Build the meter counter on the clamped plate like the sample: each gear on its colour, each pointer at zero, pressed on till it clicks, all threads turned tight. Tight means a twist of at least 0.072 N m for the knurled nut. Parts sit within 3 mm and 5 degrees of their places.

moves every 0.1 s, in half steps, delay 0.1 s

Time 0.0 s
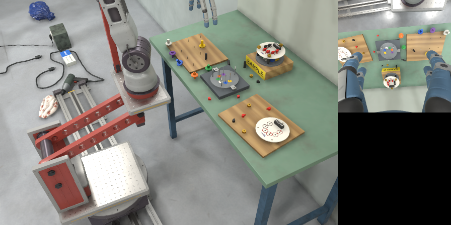C546 R524684565500600500462500593126t518426647i518574647m482574647r482426647e429624566

hold
R500504500
R501512501e501512501
R501524501e503526503
R501536501e501540504
R500546500e500544506
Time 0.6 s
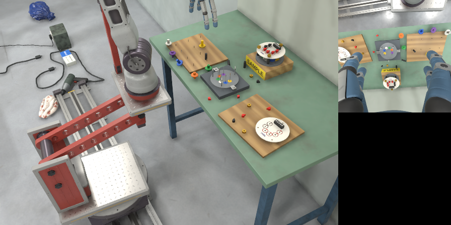C546 R525689565501600500462500593126t518426647i518574647m482574647r482426647e430628566

R500558500e500546506
R500554500e501546504
R500546500e501546504
R500542500e500546503
R499544499e500546503
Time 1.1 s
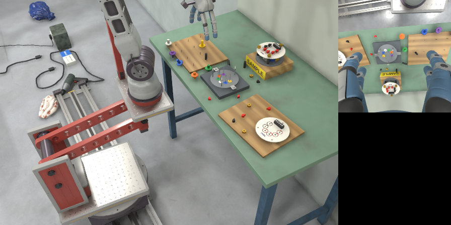C546 R525701565501600500462500593126t518426647i518574647m482574647r482426647e430640567

R499544499e500546503
R500542500e500546503
R500542500e500546503
R500544500e500546503
R499546499e499546501
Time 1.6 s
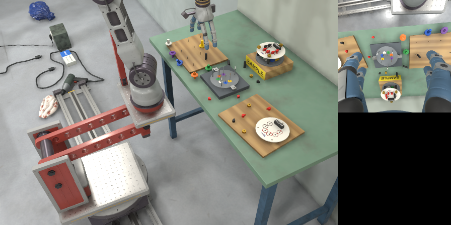C546 R524712565501600500462500593126t518426647i518574647m482574647r482426647e430652568

R500546500e499546501
R500544500e500546500
R500544500e500546500
R500544500e499546499
R500542500e499546499
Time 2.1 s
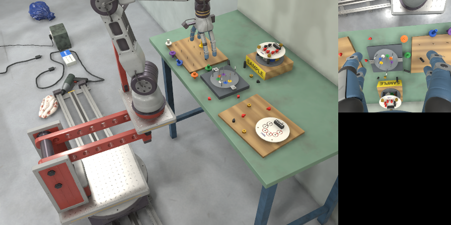C546 R524724564501600500462500593126t518426647i518574647m482574647r482426647e429663568

R500534500e499546499
R500522500e499534499
R500510500
hold
hold
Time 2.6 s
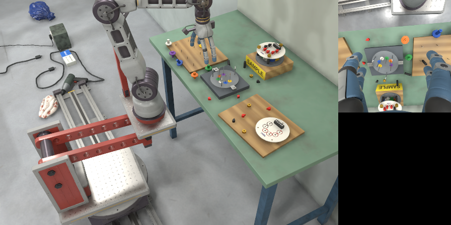C546 R524728564501600500462500593126t518426647i518574647m482574647r482426647e430670568

R502504520t500503500i500497500m500497500r500503500
R505504543500498500500t500507500i500493500m500493500r500507500
R508506570500496500500t500510500i500490500m500491500r500510500
R511506587500494500500t500510500i500490500m500490500r500510500
R512508602500492500500t500509500i500490500m500490500r500510500
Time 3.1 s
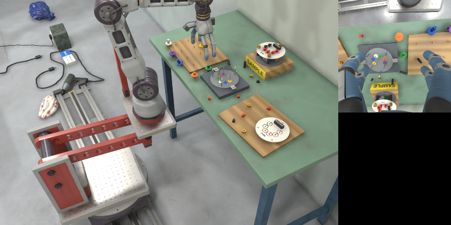C546 R526730579500600499460501591108t518438647i518562647m482562647r482438647e432669564

R512510608501492501500t500507500i500490500m500489500r500510500
R512514599501492501500t500505500i500489500m500489500r500511500
R511516584t500505500i500489500m500489500r500511500
R507520560501496499500t500506500i500489500m500489500r500511500
R506522538t500507500i500489500m500489500r500511500
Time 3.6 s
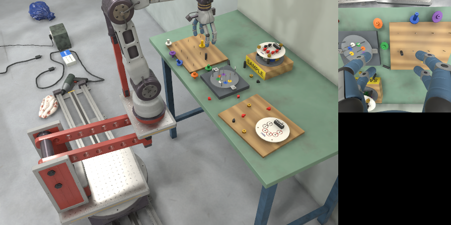C546 R529733599500600499455501589085t518447647i518548647m482548647r482452647e442668561

R502516517t500508500i500489500m500489500r500511500
Rt500509500i500489500m500489500r500511500
Rt500509500i500488500m500488500r500512500
R500500500t500509500i500488500m500488500r500512500
Rt500509500i500488500m500488500r500512500
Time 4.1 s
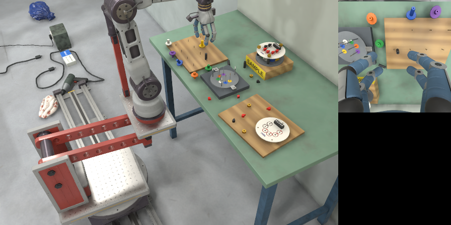C546 R529735602500600500455501589055t518460647i518531647m482531647r482469647e443668562

Rt500509500i500494500m500494500r500506500
Rt500510500i500494500m500494500r500506500
Rt500511500
Rt500505499i500498499m500498499r500502499
Rt500510497i500485495m500485495r500515495
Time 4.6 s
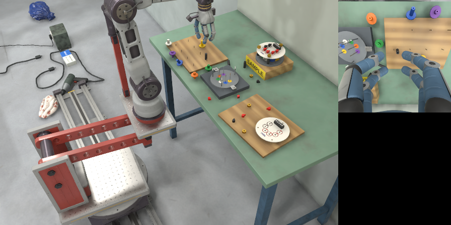C546 R529735602500600500455501589031t518475647i518522647m482522647r482478647e443668562

R501504510t500503500i500499500m500499500r500501500
R501510530500498500500t500502500i500497500m500497500r500503500
R503520555t500500501i500506502m500506502r500494502
R505528581501496501500
R506538599501494501500
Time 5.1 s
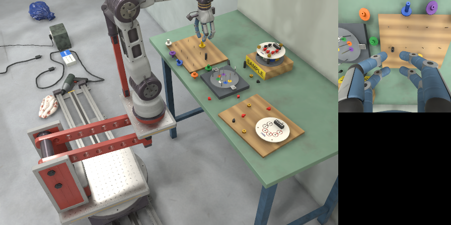C546 R530738612500600500453500588024t518479646i518519646m482519646r482481646e449667563

R506544613501492501500
R505548609500492500500
R505550595501492499500
R503550569
R502546542503498500500
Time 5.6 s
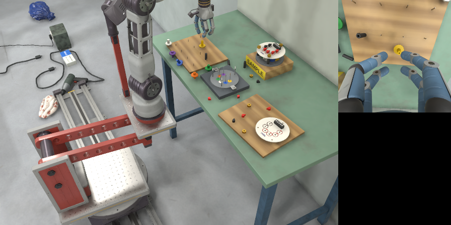C546 R531750636500600499448501585025t518479646i518520647m482520647r482480647e462667574

R500536520501498501500
R500518506
hold
hold
R500500500
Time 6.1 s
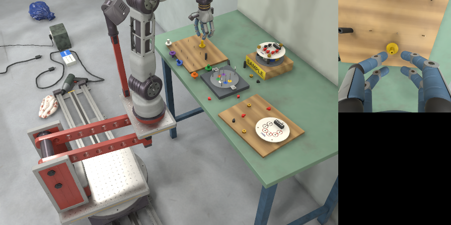C546 R531755639500600500447500585025t518479646i518520647m482520647r482480647e465668576

R500502500
R500508500
R499516501
R499526501
R499532501
R500526500
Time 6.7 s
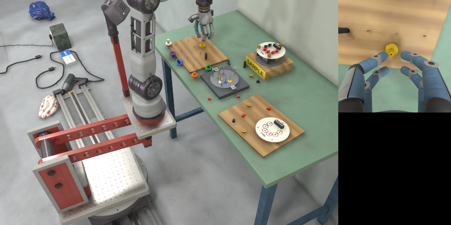C546 R531759639500600500447500585025t518479646i518520647m482520647r482480647e465668577

hold
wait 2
Rt500502500i500497500m500497500r500503500
R501500499t500504500i500495500m500495500r500505500
Rt500504500
Rt500504500i500495500m500495500r500505500
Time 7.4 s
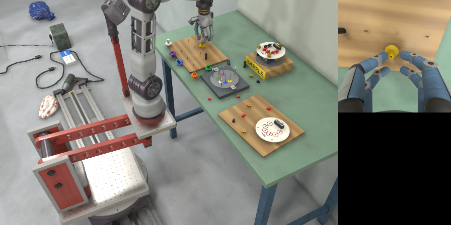C546 R531761639500600500447500585020t518482646i518517647m482517647r482483647e466668577

Rt500504500i500495500m500495500r500505500
Rt500504500i500495500m500495500r500505500
Rt500504500i500495500m500495500r500505500
Rt500504500i500495500m500495500r500505500
Rt500499500i500499500m500495500r500505500
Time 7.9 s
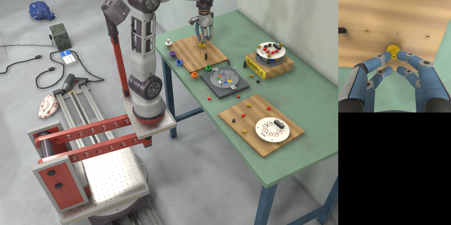C546 R531761639500600500447500585008t518487647i518511647m482511647r482489647e466668577

Rt500499500m500495500r500505500
Rt500503499i500496498m500498499r500502499
Rt500508498i500490496m500493496r500507496
Rt500511496i500485493m500488493r500512493
Rt500511495i500484492m500487493r500513493
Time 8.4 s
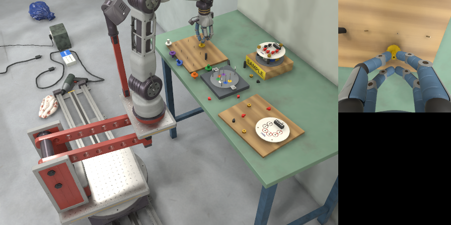C546 R531761639500600500447500585005t518488647i518510646m482506646r482494646e466668577

R500490500i500484493
R500470500t500510496
R505454485
R515450455500498500500
R527456421500494500500
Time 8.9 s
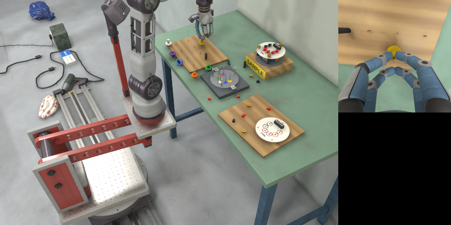C546 R532755637500600500447500585003t518489646i518508646m482506645r482494645e463667575

R535466400500492500500
R538476389500492500500
R538480386500490500500
R537482385499490499500
R538482386499490499500
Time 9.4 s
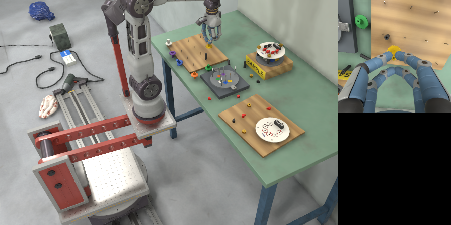C546 R540747611499600501441499581003t518489646i518508646m482506645r482494645e457667568

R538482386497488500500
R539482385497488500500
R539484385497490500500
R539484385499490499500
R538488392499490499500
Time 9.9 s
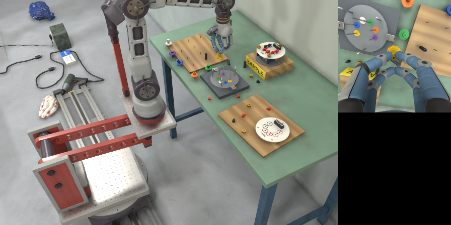C546 R550743582499600501434499575003t518489646i518508646m482506645r482494645e458667567

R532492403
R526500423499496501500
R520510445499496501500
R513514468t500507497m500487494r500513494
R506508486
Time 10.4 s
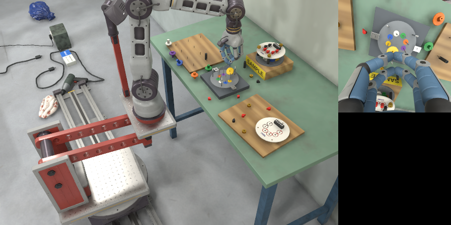C546 R556742562499600501430499571000t518492645i518504644m482506645r482494645e463667566

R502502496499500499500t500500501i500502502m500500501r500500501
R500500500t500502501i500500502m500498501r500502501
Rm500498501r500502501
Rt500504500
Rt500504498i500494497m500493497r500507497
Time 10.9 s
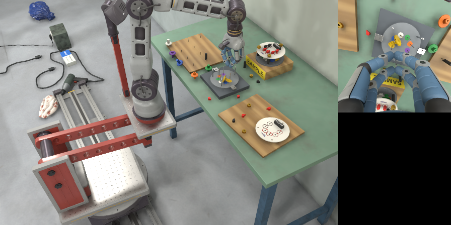C546 R557743561500600500430500571000t518492647i518506647m482507647r482493647e463667566

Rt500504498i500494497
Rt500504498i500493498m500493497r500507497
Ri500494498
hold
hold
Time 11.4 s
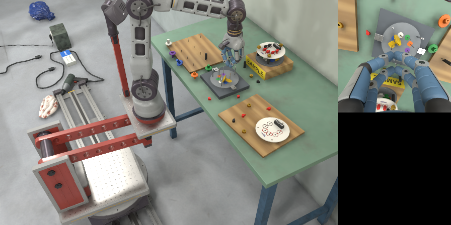C546 R557743561500600500430500571000t518493647i518505647m482506647r482494647e463667566

hold
R504502496500520500500t500502499i500497498m500496498r500504498
R509504492499544501500t500496499i500504499m500503499r500497499
R514504486499570501500t500489500i500513500m500512500r500488500
R515504483499588501500t500488500i500515501m500514500r500486500
R513504479500604500500
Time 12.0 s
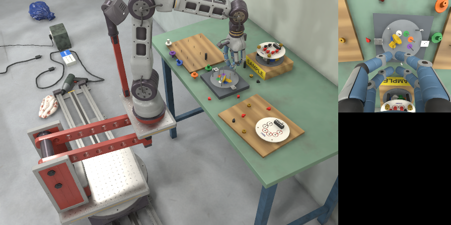C546 R559744558499600500466500594015t518483647i518514646m482515647r482485647e466667566

R512504478500612500500i500506500
R508504476499616499500m500502500r500498500
R502504479499618499500t500501500i500500499m500499500r500501500
R498504480499618499500t500501500m500499500r500501500
R495504483500618500500
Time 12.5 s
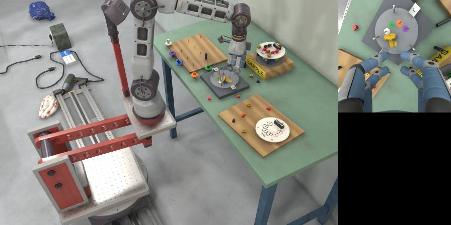C546 R560745553500600500561500579023t518480647i518520646m482520647r482480647e468668565

R495504486500618500500
R492504488500618500500i500500501
R492504491499616501500
R489504494499616501500
R489506500500618500500
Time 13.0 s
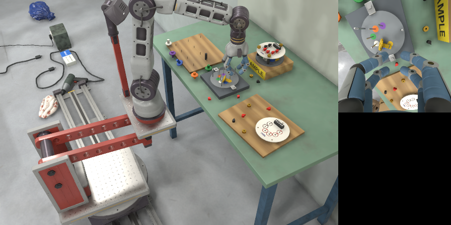C546 R558746550500600500600500490023t518481647i518520647m482519647r482481647e466667565

R489506503500618500500
R491508505503616497500
R493508507506616494500
R493510510507614487500
R495512513507610485500
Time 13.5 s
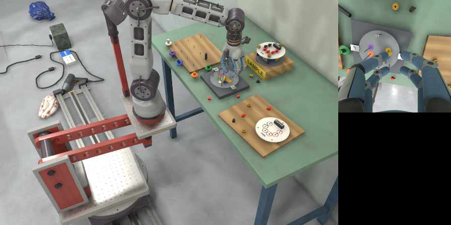C546 R556748551505600502545500411023t518481647i518520647m482519647r482481647e461667566

R497512514505598482500
R500512511502582482500
R500510508499562484500
R500508506500544489500
R500504506499524493500
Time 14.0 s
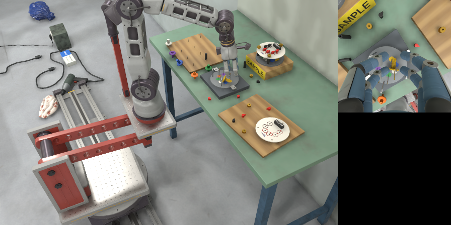C546 R556751554519598496481500402023t518481647i518520647m482519647r482481647e453667567

hold
hold
hold
R499504499501498501500
R496510498501496501500
R496520498500496500500
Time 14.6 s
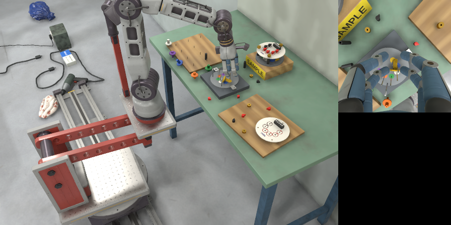C546 R556751554520598496478500402023t518481647i518520647m482519647r482481647e452667567

R499526499
R499532499
R500532500
R500530500
R500526500
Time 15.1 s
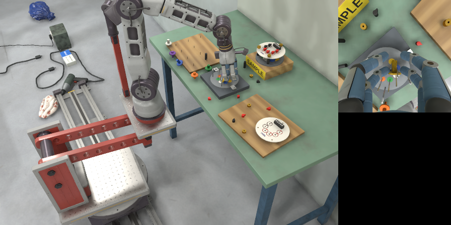C546 R556758554520598496479500402023t518481647i518520647m482519647r482481647e454667567

R499520499
R500516500
hold
hold
hold
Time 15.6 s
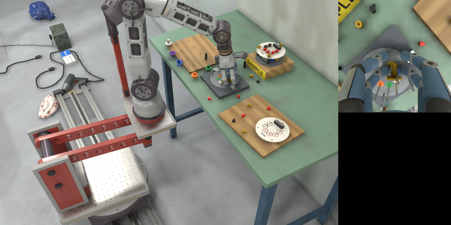C546 R556762554520598496479500402023t518481647i518520647m482519647r482481647e455667567

R500502500t500503500i500496500m500496500r500504500
Rt500505500i500494500m500495500r500505500
Rt500505500i500494500m500495500r500505500
Rt500505500i500494500m500495500r500505500
Rt500505500i500494500m500495500r500505500
Rt500505500i500494499m500495500r500505500
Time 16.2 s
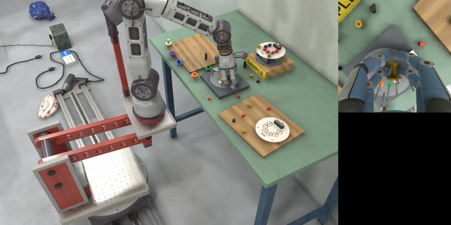C546 R556762554520598496479500402008t518488647i518512647m482513647r482487647e455667567

Rt500505500i500494499m500495500r500505500
R500504500t500505500i500494500m500500499r500500499
Rt500505500m500500499r500500499
Rt500502499i500497498m500494498r500506498
Rt500502498i500496497m500493498r500507498
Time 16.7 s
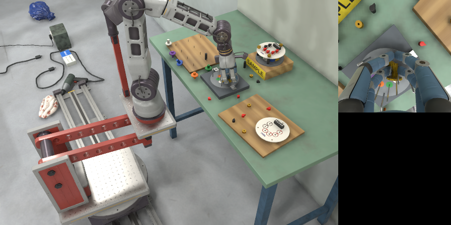C546 R556762554520598496479500402000t518493647i518507647m482512646r482488646e455667567

hold
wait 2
R500500500
R500496500
R500490500
R500484500
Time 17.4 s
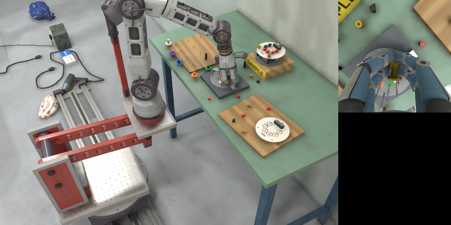C546 R556762554520598496479500402000t518493646i518506646m482511646r482489647e455667567

R500478500
R500472500
R500466500
R500462500
R500460500
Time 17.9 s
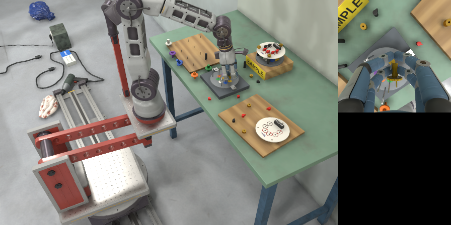C546 R556755554520598496479500402000t518493646i518506646m482511646r482489647e453667567

R500460500
R500452500
R502448496500498497500
R499460473497488486500
R497482448496476470500
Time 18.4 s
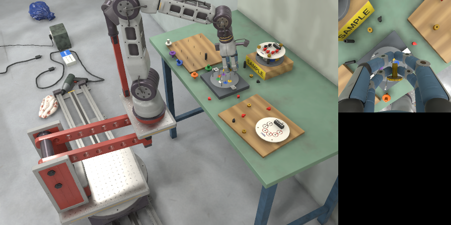C546 R556743553522597496480500402000t518493646i518506646m482511646r482489647e448667568

R494502433498468460500
R496512435500466456500
R499518441500466459500
R500518448501468460500
R501518452504470463500
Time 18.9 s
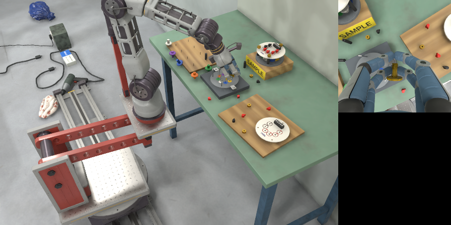C546 R556745538553585505508501400000t518493646i518506646m482511646r482489647e440668574

R501516455505472462500
R504518455506472463500
R505520451509468461500
R507522446512466458500
R507522441517464457500
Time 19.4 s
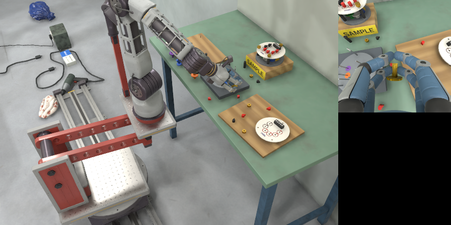C546 R557749527573563527534501406000t518493646i518506646m482511646r482489647e454667568

R507524438519464457500
R507530441519468462500
R507534449518474469500
R505538468512482480500
R503540483507490490500
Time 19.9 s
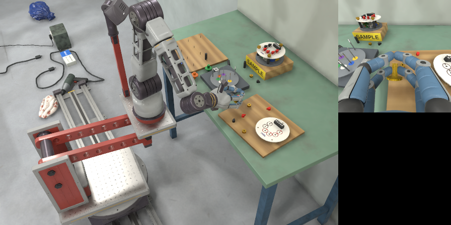C546 R558755514577532554557500418000t518493646i518506646m482511646r482489647e473673537

R502526496
hold
R499500501
hold
hold
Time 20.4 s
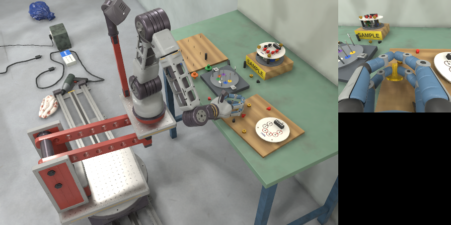C546 R559760513577529557560500420000t518493646i518506646m482511646r482489647e475674534

hold
R500504500
R500506500
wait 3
R500502500
R500504500
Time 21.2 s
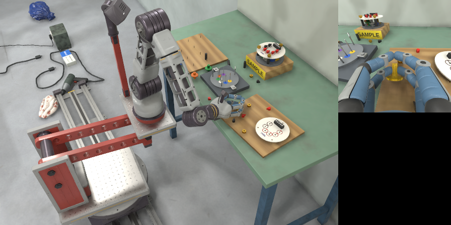C546 R559760513577530557560500420000t518493646i518506646m482511646r482489647e475674533

hold
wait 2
R500502500
R499502499
R497502497
R494502494
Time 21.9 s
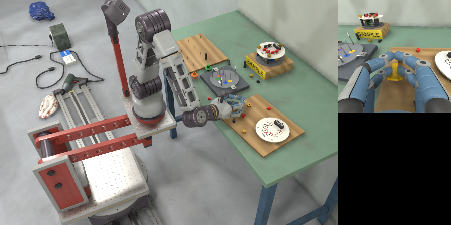C546 R558761512577529557560500420000t518493646i518506646m482511646r482489647e476675533

R494502494
R492502494
R492504494
R492504494
R494504494
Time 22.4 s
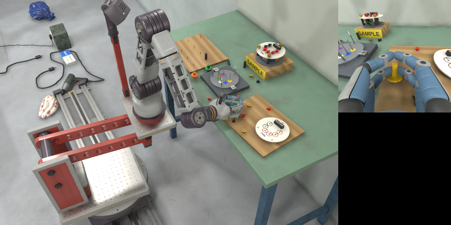C546 R557761511577529557560500420000t518493646i518506646m482511646r482488647e475675532

R496504496
hold
hold
hold
Rt500500499i500499499m500496499r500505499
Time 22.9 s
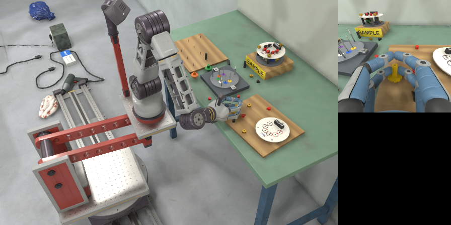C546 R556762510577530557560500420000t518493646i518506646m482511646r482488647e475675531

Rt500495500i500505500m500501499r500499499
Rt500489501i500512501m500508500r500493500
Rt500488501i500514501m500509500r500491500
Rm500509501r500492501
Rt500496500m500505500r500495500
Rm500502500r500498500
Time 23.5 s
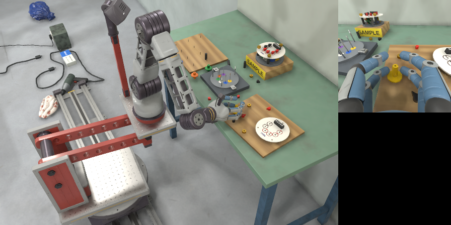C546 R556762510577530557560500420024t518480647i518520647m482521647r482480647e475675531

hold
R500496500
R500490500
R500476500
R499456501
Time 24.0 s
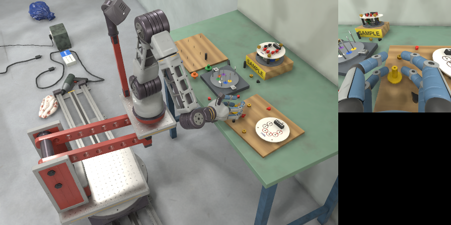C546 R556760510577530557560501420025t518479647i518521647m482521646r482479647e474674533

R497452500493498507500
R497468497481498524500
R496484496469496540500
R496488496464496549500
R496488496461496551500
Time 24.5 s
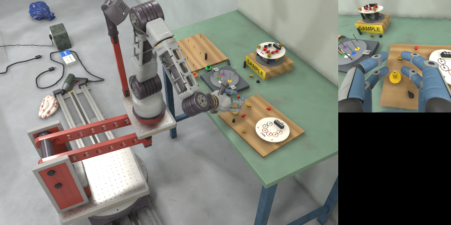C546 R555753510565556551562501421025t518479647i518521647m482521646r482479647e469670546

R499490496459496550500
R499490496459496550500
R499490499459496550500
R500490500459496550500
R501490501458496549500
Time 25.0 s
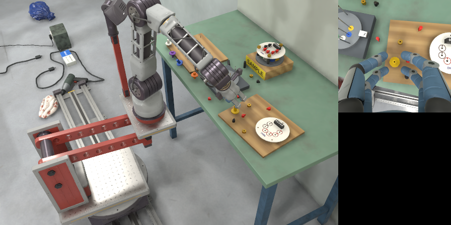C546 R553751508531591527564501423025t518479647i518521647m482521646r482479647e468668554

R504492502456496550500
R506492503456496550500
R506500503461496546500
R504504502467496537500
R503518500477498525500
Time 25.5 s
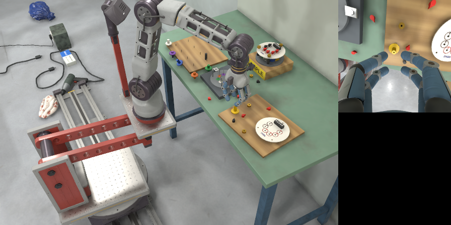C546 R553750508492599493566500425025t518479647i518521647m482521646r482479647e476670555

R500532500
R499536501497500503500
hold
R500506500
hold
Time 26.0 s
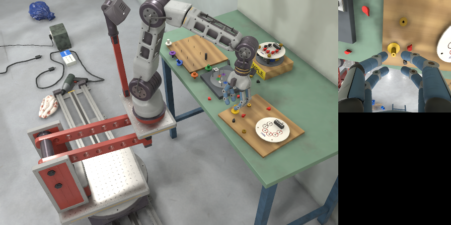C546 R553756508487599488567500425025t518479647i518521647m482521646r482479647e479670555

hold
R496504498
R492508494
R489510494
R490512493
R494520497
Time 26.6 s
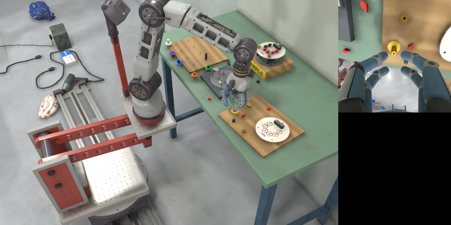C546 R552758507487599488567500425025t518479647i518521647m482521646r482479647e478670555

R496528498
R500522500
hold
hold
hold
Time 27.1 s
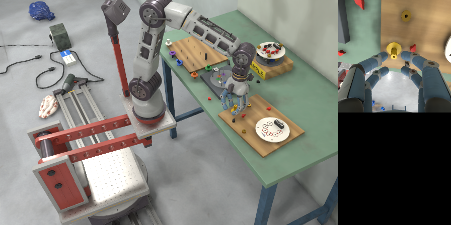C546 R551762507487599488567500425025t518479647i518521647m482521646r482479647e479670555

R499500501t500504500i500496500m500497500r500504500
Rt500505500i500495500m500495500r500505500
R500500503t500505500i500495500r500505500
Rt500505500i500495500m500495500r500505500
Rt500505500i500495500m500495500r500505500
Rt500505500i500495500m500495500r500505500
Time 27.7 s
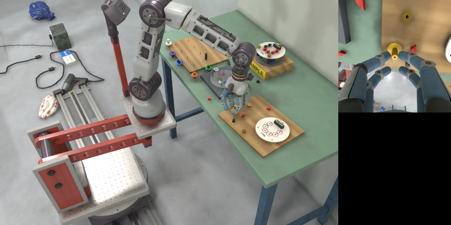C546 R551762507487599488567500425009t518488647i518513647m482514647r482486647e479670555

Rt500505500i500494500m500495500r500506500
Rt500501500i500499500m500495500r500506500
Rm500495500r500506499
Rt500500499m500495500r500506500
Rm500495500r500504500
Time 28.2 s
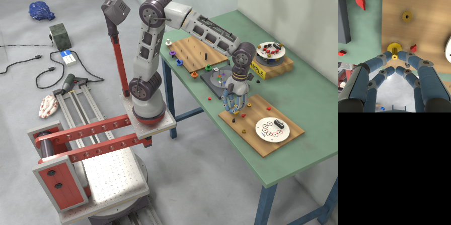C546 R551762507487599488567500425008t518488647i518513647m482508647r482493647e479670555

Rt500505498i500493497m500496498r500504498
Rt500509497i500487495m500490495r500510495
Rt500512495i500483492m500486492r500514492
R500488500
R500466500
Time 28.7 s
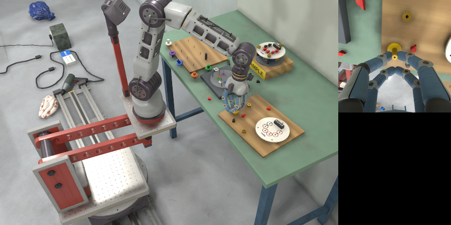C546 R551761507487599488567500425005t518490646i518511646m482506646r482495646e479670555

R501450518500496500500i500484493
R502444551500488500500
R501448585500478500500
R502456606500472500500
R503464616501468501500
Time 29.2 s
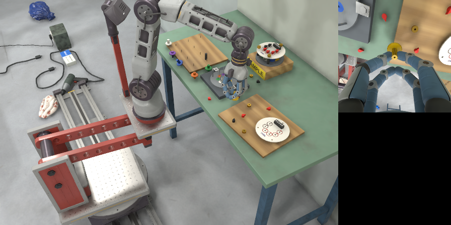C546 R552749522489598487576499435005t518490646i518511646m482506646r482495646e471668561

R503468619501464501500
R502472612501466501500
R502480600501474499500
R501492579501482499500
R500504558503488500500
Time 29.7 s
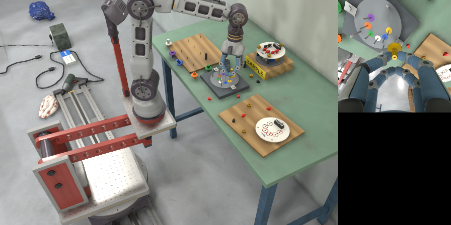C546 R552743548493598484590499456005t518490646i518511646m482506646r482495646e464667566

R501508535501494501500
R501506516
hold
hold
hold
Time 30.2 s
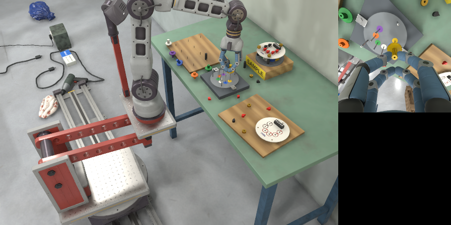C546 R553744552493598484591500458005t518490646i518511646m482506646r482495646e464667566

R501504499
R501510499
R501510499
R500508500
R500510500
R500512500
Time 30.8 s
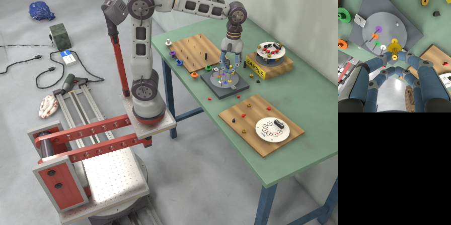C546 R553746552493598484591500458005t518490646i518511646m482506646r482495646e464667566

hold
R499504499
hold
R500500500
hold
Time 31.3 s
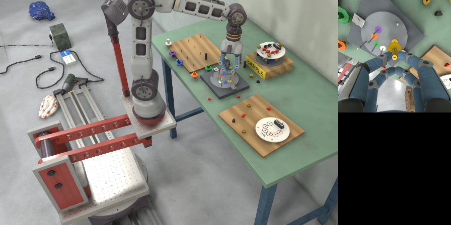C546 R553747552493598484591500458005t518490646i518511646m482506646r482495646e465667566

hold
R500510500
R500522500
R500532500
R500536500
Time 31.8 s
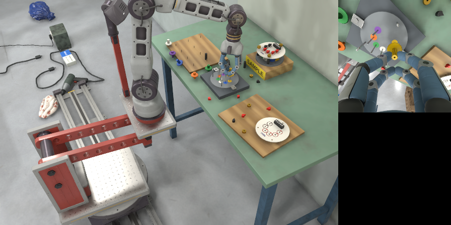C546 R553750552493599484591500458005t518490646i518511646m482506646r482495646e465667566

R499536499
R499530499
R500524500
R500516500
R500510500
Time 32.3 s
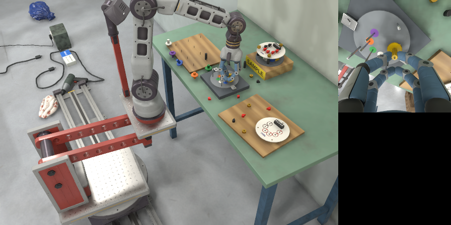C546 R553758552492598484591500458005t518490646i518511646m482506646r482495646e467668566

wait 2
Rt500506498i500492497m500493497r500507497
Rt500499500i500499500m500499500r500501500
Ri500501500m500501500r500499500
hold
Rt500499500i500501500m500501500r500499500
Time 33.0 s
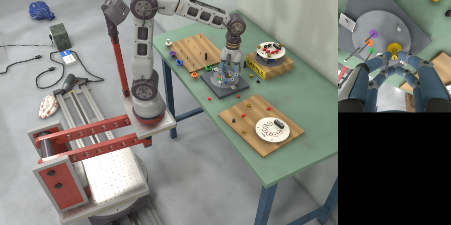C546 R553758552493599485591500458008t518488647i518513647m482508646r482493646e467668566

Ri500501500
Rt500495500i500505500m500505500r500495500
Rt500492500i500508500m500510500r500488500
Rt500492500i500508500m500511500r500487500
Ri500505500m500509500
Ri500502500
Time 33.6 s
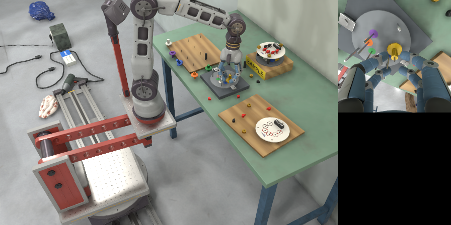C546 R553758552493599484591500458025t518479647i518521647m482519646r482481646e467668566

hold
R500496500r500498500
R500490500
R500476500
R500460500
R493446504
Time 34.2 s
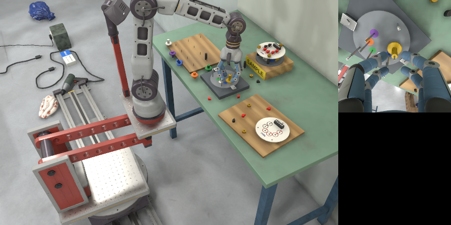C546 R553755552493599484591500458026t518479647i518521647m482521646r482479646e466667566

R481436512501504499500
R455448532506512497500
R427476554507520496500
R408504569510528496500
R401518573513534493500
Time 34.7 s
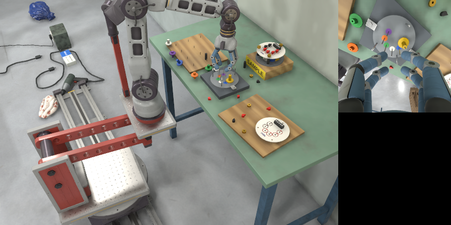C546 R542744560494599488586499450026t518479647i518521647m482521646r482479646e450667567

R398524573513538490500
R396524574514540489500
R399524574514542489500
R399524574513542488500
R404524573510540487500
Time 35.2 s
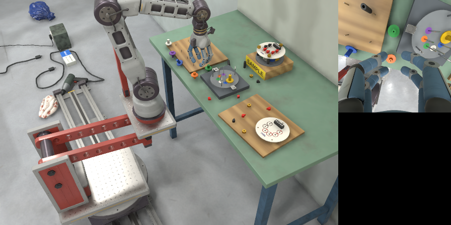C546 R517750579501600500564499424026t518479647i518521647m482521646r482479646e422672559

R408524569509536489500
R415524565507532490500
R424524559507526490500
R435526551507518493500
R454528539504512496500
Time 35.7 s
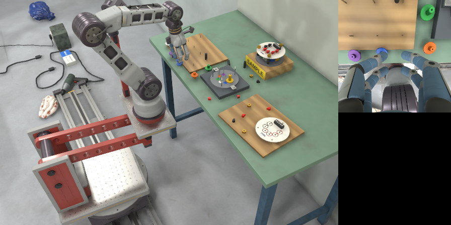C546 R496756596513599505541499409026t518479647i518521647m482521646r482479646e415680533

R471526525501508499500
hold
hold
R500500500
hold
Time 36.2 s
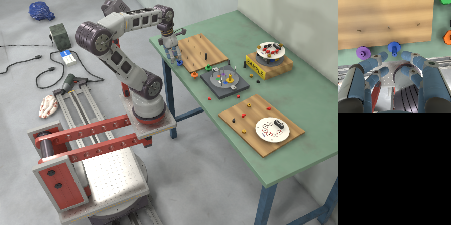C546 R491760600514599505536500407026t518479647i518521647m482521646r482479646e419681528

hold
R499506499500496500500
R499514499500488500500
R499526499500488500500
R499534499
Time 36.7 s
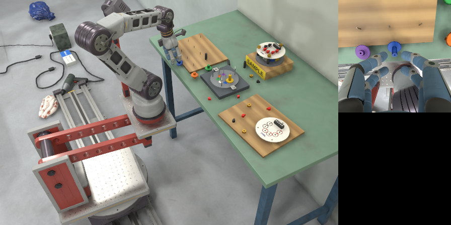C546 R490763600514599506542500409026t518479647i518521647m482521646r482479646e419681529

R499528499
hold
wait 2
Rt500503500i500497500m500498500r500502500
Rt500505500i500495500m500496500r500505500
Rt500505500i500495500m500496500
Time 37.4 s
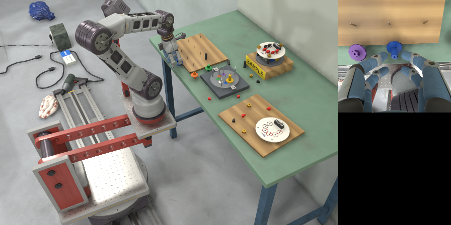C546 R490767600514599506542500409024t518480647i518520647m482520646r482479646e419680529

Rt500505500i500495500m500496500r500505500
Rt500505500i500495500m500496500r500505500
Rt500505500i500495500m500496500r500505500
Rt500505500i500494500m500496500r500505500
Rt500505500i500494500m500496500r500505500
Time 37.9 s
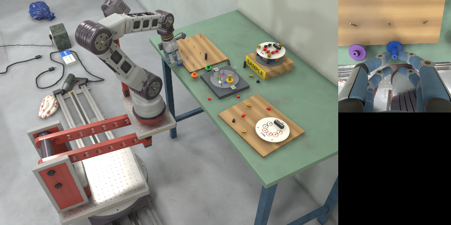C546 R490767600514599506542500409009t518488647i518513647m482514646r482487646e419680529

Rt500500499i500499499m500496500r500505500
Rt500500499m500496500r500505500
Ri500500499m500495500r500505500
Rm500495500r500504500
Rm500495500
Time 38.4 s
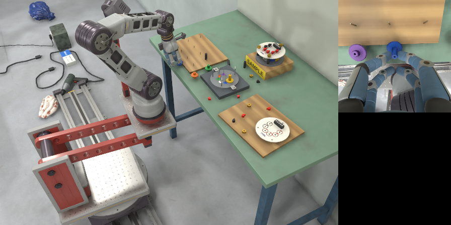C546 R490767600514599506542500409008t518488647i518513647m482509647r482494647e419680529

Rt500503499i500495498m500497498r500504498
Rt500506498i500490497m500493496r500509496
Rt500505498i500492497m500495497r500507496
R500494500m500494497r500507497
R500472500
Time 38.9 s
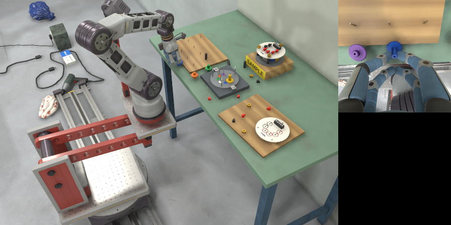C546 R490767600514599506542500409004t518490646i518510646m482507646r482495646e419680529

R507454496500492503500
R525448479496474510500
R543454464491458514500
R555460453490444513500t500505498m500493497r500507497
R563466448490432510500t500506498i500492497m500491497r500509496
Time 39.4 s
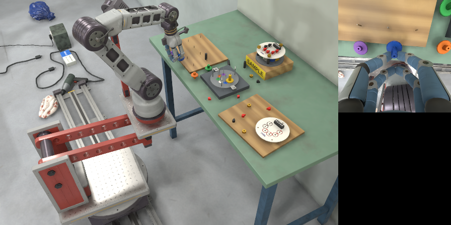C546 R496756595506600505559500419004t518490646i518510646m482507646r482495646e414678543

R566472445491422508500t500507497i500490496m500490496r500511495
R568476446493416504500t500508497i500489495m500488495r500512494
R565478449497414500500t500509496i500487494m500487493r500514493
R563478453499414499500m500486493
R563480456499414499500r500514493
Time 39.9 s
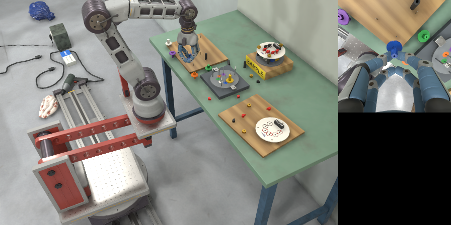C546 R512749581500600501597501475003t518491646i518510646m482506646r482495646e422672560

R562480458499414499500t500509496
R562480460499414499500
R562480463499414499500
R560480465499414499500
R559480466499414499500
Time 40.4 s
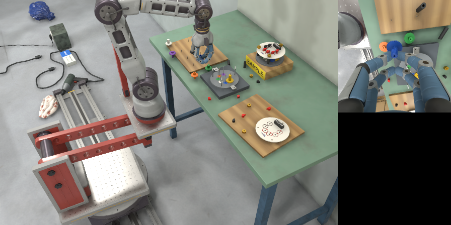C546 R527744571500600500588500547002t518491646i518510646m482506646r482495646e435669566

R557480467497416494500
R557480467495418491500
R552478467492422483500
R550478469489428477500t500508496i500488495m500487494
R547478466491434470500
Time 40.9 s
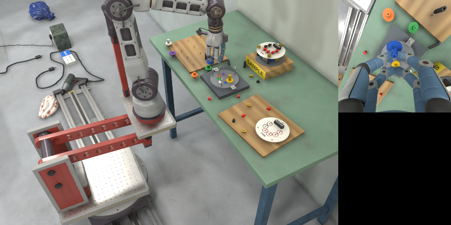C546 R542739562508600498536499593002t518491646i518510646m482506646r482495646e442668568

R548482463494440467500t500506498i500491497m500490496r500511495
R542494466498450469500
R533514471499460473500t500507497i500489495m500489495r500512494
R522530482499476482500
R509538492i500489495
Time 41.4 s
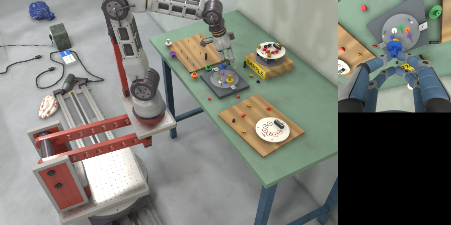C546 R553738554532595503493499600003t518491646i518510646m482507646r482495646e440668570

R501532499t500505498i500492497m500491496r500509496
R499516501500500500500t500503499i500495499m500494498r500506498
Ri500495498
hold
Rr500507497
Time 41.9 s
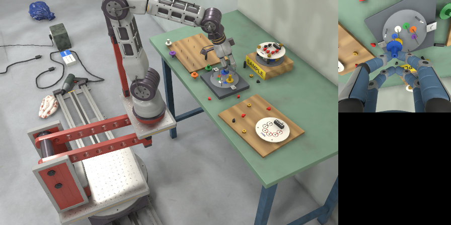C546 R553743554534594503491500600004t518490646i518510646m482507646r482495647e440668570

R500502500
R504504502
R508504503
R507504502
R503504500
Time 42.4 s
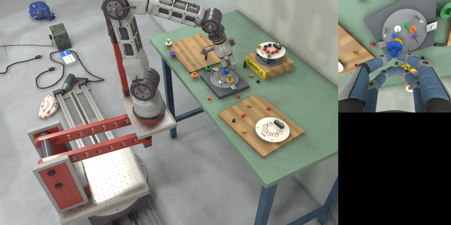C546 R554743554534594503491500600004t518490646i518510646m482507647r482495647e441668569

R500504500
R500506500
R500510500
R500512500
hold
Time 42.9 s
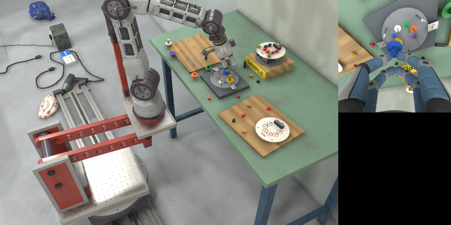C546 R554745554534594503491500600004t518490646i518510646m482507647r482495647e442668569

hold
hold
R500510500
R500522500
R500534500
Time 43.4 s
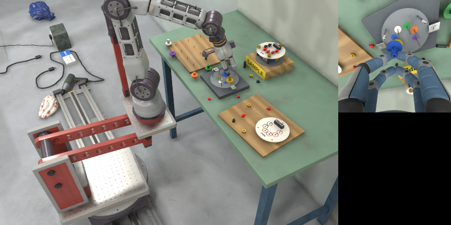C546 R554748554534594503491500600004t518490646i518510646m482507647r482495647e442668569

R500536500
R500534500
R499532499
R499524499t500505497i500493497m500492496r500508496
R500518500t500506497i500491496m500491495r500510495
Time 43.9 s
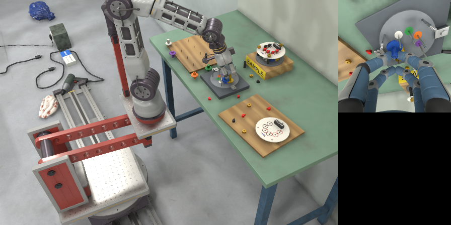C546 R554756554534594504491500600004t518491646i518511646m482507646r482495647e445667569

R500508500t500507497i500489496m500489495r500511495
Rt500507497i500488495m500488494r500512494
Ri500490496m500490496r500511495
Ri500488495m500488495r500512494
Rt500508497i500487494m500487494r500514493
Rt500504498i500493497m500493497r500507497
Rt500499500i500500501m500500499r500500501
Ri500501500m500501500r500499500
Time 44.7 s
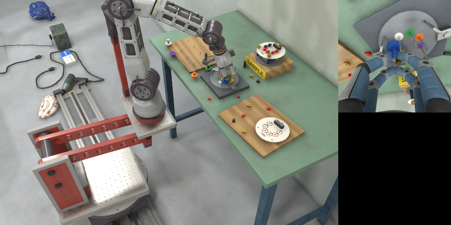C546 R555757554534594504491500600005t518490646i518512647m482508646r482495647e445667569

Rt500499500
Ri500501499m500501500r500499499
Rt500499500
Rt500495500i500505500m500505500r500495500
Rt500491500i500509500m500510500r500488500
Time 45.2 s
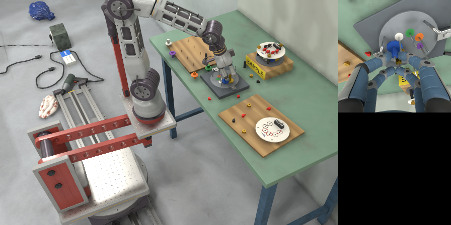C546 R554757554534594503491500600009t518488646i518514646m482510646r482493646e445667569

Rt500491500i500509500m500511500r500486500
Ri500505500
hold
hold
R500496500
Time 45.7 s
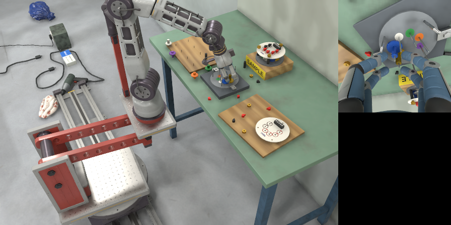C546 R554757554534594503491500600026t518479646i518521646m482520646r482479646e445667569

R500490500
R499476501
R497460503
R485454519498506504500
R462462550500514511500
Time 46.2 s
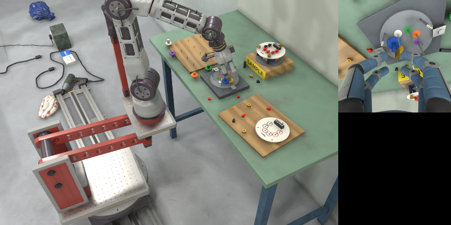C546 R553750555534594503492500600026t518479646i518521646m482521646r482479646e442668569

R442476578500522517500
R427488592501528518500
R423496599502534520500
R420500599502538520500
R420502599504540521500
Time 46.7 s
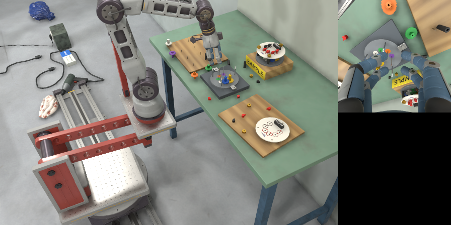C546 R536746577519598497518500598026t518479646i518521646m482521646r482479646e432669563

R419502597505544520500
R419500597507546519500
R417500599508546517500
R417500599511546517500
R417502599512544516500
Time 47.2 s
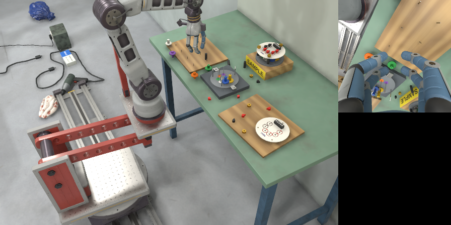C546 R515746602504600498554500584026t518479646i518521646m482521646r482479646e433670554

R417502599512544516500
R414502599514542514500
R414502601514538514500
R414504601515534513500
R424516592514528512500
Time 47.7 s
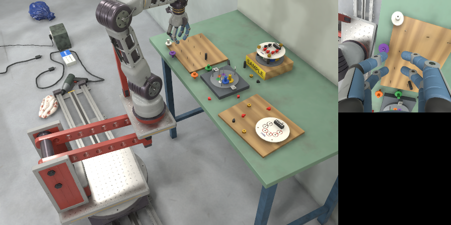C546 R494747627494599508579500561026t518479646i518521646m482521646r482479646e440669548

R439530572511522509500
R461544546508514506500
R483548522
R496538507
hold
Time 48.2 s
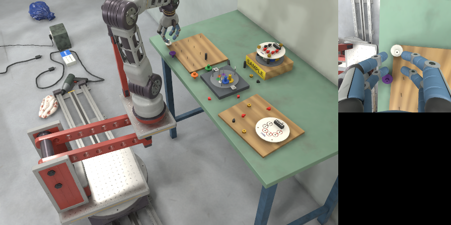C546 R485756638491599514585500553026t518479646i518521646m482521646r482479646e445669550

hold
R500500500
hold
R500502500
R506508503
R508518506
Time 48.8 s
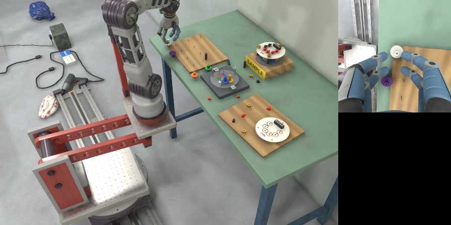C546 R485757638491598515585500553026t518479646i518521646m482521646r482479646e445669550

R507528504
R503532503
R500524500
hold
hold
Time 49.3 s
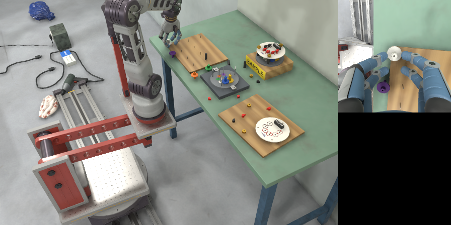C546 R486763639491598515585500553026t518479646i518521646m482521646r482479646e446668553

hold
Rt500502500i500497500m500497500r500503500
Rt500504500i500496500m500496500r500504500
Ri500496500r500504500
Rt500504500i500496500m500496500r500504500
Rt500504500i500496500m500496500r500504500
Ri500496500m500496500r500504500
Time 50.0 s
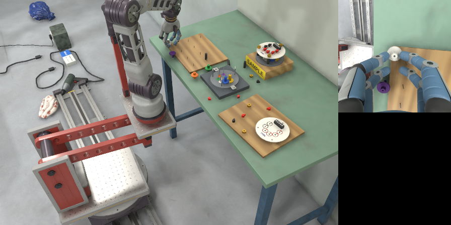C546 R486763639491598515585500553017t518484646i518517646m482516646r482483646e446668553

Rt500504500i500496500m500496500r500504500
Ri500496500m500496500r500504500
Rt500504500i500496500m500496500r500504500
Rt500499500i500501500m500496500r500504500
Ri500501500m500496500r500504500
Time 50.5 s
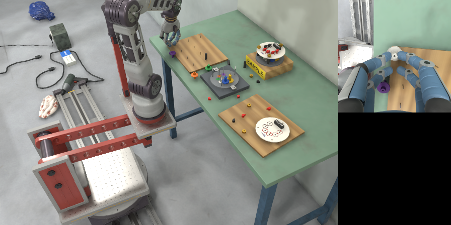C546 R486763639491598515585500553008t518488646i518512647m482510646r482489646e446668553

Rm500496500r500504500
Rm500496500r500505500
Rt500501500i500497499m500498499r500502499
Rt500506498i500491496m500493496r500507496
Rt500502501i500497500m500497500r500503500
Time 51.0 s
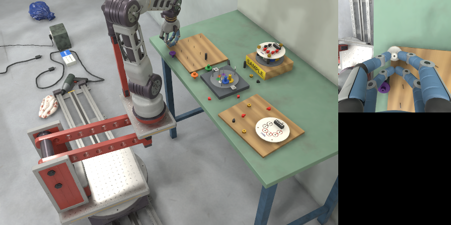C546 R486763639491598515585500553009t518487646i518512646m482507646r482493646e446668553

Rt501500500i500499500m500499500r500502500
Rt500504498i500494498m500493497r500507497
Rt500508496i500488494m500487493r500513493
Rt500509496i500486494m500485493r500515493
R501488499t500509496r500514493
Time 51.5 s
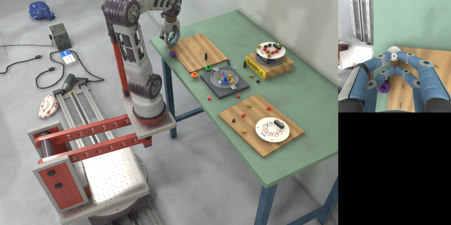C546 R486763639491598515585500553006t518488646i518510646m482506646r482494646e446668553

R501464499
R513450482m500486493
R536452451
R558462419
R572472401500498500500
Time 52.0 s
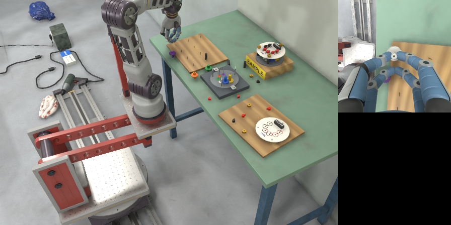C546 R491754632491598515585500553005t518489646i518510646m482505646r482494646e440669549

R577480393
R580484390499496501500
R579484389
R580486390499496499500
R580486390
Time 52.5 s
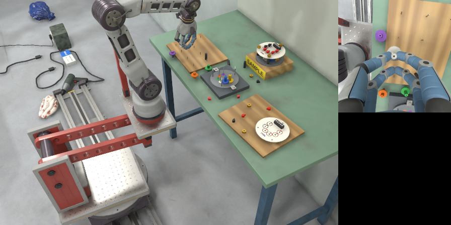C546 R510749605490598516584500555005t518489646i518510646m482505646r482494646e432670558

R580486390
R579486389497498500500
R582486389497496500500
R582486389
R582486389499498499500
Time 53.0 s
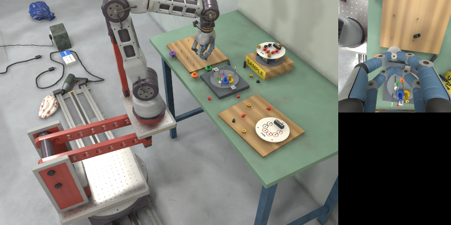C546 R529745577490598515582500557005t518489646i518510646m482505646r482494646e444667567

R574490396499498499500
R567496408
R553504428497498500500
R539514449
R523516469
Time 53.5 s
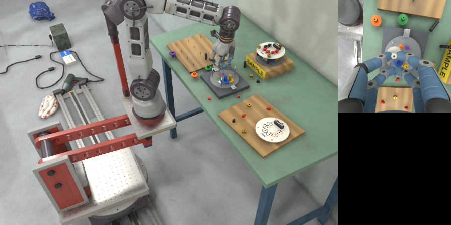C546 R545743554489598515582500558005t518489646i518510646m482505646r482494646e462667565

hold
R502502496
hold
hold
R500506500
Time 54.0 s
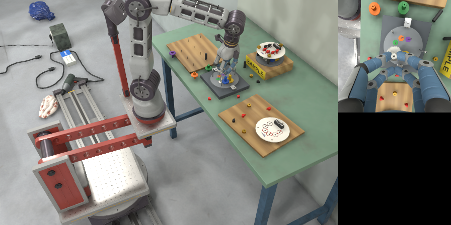C546 R547745552490598514582500558005t518489646i518510646m482505646r482494646e463667565

R500510500
R499512499
R499508499
R500510500
R500510500
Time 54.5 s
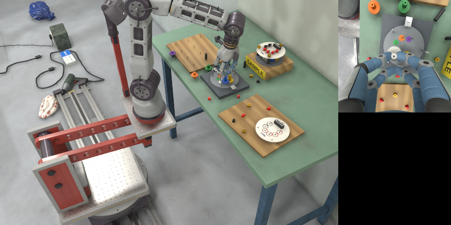C546 R547747551490598514582500558005t518489646i518510646m482505646r482494646e463667565

R500508500
R500504500
hold
hold
hold
R500510500
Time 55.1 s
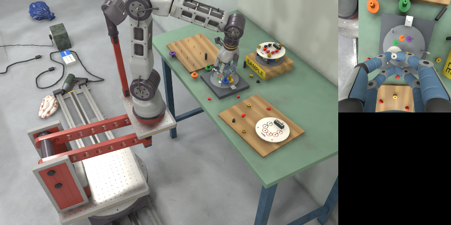C546 R547749552490598514582500558005t518489646i518510646m482505646r482494646e464667565

R500522500
R500532500
R500534500
R500534500
R500530500
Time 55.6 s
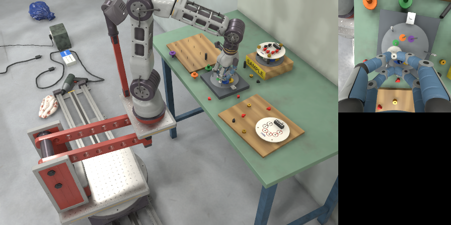C546 R547756552490598514582500558005t518489646i518510646m482505646r482494646e465667564

R500524500
R501518499
Ri501488495
R500504500i501488495
Ri501488495
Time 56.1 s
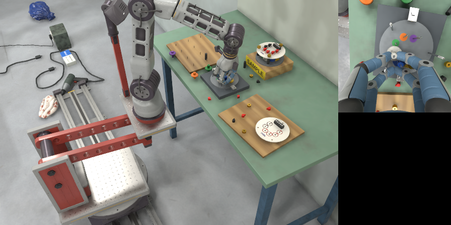C546 R547759552490598514582500558007t519488646i518511646m482506647r482493647e467667564

Ri501488495
Ri501488495
Rt500504499i501494498m500493497r500507497
Rt500501500i500499500m500499500r500501500
Rt500499500i500501500m500501500r500499500
hold
Rt500499499i500501499m500501499r500499499
Rt500499500i500501500
Rt500495500i500505500m500505500r500495500
Rt500491501i500509501m500512501r500488501
Rm500512501r500488501
Rm500509500
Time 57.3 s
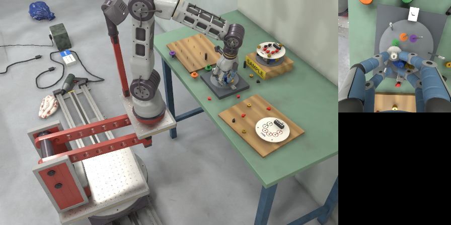C546 R547760552490598514582500558024t519479646i518519646m482516647r482483647e467668564

Rt500499500i500502500
Rt500501500m500502500
R500496500
R500490500
R500476500
R500458500
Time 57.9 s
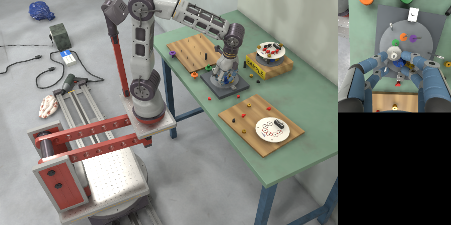C546 R547758552490598514582500558026t519479646i518521646m482521647r482480647e466667564

R496442510499506499500
R485434528493520496500
R473446550485540493500
R463474568479560492500
R460500580476572492500
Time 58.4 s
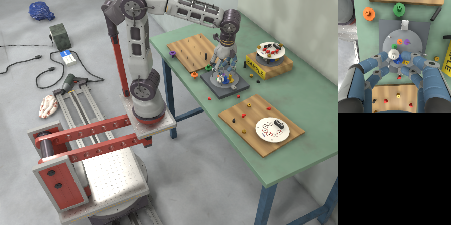C546 R544745558495600508591501541026t519479646i518521646m482521647r482480647e452667567

R457512582473576495500
R459518581472576497500
R464528576475568499500
R472542566480558502500
R481550546487538504500
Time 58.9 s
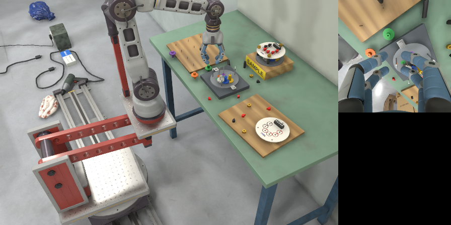C546 R534749578498599487598500481026t519479646i518521646m482521647r482480647e447667565

R490550521494518503500
R498536504500506500500
R500518500
hold
hold
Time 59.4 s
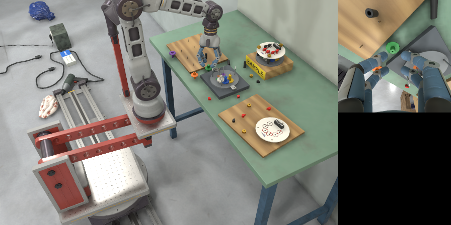C546 R532758582494598484595500469026t519479646i518521646m482521647r482480647e450667565

hold
R496508496
R492516494
R493528496
R497532500
R500524500
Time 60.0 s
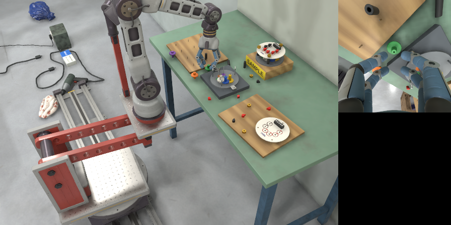C546 R531762581495599484595500469026t519479646i518521646m482521647r482480647e450667566

R500508500
hold
hold
Rt500503500i500497500m500497500r500504500
R499500501t500504500i500496500m500495500r500506500
Rt500504500i500496500m500495500
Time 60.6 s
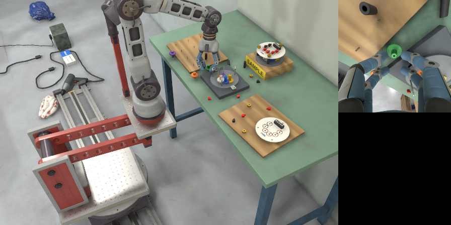C546 R531764581494599484595500469021t519481646i518519646m482519647r482482647e451667566

Rt500504500i500496500m500495500r500506499
Rt500504500i500496500m500495500r500506499
Rt500504500i500496500m500495500r500506500
Rt500504500i500496500m500495500
Rt500504500i500496500m500495500r500505500
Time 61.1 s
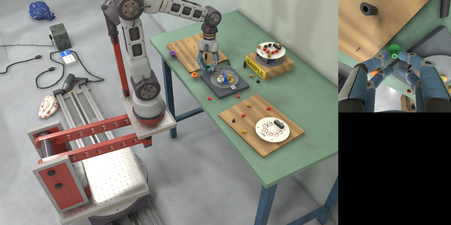C546 R531764582494599484595500469010t519487646i518513646m482511647r482490647e451667566

Rt500504500i500496500m500495500r500505500
Rt500499500i500501500m500495500r500505500
Rt500502499i500496499m500497499r500503499
Rt500506497i500490496m500492496r500508496
Rt500510496i500485494m500487493r500513493
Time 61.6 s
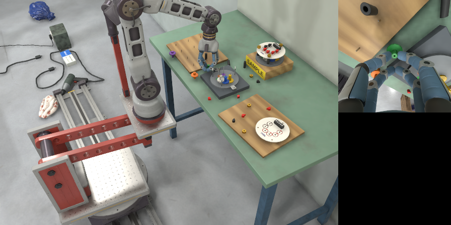C546 R531764582494599484595500469007t519489646i518512647m482507647r482494647e451667566

Rt500511496i500485494m500486493r500513493
R500490500i500486494r500513493
R500470500t500507497i500491496m500491496r500509496
R504450490500496500500t500504499i500494498m500495498r500505498
R512434472500492500500
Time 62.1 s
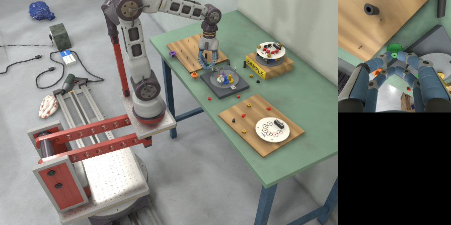C546 R531759581495599484595500469005t519490646i518511646m482507646r482495646e449667565

R521428452500486500500
R527426436500480500500t500505498
R533430424500476500500t500506497i500492497m500493497r500507497
R536432419500476500500t500507497i500491496m500491496r500508496
R533452427499480499500t500507496i500489495m500490495r500510495
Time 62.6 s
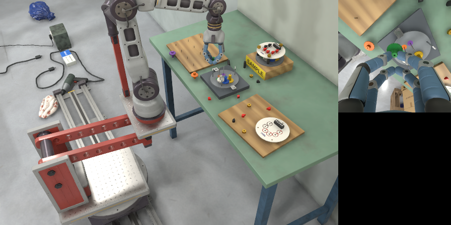C546 R538741565498599484599500486005t519490646i518511646m482507646r482495646e446667566

R524484441497486500500t500508496i500487494m500488494r500511494
R515514464t500509496i500486494m500487494r500513494
R509530483t500506497i500491496m500492496r500508496
R502528496t500504499i500495498m500495498r500505498
hold
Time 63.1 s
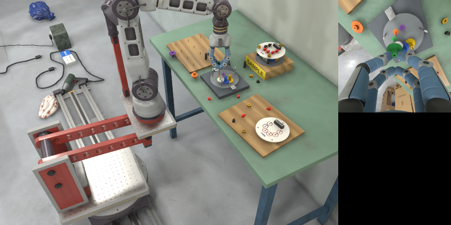C546 R542743556498598483600500492004t519490646i518511646m482507646r482495646e449667567

R499504501
Ri500494498
hold
hold
R499504499
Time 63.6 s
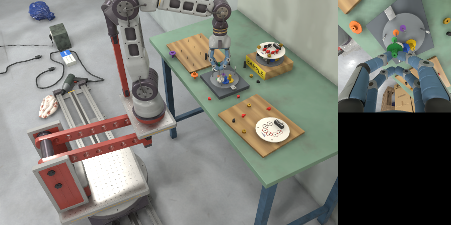C546 R542743556499598482600500492005t519490647i518511646m482507646r482495646e449667567

R497506494
R497508494
R499506499
hold
R500506500
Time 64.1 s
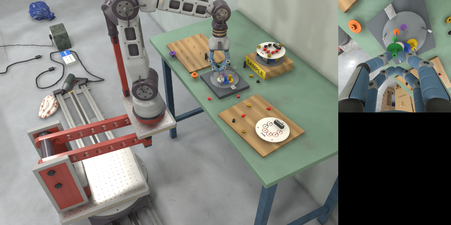C546 R541744556499598482600500492005t519490647i518511646m482507646r482495646e449667567

R500510500
R500512500
R500508500
R500504500
hold
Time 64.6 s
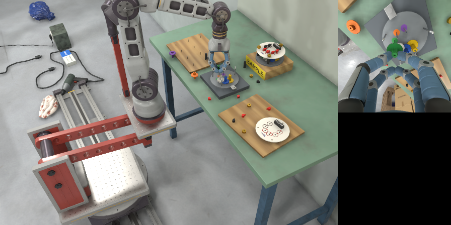C546 R541746556499598482600500492005t519490647i518511646m482507646r482495646e449667567

hold
R500510500
R500522500
R500532500
R500534500
R500534500
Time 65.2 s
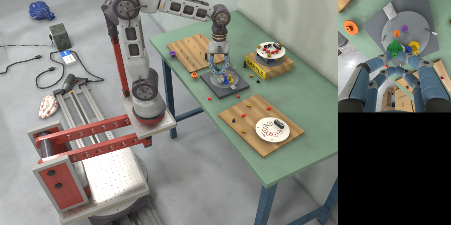C546 R541751556499598482600500492005t519490647i518511646m482507646r482495646e450667567

R500530500
R500524500
R500518500
hold
hold
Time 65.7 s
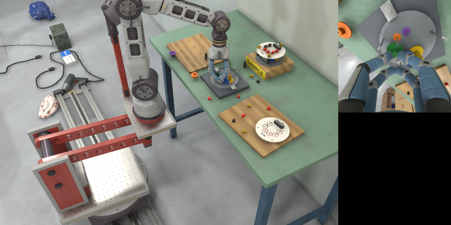C546 R541757556499598482600500492005t519490647i518511646m482507646r482495646e452667567

Rt500505498m500493497r500506497
R500502500t500506497i500492497m500492496r500508496
Rt500507497i500490497m500490496r500509496
Rt500503498i500495498m500495498r500505498
Rt500499500i500500501m500500501r500500501
Ri500501500m500501500r500499500
Rt500499501i500501500m500501500
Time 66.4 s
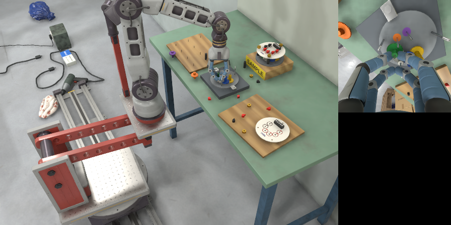C546 R541757556499598483600500492006t519490646i518512647m482508647r482494647e452667567

Rt500499500i500501499m500501499r500499499
Rt500498500i500502499m500501499
Rt500495500i500505500m500505500r500495500
Rt500492500i500508500m500510500r500489500
Rt500490500i500511501m500513501r500486501
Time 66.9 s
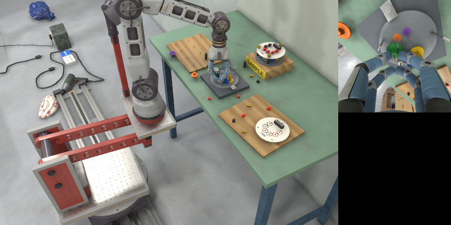C546 R541758556499598482600500492013t519486647i518515646m482511646r482491646e452667567

Rt500492500m500511500r500488500
Ri500505500m500509500r500492500
Ri500501500r500496500
R500496500i500499500m500502500
R500490500
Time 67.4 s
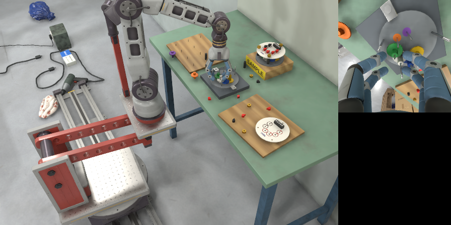C546 R541758556499598482600500492032t519477647i518524647m482524646r482477646e452667567

R500474500m500499500
R500456500
R489444505503496500500
R469446513506492500500
R440470527510484499500
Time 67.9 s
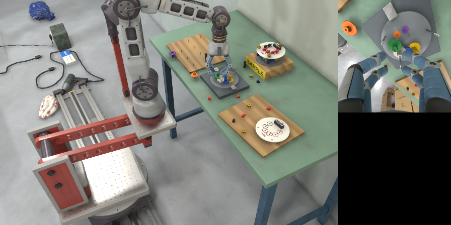C546 R540748556499599484600500494031t519476647i518523647m482524646r482477646e446667567

R414512541517474500500
R404542545518468502500
R413552539518470502500
R433548531514478503500
R456544520511486503500
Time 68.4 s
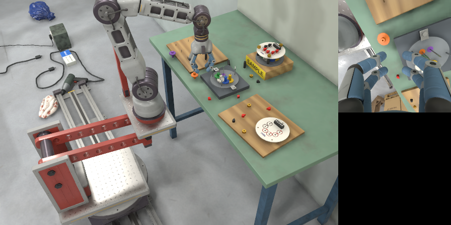C546 R520754566501600497599499516031t519476647i518523647m482524646r482477646e425671566

R476532512
R490516504
R499504501500498500500
hold
hold
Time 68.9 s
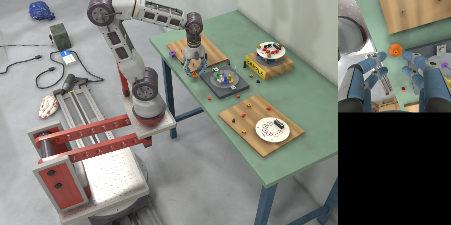C546 R515759568500600500598500521031t519476647i518523647m482524646r482477646e424671566

R503508500
R506516500
R506528500
R503532500500502500500
R500524500
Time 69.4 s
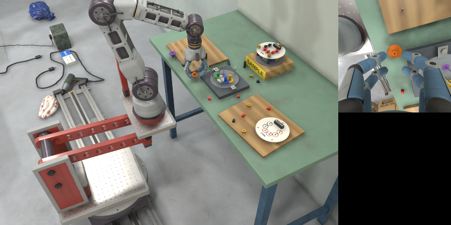C546 R516763568500600500598500521031t519476647i518523647m482524646r482477646e426671566

hold
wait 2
Rt500503500i500496500m500498501r500503500
Rt500505500i500495500m500496501r500504500
Rt500505500i500495500m500496500r500505500
Rt500505500i500495500m500494500r500505500
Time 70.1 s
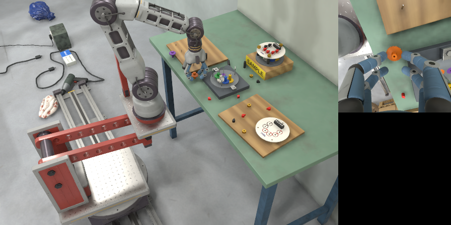C546 R516765568500600500598500520024t519480647i518520647m482521647r482479646e427671566

Rt500505500i500495500m500494500r500505500
Rt500505500i500494500m500495500r500505500
Rt500505500i500494500m500494500r500505500
Rt500499500i500499500m500494500r500505500
Rt500499499i500499499m500495500r500505500
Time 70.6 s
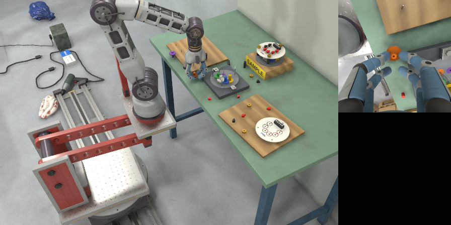C546 R516765568500600500598500520015t519485647i518516648m482514647r482486646e426671566

Rm500494500r500505500
Rm500494499r500505500
Rm500494500r500505500
Ri500499500m500499500r500501500
Rt500504499i500493498m500494497r500505497
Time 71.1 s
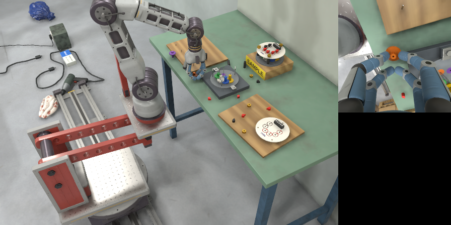C546 R516765568500600500598500520016t519483646i518515647m482507647r482492647e427671566

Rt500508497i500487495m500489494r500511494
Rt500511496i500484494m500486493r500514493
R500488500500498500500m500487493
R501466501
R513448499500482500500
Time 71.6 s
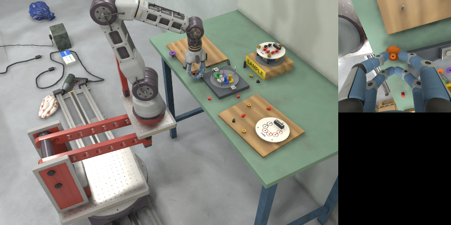C546 R516761569500600500598500521015t519483647i518515647m482505646r482494646e426671566

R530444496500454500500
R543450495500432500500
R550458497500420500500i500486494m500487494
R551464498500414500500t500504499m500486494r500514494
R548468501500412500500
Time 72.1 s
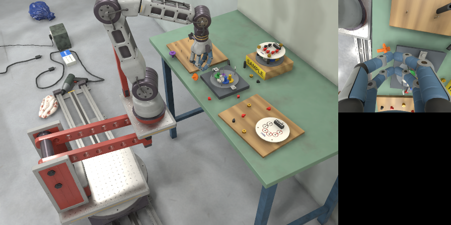C546 R526750568500600500572500570000t519491644i518504643m482505646r482494646e433669567

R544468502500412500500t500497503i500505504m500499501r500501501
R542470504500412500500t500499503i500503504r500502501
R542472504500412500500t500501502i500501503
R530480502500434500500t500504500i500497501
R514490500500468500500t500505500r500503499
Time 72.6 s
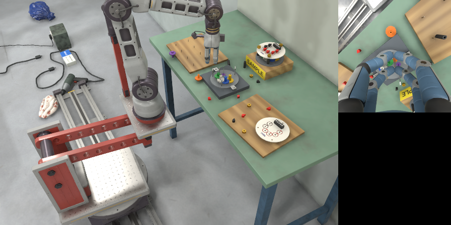C546 R536743568500600500508500600000t519492647i518506647m482507648r482493648e442667567

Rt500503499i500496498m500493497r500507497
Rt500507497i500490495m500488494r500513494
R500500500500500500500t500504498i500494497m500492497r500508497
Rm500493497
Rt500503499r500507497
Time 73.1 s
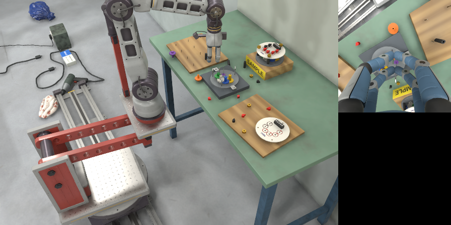C546 R537742568500600500504500600000t519493647i518505646m482506647r482494647e443667567

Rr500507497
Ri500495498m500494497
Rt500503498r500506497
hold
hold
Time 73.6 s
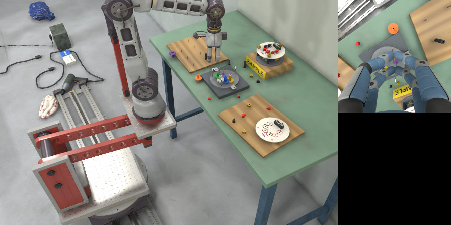C546 R537742568500600500504500600000t519493646i518505646m482506647r482494647e443667567

hold
R486510503500512494500t500501499i500497498m500496497r500504497
R472520505499524487500t500495500i500504500m500504499r500496499
R460526508496540479500t500489500i500512500m500512499r500488499
R456528509492550474500t500489500i500514500m500514500r500486500
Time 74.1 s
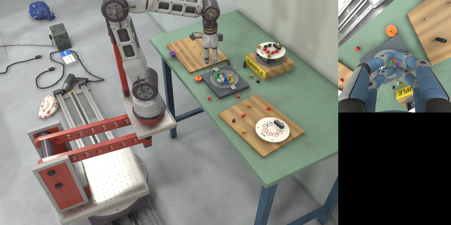C546 R532746569507600498519500598005t519488646i518509646m482510646r482491646e434669566

R450530509489560471500i500511501
R452532507488564470500
R456534509484564471500m500502500r500498500
R460536510481562474500
R467538509479554475500m500499500r500501500
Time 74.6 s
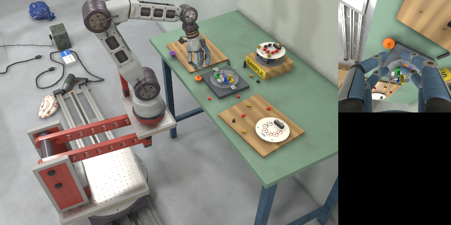C546 R521754571525594477566501575023t519481646i518519647m482520646r482480646e419674554

R474538508479546478500
R483534505482536484500i500500499
R490530504487528490500
R494520503492516494500
hold
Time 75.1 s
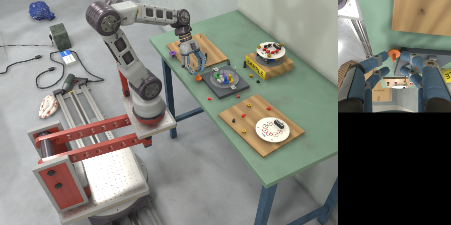C546 R517762572527586456585500553022t519481646i518519646m482520646r482481646e429672548

hold
hold
R502506496501500501500
R503514494
R503522494
R500528497
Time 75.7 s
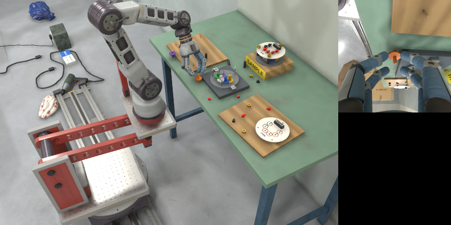C546 R518763571527586456585500553023t519481646i518519646m482520646r482481646e430671550

R499524499
R500516500
hold
hold
hold
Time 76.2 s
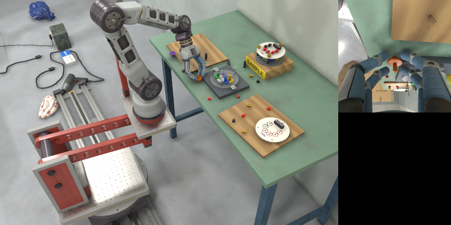C546 R518768571527586456585500553023t519481646i518519646m482519646r482481646e431671551

Rt500502500i500498500m500497500r500503500
Rt500504500i500496500m500496500r500504500
Rm500496500r500504500
Rt500504500i500496500m500496500r500504500
Rt500504500i500496500m500496500r500504500
Rm500496500r500504500
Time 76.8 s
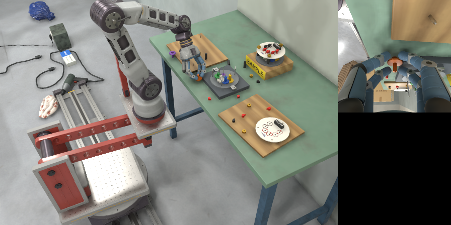C546 R518768571527586456585500553012t519486646i518514646m482514646r482486646e431671551

Rt500504500i500496500m500496500r500504500
Rt500504500i500496500m500496500r500504500
Rm500496500r500504500
Rt500504500i500496500m500496500r500504500
Rt500504500i500496500m500496500r500504500
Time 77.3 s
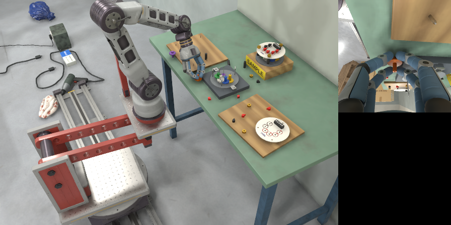C546 R518768571527586456585500553002t519491646i518509646m482509646r482491646e431671551

Ri500496500m500495500r500505500
Rt500503500i500496500
Rt500503499i500495498m500495498r500505498
Rt500508497i500489495m500488494r500512494
Rt500511495i500484492m500483492r500517492
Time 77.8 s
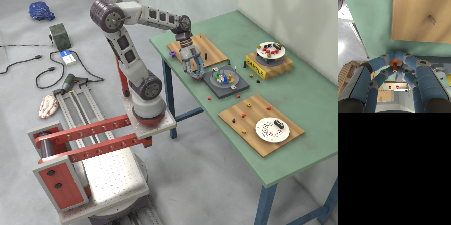C546 R518768571527586456585500553000t519494646i518507646m482506647r482494647e431671551

Rm500484492r500516492
hold
hold
hold
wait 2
R500478500
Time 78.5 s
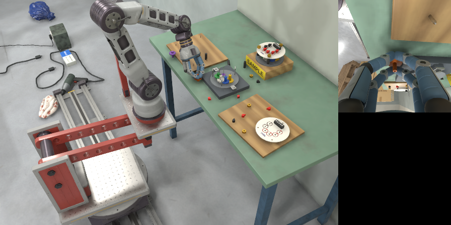C546 R518768571527586456585500553000t519495646i518506646m482505646r482495647e431671551

R501456504
R505436517
R510432537
R520444567
R529462594
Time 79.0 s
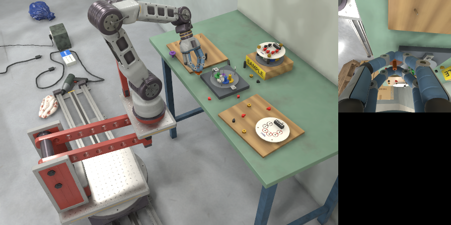C546 R519755576527586456585500553000t519495646i518506646m482505646r482495647e432671549

R536478610
R537482614
R534484614
R534484614
R534486614
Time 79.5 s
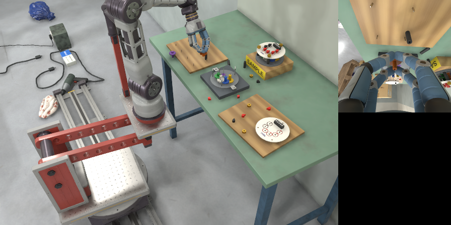C546 R527749604527586456585500553000t519495646i518506646m482505646r482495647e453667565

R534488611
R532492600
R526498585
R520508561
R512514541503500500500t500507497i500489495m500489495r500511495
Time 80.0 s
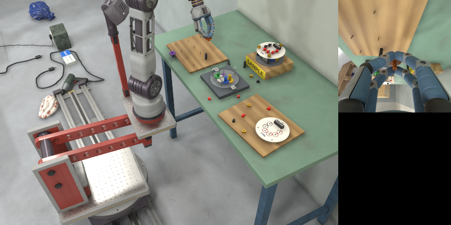C546 R535747629527586456585500553000t519495646i518506646m482505646r482495647e466669583

R507514519508500503500t500502499i500496498m500496498r500504498
R504508504517500509500
R504506493525500515500t500504498i500494497m500493497r500507497
R504506493533500521500t500508496i500488494m500487494r500513494
R503508492538500525500t500510495i500485493m500485492r500515492
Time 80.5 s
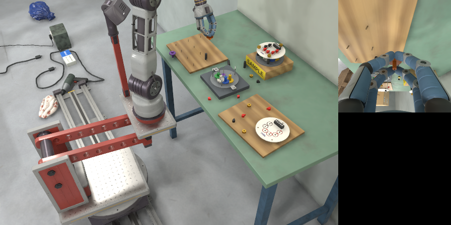C546 R537750632520592467585500552000t519495646i518507646m482506647r482494647e466668580

R503510492540500525500r500515492
R504510493542500526500i500485493m500485492r500515492
R504510493542500526500m500485493r500515493
R504510493542500526500
R503510494543500525500
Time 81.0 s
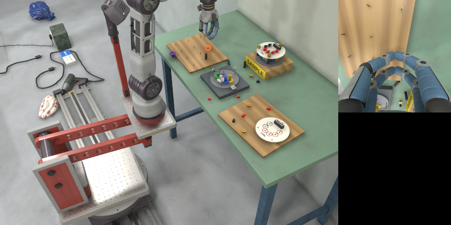C546 R537753631498600502585500553000t519495646i518506646m482505646r482495646e465668574

R504512496543500528500t500507497i500490496m500489495r500511495
R503512497542500526500t500502499i500496499m500496498r500504498
R503514497542500526500i500497499
R500512497542500526500t500502499m500496498r500504498
R501514499542500526500i500496498
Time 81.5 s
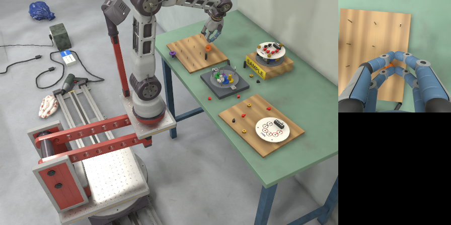C546 R537755631477590538585500553000t519494646i518507647m482506646r482494646e470668573

R500512500542500526500t500502498m500496498r500504498
R500514500542500526500
R500514500543500528500
R500514500543500525500
R501514501542500526500
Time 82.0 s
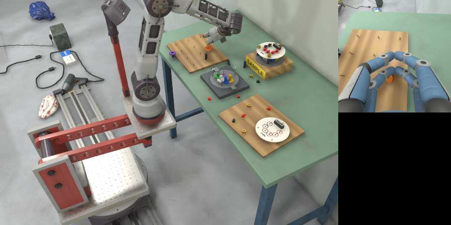C546 R537758632459562566585500553000t519493646i518506646m482506646r482494646e485671573

R500512503536500523500
R500514503531500520500
R499516501521500513500
R499524501513500507500
R497516500506500503500m500496498
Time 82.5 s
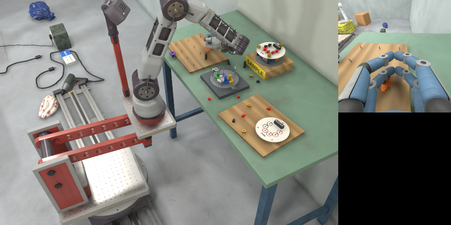C546 R536761633451535580585500553000t519493646i518506646m482507646r482494646e498676573

Rm500496498r500503498
R499512499i500497499r500502499
Rr500501499
Rm500496498
R499500499
R499476499
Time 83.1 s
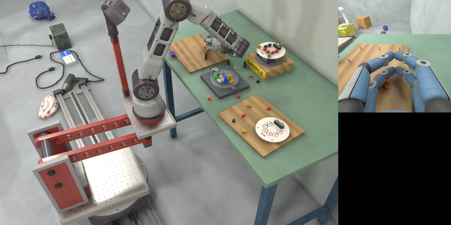C546 R536761633450534580585501552000t519493646i518506646m482508646r482495645e498676573

R499452499
R500438500
R500450500
R500474500
hold
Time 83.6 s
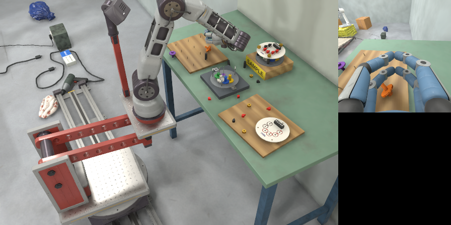C546 R536750633451534580585500553000t519493646i518506646m482507646r482494646e491673572

R500500500
hold
hold
R497502494492492494500
R495502489483484488500
R493500484472472480500
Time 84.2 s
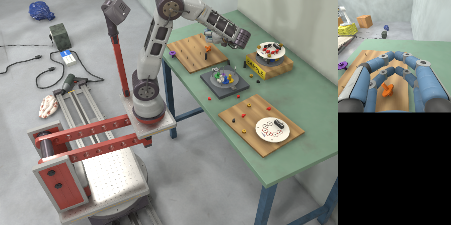C546 R536750631448540576582500557000t519493646i518506646m482507646r482494646e490673572

R493500484467466474500
R493500487464458465500
R493500487464454460500m500496499r500503499
R492500488466452455500
R490500490469452453500
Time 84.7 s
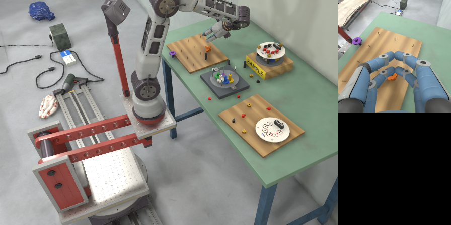C546 R534751627445574539557499582000t519493646i518506646m482507646r482494646e484671576

R489502491471452450500t500502499
R487504493479454449500
R486508494483458453500
R487510495488464459500
R493512498492472469500
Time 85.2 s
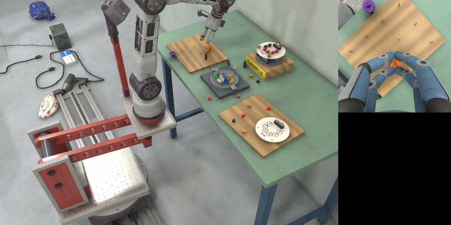C546 R532754624473596506522500598000t519493646i518506646m482507646r482494646e469668575

R496512498495480477500
R497510500497490489500
R497502500500496494500
hold
hold
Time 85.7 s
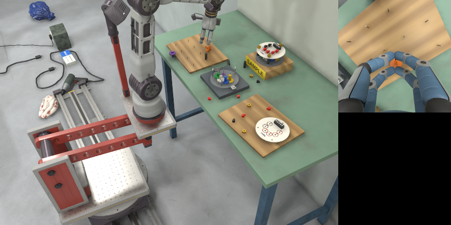C546 R531755624483599503513500599000t519493646i518506646m482507646r482494646e465667573

Rt500503499
R500508500
R500520503m500496498
R498526504
R497526503
R494520500
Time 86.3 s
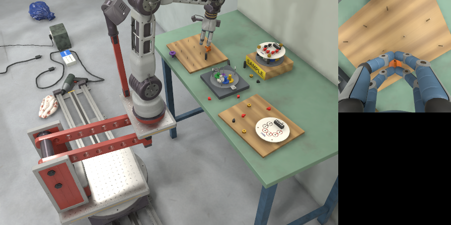C546 R531759625483599503513500599000t519493646i518506646m482507646r482494646e466668574

R493512501
R490504501
R487500501
R486500503
R486500503
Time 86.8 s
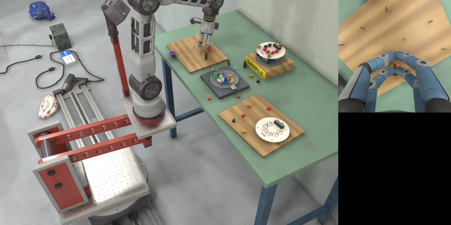C546 R529761625483599503513500599000t519493646i518506646m482507646r482494646e465667574

R486502503
R487504501
R487506501
R487506501
R487506501
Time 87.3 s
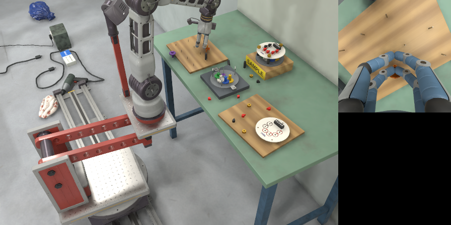C546 R525762625483599503513500599000t519493646i518506646m482507646r482494646e463667573

R487508501
R489508503
R490508501
R490506501
R490498501
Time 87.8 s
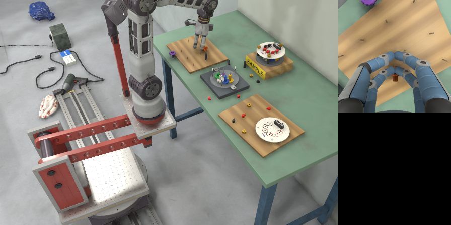C546 R522764626483599503513500599000t519493646i518506646m482507646r482494646e462667572

R493486501
R500470500
R520462498
R552462494
R577472490
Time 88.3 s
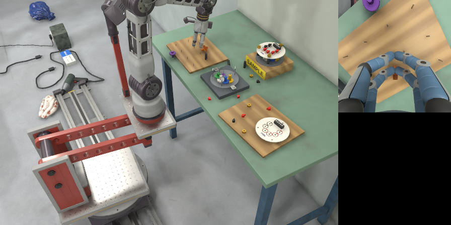C546 R524758626483599503513499599000t519493646i518506646m482507646r482494646e462667572

R585482491
R568490493
R535496497
R510498499500500500500
hold
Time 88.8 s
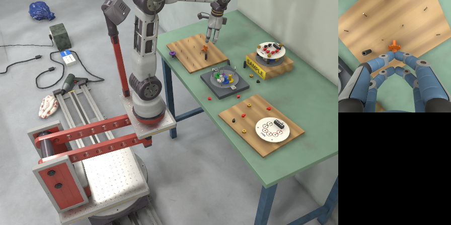C546 R539754624483598503513499599000t519493646i518506646m482507646r482494646e471668576

Rm500497499
Rt500502499i500498499r500502499
Rt500493503i500507503m500507503r500493503
Rt500475507i500529507m500526506r500473506
Rt500447505i500544506m500550506r500450506
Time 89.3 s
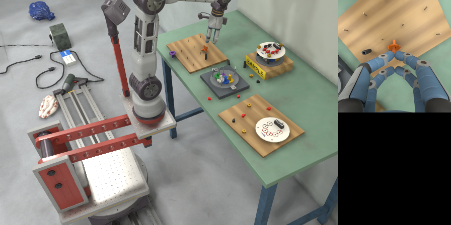C546 R539754624483598503513500599013t519485649i518515650m482514649r482486649e471668576

Rt500446500i500552501m500554501r500446501
Ri500543494m500539496r500461496
Rt500479494i500528493m500526493r500474493
Rm500513495r500487495
hold
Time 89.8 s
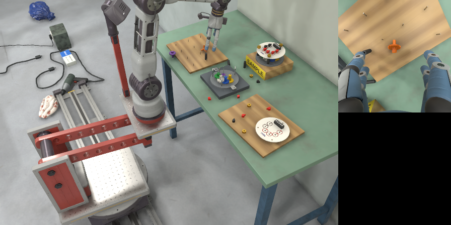C546 R539754624483598503513500599126t519427648i518573648m482572648r482427648e471668576

Rt500501499i500500499m500501499r500499499
Rt500506500i500495500m500495500r500505500
Rt500509500i500491500m500491500r500509500
Rt500510500i500490500m500489500r500511500
Rt500510499i500490499m500490499r500510499
Ri500490499m500490499r500510499
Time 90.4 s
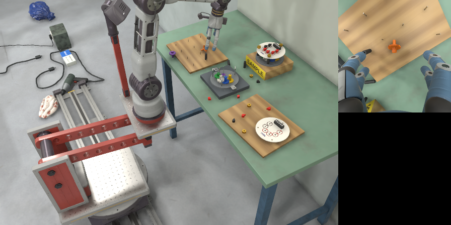C546 R539754624483598503513500599111t519437647i518563647m482563647r482437647e471668576

Rt500506500i500490500m500490500r500510500
Rt500505500i500489500m500490500r500511500
Rt500506500i500489500m500489500r500511500
Rt500507500i500488496m500488496r500512496
Rt500508500i500489491m500488492r500511491
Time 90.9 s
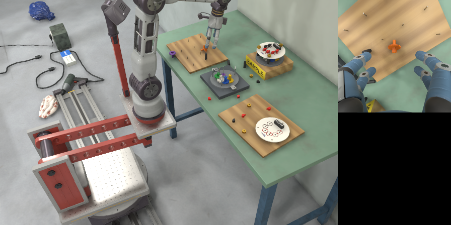C546 R539754624483598503513500599084t519447647i518547646m482548647r482453647e471668576

Rt500508500i500489488m500489488r500511488
Rt500508496i500490487m500490487r500510487
Rt500509492i500490492m500490491r500510492
Rt500509489i500490496m500490496r500510496
Rt500509488i500490499m500490499r500510499
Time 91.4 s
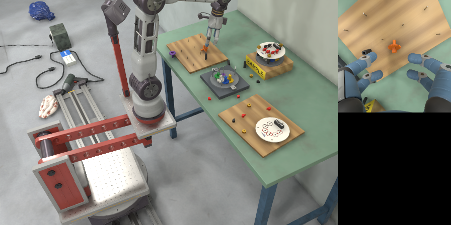C546 R539754624483598503513500599052t519461641i518529631m482529631r482470631e471668576

Rt500509492i500495500m500495500r500505500
Rt500509495i500495500m500495500r500505500
Rt500508498i500496500m500496500r500504500
Rt500506499
Rt500506500
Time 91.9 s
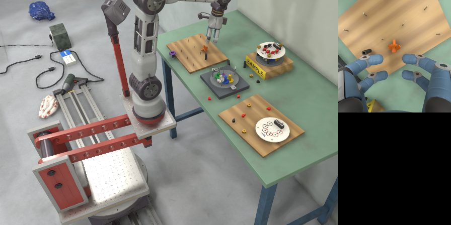C546 R539754624483598503513500599029t519475630i518520631m482520631r482480631e471668576

Rt500502500i500499499m500499499r500501499
Rt500503499i500495498m500495498r500505498
Rt500501500i500500501m500499500r500501500
R499504499i500499500m500499500r500501500
R497520500500502503500t500502501i500502501m500502501r500498501
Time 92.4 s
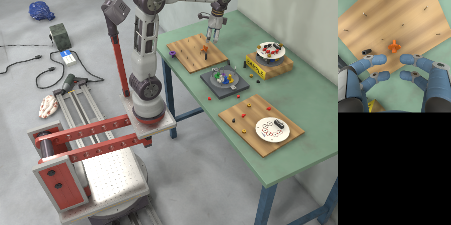C546 R539754624483598503513500599022t519479630i518517630m482517630r482483630e471668576

R494540500498504504500
R494548500500506506500
R496542498
R500524500501504501500
R500510500
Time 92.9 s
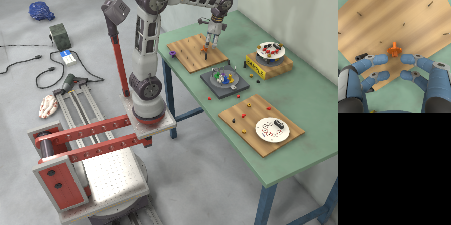C546 R538764624480598503516500599021t519481631i518518631m482518630r482482630e474669578

hold
hold
hold
R500508500500496500500
R500516500500494500500
R501526501
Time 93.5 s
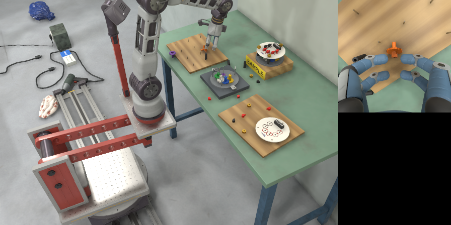C546 R538765624480598503515500599021t519481631i518519631m482518630r482482630e474669578

R500528500
R500522500
hold
hold
hold
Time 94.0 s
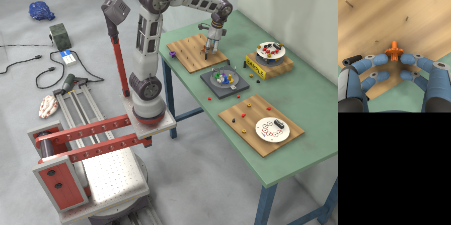C546 R538770624479598503514500599021t519481631i518519631m482518630r482482630e476670579

Rt500504500i500497500m500497500r500503500
R499500501t500506500i500495500m500495500r500505500
hold
Rt500504500i500495500m500495500r500505500
Rt500503500i500495500m500495500r500505500
Rt500503500i500495500m500495500r500505500
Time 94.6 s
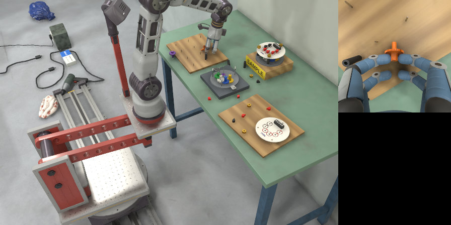C546 R538770624480598503514500599010t519487631i518513631m482513630r482487630e476670579

Rt500498500i500500499m500495500r500505500
Ri500501499m500495500r500505500
Rm500495500r500505500
Rt500503499i500497499m500499499r500501499
Rt500506498i500493498m500496497r500504497
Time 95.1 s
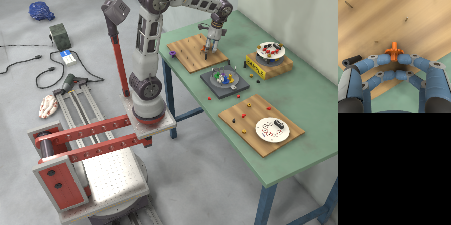C546 R538770624480598503514500599011t519486631i518513630m482507631r482493631e476670579

Rt500506497i500492497m500495496r500505496
R500488500t500505497
R500466500i500493497
R502450487499508493500
R502450465496524482500
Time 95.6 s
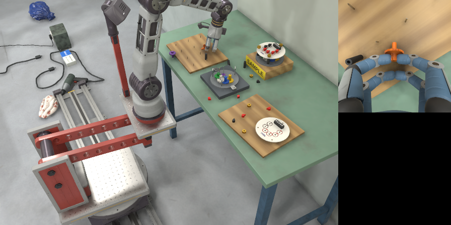C546 R538765624480598503514500599006t519488631i518510630m482506629r482494629e473669577

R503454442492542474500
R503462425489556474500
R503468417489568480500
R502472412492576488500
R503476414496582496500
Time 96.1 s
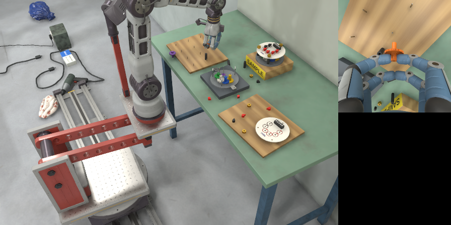C546 R539755607499600500556500583006t519488631i518510630m482506629r482494629e456667568

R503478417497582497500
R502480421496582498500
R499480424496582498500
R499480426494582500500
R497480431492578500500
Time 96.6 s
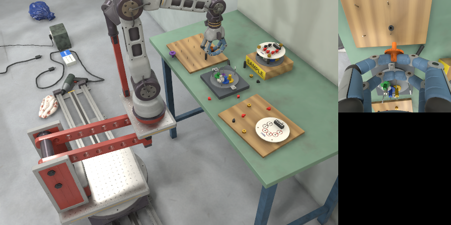C546 R539750586501600498597500526006t519488630i518510630m482506629r482494629e449667566

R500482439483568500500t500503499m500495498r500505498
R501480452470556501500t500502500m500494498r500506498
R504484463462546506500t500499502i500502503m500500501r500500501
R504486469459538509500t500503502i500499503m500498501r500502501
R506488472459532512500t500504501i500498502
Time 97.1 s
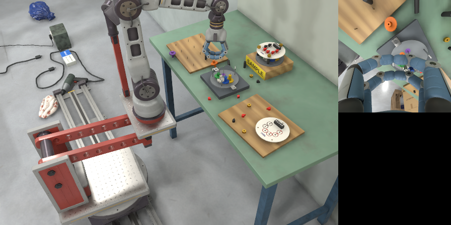C546 R539745573494597478596501474000t519492630i518506630m482506631r482493631e453667567

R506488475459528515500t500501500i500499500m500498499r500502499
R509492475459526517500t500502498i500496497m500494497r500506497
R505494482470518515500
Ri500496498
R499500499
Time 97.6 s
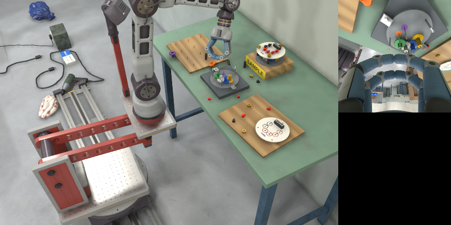C546 R540742566475585453589500454000t519493630i518506630m482506631r482494631e467668570

hold
R500500500500500500500t500499501i500499501m500498500r500502500
Rt500486511i500514512m500513511r500487511
Rt500464519i500540520m500540519r500460519
Rt500446515i500558515m500560514r500440514
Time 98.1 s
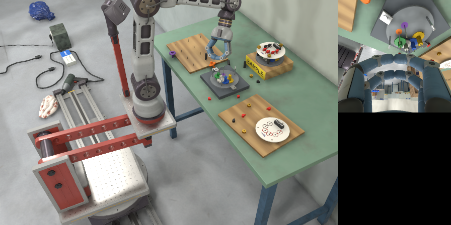C546 R540742566475585453589500454010t519485637i518512638m482512638r482488638e467668570

Rt500449505i500554504m500556504r500445504
hold
Rt499486497i500515496m500514496
Rt499495498
hold
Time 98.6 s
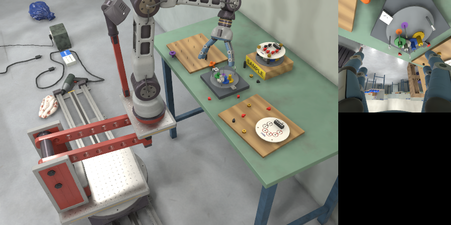C546 R540742566475585453589500454126t518427647i518572647m482574647r482427647e467668570

Rt500499500
Rt500509500i500497500m500497500r500503500
Rt500513500i500493500m500493500r500507499
Ri500490500m500490500r500510500
Rt500508500i500489500m500490500r500510500
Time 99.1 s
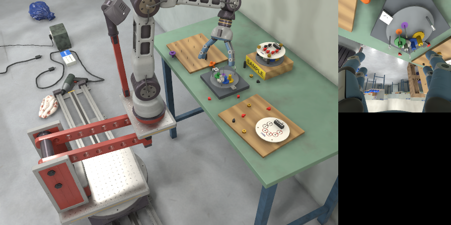C546 R540742566475585453589500454115t518437647i518568647m482569647r482432647e467668570

Rt500506500i500489500m500490500r500510500
Rt500505500i500490500m500489500r500511500
Rt500504500i500489500m500489500r500510500
Rt500505500i500489500m500489500r500511500
Rt500506500i500489500m500489500r500511500
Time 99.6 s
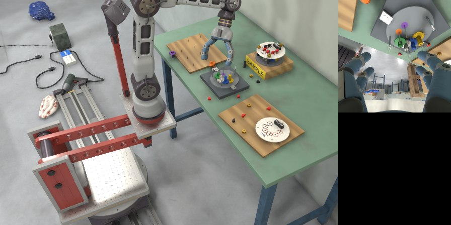C546 R540742566475585453589500454090t518445647i518552647m482552647r482447647e467668570

Rt500507500i500489500m500488500r500511500
Rt500508500i500488500m500488500r500511500
Rt500508500i500488500m500488500r500511500
Rt500508500i500488500m500488500r500511500
Rt500508500i500488500m500488500r500512500
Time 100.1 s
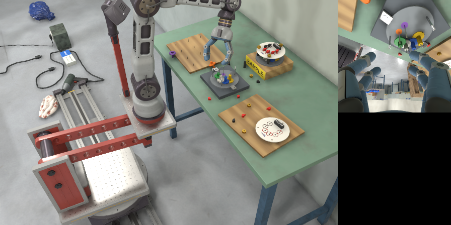C546 R540742566475585453589500454062t518457647i518535647m482535647r482464647e467668570

Rt500509500i500495500m500494500r500511500
Rt500510500i500495500m500495500r500506500
Rt500511500i500496500m500496500r500504500
Ri500499500m500499500
Rt500503499i500493498m500493498r500508498
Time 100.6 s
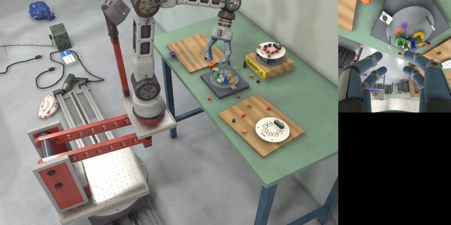C546 R540742566475585453589500454037t518471647i518525647m482525647r482475647e467668570

Rt500501500i500499500m500499500r500501500
R498502504504494499500t500501500i500499500m500499500r500501500
R495506513513486493500t500505499i500496499m500496499r500504499
R491510520524472491500t500501500i500501500m500501500r500498500
R491516525534458489500t500502500
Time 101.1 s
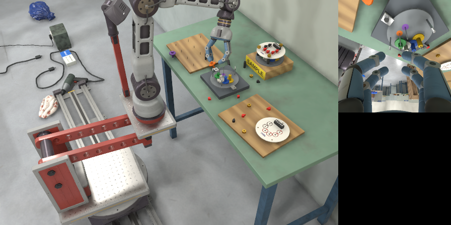C546 R539743568480588456591500460029t518476646i518521646m482521646r482480646e462667569

R492520532536442491500
R495522541534424495500
R497522549524406499500
R497524555514396500500
R496526559500394497500
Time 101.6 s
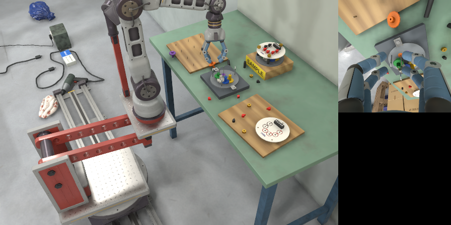C546 R539749580507597477595500531030t518477646i518523646m482523646r482477647e447667564

R493526559487400490500
R490526554481414483500
R491526542478434477500
R492526530482452476500
R494524520488468479500
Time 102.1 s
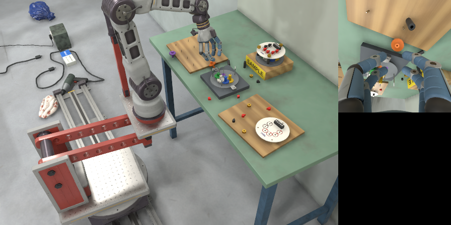C546 R538755591534591476557500582030t518477646i518523646m482523646r482477647e440668558

R496516510493480487500
R498510504497492494500
hold
hold
hold
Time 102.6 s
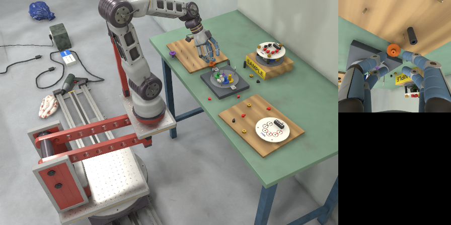C546 R538758593544587477547500588030t518477646i518523646m482523646r482477647e439669556

R503506494504500507500
R509512489505498511500
R512518489504498510500
R510520493
R507518496
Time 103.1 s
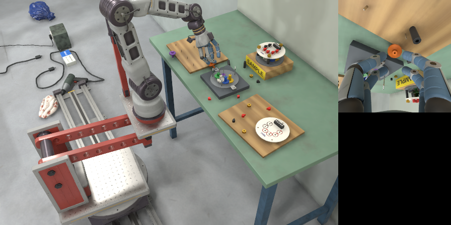C546 R539761592539590480546500589030t518477646i518523646m482523646r482477647e441668558

R506514497
hold
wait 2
Rt500501500i500499500m500499500r500502500
R501500501t500504500i500496500m500496500r500505500
Rt500504500
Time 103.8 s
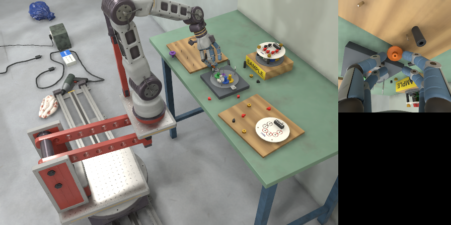C546 R540763591539590480546500589029t518477646i518523646m482523646r482477647e442668559

Rt500504500i500496500m500496500r500505500
Rt500504500i500496500m500496500r500505500
Rt500504500i500496500m500496500r500505500
Rt500504500i500496500m500496500r500505500
Rt500504500i500496500m500496500r500505500
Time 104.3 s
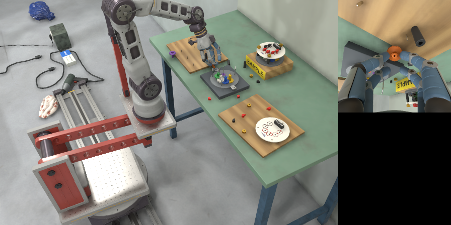C546 R540763591539590480546500589016t518484646i518517646m482517646r482485647e442668559

Rt500499500i500501500m500496500r500505500
Rt500499500m500496500r500505500
Rm500496500r500505500
Rm500496500r500505500
Rm500496500r500505500
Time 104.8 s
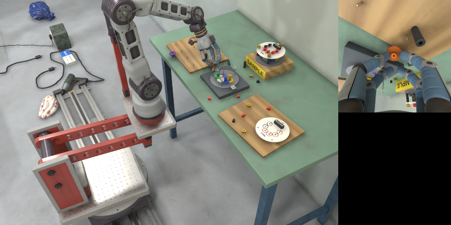C546 R540763591539590480546500589017t518484647i518517646m482511646r482492647e442668559

Rm500496500
Rm500496500
Rm500495500
Rt500503499i500496499m500496498r500506498
Rt500507497i500490496m500491495r500512494
Rt500503500i500498500m500496499r500502499
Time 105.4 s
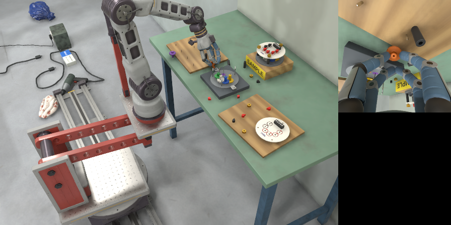C546 R540763591539590480546500589016t518485646i518517646m482508647r482495647e442668559

Rt500503499i500496499m500494498r500505498
Rt500506498i500490497m500489496r500511495
Rt500510496i500485494m500484492r500517492
Rm500484492
R499496501r500516492
R499492501
R499486501
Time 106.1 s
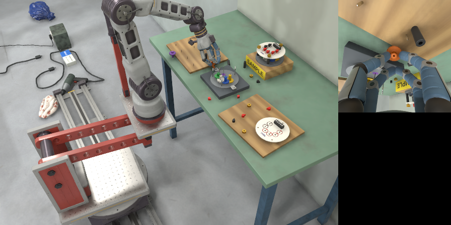C546 R540763592539590480546500589015t518485647i518517646m482507647r482496647e442668559

R497480503
R494476503
R494474503
R497482500
hold
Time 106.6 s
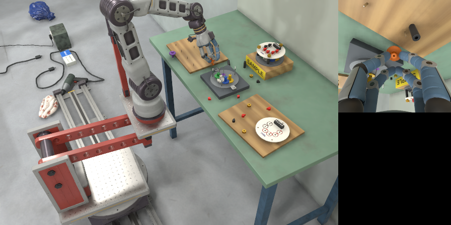C546 R539757592539590480546500589015t518485647i518517646m482507647r482496647e439668557

R500500500
hold
hold
R500478500
R503458497501498501500
R509450486505484511500
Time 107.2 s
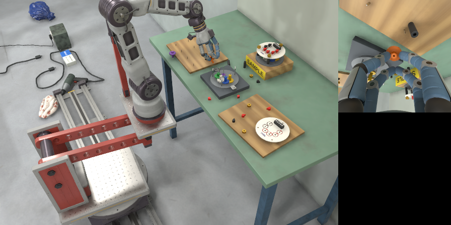C546 R539753592539590480546500589015t518485647i518517646m482507647r482496647e438669557

R513460473508468523500
R518466461509452527500
R519474457508442528500
R519480457505436526500
R518484458501432524500
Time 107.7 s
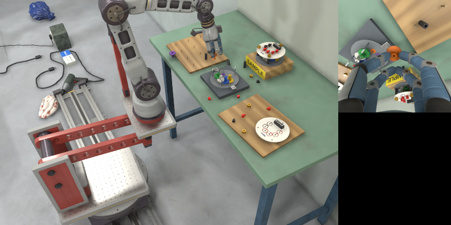C546 R543745583522597499507500600015t518485647i518517646m482507647r482496647e438668563

R517484457497430523500
R518486455495430521500
R515490455494438520500
R512494458493448515500
R509502466493460513500
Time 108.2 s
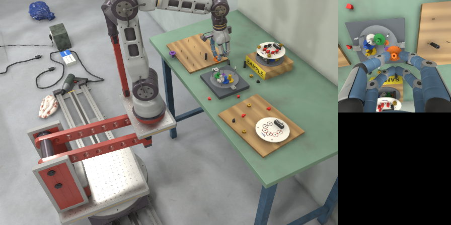C546 R546742572504600503454500589015t518485647i518517646m482507647r482496647e450667567

R508510473494472508500
R505512485496484504500
hold
hold
hold
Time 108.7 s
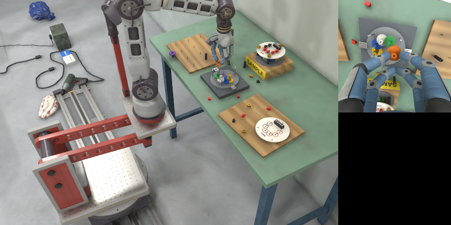C546 R547744569500600500442500582015t518485647i518517646m482507647r482496647e453667567

R504504504500500503500
R507506507500500506500
R507508507
R503504503
R500506500
R500506500
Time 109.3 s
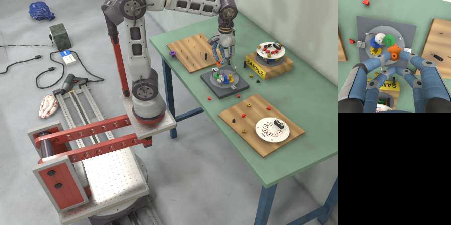C546 R548745570498600500442499582015t518485647i518517646m482507647r482496647e456667567

R500510500
R500512500
hold
R500510500
hold
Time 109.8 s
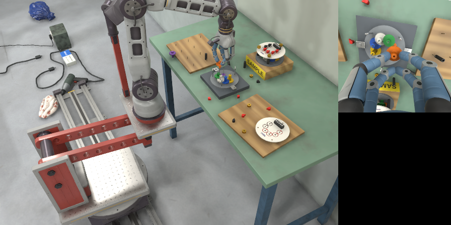C546 R548746570498600500442499582015t518485646i518517646m482507647r482496647e456667567

hold
R499504499
R499500499
R500488500
R501486501
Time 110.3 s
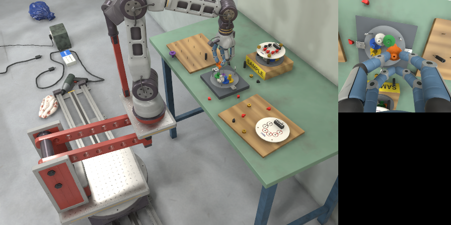C546 R548746569498600500442499582015t518485647i518517646m482507647r482496647e456667567

R500490500
R500496500
hold
hold
R501500501
R504502502
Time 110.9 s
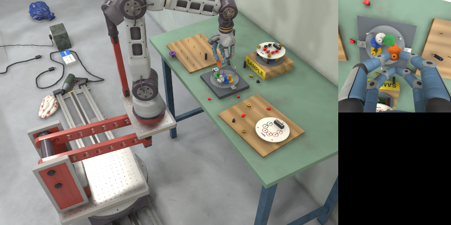C546 R548744570498600500442499582015t518485647i518517646m482507647r482496647e456667567

hold
R501504499
R500504500
R500506500
R500510500
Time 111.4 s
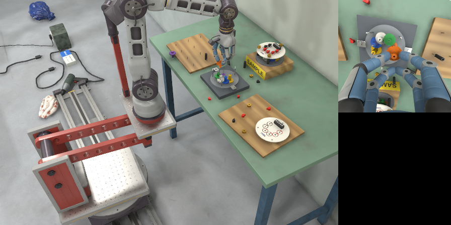C546 R548745570498600500442499582015t518485647i518517646m482507647r482496647e456667567

R500512500
R500510500
hold
hold
R497504500
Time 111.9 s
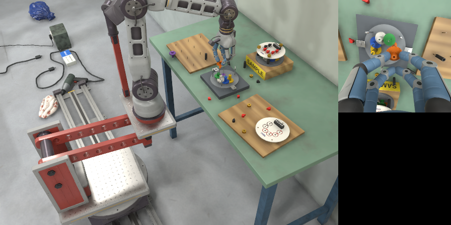C546 R549746570498600500442499582015t518485647i518517646m482507647r482496647e457667567

R497500500
R499494499
R500488500
hold
hold
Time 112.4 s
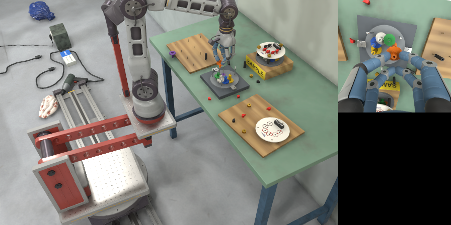C546 R548744570498600500442499582015t518485647i518517646m482507647r482496647e456667567

hold
R497500497502500496500
R493502496503500492500
R493502496
R497502497502500496500
R499504499
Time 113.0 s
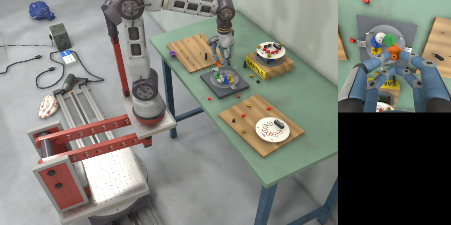C546 R548745569502600501442500582015t518485647i518517646m482507647r482496647e453667567

R499506499
R500510500
R500512500
hold
R500504500
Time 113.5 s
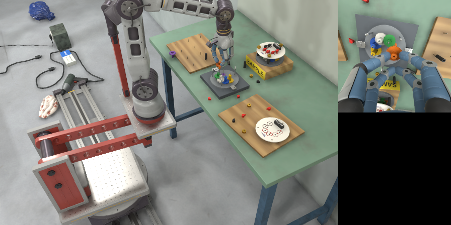C546 R547747569502600502442500582015t518485647i518517646m482507647r482496647e453667567

hold
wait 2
R500510500
R500520500
R500526500
R500522500
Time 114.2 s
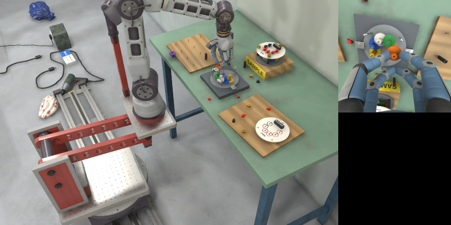C546 R547750569502600502442500582015t518485647i518517646m482507647r482496647e454667567

R500514500
hold
hold
hold
R499510499
R499520499
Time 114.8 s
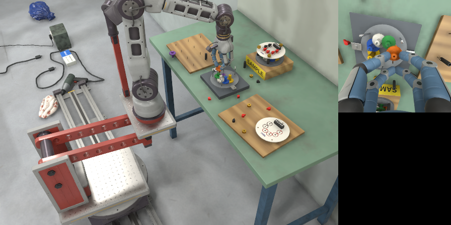C546 R547752569502600502442500582015t518485647i518517646m482507647r482496647e454667567

R499528499
R499528499
R499522499
R500512500
hold
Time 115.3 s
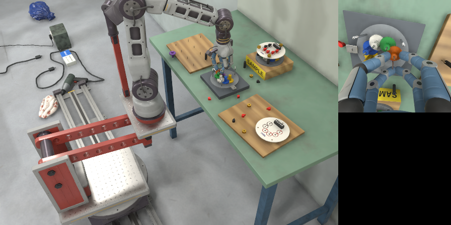C546 R547758569502600502442500582015t518485646i518517646m482507647r482496647e456667567

hold
Rt500508496i500487495m500487494r500513493
Rt500501498i500494497m500499497r500500497
Rt500494500i500503500m500512500r500486500
Rt500492500i500507500m500516500r500481500
Rt500491501i500508501m500515501
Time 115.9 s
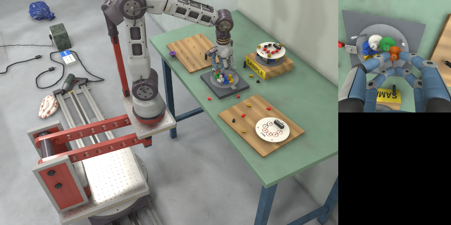C546 R547758569502600502442500582018t518483646i518517646m482512646r482490646e456667567

Rt501493501
Rt500498500i500502500
hold
R500496500t500501500
R500490500
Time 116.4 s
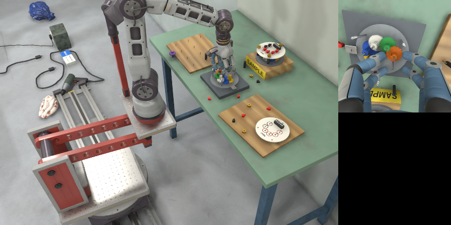C546 R547758569502600502442500582032t518476646i518524646m482524646r482476646e456667567

R499476501
R499460501
R480456517
R452466543499498501500
R425484569499496501500
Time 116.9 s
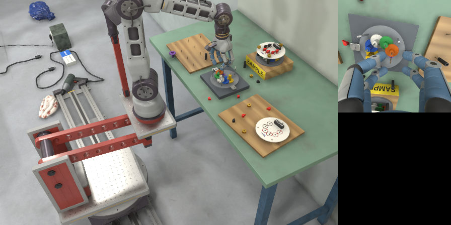C546 R543750573502600501442500581031t518476647i518524646m482524646r482476646e449667567

R413498583499494501500
R407506588
R403510590500494503500
R403512590500494503500
R405512588500492503500
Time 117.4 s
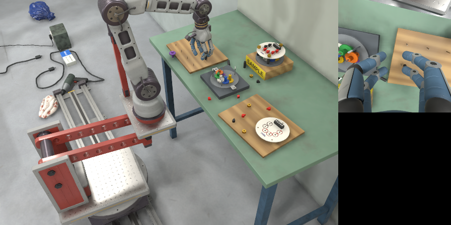C546 R520751595502600500438501579031t518476647i518524646m482524646r482476646e434669558

R405512588503494503500
R403512590503494503500
R412514584500494503500
R421516573
R439520558
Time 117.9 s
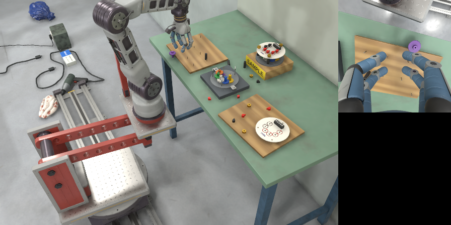C546 R498754616501600499434501575031t518476647i518524646m482524646r482476646e437670547

R458524540503498503500
R477522525
hold
R497502503
hold
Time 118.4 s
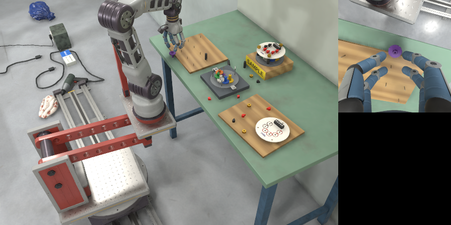C546 R492758621500600500434500575031t518476647i518524646m482524646r482476646e440670546

hold
R500508503
R501518504
R501528504
R501530501
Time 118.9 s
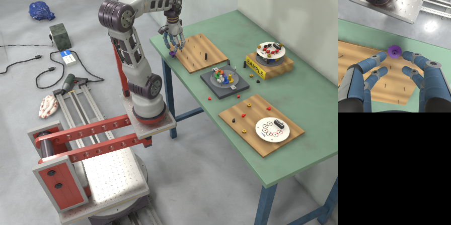C546 R492761622500600500434500575031t518476647i518524646m482524646r482476646e441669548

R500522500
hold
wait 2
Rt500503500i500497500m500497500r500503500
Rt500505500i500496500m500495500r500505500
hold
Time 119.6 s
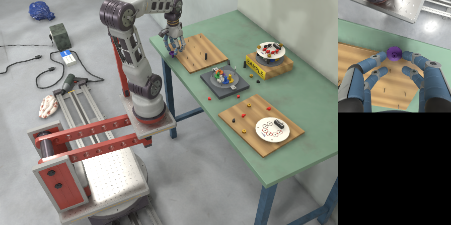C546 R492764622500600500434500575027t518479647i518522646m482521646r482479646e442669548

Rt500505500i500496500m500496500r500505500
Rt500505500i500496500m500495500r500505500
Rt500505500i500496500r500505500
Rt500505500i500496500m500495500r500505500
Rt499500500i500501500m500495500r500505500
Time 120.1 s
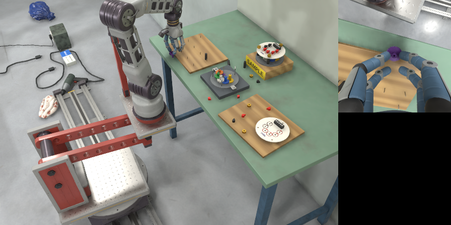C546 R492763622500600500434500575016t518485647i518518647m482515646r482486647e442669548

Rt500499500m500495500r500505500
Rm500495500r500505500
Rm500495500r500505500
Rm500495500r500505500
Rm500495500r500505500
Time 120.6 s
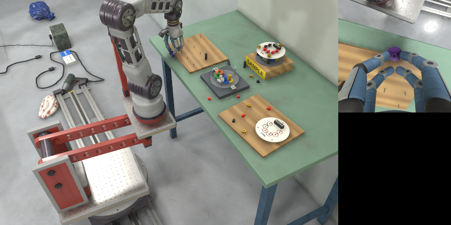C546 R492764622500600500434500575018t518484647i518518646m482508647r482493647e442669548

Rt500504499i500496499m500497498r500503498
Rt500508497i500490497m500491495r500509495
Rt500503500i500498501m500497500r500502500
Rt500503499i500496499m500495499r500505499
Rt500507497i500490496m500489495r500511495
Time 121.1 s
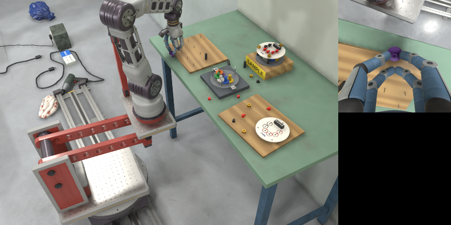C546 R492763622500600500434500575015t518486647i518518647m482507647r482493647e442669548

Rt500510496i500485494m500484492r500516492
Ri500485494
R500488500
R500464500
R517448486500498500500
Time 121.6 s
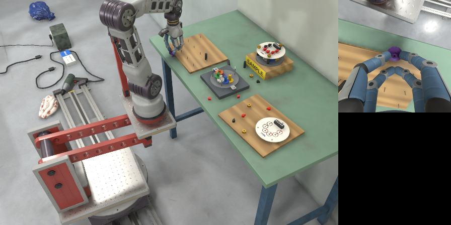C546 R492761622500600500434500575015t519486647i518518647m482505646r482495646e441669547

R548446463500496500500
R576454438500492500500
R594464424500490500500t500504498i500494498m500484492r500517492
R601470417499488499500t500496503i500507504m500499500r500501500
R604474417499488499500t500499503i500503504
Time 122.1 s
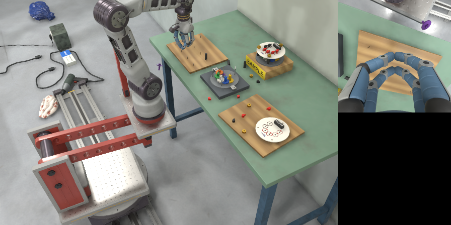C546 R510750607499600501429499570000t518493644i518507643m482506646r482494647e435670553

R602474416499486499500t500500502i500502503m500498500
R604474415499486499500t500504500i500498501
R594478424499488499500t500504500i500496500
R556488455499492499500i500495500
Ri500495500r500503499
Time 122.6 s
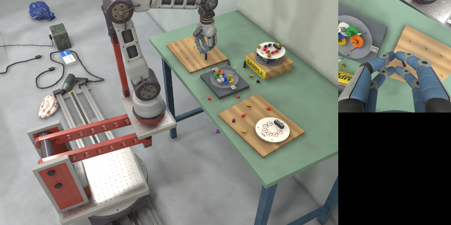C546 R532744589499600501422499563000t519495647i518509647m482507647r482493647e442668564

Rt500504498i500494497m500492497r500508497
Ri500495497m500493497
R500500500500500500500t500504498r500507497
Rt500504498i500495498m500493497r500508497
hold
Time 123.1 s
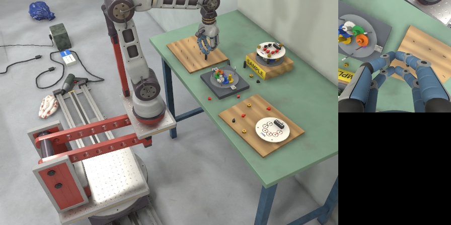C546 R532744589500600500422499562000t519495647i518508647m482506647r482494647e442668563

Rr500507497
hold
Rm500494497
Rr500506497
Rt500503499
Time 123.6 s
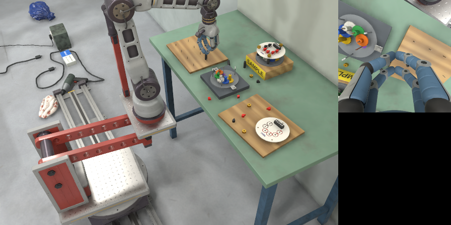C546 R532744589500600500422499562000t519496646i518508647m482506647r482494647e442668563

Ri500495498
hold
R499500501t500503498m500495497r500505497
R486500511t500497500i500501499m500501499r500499499
R467498526500502500500t500484500i500513500m500515500r500485500
R445498544t500475500i500522500m500525500r500475500
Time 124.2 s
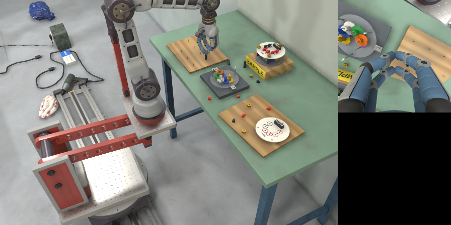C546 R531744590500600500422499562000t519493647i518509646m482507646r482493646e440668562

R429498556500504500500t500478500i500521500m500523500r500477500
R416498566500506500500
R409498573501506501500i500506500
R406498576501506501500t500499500m500502500r500498500
R406498576501508501500
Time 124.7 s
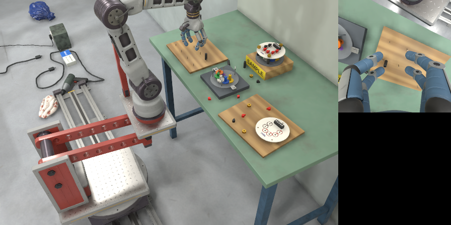C546 R511743606500600500424500565045t518469647i518531646m482531646r482468646e434670551

R406498576500508500500r500501500
R405498577501508501500t500501500m500499500
R405498577501508501500
R405498577500508503500
R405500577500508503500
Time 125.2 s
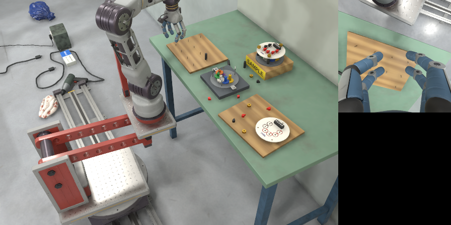C546 R488743625501600500429501570045t518470647i518531647m482531646r482469647e443670543

R408500577501508501500
R416504569501506501500
R428508561501504501500
R448514544
R465518530501502501500
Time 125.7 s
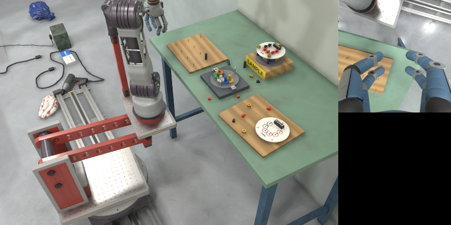C546 R467744642501600500433501574045t518470647i518531647m482531646r482469647e452668550

R483516514
hold
R499502501
hold
hold
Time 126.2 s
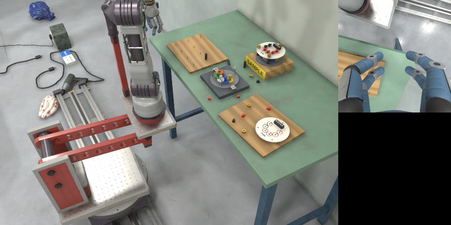C546 R464746645500600500433500574045t518470647i518531647m482531646r482469647e453668552

R526496492500518500500
R554490481500538500500
R586486471500560500500
R604484464500574500500
R621480456500588500500
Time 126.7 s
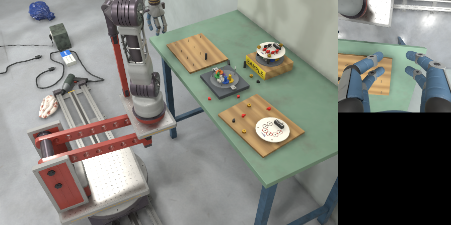C546 R476744641500600500458500591045t518470647i518531647m482531646r482469647e449668551

R627478451499596499500
R627478442499600499500
R623482432499602499500
R612482418499606499500
R600484405496608498500
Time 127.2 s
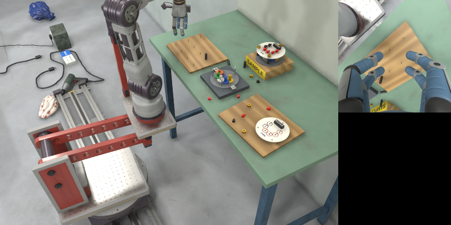C546 R507739626499600501540500592045t518470647i518531647m482531646r482469647e444668556

R584486392496608498500
R573490383497606497500
R559492377497602497500
R548496374499598499500
R540496371497596500500
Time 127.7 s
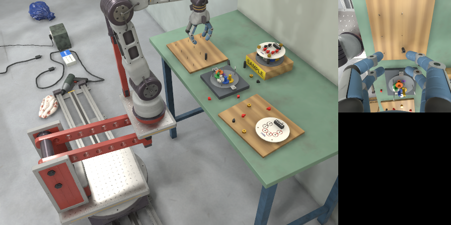C546 R525736598499600501597500525045t518470647i518531647m482531646r482469647e438668561

R533498369497594500500
R526500370496590498500
R520500370496588498500
R516502372497588500500
R513504372497588500500
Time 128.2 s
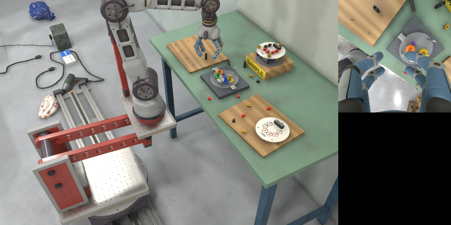C546 R532736565500600501585501448045t518470647i518531647m482531646r482469647e438668568

R506506373497588500500
R501508374497590500500
R493510374497590500500
R486512375496588501500
R477514378496586501500
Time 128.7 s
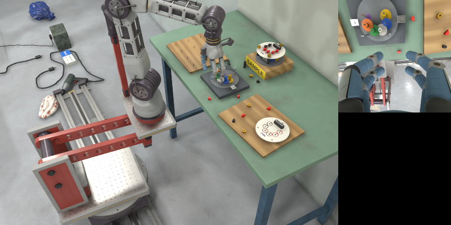C546 R532738533500600501525501403045t518470647i518531647m482531646r482469647e447667571

R469516380499586501500
R456520384499582501500
R449524389499578501500
R444534393497574503500
R444546395498572504500
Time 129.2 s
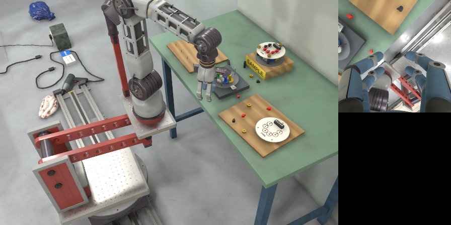C546 R522743504500600501455501411045t518470647i518531647m482531646r482469647e454667567

R448564403501564507500
R455580410504558507500
R464598421508548509500
R473610431510540510500
R483620444513528510500
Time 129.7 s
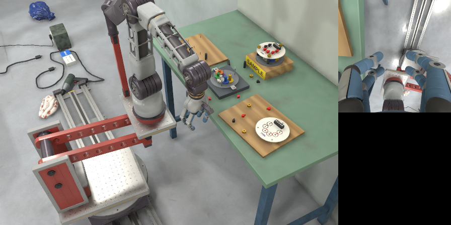C546 R510762482496600507417501444045t518470647i518531647m482531646r482469647e465669550

R488626456514520509500
R492630466514512509500
R498632474515508510500
R501634477517506509500
R501632477517506509500
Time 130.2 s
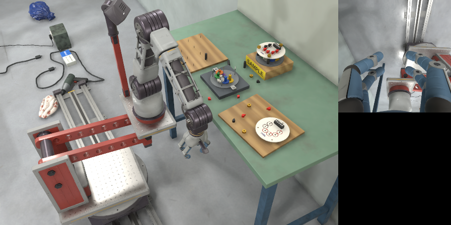C546 R508794473489597522410500456045t518470647i518531647m482531646r482469647e479679523

R501616477515504507500
R502598482511504506500
R500576486508504503500
R500554492506502503500
R499528496504500502500
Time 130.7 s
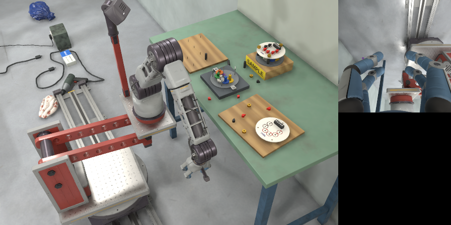C546 R507820469485593533408500460045t518470647i518531647m482531646r482469647e487693505

R501510499
hold
hold
hold
B500504500
B499516500
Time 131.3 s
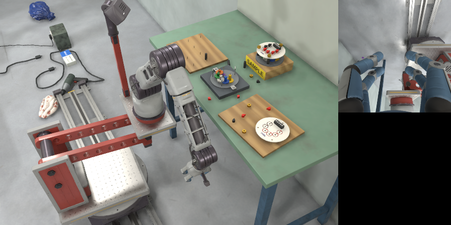C546 R508822468485593534409500460045t518470647i518531647m482531646r482469647e487694504

B498532500
B497548500
B497556500
B497557500
B497551500
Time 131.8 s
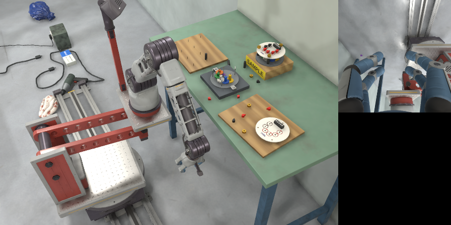C546 R499822486485593534409500460045t518470647i518531647m482531646r482469647e478694524

B498538500
B499521500
hold
hold
hold
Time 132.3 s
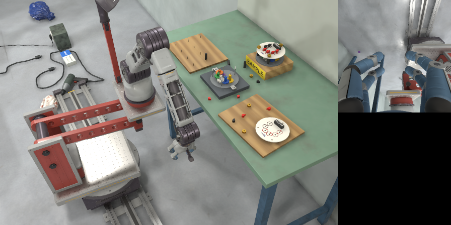C546 R494822499485593534409500460045t518470647i518531647m482531646r482469647e473694534

hold
hold
hold
R500504500
R500514500e500514500
R500528500e497528500
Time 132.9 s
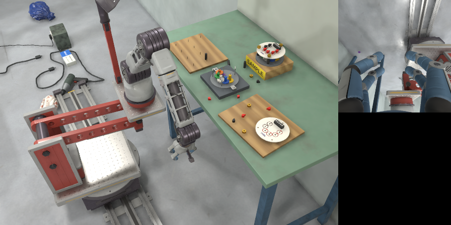C546 R494823498485593534409500460045t518470647i518531647m482531646r482469647e474695533

R500540500e497542500
R499550499e497548497
R497558500e499552493
R497554500e497548494
R500542500e496542498
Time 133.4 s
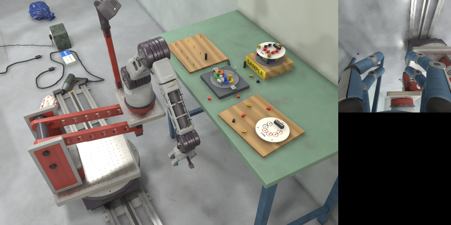C546 R493836498485593534409500460045t518470647i518531647m482531646r482469647e473707532

R501538499e494542500
R500542500e494544500
R499544499e493546498
R500546500e494546497
R500544500e494544497
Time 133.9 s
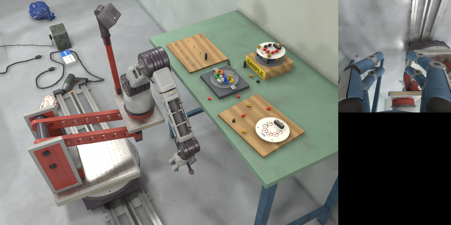C546 R493846498485593534409500460045t518470647i518531647m482531646r482469647e472718532

R499542501e493542498
R500540500e493542498
R500540500e493542498
R501540501e493542498
R501532501e491538503
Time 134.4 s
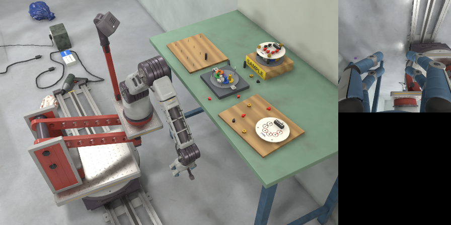C546 R493857498485593534409500460045t518470647i518531647m482531646r482469647e470729532

R503520500e493528504
R503508500
hold
R500500500
hold
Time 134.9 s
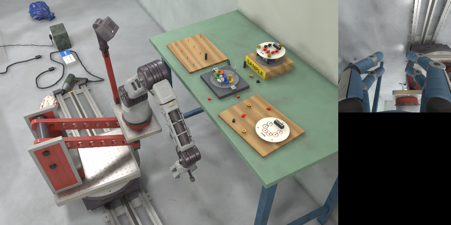C546 R494859498485593534409500460045t518470647i518531647m482531646r482469647e469732532

hold
R500524492499500499500
R499548482496500498500
R496578470494498497500
R495594463492498497500
R494612459490498496500
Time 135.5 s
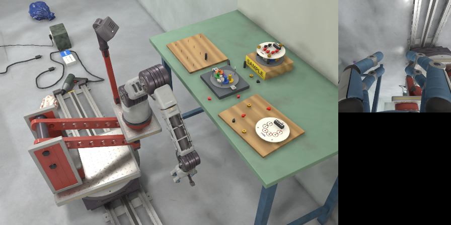C546 R493870494486594532409500459045t518470647i518531647m482531646r482469647e472740525

R495618455490498496500
R494624450490498496500
R495624452489498494500
R497624453489498494500
R500624453487498495500
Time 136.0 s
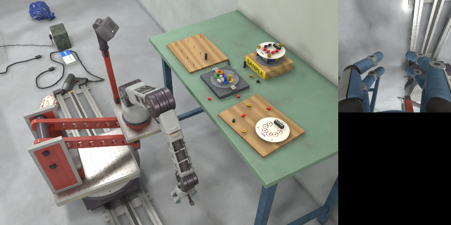C546 R492900482489596524410500457045t518470647i518531647m482531646r482469647e476762510

R502626453487498495500
R505624456489498494500
R509624458489496494500
R516626459489496494500
R526626464489494494500
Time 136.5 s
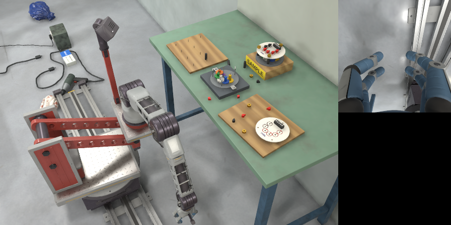C546 R493932471492599515411500455045t518470647i518531647m482531646r482469647e479790500

R537622470490492496500
R557610484490492496500
R575594500493492496500
R586558520494494497500
R581524533496494498500
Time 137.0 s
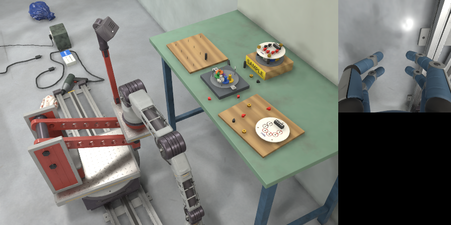C546 R507960466495599509414500450045t518470647i518531647m482531646r482469647e487816503

R567502533499496499500
R547500527
R528500515
hold
hold
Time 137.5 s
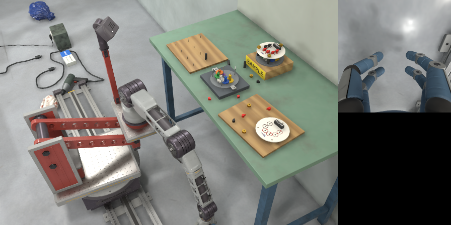C546 R520961472495600508415500448045t518470647i518531647m482531646r482469647e494817507

R500498500500498500500
hold
R500500500
R507502507500494500500
R524500522499482499500
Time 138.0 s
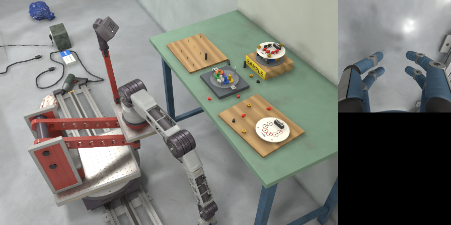C546 R520961473495600508416500446045t518470647i518531647m482531646r482469647e494817507

R547500541499466499500
R565500557499450499500
R579500571500440500500
R589500581499432499500
R590500588499428499500
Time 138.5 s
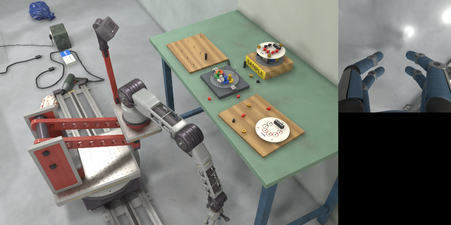C546 R537961487493600504446500416045t518470647i518531647m482531646r482469647e507816518

R587500594500426497500
R580500598500428497500
R575500602500428497500
R571500606501428499500
R568500609501428499500
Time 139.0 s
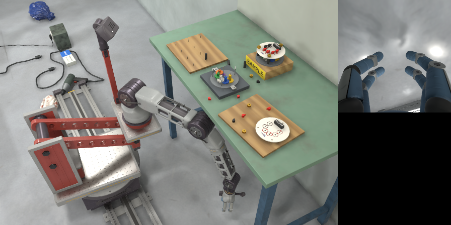C546 R557961512494600499507500400045t518470647i518531647m482531646r482469647e522815537

R565502612501428499500
R562502615502428496500
R558500616503428497500
R554500617503426497500
R551500620501424499500
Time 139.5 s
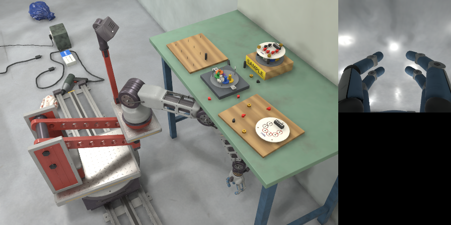C546 R573961541497600497566500424045t518470647i518531647m482531646r482469647e532815558

R547500624501422499500
R541500627503422497500
R535500630504420499500
R528502634503418500500
R522502636503418500500
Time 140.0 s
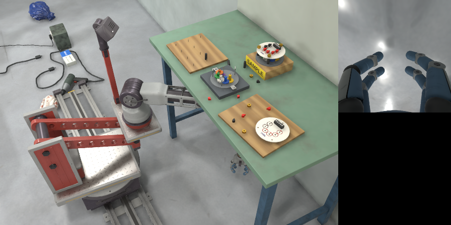C546 R583961573500600497599500484045t518470647i518531647m482531646r482469647e538815581

R515502638503418500500
R510500637503418500500
R504500640503416500500
R497500641501418501500
R490502643500420500500
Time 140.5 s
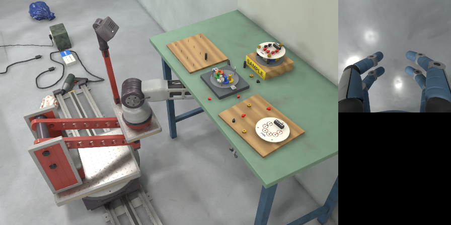C546 R585961609501600499584500554045t518470647i518531647m482531646r482469647e538816605

R484502643500422500500
R476502642500422497500
R469502641500424497500
R463502641499424496500
R457502640499426496500
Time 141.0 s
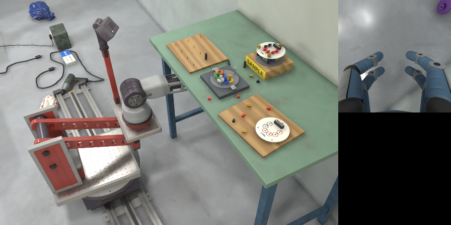C546 R579962644503600498532501595045t518470647i518531647m482531646r482469647e532817629

R456502631502432496500
R459502614502440496500
R467500590500452497500
R474500569501464499500
R485500542501478499500
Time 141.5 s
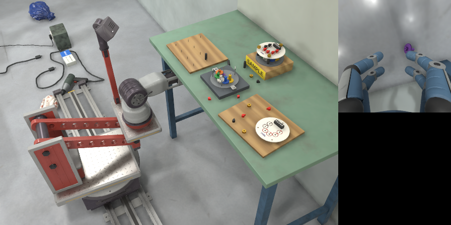C546 R570962671507600501484500599045t518470647i518531647m482531646r482469647e524818647

R494502520
hold
hold
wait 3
R500500497
hold
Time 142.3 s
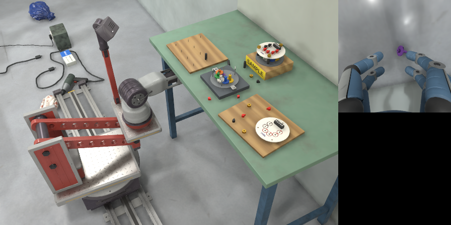C546 R569962674507600501480500598045t518470647i518531647m482531646r482469647e523818648

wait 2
Rt500499500
Rt500493502i500506502m500506502r500494502
Rt500479504i500520504m500520504r500480504
Rt500469502i500534502m500534502r500466502
Rt500466498i500536498m500536498r500464498
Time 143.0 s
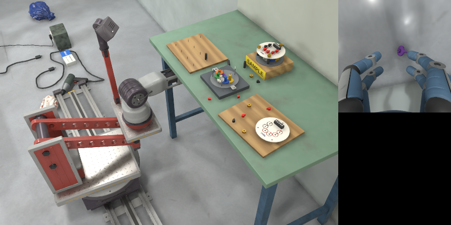C546 R569962673507600501480500598071t519456650i518543650m482543650r482457650e523818648

Rt500477496m500525496r500475496
Rt500486497
hold
hold
Rt500501500
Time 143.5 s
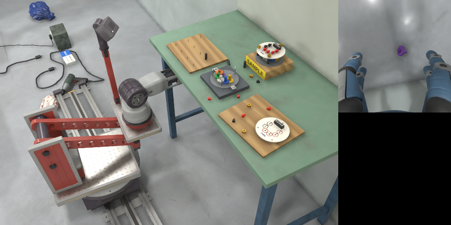C546 R569962673507600501480500598126t519425647i518573647m482573647r482426647e523818648

Rt500504500i500499500m500498500r500501500
Rt500507500i500495500m500495500r500505500
Rt500509500i500492500m500492500r500508500
Rt500510500i500490500m500490500r500510500
Rt500509500i500490500m500490500r500510500
Rt500507500i500490500m500489500r500511500
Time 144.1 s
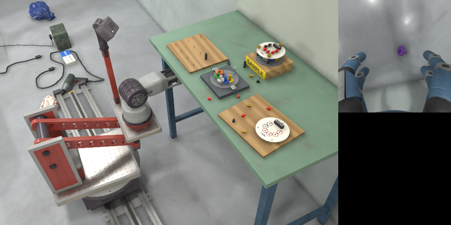C546 R569962673507600501480500598110t519437647i518563647m482563647r482436647e523818648

Rt500505500i500490500m500489500r500511500
Rt500505500i500490500m500489500r500511500
Rt500506500i500490500m500489500r500511500
Rt500507500i500490498m500489495r500511496
Rt500508500i500490494m500489491r500511492
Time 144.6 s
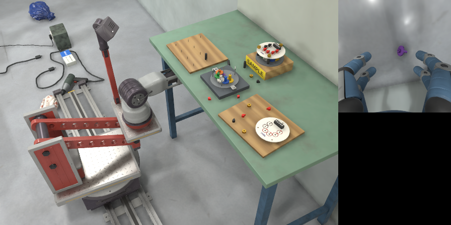C546 R569962673507600501480500598085t519447647i518548647m482547647r482453647e523818648

Rt500508499i500490489m500489487r500511487
Rt500508496i500490487m500490488r500510487
Rt500509492i500490489m500490492r500510491
Rt500509489i500490493m500490496r500510496
Rt500509487i500490497m500490499r500510499
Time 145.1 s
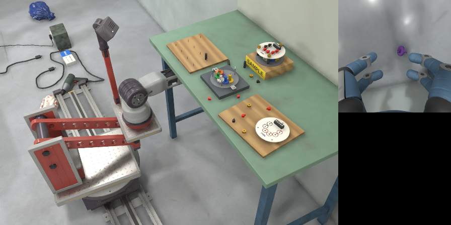C546 R569962673507600501480500598054t518461641i518531632m482529631r482470631e523818648

Rt500509491i500494499m500495500r500505500
Rt500509496i500495500m500496500r500504500
Rt500507499i500496500
Rt500506500i500497500
Rt500505500
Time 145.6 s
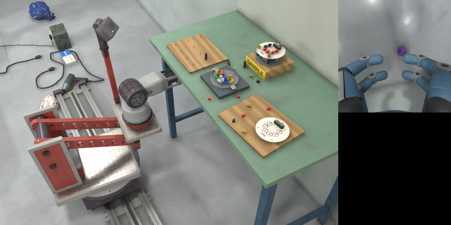C546 R569962673507600501480500598032t518474631i518522630m482521631r482478631e523818648

Rt500504499i500498499m500498499r500502499
R501500501500496500500t500505499i500495498m500495498r500506498
R501506504500482503500t500501500i500500501m500501500r500500501
R503512509500464503500i500501501m500502501r500498501
R501520513500442503500r500497501
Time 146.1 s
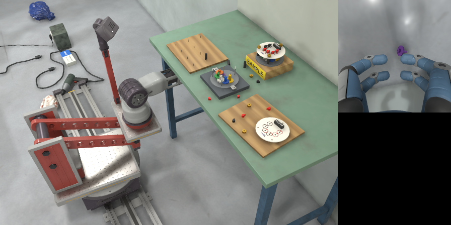C546 R569963674506600502472500596023t518480630i518519630m482519630r482481630e523820648

R502526517500424503500
R502536520497412503500i500501500
R502542520496408504500
R500546517496414504500
R500546514497424503500
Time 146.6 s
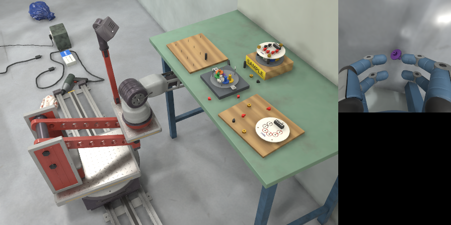C546 R570971679501600502417500556026t518479631i518521631m482521631r482479631e521834648

R498542510497442500500
R498530507497458500500
R500516503499478501500
R500506500500492500500
hold
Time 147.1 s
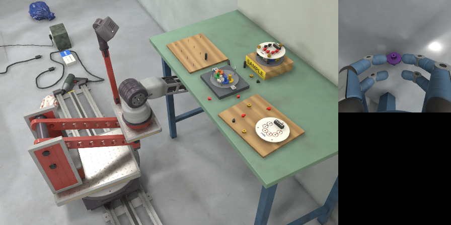C546 R569979680499600500402499521026t518479631i518521631m482521631r482479631e518844647

hold
R501512499500496500500
R502524496500494500500
R499532490500494500500
R497526489
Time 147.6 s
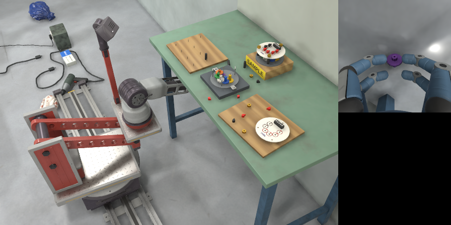C546 R569982680500600500402500518026t518479631i518521631m482521631r482479631e516849646

R497522489
R499516493
R500512494
R499510496
hold
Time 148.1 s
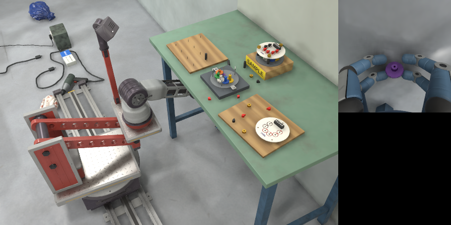C546 R569986677500600500401500517026t518479631i518521631m482521631r482479631e515853644

hold
hold
hold
R501502499
R501504499
hold
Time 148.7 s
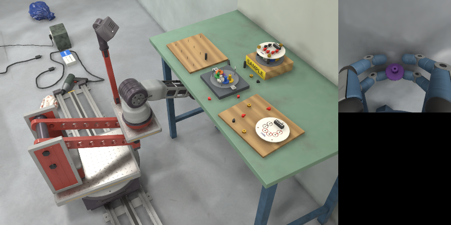C546 R569987677500600500401500517026t518479631i518521631m482521631r482479631e515854644

R500502500
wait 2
R500502500
R499504499
R499506499
hold
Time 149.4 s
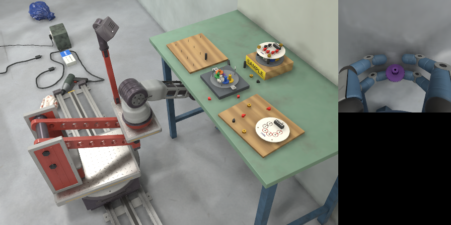C546 R569987677500600500401500517026t518479630i518521630m482521630r482479630e515855644

hold
R499502499
R499498499
hold
hold
hold
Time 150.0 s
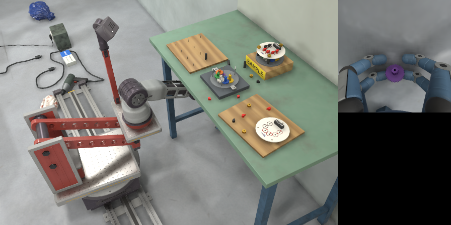C546 R569987677500600500401500517026t518479631i518521630m482521631r482479631e515854644

Rt500502500i500498500m500498500r500502500
Rt500505500i500495500m500495500r500505500
Rt500505500m500495500
Rt500504500i500495500m500495500r500505500
Rt500503500i500495500m500495500r500505500
Ri500495500m500495500r500505500
Rt500503500i500495500m500495500r500505500
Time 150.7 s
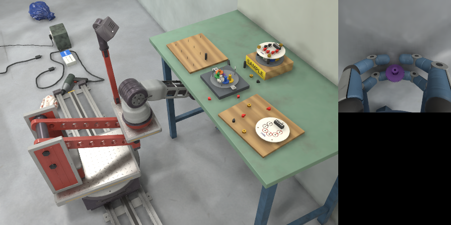C546 R569987677500600500401500517013t518485631i518514630m482514631r482486631e515854644

Rt500503500i500495500m500495500r500505500
Rt500504500i500495500m500495500r500505500
Rt500504500i500495500m500500499r500500499
Rt500504500i500495500m500500499r500500499
Rt500504500
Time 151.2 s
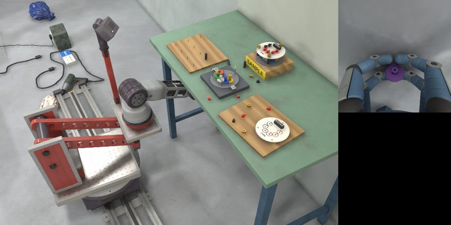C546 R569987677500600500401500517001t519490631i518507631m482511631r482489631e515854644

Rt500504500
Rt500500499
Rt500501498i500496497m500496498r500504498
Rt500502498i500495497m500495498r500505498
Rt500504497i500493495m500492496r500508496
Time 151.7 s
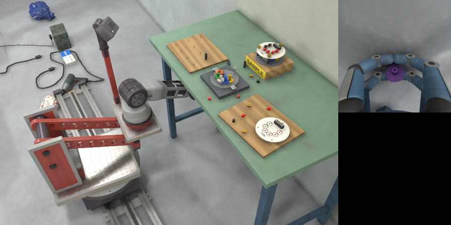C546 R569987677500600500401500517000t519492630i518505630m482511630r482490630e515854644

Ri500493496
hold
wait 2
Rt500502499i500496498m500496498r500504498
Rt500500499i500499499m500498499r500502499
hold
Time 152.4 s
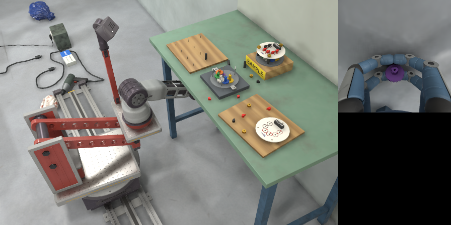C546 R569987677500600500401500517000t518492630i518504630m482510630r482490630e515854644

hold
Rt500501500
hold
R499498499
R499492499
R500484500
R501478501
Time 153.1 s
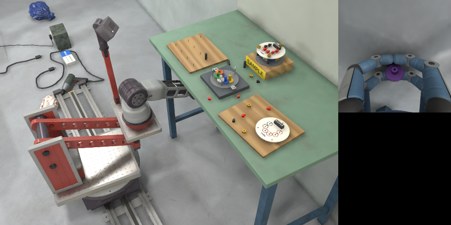C546 R569986677500600500401500517000t518491630i518505630m482511630r482490630e516851645

R500474500i500498499
R500468500t500502499
R500472500
hold
hold
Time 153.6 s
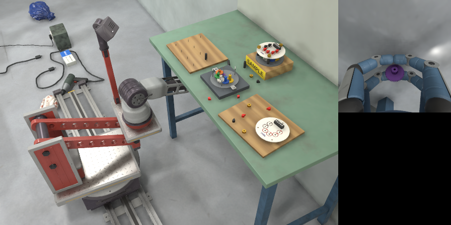C546 R569980677500600500401500517000t518492630i518505630m482511630r482490630e519843646

hold
hold
R500480494500504500500
R500456489500506500500
R506432475500510500500
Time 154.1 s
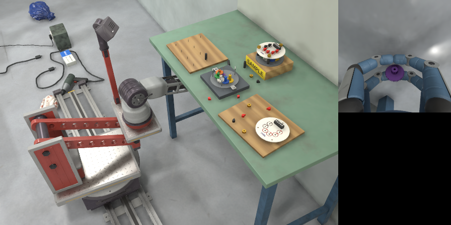C546 R569976676500600500402500519000t518492630i518505630m482511630r482490630e520837647

R510426455499516501500
R523436426500522500500
R532454403500526500500
R541476389499528501500
R544486386499528501500
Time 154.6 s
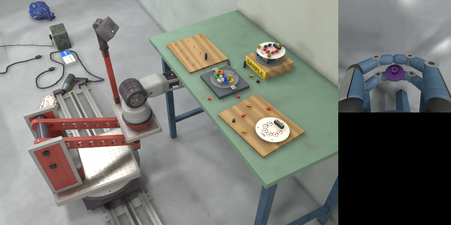C546 R575962657500600500407500537000t518492630i518505630m482511630r482490630e529819636

R541494384500530500500
R538496383500530500500
R535498383500530500500
R531498379500530500500
R527498378500532500500
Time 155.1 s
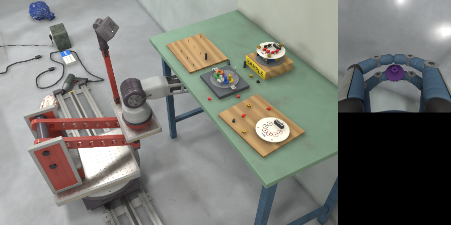C546 R584961627500600501420500560000t518492630i518505630m482511630r482490630e536818616

R521498377497532500500
R515500377497532500500
R513500377500532500500
R508500376500534500500
R504500377500534500500
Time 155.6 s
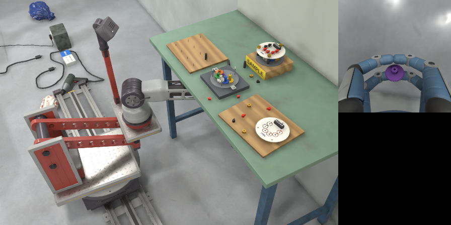C546 R588961596500600500440500580000t518492630i518505630m482511630r482490630e538818595

R499500377499534499500
R494500375500534500500
R487498377499534501500
R483500375499536501500
R476500376499536499500
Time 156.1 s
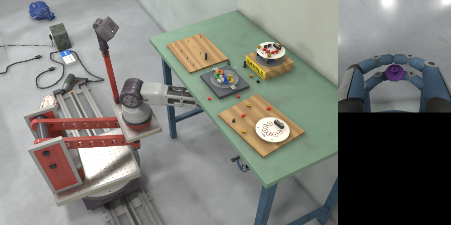C546 R586961564500600500467500594000t518492630i518505630m482511630r482490630e536818574

R472500378500536500500
R466498380500536500500
R462500382499536501500
R455500383499536501500
R453500384500536500500
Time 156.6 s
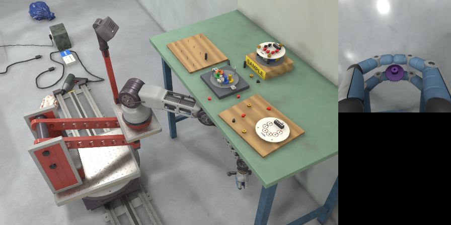C546 R577961534500600500498500600000t518492630i518505630m482511630r482490630e530818553

R447500387499536499500
R443500388499536499500
R439500393499534501500
R434500394499534501500
R429500397499534501500
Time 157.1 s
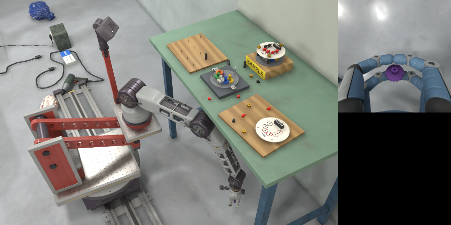C546 R562961506500600500529500596000t518492630i518505630m482511630r482490630e520818534

R423500399500536500500
R420500405500534500500
R414500410500534500500
R411500413500534500500t500501499
R407500417499534501500
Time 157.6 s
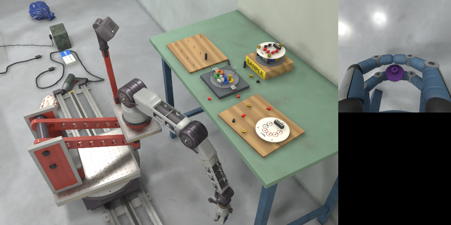C546 R541961482500600500556499583000t518492630i518505630m482511630r482490630e506817517

R403498421499532501500
R400494424499530501500
R397488430500532500500
R398480437500532500500t500502500
R398462445500532500500
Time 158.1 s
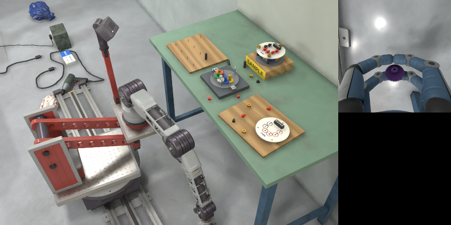C546 R515959464500600500577500564000t518492630i518505630m482511630r482490630e490814504

R405444455499528501500
R418422478499524501500
R435406501501518501500
R454392519501514501500t500501499
R467390529501510501500
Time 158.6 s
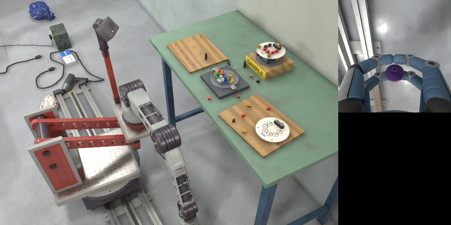C546 R496939460500600500588500547000t519492630i518505630m482511630r482490630e477792499

R475388535500506500500
R478386535500504500500
R482384534501504501500
R484386532501504501500
R487386532
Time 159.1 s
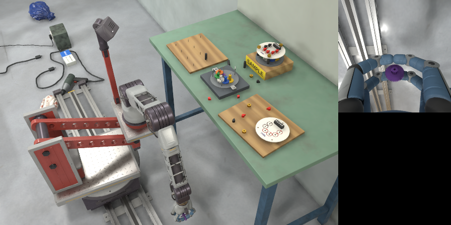C546 R491910468500600499590500543000t518492630i518505630m482511630r482490630e472763508

R488386534501502501500
R491386534501502501500
R489386532
R491384531
R491384531501502499500
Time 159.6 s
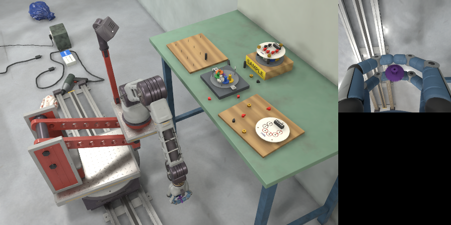C546 R488881477500600499591500542000t518492630i518505630m482511630r482490630e466738523

R494384531
R492384530501502501500
R494384528501502501500
R494384528
R497384528
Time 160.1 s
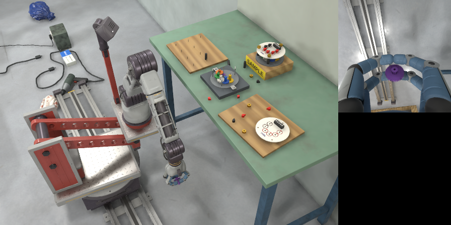C546 R486851484500600500591500540000t518492630i518505630m482511630r482490630e457720543

R497384525501502501500
R498384524
R498384524500502500500
R499382523
R498382521
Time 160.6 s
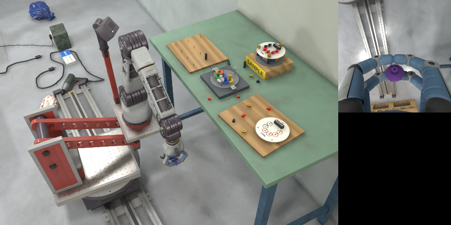C546 R486822491500600499592500539000t518492630i518505630m482511630r482490630e448710563

R500382520501502501500
R500382520
R501382518
R500390517501502499500
R500430511
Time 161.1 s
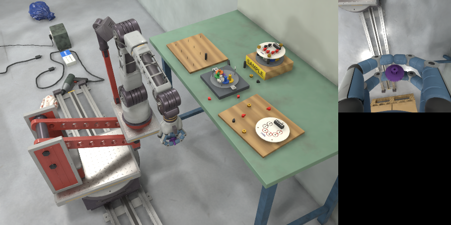C546 R486792496500600500593500538000t518492630i518505630m482511630r482490630e441706576

R501472504
hold
hold
hold
R500468506
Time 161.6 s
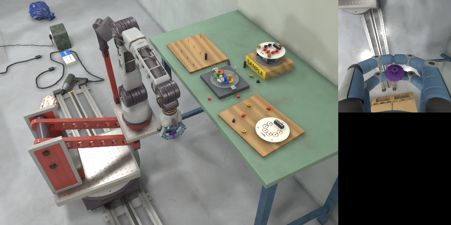C546 R486788496500600500593500537000t518492630i518505630m482511630r482490630e441706577

R500438508
R500432511
R500452508
R500474506
R500490500
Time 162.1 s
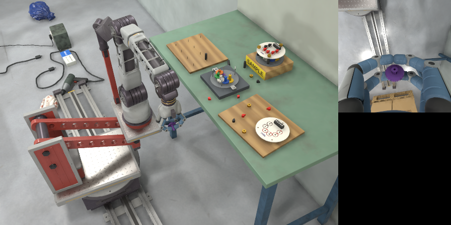C546 R486776498500600500593500538000t518492630i518505630m482511630r482490630e439705581

hold
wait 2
R500498500
R501488501e504488502
R504474502e510474504
R503460500e513460507
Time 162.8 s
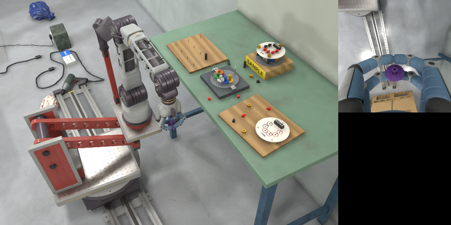C546 R486774499500600500593500537000t518492630i518505630m482511630r482490630e440703581

R501452499e513456507
R500444500e513454507
R500448500e511454506
R500454500e511454506
R500458500e510454504
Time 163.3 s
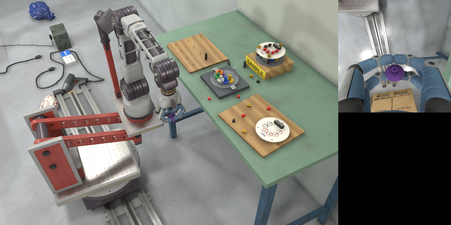C546 R486762498500600500593500537000t518492630i518505630m482511630r482490630e443692583

R499454501e510454504
R499452501e508454506
R500454500e507454504
R499456499e508454503
R499456499e507454502
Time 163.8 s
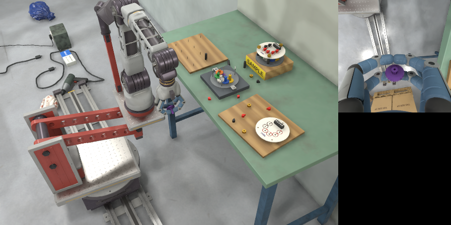C546 R486750499500600500593500537000t518492630i518505630m482511630r482490630e445680584

R499456499e506454503
R500456500e506454503
R497462500e504454502
R497472500e504458502
R499486499e503474500
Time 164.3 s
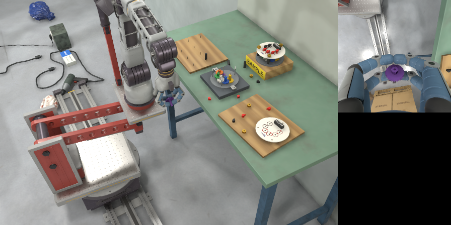C546 R486740498500600500593500538000t518492630i518505630m482511630r482490630e446669584

hold
hold
hold
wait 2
B500499500
B500498500
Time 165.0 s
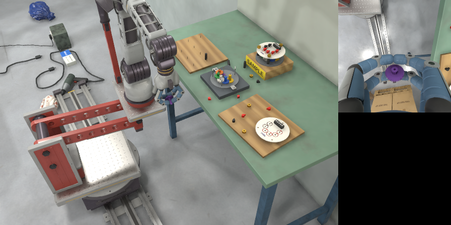C546 R486739498500600500593500537000t519492630i518505630m482511630r482490630e446668584

B500497500
B500495500
B501494500
B501493500
B500492500
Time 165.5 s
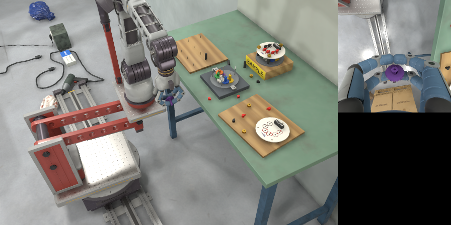C546 R487739496500600500593500537000t518492630i518505630m482511630r482490630e448668582

B500491500
B501490500
B501490500
B500489500
B500489500
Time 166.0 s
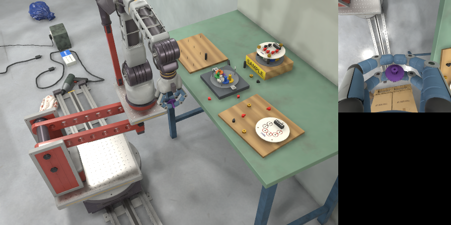C546 R489739492500600500593500537000t518492630i518505630m482511630r482490630e450668577

B501488500
B501489500
B501489500
B501490500
B500490500
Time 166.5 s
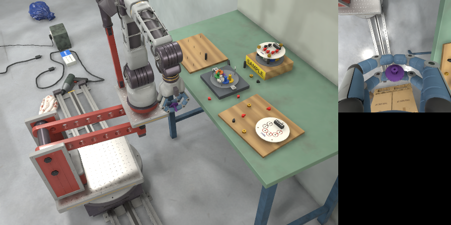C546 R491739487500600500593500537000t518492630i518505630m482511630r482490630e452668572

B500491500
B501492500
R501500501 B501494500
B500495500
B500496500
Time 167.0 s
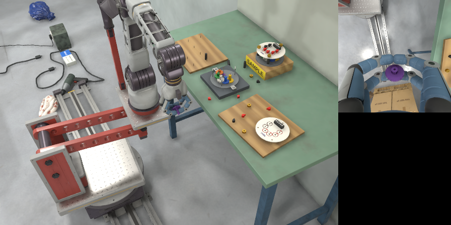C546 R493739483500600500593500537000t518492630i518505630m482511630r482490630e454668569

hold
hold
B500499500
B500498500
B500496500
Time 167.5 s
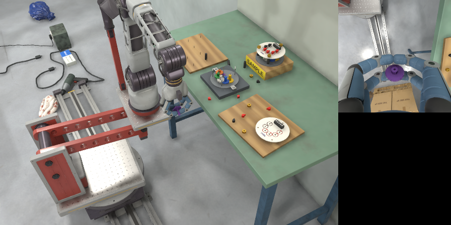C546 R493738482500600500593500537000t518492630i518505630m482511630r482490630e454668568

B500494500
B500493500
B501492500
B501491500
B500490500
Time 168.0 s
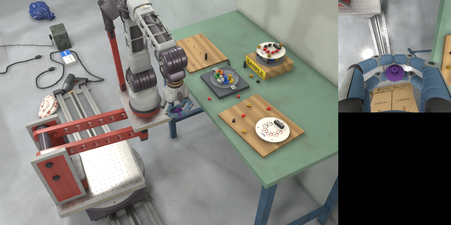C546 R495738480500600500593500537000t518492630i518505630m482511630r482490630e455668565

B500489500
B501489500
B501489500
B501489500
B500489500
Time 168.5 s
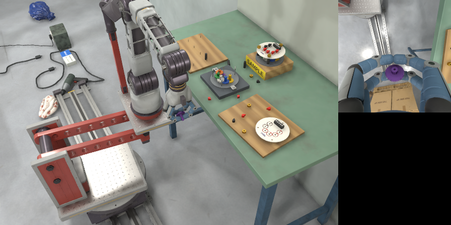C546 R497738475500600500593500537000t518492630i518505630m482511630r482490630e458668560

B500490500
B501491500
B501493500
B500494500
B500495500
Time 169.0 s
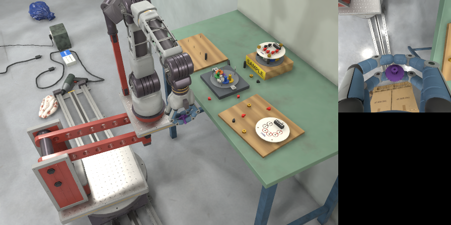C546 R499738470500600500593500537000t518492630i518505630m482511630r482490630e459668556

hold
B500498500
hold
hold
hold
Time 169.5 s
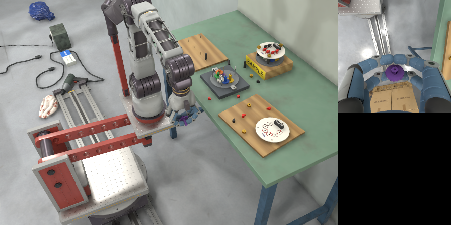C546 R499738469500600500593500537000t518492630i518505630m482511630r482490630e460668555

R508498517501500501500
R519496537504500502500
R531494562506498503500
R539494576508498503500
R546492589513498505500
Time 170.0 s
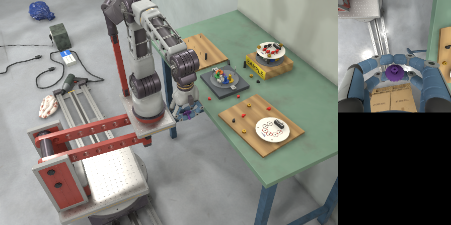C546 R505738480498600503592500538000t518492630i518505630m482511630r482490630e459667560

R549492594515498505500
R550492599518496507500
R551492600518496507500
R551494600520496509500
R550494599520496509500
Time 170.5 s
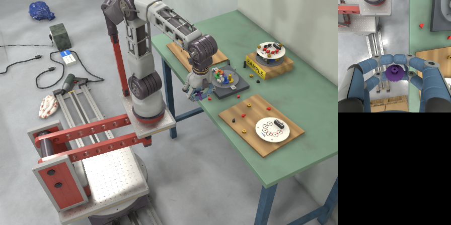C546 R517736505492598517591500541000t518492630i518505630m482511630r482490630e458667564

R550494599521498508500
R551492600521498508500
R551492600521498508500
R553494599518496507500
R551494600518496507500
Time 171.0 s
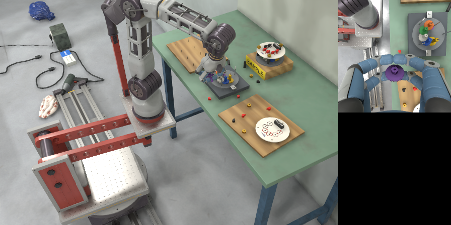C546 R530734531484593532590500543000t519492630i518505630m482511630r482490630e461667563

R550496599517498506500
R545500587514498506500
R538504574510498504500
R530512554508500503500
R519516540
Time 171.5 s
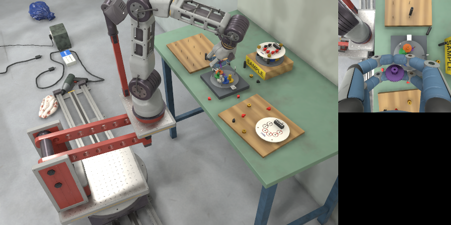C546 R540734551479589541589501545000t518492630i518505630m482511630r482490630e467668562

R508516537506500500500
R498512547507498502500
R491512566510498504500
R488514586511496506500
R486518602515496507500
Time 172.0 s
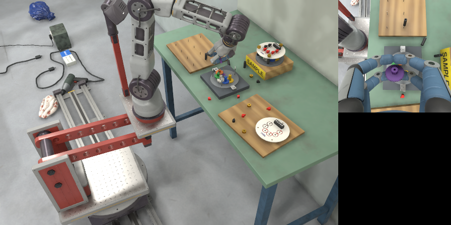C546 R540738566476585546589500547000t518492630i518505630m482511630r482490630e466667564

R485520609520494509500
R485522611522494512500
R485520614524494513500
R485522614525494515500
R485522614527492516500
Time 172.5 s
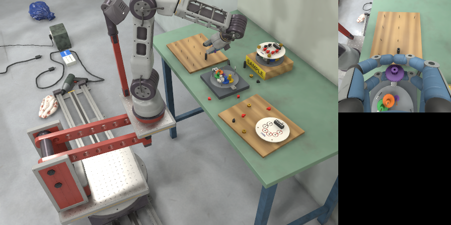C546 R536743595465573559586500551000t518492630i518505630m482511630r482490630e468668566

R485522614527492516500
R486522616525494515500
R485522614522494515500
R486522616522494515500
R485526614521494513500
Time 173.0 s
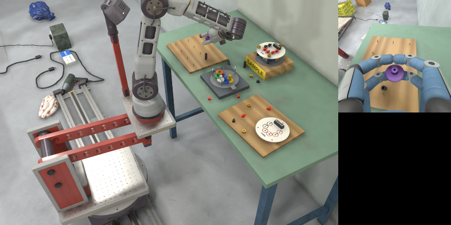C546 R532748624452555569582500557000t518492630i518505630m482511630r482490630e478670571

R485532609520496512500
R489544590515496510500
R493552565511498509500
R498552535
R498542513
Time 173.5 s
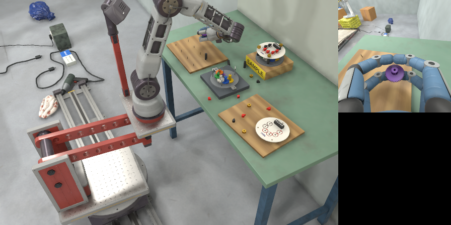C546 R529758644445542572580501560000t518492630i518505630m482511630r482490630e491674578

R501524501501500499500
R500510500
hold
hold
hold
R499508499503500503500
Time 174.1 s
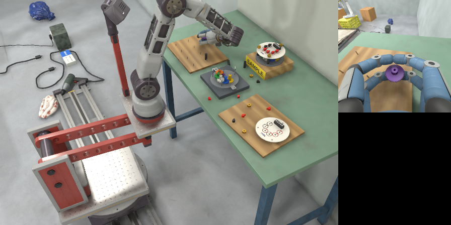C546 R529761644446542573580500560000t518492630i518505630m482511630r482490630e493674579

R500516497506500503500
R501520499504500504500
R500516500
R500512500
R500510500
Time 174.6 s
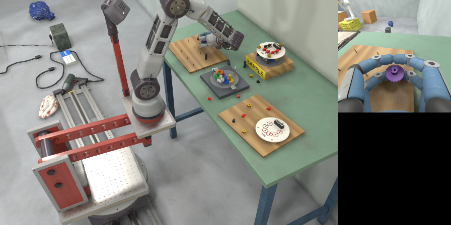C546 R529765644445539573580500560000t518492630i518505630m482511630r482490630e496676579

hold
hold
hold
Rt500499500i500500499m500499499r500501499
Rt500491502i500510501m500507500r500493500
Rt500482502i500521501m500516501r500484500
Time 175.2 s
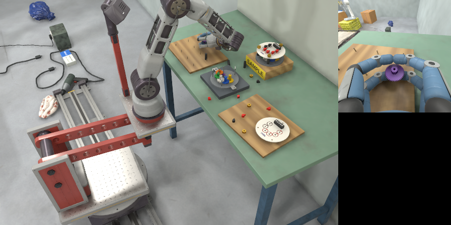C546 R529766644445539573580500560001t518489631i518506630m482512630r482488630e497676580

R500500500t500480501i500523501m500518501r500482501
Ri500517500r500486500
hold
hold
hold
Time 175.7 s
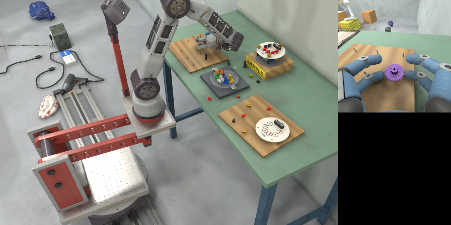C546 R529766644445539573580500560044t519469632i518530631m482529631r482470630e497676580

Rt500501499
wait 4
R500492503
R500482503
R500472500
R499466499
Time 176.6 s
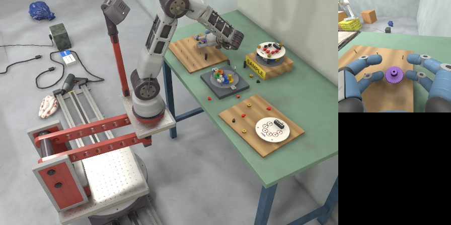C546 R529763644445539573580500560043t518470631i518530631m482530631r482470630e495675579

R500460500
R500458500499500499500
R503464497487500490500
R504470493476498481500
R506474492465496472500
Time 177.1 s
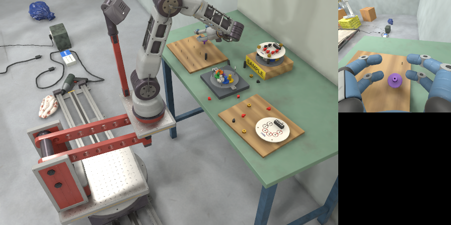C546 R529754644447549570580500560043t518470631i518530631m482530631r482470630e486672577

R507474490457496466500
R507472490454496464500
R509476492454496464500
R509484492454496464500
R506490492454496464500
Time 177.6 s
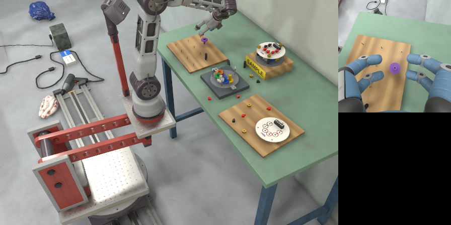C546 R532749641465584542578500563043t518470631i518530631m482530631r482470630e471668576

R504498493456496462500
R504502496456494462500
R504504496461496465500
R503506497467496471500
R500506497475498477500
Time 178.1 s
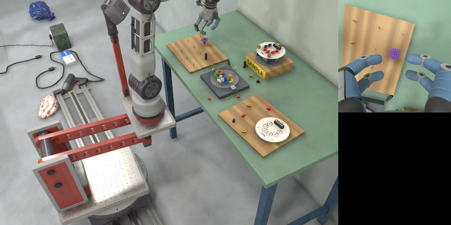C546 R534749638493599509575500566043t518470631i518530631m482530631r482470630e465668576

R501504499482498484500
R501502499489498491500
hold
R499500501500500500500
hold
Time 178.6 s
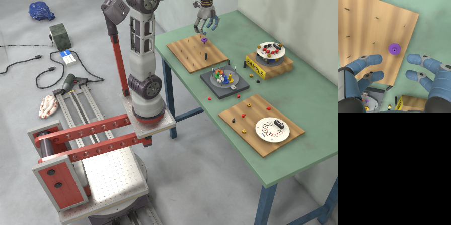C546 R534750638500600500575500567043t518470631i518530631m482530631r482470630e464668577

hold
Rt500498502i500502502m500502502r500498502
Rt500489510i500511510m500511510r500489510
Rt500474516i500527516m500527515r500473516
Rt500464513i500533514m500533513r500467514
Rt500471506i500528507m500528507r500473507
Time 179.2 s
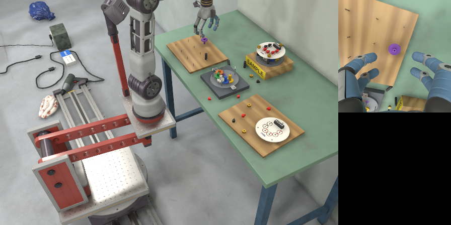C546 R534750638500600500575500567094t519445647i518555646m482554646r482445646e464668577

Rt500482501i500519501m500520501r500481501
Rt500492499
Ri500504499
hold
Rt500508500i500497500m500496500r500504500
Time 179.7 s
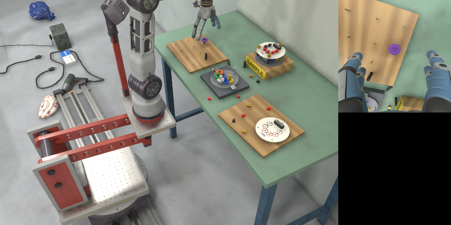C546 R534750638500600500575500567126t519426647i518574647m482574647r482426647e464668577

Rt500512500i500493500m500493500r500507500
Rt500511500i500491500m500490500r500510500
Rt500508499i500490499m500490499r500510499
Rt500505499i500490499m500489499r500510499
Rt500505500i500489500m500489500r500510500
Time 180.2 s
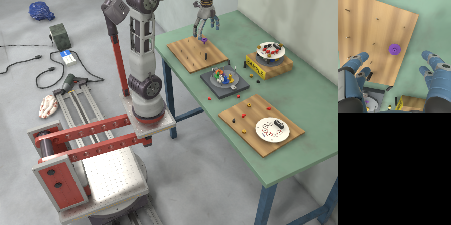C546 R534750638500600500575500567102t519441647i518560647m482560647r482440647e464668577

Rt500504500i500489500m500490500r500510500
Rt500505500i500489500m500489500r500511500
Rt500506500i500489500m500489500r500511500
Rt500507500i500489500m500488500r500511500
Rt500508500i500488500m500488500r500511500
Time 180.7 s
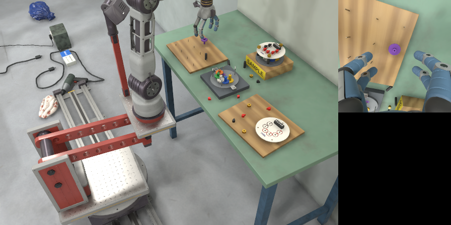C546 R534750638500600500575500567075t519451647i518542647m482542647r482457647e464668577

Rt500508500i500488500m500488500r500512500
Rt500508500i500488500m500488500r500512500
Rt500508500i500488500m500488500r500512500
Rt500509500i500494500m500494500r500511500
Rt500510500i500495500m500495500r500505500
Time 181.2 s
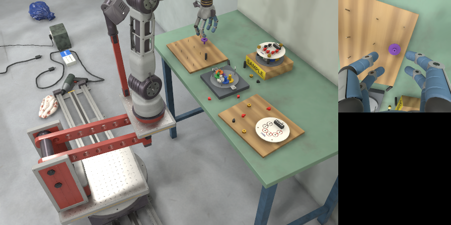C546 R534750638500600500575500567049t519463647i518527647m482527647r482472647e464668577

Rt500511500i500496500m500496500r500504500
Rt500511500
Rt500503499i500493499m500494499r500507499
Rt500501500i500499500m500499500r500501500
R500506500t500501500
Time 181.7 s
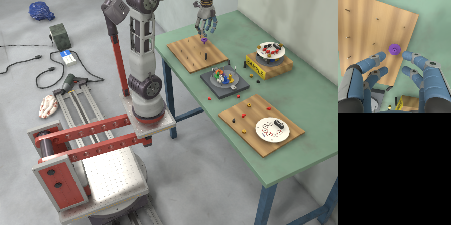C546 R534750638500600500575500567032t519474646i518522646m482522646r482479646e464668577

R500516497t500503500
R500524497
R499526499m500501500
R500518500
R500510500
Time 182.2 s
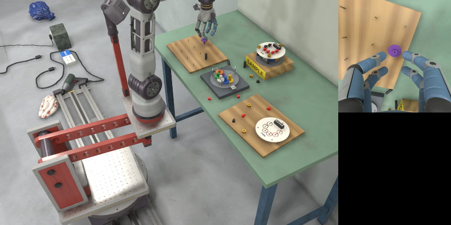C546 R534755638500600500575500567031t519476646i518523647m482523647r482477647e465668577

hold
hold
hold
R501512499
R504524499
R504528499
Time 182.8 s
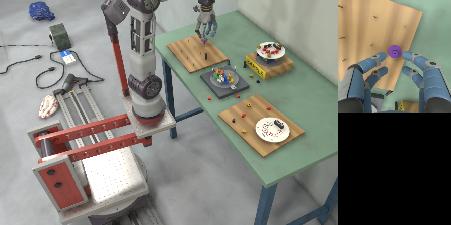C546 R534757638500600500575500567031t519476646i518523647m482524647r482477647e466668578

R500520500
R500512500
hold
hold
hold
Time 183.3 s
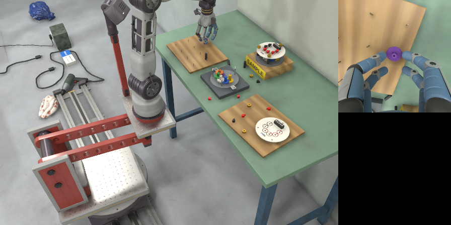C546 R534760638500600500575500567030t519476646i518523647m482523647r482477647e467668579

Rt500503500i500496500m500497500r500504500
Rt500505500i500495500m500495500r500505500
Ri500495500r500505500
Rt500504500i500495500m500495500r500505500
Rt500504500i500495500m500495500r500505500
Rt500504500i500495500m500495500r500505500
Rt500504500i500495500m500495500r500505500
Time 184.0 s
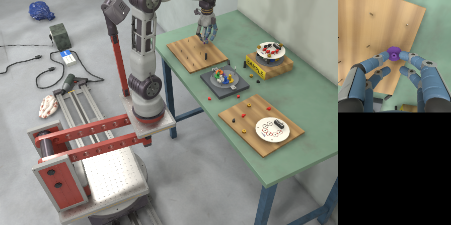C546 R534760638500600500575500567016t519483646i518516647m482516647r482484647e467668579

Rt500504500i500495500m500495500r500505500
Rt500504500i500495500m500495500r500505500
Rt500504500i500495500m500495500r500506500
Rt500499500i500499500m500495500r500506500
Rt500499500m500495500r500505500
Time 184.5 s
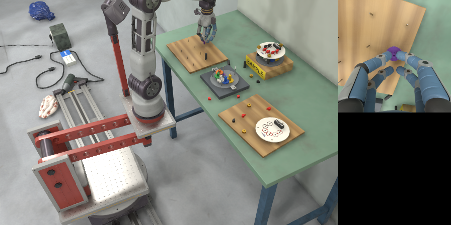C546 R534760638500600500575500567007t519488647i518511647m482509647r482492647e467668579

Rt500503499i500495498m500498499r500503499
Rt500508497i500490496m500493496r500507496
Rt500511496i500485494m500488494r500513493
Rt500512495i500483492m500486493r500514492
R500500500r500513493
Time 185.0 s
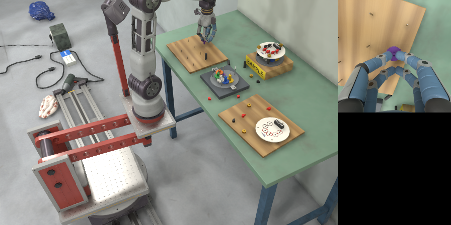C546 R534760638500600500575500567004t519489646i518509647m482507646r482495646e466668579

Rt500508497i500487494m500490495r500510495
Rt500503499i500494498m500493497r500506497
Rt500503499i500494497m500492496r500508496
Rt500504499i500492497m500491496r500510496
R499504499t500505498i500491496m500489495r500511495
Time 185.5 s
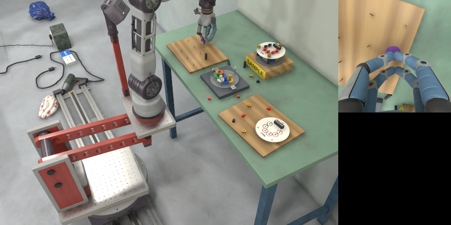C546 R535759638500600500575500567000t519493645i518505645m482507646r482495646e466668578

R499500499t500506498i500490496m500488495r500512494
R499496499t500506497i500489495m500487494r500513493
R500492500
R500492500t500497502i500504502m500500501r500500501
R500494500i500503502r500499501
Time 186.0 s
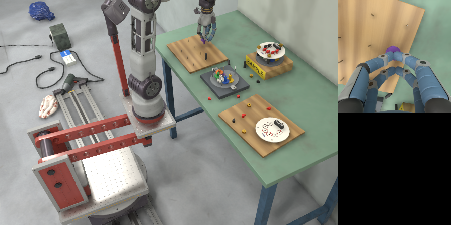C546 R534758637500600500575500567000t519492645i518505645m482507646r482495646e466668578

Rt500501500i500497499m500495498r500505498
Rt500508496i500489495m500488494r500512494
Rt500511495i500485493m500484492r500516492
Rt500509496i500487494m500485493
hold
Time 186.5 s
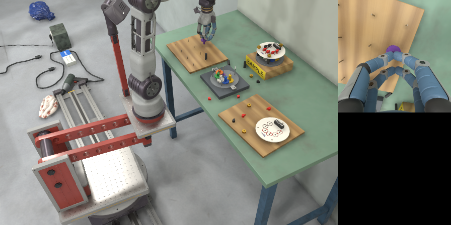C546 R534758637500600500575500567000t519493646i518504645m482506646r482495646e466668578

hold
hold
Rt500501499i500499499m500496498r500504498
Rt500500499i500500499m500498499r500503499
Rt500495501i500506501m500504500r500496500
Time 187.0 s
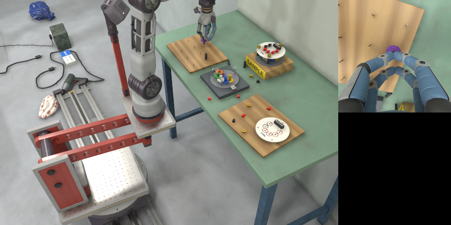C546 R534758637500600500575500567000t519491646i518505645m482507646r482495646e466668578

Rt500488501i500515501m500513500r500486500
Rt500485501i500519501m500517500r500481500
Ri500515501
hold
Rm500503500r500497500
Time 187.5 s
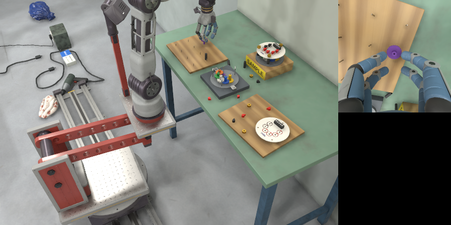C546 R534758637500600500575500567031t519476647i518523647m482524646r482476646e466668578

Ri500501500
hold
Rt500501500m500499500r500501500
Ri500499500
hold
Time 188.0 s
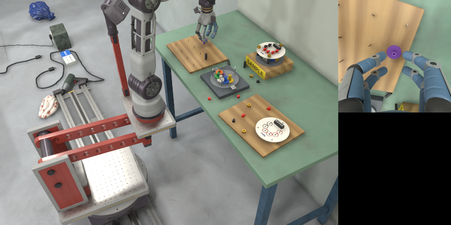C546 R534758637500600500575500567031t519476647i518524647m482524646r482476646e466668578

hold
hold
hold
hold
hold
R500508500
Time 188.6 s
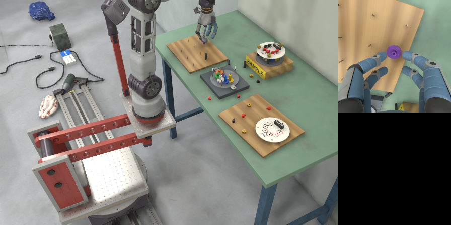C546 R534758637500600500575500567030t519477647i518523647m482524646r482477646e466668578

R500514500
R499516499
R499512499
hold
hold
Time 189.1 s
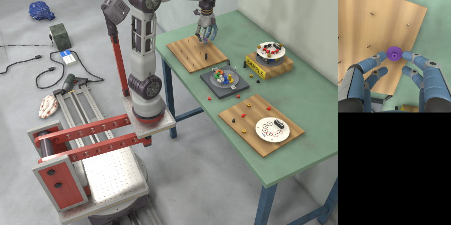C546 R534761637500600500575500567030t519477647i518523647m482524646r482477646e466668578

hold
Rt500502500i500498500m500499500r500501500
Rt500505500i500495500m500496500r500504500
hold
Rt500505500i500495500m500496500r500504500
Rt500505500i500495500m500496500r500504500
Rt500505500i500495500m500496500r500504500
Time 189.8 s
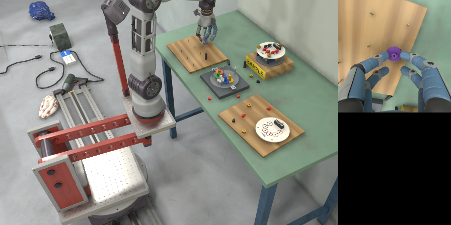C546 R534761637500600500575500567019t519482647i518518647m482519646r482481646e466668578

Rt500505500i500495500m500496500r500504500
Rt500499500i500499500m500496500r500504500
Rt500500499m500496500r500504500
Rm500496500r500504500
Rm500496500r500504500
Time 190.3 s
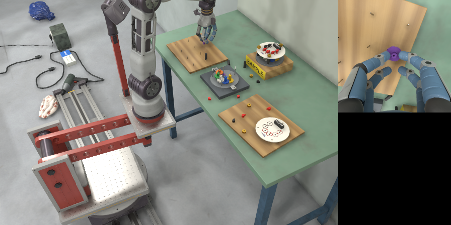C546 R534761637500600500575500567016t519484647i518516647m482514646r482486646e466668578

Rm500496500r500504500
Rm500496500r500504500
Rm500496500r500504500
Rt500499500m500496500r500505500
Rm500496500r500505500
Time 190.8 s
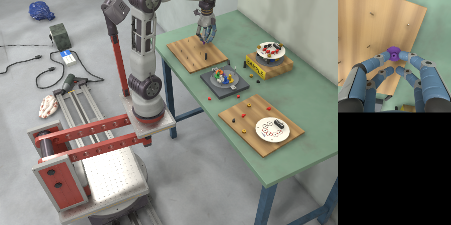C546 R534761637500600500575500567016t519484646i518516647m482508646r482492646e466668578

Rt500503499i500495498m500497498r500503498
Rt500507498i500489496m500491496r500508496
Rt500511496i500483493m500486492r500513492
hold
Rm500487494r500513494
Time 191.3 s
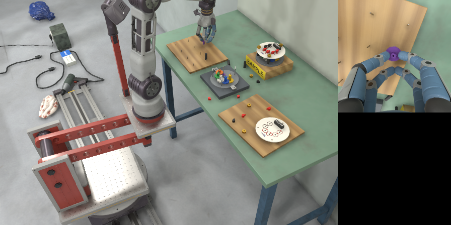C546 R534761637500600500575500567016t518483647i518515647m482506645r482495645e466668578

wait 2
R500496500
R500492500
R500486500
R500480500
R500474500
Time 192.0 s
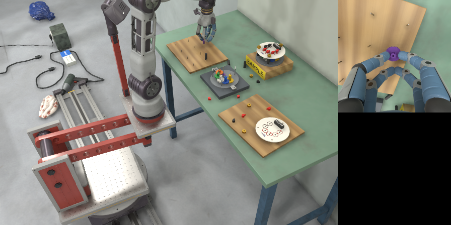C546 R534759637500600500575500567016t518483647i518515647m482506646r482495646e466668578

R500474500
R500484500
hold
hold
R499500501
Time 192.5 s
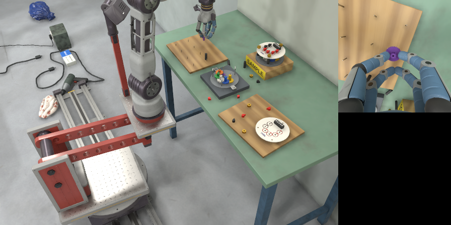C546 R534755637500600500575500567016t518483647i518515647m482506646r482495646e465668577

hold
R500488500
R501466499
R506452480500496500500
R517452448500488500500
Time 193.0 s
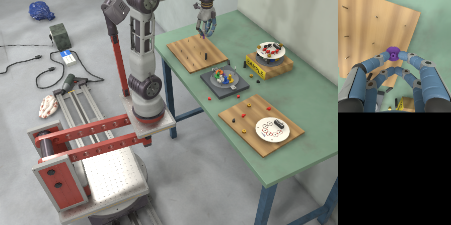C546 R534749636500600500574500567016t518483647i518515647m482506646r482495646e464667576

R526464414500478500500
R531476393500468500500
R534484385500462500500
R534488382500458500500
R535488383499456499500
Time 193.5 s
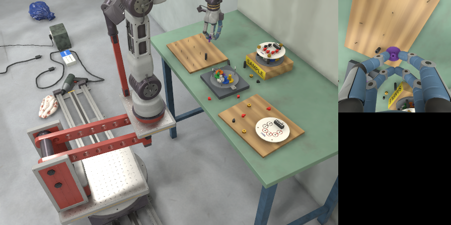C546 R542743611500600501553499585016t518483647i518515647m482506646r482495646e458667569

R535488383499454499500
R535490383497456500500
R534490385497458500500
R531494390499464499500
R526498403499470499500
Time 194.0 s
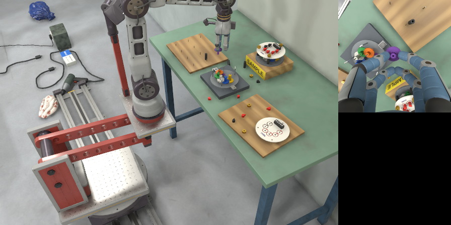C546 R550740582500600501519499598016t518483647i518515647m482506646r482495646e457667568

R523506423497480500500
R515514447497486500500
R509516469
R503510486500496500500
hold
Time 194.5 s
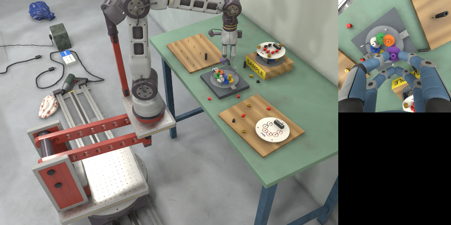C546 R553743569500600500508500600016t518483647i518515647m482506646r482495646e459667568

hold
hold
R501504501
R503508500
R501510499
R501508499
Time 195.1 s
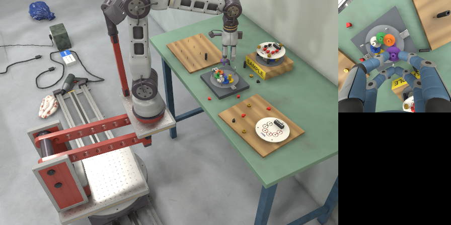C546 R554744569500600500508500600016t518483647i518515647m482506646r482495646e460667568

R500510500
R500512500
hold
R500504500
hold
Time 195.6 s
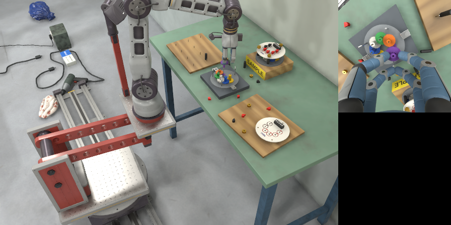C546 R554746569500600500508500600016t518483647i518515647m482506646r482495646e460667568

hold
hold
R500510500
R500522500
R500532500
R500534500
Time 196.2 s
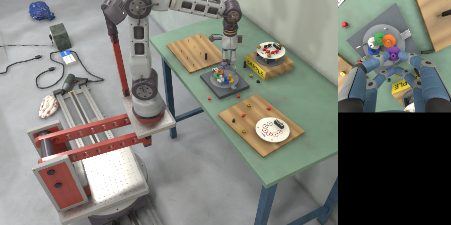C546 R554750569500600500508500600015t518483647i518515647m482506646r482495646e461667568

R500534500
R500532500
R500524500
R500518500
hold
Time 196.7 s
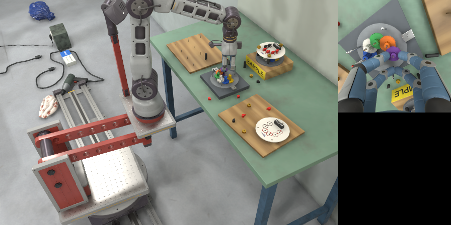C546 R554756569500600500508500600015t518483647i518515647m482506646r482495646e463667568

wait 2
Rt500510496i500486494m500490495r500510495
Rt500504498i500494497m500500498r500500498
Rt500497500i500503500m500512501r500488501
Rt500495500i500507500m500516501r500484501
Rt500494501i500508501
Ri500505501
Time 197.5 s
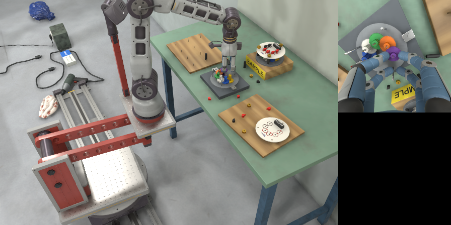C546 R554757569500600500508500600022t518481646i518519646m482517646r482483646e463667568

Rt500497500i500502500
Rt500499500
R500496500t500501500
R500490500
R500478500
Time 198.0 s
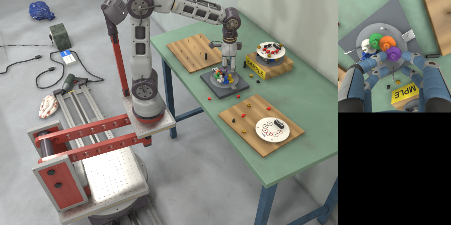C546 R554756569500600500508500600028t518478647i518522647m482522646r482478646e463667568

R501464501
R491460517500506500500
R476468545500512500500
R463484571500522500500
R454498585500528500500
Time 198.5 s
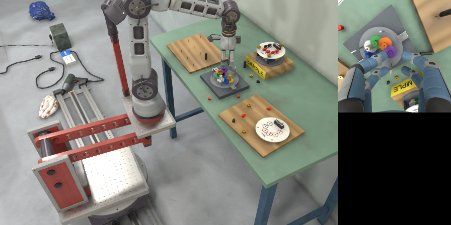C546 R551749575500600500513500599027t518478647i518522647m482522646r482478646e457667568

R451510591500534500500
R450514592500536500500
R453518587501532501500
R457520574501526501500
R468524559501520501500
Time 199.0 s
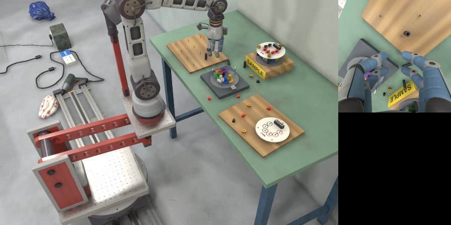C546 R539752597500600499540500592027t518478647i518522647m482522646r482478646e452667567

R478524541500514500500
R488520522
hold
hold
R500500500
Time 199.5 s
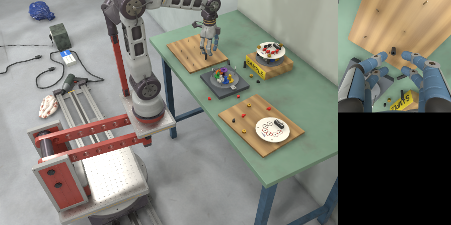C546 R535756604500600499547500588027t518478647i518522647m482522646r482478646e452667567

hold
R500502500
R502508496
R502518493501500501500
R503528494
R501532499
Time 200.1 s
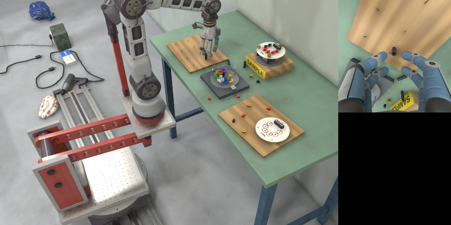C546 R535758604500600500547500588027t518478647i518522647m482522646r482478646e453667567

R500522500
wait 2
R500500500
hold
Rt500504500i500497500m500497500r500503500
Rt500506500i500495500m500495500r500505500
Rt500506500
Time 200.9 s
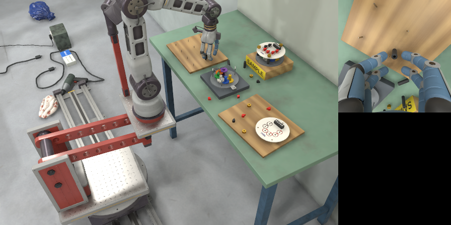C546 R535762603500600500547500588024t518480647i518521647m482521646r482479646e454667568

Rt500506500i500495500m500495500r500505500
Rt500506500i500495500m500495500r500505500
Rt500506500i500495500m500495500r500505500
Rt500506500i500495500m500495500r500505500
Rt500501500i500499500m500495500r500505500
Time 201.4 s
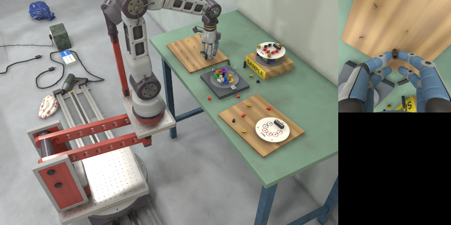C546 R535762604500600500547500588009t518489647i518514647m482514646r482487647e454667568

Rt500500499m500495500r500505500
Rm500495500r500505500
Rm500495500r500505500
Rt500502499i500498499m500499499r500501499
Rt500506498i500492497m500495497r500505497
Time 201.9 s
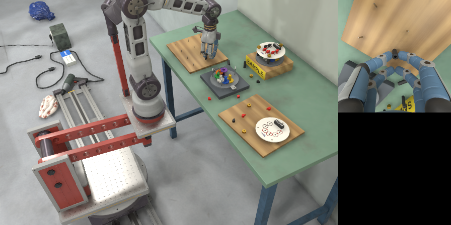C546 R535762604500600500547500588009t518489647i518514647m482507647r482493647e454667568

Rt500509496i500486494m500490494r500511494
Rt500511495i500484493m500487493r500514493
Rr500513494
R500488500i500485494m500488495
R500468500
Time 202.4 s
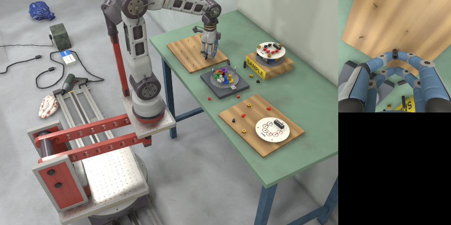C546 R535762603500600500547500588006t518491646i518513646m482506645r482495645e454667568

R503452483500506500500
R511444454500516500500
R517446423500526500500
R519452401500536500500
R521458392500544500500
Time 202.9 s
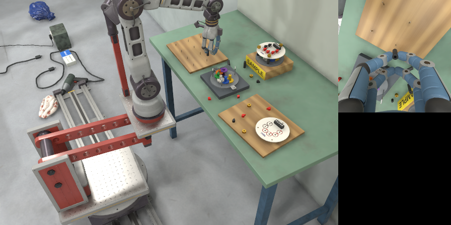C546 R537750593500600501558500581006t518491646i518513646m482506645r482495645e448667566

R521462386500550500500
R522464385497552500500
R522464385497552500500
R521466386497550500500
R521468386499546501500
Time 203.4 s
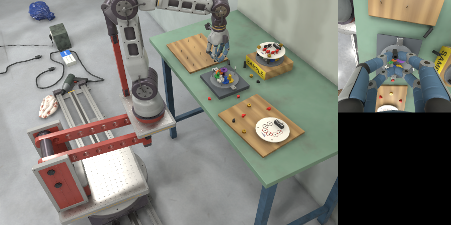C546 R543740564500600501587499550006t518491646i518513646m482506645r482495645e449667568

R519484399499538501500
R517508420497526500500
R511528451497514500500
R506538478
R500532494
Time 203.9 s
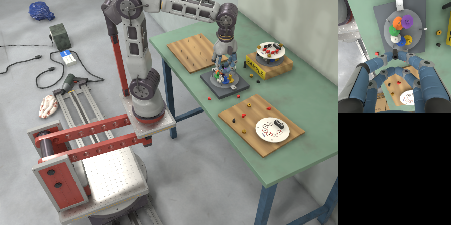C546 R546740544499600501596500527006t518491646i518513646m482506645r482495645e456667567

hold
hold
hold
hold
R497504500
R494508500
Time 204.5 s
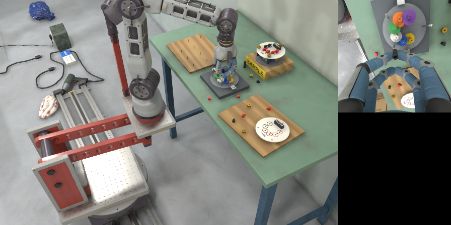C546 R546743544500600500596500527006t518491646i518513646m482506645r482495645e456667567

R497510500
hold
R500506500
R499506501
R500510500
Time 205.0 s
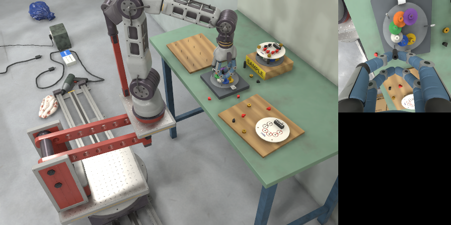C546 R546745544500600500596500527006t518491646i518513646m482506645r482495645e456667567

R500512500
hold
hold
hold
R500512500
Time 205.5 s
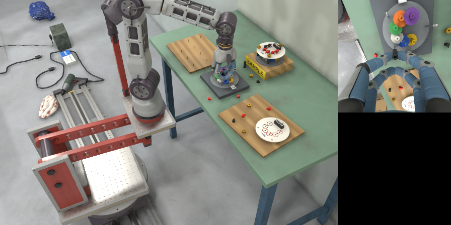C546 R545747544500600500596500527006t518491646i518513646m482506645r482495645e456667567

R500524500
R500534500
R500536500
R499534499
R499530499
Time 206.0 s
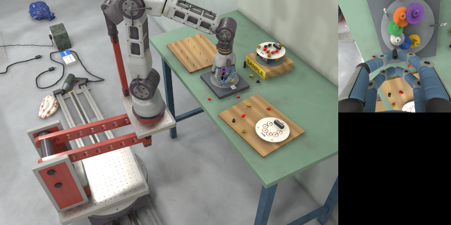C546 R545755544499600500596500527006t518491646i518513646m482506645r482495645e458667567

R500524500
R500518500
R500510500
hold
hold
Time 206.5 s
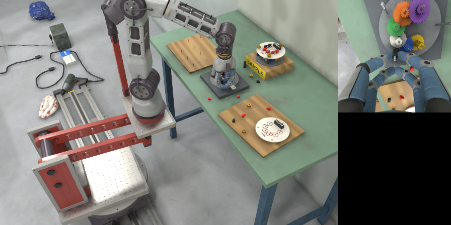C546 R545758544500600500596500527006t518491646i518513646m482506645r482495645e458667567

Rt500508497i500489496m500491496r500509496
Rt500503499i500496499m500497499r500503499
Rt500499500i500501500m500501500r500499500
hold
Rt500499500i500501500m500501500
Ri500501500r500499500
Rt500497500i500503500m500503500r500497500
Rt500492500i500507500m500509500r500491500
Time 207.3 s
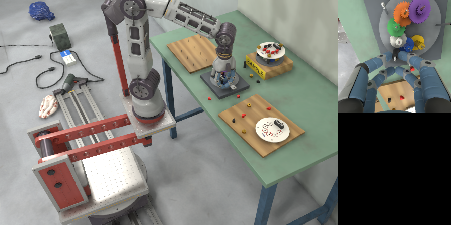C546 R545759544500600500596500527010t518488646i518515646m482508646r482492646e459667567

Rt500491500i500508500m500512501r500488501
Ri500506500
Ri500502500r500493501
Ri500499500m500503500
R500498500
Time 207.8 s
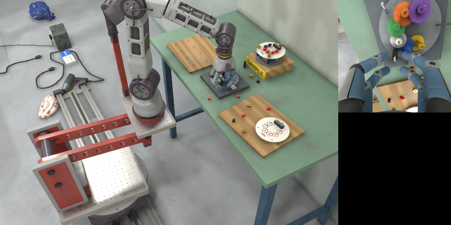C546 R545759544500600500596500527027t518479647i518522646m482519647r482480647e459667567

R500492500
R500484500
R500470500
R501454501500502500500
R507438510500508500500
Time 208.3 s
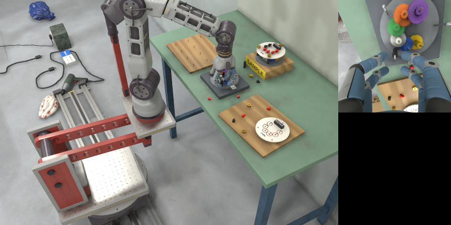C546 R545754544500600500596500527026t518479647i518521646m482521646r482479647e457667567

R518434524500520500500
R537456550500544500500
R551486573500568500500
R557506586500586500500
R555512589500594500500
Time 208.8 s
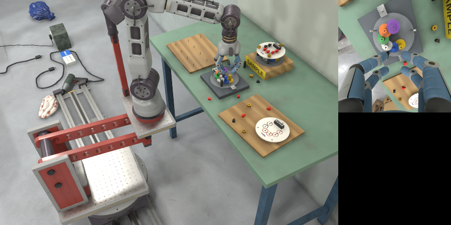C546 R553744555500600500600500492026t518479647i518521646m482521646r482479647e462667567

R555514589500600500500
R556516590500600500500
R559520593500596500500
R559524593501588499500
R549536577501566499500
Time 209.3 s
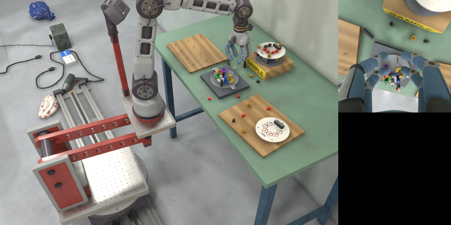C546 R568748578499600500561500420026t518479647i518521646m482521646r482479647e477669570

R534546553501544499500
R518548524500522500500
R505540509
R500526500
hold
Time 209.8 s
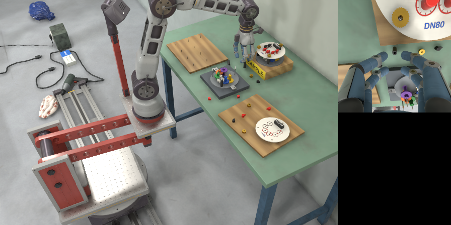C546 R574759587499600500537500407026t518479647i518521646m482521646r482479647e484671573

hold
hold
R497508497
R493516496
R494526497
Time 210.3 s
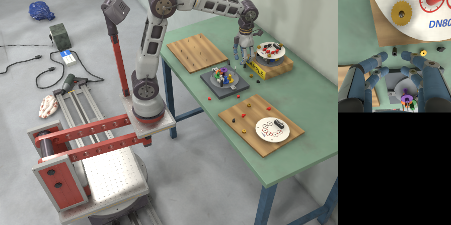C546 R573761587500600500537500407026t518479647i518521646m482521646r482479647e484671573

R497530500
R500522500
hold
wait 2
Rt500503500i500497500m500497500r500504500
Rt500505500i500495500m500495500r500505500
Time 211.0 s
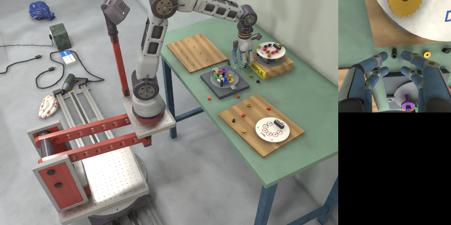C546 R573765587500600500537500407025t518480647i518520646m482520646r482480647e485671573

Rr500506500
Rt500505500i500495500m500495500r500506500
R500502500t500505500i500495500m500495500r500506500
Rt500505500i500495500m500495500r500506500
Rt500505500i500495500m500495500r500506500
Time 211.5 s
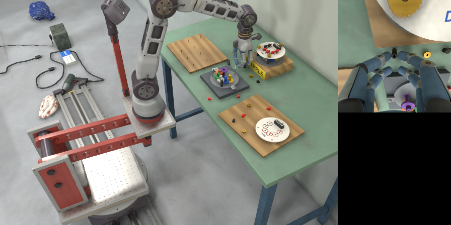C546 R573765587500600500537500407010t518487647i518513647m482513647r482488647e485671573

Rt500499500i500499500m500495500r500506500
Rt500499500i500500499m500495500r500506500
R500500500m500495500
Rt500502499i500498499m500499499r500502499
Rt500506498i500492498m500494497r500507496
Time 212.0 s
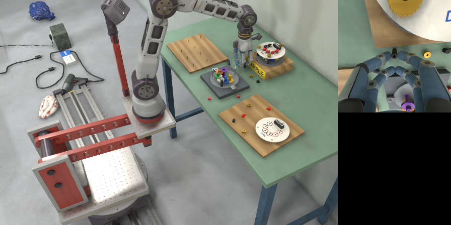C546 R573765587500600500537500407010t518487647i518513646m482508647r482494647e485671573

Rt500510496i500486495m500489494r500513493
Rt500511495i500484493m500485493r500515492
R500488500i500485494
R500466500t500510496
R483446491501502499500
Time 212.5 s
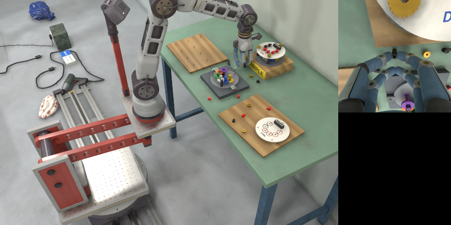C546 R573762587500600500537500407006t518489646i518511646m482507646r482496646e484671573

R453440473
R423442457500506500500
R405450447499508501500
R395454442500510500500
R391458441500510500500
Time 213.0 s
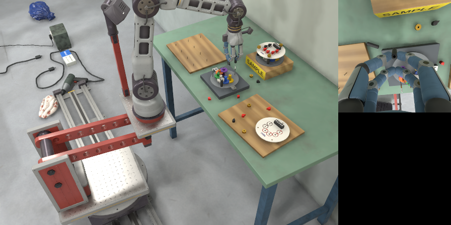C546 R554748577501600501532500405006t518489646i518511646m482507646r482496646e461667568

R397464444499508501500
R411472450499506501500
R429486460
R447500471499504501500
R469508482
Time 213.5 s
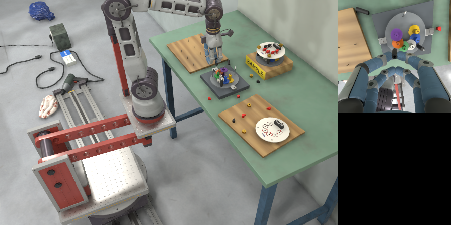C546 R533743565501600500527500404006t518489646i518511646m482507646r482496646e439668568

R486504491
hold
R500500500
hold
hold
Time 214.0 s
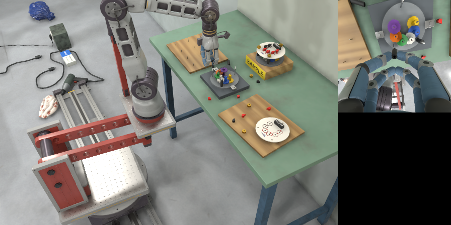C546 R532744564500600500526500404006t518489646i518511646m482507646r482496646e438668569

R500502503503500500500
R501506504506500500500
R501506504
R501506501
R500506500
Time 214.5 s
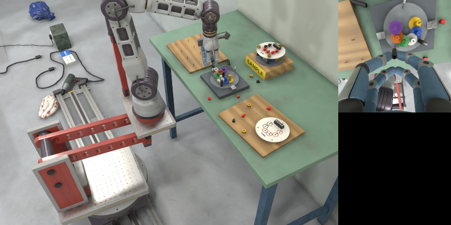C546 R532745565500600502526502404006t518489646i518511646m482507646r482496646e438668569

R500506500
R500510500
R500512500
hold
R500502500
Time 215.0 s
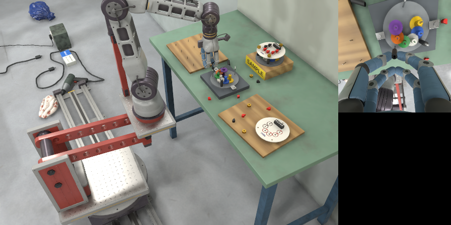C546 R532747565500600502526502404006t518489646i518511646m482507646r482496646e438668569

hold
hold
R500512500
R500524500
R500534500
R500536500
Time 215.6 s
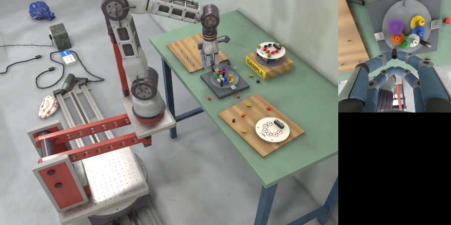C546 R532751565500600502526502404006t518489646i518511646m482507646r482496646e439668569

R500536500
R500532500t500509496i500485493
R500524500
R500516500
R500508500
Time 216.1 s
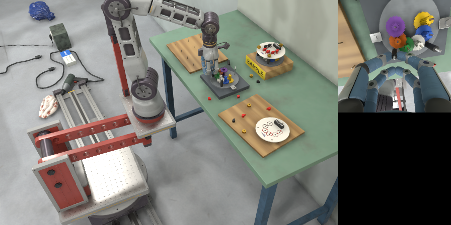C546 R532758565500600502526502404006t518489646i518511646m482507646r482496646e441667569

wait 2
R500502500t500505498i500492497m500493497r500507497
Rt500501500i500499500m500499500r500501500
Rt500499500i500501500m500501500r500499500
hold
Rt500499499i500501499m500501499r500499499
Rt500499500i500501500
Rt500495500i500505500m500505500r500495500
Rt500495500i500506500m500507500r500491500
Ri500504501m500507501r500491501
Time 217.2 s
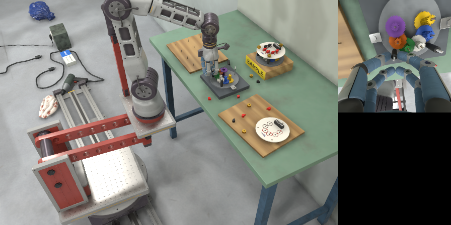C546 R532758565500600502526502404014t518484646i518515646m482511646r482492646e441667569

Rt500499500r500493501
R500496500t500501501i500499501
R500486500t500501500i500499500r500498500
R500474500t500501500
R500464500
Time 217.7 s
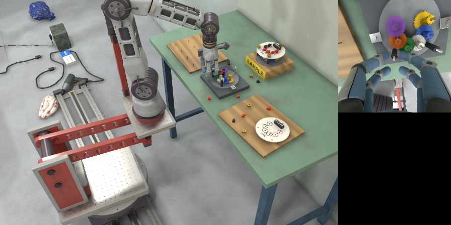C546 R532757565500600502526502404018t518483647i518517647m482516646r482483647e440668569

R500458500
R500456500
R500466500
R500482500
hold
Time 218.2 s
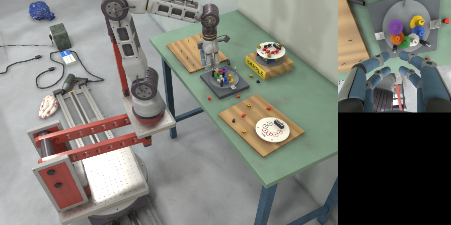C546 R532747565501600502526502404018t518483647i518517647m482516646r482483646e438668569

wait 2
Rt500497501i500503501m500503501r500497501
Rt500484504i500516504m500517504r500484504
Rt500466505i500537505m500537505r500463505
Rt500455501i500549500m500549500r500451500
Rt500461497i500542496m500542496r500458496
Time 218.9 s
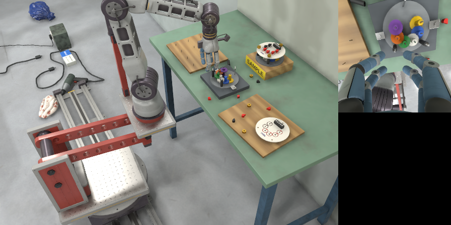C546 R532747565500600502526502404066t518459652i518541652m482540652r482459652e438668569

Rt500475495
hold
hold
Ri500501499
Rt500509499i500497499m500497499r500503499
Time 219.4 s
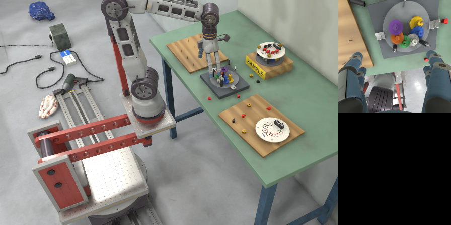C546 R532747565500600502526502404126t518426647i518574647m482574647r482426647e438668569

Rt500512500i500493500m500493500r500507500
Rt500511500i500491500m500491500r500509500
Rt500508500i500490500m500490500r500510500
Rt500506500i500490500m500490500r500510500
Rt500505499i500490499m500490499r500510499
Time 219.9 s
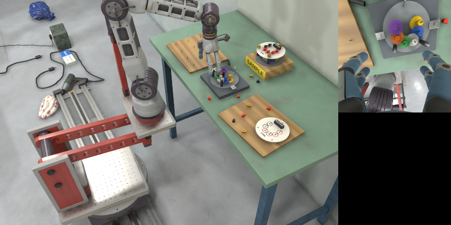C546 R532747565500600502526502404105t518440647i518562647m482562647r482438647e438668569

Rt500504499i500489499m500490499r500510499
Rt500505500i500489500m500489500r500511500
Rt500506500i500489499m500489499r500511499
Rt500507500i500489494m500488494r500511494
Rt500508500i500489490m500488490r500511490
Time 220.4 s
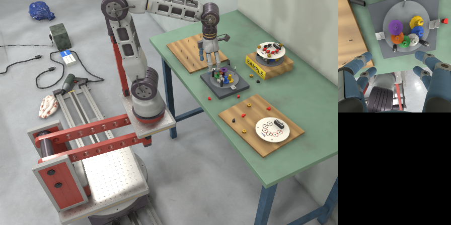C546 R532747565500600502526502404080t518449647i518546646m482546646r482454646e438668569

Rt500508498i500489487m500489487r500511487
Rt500508494i500490489m500490489r500510489
Rt500508491i500490494m500490494r500510494
Rt500509488i500490497m500490497r500510497
Rt500510489i500493499m500494499r500510499
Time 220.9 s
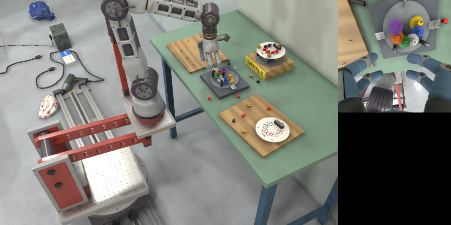C546 R532747565500600502526502404050t518462639i518528631m482528631r482471631e438668569

Rt500509494i500495500m500495500r500505500
Rt500507497i500495500m500495500r500505500
Rt500506499
Rt500505500
Rt500507500
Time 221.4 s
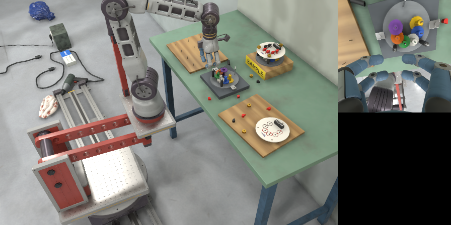C546 R532747565500600502526502404029t518475630i518520631m482520631r482480631e438668569

hold
Rt500501499i500497499m500497499r500503499
Rt500502499i500494498m500494498r500506498
R508502509499490501500t500499500i500500501m500500501r500501500
R522506520498472504500t500501501i500502501m500502501r500498501
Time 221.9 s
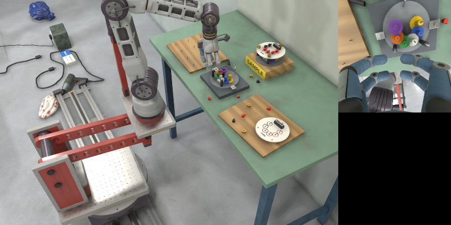C546 R532747565500600502527502404019t518480630i518516629m482516629r482484630e439668569

R539510535497448506500
R549512542497424506500
R556512547496404504500
R560512548494394503500
R561514552493388501500
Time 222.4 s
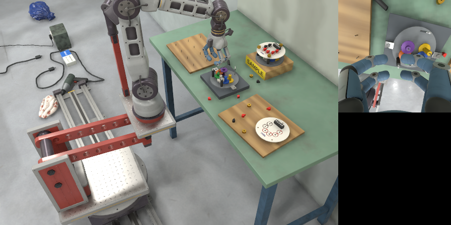C546 R543750574496600497576501435022t518481631i518519631m482519631r482481631e455667568

R561514555491388503500
R560516557480396502500
R554516556468408498500
R543522553463424494500
R530530543466444491500
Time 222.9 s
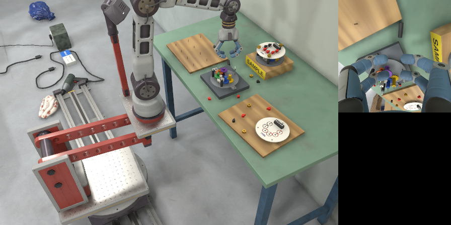C546 R558754589506597475597500524022t518481631i518519631m482519631r482481631e469668573

R521540527475466491500
R508544512
R501536501
R499518499500500500500
hold
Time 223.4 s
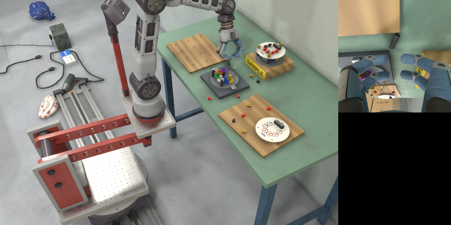C546 R561762592514593466592500539022t518481631i518519631m482519631r482481631e473669577

R500500500
hold
R500502500499500499500
R500504503493500496500
R500508503485502493500
R498512504473502489500
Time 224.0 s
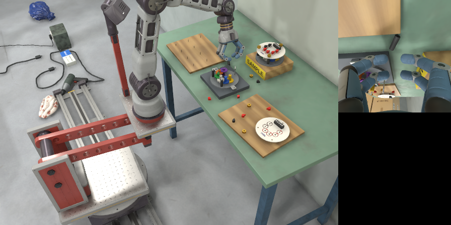C546 R561763592517591461592500538022t518481631i518519631m482519631r482481631e473669578

R497516506468502487500
R496516507466502485500
R497514506469502488500
R498516504478500491500
R500518503486500494500
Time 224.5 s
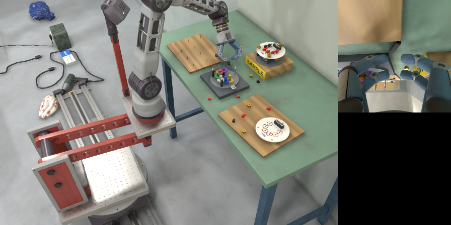C546 R561767593524576439593500537022t518481631i518519631m482519631r482481631e479671585

R500518500493500496500
R500518500
R500516500
R500514500
hold
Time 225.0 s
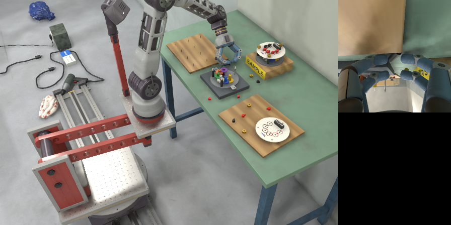C546 R561771593526573437593499537022t518481631i518519631m482519631r482481631e481672587

hold
Rt500502500i500498500m500498500r500502500
Rt500506500i500495500m500495500r500505500
Rm500495500
Ri500495500m500495500r500505500
R500500500t500502500i500495500m500495500r500505500
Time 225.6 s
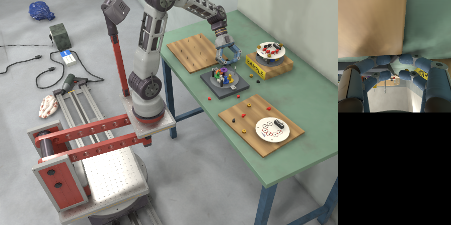C546 R561771593526573437593499537012t518486630i518514630m482514631r482486631e481672587

Rt500502500i500495500m500495500r500505500
Rt500503500i500495500m500495500r500505500
Rt500498500i500501500m500495500r500505500
Rm500495500r500505500
Rt500501499i500497499m500498499r500502499
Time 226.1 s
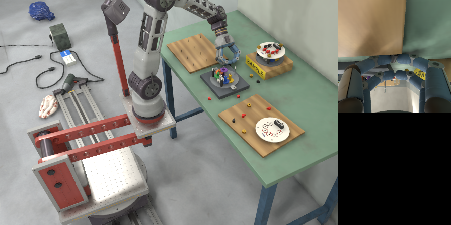C546 R561771593526573437593499537010t518486630i518512631m482507631r482493631e481672587

Rt500505498i500493497m500496496r500504496
Rt500505499m500497497r500503497
Ri500496499m500498499r500502499
Rt500503499
hold
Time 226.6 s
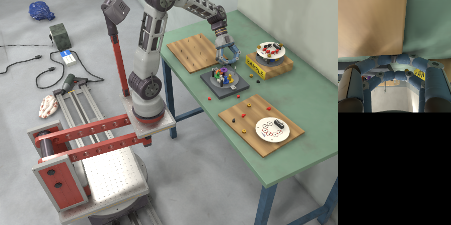C546 R561771593526573437593499537007t518488631i518511631m482507630r482493630e481672587

Rt500502499i500496498m500498499r500502499
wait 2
R501498501
R506496503
R514496506500496500500
R520498509499492501500
R524498510497482500500
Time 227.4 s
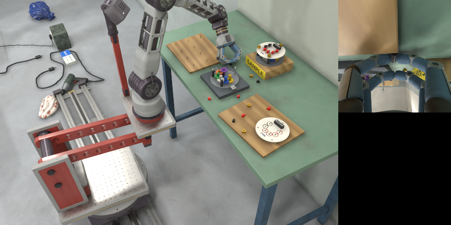C546 R563770594527573437592500540007t518488631i518511631m482507630r482493630e482672588

R527500513499474499500
R531498515497462497500
R532500516497454497500
R528500515497452497500
R522502512497454497500
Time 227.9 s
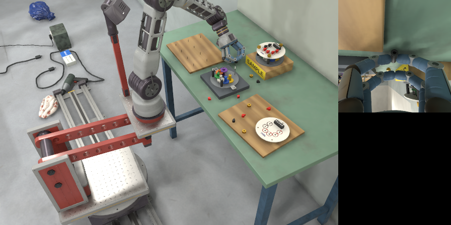C546 R571770598547571448575500567007t518488631i518511631m482507630r482493630e479671586

R517504509497462497500
R511504506497472497500
R506504503499486499500
R501502501501494499500
hold
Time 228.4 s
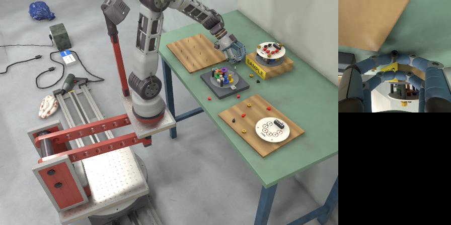C546 R574770600558569457559500581007t518487630i518511630m482507630r482493630e476670583

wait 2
Rt500501500i500499500m500499500r500501500
Rt500499500i500501500m500501500r500499500
hold
Rt500498500i500501500m500501500r500499500
Ri500501500m500502500r500498500
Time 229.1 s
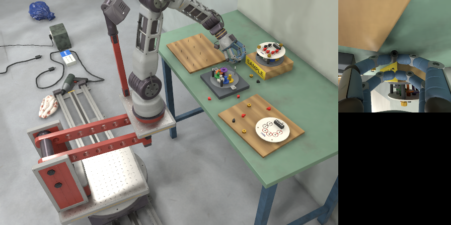C546 R574770600558569458559499581009t518487630i518512630m482508630r482492630e476670583

Rt500496500i500504500m500503500r500497500
Rt500492501i500508500m500509500r500491500
Rt500491501i500509500m500509500r500491500
Ri500508500
Rt500495501m500504500r500496500
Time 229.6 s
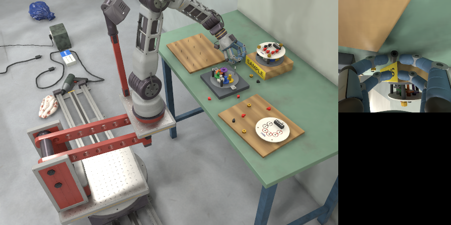C546 R574770600558570458559499581023t518479630i518519630m482516630r482484630e476670583

Ri500500501
R500500500500502500500t500498501
R494500503500508500500i500497500
R489500505500512500500t500504500i500498500
R488500508500510500500i500498499m500497499r500502499
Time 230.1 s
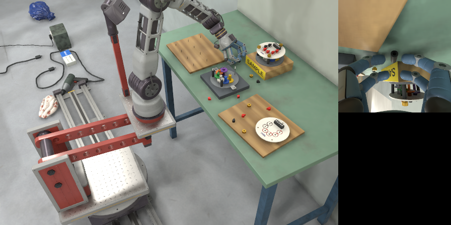C546 R573770600556570455563499578026t518477631i518519630m482518630r482482630e476670584

R490502507t500506499i500495498m500494498r500506498
R494502506t500505498i500494497m500494497r500506497
Rt500501501i500500501m500502501r500498501
Rt500499501
hold
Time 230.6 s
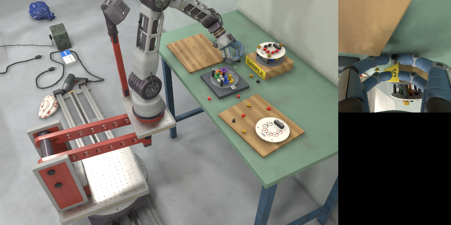C546 R571771601555570454564499577017t518483630i518516630m482516630r482484630e476670584

Rt500498501i500502501
Rt500503500i500497500m500496500r500504500
Rt500505501i500496501m500495500r500505500
Rm500495500r500505500
Rt500504500i500495500m500495500r500505500
Rt500503500i500495500m500495500r500505500
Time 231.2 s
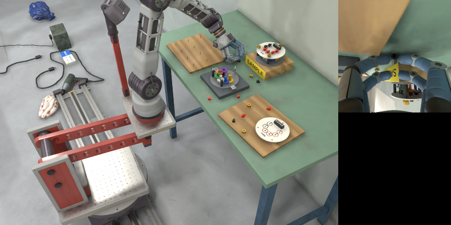C546 R571770601555570454564499577010t518487631i518514631m482513631r482487631e476670584

Rt500503500i500495500m500495500r500505500
Rt500498500i500501500m500495500r500505500
Rm500495500r500505500
Rt500501499i500498499m500499499r500501499
Rt500504499i500494498m500497498r500503498
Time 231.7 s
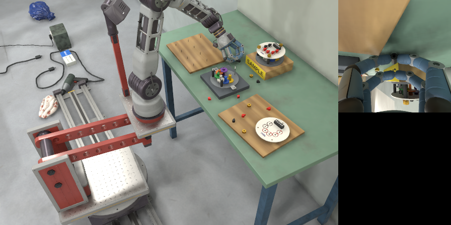C546 R571771601555570454564499577009t518487630i518512630m482507631r482493631e476670584

Rt500506497i500491496m500494495r500506495
Rt500505498r500506496
R500500500t500505498
R500494500t500504499i500494498m500497499r500503499
R500488500i500493497m500496498r500504498
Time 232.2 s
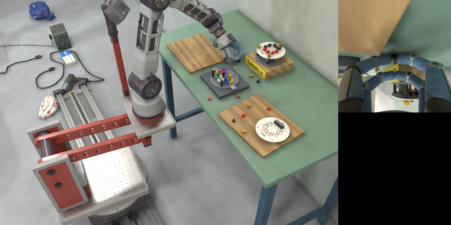C546 R571770601555570454564499577006t518488630i518511630m482506629r482494629e476670584

R500482500t500502499i500495499m500498500r500502500
R500478500i500496498
R500474500
R500478500r500502499
R500488500
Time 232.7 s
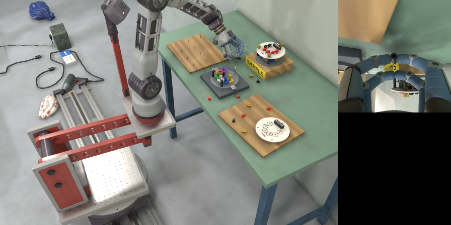C546 R571765601555570454564499577007t518488631i518511631m482506630r482493630e473669582

R500496500
hold
hold
R500484500
R500468500
R502462496505496509500
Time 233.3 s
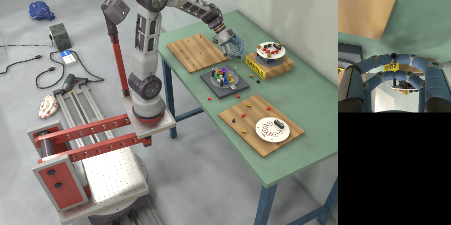C546 R571762601555570454564499577007t518488631i518511631m482506630r482493630e472669581

R503470492512490519500
R503476483519486526500
R503482480523482530500
R505488479523480533500
R503490480520478533500
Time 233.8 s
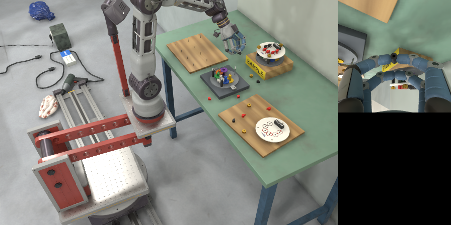C546 R572756598545584470556500583007t518488631i518511631m482506630r482493630e467668574

R503492480518476533500
R503490477518474533500
R503490477516470534500
R501490477513464534500
R499490476509456530500t500503498m500498498
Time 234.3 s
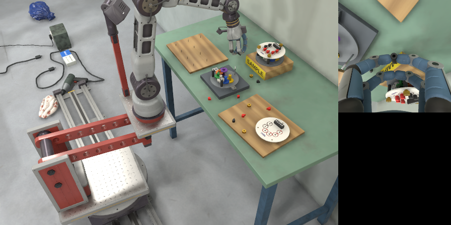C546 R572754594522597492536500593007t518488631i518511631m482506630r482493630e471668573

R499488473506450527500
R496488470502444526500t500504498m500497498r500503498
R495488469499440523500i500495498
R492486469498438521500i500494497m500496498r500504498
R492486469497438520500t500505497i500493496m500495497r500505497
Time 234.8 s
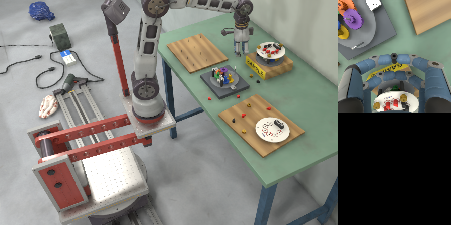C546 R570751586502600500490500600006t518488631i518511631m482506630r482494630e478670572

R492488472492438521500i500492496
R492490472491442522500m500494497r500505497
R492492474485450525500
R491496476482456525500i500493497m500496498r500504498
R492498480480462528500t500504498i500494497
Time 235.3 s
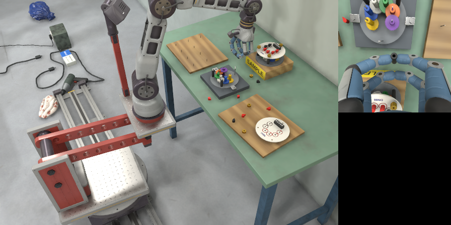C546 R568748579484598489444500583006t518489630i518511631m482506630r482494629e486672573

R493500481477468528500t500503498i500495498m500497499r500503499
R495502483474474528500m500498499r500502499
R493502481473476526500i500496498r500501499
R492504483470478526500m500498499
R492506483468480525500r500502499
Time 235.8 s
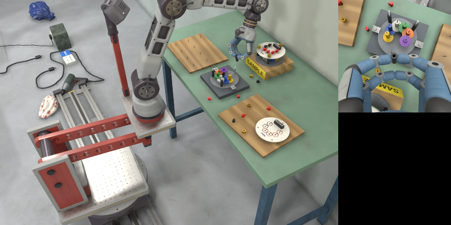C546 R565748573467587463425500566006t518488631i518511631m482506630r482493630e496676577

R495508486471484522500
R496510484476486518500
R496510490481490512500
R497510494487494510500
R499506499
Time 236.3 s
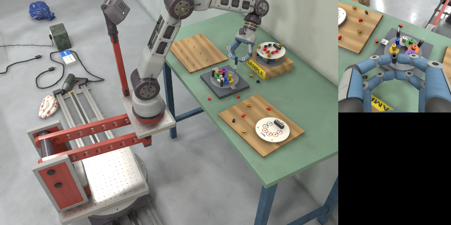C546 R564750569461571442417500556006t518488630i518511631m482506630r482493630e501679581

R500502500497498503500
hold
R500502500
hold
R499502501501500499500
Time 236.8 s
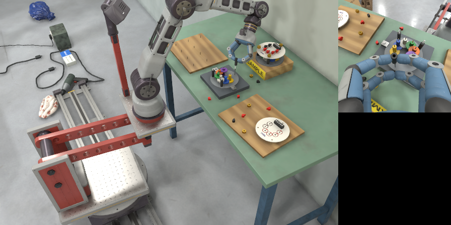C546 R563751569460569440417500555006t518488630i518511631m482506630r482493630e502679582

R498506504506500497500
R498508504506500497500
R499506501504500499500
R500504500
R500506500
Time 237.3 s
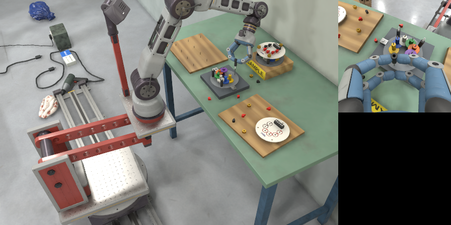C546 R563752570461572442417499555006t518488630i518511631m482506630r482493630e501678581

R500510500
R500512500
R500510500
R500506500
hold
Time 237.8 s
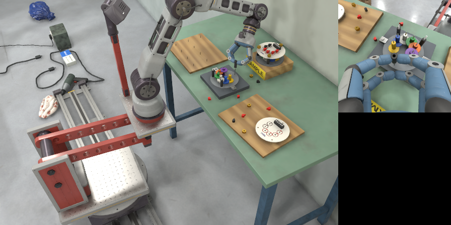C546 R563754570461572442417499555006t518488630i518511631m482506630r482493630e502679581

hold
hold
R500510500t500502499
R500522500
R500534500
R500538500
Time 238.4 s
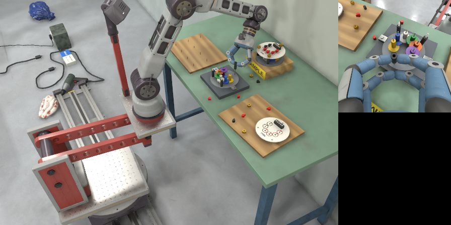C546 R563758570461572442417499555006t518488631i518511631m482506630r482493630e503679582

R500536500
R500530500
R500524500
R500518500
R500510500
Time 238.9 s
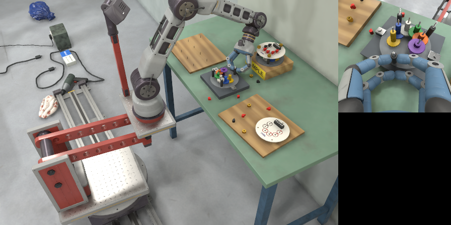C546 R563765570461572442417499555006t518488631i518511631m482506630r482493630e505681582

hold
Rt500503499i499495498
Rm500497498r500504498
Rt500504498i499494497m500496498
Rt500502499i500497499m500498499r500502499
Rt500499500i500499500m500500501r500499500
Ri500501500m500501500
Rt500499500m500501500r500499500
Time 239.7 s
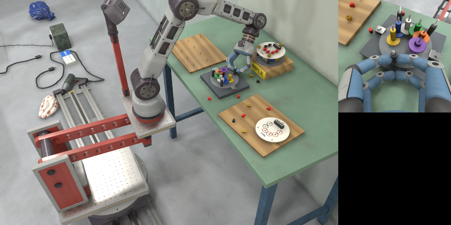C546 R563766570461572442417499555006t518488630i518510631m482506630r482492630e505681582

Rt500499500i500502500m500502500r500499500
Rt500498500i500502500m500502500r500498500
Rt500495500i500505500m500505500r500495500
Rt500495500i500505500m500509500r500492500
Rt500498500
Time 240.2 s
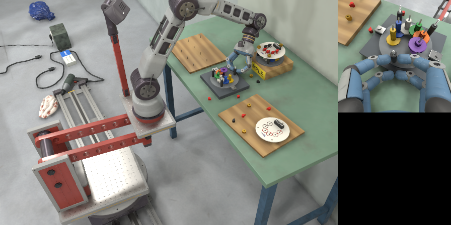C546 R563766570461572442417499555014t518484630i518514631m482510630r482489630e505681582

hold
hold
hold
R500496500r500499500
R500488500
R500474500
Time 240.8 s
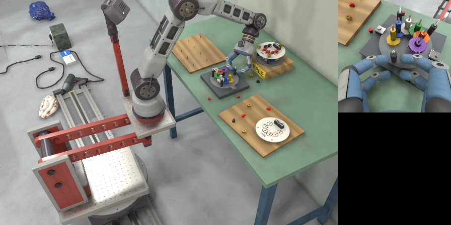C546 R563765570461572442417499555018t518483630i518517631m482517630r482483630e505681582

R500464500
R500458500
R500456500
R500464500
R500482500
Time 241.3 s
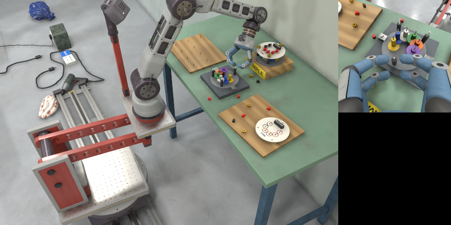C546 R563756570461572442417499555018t518483630i518517631m482517630r482483630e502679581

hold
hold
hold
Rt500493506i500507506m500507506r500494506
Rt500476516i500524516m500524516r500476516
Rt500459517i500544517m500544517r500456517
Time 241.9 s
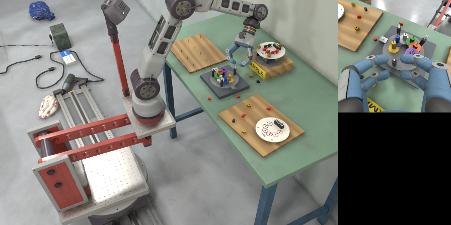C546 R563754570461572442417499555047t518468643i518531642m482531642r482469642e502679581

Rt500454509i500548509m500548509r500451509
Rt500467501i500534500m500534501r500466501
Rt500482498m500517498r500483498
hold
hold
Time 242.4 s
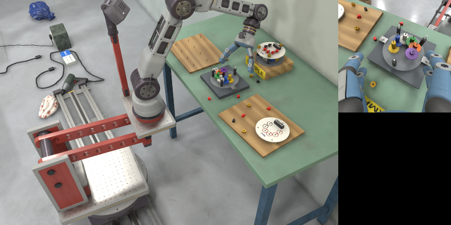C546 R563754570461572442417499555126t518426647i518573646m482573647r482426647e502679581

Rt500503500i500498500m500498500r500502500
Rt500507500i500494500m500495500r500506500
Rt500510499i500491500m500492499r500508499
Rt500510499i500490500m500490499r500510499
Rt500509500i500490500m500490500r500510500
Rt500507500i500490500m500490500r500510500
Rt500505500i500489500m500489500r500511500
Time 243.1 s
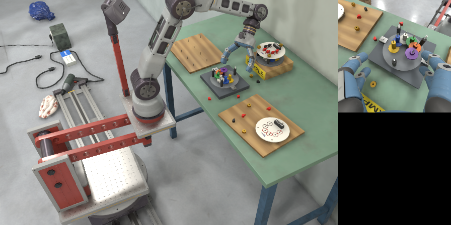C546 R563754570461572442417499555103t518440647i518559647m482561647r482440647e502679581

Rt500505500i500489500m500489500r500511500
Rt500506500i500488500m500489500r500511500
Rt500507500i500488500m500489500r500511500
Rt500508500i500488500m500488500r500512500
Rt500508500i500488500m500488500r500512500
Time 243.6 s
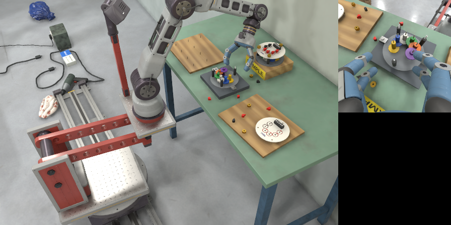C546 R563754570461572442417499555076t518450647i518542647m482544647r482456647e502679581

Rt500509500i500488500m500488500r500512500
Rt500509500i500488500m500488500r500512500
Rt500509500i500495500m500489500r500511500
Rt500509500i500495500m500495500r500505500
Rt500510500i500496500m500496500r500504500
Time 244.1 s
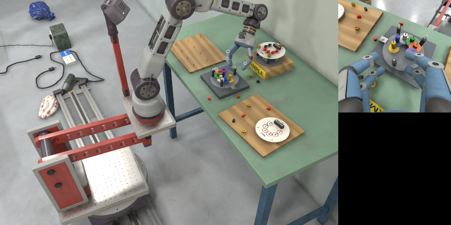C546 R563754570461572442417499555048t518463647i518528647m482527647r482473647e502679581

Rt500511500
Rt500503499i500494498m500492498r500507498
Rt500511497i500481494m500480494r500520494
R500496500t500502500i500501500m500501500r500500501
R500476500t500506499i500495499m500495499r500505499
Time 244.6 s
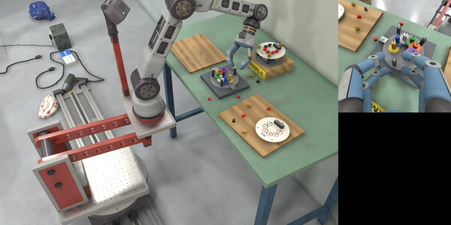C546 R563754570461572442417499555022t518477645i518515644m482514644r482485644e502679581

R502454496503502497500t500498502i500510503m500510503r500490503
R509450478516510488500
R519462457533520477500
R525476437543530467500
R530486430543534461500
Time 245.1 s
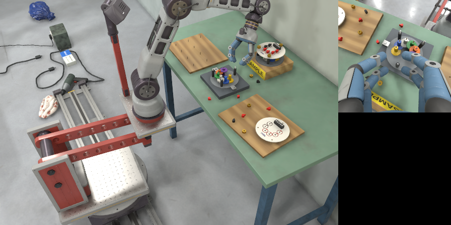C546 R566746565465583457422499563031t518476647i518523646m482523647r482477647e496675574

R530494424541540458500m500501500
R530498421538546456500
R533502407528560457500
R539506393519574462500
R547514375508590476500
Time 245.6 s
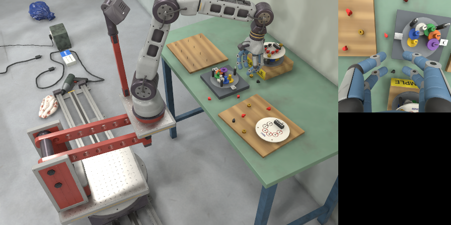C546 R574745545490599496455499589031t518476647i518524647m482524647r482477647e488672561

R550516364502602487500
R551522360499608496500
R547520358497608497500
R544522361499604501500
R543522365500596506500
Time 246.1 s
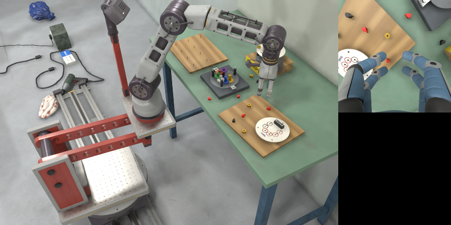C546 R587750507498600502549499587031t518476647i518524647m482524647r482477647e503681545

R538526381500578503500
R531526402496558498500
R521524433493538496500
R515526458493524496500
R508516479494512497500
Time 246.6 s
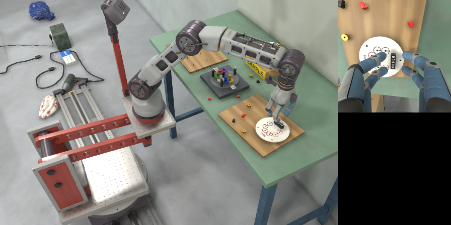C546 R594756485499600502583500556031t518476647i518524647m482524647r482477647e513692533

hold
hold
hold
hold
R499508501
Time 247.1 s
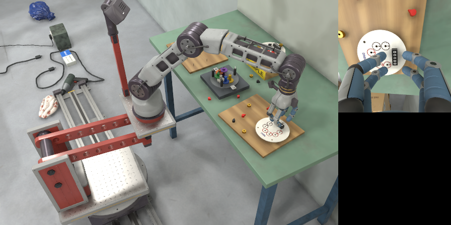C546 R595757484500600500585500553031t518476647i518524647m482524647r482477647e514692532

R499518501
R499530501
R500536500
R500526500
hold
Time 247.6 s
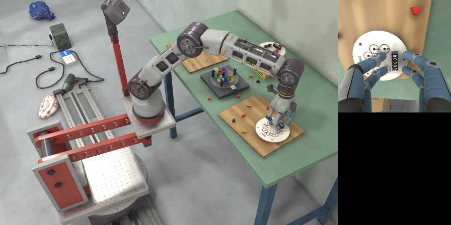C546 R595764484500600500585500553031t518476647i518524647m482524647r482477647e514692532

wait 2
Rt500503500i500498500m500498500r500502500
Rt500506500i500495500m500495500r500505500
Rt500506500r500505500
Rt500506500i500495500m500495500r500505500
Rt500506500i500495500m500495500r500505500
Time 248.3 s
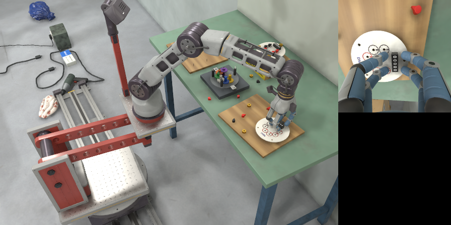C546 R595764484500600500585500553022t518482647i518520647m482520647r482481647e514692532

Rt500506500i500495500m500495500r500505500
Rt500506500i500495500m500495500r500505500
Rt500506500i500495500m500495500r500505500
Rt500501500i500499500m500499500r500506500
Rt500503498i500498499m500498499r500501499
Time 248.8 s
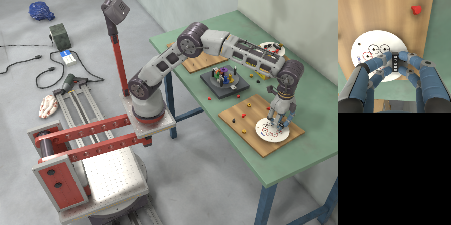C546 R595763484500600500585500553011t518489648i518515647m482515647r482487647e514692532

Rt500513494i500483493m500484493r500515493
Rt500523488i500469483m500469483r500528484
R500496500t500529483i500460475m500461475r500537476
R500478500m500462476
R497458506
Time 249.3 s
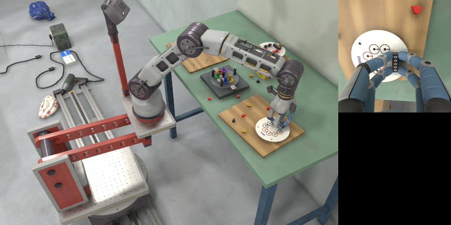C546 R595763484500600500585500553007t518491646i518514646m482513646r482489646e514692532

R487448532m500463477
R470450564
R457456591500504500500
R450466604
R448474611501506501500
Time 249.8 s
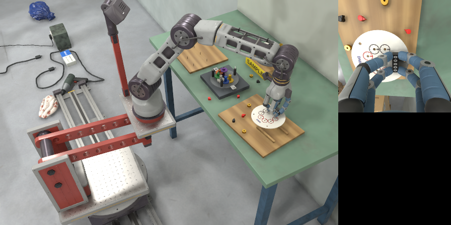C546 R588752497500600500586500552007t518491646i518514646m482513646r482489646e503682543

R448476611501506501500
R448478611501506501500
R447476612501506501500
R448476611503506500500
R448476611503506500500
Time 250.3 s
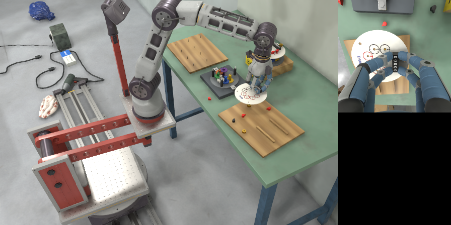C546 R575746526500600500588500547007t518491646i518514646m482513646r482489646e485672558

R448478611500506500500
R448478611
R448480611501504501500
R450486606501504501500
R458504590501504501500
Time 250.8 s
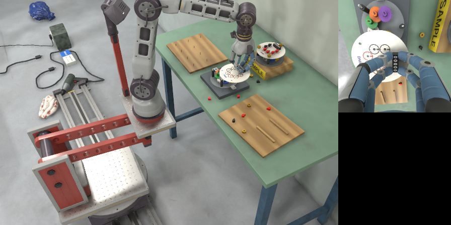C546 R562741554500600500590500544007t518491646i518514646m482513646r482489646e467668566

R469524566
R484538535
R494538514
R500526500
R501510499
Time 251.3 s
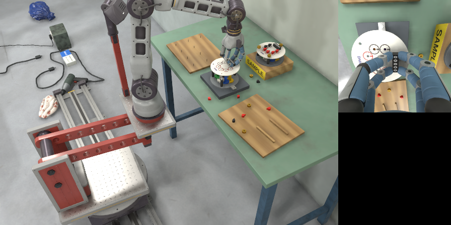C546 R557747566500600500591500542007t518491646i518514646m482513646r482489646e464667568

hold
hold
hold
R499504499501496501500
R496508498503494503500
R496508498
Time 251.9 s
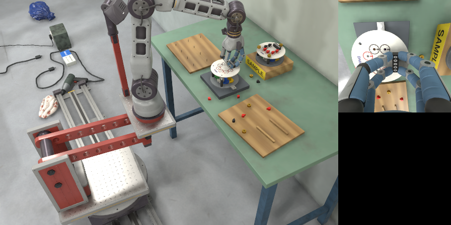C546 R557748565499600501590500544007t518491646i518514646m482513646r482489646e465667567

R499504499
R500504500
R500506500
R500510500
R500512500
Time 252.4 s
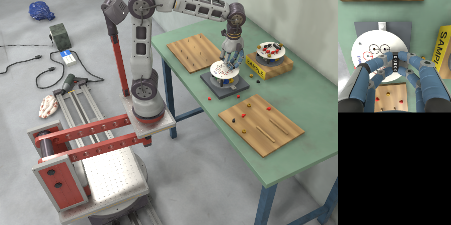C546 R556750565499600502589501545007t518491646i518514646m482513646r482489646e465667567

hold
R500504500500498500500
hold
hold
R500506500
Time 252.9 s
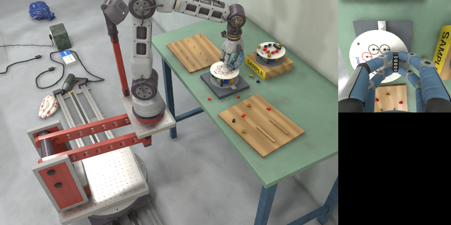C546 R557751565498600501589501545007t518491646i518514646m482513646r482490645e465667567

R500512500
R499514501
R499508501
R501504501
hold
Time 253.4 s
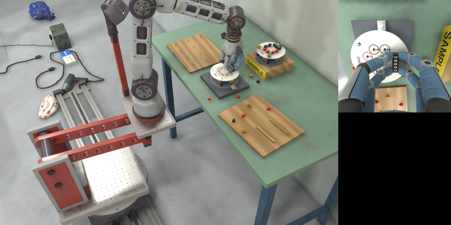C546 R556753565499600501589501546007t518491646i518514646m482513646r482490645e466667567

hold
hold
Rt500514493i500478490m500479491r500519491
Rt500499500i500499500m500499500r500501500
Ri500501500m500501500r500499500
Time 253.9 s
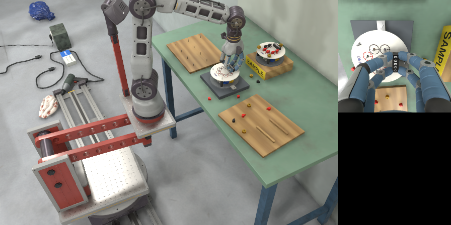C546 R557753565499600501589500546010t518489647i518515647m482514646r482488646e466667567

hold
Rt500500499
Ri500501500m500501500r500500499
Rt500495500i500504500m500504500r500496500
Rt500491500i500507500m500507500r500493500
Ri500505500m500508500r500493501
Rt500496500i500501500m500507500r500496501
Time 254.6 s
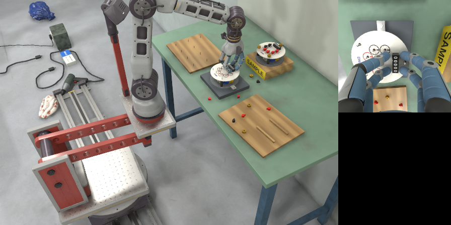C546 R557753565498600502589501546025t518481646i518521647m482520646r482482646e466667567

R500496500m500505501
R500490500t500501500m500504501
R499478499i500498500m500499500
R500462494500502500500i500499500m500496500
R496460470497506500500m500495500
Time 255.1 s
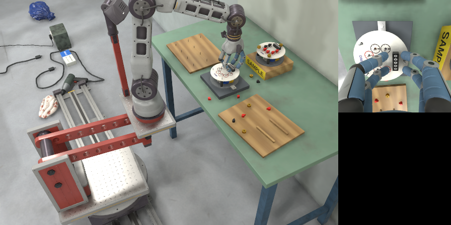C546 R557749565499600502589501545023t518480646i518520647m482523647r482480647e465667567

R494476433494514497500
R491496398493522496500
R489512381490528496500
R489520375486534497500
R487522374486538497500
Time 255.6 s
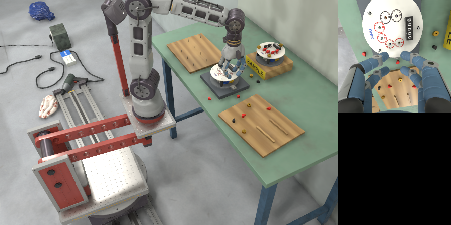C546 R554748541501600495596500527023t518481646i518520647m482520647r482480647e463667566

R487522374484540498500
R487522374483540497500
R489524375483540500500
R489524375483538500500
R491526384484532501500
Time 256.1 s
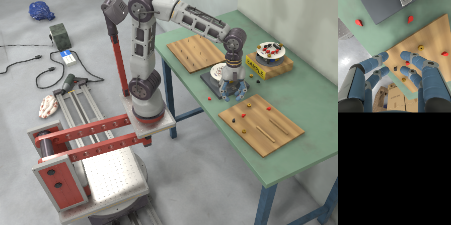C546 R551754509498598483600500493023t518481646i518520647m482520647r482480647e470668560

R492526399487526501500
R496530421492518500500
R498530446494512500500
R499524470
hold
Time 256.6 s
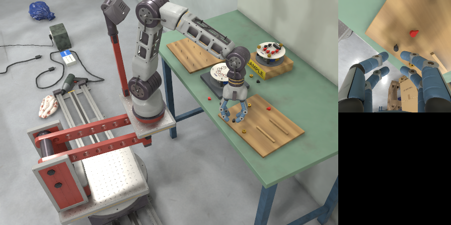C546 R549760491495597477598500478023t518481646i518520647m482520647r482480647e477670553

hold
hold
R500500500
R500502500500502500500
R504508502500504500500
R507516504499506501500
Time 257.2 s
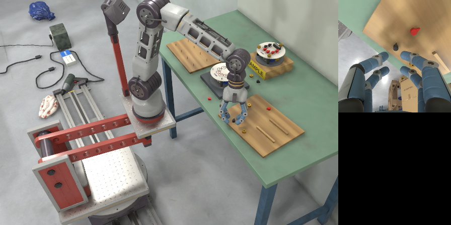C546 R549761490495597477597500477023t518481646i518520647m482520647r482480647e477670553

R504522504499506501500
R501524501
R500520500
R500516500
hold
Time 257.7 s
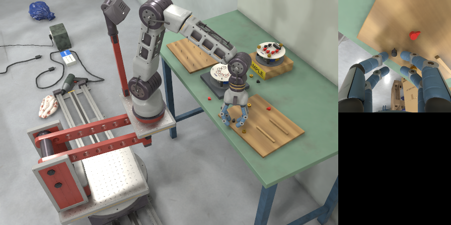C546 R550766491493597476597500474023t518481646i518520647m482520647r482480647e479671552

hold
hold
Rt500503500i500497500m500496500r500504500
Rt500504500i500496500m500495500r500505500
Rt500504500m500495500r500505500
Rt500504501i500496501m500495500r500505500
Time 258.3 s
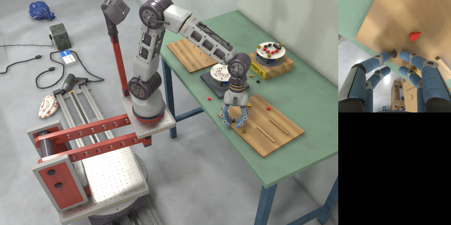C546 R550766491494597476597500474017t518484646i518517646m482516647r482484647e479671552

Rt500504501i500496501m500495500r500505500
R500502500t500505500i500495500m500495500r500506500
Rt500506500i500494500m500495500r500506500
Rt500506500i500494500m500495500r500506500
R497502500t500501500i500499500m500494500r500506500
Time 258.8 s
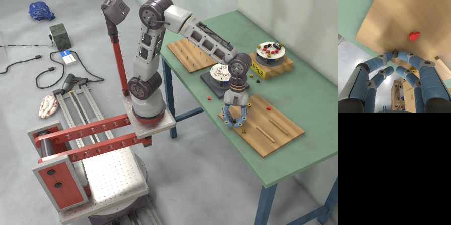C546 R551766491494597476597500474009t518490648i518514647m482509647r482492647e479671552

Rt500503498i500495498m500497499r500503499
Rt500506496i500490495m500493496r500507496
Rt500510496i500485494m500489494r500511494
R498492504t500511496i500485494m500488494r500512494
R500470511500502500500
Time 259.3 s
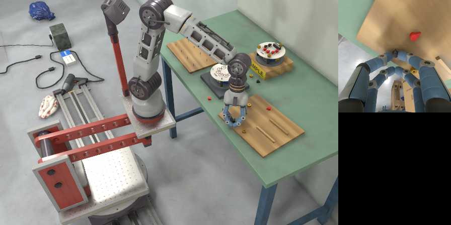C546 R550766491494597477597500474006t518491647i518513646m482506646r482495646e479671552

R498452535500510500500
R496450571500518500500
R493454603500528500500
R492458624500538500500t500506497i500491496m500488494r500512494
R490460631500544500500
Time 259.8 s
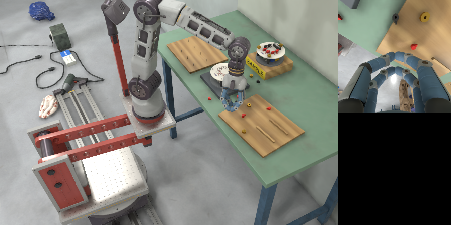C546 R549754510490597478590500457000t518496645i518507644m482506646r482495646e471668560

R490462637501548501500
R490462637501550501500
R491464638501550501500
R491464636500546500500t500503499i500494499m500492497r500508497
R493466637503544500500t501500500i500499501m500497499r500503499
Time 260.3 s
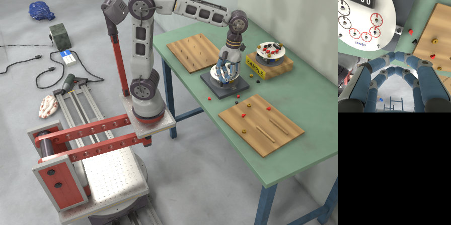C546 R547745545482597483566499425000t518496645i518507645m482506646r482495646e465667566

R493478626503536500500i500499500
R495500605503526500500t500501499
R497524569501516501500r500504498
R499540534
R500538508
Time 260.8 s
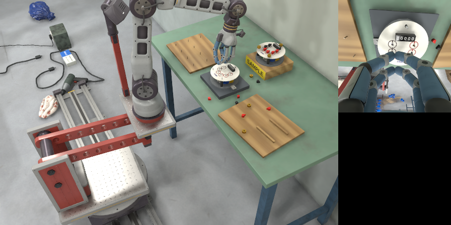C546 R545746567479597487549500413000t518494645i518508645m482507646r482494646e466667569

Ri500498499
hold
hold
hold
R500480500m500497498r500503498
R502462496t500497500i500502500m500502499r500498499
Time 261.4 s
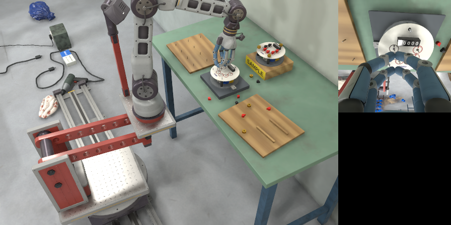C546 R545748567478597488549500413000t518494645i518508645m482507646r482494646e466667569

R508462470500500497500t500489501i500509501m500511500r500489500
R516480438502500496500t500484501i500514501m500517501r500483501
R520502411503500494500i500513501r500484501
R524522397503500494500r500490501
R525534393503500494500t500497500r500496500
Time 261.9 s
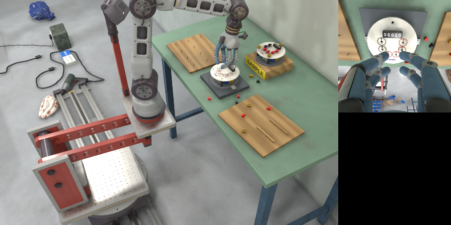C546 R548743554482598490549500413026t518479647i518521646m482522647r482478647e467668566

R525536393504500493500m500501500r500499500
R525540396503500492500
R523544400503500492500m500499500r500501500
R519552421
R513556447500500497500
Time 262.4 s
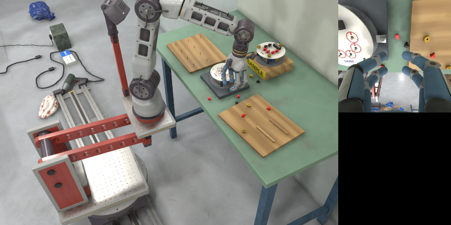C546 R554754528487599494549501413030t518477647i518523646m482524647r482476647e476669560

R506554475
R503542492
R500524500
hold
hold
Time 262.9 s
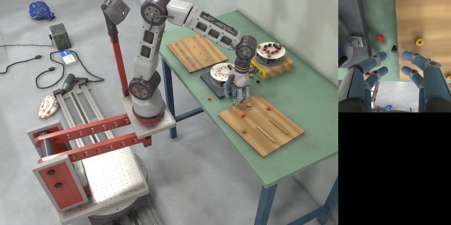C546 R556764523488599493549500413030t518477647i518523646m482523647r482477647e480670558

hold
R504496510497482503500t500503500i500497500m500497500r500503500
R508492517496462507500t500502499i500497499m500496499r500504499
R514490526491438511500t500506498i500492497m500491497r500509497
R516490526487424512500t500502500i500499500m500499500r500502500
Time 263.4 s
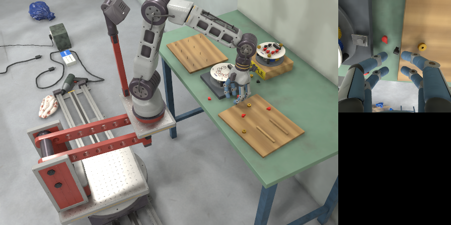C546 R557762525486598487568500427023t518480646i518519645m482519646r482481646e480670560

R518492530483418511500t500501500i500499500m500498500r500502500
R515496527483426508500t500503499i500495499m500495499r500505499
R511506523486440505500t500498501i500502501m500501501r500498501
R508512514490458504500t500502500i500498500m500497499r500503499
R504512507494476503500t500498502i500503502m500504502r500496502
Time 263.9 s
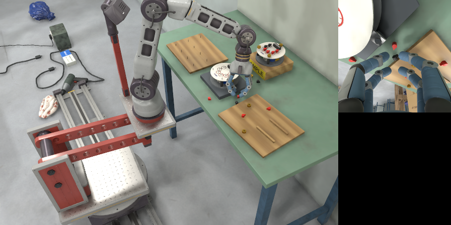C546 R561763531492594467597500476020t518481646i518518646m482516646r482484646e478669564

Rt500499501i500502501m500503501r500497501
hold
Rm500502500
hold
R501504499500498500500
R501512499500490500500
R501520499500488500500
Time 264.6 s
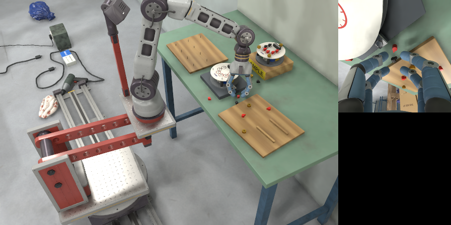C546 R561764531494594466598500481023t518481647i518519646m482519647r482481647e478669564

R501524499
R501524499
R500518500
R500510500
hold
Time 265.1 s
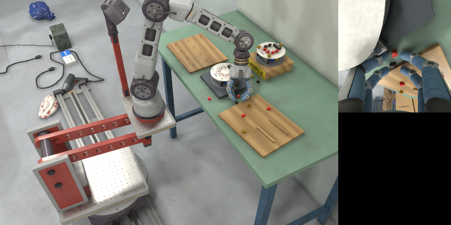C546 R561769531495594466599500485023t518481647i518519646m482519647r482481647e479670564

R500504500
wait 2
R501500501
R500498503t501500500
hold
R500500500
hold
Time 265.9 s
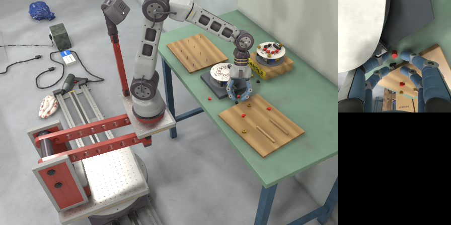C546 R561769531495594466599500485023t519480647i518519646m482519647r482481647e479670564

Rt499500500
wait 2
Rt500504500i500497500m500497500r500504500
Rt500505500i500495500m500495500r500505500
Rt500505500r500505500
Rt500505500i500495500m500495500r500505500
Rt500505500i500495500m500495500r500505500
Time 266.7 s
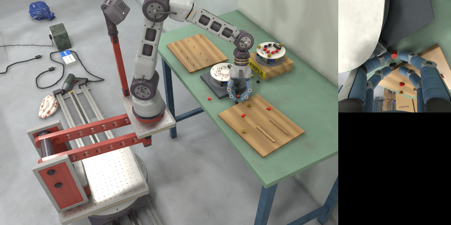C546 R562769531495594466599500485013t518486647i518515646m482515647r482485647e479670564

Rt500505500i500495500m500495500r500505500
Rt500501500i500500499m500495500r500505500
Ri500500499m500495500r500505500
Rm500495500r500505500
Rt500502499m500497500r500502500
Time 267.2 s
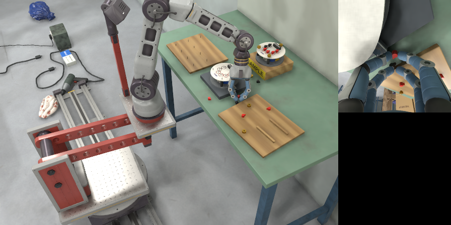C546 R562769531495594466599500485010t518488647i518514646m482508647r482492647e479670564

Rt500505498i500494498m500496497r500505497
Rt500507497i500492497m500494496r500507496
R500498500t500505498i500493498m500495497r500505497
R500494500
R500486500i500493498r500505498
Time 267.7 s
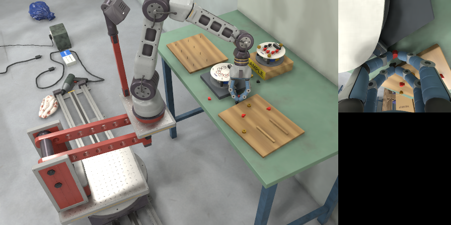C546 R562768531495594466599500485007t518490646i518514646m482507646r482494646e479670564

R500480500
R500482500i500492497m500495498
R500490500t500505498m500494498
Rr500506497
Ri500492497
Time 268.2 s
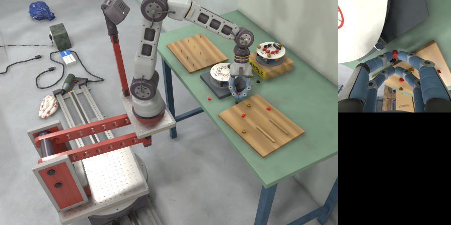C546 R561765531495594466599500485007t518490646i518513646m482507646r482494646e478669564

hold
R500496500t500506498i500491497m500493497r500507497
R500478500
R500456500503498500500
R499446501510486499500
R499450501518474499500i500490496m500492497r500508497
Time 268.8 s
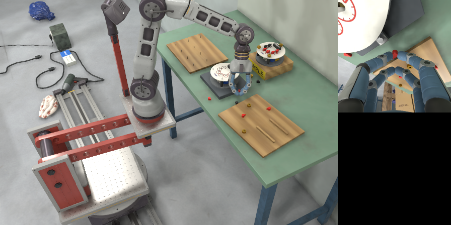C546 R562758531497595468599500489007t518490647i518513646m482507646r482494646e475669565

R498464504525460501500
R498478510532450502500t500507497i500489496m500491496r500509496
R498488513532440505500
R498490516528436506500t500508496i500488495m500490495r500510495
R500492520521430508500t500509496i500487494m500489494r500512494
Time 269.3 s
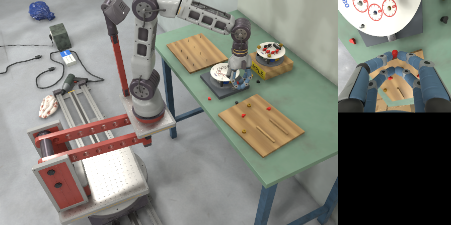C546 R561752534502600492595500532006t518490647i518513646m482506646r482495646e471668563

R498490524515424507500
R498492527508418506500m500489495
R497492528504416502500
R494492531501414501500
R492490532500414500500
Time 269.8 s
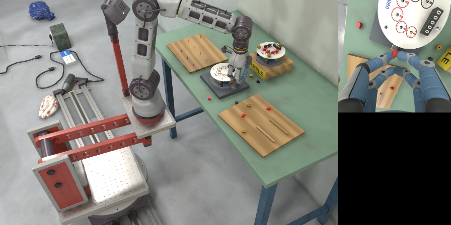C546 R560750541500600500551500586006t518490646i518512646m482506645r482495646e470668564

R489490535500416497500
R488490534500418494500
R485492534499422487500
R482492531502426479500
R478492529505432473500
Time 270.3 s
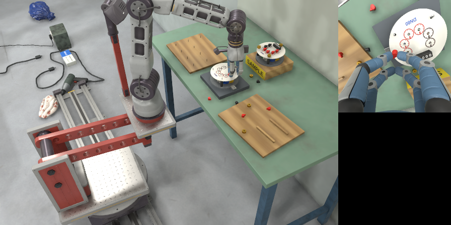C546 R557748550508600502484500599006t518490646i518512646m482506645r482495646e461667567

R478494526509438472500
R481498524512446472500
R484502518513456476500
R488506511510468482500
R491508505507478487500
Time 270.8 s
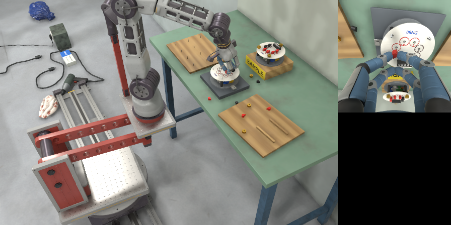C546 R553747556526595517444500583006t518490646i518512646m482506645r482495646e448667569

R496506501504488493500
hold
R500500500
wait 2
R500504500
R501506501
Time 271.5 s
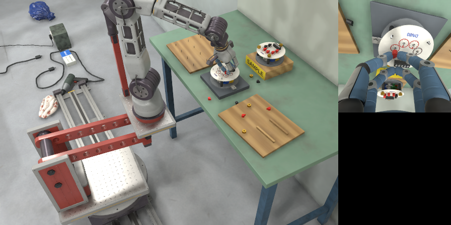C546 R553748556528594521440500580006t518490646i518512646m482506645r482495646e448667570

R501508501
R500506500
R500508500
R500508500
R500506500
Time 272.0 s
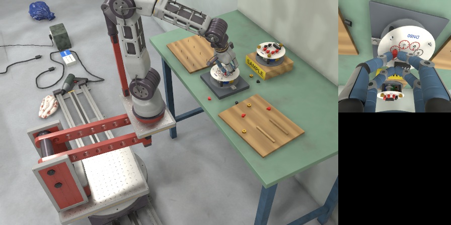C546 R553750556527594521440500580006t518490646i518512646m482506645r482495646e448667570

hold
hold
R500504500
R500506500
hold
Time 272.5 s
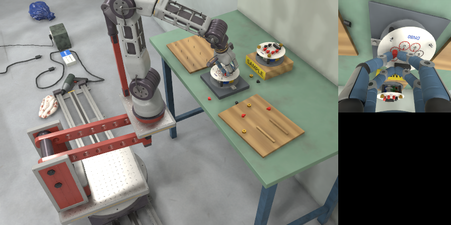C546 R553751556528594521440500580006t518490646i518512646m482506645r482495646e448667570

R500502500
hold
hold
Rt500504499i500493498m500494498r500506498
Rt501500500i500499500m500499500r500501500
Rt500499500i500501500m500501500r500499500
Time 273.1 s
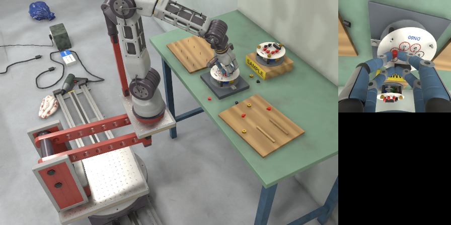C546 R553751556528594521440500580007t518489647i518513646m482507646r482494646e448667570

hold
Rt500499499i500501499m500501499r500499499
hold
Rt500495500i500505500m500505500r500495500
Rt500493501i500508501m500510501r500489501
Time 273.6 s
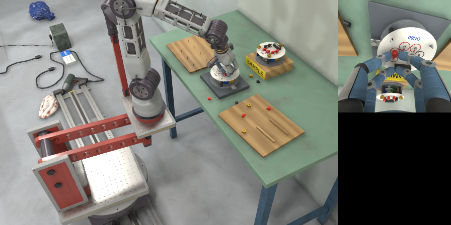C546 R553751556528594521440500580012t518487646i518515646m482509645r482492645e449667569

Rt500494500i500507501
Rt500497500i500503501
Rm500503500r500496500
Ri500498500
R500496500m500501500
R500490500
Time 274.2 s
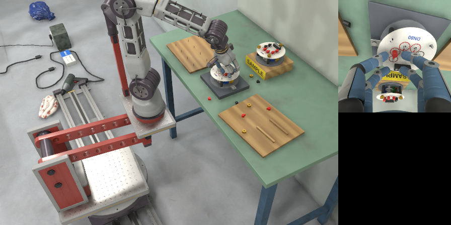C546 R553751556528594521440500580023t518481647i518521647m482518646r482481646e448667570

R500476500
R500458500i500499500
R503450494497508506500
R509456483490522515500
R515478472487542527500
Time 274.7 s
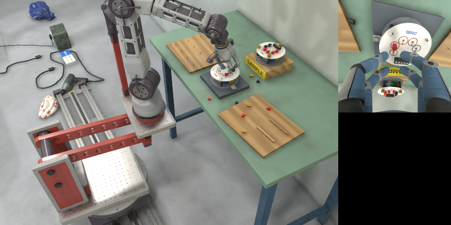C546 R553743555526595518443500582022t518481647i518519647m482519646r482481646e448667569

R518504461485562534500
R518524452488580534500
R517530448494594525500
R511532445498604516500
R508532445501608510500
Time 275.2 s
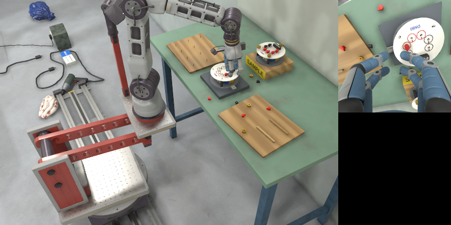C546 R557746544506600500503499600022t518481647i518519647m482519646r482481646e463667566

R503536445501610507500
R501538446501610504500
R498544452501600504500
R499552462506582506500
R499556476506554503500
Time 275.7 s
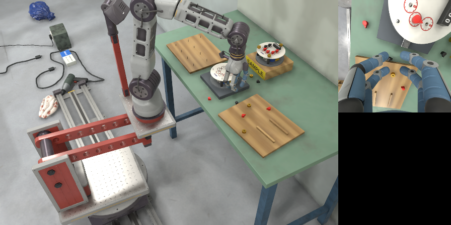C546 R557755531500600500580500559022t518481647i518519647m482519646r482481646e472668561

R500552489503526503500
R497536497
R500518500500500500500
hold
R500500500
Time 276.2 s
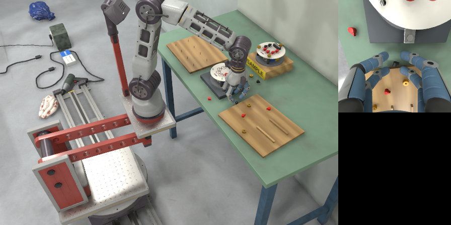C546 R557765528499600502590500544022t518481647i518519647m482519646r482481646e475669560

hold
hold
R500506503500496500500
R500514506
R500522503500496500500
R500526500
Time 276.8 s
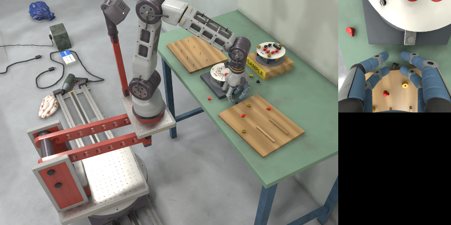C546 R557767529499600502589500546022t518481647i518519647m482519646r482481646e475669560

R500522500
R500516500
hold
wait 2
Rt500504500i500496500m500497500r500502500
Rt500505500i500495500m500496500r500504500
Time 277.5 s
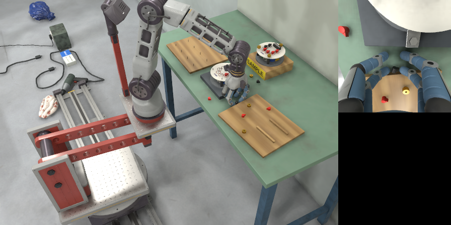C546 R557770529499600502588500547022t518481647i518519647m482518646r482481646e476669559

Rt500505500i500495500
Rt500505500i500495500m500496500r500504500
Rt500505500i500495500m500496500r500504500
Rt500505500i500495500m500496501r500504501
Rt500505500i500495500m500496501r500504501
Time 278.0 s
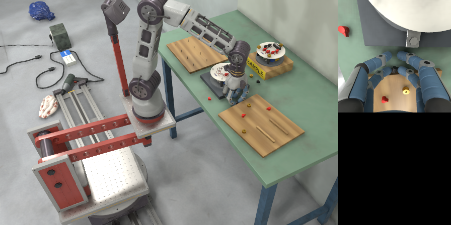C546 R557770529499600502588500547006t518489647i518512647m482513646r482486646e476669559

Rt500505500i500495500m500501500r500499500
Rt500504500i500494500m500501500
Rt500502498i500495497m500493497r500507497
Rt500504497i500493495m500489496r500511496
Rt500502498i500497497m500493498r500507498
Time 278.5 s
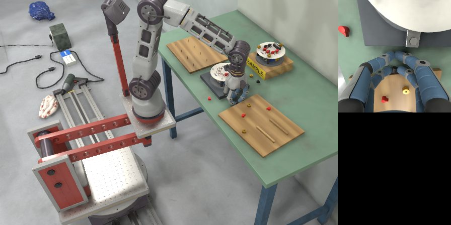C546 R557770529499600502588500547000t518493646i518506647m482512646r482487646e476669559

hold
Ri500497499
hold
hold
R500500500
R500496500
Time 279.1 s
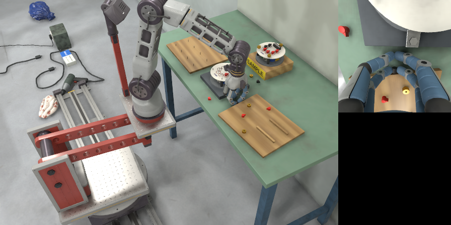C546 R557770529499600502588500547000t518494646i518507646m482512647r482488646e476669559

R499490501
R500486503
R498482504
R498482504
R497486503
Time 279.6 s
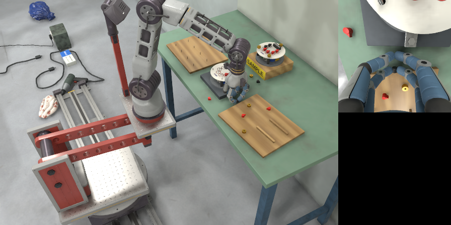C546 R556767530499600502588500547000t518494646i518507646m482511647r482488646e475669560

hold
hold
hold
R501480499500504500500
R507458496500510500500
R526446489500528500500
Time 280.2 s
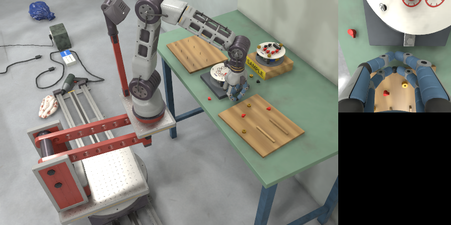C546 R557762530499600502590500544000t518494646i518507646m482511647r482488646e474669560

R547452483499550501500
R560460479499566501500
R563466479500572500500
R561474480500568500500
R557482481500560500500
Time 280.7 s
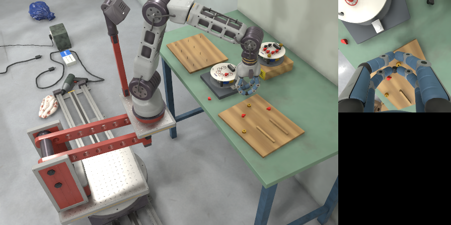C546 R570752525500600502600500493000t518494646i518507646m482511647r482488646e484671557

R546496487500544500500
R533506491501528499500
R517510495507514496500
R506510494516504493500
R500510494527500491500
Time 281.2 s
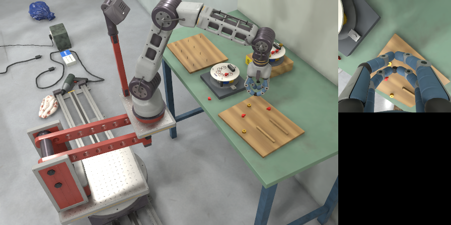C546 R578753522502600507595500470000t518494646i518507646m482511647r482488646e490674553

R499512496534500489500
R499512496541500488500
R499512496546500487500
R499514496547500486500
R500514497547500486500
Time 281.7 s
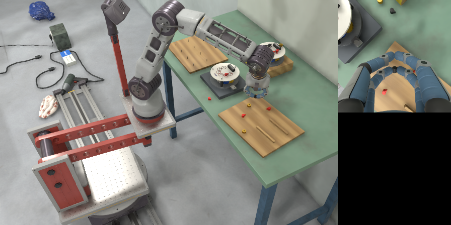C546 R578756522512590541595500470000t518494646i518507646m482511647r482488646e491676545

R500514497547500486500
R500514497547500486500
R500514500546500484500
R500516503546500487500
R499514501546500487500
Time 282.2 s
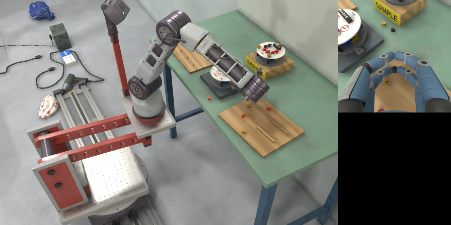C546 R578758523523565572595500470000t518494646i518507646m482511647r482488646e496682533

R500514500546500487500
R501514501541500488500
R501516501534500489500
R500518503523500492500
R500522500514500495500
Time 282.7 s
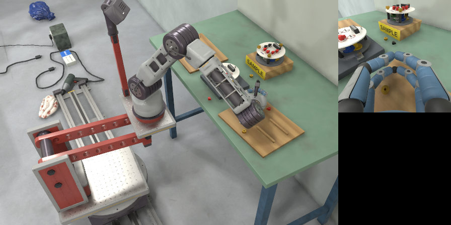C546 R578762524528537589595500470000t518494646i518507646m482511647r482488646e502689523

R500516503
hold
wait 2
R500502500
R501504499
R499504496
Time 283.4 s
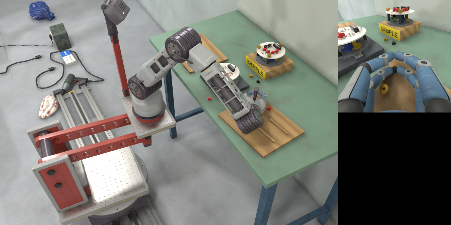C546 R578764524528534590596500470000t518494646i518507646m482511647r482488646e503690522

R497502494
hold
hold
R501500499
hold
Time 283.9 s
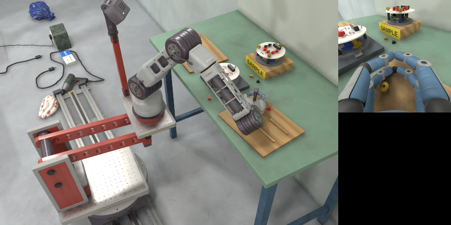C546 R578764523528534590596500470000t518494646i518507646m482511647r482488646e503691522

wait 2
R500504500
R500506500
R497506497
R497504494
hold
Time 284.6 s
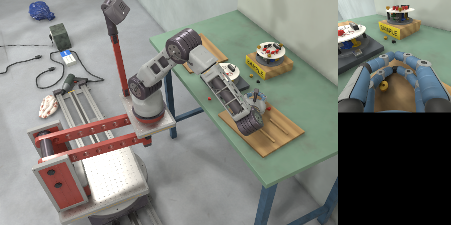C546 R578765523528534590596500470000t518494646i518507646m482511647r482488646e503691521

hold
hold
hold
hold
hold
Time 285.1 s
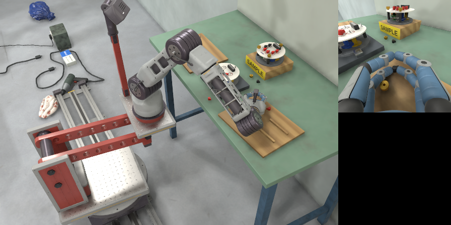C546 R578765523528534590596500471000t518494646i518507646m482511647r482489646e503691521

hold
hold
hold
hold
hold
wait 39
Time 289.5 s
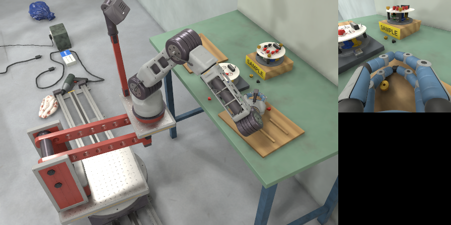C546 R578765523528534590596500471000t518494646i518507646m482511647r482489646e503691521

hold
Rt500499500i500499499m500497498r500503499
Rt500493501i500506501m500503500r500497500
Rt500488501i500512501m500508500r500492501
Rt500488500i500513501m500509500r500491500
Rt500492500m500510500r500491500
Rm500509501r500492501
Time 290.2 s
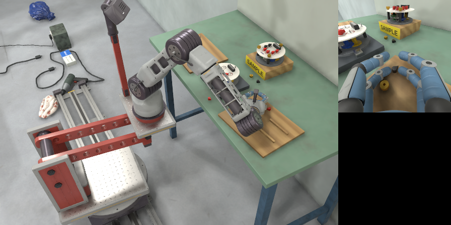C546 R578765522528534590596500471022t518481646i518519647m482517645r482482646e503691521

Rm500508501r500494501
hold
R500500500m500505502r500496501
R500496500r500497501
R500488500
R500476500m500500501r500502500
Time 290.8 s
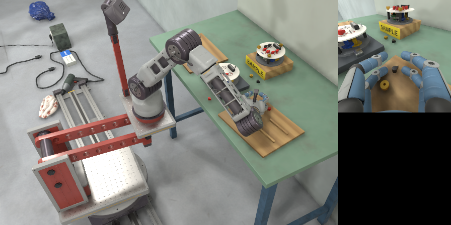C546 R578764522528534590596500470025t518479647i518521647m482524647r482476647e503691521

R500474500494504503500m500497500r500503500
R499480499483508505500m500496499
R496482498471514511500
R494480497461518515500
R493478498454522519500
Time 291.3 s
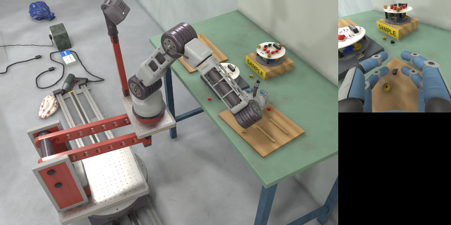C546 R577759522532547582593500464025t518479647i518521647m482521647r482479647e496683529

R494480500450524523500
R493482501448526527500
R496484501450526529500
R494486503450526531500
R497492503451526533500
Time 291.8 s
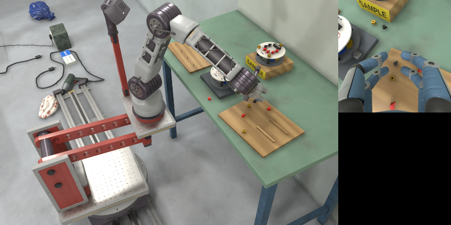C546 R576756521531582547583500445025t518479647i518521647m482521647r482479647e484673546

R498494504454526536500
R500498506457526539500
R500500506458526540500
R501506507459526542500
R503510506461526543500
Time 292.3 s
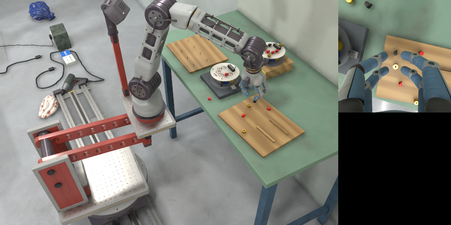C546 R575755521507600507569500427025t518479647i518521647m482521647r482479647e487673554

R506514506464526546500
R504516504466524543500
R504518504474522539500
R504514504480518531500
R503512503487512524500
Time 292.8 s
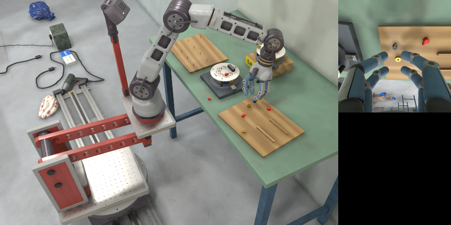C546 R575759522470594482552500415025t518479647i518521647m482521647r482479647e505681555

R501506501491506514500
hold
hold
hold
R500508500500502500500
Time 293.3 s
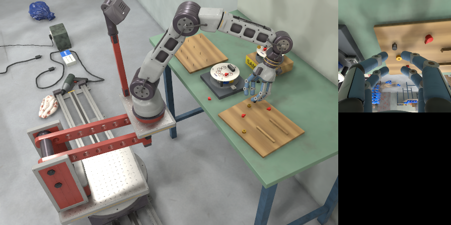C546 R575760522462590479548500413025t518479647i518521647m482521647r482479647e509683555

R499516499
R499524499501502501500
R499524499
R500522500
R500514500
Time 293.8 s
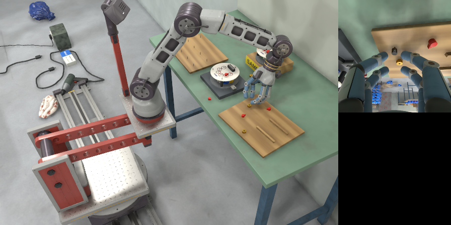C546 R575765521461590480547501412025t518479647i518521647m482521647r482479647e510684555

hold
R500502500
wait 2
Rt500503500i500497500m500496500r500504500
Rt500505500i500495500m500495500r500506500
Rt500505500m500495500
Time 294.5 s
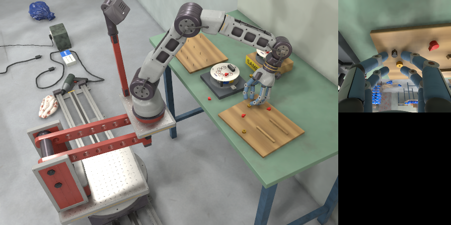C546 R575765521461590480547500412019t518483647i518518647m482517647r482483647e510684555

Rt500505500i500495500m500495500r500506500
Rt500505500i500495500m500495500r500506500
Rt500505500i500495500m500495500r500506500
Rt500505500i500495500m500495500r500506500
Rt500501500i500499500m500495500r500506500
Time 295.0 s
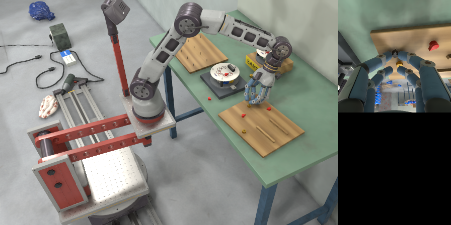C546 R575765521461590480547500412009t518489647i518514647m482511647r482490647e510684555

Rm500495500r500506500
Rm500494500
Rt500504499i500495499m500497499r500504498
Rt500508497i500490497m500492496r500508495
Rt500511495i500485494m500488493r500513492
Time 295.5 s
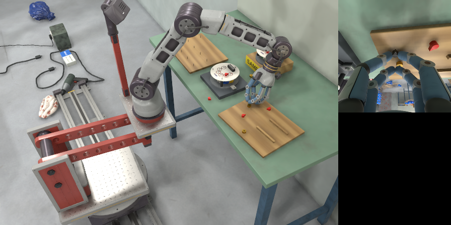C546 R575765521461590480547500412008t518490647i518514647m482507647r482495647e510684555

Ri500485494r500513493
R500498500t500509496i500485494m500488494
R500494500
R500488500t500507497i500487495m500490495r500511495
R500480500t500505499i500491497m500494498r500507498
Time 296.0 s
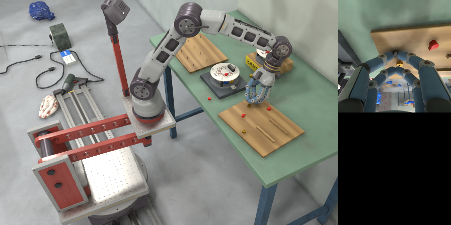C546 R575764522461590480547501412006t518491646i518513647m482507646r482495646e510683555

R500480500t500504499i500493497m500496498r500505498
R500488500
hold
Ri500493498
hold
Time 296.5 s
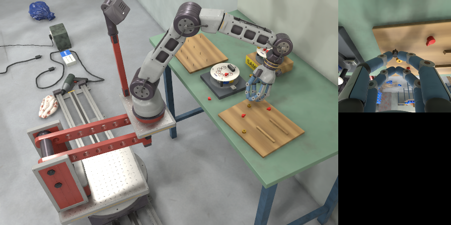C546 R575762522461590480547501412007t518490647i518513647m482508646r482495646e509683555

R499496501
R497480506
R491462514
R476452539
R459450564500498500500
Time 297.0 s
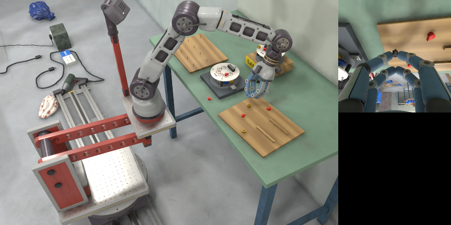C546 R573756525461590480547500412007t518490647i518513647m482508646r482495646e506681557

R444452586500496500500
R438458598500496500500
R435460600500496500500
R435462600500496500500t500506497i500491497m500493497r500507497
R434464602501496501500t500507497i500490496m500492497r500508496
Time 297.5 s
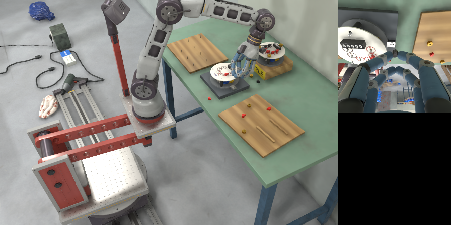C546 R558745549463590478551500414007t518490647i518513647m482508646r482495646e488672566

R437470599501496501500t500508497i500489496m500490496r500509496
R446490582t500508496i500487495m500489495r500511495
R460514563t500509496i500486494m500488495r500512494
R479534533i500485494m500488494
R493538513t500506497i500489495m500492496r500508496
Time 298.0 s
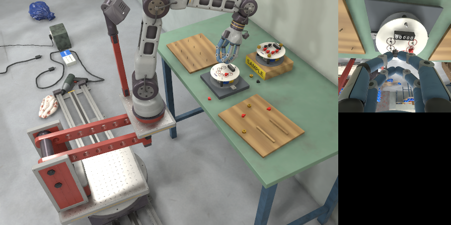C546 R546744567463590477553500415006t518491647i518513647m482507646r482496646e477669571

R499526501t500504498i500493497m500495498r500505498
R500510500
hold
Ri500493498
hold
R500502500
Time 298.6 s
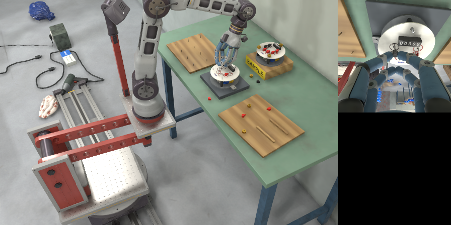C546 R546748567462590477552500415007t518490647i518513647m482507646r482495646e478669571

R500504500
R500506500
R500506500
R500508500
R500508500
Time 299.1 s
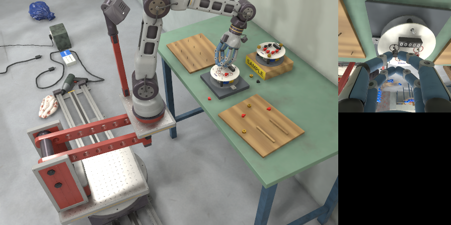C546 R546749567462590477552500415007t518490647i518513647m482507646r482495646e478669571

R500508500
hold
hold
hold
R500504500
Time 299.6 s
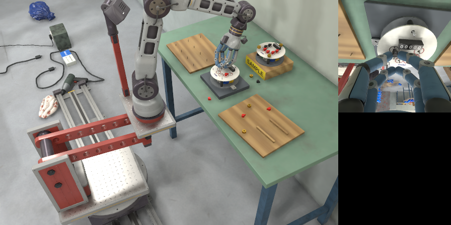C546 R546750567462590477552500415007t518490647i518513647m482507646r482495646e478670571

R500506500
hold
hold
hold
Rt500502499i500496499m500497499r500503499
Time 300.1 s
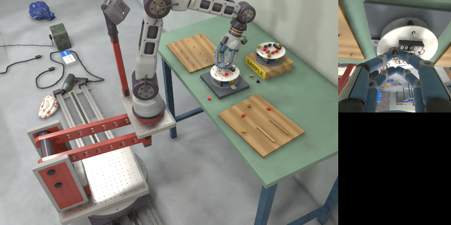C546 R546751567462590477552500415007t518490647i518513647m482507646r482495646e479670571

Rt500501500i500499500m500499500r500501500
Rt500499500i500501500m500501500r500499500
hold
Rt500499500i500501500m500501500r500499500
Rt500499500i500501500m500501500r500499500
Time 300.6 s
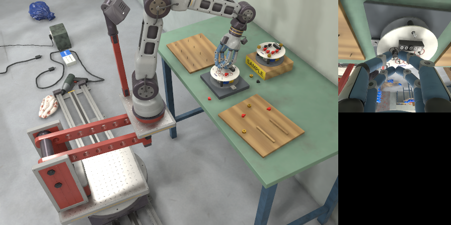C546 R546751567462590477552500415010t518488647i518515647m482509646r482494647e479670571

Rt500495500i500505500m500505500r500495500
Rt500492500i500508500m500510500r500488500
Rt500494500i500506499r500488500
Ri500502499
Ri500499500
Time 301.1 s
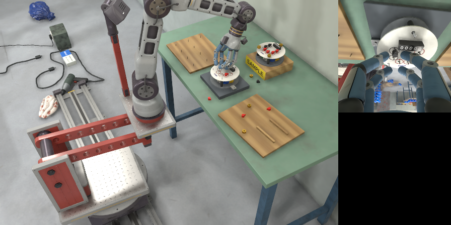C546 R546751567462590477552500415024t518481647i518521647m482518647r482483647e479670571

Ri500498500
R500498500
R500490500
R500478500
R500462500
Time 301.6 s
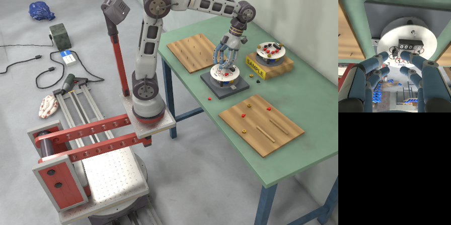C546 R546749567462590477552500415023t518481647i518520647m482519647r482481647e478669571

R511454497501502499500
R530454494503508494500
R555474486506518489500
R578504481509530480500
R594532479511540473500
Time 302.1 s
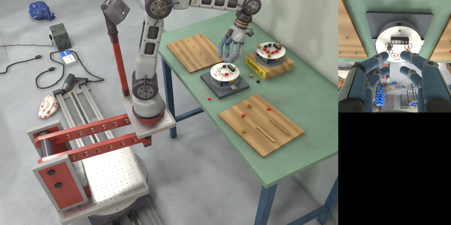C546 R556741565467593485542500409022t518481647i518520647m482519647r482481647e483671569

R597544480511546468500
R595550481508548465500
R595552481505546465500
R582556485503536472500
R562560490502524479500
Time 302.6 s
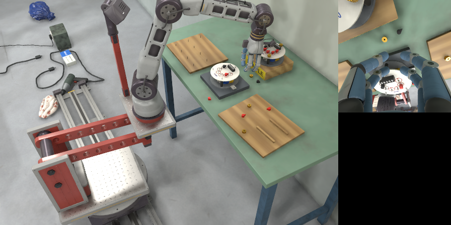C546 R580754561491600499505500400022t518481647i518520647m482519647r482481647e493674566

R536560494500514486500
R516550499
R503534500
R499516501500500500500
hold
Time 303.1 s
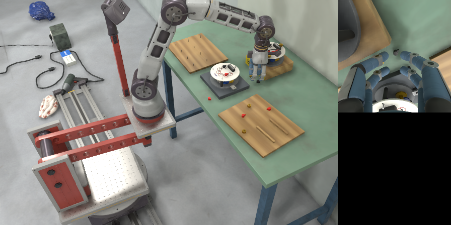C546 R585764560496600500499500400022t518481647i518520647m482519647r482481647e496675565

hold
R500500500
R500502500500502500500
R496508498500508500500
R493516498500514500500
R493522498500512500500
R497524500
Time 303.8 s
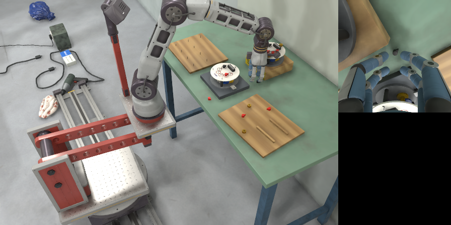C546 R584766560496600500493500400022t518481647i518520647m482519647r482481647e496675565

R499520501
R500514500
R500508500
hold
hold
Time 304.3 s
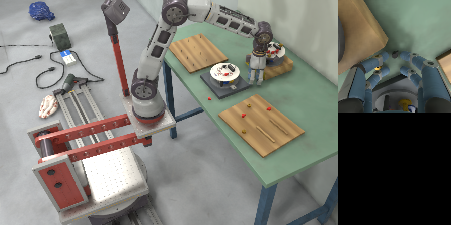C546 R584770560496600500492500400022t518481647i518519647m482519647r482481647e497676565

Rt500503500i500498500m500498500r500502500
Rt500506500i500495500m500495500r500505500
R500500500
Rt500506500i500495500m500495500r500505500
Rt500506500i500495500m500495500r500505500
Rt500506500i500495500m500495500r500505500
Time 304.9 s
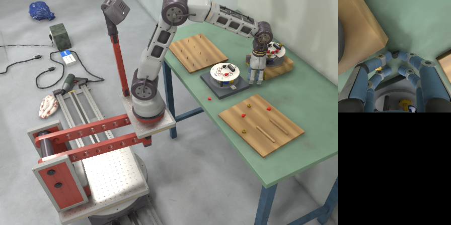C546 R584770560496600500492500400010t518488647i518514647m482513647r482487647e497676565

Rt500501500i500499500m500495500r500505500
Rt500500499m500495500r500505500
Rm500495500r500505500
Rt500504499i500497499m500499499r500502499
Rt500508497i500492497m500495497r500505497
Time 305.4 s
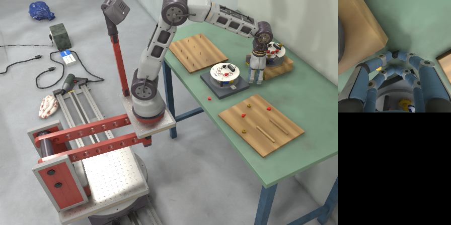C546 R584770560496600500492500400009t518489647i518514647m482507647r482493647e497676565

Rt500511496i500487495m500490495r500510495
R500500500t500511495i500484493m500488494r500512494
R500496500t500510496r500511495
R500490500t500509496
R500482500
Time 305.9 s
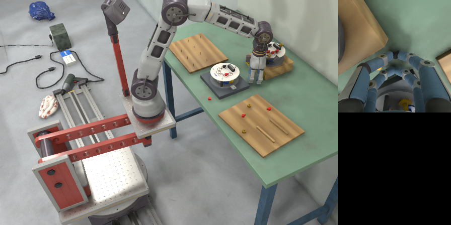C546 R584769560496600500492500400006t518491647i518513647m482506645r482494645e497676565

R500480500
R500484500
hold
hold
hold
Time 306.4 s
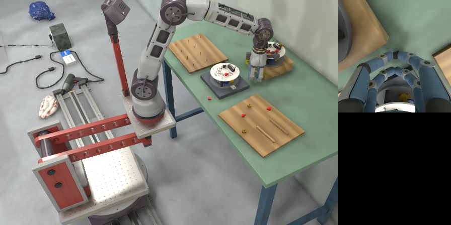C546 R583766560496600500492500400006t518491647i518513646m482506645r482494645e496675565

R500480500
R500454500
R500422500
R496410501500498500500
R465418503500480500500
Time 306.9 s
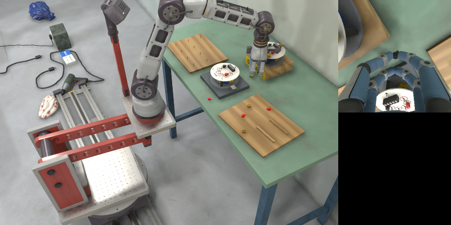C546 R583753560497600500492500400006t518491647i518513646m482506645r482494645e492674565

R426442507500460500500
R399468508500440500500
R392488506500428500500
R392500506500420500500
R394504508501420501500
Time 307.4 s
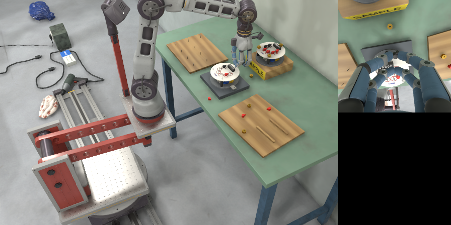C546 R560745562498600498542500409006t518491647i518513646m482506645r482494645e469668567

R402508508501432501500
R418512507500446500500
R439518506499462501500
R460520505499476501500
R480516502
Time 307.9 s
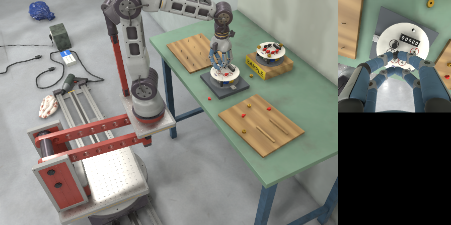C546 R542749563498600497576499436006t518491647i518513646m482506645r482494645e450667568

R493504501501496501500
hold
hold
hold
R499502501496500493500
R499504501493500487500
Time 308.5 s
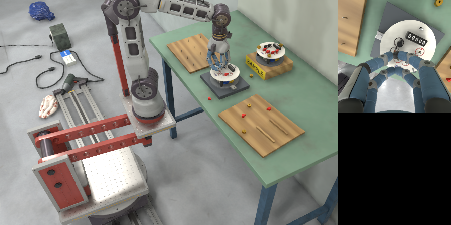C546 R541749563498600497578500437006t518491647i518513646m482506645r482494645e449667568

R497504503495500489500
R500506500
R500504500499500499500
R500506500
R500508500
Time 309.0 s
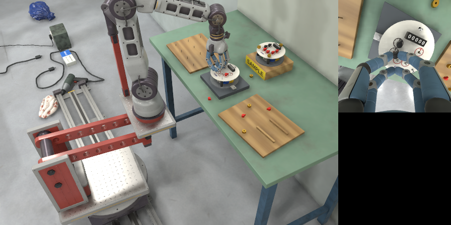C546 R541751563504600494577493437006t518491647i518513646m482506645r482494645e446667568

R500510500
hold
hold
hold
R500504500
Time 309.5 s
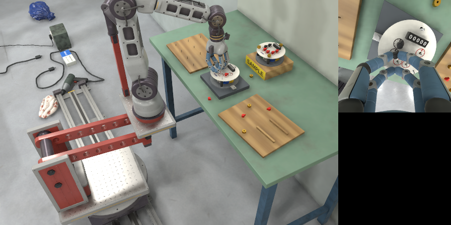C546 R541752564504600494577493437006t518491647i518513646m482506645r482494645e446667568

R500506500
hold
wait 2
Rt500505498i500492498m500495498r500505498
Rt500501500i500499500m500499500r500501500
Rt500499500i500501500m500501500r500499500
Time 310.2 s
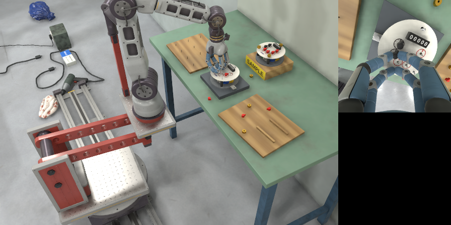C546 R541753564504600494577493437007t518490647i518514647m482506645r482494646e446667568

hold
Rt500499499i500501499m500501499r500499499
Rr500499500
Rt500495500i500505500m500505500r500495500
Rt500491500i500508500m500510501r500490501
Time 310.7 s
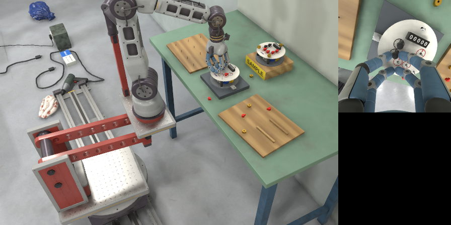C546 R541753564504600494577493437011t518488647i518515646m482508645r482492646e446667568

Rt500493500i500507500m500510501r500490501
Ri500503500m500508501
Rr500496500
Ri500498500
R500498500i500497500
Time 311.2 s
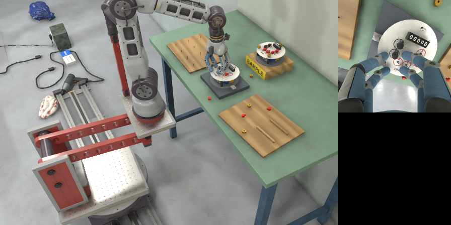C546 R541753564504600494577493437025t518481647i518522646m482519646r482481646e446667568

R500490500i500498500
R500476500
R500460500
R495454489499512501500
R484458469498530504500
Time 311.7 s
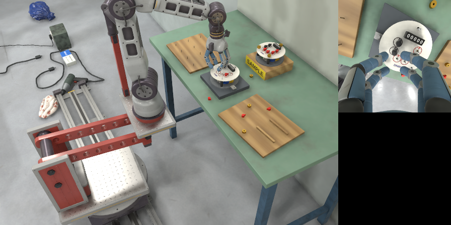C546 R540746563504600493576493435023t518481647i518520646m482519646r482481646e445667568

R473478448500556506500
R466504438500580508500
R466526436501596510500
R469534438501602510500
R472536439501602513500
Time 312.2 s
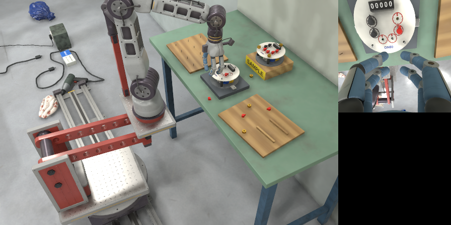C546 R533747548493600496518497402023t518481647i518520646m482519646r482481646e446667570

R475538439504598518500
R480546444507584521500
R485554456508564520500
R491556473505540514500
R496550487
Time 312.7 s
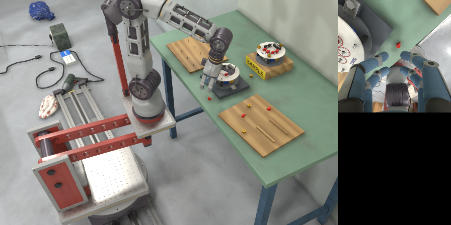C546 R527759537479597511455500411023t518481647i518520646m482519646r482481646e459667566

R499534496
R500518500500500500500
hold
hold
hold
R494508500500506500500
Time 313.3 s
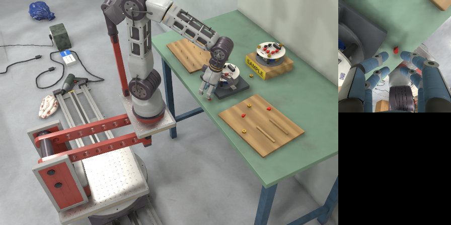C546 R527764536479597511453500412023t518481647i518520646m482519646r482481646e460667565

R490516501500512500500
R492522500500512500500
R497524500
R500520500
R500514500
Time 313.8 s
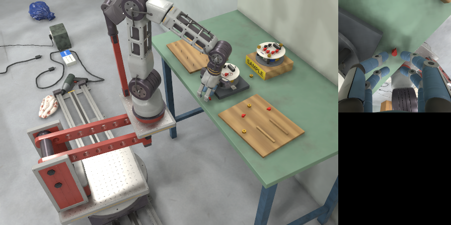C546 R526768536479597513447500415023t518481647i518520646m482519646r482481646e461667565

R500508500
hold
hold
Rt500503500i500497500m500497500r500503500
R500500500t500505500i500496500m500496500r500504500
Ri500496500m500495500r500504500
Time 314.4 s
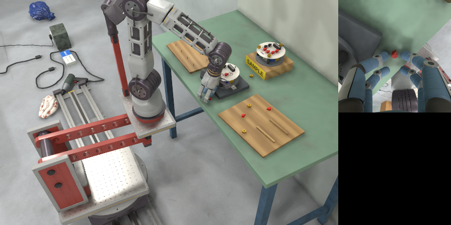C546 R526769536480597513447500415019t518483647i518518646m482517646r482483646e461667564

Rt500505500i500496500m500495500r500504500
Rt500505500i500496500m500495500r500504500
Rt500505500i500496500m500495500r500504500
Rt500505500i500495500m500495500r500505500
Rt500499500i500501500m500495500r500505500
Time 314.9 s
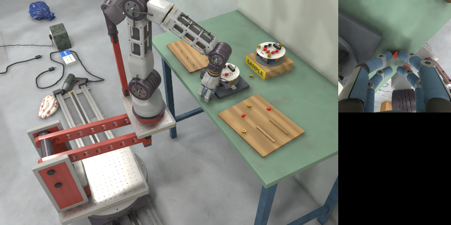C546 R526769536480597513447500415009t518489647i518514647m482510647r482488646e461667564

Rm500495500r500505500
Rt500499499i500500499m500495500r500505500
Rt500501500m500499500r500502500
Rt500505499i500494498m500495498r500504498
Rt500508497i500489496m500490495r500509495
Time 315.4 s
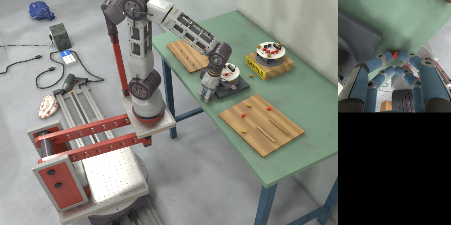C546 R526769536480597513447500415009t518489647i518514646m482506647r482493647e461667564

Rt500510496i500486495m500487494r500512494
R500488500t500506497i500491497m500492496r500508496
R500468500t500503499i500495499m500496498r500504499
R501446504499492499500
R504432513497478494500i500494498r500504498
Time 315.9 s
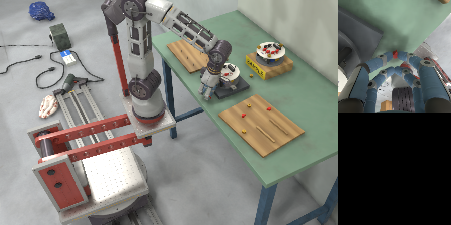C546 R526764536480597512449500414008t518490647i518513647m482506646r482493646e459667566

R509432524496460490500
R513444534496442487500
R518458539497430489500
R519464537500424494500t500504498m500495498r500505498
R523468536500422500500t500505498i500492497m500493497r500506497
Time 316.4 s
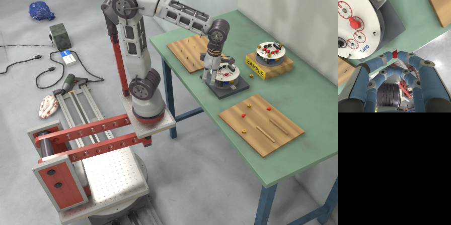C546 R530750544485599500496500400008t518489647i518513646m482506646r482493646e450667569

R525468537501422501500t500506497i500491496m500492496r500508496
R527468540500422503500t500507497i500489496m500491496r500509496
R529468544498424507500t500508497i500488496m500490495r500510496
R529480544496434510500t500507497i500490496m500491496r500509496
R526500542493448510500t500506498i500492497m500493497r500507497
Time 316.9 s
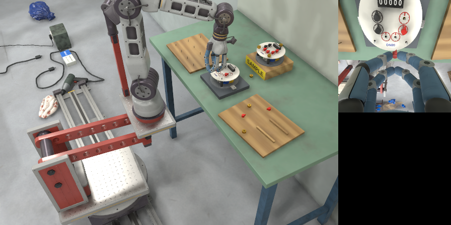C546 R536742554484598488558500419007t518490646i518512646m482505646r482494646e453667568

R521520530494468508500t500504498i500495498m500496498r500504498
R510534516497484503500
R503532503
R499518499t500504499
R500506500500502500500
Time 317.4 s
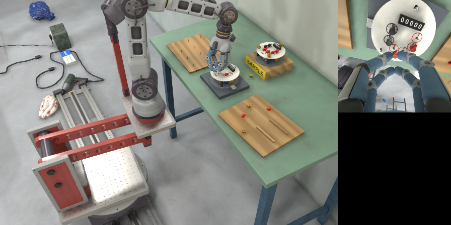C546 R539748558483597483570500429007t518489646i518513646m482506646r482493646e457667568

R500500500
hold
hold
R499502501
R500504503
R500506503
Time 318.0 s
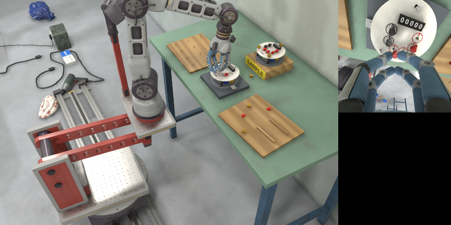C546 R539749558483597483570500428007t518489647i518513646m482506646r482493646e457667568

R501508501
R500508500
R500508500
R497506500
hold
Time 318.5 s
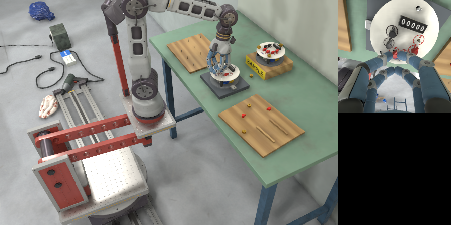C546 R539751559483597483570500428007t518489647i518513646m482506646r482493646e458667568

R500500500
hold
hold
R500504500
R500506500
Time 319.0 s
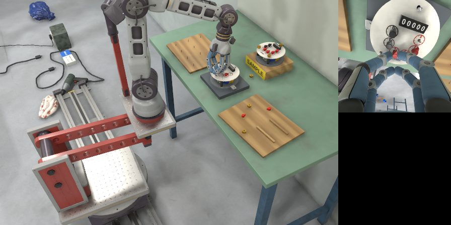C546 R539751559483597483570500428007t518489647i518513646m482506646r482493646e458667568

R500506500
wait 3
Rt500502499i500497499m500498499r500502499
Rt500501500i500499500m500499500r500501500
Rt500499500i500501500m500501500r500499500
Rt500499500i500501500
Rt500499500i500501500m500501500r500499500
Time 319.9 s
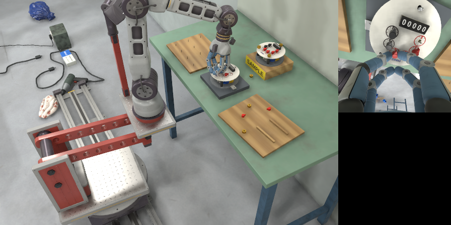C546 R539752559483597483570500428011t518488647i518515647m482507646r482492646e458667568

Rt500499500i500502500m500502500r500498500
Rt500495500i500505500m500505500r500495500
Rt500493499i500508500m500511500r500490500
Ri500506500
Ri500502500r500493501
Rt500499500i500499500m500504500
Ri500498500
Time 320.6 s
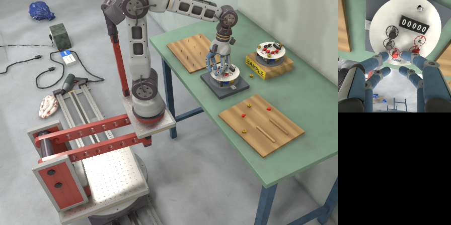C546 R539752559483597483570500428024t518481646i518521647m482518646r482481646e458667568

R500496500
R500490500
R502478493500502500500
R505466485500504500500
R514468459500512500500
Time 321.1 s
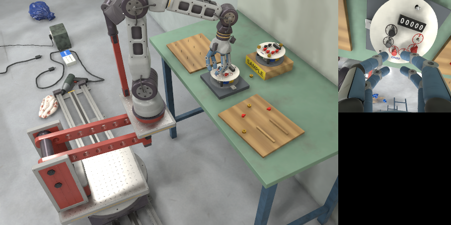C546 R539748557483597483569500427023t518480646i518520647m482519646r482481647e458667568

R524482427500524500500
R533498396501538501500
R539508382500548500500
R541514378499556501500
R542514376499560501500
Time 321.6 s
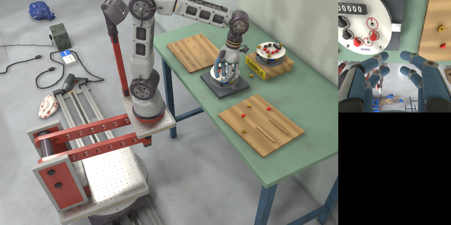C546 R548747530477597492536501407023t518480646i518520647m482519646r482481647e471668563

R542516376499558501500
R542518376499554499500
R538528389499546499500
R530540410497532500500
R521550444497518500500
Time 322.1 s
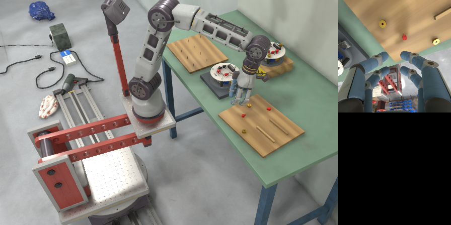C546 R556753504476597501499501400023t518480646i518520647m482519646r482481647e490675548

R509550475
R503538494
R500520500500500500500
hold
hold
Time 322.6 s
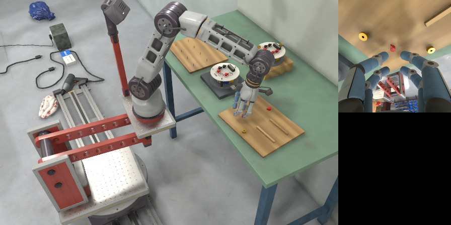C546 R558760501476597502495500400023t518480646i518520647m482519646r482481647e493677546

hold
R500506506500502500500
R503516509499504499500
R501522507
R500522503
R500520500
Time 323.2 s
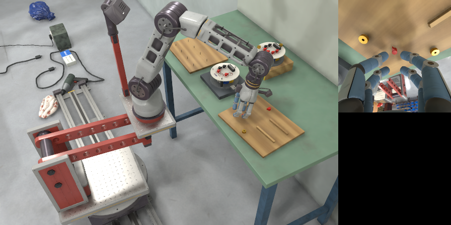C546 R558765502476597501493500400023t518480646i518520647m482519646r482481647e493677546

R500514500
R500508500
R500502500
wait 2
Rt500503500i500496500m500497500r500504500
Rt500504500i500495500m500496500r500505500
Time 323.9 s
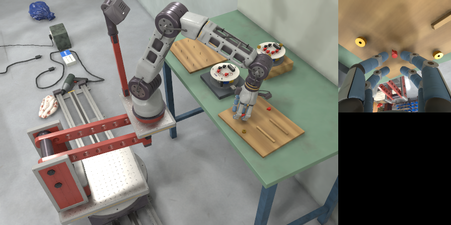C546 R558766502476597501493500400022t518481646i518519647m482519646r482481647e494677546

R500498500t500504500i500495500r500505500
Rt500504500i500495500m500496500r500505500
Rt500504500i500495500m500496500r500505500
Rt500504500i500495500m500496500r500505500
Rt500504500i500494500m500496500r500506500
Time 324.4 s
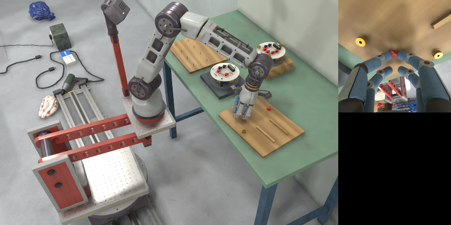C546 R558766502476597501493500400009t518487647i518512647m482513646r482489647e494677546

Rt500499500i500499499m500496500r500506500
Rt500499500m500496500r500506500
Ri500500499m500496501
Rm500496501
Rm500495500
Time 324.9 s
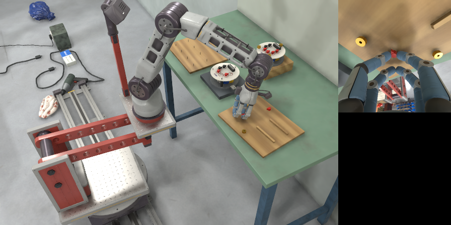C546 R558766502476597501493500400010t518486647i518512647m482509648r482495647e494677546

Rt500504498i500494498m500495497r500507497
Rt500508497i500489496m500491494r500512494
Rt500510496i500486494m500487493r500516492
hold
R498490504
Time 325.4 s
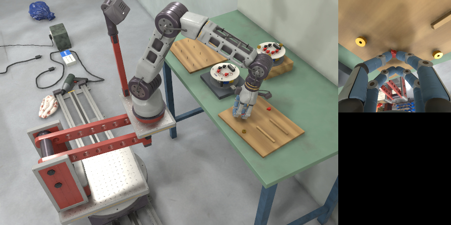C546 R558766502476597501493500400006t518488646i518510646m482508646r482497647e494677546

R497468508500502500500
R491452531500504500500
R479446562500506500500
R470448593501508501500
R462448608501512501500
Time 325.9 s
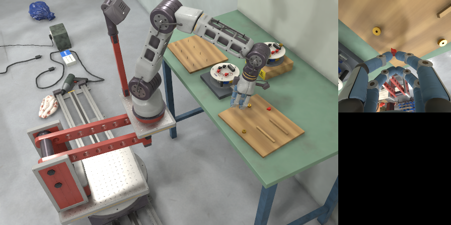C546 R554755514476597502490500401000t518492645i518504644m482508646r482497646e486673552

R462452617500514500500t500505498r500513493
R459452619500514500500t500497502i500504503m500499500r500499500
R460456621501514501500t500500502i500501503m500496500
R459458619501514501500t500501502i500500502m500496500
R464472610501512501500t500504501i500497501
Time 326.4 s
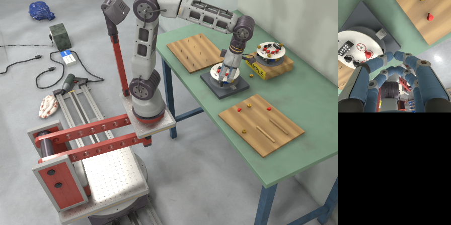C546 R544744544477597505478499402000t518492647i518506647m482507647r482494647e468668564

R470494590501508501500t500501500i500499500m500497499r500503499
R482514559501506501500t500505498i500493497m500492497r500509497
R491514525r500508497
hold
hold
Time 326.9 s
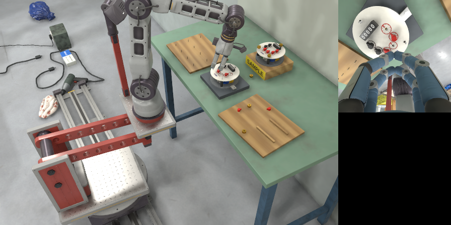C546 R540744556477597506474499404000t518493647i518505647m482506647r482494647e462667567

R500500500
R504502490t500502498i500496498m500495497r500505497
R512504469t500496499i500503499m500503498r500497498
R523508443500498500500t500489500i500512500m500511499r500488499
R530512419500496500500t500488500i500514500m500514500r500486500
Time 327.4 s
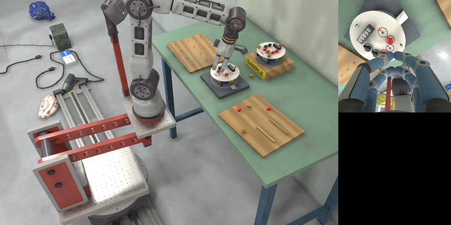C546 R542745551476597506474500403003t518489646i518508646m482509646r482491646e466667565

R538514400500496500500m500511501
R544516389500496500500
R545518385499494499500t500499500m500501500r500499500
R545522382499494499500
R539530396499494499500
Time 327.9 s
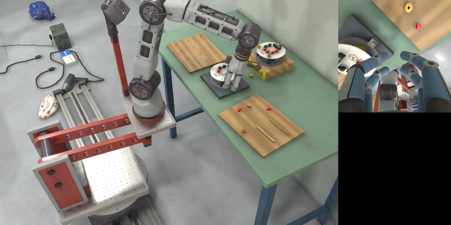C546 R552749523476597506478500402023t518480646i518519646m482519647r482480647e482671556

R530542419
R519548451
R509548478
R502536496
R499518501
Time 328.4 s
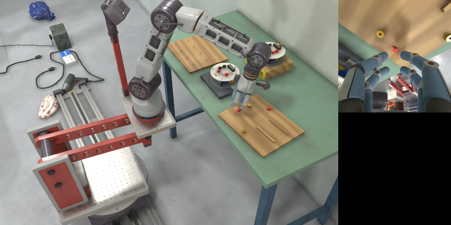C546 R557760511477597505480500402023t518480646i518520646m482519647r482481647e490675550

hold
hold
hold
R493506498500488500500
R486516497501478501500
R487522498501482501500
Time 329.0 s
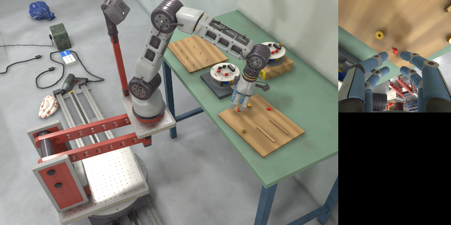C546 R556761511476597504485500401023t518480646i518520646m482519647r482481647e489674550

R494524500500492500500
R500518500
R500514500
R500508500
hold
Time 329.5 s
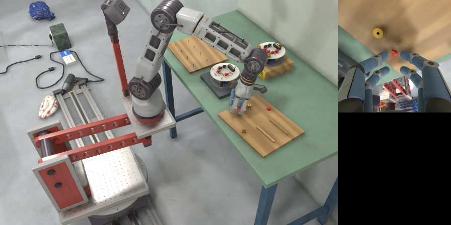C546 R555766511476597502490500400023t518480646i518520646m482519647r482481647e490674550

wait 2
Rt500503500i500497500m500497500r500504500
R500498500t500504500i500496500m500495500r500505500
Rt500504500i500496500r500505500
Rt500504500i500496500m500495500r500505500
Rt500504500i500496500m500495500r500505500
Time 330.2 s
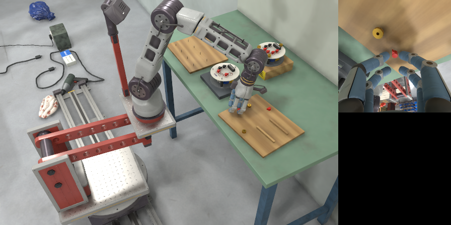C546 R555766511476597502490500400016t518484646i518516646m482515647r482485647e490674550

Rt500504500i500496500m500495500r500505500
Rt500504500i500495500m500495500r500505500
Rt500504500i500495500m500495500r500505500
Rt500499500i500501500m500495500r500505500
Rt500501499i500498499m500499499r500501499
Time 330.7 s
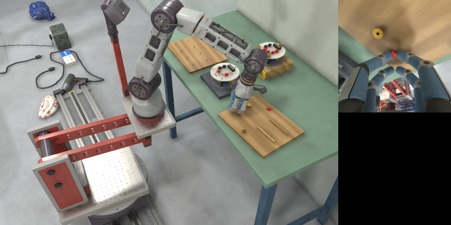C546 R555766511476597502490500400008t518488647i518512647m482508647r482492647e490674550

Rt500505498i500492497m500495497r500505497
Rt500509497i500487495m500490495r500510495
Rt500510496i500485494m500488494r500512494
hold
R500498500
R500494500
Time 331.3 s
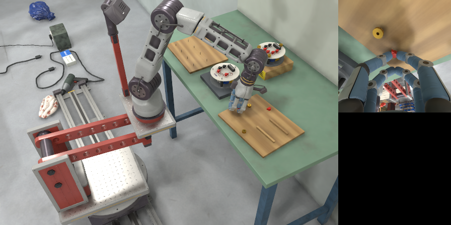C546 R555766511476597502490500400006t518489646i518511647m482506645r482495645e490674550

R500488500
R500480500
R500480500
hold
hold
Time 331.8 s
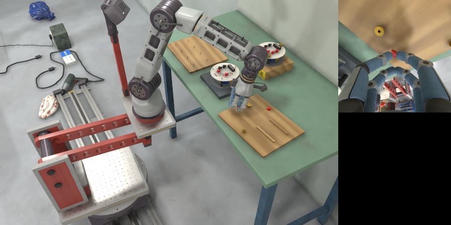C546 R555762511476597502490500400006t518489646i518511647m482506645r482495645e489674550

hold
R498480504
R497462511500502500500
R488450537500504500500
R479452565500508500500
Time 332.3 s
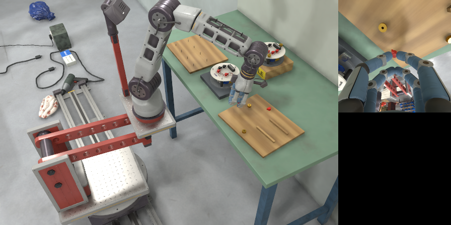C546 R554756514476597503489500401006t518489646i518511647m482506645r482495645e486673552

R470452587500512500500
R468456597501514501500
R467460601501514501500
R467460604500516500500
R467462604500516500500
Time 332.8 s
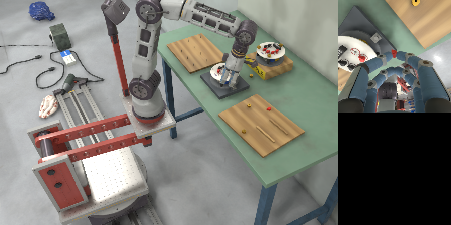C546 R546745538477597505478500403006t518489646i518511647m482506645r482495645e472668562

R467470601501514501500
R471494583501510501500
R480516560
R491532531
R497536511
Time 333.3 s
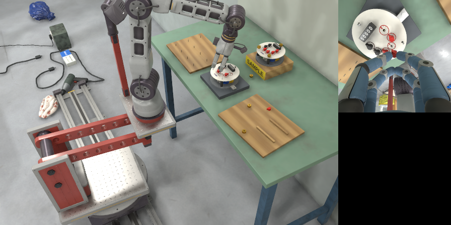C546 R540745557477597507471500404006t518489646i518511647m482506645r482495645e463667566

R499526501
hold
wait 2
R501504499
R501506499
R501508499
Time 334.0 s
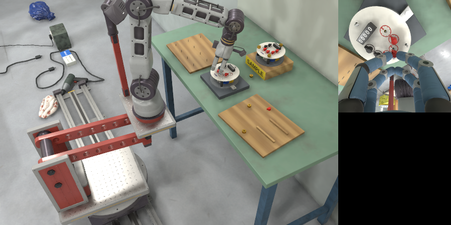C546 R540748557477597507471500404006t518489646i518511647m482506645r482495645e464667566

R500506500
R500508500
R500508500
R500506500
hold
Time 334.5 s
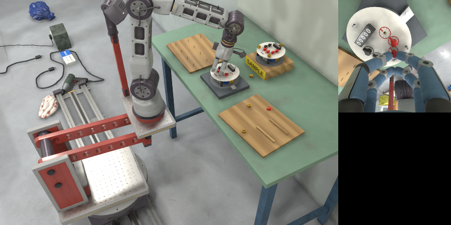C546 R540750557477597507471500404006t518489646i518511646m482506645r482495645e464667566

hold
R500504500
R500506500
R500506500
hold
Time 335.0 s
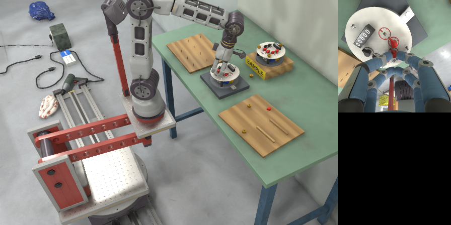C546 R540751557477597507471500404006t518489646i518511646m482506645r482495645e464667566

hold
hold
Rt500505498i500493498m500495498r500506498
Rt501500500i500499500m500499500r500501500
Rt500499500i500501500m500501500r500499500
R500500500500502500500
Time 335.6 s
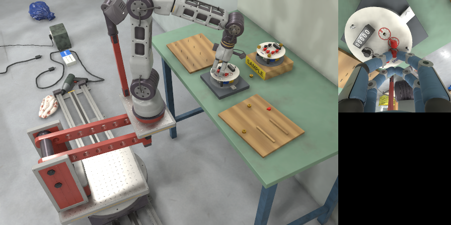C546 R540751557477597507471500404008t519488647i518512647m482507646r482494646e464667566

Rt500499499i500501499m500501499r500499499
Rt500499500
Rt500495500i500505500m500505500r500495500
Rt500493500i500507500m500510501r500489501
Ri500506500m500510501
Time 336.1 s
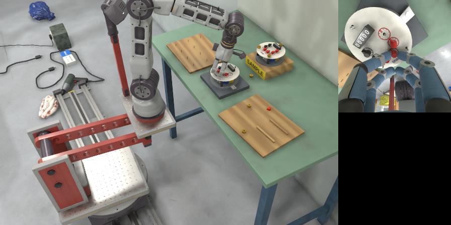C546 R540751557477597507470500405015t518484647i518515646m482510645r482491645e464667566

Rt500498500i500503500r500492501
hold
hold
R500496500m500501500
R500490500
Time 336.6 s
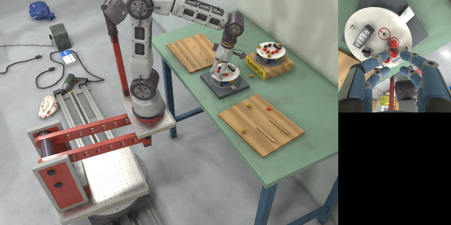C546 R540751557477597507470500405022t518480646i518519646m482519646r482481647e464667566

R504480496
R512468489500498500500
R530472471
R555488447500496500500
R578508425500494500500
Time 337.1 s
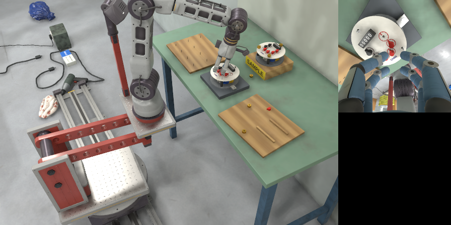C546 R546746551477597507471500404022t518480647i518519646m482519646r482481647e469668565

R588518416500490500500
R591526410500488500500
R593528409500488500500
R593528409499490499500
R594528410499490499500
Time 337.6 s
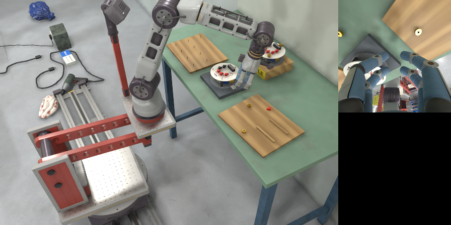C546 R569751529476597505480501402022t518480647i518519646m482519646r482481647e495676554

R587528417499490499500
R577530427499492499500
R556528443499494499500
R539530460
R522522479
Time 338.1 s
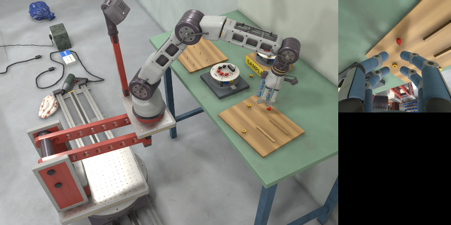C546 R586759512476597504486500401022t518480647i518519646m482519646r482481647e513688544

R510512493
hold
R500500500
hold
R500502500
R500508500500502500500
R501516499500506500500
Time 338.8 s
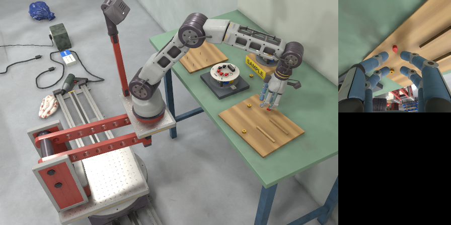C546 R587760511476597503486500401022t518480647i518519646m482519646r482481647e515689544

R500522497
R499524499
R500520500
R500516500
hold
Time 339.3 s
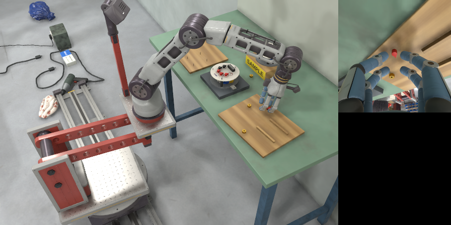C546 R587765511476597504483500401022t518480647i518519646m482519646r482481647e515690543

R500504500
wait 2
Rt500503500i500497500m500497500r500503500
Rt500505500i500495500m500496500r500505500
Rr500505500
Rt500505500i500495500m500496500r500505500
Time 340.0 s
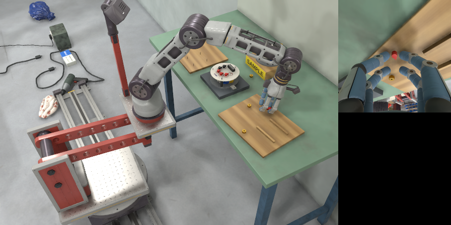C546 R587766511476597504483500401015t518485647i518516646m482516646r482485647e515690543

Rt500505500i500495500m500496500r500505500
Rt500505500i500495500m500496500r500505500
Rt500501500i500499500m500496500r500505500
Rt500499500m500496501r500505500
Rm500496501r500505500
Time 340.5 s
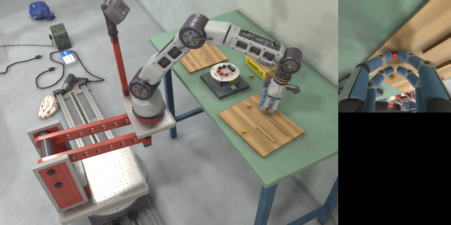C546 R587766511476597504483500401010t518488647i518513647m482511647r482492647e515690543

Rm500495500r500504500
Rt500502499i500498499m500498499r500501499
Rt500505498i500493498m500494497r500505497
Rt500509497i500488496m500490495r500510495
Rt500510496i500486494m500487494r500513494
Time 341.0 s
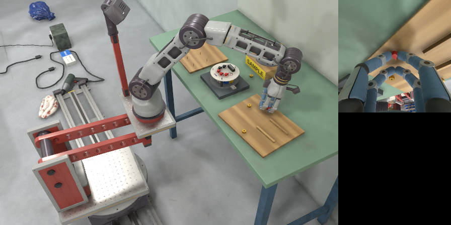C546 R587766511476597504483500401007t518488646i518512647m482507646r482495646e515690543

R500498500
R500494500t500506497i500491496m500492496r500508496
R500488500t500504498i500495498m500496498r500504498
R500480500
R500480500t500504499i500494498m500495498
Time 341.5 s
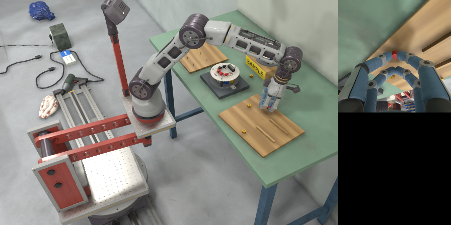C546 R587764511476597504483500401007t518489646i518512646m482507646r482495646e515689543

hold
hold
hold
R497482503500494497500
R493466507500484494500
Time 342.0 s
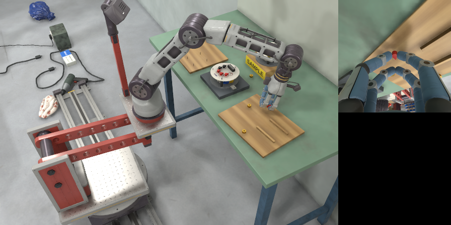C546 R587762511477597504485500401008t518488647i518512646m482507646r482495646e514689543

R481462515500464489500
R473474523500446483500
R467480529502432479500
R467486529505424479500t500505498i500493498m500494498r500505498
R470490526507420482500t500506498i500492497m500493497r500507497
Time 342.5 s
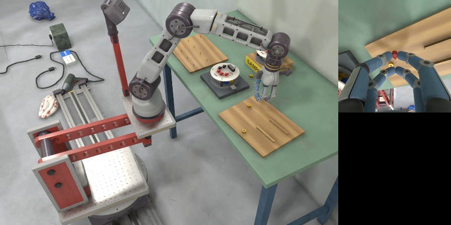C546 R581755516491600497532500405008t518489647i518512647m482507646r482495646e499678551

R473490526509418486500t500507497i500490496m500492496r500508496
R477492525507416490500i500489496m500490496r500509496
R481492526507414493500t500508496i500487494m500489495r500511495
R484492527504412496500t500509496i500486494m500488494r500512494
R485492528501412499500
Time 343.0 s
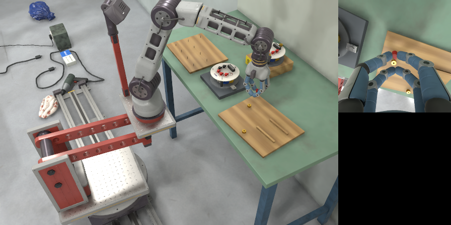C546 R576753523500600500587500451006t518489646i518512646m482507646r482495646e488673555

R487492529500412500500m500488495r500512495
R488492531500412500500
R487492532501412501500
R486492535501412501500
R486492538500412500500
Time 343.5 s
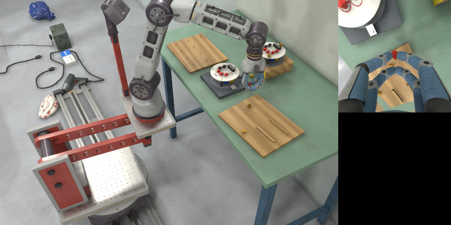C546 R572751531500600500597500525006t518489646i518512646m482507646r482496646e483671559

R485492539500412500500
R482490542499412499500
R482490545496414496500
R476490548495416491500
R475490549493416487500
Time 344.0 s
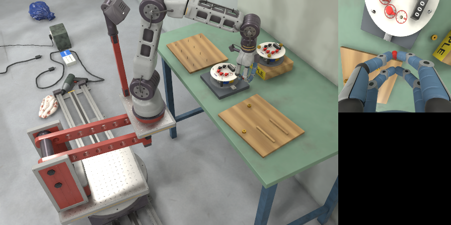C546 R568749542504600498553500585006t518489646i518512646m482507646r482496646e475669563

R471490550495418483500
R468492550496422482500
R465496547499432482500
R468500542500442483500
R475504532502456484500
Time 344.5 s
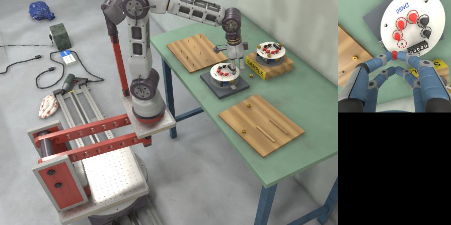C546 R560747554519598502493500600006t518489646i518512646m482507646r482496646e457667567

R484510524502468490500
R491508511500482494500
R497504506
hold
hold
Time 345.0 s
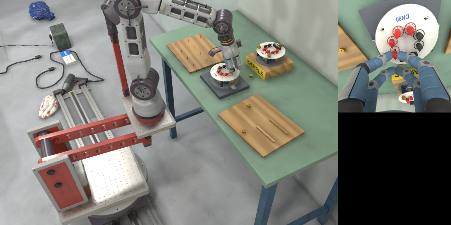C546 R558748557524597505478500597006t518489646i518512646m482507646r482496646e452667568

hold
R501504499
R503506497
R503508497
R501508499
R500508500
R500508500
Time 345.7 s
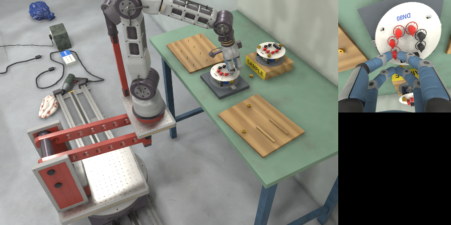C546 R559750557524597505478500597006t518489646i518512646m482507646r482496646e453667568

hold
R500502500
hold
hold
R500504500
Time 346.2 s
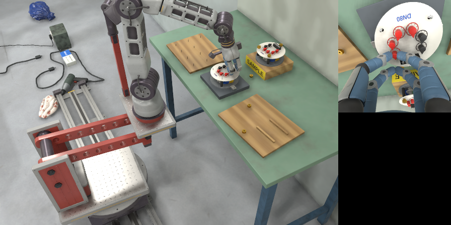C546 R559751557524597505478500597006t518489646i518512646m482507646r482496646e453667568

R500506500
R500506500
hold
Rt500506498i500491496m500492496r500508496
Rt500503499i500494498m500495498r500504498
hold
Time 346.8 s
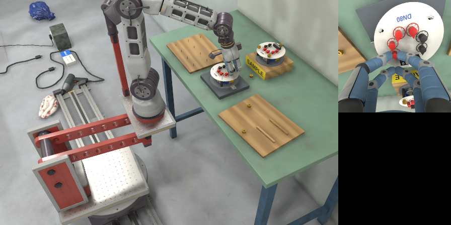C546 R559752557524597505478500597008t518489647i518512646m482507646r482495646e453667568

Rt500502499i500497499m500497499r500502499
Rt500501500i500499500m500499500r500501500
Rt500500499i500500499m500501500r500501500
Rt500499500i500501500r500500499
Rm500501500r500500499
Rt500499500i500501500r500499500
Rt500495500i500505500m500505500r500495500
Rt500494500i500507500m500508500r500490501
Ri500505500r500490500
Rt500499500i500501500m500505500
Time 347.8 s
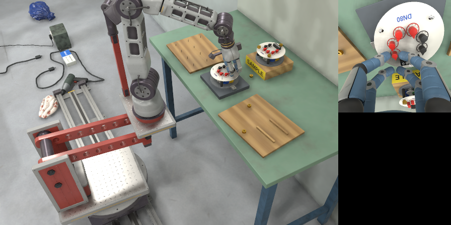C546 R559752557524597505478500597020t518482647i518519647m482514647r482488646e453667568

R500496500i500498500
R500488500
R500480500
R500478500
R500484500
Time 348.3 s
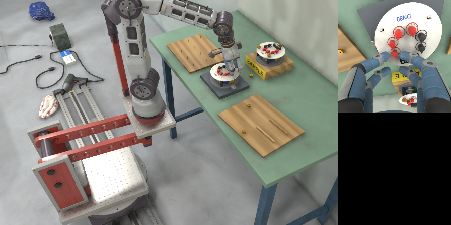C546 R559749557524597505478500597019t518482647i518518646m482517647r482483646e453667568

R500492500
hold
hold
hold
R503498497500512506500t500503500i500497500m500496500r500502500
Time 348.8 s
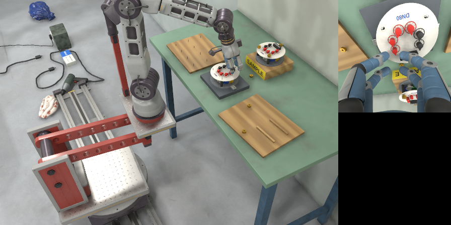C546 R559747557524597505478500597019t518482647i518518646m482517647r482483646e452667568

R504496496500528511500t500505500i500495500m500495500r500504500
R507494493500548517500t500505500m500495500
R506492492500562520500t500505500i500495500m500495500r500504500
R505492487501576516500t500505500i500495500m500495500r500504500
R502492487503586511500t500505500i500495500m500495500r500504500
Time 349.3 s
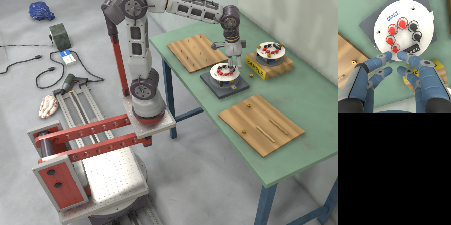C546 R560746555512599498520500598006t518489647i518511647m482511647r482488646e460667567

R499492484503592509500t500505500i500495500m500495500r500504500
R497492486504592507500t500505500i500495500m500495500r500504500
R496490487501584504500i500495500r500504500
R497492491501572501500r500504501
R497492494500554500500t500503499i500496498m500496498r500502499
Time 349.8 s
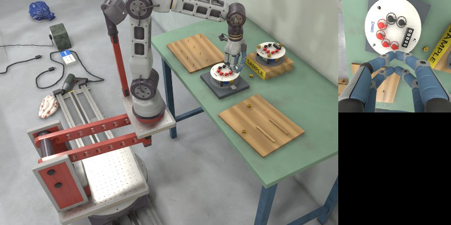C546 R559744551504600495581500559000t518494647i518507648m482506647r482492647e464667567

R499494496500538500500t500504498i500495497m500495497r500504498
R499498499500520500500i500495498m500495498r500503498
R499500499500508500500t500504498i500494498m500495498
Rr500504499
R500500500
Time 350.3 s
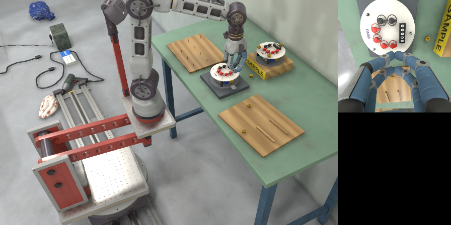C546 R558743551503600494590500543000t518494647i518507647m482505647r482492647e464667567

hold
R498508504
R494522508500504500500
R491530508i500495498
R496528504
R499522501t500503499
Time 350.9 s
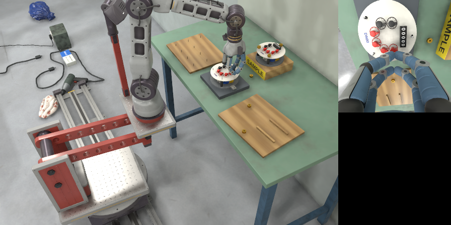C546 R557748552503600494591500541000t518494647i518507647m482505647r482492647e463667567

R500516500m500496498r500503498
R500514500
R500518500i500496498
R500524500499502501500i500495498
R500530500r500504499
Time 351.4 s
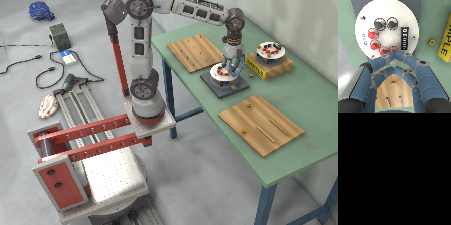C546 R557750552503600494591500541000t519496646i518508647m482505646r482492646e464667567

R503532500
R503534500
Rt500503500i500493498
R501534499
R501528499
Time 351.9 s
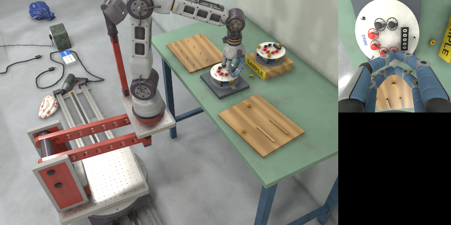C546 R557750552502600495591500541000t519495645i518508647m482505646r482492647e464667567

R501516499
R503500500
R503482500
R494468494497506497500i500494498
R479462484499516499500
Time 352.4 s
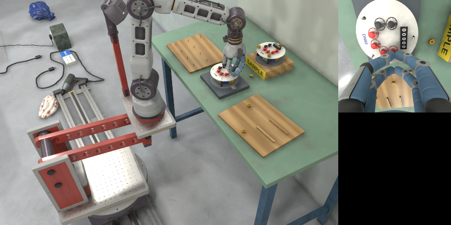C546 R557747552502600494592500540000t519495647i518507647m482505646r482492647e463667567

R472472477500522500500
R476486481500520500500
R485494487500512500500
hold
hold
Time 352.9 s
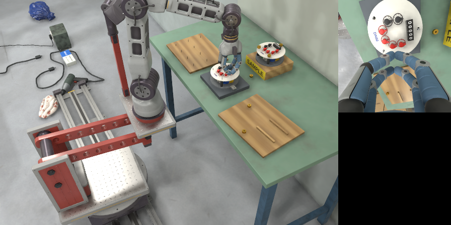C546 R552743548502600494596500527000t519495647i518507647m482505646r482492647e459667567

hold
R497514506
R491528508
R491532508i500495498
R496524504499500499500t500503499
R499518501
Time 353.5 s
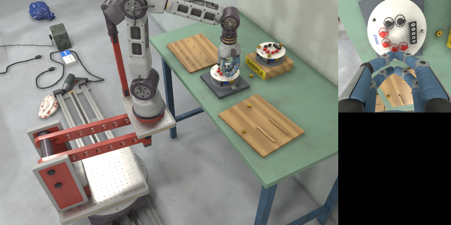C546 R551748549502600494596500528000t519495647i518507647m482505646r482492647e458667567

R500512500
Rt500503498
hold
Rm500495499
Rm500496499
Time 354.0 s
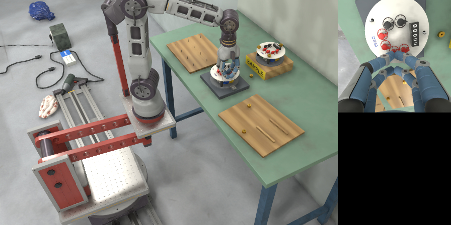C546 R551750549502600493596500528000t519494647i518507647m482505646r482492647e458667567

Rt500504499i500494498m500495499
R500502500499496501500m500495498
R503502500499486501500
R504504502500478500500
R504504502500474500500
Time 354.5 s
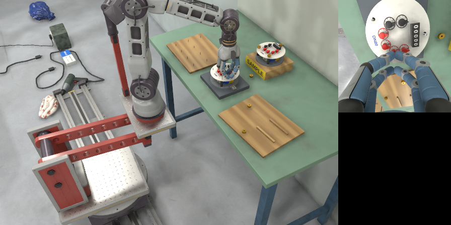C546 R552750549502600493594500535000t519494647i518507647m482504647r482492647e459667567

R501502501500480500500
hold
R500500500
R500498500
R500490500i500495498m500496498
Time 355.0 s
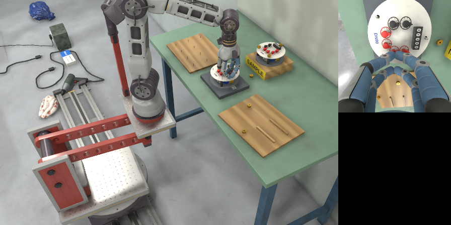C546 R552750550503600494590500543000t519495647i518507647m482504647r482492647e458667567

R500480500
R503474497
R506474494
R506478494
R504486496
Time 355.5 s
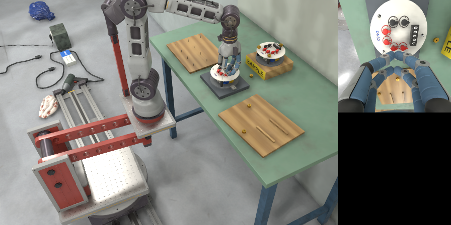C546 R553744549503600493590500543000t519495647i518507647m482504647r482492647e458667567

R503494497
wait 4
Rt500503498m500497498
hold
Rm500496498
R499506501
R497518506500504500500
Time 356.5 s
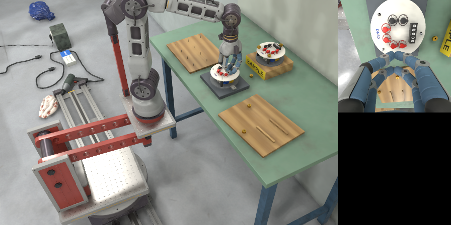C546 R553744549503600493590500543000t519494647i518507647m482505647r482492647e458667567

R496528507500508500500
R497528506t500503499
R499522501
R500516500i500496498
R500514500
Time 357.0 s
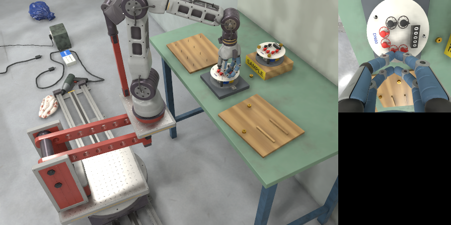C546 R552749550503600493592500540000t519494647i518507647m482505647r482492647e459667567

R500516500
R500522500t500502499
R500528500t500502499i500495498
R501530499
R501532499t500502500
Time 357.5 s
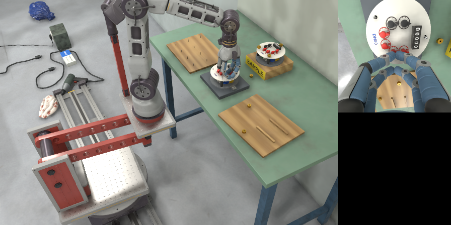C546 R552750550503600494592500540000t519496645i518508647m482505647r482492647e459667567

R503532500
R501532501i500494499
R501528501t500503501i500493499
R501516501
R503502500
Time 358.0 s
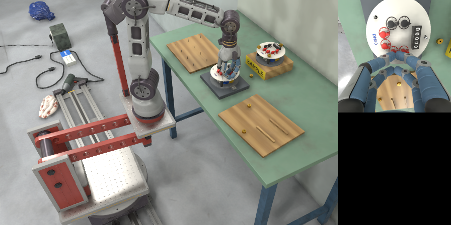C546 R552750550502600495592500540000t519496646i518508647m482505647r482492647e460667567

R501484499
R494470500497506500500
R480462500499518499500
R473472501499526499500
R475482499499524499500
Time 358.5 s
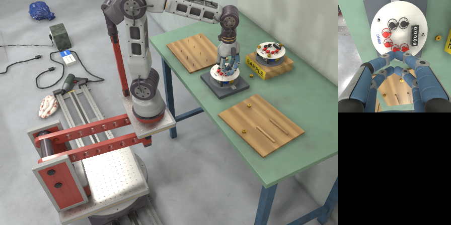C546 R549744550502600493595500531000t519495647i518507648m482505647r482492647e455667568

R482494501500516500500
hold
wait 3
Rt500503499i500495498
hold
hold
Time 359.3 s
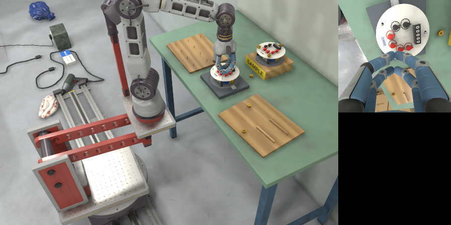C546 R547743550502600493597500524000t519494647i518507647m482505647r482492647e453667568

Rt500502499m500496499r500503499
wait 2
Ri500496498
Rt500502498
hold
Rt500503498i500495498m500496498r500504498
R499502501500502500500
R493514504499514501500
R487526510499526501500t500503499
R490528507500520500500
R494524503
R500518500500502500500
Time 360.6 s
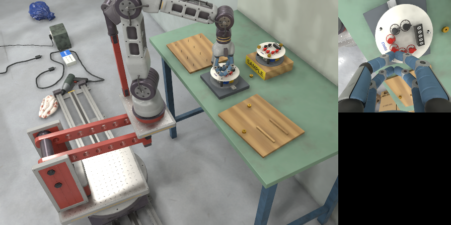C546 R545748551501600493599500512000t519494647i518507647m482505647r482492647e453667568

R500512500
R500506500i500496498
hold
hold
Ri500495498
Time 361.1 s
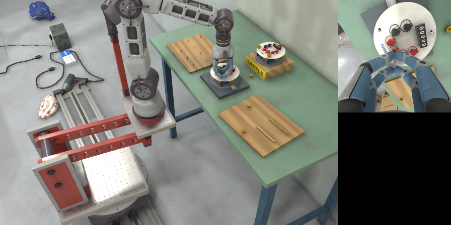C546 R545750551501600493599500511000t519494647i518507647m482505647r482492647e453667568

hold
R503502500500492500500
R503502500500480500500t500504499
R504502502500472500500i500494498
R504502502500468500500
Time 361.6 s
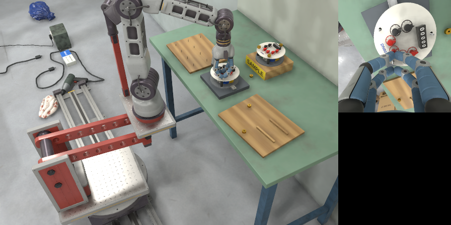C546 R545750551501600493598500520000t519495647i518507647m482505647r482492647e453667568

R506502503500468500500
R504502502500466500500
R504502502500474500500
R501502501500486500500
R501500501
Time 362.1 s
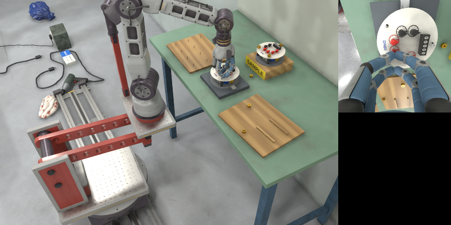C546 R547750551503600494590500543000t519495647i518507647m482505647r482492647e453667568

R500496500
R500488500
R500480500i500494498
R501474499
R504474496
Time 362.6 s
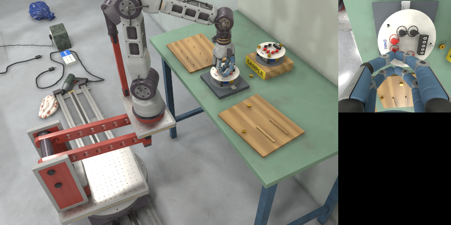C546 R547747551503600494590500544000t519495647i518507647m482505647r482492647e452667568

R506478494
R506488494
R503494497
R501498499
hold
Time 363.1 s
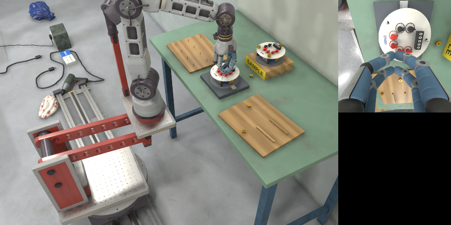C546 R548743550503600494590500544000t519495647i518507648m482505647r482492647e453667568

hold
R491514503500516500500
R486528505500530500500
R489532505500526500500t500503498i500495497
R496526501
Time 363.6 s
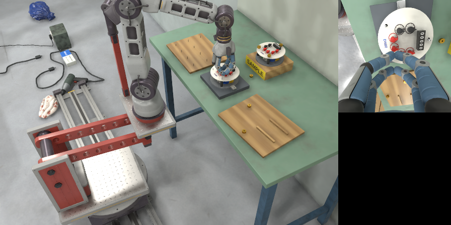C546 R546747551502600493595500531000t519495647i518507647m482505647r482492647e452667568

R500518500i500495498
R500512500
R500506500
hold
hold
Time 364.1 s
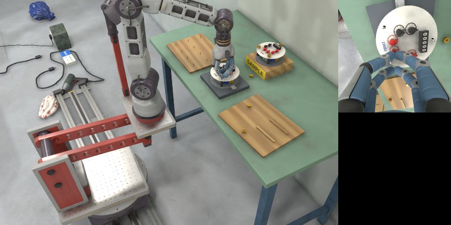C546 R546750551502600493595500530000t519495646i518507647m482505647r482492647e453667568

R500502500500492500500
R501502501500484500500t500503499
R501502501500480500500
R503502500500480500500t500504499i500494498
R503502500500486500500
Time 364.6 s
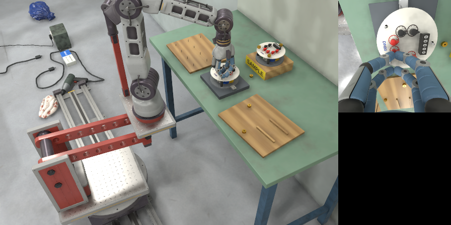C546 R546750551503600494591500541000t519495647i518507647m482505647r482492647e453667568

hold
R500498500
R500494500
R500484500
R500478500
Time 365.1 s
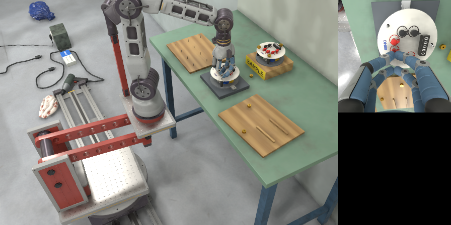C546 R546748551503600494590500543000t519495647i518507647m482505647r482492647e453667568

R503474497
R506476494
R506480494
R504490496
hold
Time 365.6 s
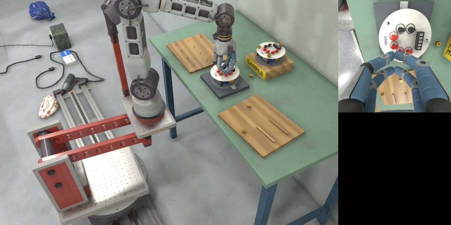C546 R547743550503600494590500544000t519495647i518507647m482505647r482492647e453667568

hold
hold
R500514506499498501500t500503499
R497526511i500495498
R497530508500498500500
R497524503t500503498
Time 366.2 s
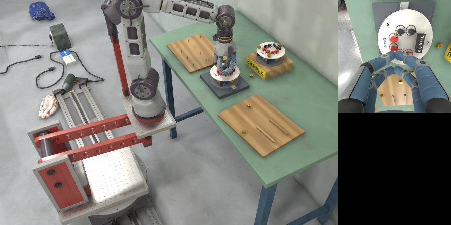C546 R547747552503600493590501544000t519495647i518507647m482505647r482492647e453667568

R500518500
R500516500
R500516500
R500520500
R500526500
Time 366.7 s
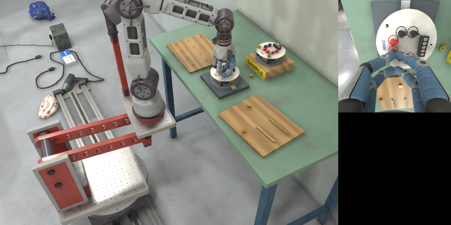C546 R547750552503600494589500545000t519496646i518508647m482505647r482492647e454667568

R500528500i500494498
R500530500t500503500
R500532500
hold
hold
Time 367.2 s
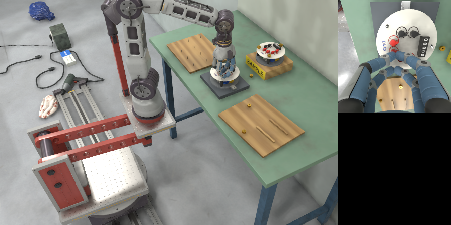C546 R547750552503600495589500545000t519496645i518508646m482505647r482492647e454667568

R501520501
R501506501
R501488501
R500472503
R496464510
R491468520499498499500
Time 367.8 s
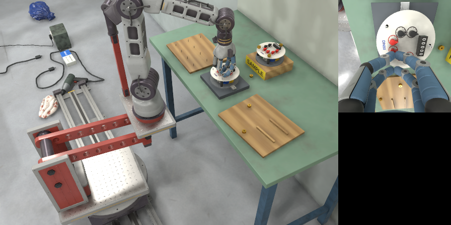C546 R547747552503600494589500545000t519495647i518508647m482505647r482492647e453667568

R491480520500496500500
R494490514
R496496507
hold
hold
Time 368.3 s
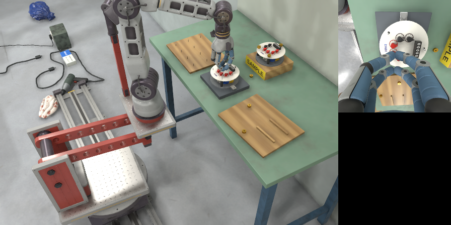C546 R545743556503600494589500546000t519495647i518508647m482505647r482492647e450667568

hold
R498516504
R496530510
R494532508t500503499
R497524503
R500518500
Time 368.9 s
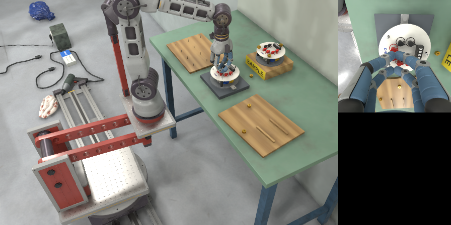C546 R544748557503600494589500546000t519495647i518508647m482505647r482492647e450667568

R500516500t500503499
R500516500i500495498
R500522500
R500526500i500494498
R501530499
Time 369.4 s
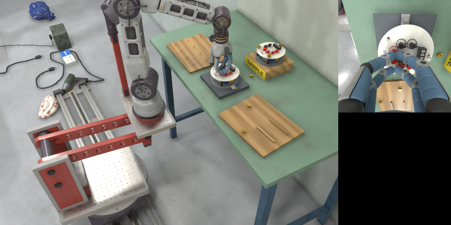C546 R544750557503600495589500546000t519496646i518508647m482505647r482492647e451667568

R501534499i500493498
R501536499
hold
R500534500
R501522501
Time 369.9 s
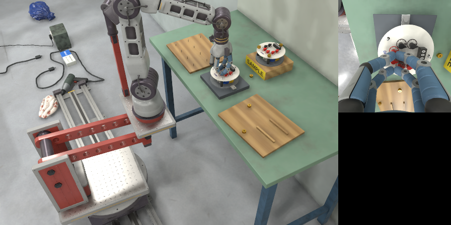C546 R544750557503600496589499546000t519496645i518508647m482505647r482492647e451667568

R501510501
R500492500
R501474501496502498500
R505464509496516498500
R511468517497530500500
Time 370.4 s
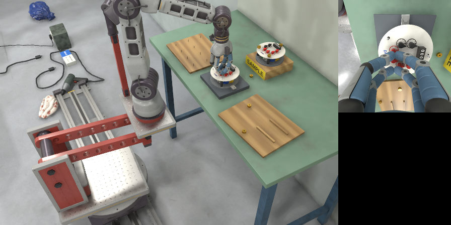C546 R545747557503600494589500545000t519495647i518507647m482505647r482492647e450667568

R511480520500530500500
R508490514500522500500
R504496507500512500500
hold
hold
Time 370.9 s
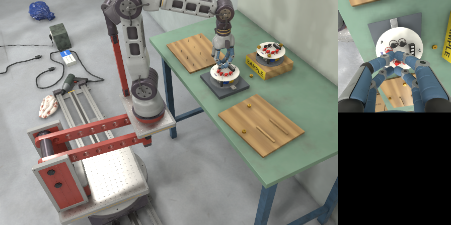C546 R547743561501600493596501527000t519495647i518507647m482505647r482492647e452667568

hold
R494514506
R490528510
R491532508499500499500
R497524503
R499516499i500495497
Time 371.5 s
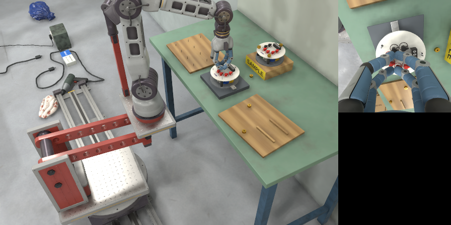C546 R545748562502600493596500527000t519495647i518507647m482505647r482492647e451667568

R501512499i500495497
R500508500t500503498i500495498
R500504500
hold
hold
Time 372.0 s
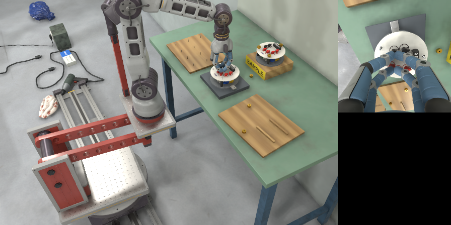C546 R545750562502600493596500527000t519495647i518507647m482505647r482492647e452667568

R500502500500490500500
R501502501500480500500t500504499i500494498m500495498
R504502502500476500500m500496498
R504504502500476500500
R501504501500484500500m500495498
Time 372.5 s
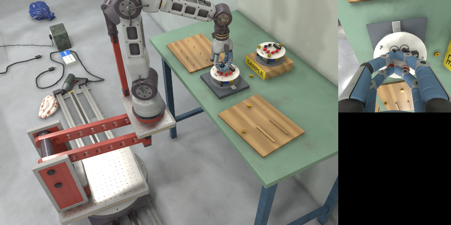C546 R546750562503600493592500539000t519495647i518507647m482505647r482492647e452667568

R500502500
R500498500
R500494500
R500486500
R500478500m500496499
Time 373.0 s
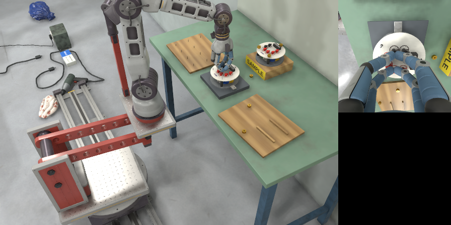C546 R546749562503600494590500544000t519495647i518507647m482504647r482492647e451667568

R503472497
R506474494m500496498
R506482494
R504490496
hold
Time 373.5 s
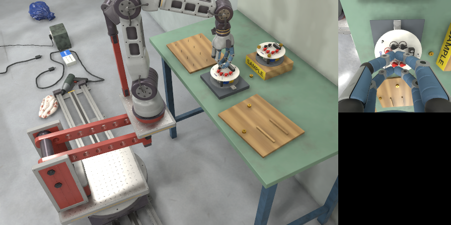C546 R547743561503600494590500544000t519495647i518507647m482505647r482492647e451667568

hold
hold
R497514506500504500500t500503499i500494498
R494528508501508501500
R496532507
R499524501500502500500t500503498
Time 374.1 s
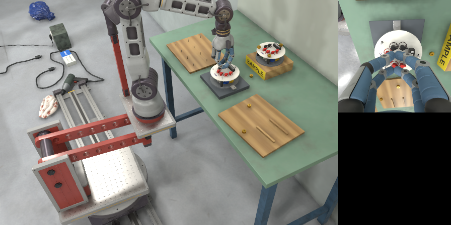C546 R546747562503600494591500541000t519495647i518507648m482505647r482492647e452667568

R499518501i500495498
R500516500
R500516500t500502499
R500522500t500503499
R500526500
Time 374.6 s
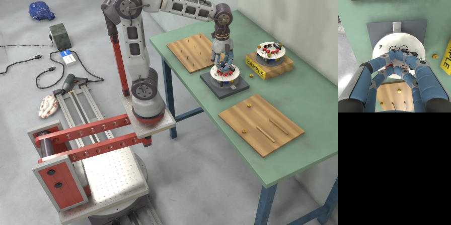C546 R546750562503600494591500540000t519496646i518508647m482505647r482492647e452667568

R500528500i500494498
R500532500i500493498
R500534500
hold
R500532500
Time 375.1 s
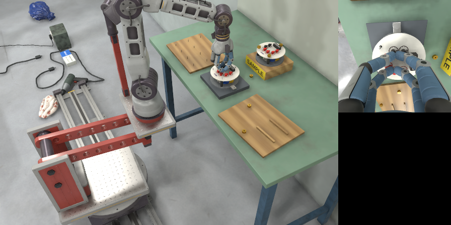C546 R546750562503600495591499541000t519496645i518508647m482505647r482492647e452667568

R500522500
R500508500
R500490500
R503472500t500503500
R517464503497502500500
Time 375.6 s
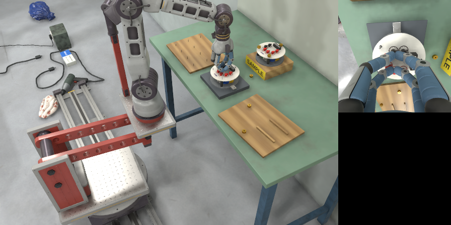C546 R546749562502600494591500540000t519495647i518507647m482505647r482492647e452667568

R531468506499504499500
R531482506500506500500
R521488505
hold
R506498500
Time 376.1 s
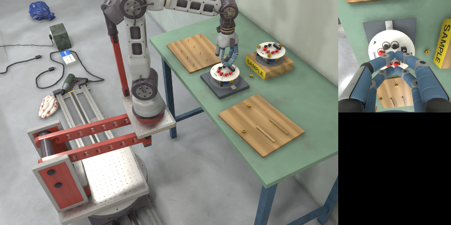C546 R552743563502600494593500538000t519495647i518507648m482505647r482492647e457667568

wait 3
Ri500494498
Rt500503499i500495498
Rt500503498
hold
hold
R493514504
R488528508499500499500t500502499
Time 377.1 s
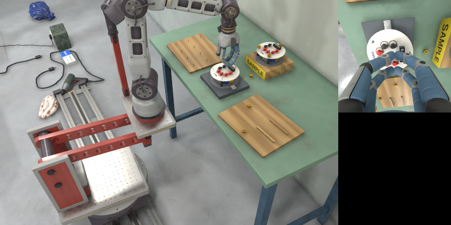C546 R552744564502600494593500538000t519495647i518507648m482505647r482492647e457667568

R490532507
R497524503
R500518500
R501512499
R500506500
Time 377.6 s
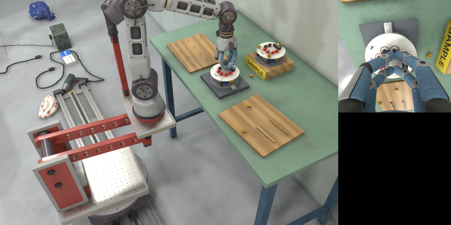C546 R551750565503600493593500538000t519494647i518507647m482505647r482492647e456667568

Ri500496498
hold
Rt500503499i500495498
hold
R500502500500496500500
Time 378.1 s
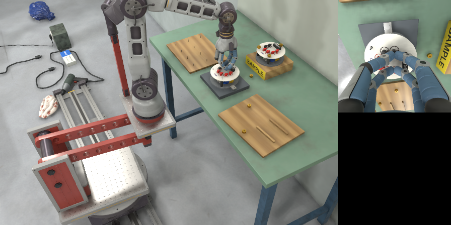C546 R551750565503600493593500538000t519494647i518507647m482505647r482492647e456667568

R501502499500490500500
R503502500500488500500t500504499i500494498
hold
R500500500
R500496500
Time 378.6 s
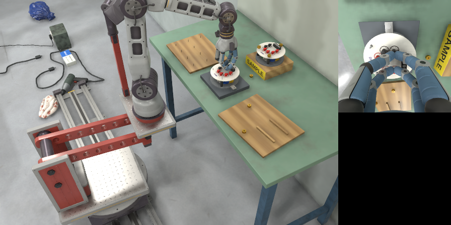C546 R551750565503600494590500543000t519495647i518507647m482505647r482492647e457667568

R500490500
R500480500
R501474499
R504474496
R506478494
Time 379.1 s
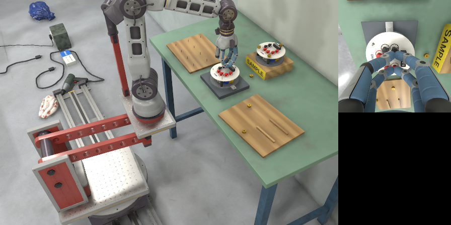C546 R551745564504600494590500543000t519495647i518507647m482505647r482492647e456667568

R506486494
hold
hold
hold
R494514503499514501500
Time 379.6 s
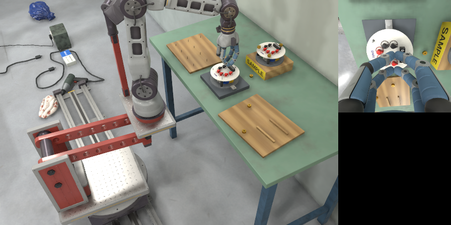C546 R552743563503600494590500543000t519495647i518507647m482505647r482492647e456667568

R489526505499528501500i500494498
R489530505500524500500i500495498
R494524503
R500518500t500503498
R501514499
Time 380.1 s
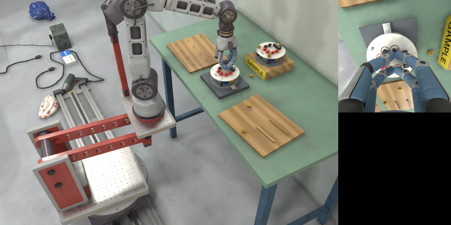C546 R550749564502600493595500531000t519495647i518507648m482505647r482492647e456667568

hold
Rt500503499
hold
hold
R500502500499492501500i500495498
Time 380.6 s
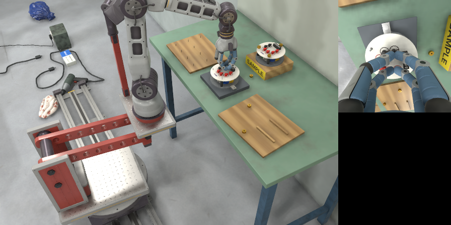C546 R551750564502600493595500531000t519494647i518507647m482505647r482492647e457667568

R501502501499484501500
R501502501500480500500t500504499i500494498
R503502500500480500500
hold
hold
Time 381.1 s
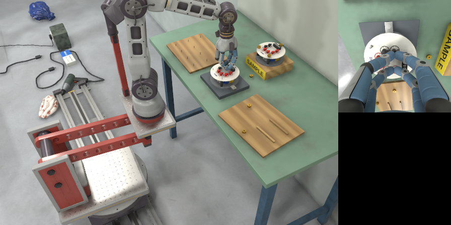C546 R551750564503600493590500543000t519495647i518507647m482505647r482492647e457667568

R499498501500498500500
R500492500
R500484500i500494498
R500478500r500504499
R503474497
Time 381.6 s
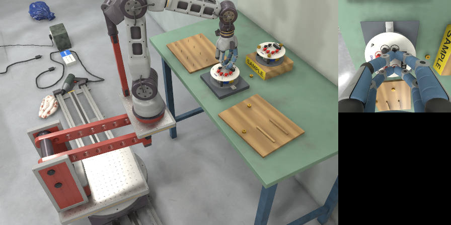C546 R551747564503600494590500544000t519495647i518507648m482505647r482492647e456667568

R507474496
R509482495
R506490497i500495498m500497499
R503496497
hold
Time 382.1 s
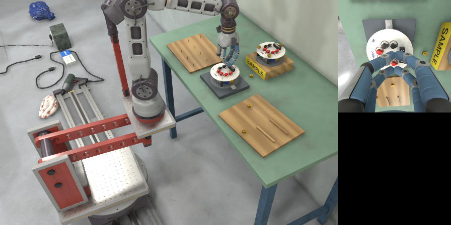C546 R552743564503600494590500544000t519495647i518507648m482505647r482492647e457667568

Rt500503499r500503499
hold
Rt500502499
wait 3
Rt500503498
hold
Rm500496498r500504498
hold
R497508503500502500500
R494522508500506500500
R494530508500506500500
R497528506
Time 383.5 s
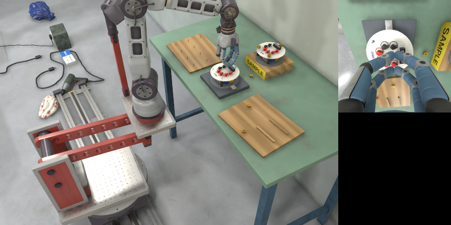C546 R552746564503600493591500542000t519495647i518507648m482505647r482492647e457667568

R499522501
R500516500
R501516499t500502499
R500518500
R500524500i500495498
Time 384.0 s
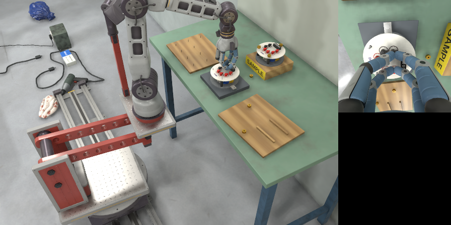C546 R552750565503600494591500541000t519495646i518507647m482505647r482492647e457667568

R500526500t500502500
R500530500
R500532500t500502500
R501534499
hold
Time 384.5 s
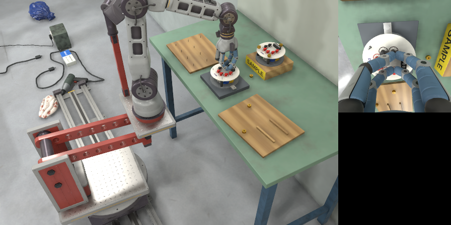C546 R551750565503600495591499541000t519496645i518508647m482505647r482492647e458667568

R501526499
R500514500
R500498500
R500480500
R501466499t500503500i500493498
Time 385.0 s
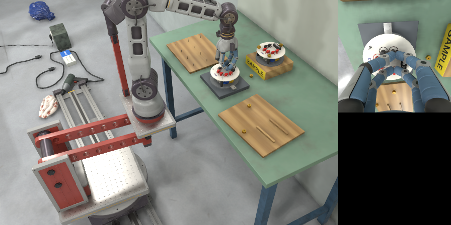C546 R552750565502600495591500541000t519495646i518507647m482505647r482492647e457667568

R503464494
R504476493
R504488493
hold
R501498499
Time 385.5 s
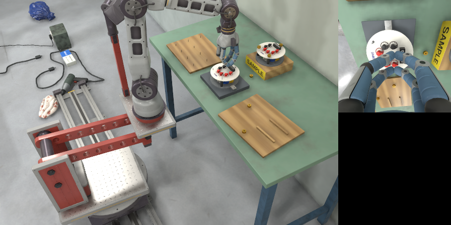C546 R552744564503600494591500541000t519495647i518507648m482505647r482492647e457667568

Rr500504499
hold
Ri500494498
Rt500503499i500495498
Rr500503499
hold
Rt500502499m500497499
Ri500496498
hold
Rt500502498
Rm500496498
Rt500503498i500495497r500504498
R503502492t500502499i500496498r500503498
R509506472t500495500i500503499m500504499r500497499
R520512445500502500500t500486500i500512500m500513500r500489500
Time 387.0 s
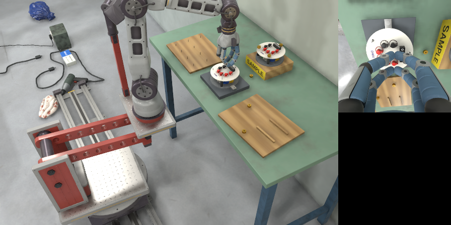C546 R553744561503600493591500541000t519493646i518507647m482505646r482491646e458667568

R530518419497502500500t500483500i500516500m500517500r500486500
R539522399496502498500
R544524386494502497500
R545528379494504497500t500499500
R548530377494504497500i500501500
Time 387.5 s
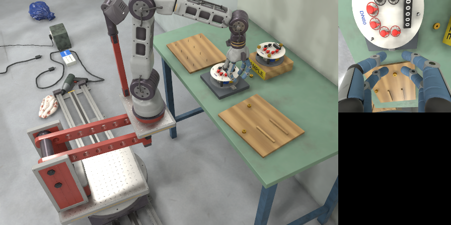C546 R562749536504600491592500539030t519477647i518523647m482522646r482478646e470668564

R545532382494504497500
R538536398494502497500i500499500
R530538421
R519540451496500498500
R511534473
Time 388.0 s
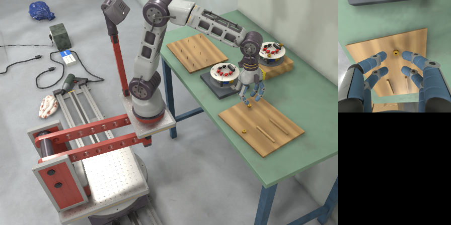C546 R571758513505599488593500538029t519477647i518522647m482522647r482478646e483671556

R503520489
hold
hold
R504506502500502500500
R507514504
R506522503
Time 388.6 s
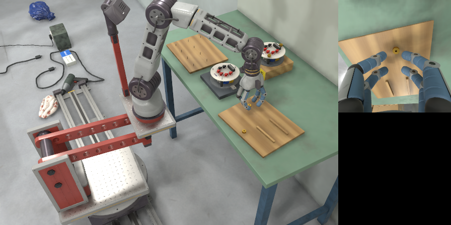C546 R572762512505599487593500537029t519477647i518522647m482522647r482478646e485672555

R501522501
R500520500
R500516500
hold
hold
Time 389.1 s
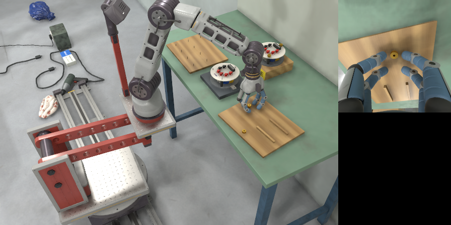C546 R572767512505599487593500537029t519477647i518522647m482522647r482478646e487673554

hold
Rt500503500i500496500m500497500r500503500
Rt500505500i500494500m500495500r500505500
R500502500t500505500
Rt500505500i500494500m500495500r500505500
Rt500505500i500494500m500495500r500505500
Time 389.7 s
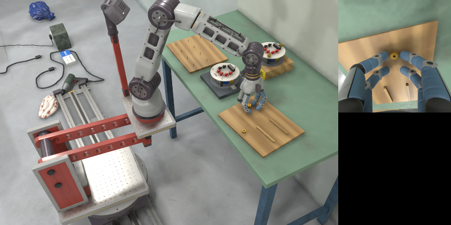C546 R572767512505599487593500537019t519482647i518517647m482518647r482482646e487673554

Rt500505500m500495500r500505500
Rt500502500i500497500m500495500r500505500
Rt500499500i500499499m500495500r500505500
Rm500495500r500505500
Rm500495500r500505500
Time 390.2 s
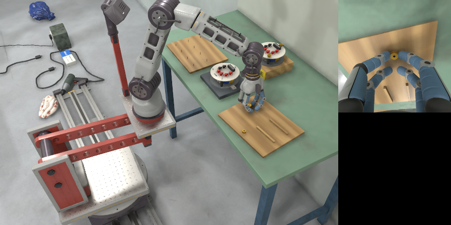C546 R572767512505599487593500537015t519484647i518515647m482511647r482489647e487673554

Rm500495500r500505500
Rm500495500r500505500
Rt500505499i500494498m500495498r500505498
Rt500509496i500488495m500490494r500510494
R500500500t500513495i500483493m500485491r500515491
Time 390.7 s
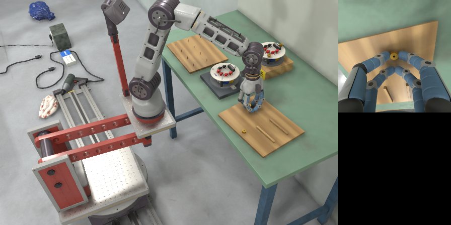C546 R572767512505599487593500537013t519485647i518514646m482506647r482494647e487673554

Rt500511495
R500496500t500509496i500486494m500488494r500512494
R500492500t500505498i500491497m500493497r500507497
R500486500t500504499i500493498m500495498r500505498
R500480500
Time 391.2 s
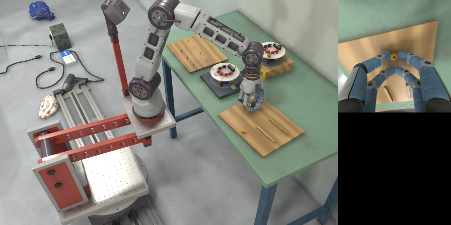C546 R572766512505599487593500537011t519486646i518513646m482506646r482494645e486673554

R500482500
R500490500
hold
hold
hold
R497482503
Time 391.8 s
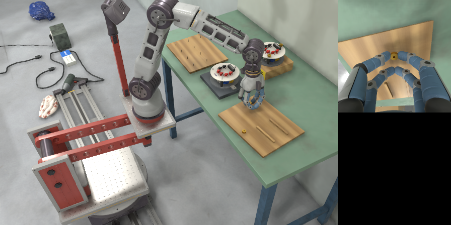C546 R572763512505599487593500537012t519485647i518514646m482506646r482494646e486672555

R493464510
R477454531500502500500
R458458551500504500500
R442460569500508500500
R435464576500508500500
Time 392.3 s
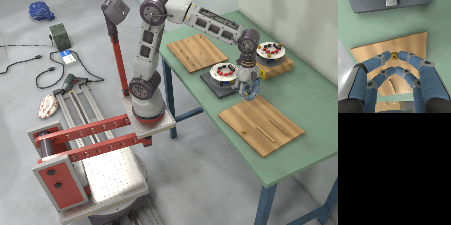C546 R565753521505599487594500534012t519485647i518514646m482506646r482494646e475669560

R433470581500510500500t500506498i500492497m500493497r500506497
R433474581501510501500t500507497i500490496m500492496r500508496
R440480574501508501500t500506498i500492497m500493497r500506497
R449488563t500507497i500490496m500492496r500508496
R461500546501504501500t500508497i500488496m500490496r500510496
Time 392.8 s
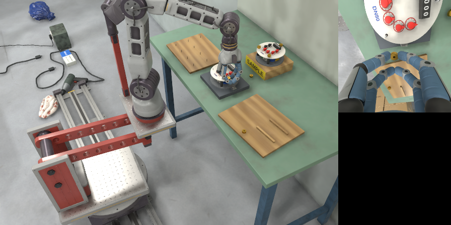C546 R549747540504599486596500528011t519486646i518514646m482506646r482494645e456667567

R474508531t500505498i500493497m500494498r500506498
R488508517
hold
hold
hold
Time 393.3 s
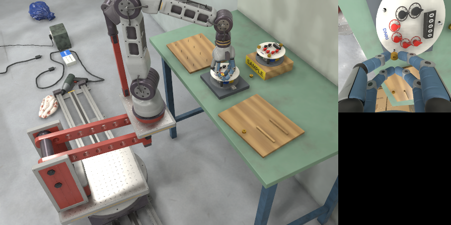C546 R546748544503599487596500526012t519486646i518514646m482506646r482494646e452667568

R499504499
R496506498
R497508500
R500508500
R500508500
R499508499
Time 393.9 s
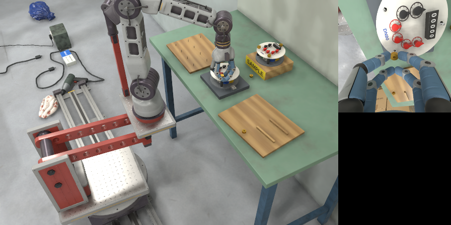C546 R546750544503599487596500526012t519486646i518514646m482506646r482494646e452667568

hold
R500504500
hold
hold
hold
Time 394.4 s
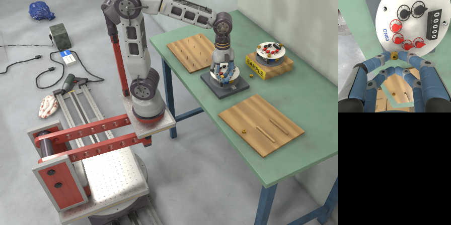C546 R545751544503599487596500526012t519486646i518514646m482506646r482494646e453667568

R500502500
R500506500
R500506500
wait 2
Rt500503499i500494498m500496498r500504498
Rt500501499i500498499m500498499r500501499
Rt500499500i500501500m500501500r500499500
hold
Rt500499500i500501500m500501500r500499500
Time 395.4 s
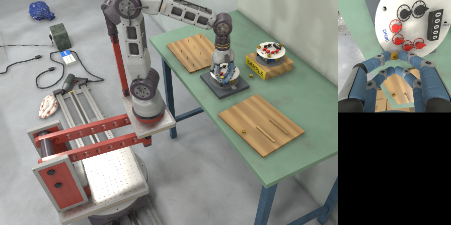C546 R545752544503599487596500526016t519484646i518516646m482508646r482492646e453667568

Rt500499500m500501500r500499500
Rt500497500i500503500m500503500r500497500
Rt500494500i500506500m500509500r500491500
Rt500492500i500508500m500514500r500487500
Rt500495500i500506500
Rt500498500i500502500
Rt500501500
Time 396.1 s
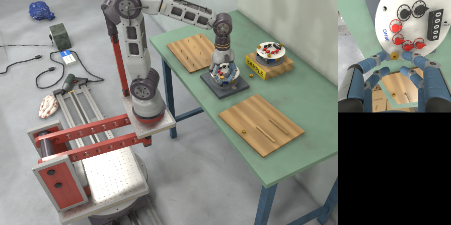C546 R545752544503599487596500526031t519477646i518524647m482521646r482479646e453667568

Ri500499500r500498500
R500494500
R501486501
R507472504500504500500
R517464509500510500500
R541470522503526500500
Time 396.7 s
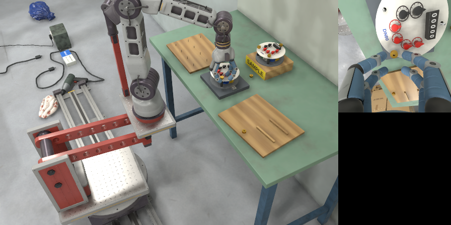C546 R546748545503599487597500525029t519478646i518523646m482522646r482477646e453667568

R566482537506544500500
R584494550507564502500
R589498556508576500500
R592506559509580497500
R591510557507578496500
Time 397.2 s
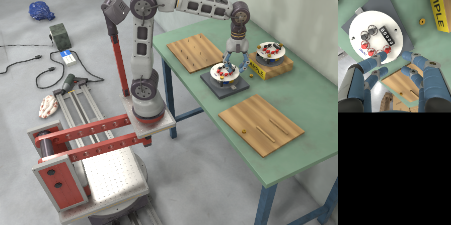C546 R564745556498600492597500477029t519478646i518523646m482522646r482477646e474669567

R582530554506566497500
R568548545506550497500
R542568526503528497500
R515574510
R501566501
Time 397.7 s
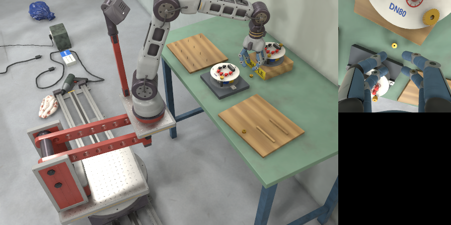C546 R581756566497600497578500438029t519478646i518523646m482522646r482477646e490673568

R499548499
R499526499
hold
R500500500
hold
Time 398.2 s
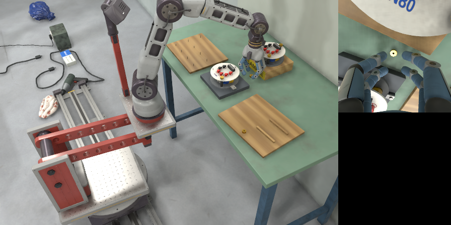C546 R580764566498600497578500438029t519478646i518523646m482522646r482477646e491673568

hold
R494504500500520500500
R490508501500538500500
R487510501500548500500
R489512500500546500500
R492516500500532500500
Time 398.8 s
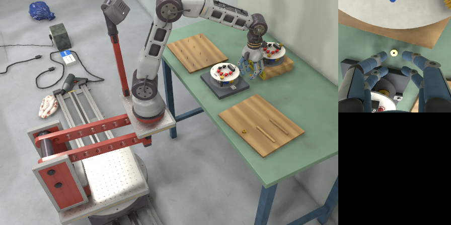C546 R579766566497600498561500420029t519478646i518523646m482522646r482477646e491673568

R497522500
R500520500
R500516500
hold
hold
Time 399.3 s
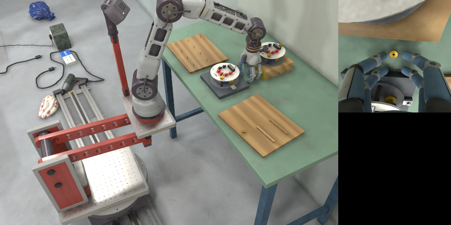C546 R578770566497600498552500415029t519478646i518523646m482522646r482477646e491673568

hold
Rt500503500i500497500m500497500r500502500
R500502500t500505500i500495500m500496500r500504500
Rm500496500
Rt500505500i500495500m500496500r500504500
Rt500504500i500496500m500496500r500504500
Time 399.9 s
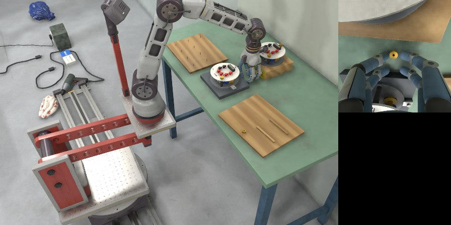C546 R578770566497600498553500415019t519483646i518518646m482518646r482481646e491673568

Rt500504500i500496500m500496500
Rt500505500i500496500m500496500r500504500
Ri500496500m500496500r500504500
Rt500499500i500501500m500496500
Rm500496501r500504501
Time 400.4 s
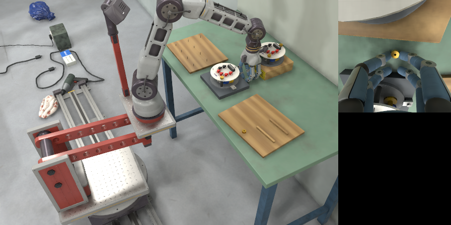C546 R578770566497600498553500415013t519487647i518516647m482512646r482487646e491673568

Rm500496501r500504501
Rm500495500r500504500
Rm500494499r500506499
Rr500506499
Rt500501500i500499500m500499500r500501500
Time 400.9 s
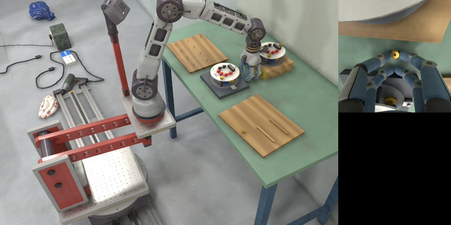C546 R578770566497600498553500415015t519486647i518517646m482506647r482492647e491673568

Rt500505498i500493498m500493497r500506497
Rt500509496i500487495m500487493r500512494
Rt500511495i500484493m500483491r500515492
R500498500t500509497i500488495m500487493r500512494
R500492500t500505499i500493498m500492497r500507497
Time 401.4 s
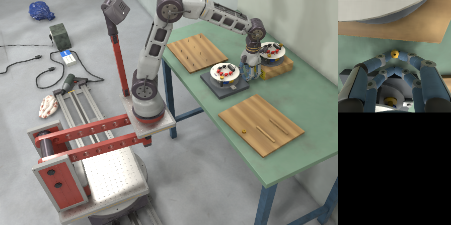C546 R578770566497600498553500415010t519488646i518514645m482505646r482494646e492673568

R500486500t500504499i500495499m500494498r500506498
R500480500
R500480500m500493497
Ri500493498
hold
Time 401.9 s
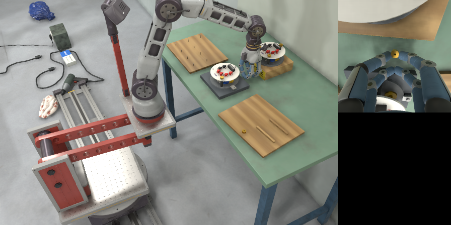C546 R578767566497600498553500415011t519487646i518515646m482505646r482493646e490673568

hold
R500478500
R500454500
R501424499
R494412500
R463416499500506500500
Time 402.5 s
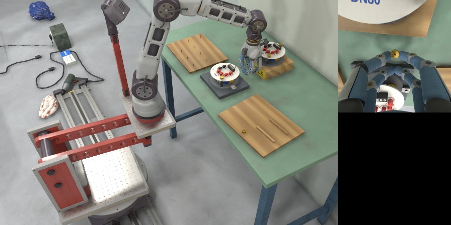C546 R578756566497600498553500415011t519487646i518515646m482505646r482493646e487672568

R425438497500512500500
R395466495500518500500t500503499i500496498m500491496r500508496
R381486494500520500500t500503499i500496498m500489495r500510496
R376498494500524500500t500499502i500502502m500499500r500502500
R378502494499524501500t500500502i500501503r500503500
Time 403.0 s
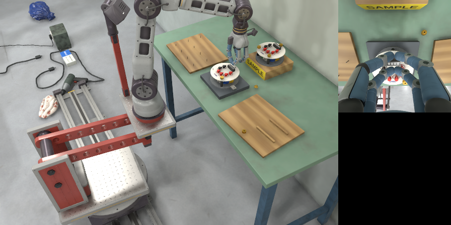C546 R556745566498600499541500409000t519493644i518507643m482505646r482493646e461667568

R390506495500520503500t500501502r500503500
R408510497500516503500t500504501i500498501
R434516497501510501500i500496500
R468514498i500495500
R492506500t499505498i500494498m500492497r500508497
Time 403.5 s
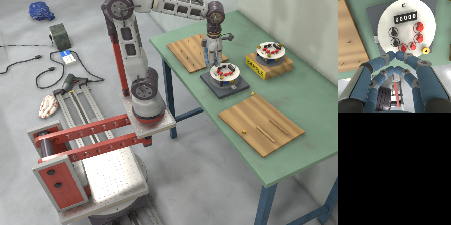C546 R533747565497600499528500404000t519494647i518508647m482506647r482493647e441667568

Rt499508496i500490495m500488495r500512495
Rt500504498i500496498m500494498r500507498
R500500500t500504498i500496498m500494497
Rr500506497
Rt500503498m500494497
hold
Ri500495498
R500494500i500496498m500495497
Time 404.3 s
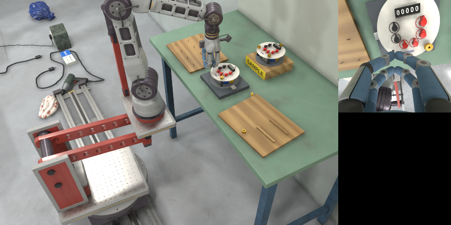C546 R532748565497600499528500404000t518495646i518507647m482506647r482494647e442667568

R500474500t500496500i500502499m500502499r500498499
R509460495500498500500t500487500i500511500m500512500r500488500
R537466475499490501500t500483500i500516500m500517500r500482500
R568486455498482504500t500486500
R591510438497472506500r500491500
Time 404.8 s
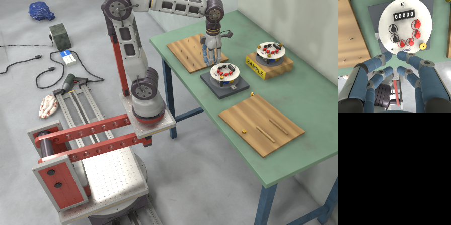C546 R537741562496600499532500405021t518481647i518518646m482518647r482482647e448667568

R599526433497464506500
R603538432496460507500
R602540430496460507500
R601542432494462506500t500501500m500499500r500501500
R593546438494466503500i500499500
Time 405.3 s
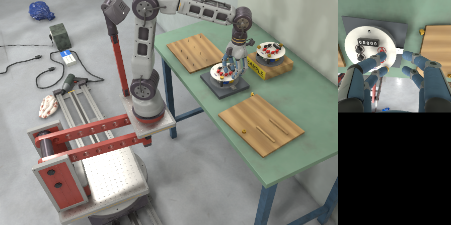C546 R562749544491599494560501420031t518476646i518524646m482524647r482476647e479670563

R573552452496474501500
R549556467497484500500
R523552484
R507542496499498499500
R499522501
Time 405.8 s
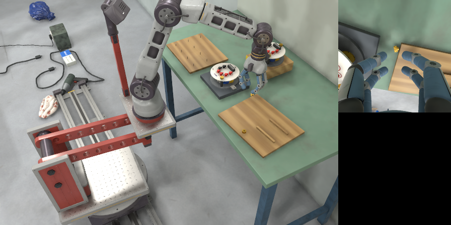C546 R575762535490599490572500431029t518477646i518523646m482523647r482477647e492674560

R499508501
R500500500500500500500
R500500500
Rm500499500r500501500
R499498501503490497500t500504500i500497500m500496500r500504500
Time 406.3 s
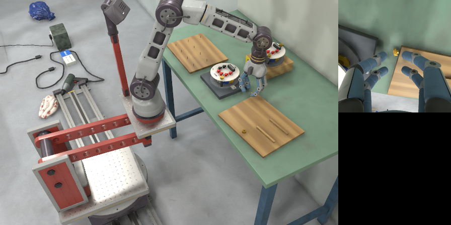C546 R575764535490599490572500431029t518477646i518523646m482523647r482477647e492674560

R496498501507474493500t500503499i500497499m500496499r500504499
R494494503513452490500t500500501i500501500m500499500r500501500
R494494503516434490500t500501500i500498500m500499500r500501500
R498494504516416493500t500502500i500497500m500497500r500503500
R498494504514406497500t500501500i500501501m500500501r500499500
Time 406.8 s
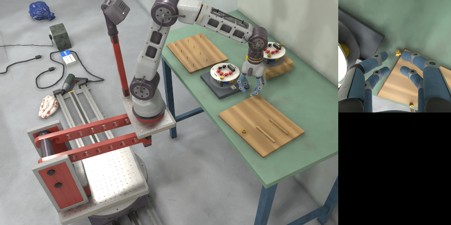C546 R574762536499600497592500461025t518480647i518521646m482520646r482480646e487672560

R501494507514400500500t500501500i500499500m500499500r500501500
R503494511516398502500m500501500
R501500513517408503500
R501506510518424505500i500499500
R501510507517444509500
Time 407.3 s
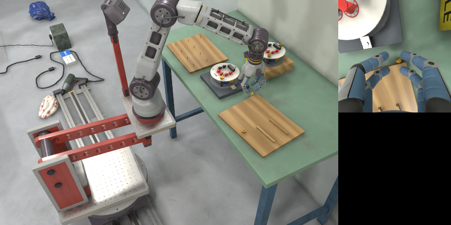C546 R575762539496600509591500542022t518481646i518519646m482519647r482482646e490673558

R503512506514460509500
R503508506508478506500
R501504501
R500500500501498501500
hold
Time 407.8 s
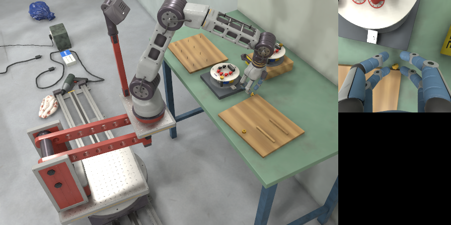C546 R575764540488598515578500562021t518481646i518519646m482519647r482482646e495676556

hold
R501508501503502503500
R503516500504504504500
R503522500
R500520500501502501500
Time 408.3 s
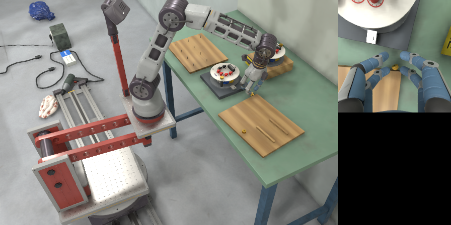C546 R575765540486598517579500562021t518481646i518519646m482519647r482482646e497677555

R500516500
R500512500
R500510500
R500508500
hold
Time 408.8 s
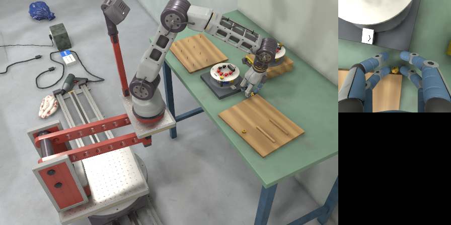C546 R575769540486597517579500561021t518481646i518519646m482519647r482482646e498677555

R500502500
Rr500499500
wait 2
Rt500503500i500497500m500497500r500503500
Rt500505500i500496500m500496500r500504500
Ri500496500m500496500
Rt500505500i500496500m500496500r500504500
Rt500505500i500496500m500499500r500501500
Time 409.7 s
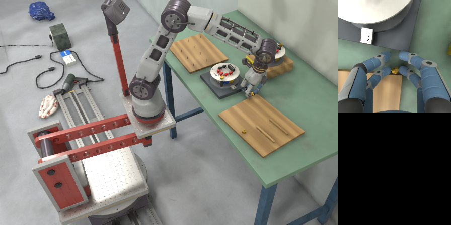C546 R575769540486597517579500561013t518486646i518515646m482516646r482484646e498677555

Rt500505500i500496500m500501500r500499500
Rt500505500i500496500r500499500
Rt500505500i500496500
Rt500505500i500496500
Rt500503500i500496500
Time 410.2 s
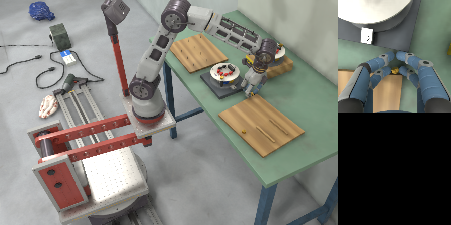C546 R575769540486597517579500561000t518494647i518510646m482517646r482484647e498677555

Ri500495500
Rt500502499i500497499m500498499r500502499
Rt500504498i500495497m500495498r500505498
Rm500495499
Rr500505499
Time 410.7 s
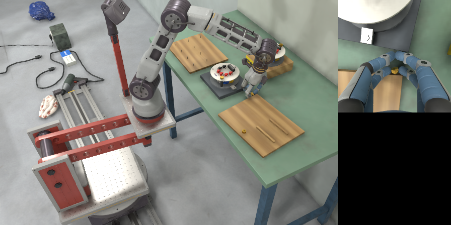C546 R575769540486597517579500561000t518495646i518508646m482515646r482485646e498677555

Ri500495498
Rm500496499
hold
R500498500
R500494500
R500490500
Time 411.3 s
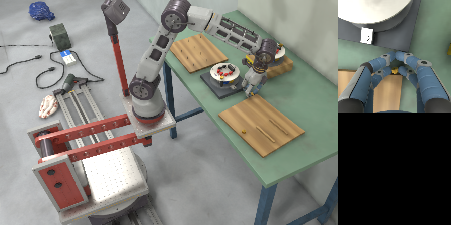C546 R575769540486597517579500561000t518496646i518508646m482515646r482485646e498677555

R500484500
R500478500
R500474500
R500482500i500496499
hold
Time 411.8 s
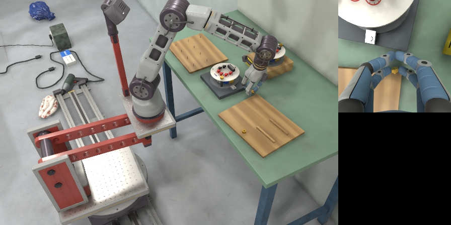C546 R575764540486597517579500561000t518496646i518508646m482515646r482485646e497676555

hold
Ri500496498
hold
R497490494499506499500
R493474484497516497500
R485462467494532494500t500503499
R477464450492552494500
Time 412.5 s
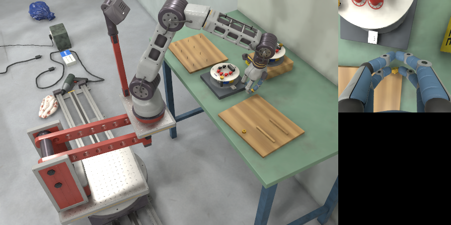C546 R574761538489598517583500555000t518496646i518508646m482515646r482485646e493675555

R469468438492568497500
R465474434494580500500t500502498
R463478433499584501500
R462480434500586500500
R465486437503580500500
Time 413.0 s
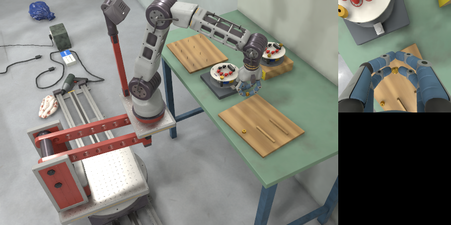C546 R566754522501599516600500495000t518495646i518508646m482515646r482485646e482671553

R467488443506570497500
R474500450509554497500
R480506461507540496500
R486514474509524495500
R493512487512510492500
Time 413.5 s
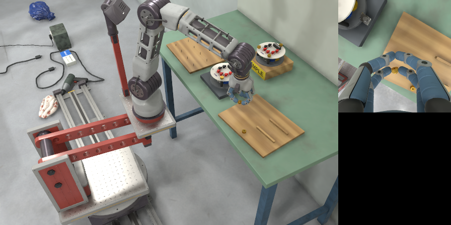C546 R560753510512597519585500447000t518495646i518508646m482515646r482485646e477670551

R497512494520502489500
R499512499527500482500
R499514499536500477500
R499514499539500474500
R500516497542500474500
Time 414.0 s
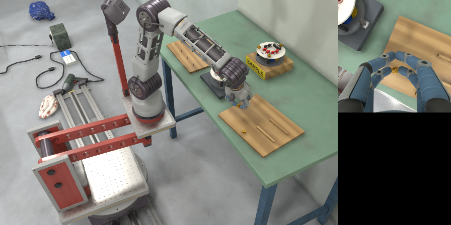C546 R559756509528586542583500445000t518495646i518508646m482515646r482485646e477672545

R499514499543500473500
R500516500543500473500
R500514500542500471500
R501516501540500473500
R501516501540500473500
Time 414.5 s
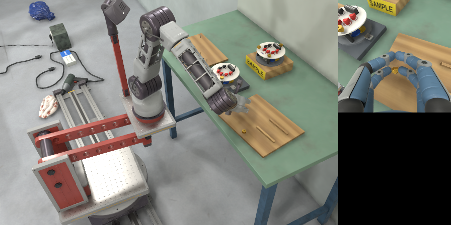C546 R560759510544560567584500445000t518495646i518508646m482515646r482485646e481677532

R501516501539500474500
R501514501536500477500
R501514501527500482500
R501522501517500489500
R501520501509500495500
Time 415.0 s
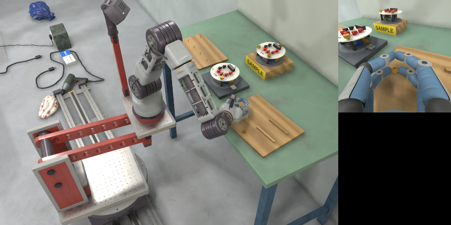C546 R560762511553529580583499445000t518495646i518508646m482515646r482485646e486684520

R501512501
hold
hold
R500502500
R500506500
R499506499
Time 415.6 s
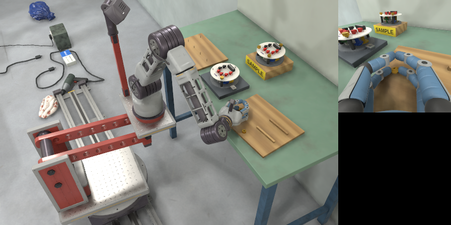C546 R560764511553527580583500445000t518495646i518508646m482515646r482485646e487685519

R496504496
hold
R499502499
hold
hold
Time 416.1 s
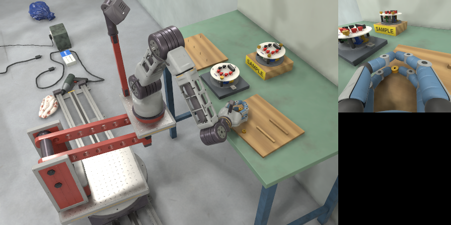C546 R560765510553527580583500445000t518495646i518508646m482515646r482486646e487685518

Rt500502499
Rt500500499i500499499m500497499r500503499
Rt500492501i500506500m500501500r500498500
Rt500484501i500513501m500506500r500493500
Rt500483501i500515501m500507500r500492500
Rm500507501r500492501
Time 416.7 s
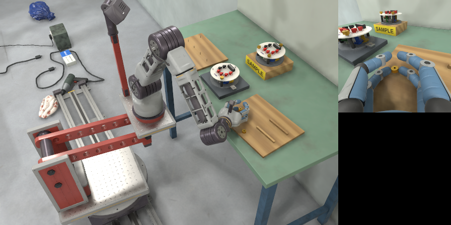C546 R560765510553527580583500445021t518481647i518518647m482518646r482482646e487685518

Ri500505500m500507501r500493501
Rt500499500m500506501
hold
R500500500t500501500m500504501
R500496500m500504501
R500488500
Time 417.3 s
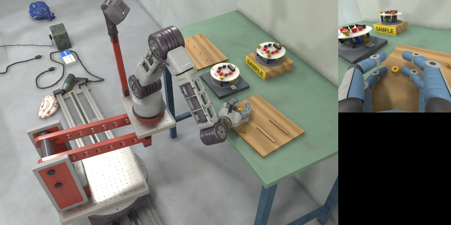C546 R560765510553527580583500445030t518477647i518523647m482524647r482476647e487685518

R500478500m500501500r500501500
R500474500496502504500m500498500
R499480499488506508500m500497500r500502500
R497482497478510515500
R494482497468516522500
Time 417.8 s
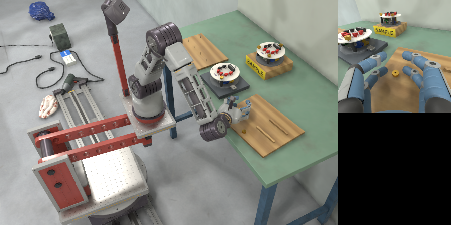C546 R560760510554533577582500443029t518477647i518523647m482524647r482477647e483680524

R494478500463520530500
R493480501458522534500
R494482500458522537500
R494484500460522539500
R496490501462524542500
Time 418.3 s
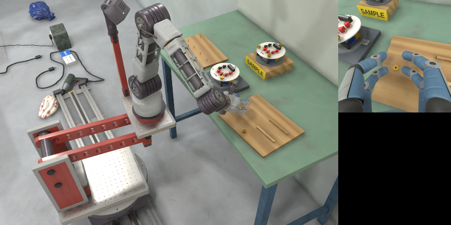C546 R558757509551569551571500429029t518477647i518523647m482523647r482477647e473671545

R496494501462524544500
R497498503464524546500
R498502504466524546500
R500506503469524546500
R501512504471524547500
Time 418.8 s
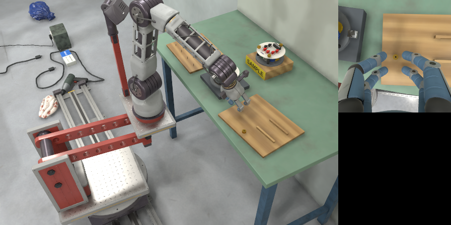C546 R557756508526595517554500416029t518477647i518523647m482523647r482477647e471669555

R503516503472522546500
R503516503476520542500
R501514501484516535500
R501512501489512527500
R501510501494508517500
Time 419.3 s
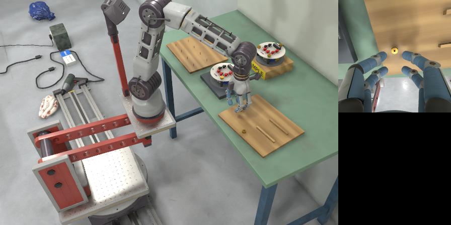C546 R556760509492600497539500408029t518477647i518523647m482523647r482477647e482671553

hold
hold
hold
R501508499
R501516499
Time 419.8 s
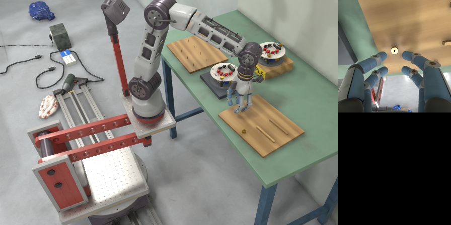C546 R556761509487599495537500407029t518477647i518523647m482523647r482477647e484672553

R500522500499500501500
R499522501
R500520500
R500516500
hold
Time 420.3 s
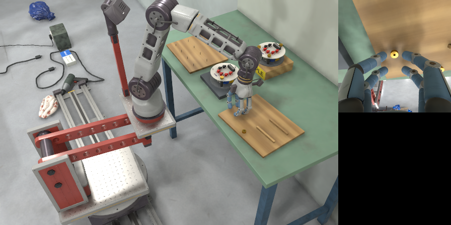C546 R556766509486599494537500407029t518477647i518523647m482523647r482477647e485673552

R500504500
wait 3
Rt500504500i500497500m500495500r500504500
Rt500505500i500495500m500494500r500506500
Rt500505500m500494500
Rt500505500i500495500m500494500r500506500
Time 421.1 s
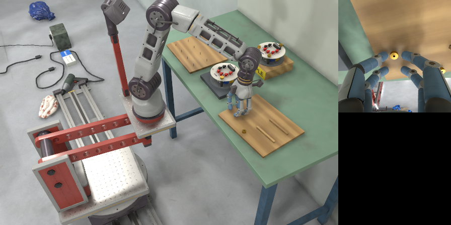C546 R556767509487599494537500407022t518481647i518520646m482519647r482481647e485673552

Rt500505500i500495500m500494500r500506500
Rt500505500i500495500m500494500r500506500
Rt500505500i500495500m500494500r500506500
Rt500500499i500500499m500494500r500506500
Rm500494500r500506500
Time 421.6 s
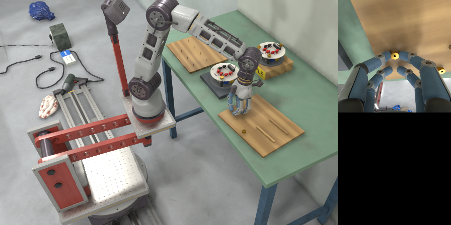C546 R556767509487599494537500407013t518486647i518516647m482511647r482489647e485673552

Rt500499499i500500499m500494499r500506499
Rt500506499i500493499m500494497r500505498
Rt500510497i500487496m500489494r500510494
Rt500513495i500482493m500485491r500515491
hold
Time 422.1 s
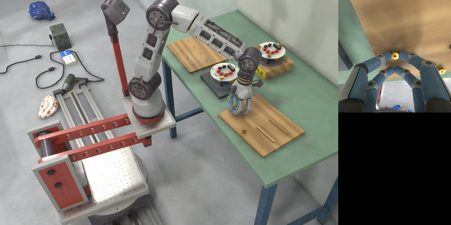C546 R556767509487599494537500407011t518487646i518515646m482505646r482494646e485673552

R500498500t500512495i500482493r500514493
R500494500
R500486500
R500480500
R500480500
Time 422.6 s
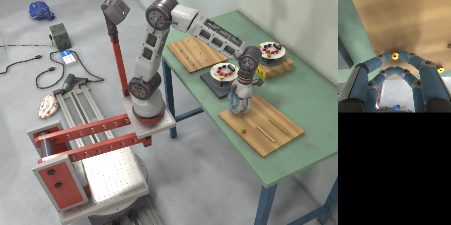C546 R556764509487599494537500407011t518488646i518515646m482505645r482494645e485672552

hold
hold
hold
R500478500
R498456504
R491436520
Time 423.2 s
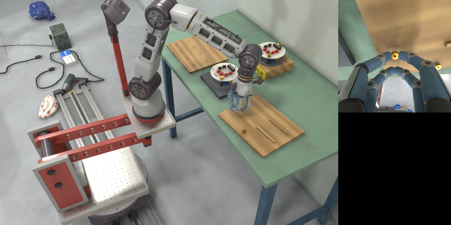C546 R556759509487599494537500407011t518488646i518515646m482505645r482494645e483672553

R482432542500502500500
R467440570500504500500
R457458594500506500500
R449472609500506500500
R449476612501506501500
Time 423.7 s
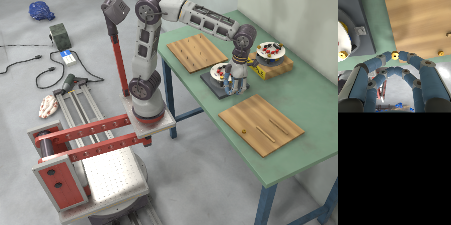C546 R549747524487599494534499406011t518488646i518515646m482505645r482494645e469668563

R449476612501508501500
R449478612503508500500
R449480612501508499500
R450486606501506501500
R458504590501504501500
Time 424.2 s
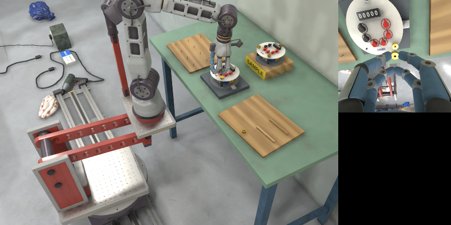C546 R537741553487599495529499404011t518488646i518515646m482505645r482494645e450667568

R469524566
R485538536501502501500
R495540513
R500528500
hold
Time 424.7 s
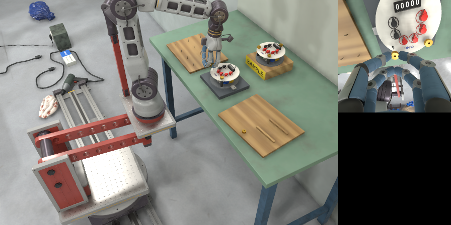C546 R531748564486599496527500404011t518488646i518515646m482505645r482494645e448667568

R500500500
hold
hold
R503502506
R505502509
R504504507
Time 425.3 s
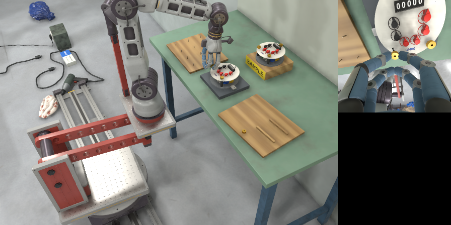C546 R532749565486599496527500404011t518488646i518515646m482505645r482494645e448667568

R501504501
R500506500
R500506500
R500508500
R500508500
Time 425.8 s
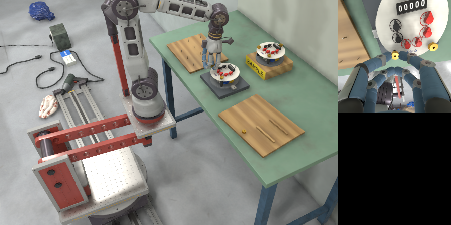C546 R532750565486599496527500404011t518488646i518515646m482505645r482494645e448667568

R500506500
hold
hold
hold
R500504500
R500506500
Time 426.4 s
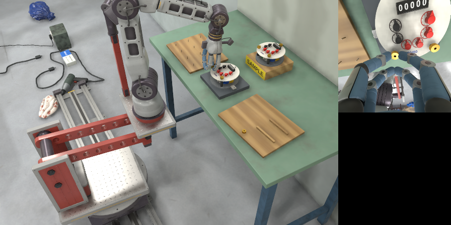C546 R532751565486599496527500404011t518488646i518515646m482505645r482494645e449667568

R500506500
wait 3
Rt500508497i500486494m500489495r500511495
Rt500503499i500495498m500496498r500504498
Rt500499500i500501500m500501500r500499500
hold
Rt500499500m500501500r500499500
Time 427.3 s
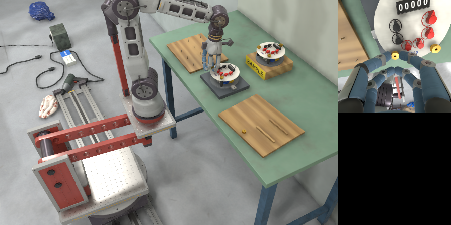C546 R532752565486599496527500404015t518486647i518517647m482507646r482492646e449667568

Ri500501500
Rt500497500i500503500m500502500r500498500
Rt500494500i500507500m500509500r500491500
Rt500491500i500508500m500514501r500487501
Rt500494500i500505500r500488501
Ri500501500m500508501
Ri500499500m500504500
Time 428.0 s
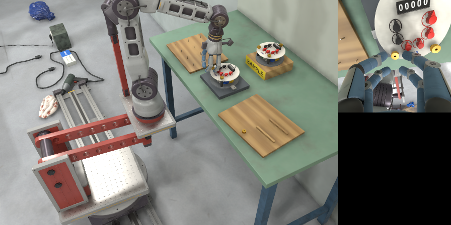C546 R532752565486599496527500404031t518477647i518524647m482520647r482480647e449667568

Ri500498500
R500494500r500499500
R501484499
R503472489
R506464475
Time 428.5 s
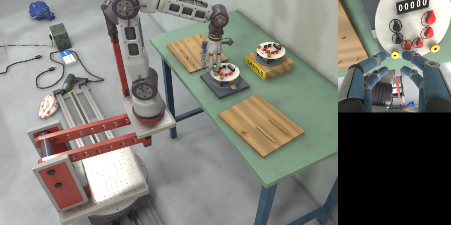C546 R532750565486599496527500404029t518477647i518522647m482522647r482478647e448667568

R517472442498502504500
R528484407498502507500
R537500382497502511500
R537504374497502511500
R540510371495502513500
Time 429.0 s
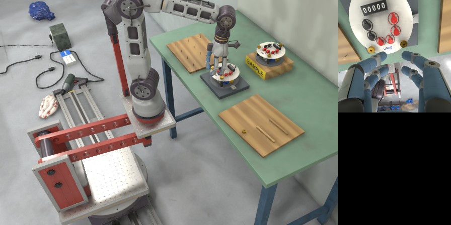C546 R538745545481598495526501403029t518477647i518522647m482522647r482478647e461667566

R538508369494504514500
R541510369494504514500
R541510369495504515500
R540510368495502515500
R540510368494502514500
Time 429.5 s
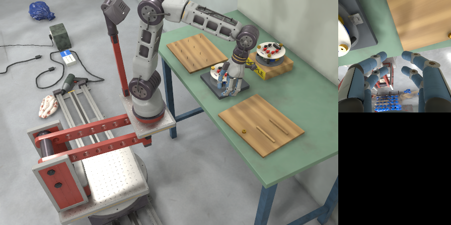C546 R547747512469595494522501402029t518477647i518522647m482522647r482478647e484672553

R540512368495502513500
R540518374497502511500
R532530395497502508500
R523542423497500506500
R512548458497500503500
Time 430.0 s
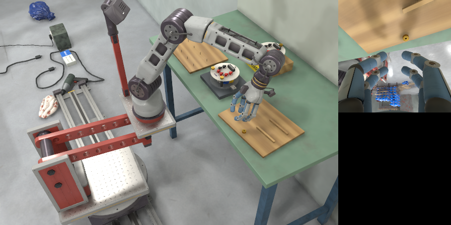C546 R555752482459591493520501402029t518477647i518522647m482522647r482478647e503684536

R505546485
R500528500
hold
hold
R500500500
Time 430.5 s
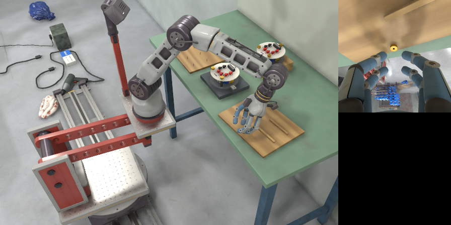C546 R556760479459591492520500402029t518477647i518522647m482522647r482478647e504685535

hold
R500504500
R499512501
R497520503
R499524501
R500522500
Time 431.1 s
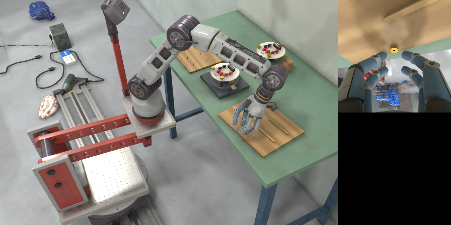C546 R556762479459591492520500402029t518477647i518522647m482522647r482478647e505685535

R500518500
R500512500
hold
hold
Rt500502500i500498500m500498500r500502500
Rt500505500i500495500m500495500r500506500
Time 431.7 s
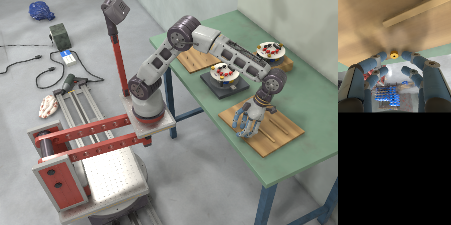C546 R556765479459591491520500402028t518478647i518522647m482522647r482478647e505686534

R500502500t500505500m500495500
Rt500505500i500495500m500495500r500506500
Rt500505500i500495500m500495500r500506500
Rt500505500i500495500m500495500r500506500
Rt500505500i500495500m500495500r500506500
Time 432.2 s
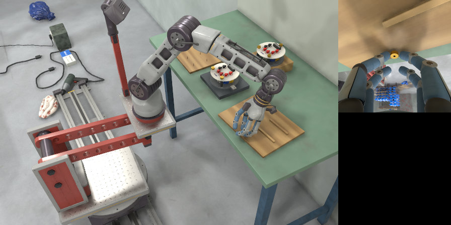C546 R556765479459591491520500402015t518485647i518517647m482515647r482487647e505686534

Rt500503500i500497500m500495500r500506500
Rt500500499i500499500m500495500r500506500
Rm500495500r500506500
Rm500494500
Ri500498499m500499499r500502499
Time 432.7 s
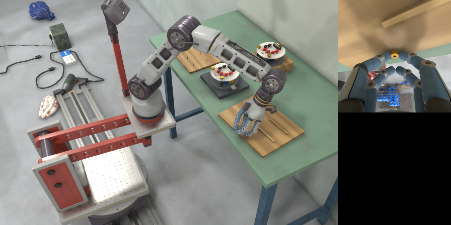C546 R556765479459591491520500402014t518485647i518516647m482508647r482494647e505686534

Rt500506498i500492497m500493496r500507496
Rt500510497i500486495m500488494r500513493
Rt500513495i500483493m500484492r500516491
R500496500t500511495i500483493
R500492500t500509496i500486494m500488494r500513493
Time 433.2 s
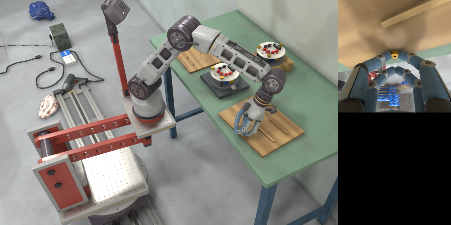C546 R556765479459591492520500402011t518487646i518514646m482507646r482496646e505686534

R500484500t500505498i500491497m500493497r500508497
R500478500t500504499i500492498m500494498r500506498
hold
Rt500505498r500507497
R500500500
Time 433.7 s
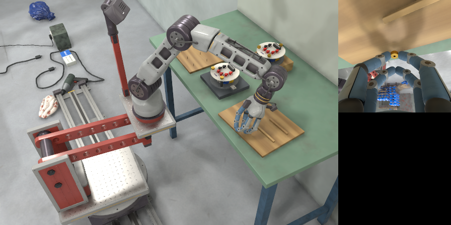C546 R556762479459591492520500402012t518486647i518514647m482507646r482495646e504685535

hold
hold
R500478508
R501458521
R502450554500498500500
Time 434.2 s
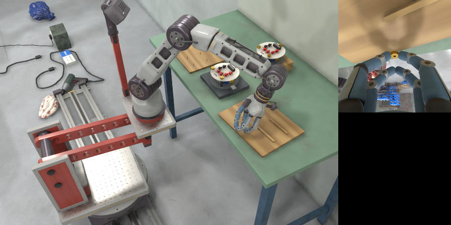C546 R556758481459591492520500402012t518486646i518515647m482507646r482495646e503684536

R502460589
R502464617500498500500
R501470629500498500500
R503472633500496500500
R503474633t500507497i500490496m500492496r500509496
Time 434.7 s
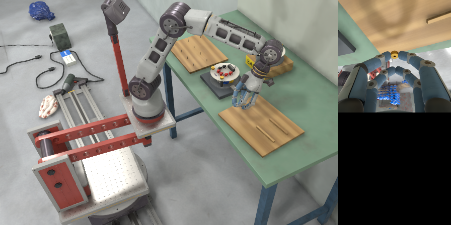C546 R557749508459591490523499403012t518486646i518515647m482507646r482495646e496677550

R503472633501498501500t500508497i500489495m500490495r500510495
R503474633501498501500t500509497i500487495m500489495r500512494
R503472633501496501500t500510496i500486494m500487494r500513493
R503474633t500511495i500484493m500486493r500515492
R503474633501498499500i500483493m500485493
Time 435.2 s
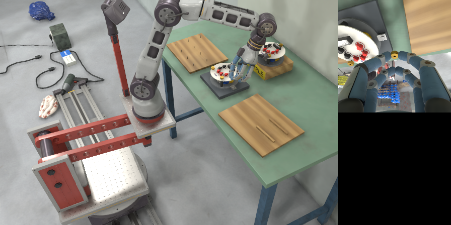C546 R558742542459590489526499403011t518487646i518514646m482507646r482496646e491673563

R503482630501498499500r500515492
R500498610
R502520584
R502536545501500501500
R502542517t500507497i500488495m500490495r500510495
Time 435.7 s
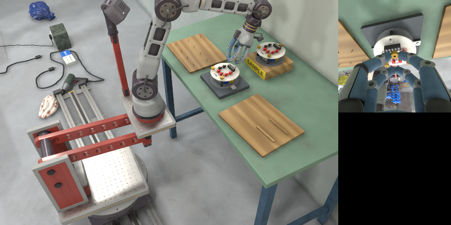C546 R558744567459591488527499404011t518487646i518514646m482507646r482496646e490673570

R500530500t500504499i500493498m500494498r500506498
Rr500506497
Rt500505498
hold
hold
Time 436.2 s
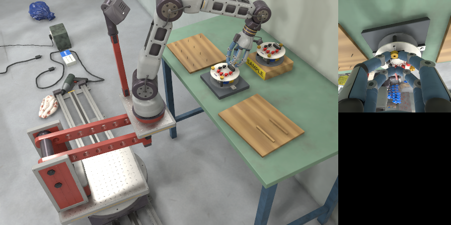C546 R558747567459590488527500404012t518486646i518515647m482507646r482495646e491673570

R500502500
R500506500
R503508500
R503508500
R500508500
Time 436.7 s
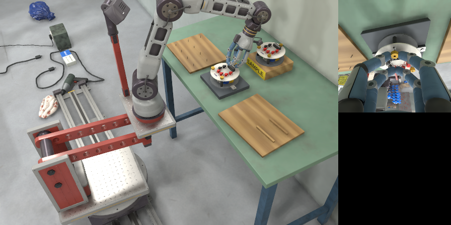C546 R559749567459591488527500404012t518487646i518515647m482507646r482495646e491673570

R499508499
R500506500
hold
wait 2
R500504500
R500506500
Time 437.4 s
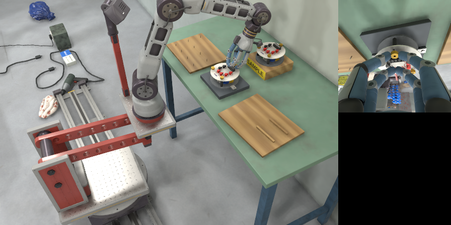C546 R558750567459591488527500404012t518487646i518515647m482507646r482495646e492673570

R500506500
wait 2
Rt500504499i500494498m500495498r500505498
Rt500501499i500498499m500498499r500502499
Rt500499500i500501500m500501500r500499500
hold
Rt500499500i500501500m500501500r500499500
Rt500499500i500501500m500501500r500499500
Rt500497500i500503500m500503500r500497500
Rt500494500i500506500m500508500r500492500
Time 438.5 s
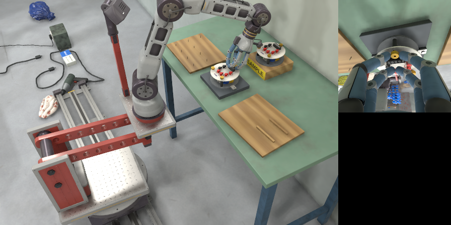C546 R558751567459591488527500404016t518485646i518517647m482509646r482493646e492674570

Rt500495500i500504500m500510500r500488500
Rt500498500i500501499
hold
Rt500501500
hold
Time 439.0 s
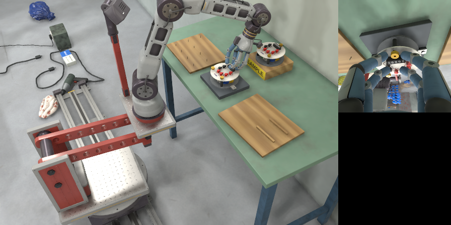C546 R558751567459591488527500404024t518480646i518520646m482519646r482481646e492674570

R500492500
R500484500
R500478500
R500480500
R500488500
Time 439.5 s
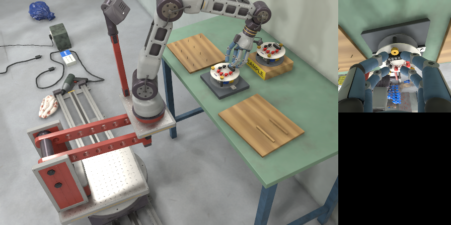C546 R558747567459591488527500404023t518480646i518520646m482519646r482481646e491673570

hold
hold
R499500499503486492500t500501500i500499500m500499500r500501500
R497500497506472483500t500505500i500496500m500495500r500505500
R494500494510454476500
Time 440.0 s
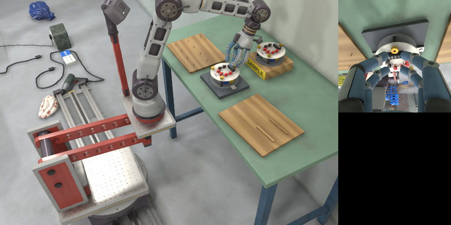C546 R558747566465593487535500407021t518482646i518519646m482518646r482482646e487672570

R497502491516438473500t500505500i500496500m500495500r500505500
R500502489520424472500t500505500i500496500m500495500r500505500
R502502487525414474500t500505500i500496500m500495500r500505500
R506504489527408479500t500505500i500496500m500495500r500505500
R509502489526404484500t500505500i500496500m500495500r500505500
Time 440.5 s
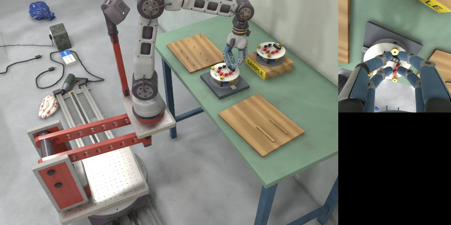C546 R559748564494599492585501448006t518490646i518513646m482511647r482490647e470668568

R514502492519398493500t500505500i500496500m500495500r500505500
R514500495511392497500t500504500i500496500m500495500r500505500
R517500500506390500500i500496500m500496500
R515498505503390500500i500496500
R515500507500388500500i500495500
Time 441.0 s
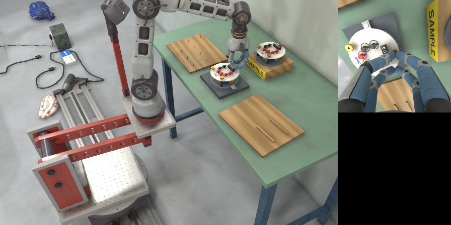C546 R563748563500600500593500536000t518495647i518509647m482507648r482493647e470668567

R513500510500388500500t500504498i500496498m500494497r500506497
R511498512500388500500t500505498i500495497m500492497r500508497
R508498514500390500500
R507498516501390499500i500495498m500493497
R502498517500390497500
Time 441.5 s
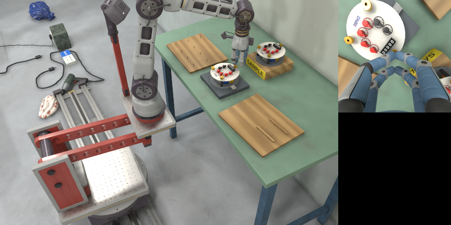C546 R566747567501600500514500599000t518496646i518508646m482506647r482494647e472668568

R498498516500390494500
R494498514503390492500i500495498m500494497r500506497
R493498513506390489500
R490496513507392487500
R490496510507404490500t500503498m500494497
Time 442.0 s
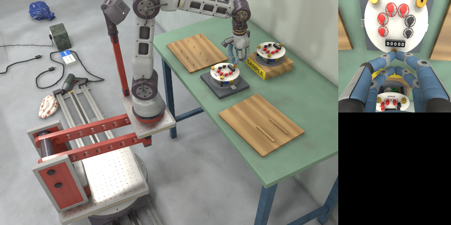C546 R565747570506600506434500575000t518496646i518508647m482506647r482494647e468668568

R491498505507418493500
R491498503507438496500
R493498501506454497500t500503499m500495497r500505497
R497500500503474500500i500496498
hold
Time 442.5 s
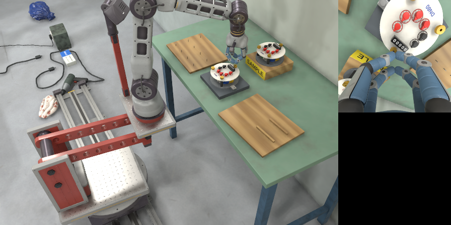C546 R563746571505599513406500534000t518495646i518508646m482506646r482494646e467667567

R500500500m500495498
hold
hold
R503508500r500504498
R508516500t500502498
R507524499
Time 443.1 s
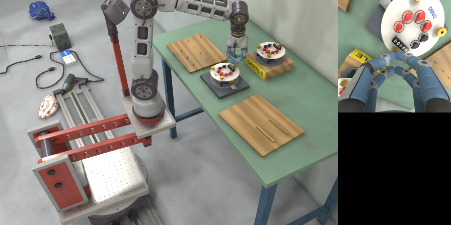C546 R564748571504599513406500534000t518496646i518508646m482506646r482494646e468668567

R503524497499510499500
R504518493499550499500m500496498
R507514490500594500500t500506498i500493498m500492496r500508496
R509512486500620500500i500493498m500491496r500510496
R506512486500624500500t500508497i500492498m500489495r500511495
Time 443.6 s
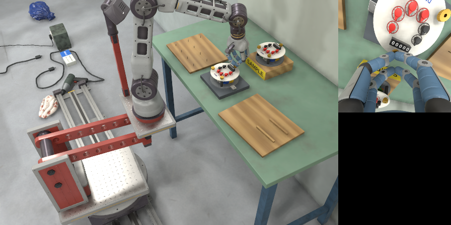C546 R565750569511599508436501577000t518495646i518506644m482506646r482494646e466667567

R502512484500624500500t500508497i500491497m500488495r500512495
R499512484500624500500t500509496i500489497m500486494r500514494
R495512486500622500500t500510496i500488496m500485493r500515493
R493512487500620500500t501511495i500487495m500483492r500516492
R490512490500620500500t501512494i500486494m500482491r500518491
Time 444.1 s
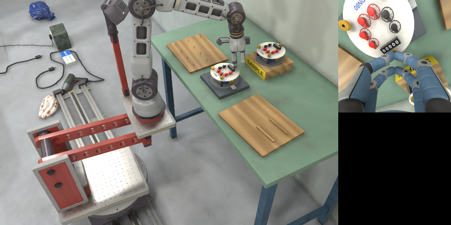C546 R565750565513599495534500594000t518495646i518506644m482505646r482495646e465667568

R489512491500622500500t501513494i500484494m500481491r500519491
R486512494499624499500t500514494i500483493m500480490r500521490
R485512495499626499500t500515493i500482492m500478489r500522489
R483512500500628500500t501516492i500481491m500477488r500523488
R484512504499630501500t501517491i500480490m500476486r500524486
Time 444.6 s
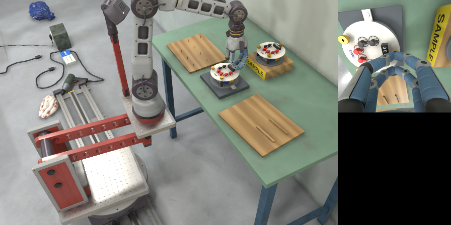C546 R562750563503599487599499516000t518495646i518506644m482505647r482495647e468668568

R486512508499630501500i500479489m500475485r500525485
R488512511499630501500
R490512513499630501500
R493512515499630501500
R497512517499630501500
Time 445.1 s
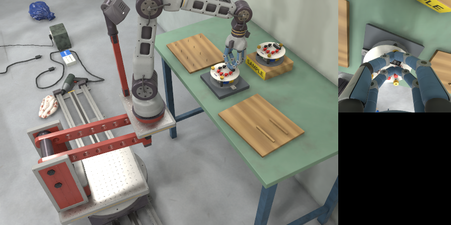C546 R558750566489599492558500418000t518495646i518506644m482505647r482495646e472668568

R500512517499630501500
R502512517500630503500
R507512516500630503500
R511512514500630503500
R512512513499630501500
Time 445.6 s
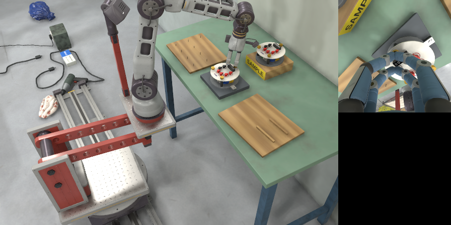C546 R559750570488599507452500412000t518496646i518506644m482505647r482495646e474668567

R514512509500630500500
R514512506501628501500
R513512502503602503500
R507512502501556501500
hold
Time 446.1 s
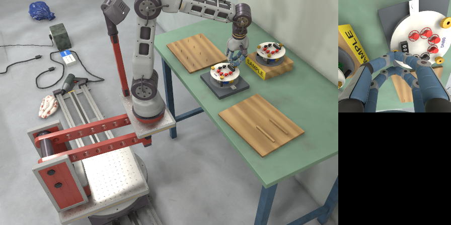C546 R562750571498599513402501482000t518496646i518505644m482505647r482495646e471668567

hold
hold
R499500501
R497492503503492503500
R492490500501452501500
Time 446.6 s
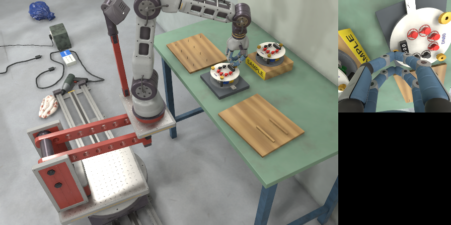C546 R562749572498599513402500482000t518496646i518506645m482505647r482495646e470668567

R489492497500406500500t500517491
R486496494500378500500
R486500491501372501500
R488502487501372501500
R492500486500372500500
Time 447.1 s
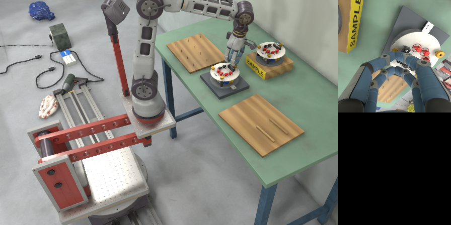C546 R558748569487599506459500409000t518496646i518506645m482505647r482495646e473668567

R496500484500372500500
R499500484500372500500t500510495i500487494m500484492r500516492
R505500485500372500500t500503498i500497499m500494497r500506497
R507498485500372500500t500502499i500499500m500496498r500504498
R509500486501372501500t500502499
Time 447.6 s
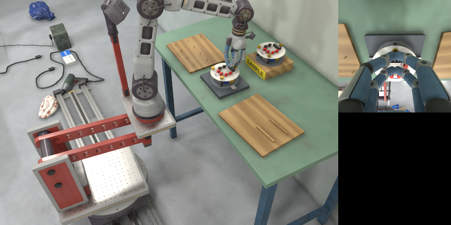C546 R559748565490599491563499422000t518495646i518507646m482506647r482494647e472668568

R512502489501372501500i500498499
R514502492500372500500t500502498
R516500496501372499500
R516498499501372499500r500504497
R516500502500372500500
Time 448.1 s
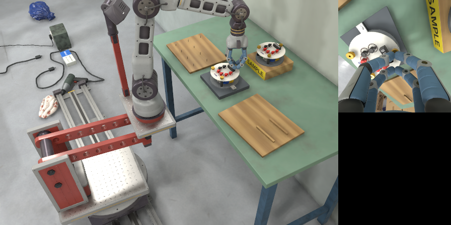C546 R562748563503599487598500522000t518494646i518507645m482506647r482494647e468668568

R514500506500374500500t500503499m500496498r500504498
R514500509500376500500
R511500512500378500500m500496498
R510500513500378500500
R505500514500378500500
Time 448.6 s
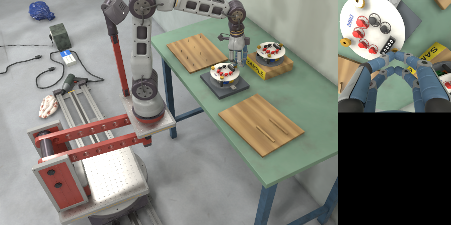C546 R566748566513599496527500596000t518494646i518507645m482506646r482493646e465667568

R501500516500378500500
R498500516500378500500
R495500515501378499500
R494500514501376499500
R490500513500374500500m500497498r500504498
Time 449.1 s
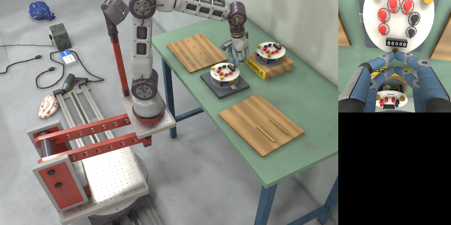C546 R565748570510599510430500571000t518494646i518507645m482506646r482493646e466667567

R490508507500402500500
R494518503500450500500
R500520497500516500500
R506514492500578500500
R507514487500614500500t500510495i500489496m500486493r500513493
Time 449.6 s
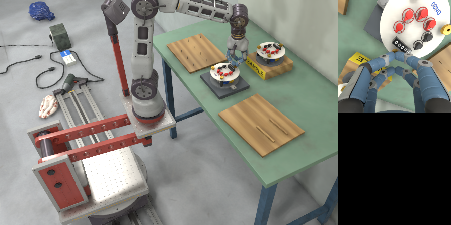C546 R565750571508599511416501554000t518494646i518507644m482507646r482494646e467667567

R506512486500624500500t501516492i500481491m500478488r500522488
R503512486501624501500t501517491i500479490m500476487r500524487
R500512486501626501500
R497512486500624500500m500476487
R493512487500622500500t501517491r500524487
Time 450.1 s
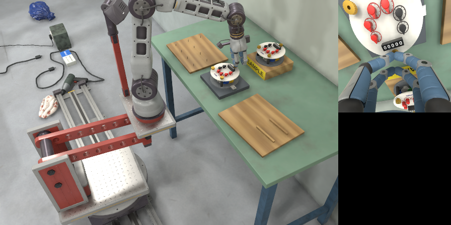C546 R566750567514599499506500600000t517495646i518506644m482505645r482495645e465667568

R492512488500620500500i500479490
R487512490500622500500
R487512493500624500500m500475487r500525487
R485512495500628500500
R484512498500630500500t501518491m500475486
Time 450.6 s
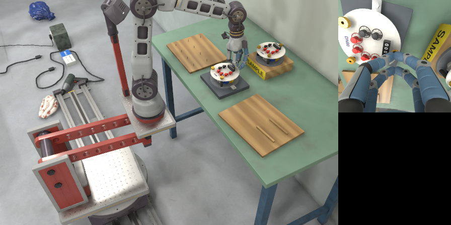C546 R563750563506599488589500545000t517495646i518505644m482505646r482495646e467667568

R483512502499630501500r500525486
R484512507499630501500
R487512510499630501500
R488512511499630501500
R491512514499630501500
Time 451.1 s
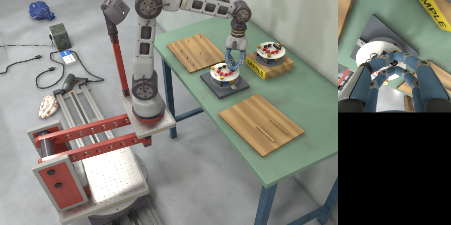C546 R559750564492599489580500440000t517495646i518505644m482505647r482495646e472668568

R494512517497632500500
R498512518497632500500
R501512518499630501500
R505512517501630501500
R510512516501630501500
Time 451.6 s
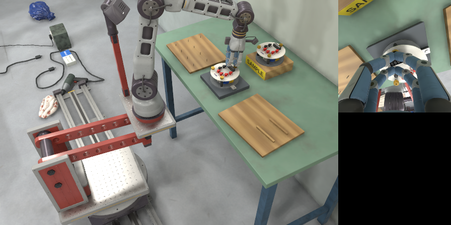C546 R558750569487599503482500402000t517495646i518505644m482505647r482495646e474668568

R512512513499630501500
R513512510500630503500
R515512507500630503500
R514512503501620501500
R510512502501578501500
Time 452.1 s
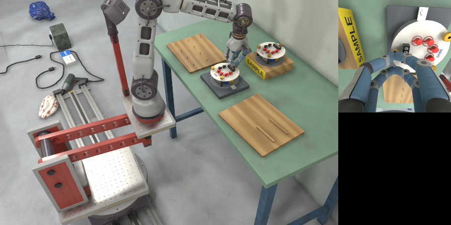C546 R561750571497599513405501470000t517495646i518505644m482505647r482495646e471668567

hold
hold
R500510500
R499500501
R497492503501494501500
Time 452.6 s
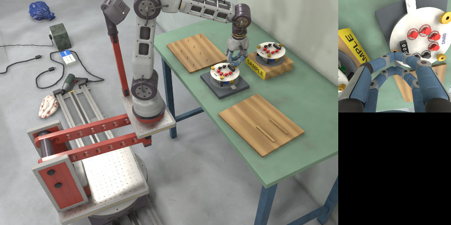C546 R562750571498599514401501483000t517495646i518505644m482505647r482495646e471668567

R492490500500452500500
R487492495500406500500
R487498493500378500500
R487500490500372500500
R489500488500372500500
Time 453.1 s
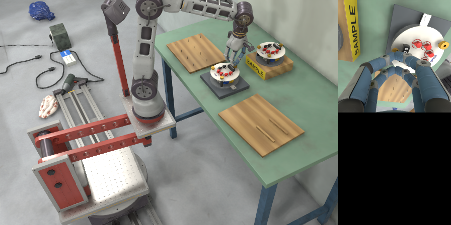C546 R559749570489599508440500420000t518495646i518505645m482505647r482495646e473668567

R492500486500372500500
R496500484500372500500
R500500483500372500500t501514492i500483491m500479488r500521488
R505500485500372500500t501507497i500493497m500489495r500511495
R507500485500372500500t501502499i500499500m500495498r500504498
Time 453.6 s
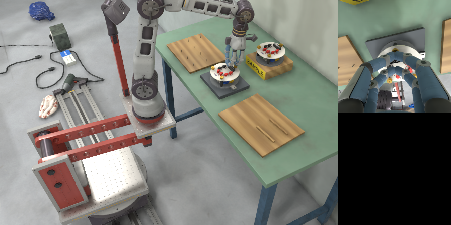C546 R558749566488599494545500411000t518495646i518506645m482506647r482495647e473668568

R509500486500372500500t500502499i500499500m500496498
R512500489500372500500t500502498i500499499r500504497
R513500493500372500500
R516500496500372500500
R516502499500372500500i500498500r500504498
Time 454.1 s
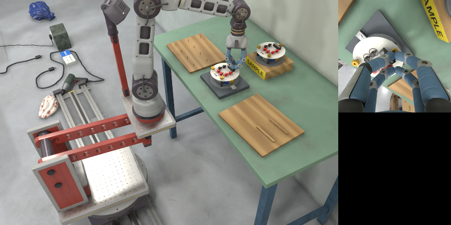C546 R562748563500599486600500500000t518494646i518507645m482506647r482494646e469668568

R517502503500372500500m500496498
R514500506500374500500
R514500509500376500500
R511500512500378500500i500498499
R508500514500378500500
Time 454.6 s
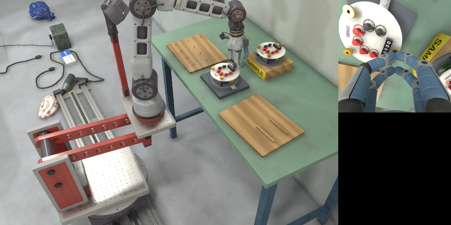C546 R566749565513599493547500588000t518494646i518507645m482506646r482493646e465667568

R504498516500378500500r500504498
R501500516500378500500t500503499
R498500516500378500500
R497500514500378500500
R493500513500376500500m500497498
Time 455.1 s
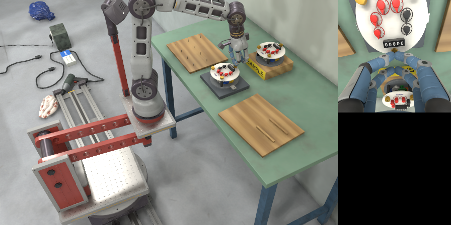C546 R566749569512599507446500584000t518494646i518507645m482506646r482493646e465667568

R488500511500374500500
R488508508501402501500
R494518503501450501500
R502520496500518500500
R506516492500578500500t500505498i500493497m500492496r500508496
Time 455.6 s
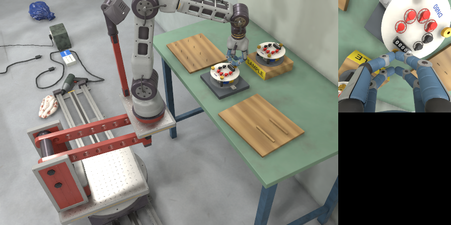C546 R564750571506599513408500540000t518495645i518508645m482507646r482494646e468668567

R506516489500614500500t501511495i500484493m500482491r500517491
R505516487501624501500t501508497i500489496m500487494r500513494
R502514487501626501500t501505499i500494499m500492498r500508498
R502514487501626501500
R499514487500624500500i500494499m500491497r500509497
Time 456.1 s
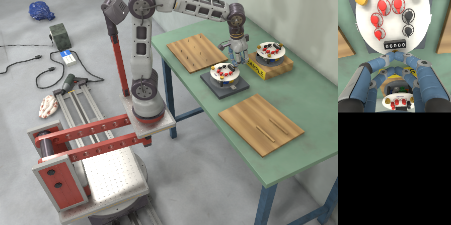C546 R566750567514599502485500599000t518494646i518505644m482506646r482494646e465667568

R496514487500622500500t501508497i500493498m500489495r500511495
R492514488500620500500i500492497m500487494r500512494
R490514490500622500500t500510496i500491497m500486494r500514494
R489514491500624500500i500489496m500485493r500515493
R487514495499628499500t501512495i500488495m500483492r500517492
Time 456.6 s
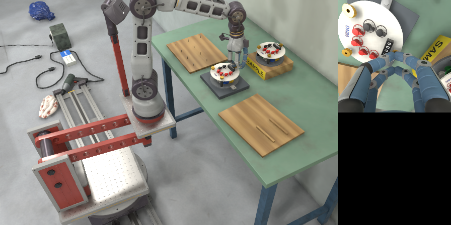C546 R564750564508599490577500563000t518495646i518505644m482506647r482495646e467667568

R486514497499630499500i500486494m500482491r500518491
R484514501499630499500t501513494i500485494m500481491r500519491
R486514505497630500500t501514494i500484493m500480490r500520490
R487514507499630501500t501515493i500483492m500478489r500521489
R490514510499632501500t501516492i500481491m500477487r500523487
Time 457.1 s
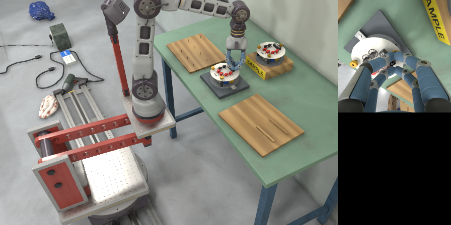C546 R560750564495599488592500460000t518495646i518505644m482505647r482495647e471668568

R491514514499632501500t501517491i500480490m500476486
R494512514499630501500i500479490m500475486r500525486
R498512516499630501500i500479489m500475485
R501512516497632503500t501517491
R504512516497632503500
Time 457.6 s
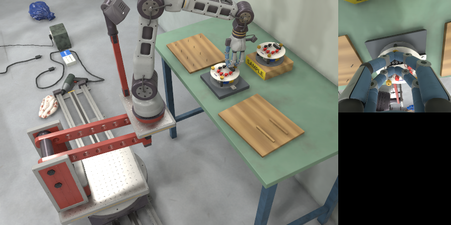C546 R558750568487599500504501400000t518495646i518505644m482505647r482495647e474668568

R505512514499630501500
R508512512499630501500
R511512509500630503500
R513512507500632503500
R513512505501620501500
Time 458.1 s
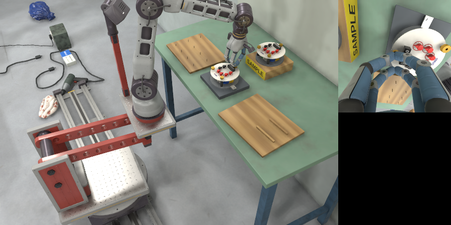C546 R561750571494599512412501452000t518495646i518505644m482505647r482495647e472668567

R508512503501576501500
R503512500501532501500
hold
hold
R499502501
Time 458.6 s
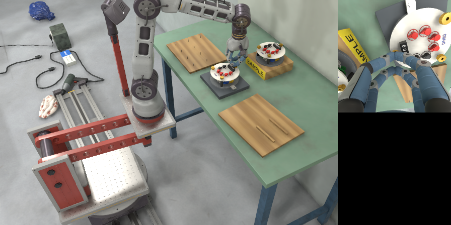C546 R562750571499599513401501483000t518495646i518505644m482505647r482495647e470668567

R497492503501494501500
R493490501501452501500
R486492497501406501500i500479489m500475486
R486498494500380500500t500517491
R487498490500374500500
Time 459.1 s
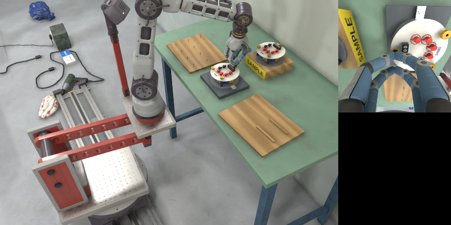C546 R559749571491599511423500436000t518496646i518506645m482505647r482495647e472668567

R490500487500372500500m500475485
R492502486500370500500
R496500484500372500500
R500500483500372500500t500510495i500487494m500484492r500516492
R503500483500372500500t500503498i500497499m500494497r500506497
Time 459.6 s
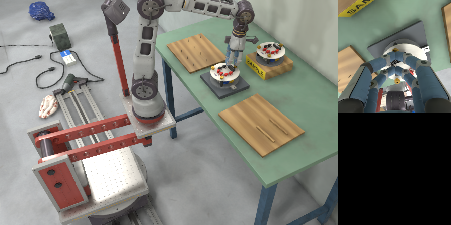C546 R558749567487599496524500403000t518496646i518506645m482505647r482495647e473668568

R506500486500372500500t500502499i500499500m500496498r500504498
R510500487500372500500
R512500489500372500500t500502498
R514500492500372500500i500498499
R516500496500372500500
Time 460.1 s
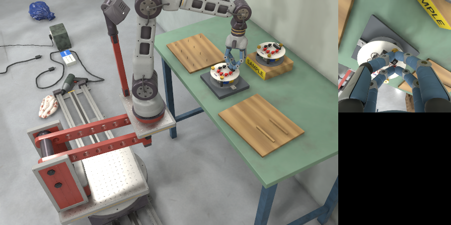C546 R561749563497599486598499478000t518494646i518507646m482506647r482494647e470668568

R517502500500372500500
R516500502500372500500m500496497r500504497
R514500506500374500500
R514500509500376500500
R511500512500378500500m500496498r500504498
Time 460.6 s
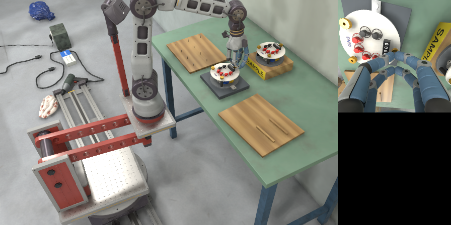C546 R565749564511599491564500577000t518494646i518507645m482506646r482494646e465667568

R508500514500378500500
R504500516500378500500
R501500516500378500500
R498500516500378500500t500503499
R495500515500378500500
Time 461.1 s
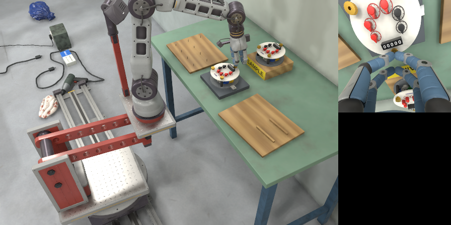C546 R566749569513599505465500594000t518494646i518507645m482506646r482494646e465667568

R493500513500376500500
R488500511500374500500
R490508507500402500500
R494518503501450501500
R502520496500516500500r500503499
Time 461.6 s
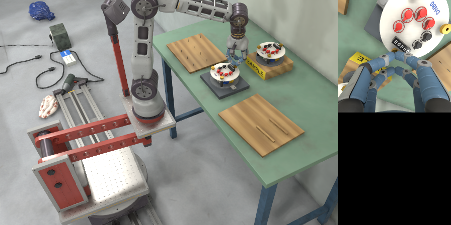C546 R564750571505599513406500535000t518494646i518507645m482506646r482494646e468668567

R506514492500578500500t500506498i500494498m500492497r500508497
R509514489500614500500t501508497i500492498m500490496r500510496
R507514487501624501500t501509497i500491498m500488495r500512495
R503514486501624501500t501510496i500490497m500487494r500513494
R500514486500626500500i500488496m500486494r500514494
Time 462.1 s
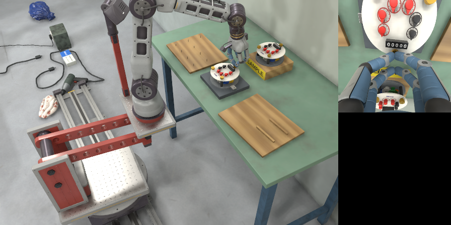C546 R566750568513599505464500593000t517494646i518506644m482506646r482494646e465667568

R497514486500624500500t501512495i500487495m500484493r500516493
R495514486500622500500t501513494i500486494m500483492r500517492
R490514487500620500500t501514494i500485494m500481491r500519491
R489514491500622500500t501514493i500484493m500480490r500520490
R487514493500624500500t501515493i500482492m500478489r500521489
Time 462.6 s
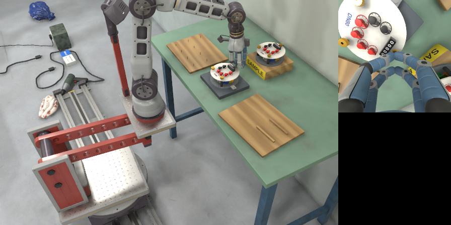C546 R565750564511599491562500578000t517495646i518506644m482505646r482495646e466667568

R486514494500628500500t502516492i500481491m500477488r500523488
R484514498500630500500t502517491i500480490m500476487r500524487
R484514501500630500500t502518491i500479490m500475486r500525486
R486514505499630501500i500479489
R487512510499630501500
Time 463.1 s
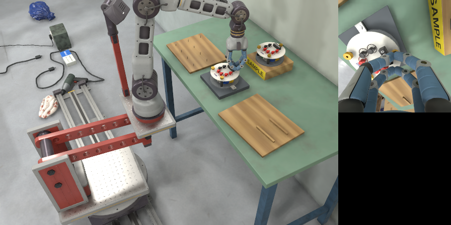C546 R561750563498599487598500481000t517495646i518505644m482505647r482495646e470668568

R488512511497632500500
R491514514497632500500
R495512515499630501500
R500512517499630501500
R502514517499630501500
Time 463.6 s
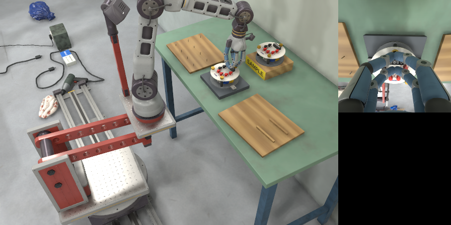C546 R558750567487599497526500404000t517495646i518505644m482505647r482495646e473668568

R505514517499632501500
R507514516499632501500
R510514513500630503500
R513512510501630501500
R515514507501630501500
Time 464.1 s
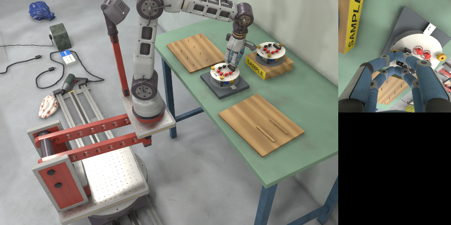C546 R560750571492599510425501434000t517495646i518506644m482505647r482495646e472668567

R514514503500620503500
R510514502500576503500
R503514500501532501500
hold
hold
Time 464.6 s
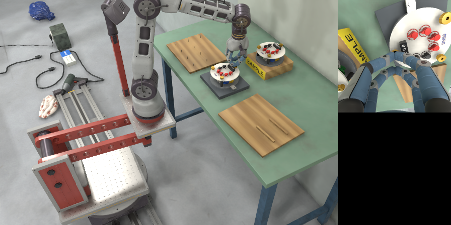C546 R562750571499599514401501483000t517495647i518506644m482505647r482495646e470668567

R500502500
R499492501500494503500
R493490501501452501500
R486492497500406500500
R486498491500380500500
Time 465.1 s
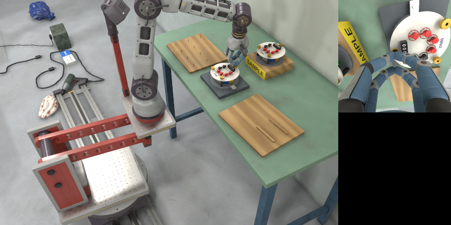C546 R560749571494599512411500454000t518496647i518506645m482505647r482495646e471668567

R487498490500374500500
R490500487500372500500
R492500486500370500500
R496502484500372500500
R499500484501372501500t500514492i500483491m500479488r500521488
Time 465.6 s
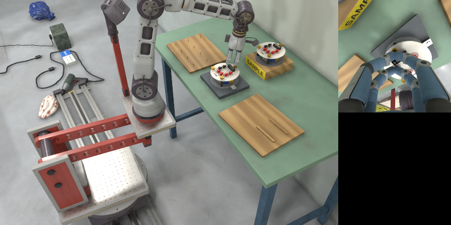C546 R558749568487599499502500400000t518496647i518506645m482505647r482495646e473668568

R505500485501372501500t500507496i500493497m500489494r500511494
R507500485500372500500t500502499i500499500m500496498r500504498
R510500487500372500500i500499500
R512500489500372500500t500502499i500499500m500496498r500504498
R516502493500372500500t500502498
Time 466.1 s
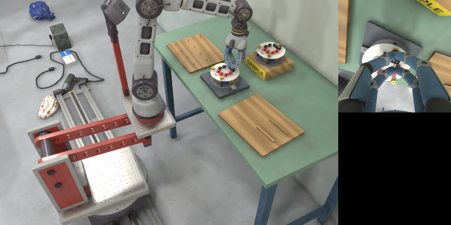C546 R560749564494599487590500457000t518494647i518507646m482506647r482494647e471668568

R516500496501372499500
R516500499500372500500i500498499
R516500502500372500500
R515500507500374500500r500504498
R513500510500376500500
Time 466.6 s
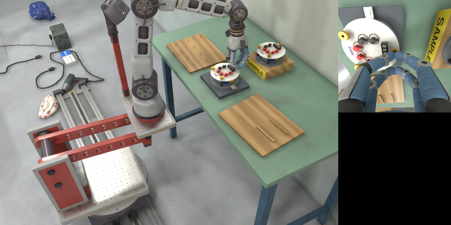C546 R564749564509599489579500561000t518494646i518507645m482506647r482494646e466667568

R510500513500378500500
R508500512500378500500m500496498
R505500514500378500500
R501500516501378501500r500504498
R498500516501378501500
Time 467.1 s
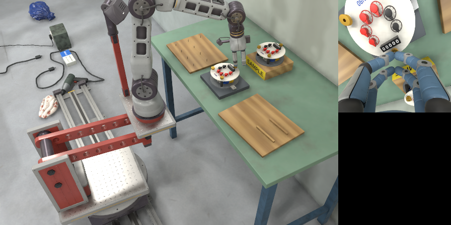C546 R566749568514599502486500599000t518494646i518507645m482506646r482494646e465667568

R497500514500378500500
R493500513501376499500
R488500511501374499500t500503499
R488508508500402500500
R493522504500450500500m500497498
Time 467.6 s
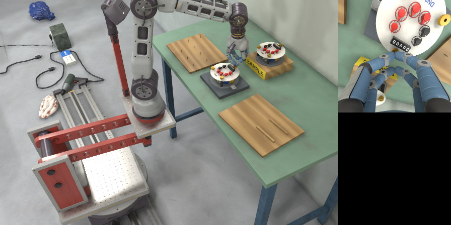C546 R564749571506599513408500540000t518494646i518507645m482506646r482494646e468668567

R500524497500516500500
R507518490500578500500r500503498
R507518487500614500500t501507497i500492498m500490496r500509496
R506516486501624501500t501509497i500491498m500488495r500511495
R503516486501624501500t501510496i500489497m500487494r500513494
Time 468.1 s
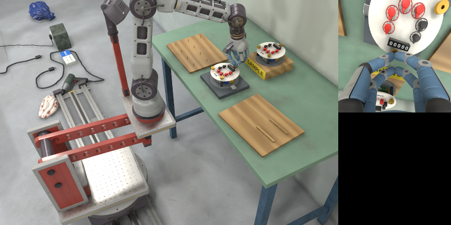C546 R566750569512599507445501584000t517494646i518507644m482506646r482494646e466667568

R499518484501622501500t501511496i500488496m500486494r500514494
R496518484500620500500t501512495i500487495m500484493r500516493
R495518486500620500500t501513494i500485494m500483492r500517492
R490518487500620500500t501514493i500484493m500481491r500519491
R487518490500620500500i500483493m500480490r500520490
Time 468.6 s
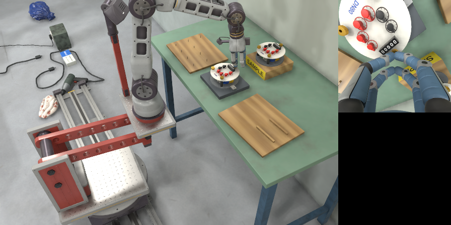C546 R566750565513599494543500590000t517494647i518507644m482505646r482495646e465667568

R486518491500624500500t502516492i500482492m500479489r500521489
R485518495500628500500t502517492i500480491m500477488r500523488
R484518498500630500500t502518491i500479490m500476487r500524487
R483518502500630500500i500478489m500475486r500525486
R483518505499630501500
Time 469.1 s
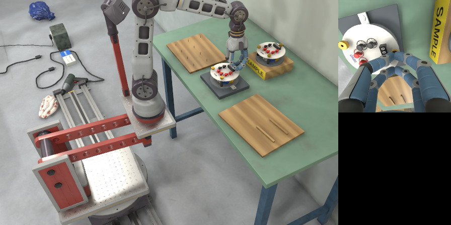C546 R562750563501599487600500505000t516494647i518506644m482505646r482495646e469668568

R487516510499630501500
R488516511499630501500
R491516514497632500500
R494516517499632501500
R498516518499632501500m500468482r500516490
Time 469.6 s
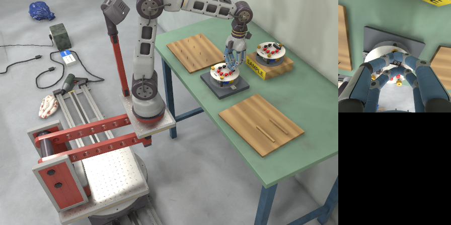C546 R558750566488599494549500413000t516495646i518504644m482511649r482502643e473668568

R502516517499632501500
R505516517499632501500t503516492i500482491m500471484r500515491
R508516514499632501500t503517491i500481490m500470482r500517490
R511516512499632501500i500480490m500469482
R514516509499632501500
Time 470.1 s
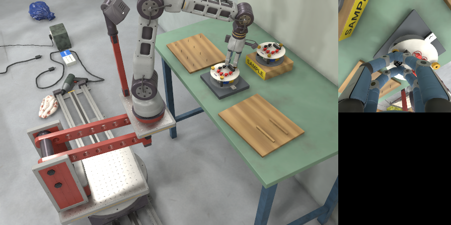C546 R558750570489599508444501417000t516494646i518504644m482513649r482504642e473668567

R518516507499632501500
R517516503500622503500
R511516500501582501500
R506516497501536501500
hold
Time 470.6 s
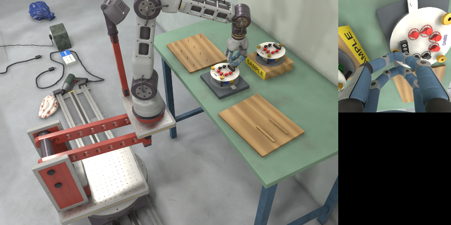C546 R562751572499599514402501482000t516495646i518504644m482511649r482503643e470668567

hold
R499502499
R499492499500494503500
R493490498501454501500
R487494495500408500500
R485498493500380500500
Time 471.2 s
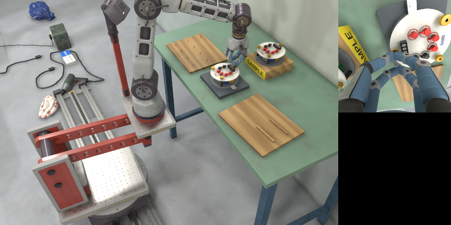C546 R561749571495599513407500464000t518495646i518505644m482511649r482503643e471668567

R487498490500372500500
R490500487500372500500
R492500486500372500500
R496500484500372500500
R500500483500372500500t500511495i500488495m500477489r500508496
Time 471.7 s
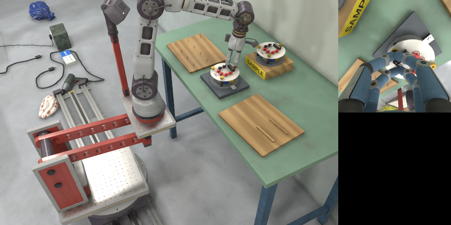C546 R558749568487599501490500400000t518495646i518505644m482511649r482503643e473668568

R505500485501372501500t500504498i500499500m500488495r500498501
R506504486501380501500t501503498i500500501m500490495r500497501
R506516492500422500500t501503498i500500499r500497501
R501528499500474500500i500499499m500491496
R498524507500542500500m500493497
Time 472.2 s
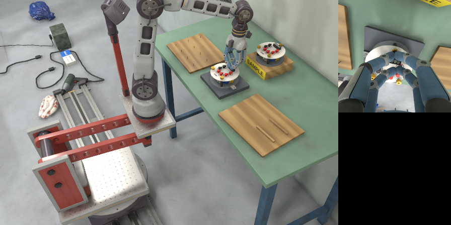C546 R559750564491599490572500430000t518494646i518506644m482508647r482496645e472668568

R498522513500596500500t500509496i500490497m500485493r500511495
R500520517499624501500t501515493i500482492m500476487r500520489
R502520517500630503500t502517492i500480491m500474485r500523487
R505520514500630503500
R508520514500632503500
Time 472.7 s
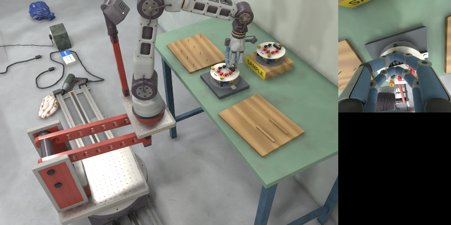C546 R558751568488599501496501400000t516496645i518505643m482506647r482496645e473668568

R511520512500632503500i500481491m500474485
R515520510500632503500t503517492i500481491m500470483
R520520506500632503500i500480490m500468483r500516491
R518520502500624503500
R511520497500584503500
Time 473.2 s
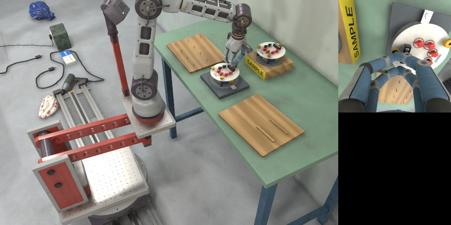C546 R560751572496599513409501459000t515496645i518505643m482510648r482502643e471668567

R506520494500538503500
hold
hold
R502506496
R500494497500500503500
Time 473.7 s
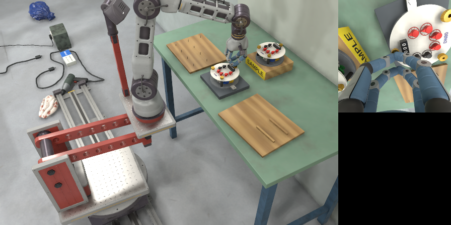C546 R562751572499599513402501483000t515496645i518505643m482510649r482501643e470668567

R496488496499484501500
R490486493497462500500
R485486490494436497500
R481488485493418496500
R475488480492402494500
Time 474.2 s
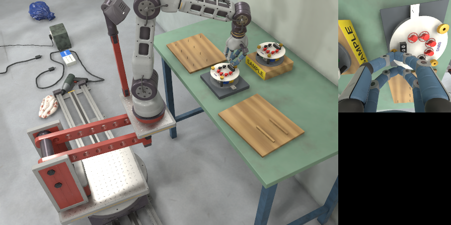C546 R559748570496599509412501453000t518495646i518505644m482510649r482501643e469668567

R475492477493394493500
R478494474495390491500
R481496471496390493500t501514493i500483492m500474486r500514493
R484496471499388493500t501507496i500493497m500484492r500504498
R486496471500388494500t501502498i500500501m500491495r500498501
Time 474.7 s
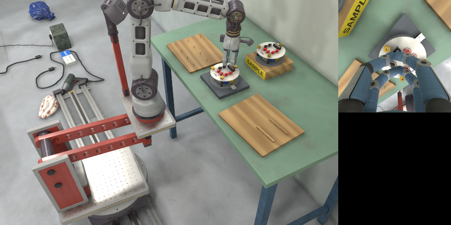C546 R554746564498600500484500401000t518495646i518505644m482510649r482501643e461667567

R491496470502388496500m500491496r500498501
R495498472500388497500m500492496r500498501
R499498473500388500500i500499499
R502498476500388500500t500503499r500502499
R503498477500388500500
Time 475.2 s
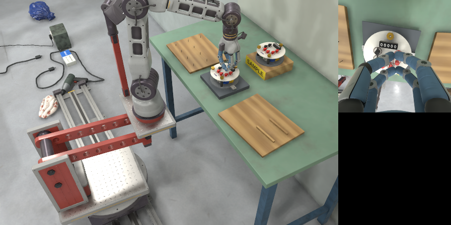C546 R552745557500600500573500431000t518494646i518507645m482508647r482495645e460667567

R505498482500386500500
R506498486500386500500
R506498489500388500500m500495498
R506498492500388500500
R506498494500388500500r500502499
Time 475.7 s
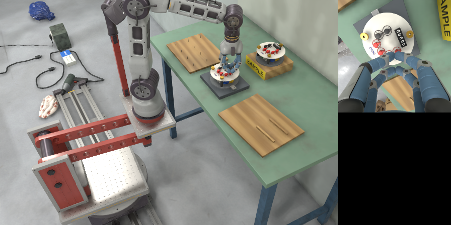C546 R554745553500600500598500522000t518494646i518507645m482508647r482495645e461667567

R503498497499388499500
R499498499499388499500
R496500501500386497500
R494500503499388496500
R491498503499388493500
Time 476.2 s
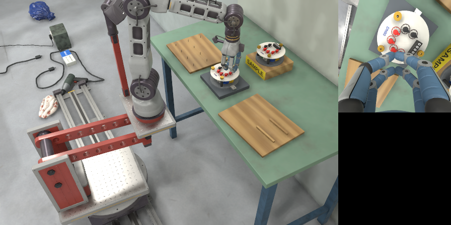C546 R554744552501600500536499593000t518494646i518507645m482507647r482495645e460667567

R487498501500388492500
R482500498502388490500
R479502498503392489500
R477504497504402490500
R480508497504416493500
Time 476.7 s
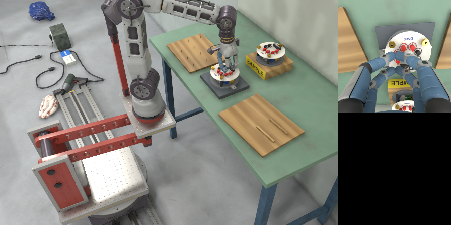C546 R550744552508600505445500584000t518494646i518507645m482507647r482495645e453667568

R485510495504436496500
R490510498504454496500
R496506498503476497500
hold
hold
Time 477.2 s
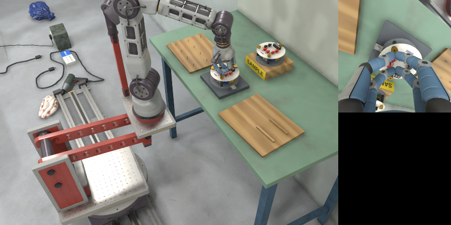C546 R547746552508599512416501554000t518494646i518507645m482507647r482495645e452667568

Ri500497500
hold
R500504500500498500500t500503499
R500512500
R499520499500500503500i500498499
R499526499
R502522496500526500500
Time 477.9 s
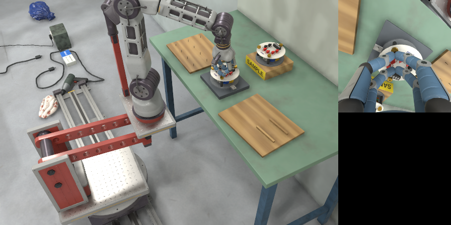C546 R547749552507599512415500553000t518494646i518507646m482507647r482495645e453667568

R504516493500570500500t501505498i500494497m500492496r500506497
R504516490500606500500t501511495i500484493m500482491r500515492
R503516489501620501500t501516492i500477488m500475485r500522487
R500516486501622501500r500522488
R499514487503620500500r500522488
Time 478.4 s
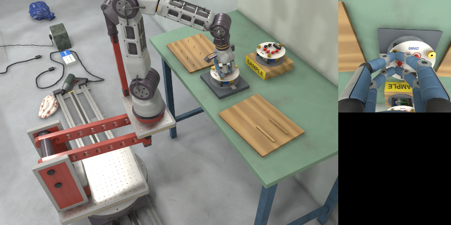C546 R548749549513599503471501596000t518496645i518507645m482506646r482496644e450667569

R497514489501620499500m500475486r500522488
R495514491501620499500
R492514491500618500500r500523488
R490514493500620500500t501516492
R489514494499622499500
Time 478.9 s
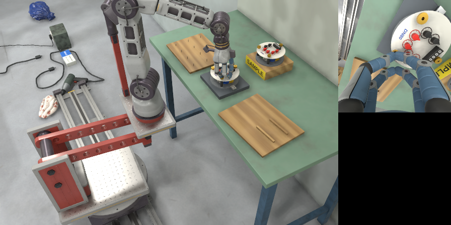C546 R547750545509599491566501575000t518497645i518507645m482506646r482496645e451667568

R489514497499626499500i500478489m500474486r500523488
R487514498499628499500
R487514501499630499500m500473485
R487514504497630500500r500523487
R488514508497630500500
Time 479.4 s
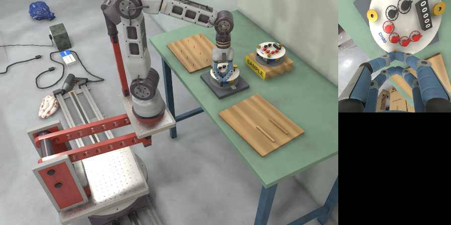C546 R543750545497599487597500477000t518497645i518507645m482506647r482497645e455667568

R490514510497630500500
R493514513497630500500
R495514513497630503500
R500514514497632503500
R503514514499632501500
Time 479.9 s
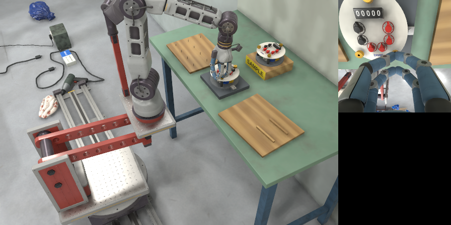C546 R541750548487599497523500403000t518497645i518507645m482506647r482497645e458667567

R503514514500630503500
R507514513500630503500
R508514512498630504500
R511514509500630503500
R513514507503630503500
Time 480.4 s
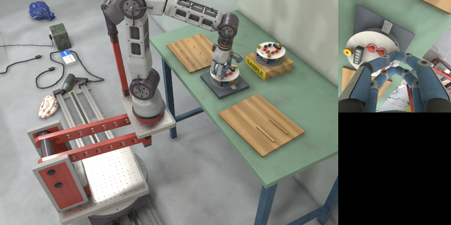C546 R543750551492599510422500437000t518497645i518507645m482506647r482497645e457667567

R513514505503626503500
R508514503501590504500
R504514502501542501500
hold
hold
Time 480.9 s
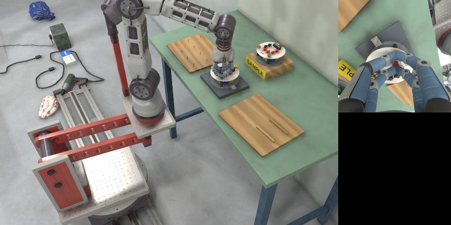C546 R545750552501599513400501505000t518497645i518507645m482506647r482497645e455667568

R501502504
R500492506503492503500
R494490506503452503500i500477488
R487494501503406500500
R485498495501378499500
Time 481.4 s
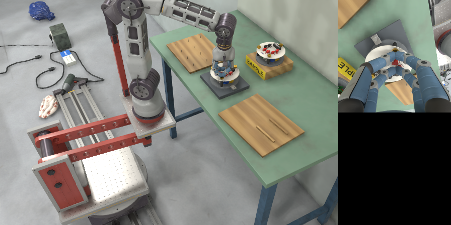C546 R544748552497599513401499484000t518497646i518507645m482506647r482497645e457667567

R485498493501372499500
R487500490500372500500
R490500487500372500500
R493500484500372500500
R496500484501372501500t500513494i500482491m500477488r500519490
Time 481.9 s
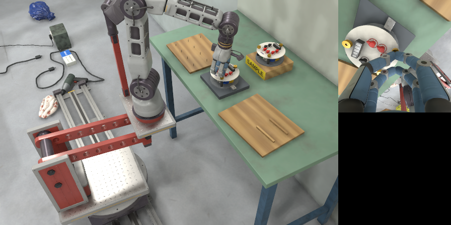C546 R541748550487599504470500405000t518497646i518507645m482506647r482497645e458667567

R500500483501372501500t500506497i500492497m500488494r500509496
R503500483500372500500t500501499i500498499m500494497r500502499
R506500486501372499500i500498499m500495497
R510500487501372499500t500501499i500498499
R513500490500372500500r500503498
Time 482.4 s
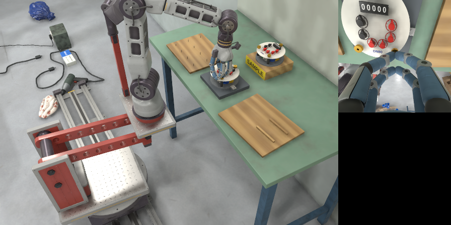C546 R541748546490599490572500431000t518495646i518508646m482507647r482495646e456667568

R514500492500372500500
R516500496500372500500
R516500499500372500500
R516500502500374500500
R514500506500376500500m500495498
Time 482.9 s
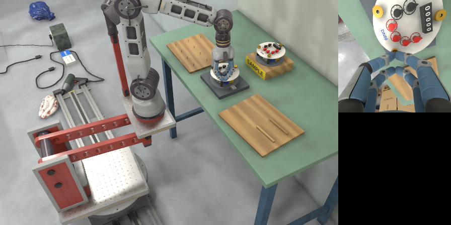C546 R546748544505599487594500534000t518495646i518508646m482507647r482494646e451667568

R513500510501378501500t500503499
R511500512501378501500
R510502513501378499500i500497499r500503499
R505500514501378499500m500496498
R501500516500378500500
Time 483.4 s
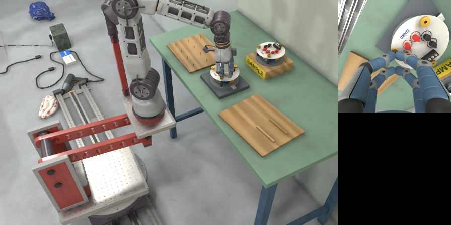C546 R549748547514599498517500599000t518495646i518508646m482507647r482494646e450667569

R498500516500378500500
R494500514501378499500
R491500514501378499500
R493506510500402500500
R496518504500448500500
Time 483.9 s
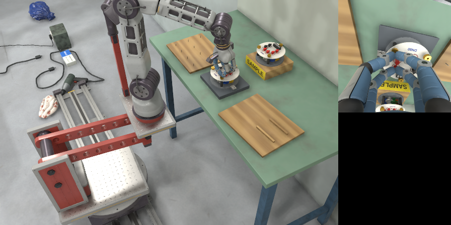C546 R547748551509599511423500564000t518495646i518508646m482507647r482494646e453667568

R500520497500508500500
R503514492500568500500
R505514487499606501500t501507497i500492498m500490495r500508496
R503514486500622500500t501508496i500491497m500488494r500510495
R500512486500624500500t501509496i500490497m500486494r500512495
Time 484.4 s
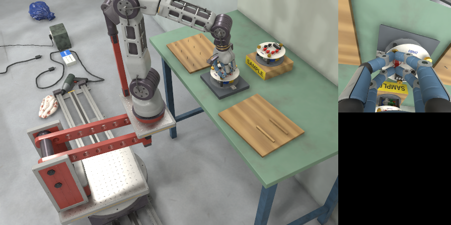C546 R548750550512599506451500587000t518495646i518506644m482507646r482495645e451667569

R497512486500622500500t501510495i500489496m500485493r500513494
R495512486500620500500t501511495i500487495m500484492r500515493
R493512487500620500500t501512495i500486495m500482492r500516493
R490512490500620500500t501513494i500485494m500481491r500517492
R489512491500620500500t501514493i500484493m500480490r500519491
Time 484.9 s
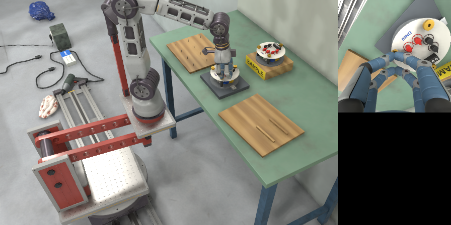C546 R548750546512599493550500587000t518494646i518506644m482506646r482495645e450667569

R486512494500622500500t501515493i500483492m500478489r500520490
R486512497497626500500t501516492i500481491m500477488r500522489
R484512501497630500500t501517492m500475487r500523488
R484512504497630500500t501518491i500479489m500474485r500524486
R486512505500630500500
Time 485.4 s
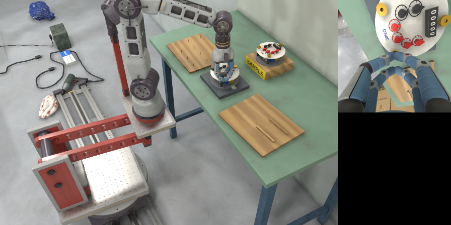C546 R544750544500599486600500499000t517495646i518505644m482506647r482496646e454667568

R487512510500632500500
R490512513497632500500
R494512514497632503500
R497512517499630501500
R500512517499630501500
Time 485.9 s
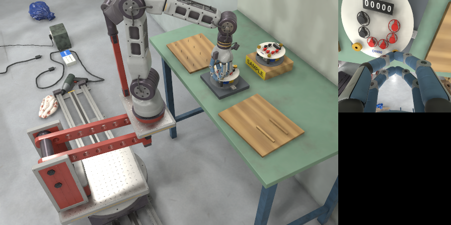C546 R541750547487599495543501410000t517495646i518505644m482506647r482496646e458667567

R504512516499630501500
R507512516499630501500
R510512513499632501500
R513512510500632503500
R514512509500630503500
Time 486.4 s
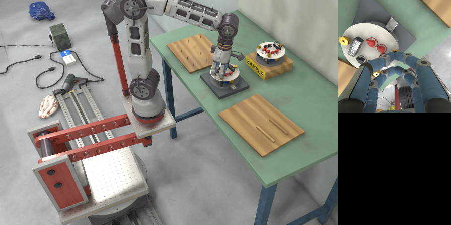C546 R542750551490599508439500421000t517495646i518505644m482506647r482496646e458667567

R515512505500630503500
R516512502500628503500
R511512500501592501500
hold
R501512499501512501500
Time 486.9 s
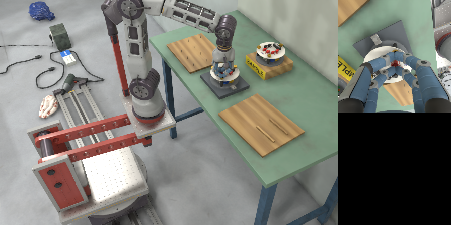C546 R545750552501599514400500503000t517495646i518505644m482506647r482496646e456667567

hold
hold
R499502501
R497492503500492500500
R490490501500450500500
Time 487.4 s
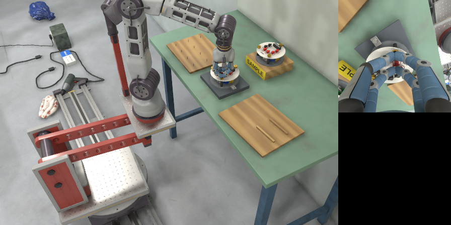C546 R545750552501599514400500505000t518495646i518505644m482506647r482496646e455667567

R484492498500406500500
R486498494501380501500
R487500493503372500500
R489500488503372500500
R490500487501372499500
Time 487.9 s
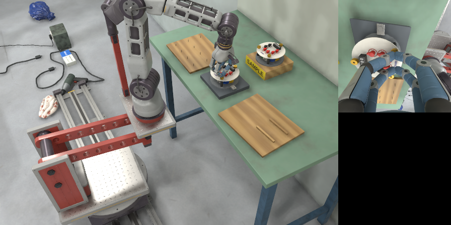C546 R542749551490599510432500427000t518496646i518505645m482506647r482496646e458667567

R493500484500372500500
R496500484500372500500t500511494i500487494m500483491r500515492
R502500484500372500500t500503498i500498499m500493497r500505498
R505500485501372499500t500502498i500499499m500495497r500503498
R509500486501372499500i500499499
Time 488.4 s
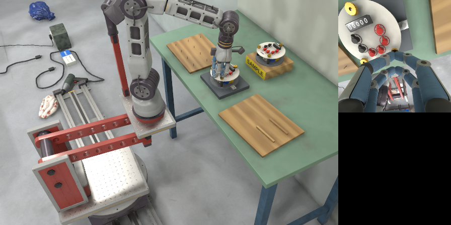C546 R541749547487599495535500406000t518495646i518507645m482507647r482495646e458667567

R510500487500372500500
R513500490500372500500i500498500r500504498
R516500493500372500500m500495498
R517500498500372500500
R516502502500372500500
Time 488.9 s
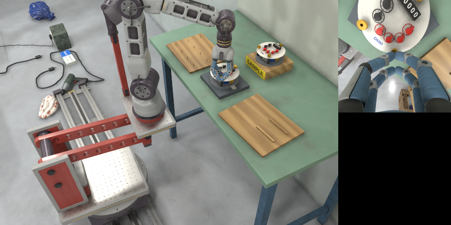C546 R544748544498599486599500490000t518495646i518508646m482507647r482494646e453667568

R515500505501374499500
R514500506501376499500
R511500509500378500500r500503498
R508500512500378500500
R507500516500378500500
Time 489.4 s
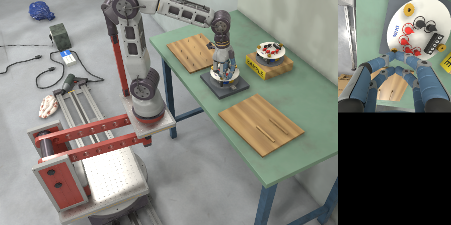C546 R548749546512599492556500583000t518494646i518508646m482507647r482494646e450667569

R504500516500378500500m500496498
R501500516500378500500
R497500514501378501500
R494500514501376501500m500496498
R491500514501376499500
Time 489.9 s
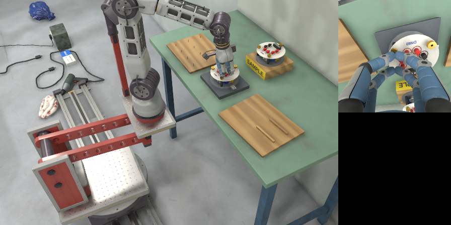C546 R548749550512599506456500590000t518494646i518508646m482507646r482494645e451667569

R493506510501402499500
R494518503500448500500
R500522497500510500500
R502516493500570500500t500505498i500493497m500492496r500508497
R506516489500608500500t501511495i500485493m500482491r500517492
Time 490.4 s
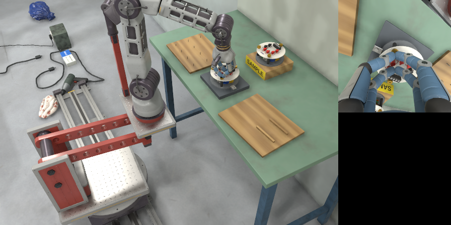C546 R547750551509599511421501562000t518495645i518508645m482507646r482494645e452667568

R505516487501622501500t501516492i500478488m500475486r500524487
R502516487501622501500
R497514486501622501500t501516493i500478489
R496514487500620500500
R495514489500620500500i500478489r500523488
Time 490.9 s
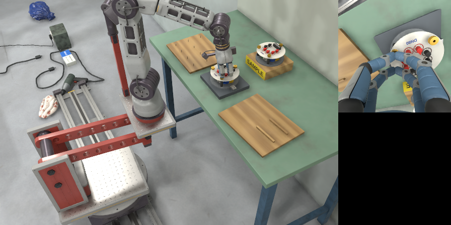C546 R548750547513599498511500599000t518497645i518507645m482506646r482496645e450667569

R492514491500620500500
R490514493499622499500m500474486r500524487
R489514494499624499500
R487514495499626499500m500474486
R486514497499628499500
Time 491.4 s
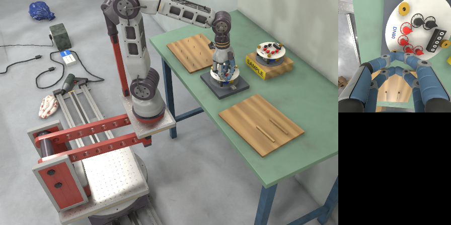C546 R546750545505599488591501542000t518497645i518507645m482506647r482496646e452667568

R484514501499630499500
R486514505497632500500
R488514508497632500500
R490514510497632500500
R491514511499630501500
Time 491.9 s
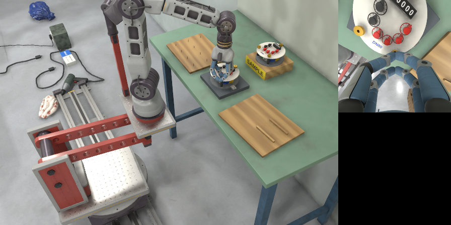C546 R542750545492599490578500437000t518497645i518507645m482506647r482496646e457667567

R494514514497630503500
R498514516497632503500
R501514516497632503500
R504514516500630503500
R507514513500630503500i500477488
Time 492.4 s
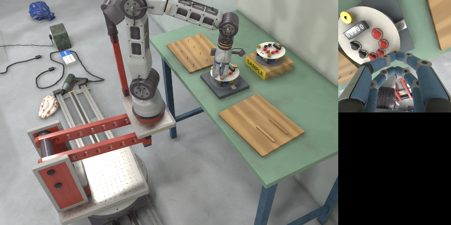C546 R541750550488599505468501405000t518498645i518507645m482506647r482496646e459667567

R508514512500630503500
R511514509500632503500
R513514507500632503500
R514514506500628503500
R510514502500590503500
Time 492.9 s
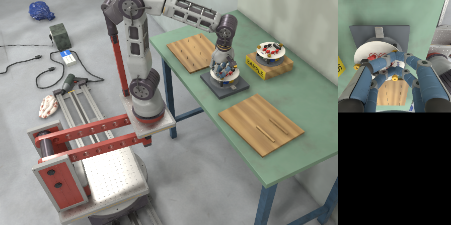C546 R544750552498599513403501476000t518498645i518507645m482506647r482496646e456667567

R504514502503544503500
hold
hold
R501502501
R501492504501492501500
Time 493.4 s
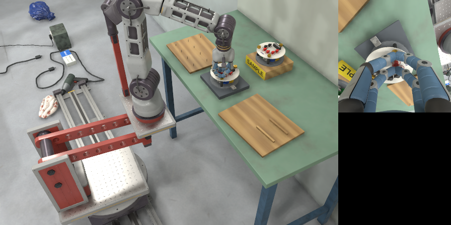C546 R545750552501599513400500505000t518497645i518507645m482506647r482496646e455667567

R497492503501452501500t500515492
R489494500500406500500
R485498495501378499500
R483498494503372500500
R487500490501372501500
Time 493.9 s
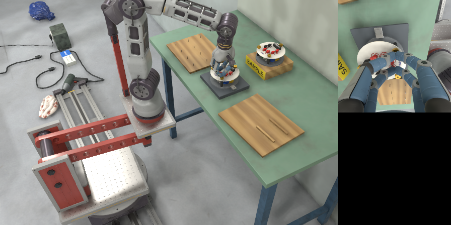C546 R542749552492599511417500444000t518497646i518507645m482506647r482496646e458667567

R490500487500372500500
R492500486501372499500t500513493i500481491m500478488r500520489
R496500484501372499500t500505497i500491496m500489494r500510495
R500500483500372500500t500501500i500498500m500495498r500504499
R503500483500372500500t500500499i500498499r500503498
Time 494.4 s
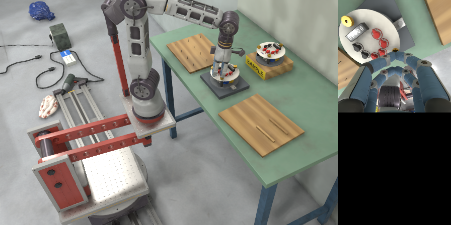C546 R540749548487599498514500401000t518496646i518507645m482506647r482495646e458667567

R506500486500372500500i500498499m500495497r500503498
R509500486500372500500m500495497
R512500489500372500500
R514502492501372501500
R516500496500372500500
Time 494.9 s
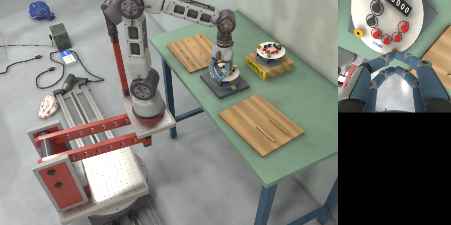C546 R543749544496599487595500468000t518495646i518508646m482507646r482494646e454667568

R516500499501372499500m500496498
R516500502501374499500
R515502505500378500500
R513500510500380500500t500503499i500497499
R511500512500382500500r500503499
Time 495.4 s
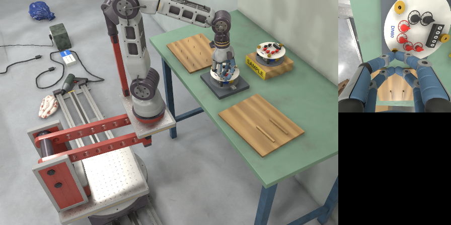C546 R547749545510599490572500569000t518495646i518508646m482507646r482494646e450667569

R510500513500380500500
R505500514500380500500
R501500516500378500500
R498500516500378500500
R495500515501378501500
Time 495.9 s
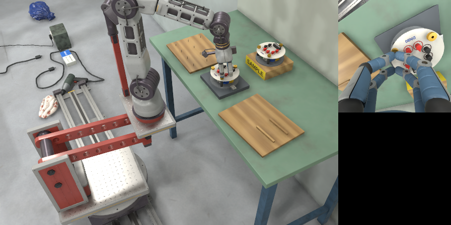C546 R549749549513599503477501597000t518495646i518508646m482507646r482494646e450667569

R494500514503378500500
R493506510501398499500
R496516504501442499500
R499520499500502500500
R503516492499564501500t500504498i500494498m500492497r500507497
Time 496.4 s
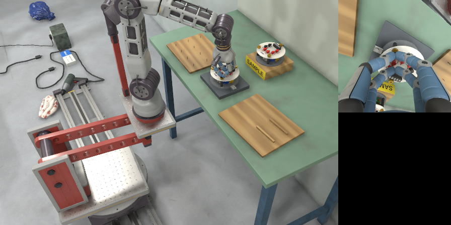C546 R547750551508599512416500554000t518495646i518508645m482507646r482494646e453667568

R505514487499604501500t501505498i500492498m500491496r500508497
R503514486500622500500i500493498
R500512486500624500500t501507498i500493499m500490496r500510497
R497512486500622500500t501508497i500492498m500488495r500511496
R496512487500620500500t501509496i500490497m500486494r500513494
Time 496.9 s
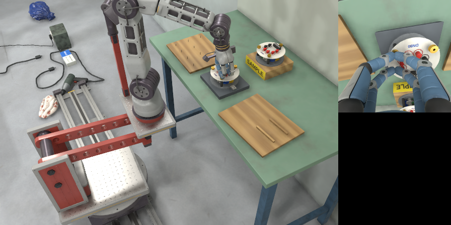C546 R548750548513599501489500599000t518495646i518506644m482506646r482495646e450667569

R493512487500618500500t501510496i500489496m500485493r500514494
R490512490500618500500t501511495i500488495m500483492r500515492
R489512491499620499500t501512495i500487495m500482492r500516492
R486512494499624499500t501513494i500485494m500480491r500518491
R486512497499626499500t501514493i500484493m500479489r500519490
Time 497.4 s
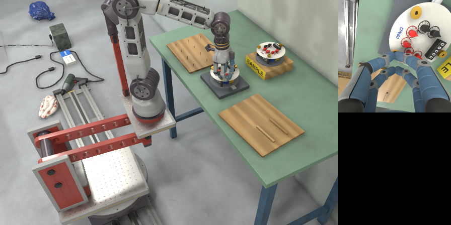C546 R547750545508599489579500562000t518495646i518506644m482506647r482495646e451667568

R483512500499628501500t501515493i500483492m500478488r500520489
R484512504499630501500t501516492i500482491m500477487r500522488
R486512505499632501500t501517492i500481491m500476487r500523488
R487512510497632500500t501517491i500479490m500475486r500524487
R490512513497630500500t501518491i500479489m500474485r500525486
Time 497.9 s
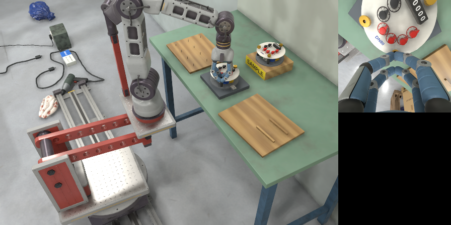C546 R542750545494599488591501458000t518495646i518506644m482506647r482495646e456667568

R493512515499630501500
R497512517499630501500
R501512516499632501500
R504512516499632501500
R507512516499630501500
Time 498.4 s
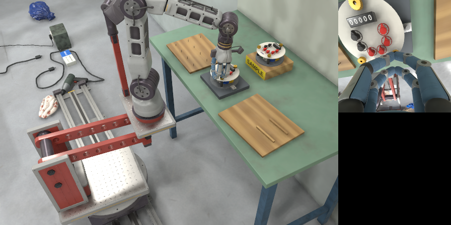C546 R540750549487599500503500400000t518495646i518506644m482506647r482496646e459667567

R510512513500630503500
R513512510500630503500
R514512509500630503500
R515512505500630503500
R516512502500630503500
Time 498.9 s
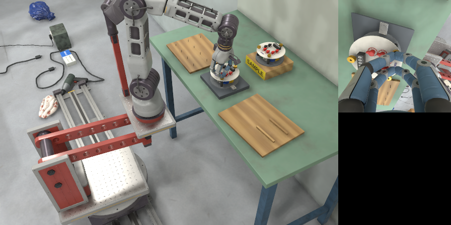C546 R543750552494599512412500453000t518496646i518506644m482506647r482496646e457667567

R511512500501596501500
R506512500501548501500
R500512500
hold
hold
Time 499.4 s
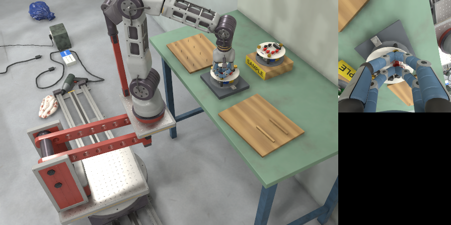C546 R545750552501599514400500504000t518496646i518506644m482506647r482496646e456667567

R499502501
R496492504501494501500
R490490501500452500500
R484492498500406500500i500479489
R486498494500380500500
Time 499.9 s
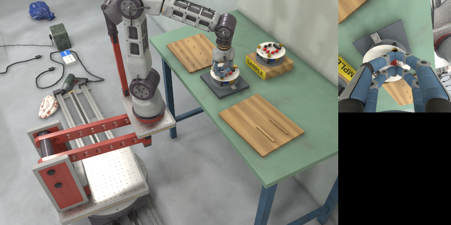C546 R543749552496599513404500473000t518496646i518506645m482506647r482496646e456667567

R486500494501374501500
R487500490501372501500
R490500487503372500500
R493500484501372499500
R498500483501372499500t500510494i500487494m500483491r500516492
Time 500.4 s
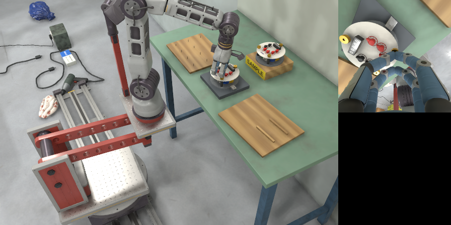C546 R540749549486599503480500402000t518496646i518506645m482506647r482496646e459667567

R500500483500372500500t500503498i500497499m500494497r500505498
R505500485500372500500t500502499i500499500m500495498r500504498
R507500487500372500500t500502498m500495497
R510500487500372500500i500498499r500504497
R513500490500372500500m500495497r500504498
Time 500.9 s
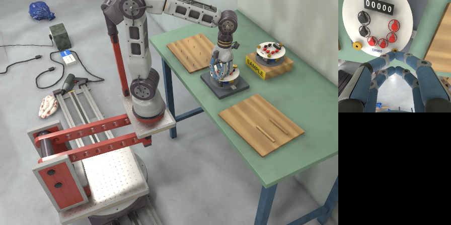C546 R542749545491599489579500439000t518494646i518507646m482507647r482494646e456667567

R516500493501372499500t500503499r500504498
R516500496501372501500
R516500499500372500500r500504498
R515500505500374500500
R515500507501376499500
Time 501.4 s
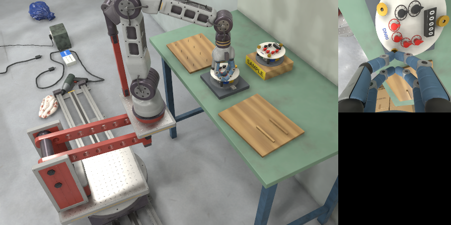C546 R546749544506599487590500543000t518494646i518507645m482507646r482494646e451667568

R513502510503378500500
R508500512500378500500m500496498
R507500513500378500500
R504500516500376500500r500503498
R501500516501378499500
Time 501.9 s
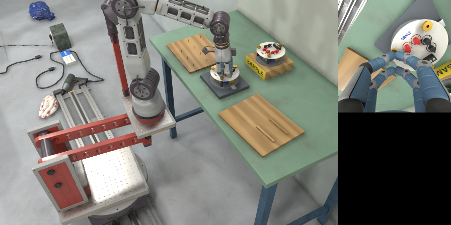C546 R549749548513599499507500600000t518494646i518507645m482507646r482494646e450667569

R498500516501378499500
R494500514500378500500
R493500513500376500500
R490506510500402500500
R496520504500448500500
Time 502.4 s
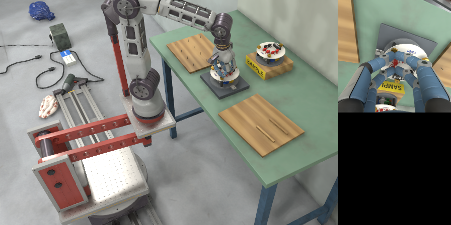C546 R547749551508599511419500559000t518494646i518507645m482507646r482494645e453667568

R500524497500510500500
R504520493501568501500t500504498i500494497m500493496r500507497
R504520490501606501500t500510495i500484493m500483491r500516492
R503520489501622501500t501515492i500477488m500476486r500524487
R502518487500624500500i500478489
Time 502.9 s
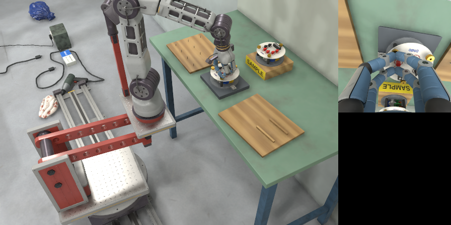C546 R548750549513599505460501592000t518496644i518507644m482505645r482495645e451667569

R499518487501622499500t501515493i500478489m500476487
R495518489501620499500r500523488
R493518490501620499500
R492518491501620499500t501515493
R489518494501622499500i500478489m500475487r500524487
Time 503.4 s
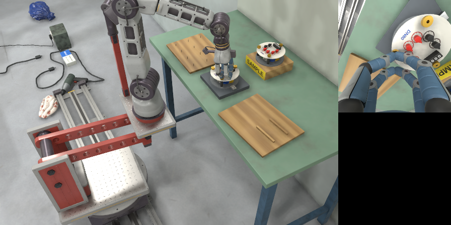C546 R548750545511599491557501582000t517496644i518506644m482505646r482495645e450667568

R487518495500624500500t501516493
R486518500500628500500
R486518503499630499500m500475486
R487518507499632499500
R487518510499632499500
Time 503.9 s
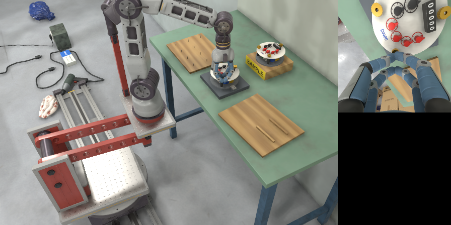C546 R543750543498599486599501489000t515497645i518506645m482505646r482495646e454667568

R491518514499632499500
R493518515497632500500
R495518518499632501500
R498518518499632501500
R501518518499632501500
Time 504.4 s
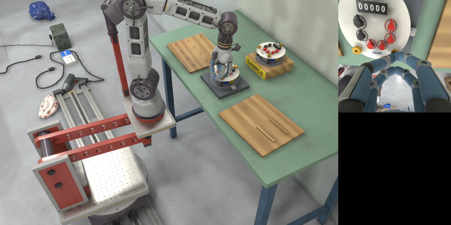C546 R540750547487599496534500406000t515498645i518507645m482505646r482495646e458667567

R504518516499632501500
R507518516499632501500
R510518513499632501500
R513518510500632503500
R515518507500632503500
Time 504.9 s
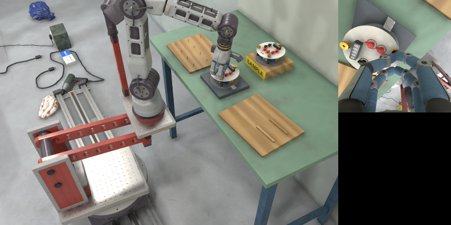C546 R542750552492599511423501436000t515498645i518507645m482505646r482495646e458667567

R517518503500630503500
R517518500500628503500
R511518497500592503500
R506518497500544503500
hold
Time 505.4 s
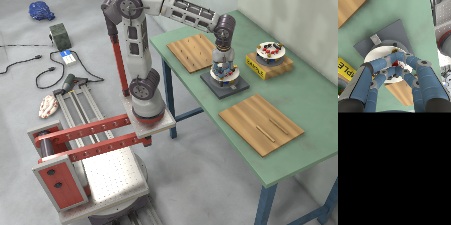C546 R545750553501599513400501504000t515498645i518507645m482505646r482495646e455667568

R499518496501504501500
R499518496
hold
R499514496
R500500497
R499492499501482501500
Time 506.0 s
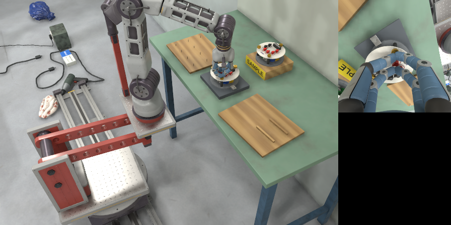C546 R545750552501599513400500505000t516497645i518507645m482505646r482495646e455667568

R494492500501438501500i500477488r500525486
R487496498501396501500
R485498495500376500500
R485498493501372499500
R487500490501372499500
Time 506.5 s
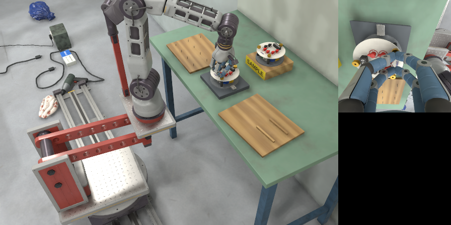C546 R542749551489599509437500423000t517497646i518507645m482505646r482495646e458667567

R490502487500372500500
R493500484500372500500t501514492i500479489m500477487r500522487
R496500484500372500500t501507496i500489495m500487493r500512494
R500500483500372500500t501501499i500498499m500496498r500504498
R502506487500392500500t501500499r500504498
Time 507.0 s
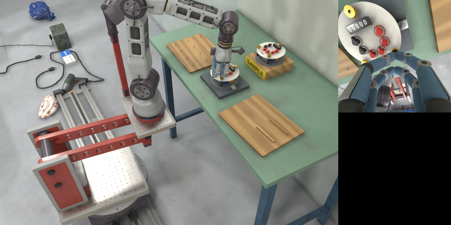C546 R540749547487599495531500405000t517496646i518507645m482506647r482495646e458667567

R503520492501436501500i500498499r500504498
R503528500500496500500r500504498
R501522510500560500500m500496498
R501520516500606500500t501508497i500492498m500489494r500511495
R502520517500626503500t501514494i500484494m500480489r500520490
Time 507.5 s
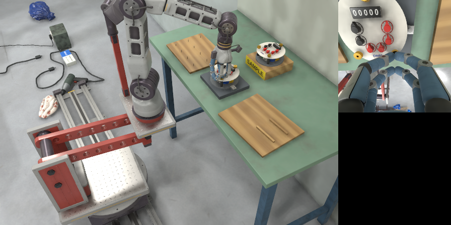C546 R540751548488599497523500403000t517494645i518506643m482506646r482494646e458667567

R507518516500632503500t502517492i500480491m500475486r500524486
R510518516500632503500r500524486
R511518512500632503500
R514518509500630503500
R515518505501632504500
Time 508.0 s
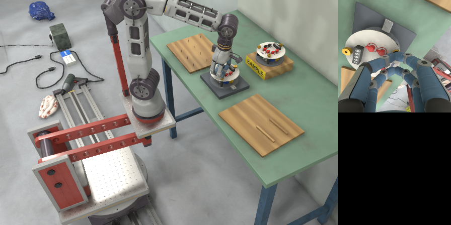C546 R542751552492599510423501436000t516496645i518505643m482505646r482495646e458667567

R517518500501632504500t502516492i500480491m500475486r500525486
R514518497503614503500
R507520496501568501500
hold
hold
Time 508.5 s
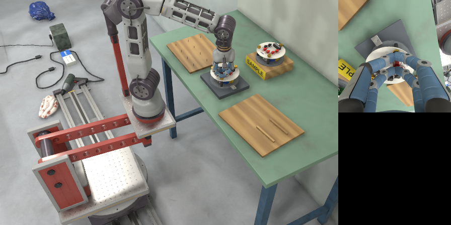C546 R546751552502599513400501504000t516496645i518505643m482505646r482495646e455667567

hold
R496506498
R496494501501500504500
R491492505500484503500t502517492
R488494508497462500500
R483496511496436498500t501516492i500482491m500477488r500522488
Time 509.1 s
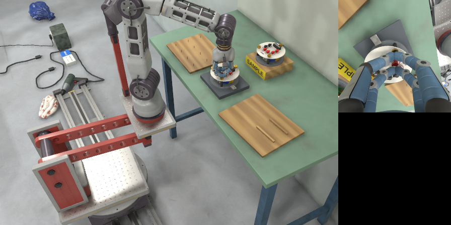C546 R544750553499599512400500492000t517495646i518505645m482505646r482495646e455667568

R483496511493418498500t501517491i500480490m500476487r500523487
R481496509492402497500i500479489m500475486r500525487
R481496507492394494500
R482496501494390494500r500525486
R484496498496390493500t501514492i500483491m500479488r500520488
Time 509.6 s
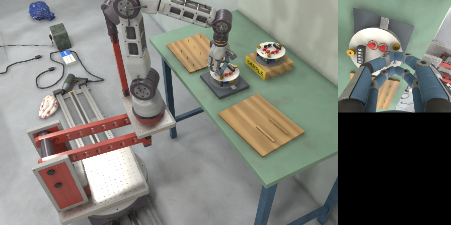C546 R539749555496600503439500421000t517495646i518505645m482506646r482496646e450667568

R487496495499388493500t501507497i500493497m500489495r500510495
R490496496500388494500t501502499i500499500m500495498r500504498
R494496494500388497500i500499500m500496498r500504498
R497496494500388497500i500499499
R500498494501388499500t500502498i500499499r500504497
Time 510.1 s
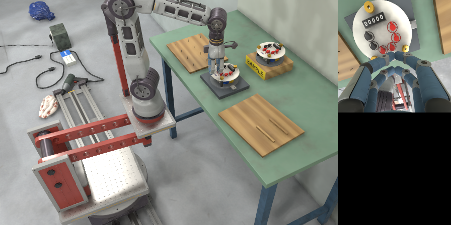C546 R537748553500600500531500405000t518494647i518507645m482507647r482494647e446667569

R504498496501386499500
R509496497500386500500r500504498
R510496499500388500500m500496498
R511496503501388501500
R511496506501388501500r500504498
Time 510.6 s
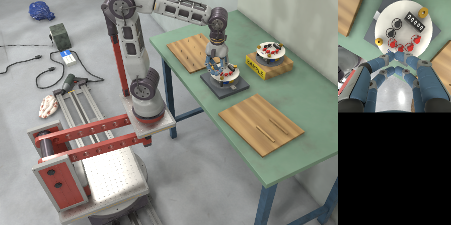C546 R539747553500600500596500472000t518494646i518507645m482506646r482494646e447667569

R513496510500388500500
R511498512501388499500t500503499i500498500
R511498517501386499500
R509496519500386500500
R508496523500388500500
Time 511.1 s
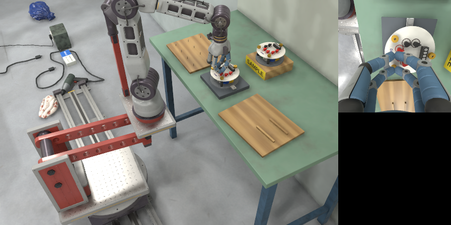C546 R542746556500600500576500565000t518494646i518507645m482506646r482494646e449667568

R505496523500388500500
R501498527500388497500
R497498528500388494500
R494498528500388492500
R489496527503388492500
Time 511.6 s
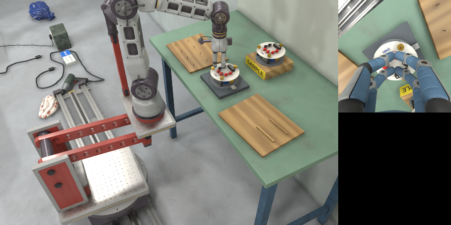C546 R542745563503600500490500599000t518494646i518507645m482506646r482494646e447667568

R487498527504388490500
R484500527506392492500m500497498
R483502522507402493500
R485506517507416496500
R490508510507436496500
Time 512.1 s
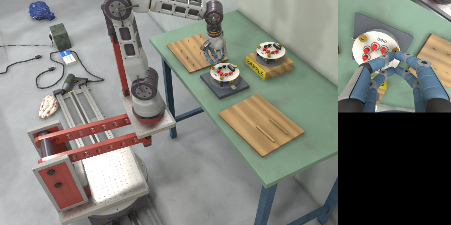C546 R538745569506599509417500556000t518494646i518507645m482507646r482494646e442667569

R494508506506454497500
R496504501503476497500
Rr500503499
R500500500500498500500
R500500500
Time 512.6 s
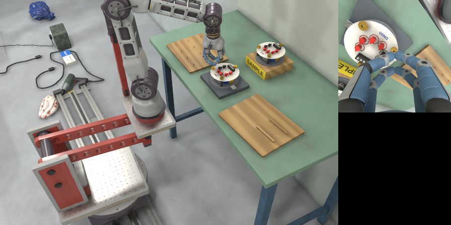C546 R538746570505599513407500537000t518494646i518507645m482507646r482494646e441667569

hold
hold
R503508500t501504498
R503516500500502500500i500497499
R501524499t501504499
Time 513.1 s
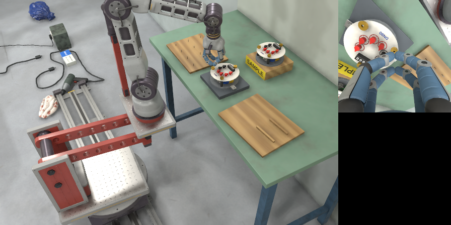C546 R538748570505599513407500537000t518494646i518507645m482507646r482494646e442667569

R500524497500508500500
R506516494500546500500t500503499
R506514492500590500500t500508496i500489495m500487494r500512494
R506514489500616500500t500514493i500480490m500479489r500521489
R505514487500620500500t501516492i500477488m500476487r500524487
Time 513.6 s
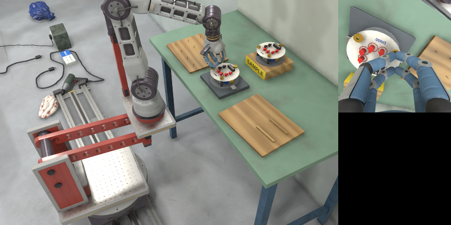C546 R539749568511599508436501577000t518496645i518507645m482505645r482495645e440668569

R503514489501618501500
R500512489501618501500m500476487
R497512489500618500500
R495512489501618499500r500524487
R493512490501618499500m500476487
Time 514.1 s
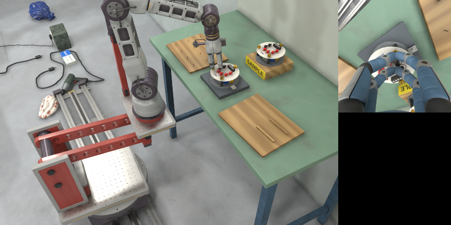C546 R540749564513599495531501595000t518497645i518507645m482505646r482495646e439668568

R490512490500622500500
R490512493499624499500i500477489m500475487r500525487
R489512494499626499500m500475486
R486512497499628499500
R486512500499630499500r500525486
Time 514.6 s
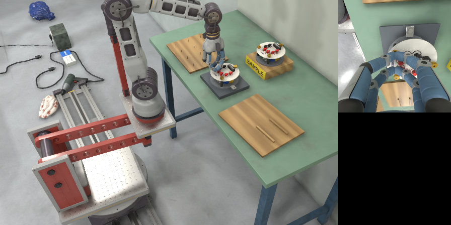C546 R536749562502599487598500519000t518497645i518507645m482505646r482495647e442667567

R486512503497630500500
R487512507499630501500
R488512508499630501500
R491512511497630500500
R493512513497630503500
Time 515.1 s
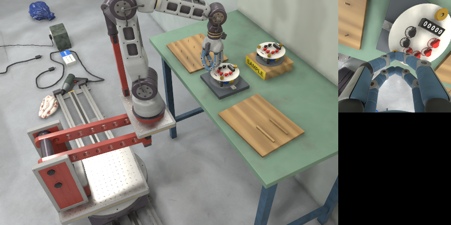C546 R533750564490599492561500421000t518497645i518506645m482505646r482495647e447667568

R497512514497630503500
R500512514499630501500
R503512514499630501500
R505512514500630503500
R508512512500630503500
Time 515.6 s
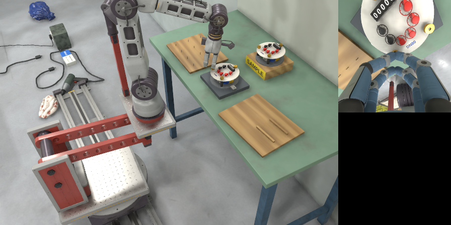C546 R533750568489599506456501410000t518497645i518506645m482505646r482495647e448667568

R511512509500630503500
R513512507500630503500
R513512505501616504500
R507512502503572503500
R501512501501528501500
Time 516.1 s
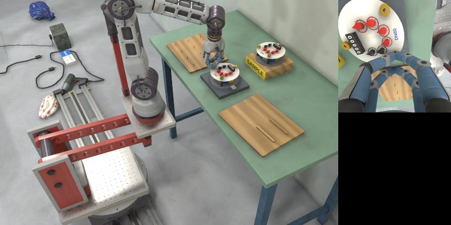C546 R536750570499599513401501485000t518497645i518506645m482505646r482495647e445667569

hold
hold
R499502501
R497492503503492503500
R493490501501452501500t500516492
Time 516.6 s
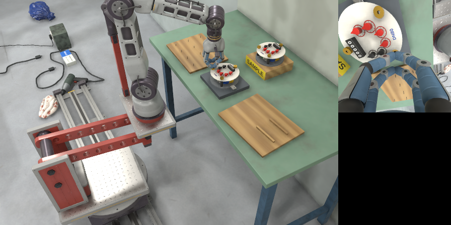C546 R536749570498599513401500485000t518496646i518506645m482505646r482495647e445667568

R489492497501406501500i500478488
R486498494500378500500
R487500493500372500500
R489500488500372500500
R493500484501372501500
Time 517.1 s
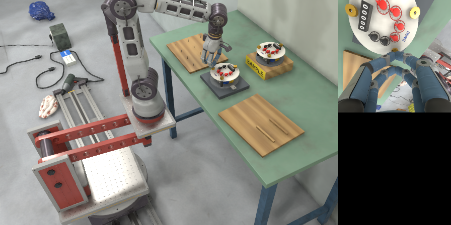C546 R532748568488599505456500410000t518496646i518506646m482505646r482495647e447667568

R495500483501372501500
R499500484501372501500t500510495i500486494m500483492r500516492
R502500484501372499500t500502498i500497498m500494497r500505497
R507500485501372499500t501501499i500498499m500495498r500504498
R509500486500372500500i500498499m500495498
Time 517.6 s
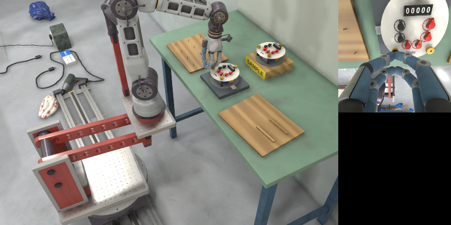C546 R533748564489599492561500420000t518495646i518507646m482506647r482494647e446667568

R512500489500372500500r500505498
R514500492500372500500m500495498
R517500495500372500500r500504498
R516500499500372500500
R516500502500372500500m500496498
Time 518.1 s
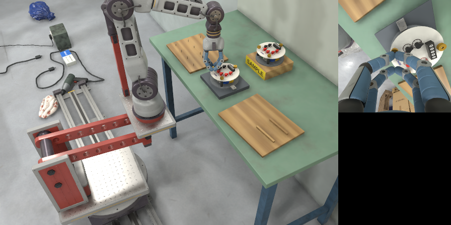C546 R537748562503599486598500519000t519495646i518508646m482506647r482494647e442667567

R514500506500374500500
R514500509500376500500
R511500512501380501500
R508502512501382501500m500496498r500504498
R505500514500382500500
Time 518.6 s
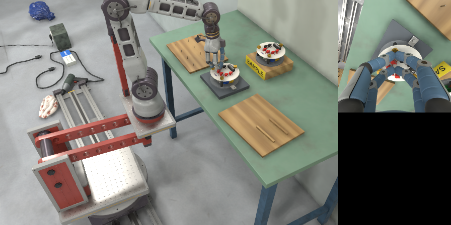C546 R540748564513599496532500595000t519495646i518508646m482506647r482494647e439668568

R503500514501382499500
R500500514501382499500m500496498
R495500515500382500500
R493500515500378500500t500502499
R490500513500378500500
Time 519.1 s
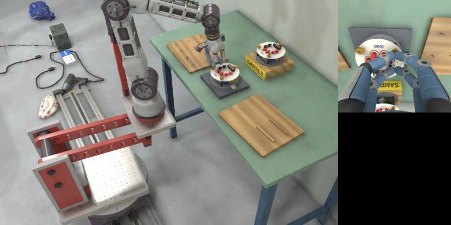C546 R539748569510599509435500576000t519495646i518508646m482506646r482494646e440668569

R491504508500396500500
R494514506500438500500
R499522499500494500500
R504516493500558500500r500503498
R509512489500600500500t500507497i500494498m500491496r500509496
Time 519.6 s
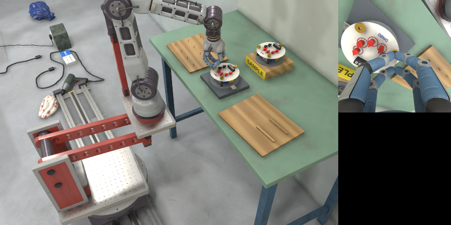C546 R538750569507599511414500551000t518494646i518507644m482506646r482494646e442667569

R507512487500618500500t500508497i500492498m500489495r500511495
R505512487500620500500t500509496i500491497m500488494r500512494
R500512486500620500500t501510496i500490497m500486494r500513494
R499512484500618500500t501511495i500489496m500485493r500515493
R495512486500618500500t501512495i500487495m500484492r500516492
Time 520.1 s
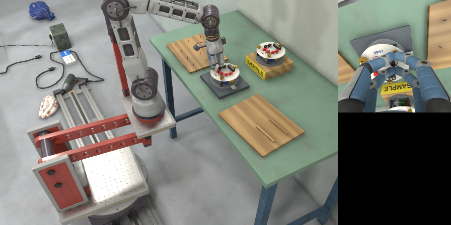C546 R540750566514599500497500600000t518495646i518506644m482505646r482494646e439668568

R493512487500618500500t501512494i500486494m500482491r500518491
R492512488499620499500t501513494i500485494m500481491r500519491
R489512491499622499500t501514493i500483493m500480490r500520490
R487512493499626499500t501515493i500482492m500478489r500522489
R485512495500630500500t501516492i500481491m500477488r500523488
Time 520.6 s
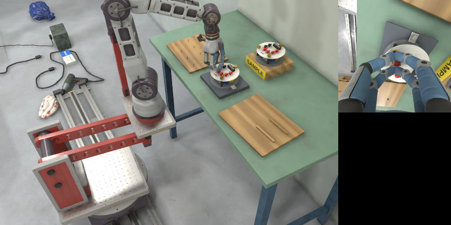C546 R538750563507599488584500554000t518495646i518505644m482505646r482495646e441668567

R484512498500630500500t501517491i500480490m500476486r500524487
R484510501497630500500t501518491i500479490m500475486r500525486
R486510505497630500500
R488510508497632500500
R488512511499632501500
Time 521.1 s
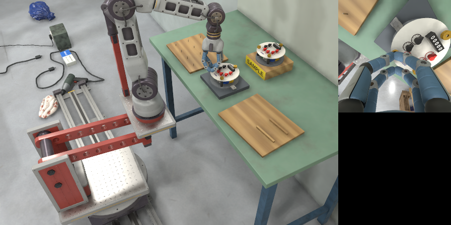C546 R534750563493599489586500449000t518495646i518505644m482505647r482495646e446667568

R493512513499630501500
R495510515499630501500
R498510516499630501500
R501512516499632501500
R505510514499632501500
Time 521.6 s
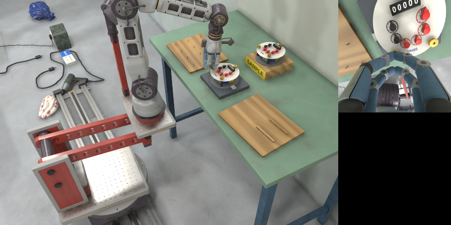C546 R532750567487599502492501400000t518495646i518505644m482505647r482495646e448667568

R508510512500630503500
R511512512500630503500
R513512507500630503500
R514512506500632503500
R511512503500604503500
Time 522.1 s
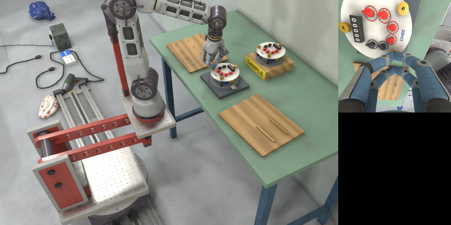C546 R535750570496599513407501463000t518495646i518505644m482505647r482495646e446667568

R506512500500558503500
hold
hold
hold
R497500500
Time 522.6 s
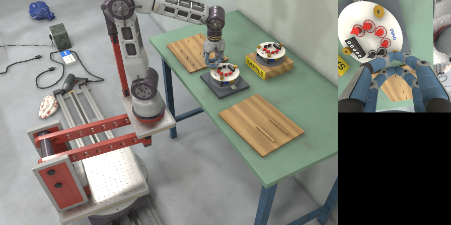C546 R536750570498599513401500487000t518495646i518505644m482505647r482495646e445667568

R496492501501492501500
R489490500501452501500i500479489
R486492497500406500500i500480489r500524486
R487498493501380499500i500479488r500525486
R489500488501372499500
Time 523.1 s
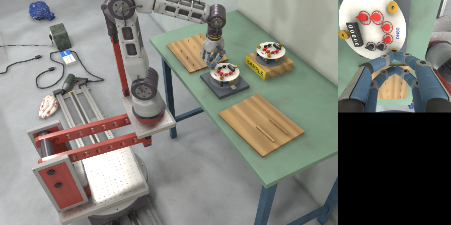C546 R534748570492599511421500438000t518495647i518505645m482505647r482495646e446667568

R489500486500372500500
R492498486500372500500
R496500484501372501500
R502500484500372500500t500514492i500483490m500479488r500521488
R505500485500372500500t500507497i500493497m500489495r500511495
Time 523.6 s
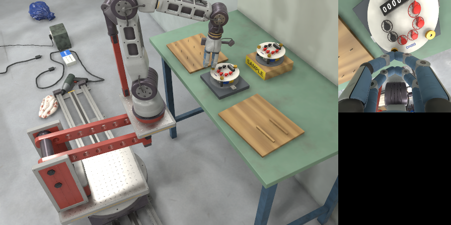C546 R532748565486599497521500402000t518495647i518505645m482505647r482495646e448667568

R507500485500372500500t500502499i500500499m500496498r500504498
R512502486500372500500r500504498
R513500490500372500500t500502498i500499499
R514500495500372500500r500504497
R516500496500372500500m500495497
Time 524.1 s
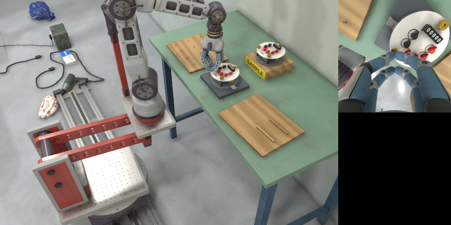C546 R535748562497599486597500475000t518494646i518508645m482506647r482494646e444667567

R516500499500372500500r500504498
R517500503501372501500m500496498
R515500507501374501500
R513500510500376500500
R508500512501380499500
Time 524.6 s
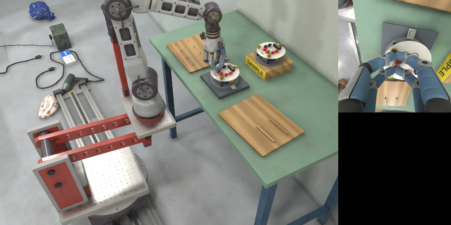C546 R539748563510599491567500575000t518494646i518508645m482506646r482493646e440668568

R507500513501382499500r500504498
R504500513500384500500
R501500516500384500500
R498500516500382500500
R495500515500380500500m500497498
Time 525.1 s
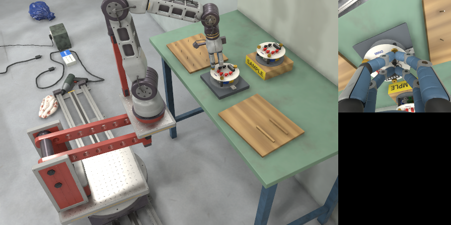C546 R540748568513599505462500592000t518494646i518508645m482506646r482493646e439668568

R491500514500378500500
R488500511500378500500
R488504508500394500500
R493516504500438500500i500497500
R500522500500496500500t500503499
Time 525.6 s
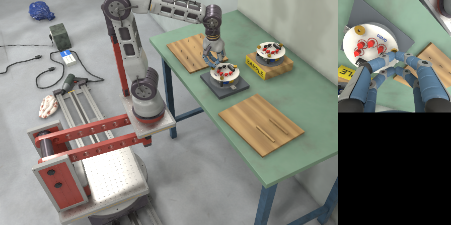C546 R538749570505599512408500538000t518495646i518508645m482507646r482494646e442667569

R506516494500558500500t500504499i500496499m500494498r500505498
R507514490501600501500t501510496i500486494m500485493r500515493
R507516487501618501500t501516492i500478488m500476487r500523487
R505516487501620501500i500477488r500524487
R502514487500618500500m500476487
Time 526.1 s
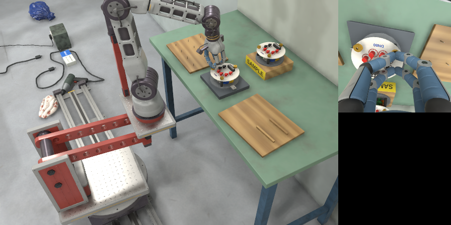C546 R540750567513599504468500595000t518497645i518507645m482505645r482495645e440668568

R499514487501618499500
R496514487501620499500r500524487
R495514489500620500500t501515493
R493514490500620500500
R490514490500622500500m500476487
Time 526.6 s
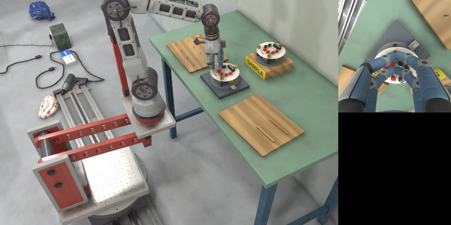C546 R539750564511599492555500584000t518497645i518507645m482505646r482495646e440668568

R489514491499626499500m500475487r500525487
R486514494499628499500
R486514497499630499500m500475486r500525486
R486514500497632500500
R487514504497632500500
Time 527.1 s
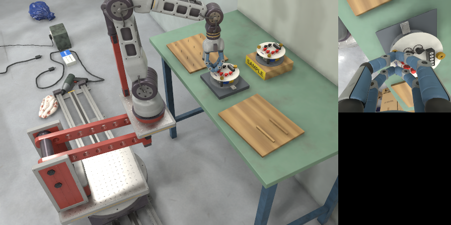C546 R535750562498599487600500491000t518497645i518507645m482505647r482495646e444667568

R487514507497630500500
R488514508497630500500
R491514511497630503500
R494514511497632503500
R497514514497632503500
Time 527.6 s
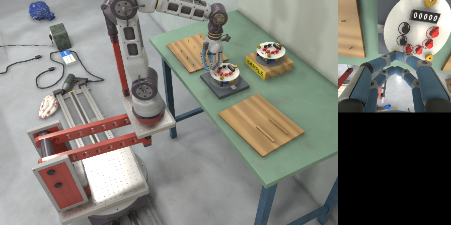C546 R532750565488599496536501407000t518497645i518507645m482505647r482495646e448667568

R500514514497632503500
R503514514497630503500
R505514511497630503500
R508514512500630503500
R511514509500632503500
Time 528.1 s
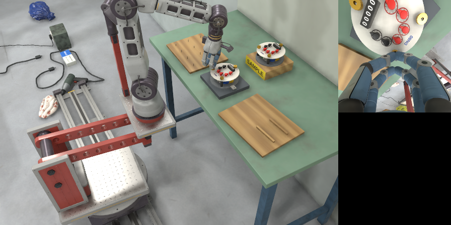C546 R534750569491599509433501426000t518497645i518507645m482505647r482495646e447667568

R511514506500632503500
R510514504500604503500
R504514502501556504500
R500514500503520503500
Rt500515492
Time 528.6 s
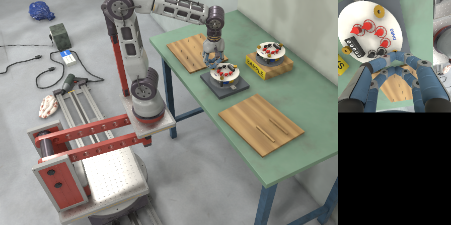C546 R536750570499599513401501486000t518497645i518507645m482505647r482495646e445667568

R499514499501502501500
R500512500
R500502503
R500492503501492501500
R496490501501452501500i500477488
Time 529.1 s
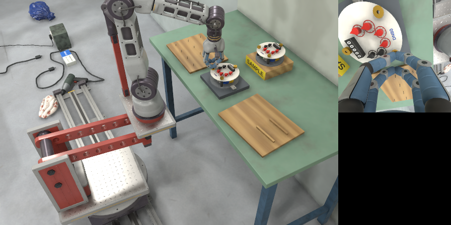C546 R536749570498599513401500485000t518497645i518507645m482505647r482495646e445667568

R489492497501406501500
R486498494501380501500
R486500491500372500500
R489500488500372500500
R492500486501372499500
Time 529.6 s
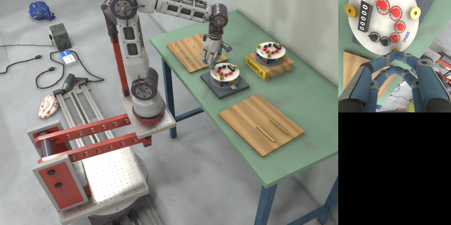C546 R533748568488599506456500410000t518497645i518507645m482505647r482495646e448667568

R495500483501372501500r500524486
R498500483500372500500t500509496i500487494m500484492r500516492
R502500484500372500500t500501499i500497499m500495497r500505497
R505500485501372499500t500500499i500498500m500496498r500504498
R509500486500372500500r500504498
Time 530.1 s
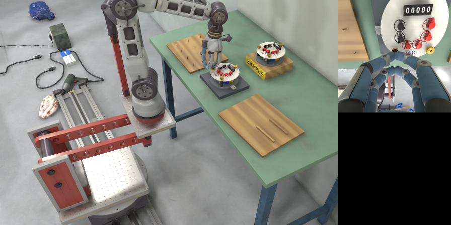C546 R533748563490599490569500428000t518495646i518508646m482506647r482494647e446667568

R512500489500372500500i500498499m500496498r500504498
R514500492500372500500
R517500495501372501500
R517500498500372500500r500504498
R516502502500372500500
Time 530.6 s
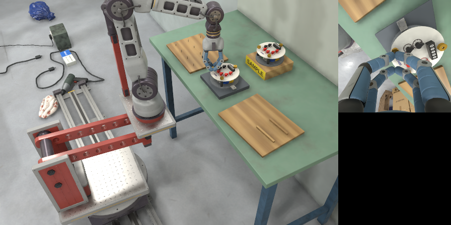C546 R537748562503599486598500519000t518494646i518508646m482507647r482494646e442667567

R514500506500374500500
R514500509500376500500m500496498
R511500512500380500500
R508500512500382500500
R505500514501382501500
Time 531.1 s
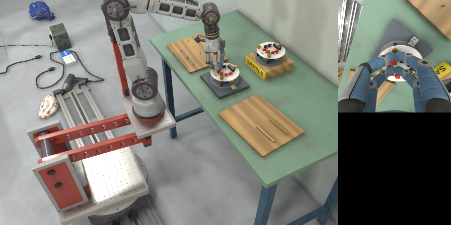C546 R540748564513599495532500595000t518494646i518508646m482507646r482494646e439668568

R503500514501382501500t500503499i500497499r500503498
R500500514501382499500
R498500516501380499500
R494500514500378500500
R491502514500378500500
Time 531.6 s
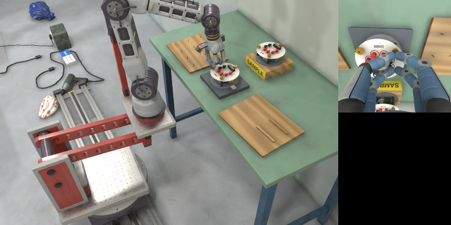C546 R540748568510599509435500576000t518495646i518508646m482506646r482493646e441668569

R490504510500396500500
R493514504500438500500
R499520499500496500500
R504516493500558500500
R507514490500600500500t501505498i500494498m500492497r500508497
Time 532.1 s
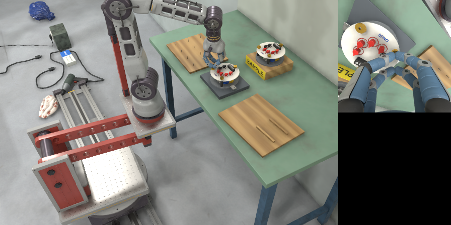C546 R539750569507599511414500551000t517495646i518507645m482506646r482493646e442667569

R507512487500618500500t501506498i500493498
R506512486500620500500t501507498i500493499m500490496r500510496
R502512484500618500500t501508497i500491498m500489495r500512495
R499512484500618500500t501509496i500490497m500487494r500513494
R495512486500620500500t501510496i500488496m500486494r500515494
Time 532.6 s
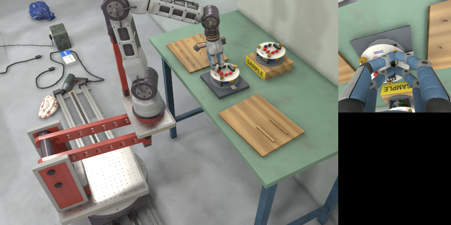C546 R540750566513599500497500600000t518495646i518506644m482506646r482494646e439668568

R493512487499620499500i500487496m500484493r500516493
R492512488499620499500t501512495i500486495m500483492r500517492
R489512491499622499500t501513494i500485494m500481491r500518491
R487512493499624499500t501514493i500484493m500480490r500520490
R486512494499628499500t501515493i500483492m500479489r500521489
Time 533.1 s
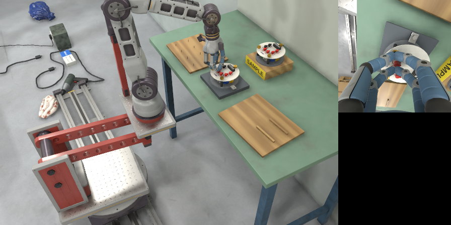C546 R538750563507599489584500554000t518495646i518506644m482505647r482495646e441668567

R484512498499630499500t501516492i500481491m500478488r500523488
R484512501499632501500i500480490m500476487r500524487
R486512505499630501500t501517491i500479489m500475486r500525486
R488512508499630501500
R488512511497630500500
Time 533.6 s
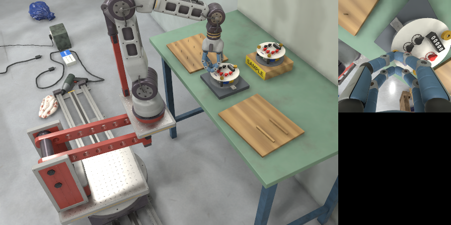C546 R534750563493599489586500449000t518495646i518506644m482505647r482495646e446667568

R493512513496632501500
R495512515497632503500
R498512516499632501500
R503512514499630501500t501517491
R505512514499630501500
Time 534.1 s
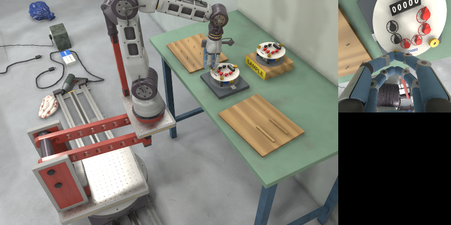C546 R532750567487599501492500400000t518495646i518506644m482505647r482495646e448667568

R508512512500630503500
R510512510500632503500
R513512507500632503500
R514512506500630503500
R511512503500604503500
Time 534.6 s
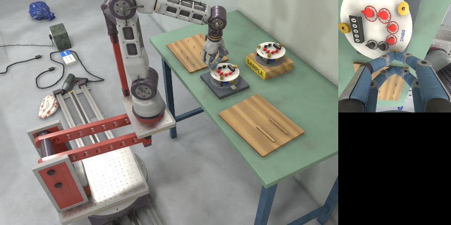C546 R535750570496599513407501463000t518495646i518505644m482505647r482495646e446667568

R506512500500558503500
hold
hold
hold
R497500500
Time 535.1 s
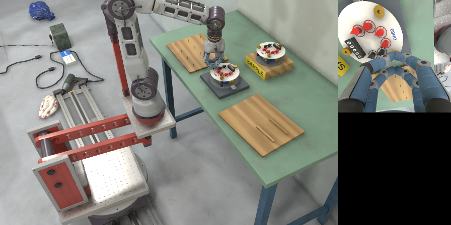C546 R536750570499599513401500487000t518495646i518505644m482505647r482495646e445667568

R496492501501492501500
R489490500501452501500i500479489
R486492497500406500500i500479489
R487498493500380500500
R487500490501372501500
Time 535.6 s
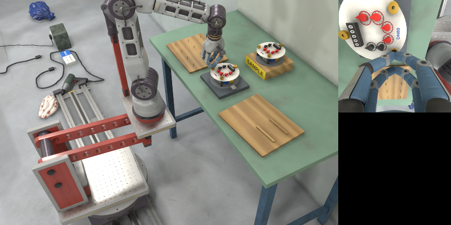C546 R534749570492599510421500438000t518496646i518506645m482505647r482495646e446667568

R489500486501372501500
R492500486501372499500
R496500484501372499500t500514492i500482491m500479488r500521488
R499500484500372500500t500507497i500492497m500489495r500511495
R505500485500372500500t500502499i500499500m500496498r500504498
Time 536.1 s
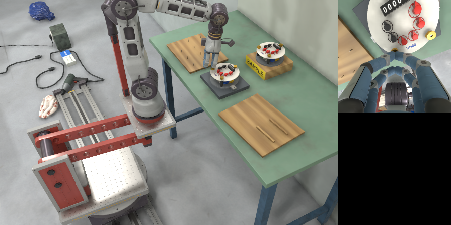C546 R532749565487599497521500402000t518496646i518506645m482505647r482495646e448667568

R507500485500372500500t500501499r500504498
R510500487500372500500t500502498i500499499
R512500489500372500500r500504497
R514500492500372500500
R516500496501372501500m500496498r500504498
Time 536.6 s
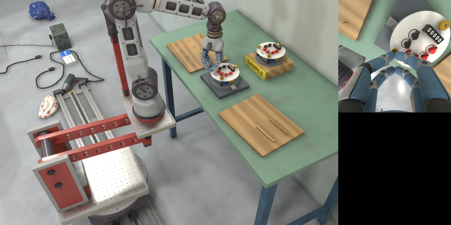C546 R535749562497599486597500475000t518494646i518508645m482506647r482494646e444667567

R517500500500372500500m500496498
R517502503500372500500
R514500506500374500500m500496498
R514500509500376500500
R510500513500380500500
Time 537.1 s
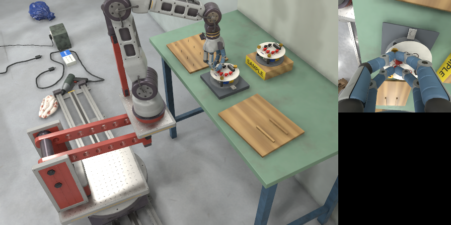C546 R539749563510599491567500575000t518494646i518508645m482506646r482493646e440668568

R507502513500382500500
R504500513501384501500r500504498
R503500514501384501500
R498500516500382500500
R495500515501380499500
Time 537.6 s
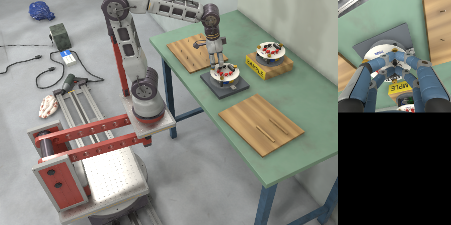C546 R540749567513599504472500596000t518494646i518508645m482506646r482493646e439668568

R491500514501378499500m500497498
R491500511500378500500
R490504510500394500500i500497499
R494518506500438500500
R499524499500496500500
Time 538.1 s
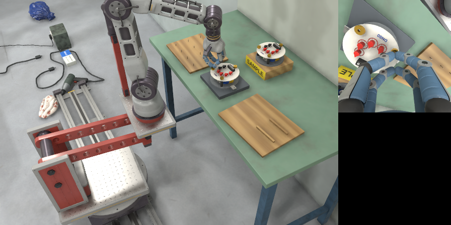C546 R538750570506599513408500538000t518495646i518508645m482507646r482494646e442667569

R504520493500558500500t500503499i500496499m500494498r500505498
R506518489501600501500t500510496i500486494m500485492r500515492
R505518487501618501500t501505499i500492498m500491497r500509497
R502518487501620501500i500493498
R500518489501618501500
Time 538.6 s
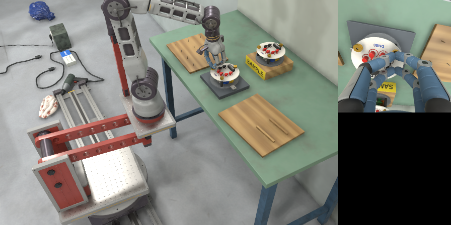C546 R540750567513599505458501591000t517495645i518507645m482506646r482494646e440668568

R499518487501618501500
R496518487500620500500m500491496r500509496
R493518487500620500500m500490496
R490518490501620499500t501506498
R489518491501622499500r500510496
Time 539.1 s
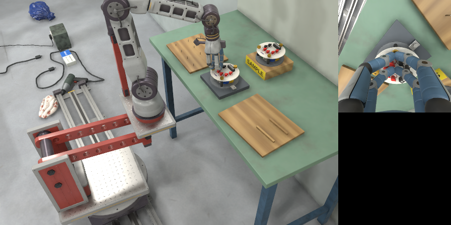C546 R539750564511599492554500584000t518495646i518506644m482506646r482494646e440668568

R487516493499626499500t501508498i500492499m500488496r500512496
R487516495497630500500t501509497i500491498m500487495r500513495
R486516500497630500500i500490497m500486493r500514493
R486516503499630499500t502511495i500490496m500484492r500515492
R487516504499632499500i500489496m500483492r500517492
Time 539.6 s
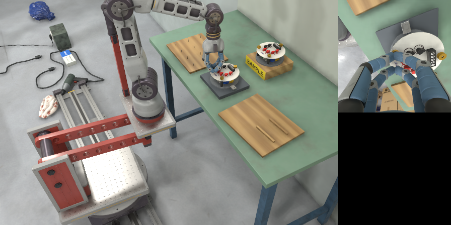C546 R535750562499599487600500491000t517495646i518505644m482505647r482495647e444667567

R488516508497632500500t502512495i500487495m500482491r500518491
R491516511497632500500t502513494i500486494m500481490r500519490
R493516513497632500500t502514493i500485493m500480489r500520489
R497516514499632501500t502515493i500484493m500478488r500521488
R500516514499632501500i500483492m500477487r500523487
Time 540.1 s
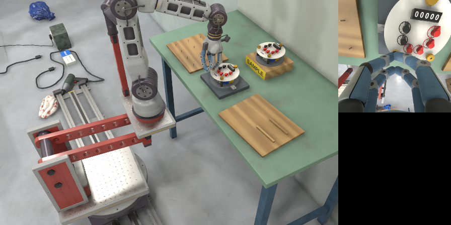C546 R532751565488599496536501407000t517495646i518504644m482505647r482495647e448667568

R503516514497632503500t502516492i500482491m500476486r500524487
R507516513497632503500t502517492i500481491m500475486r500525486
R510516510497632503500r500524486
R511516509499630501500t502517491i500480490m500475485r500525485
R514516506500630503500
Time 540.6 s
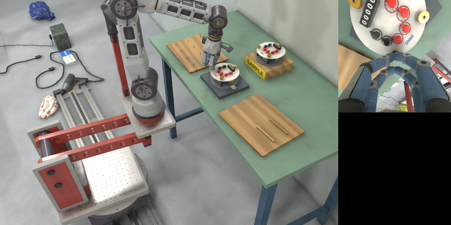C546 R533751569491599509433501426000t516495646i518504644m482505647r482495647e447667568

R514516503500632503500
R511516500498606504500
R506516497500558503500
R500516497500520503500
R499516496
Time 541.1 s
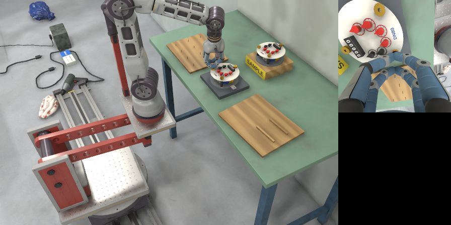C546 R536751570499599513401501486000t516495646i518504643m482505647r482495647e445667568

hold
R499514496
R497502497
R496492498500494503500
R492490497501452501500
R487492495500408500500
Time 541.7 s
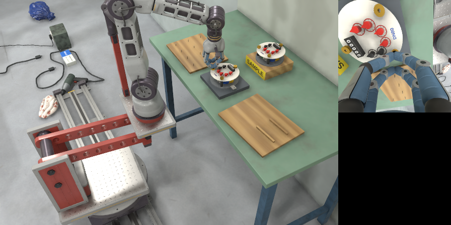C546 R535749570497599513403500475000t517495646i518505644m482505647r482495647e445667568

R486498491500380500500
R487500490500372500500
R490500487501372501500
R492500486500372500500
R496500484500372500500
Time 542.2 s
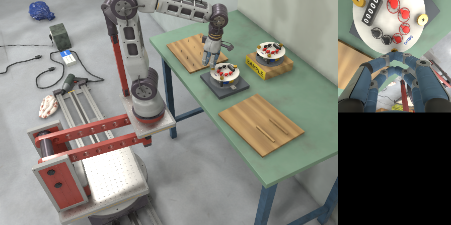C546 R532749567487599503476500403000t518495646i518505644m482505647r482495647e448667568

R499500484500372500500t501512495i500488495m500484492r500516492
R505500485501372501500t501504498i500499500m500494497r500506497
R506504486501380501500t501503499i500499500m500496498r500504498
R506516492500422500500i500500499
R503528497500476500500t500503498i500499499m500495497
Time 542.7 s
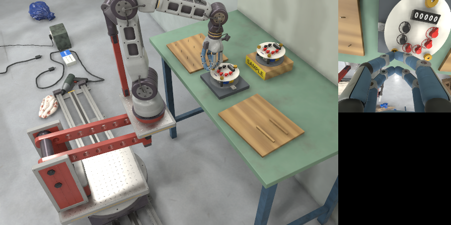C546 R533750563490599490568500427000t518495647i518507646m482506647r482494647e447667568

R500526506500544500500t500505497i500495497m500491495r500508495
R498524510499596501500t501510495i500485493m500483490r500517490
R498524513499624501500t502515492i500479489m500476486r500524486
R500520514499630501500t502514493i500484493m500480489r500520489
R503520514497632503500t502515493i500483493m500479489r500521489
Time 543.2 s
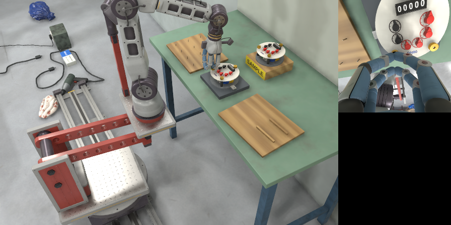C546 R532751566487599500504501400000t516495645i518505643m482505646r482495645e448667568

R507518513498632504500t503516493i500482492m500477488r500522488
R511518512498632504500t503517493i500482492m500476487r500524487
R514520509500632503500i500481492
R515520505500632503500t503517492i500481491m500476486
R514520500500624503500m500475486r500525486
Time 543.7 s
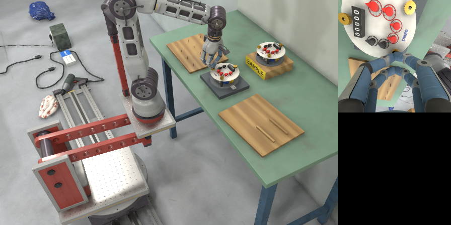C546 R534751570495599512412502452000t515495645i518504643m482505646r482495646e446667568

R510520496498584504500
hold
R500520494501510504500
hold
hold
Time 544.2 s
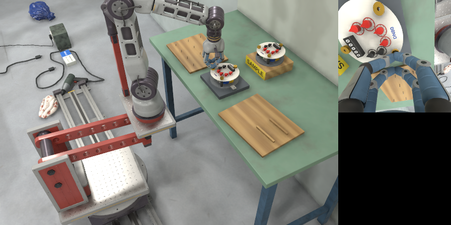C546 R536751571499599514401501486000t514496645i518504643m482505646r482495646e445667568

R499506496t502512494i500486494m500480489r500519489
R497492497t502492501i500508502m500504499r500495499
R497474497t502467502i500534504m500533502r500467502
R501452499500500500500t502461501i500543503m500542501r500458501
R507430499496486498500t502467499
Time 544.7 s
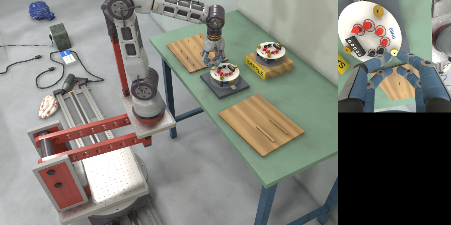C546 R536746570498599514401500486045t517468648i518529648m482528648r482471648e444667568

R514412500493470498500
R520398500489454497500t501494499
R523394498486446497500m500503499
R523404498487450495500
R523420498490460496500
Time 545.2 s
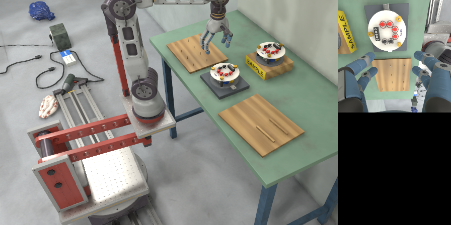C546 R540722570498600503413500452079t518452646i518548647m482547647r482453647e447667568

R520442498493472496500
R516464499497482497500
R510486499
R503496500500498500500
R500500500
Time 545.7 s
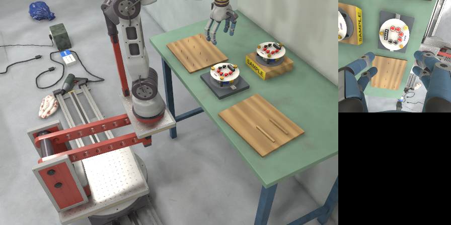C546 R544713569500600500420500439079t518452646i518548647m482548646r482453647e450667568

hold
hold
hold
hold
hold
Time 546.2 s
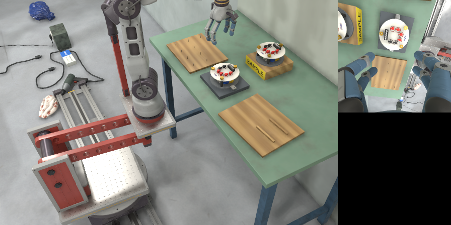C546 R543713569500600500420500439079t518452646i518548647m482548646r482453647e450667568

hold
hold
hold
hold
hold
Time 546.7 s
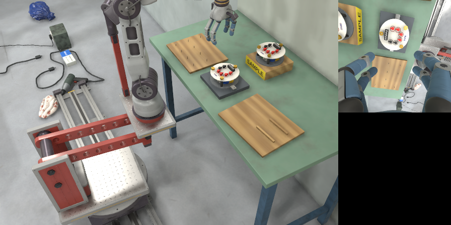C546 R543713569500600500420500439079t518452646i518548647m482548646r482453647e450667568

done
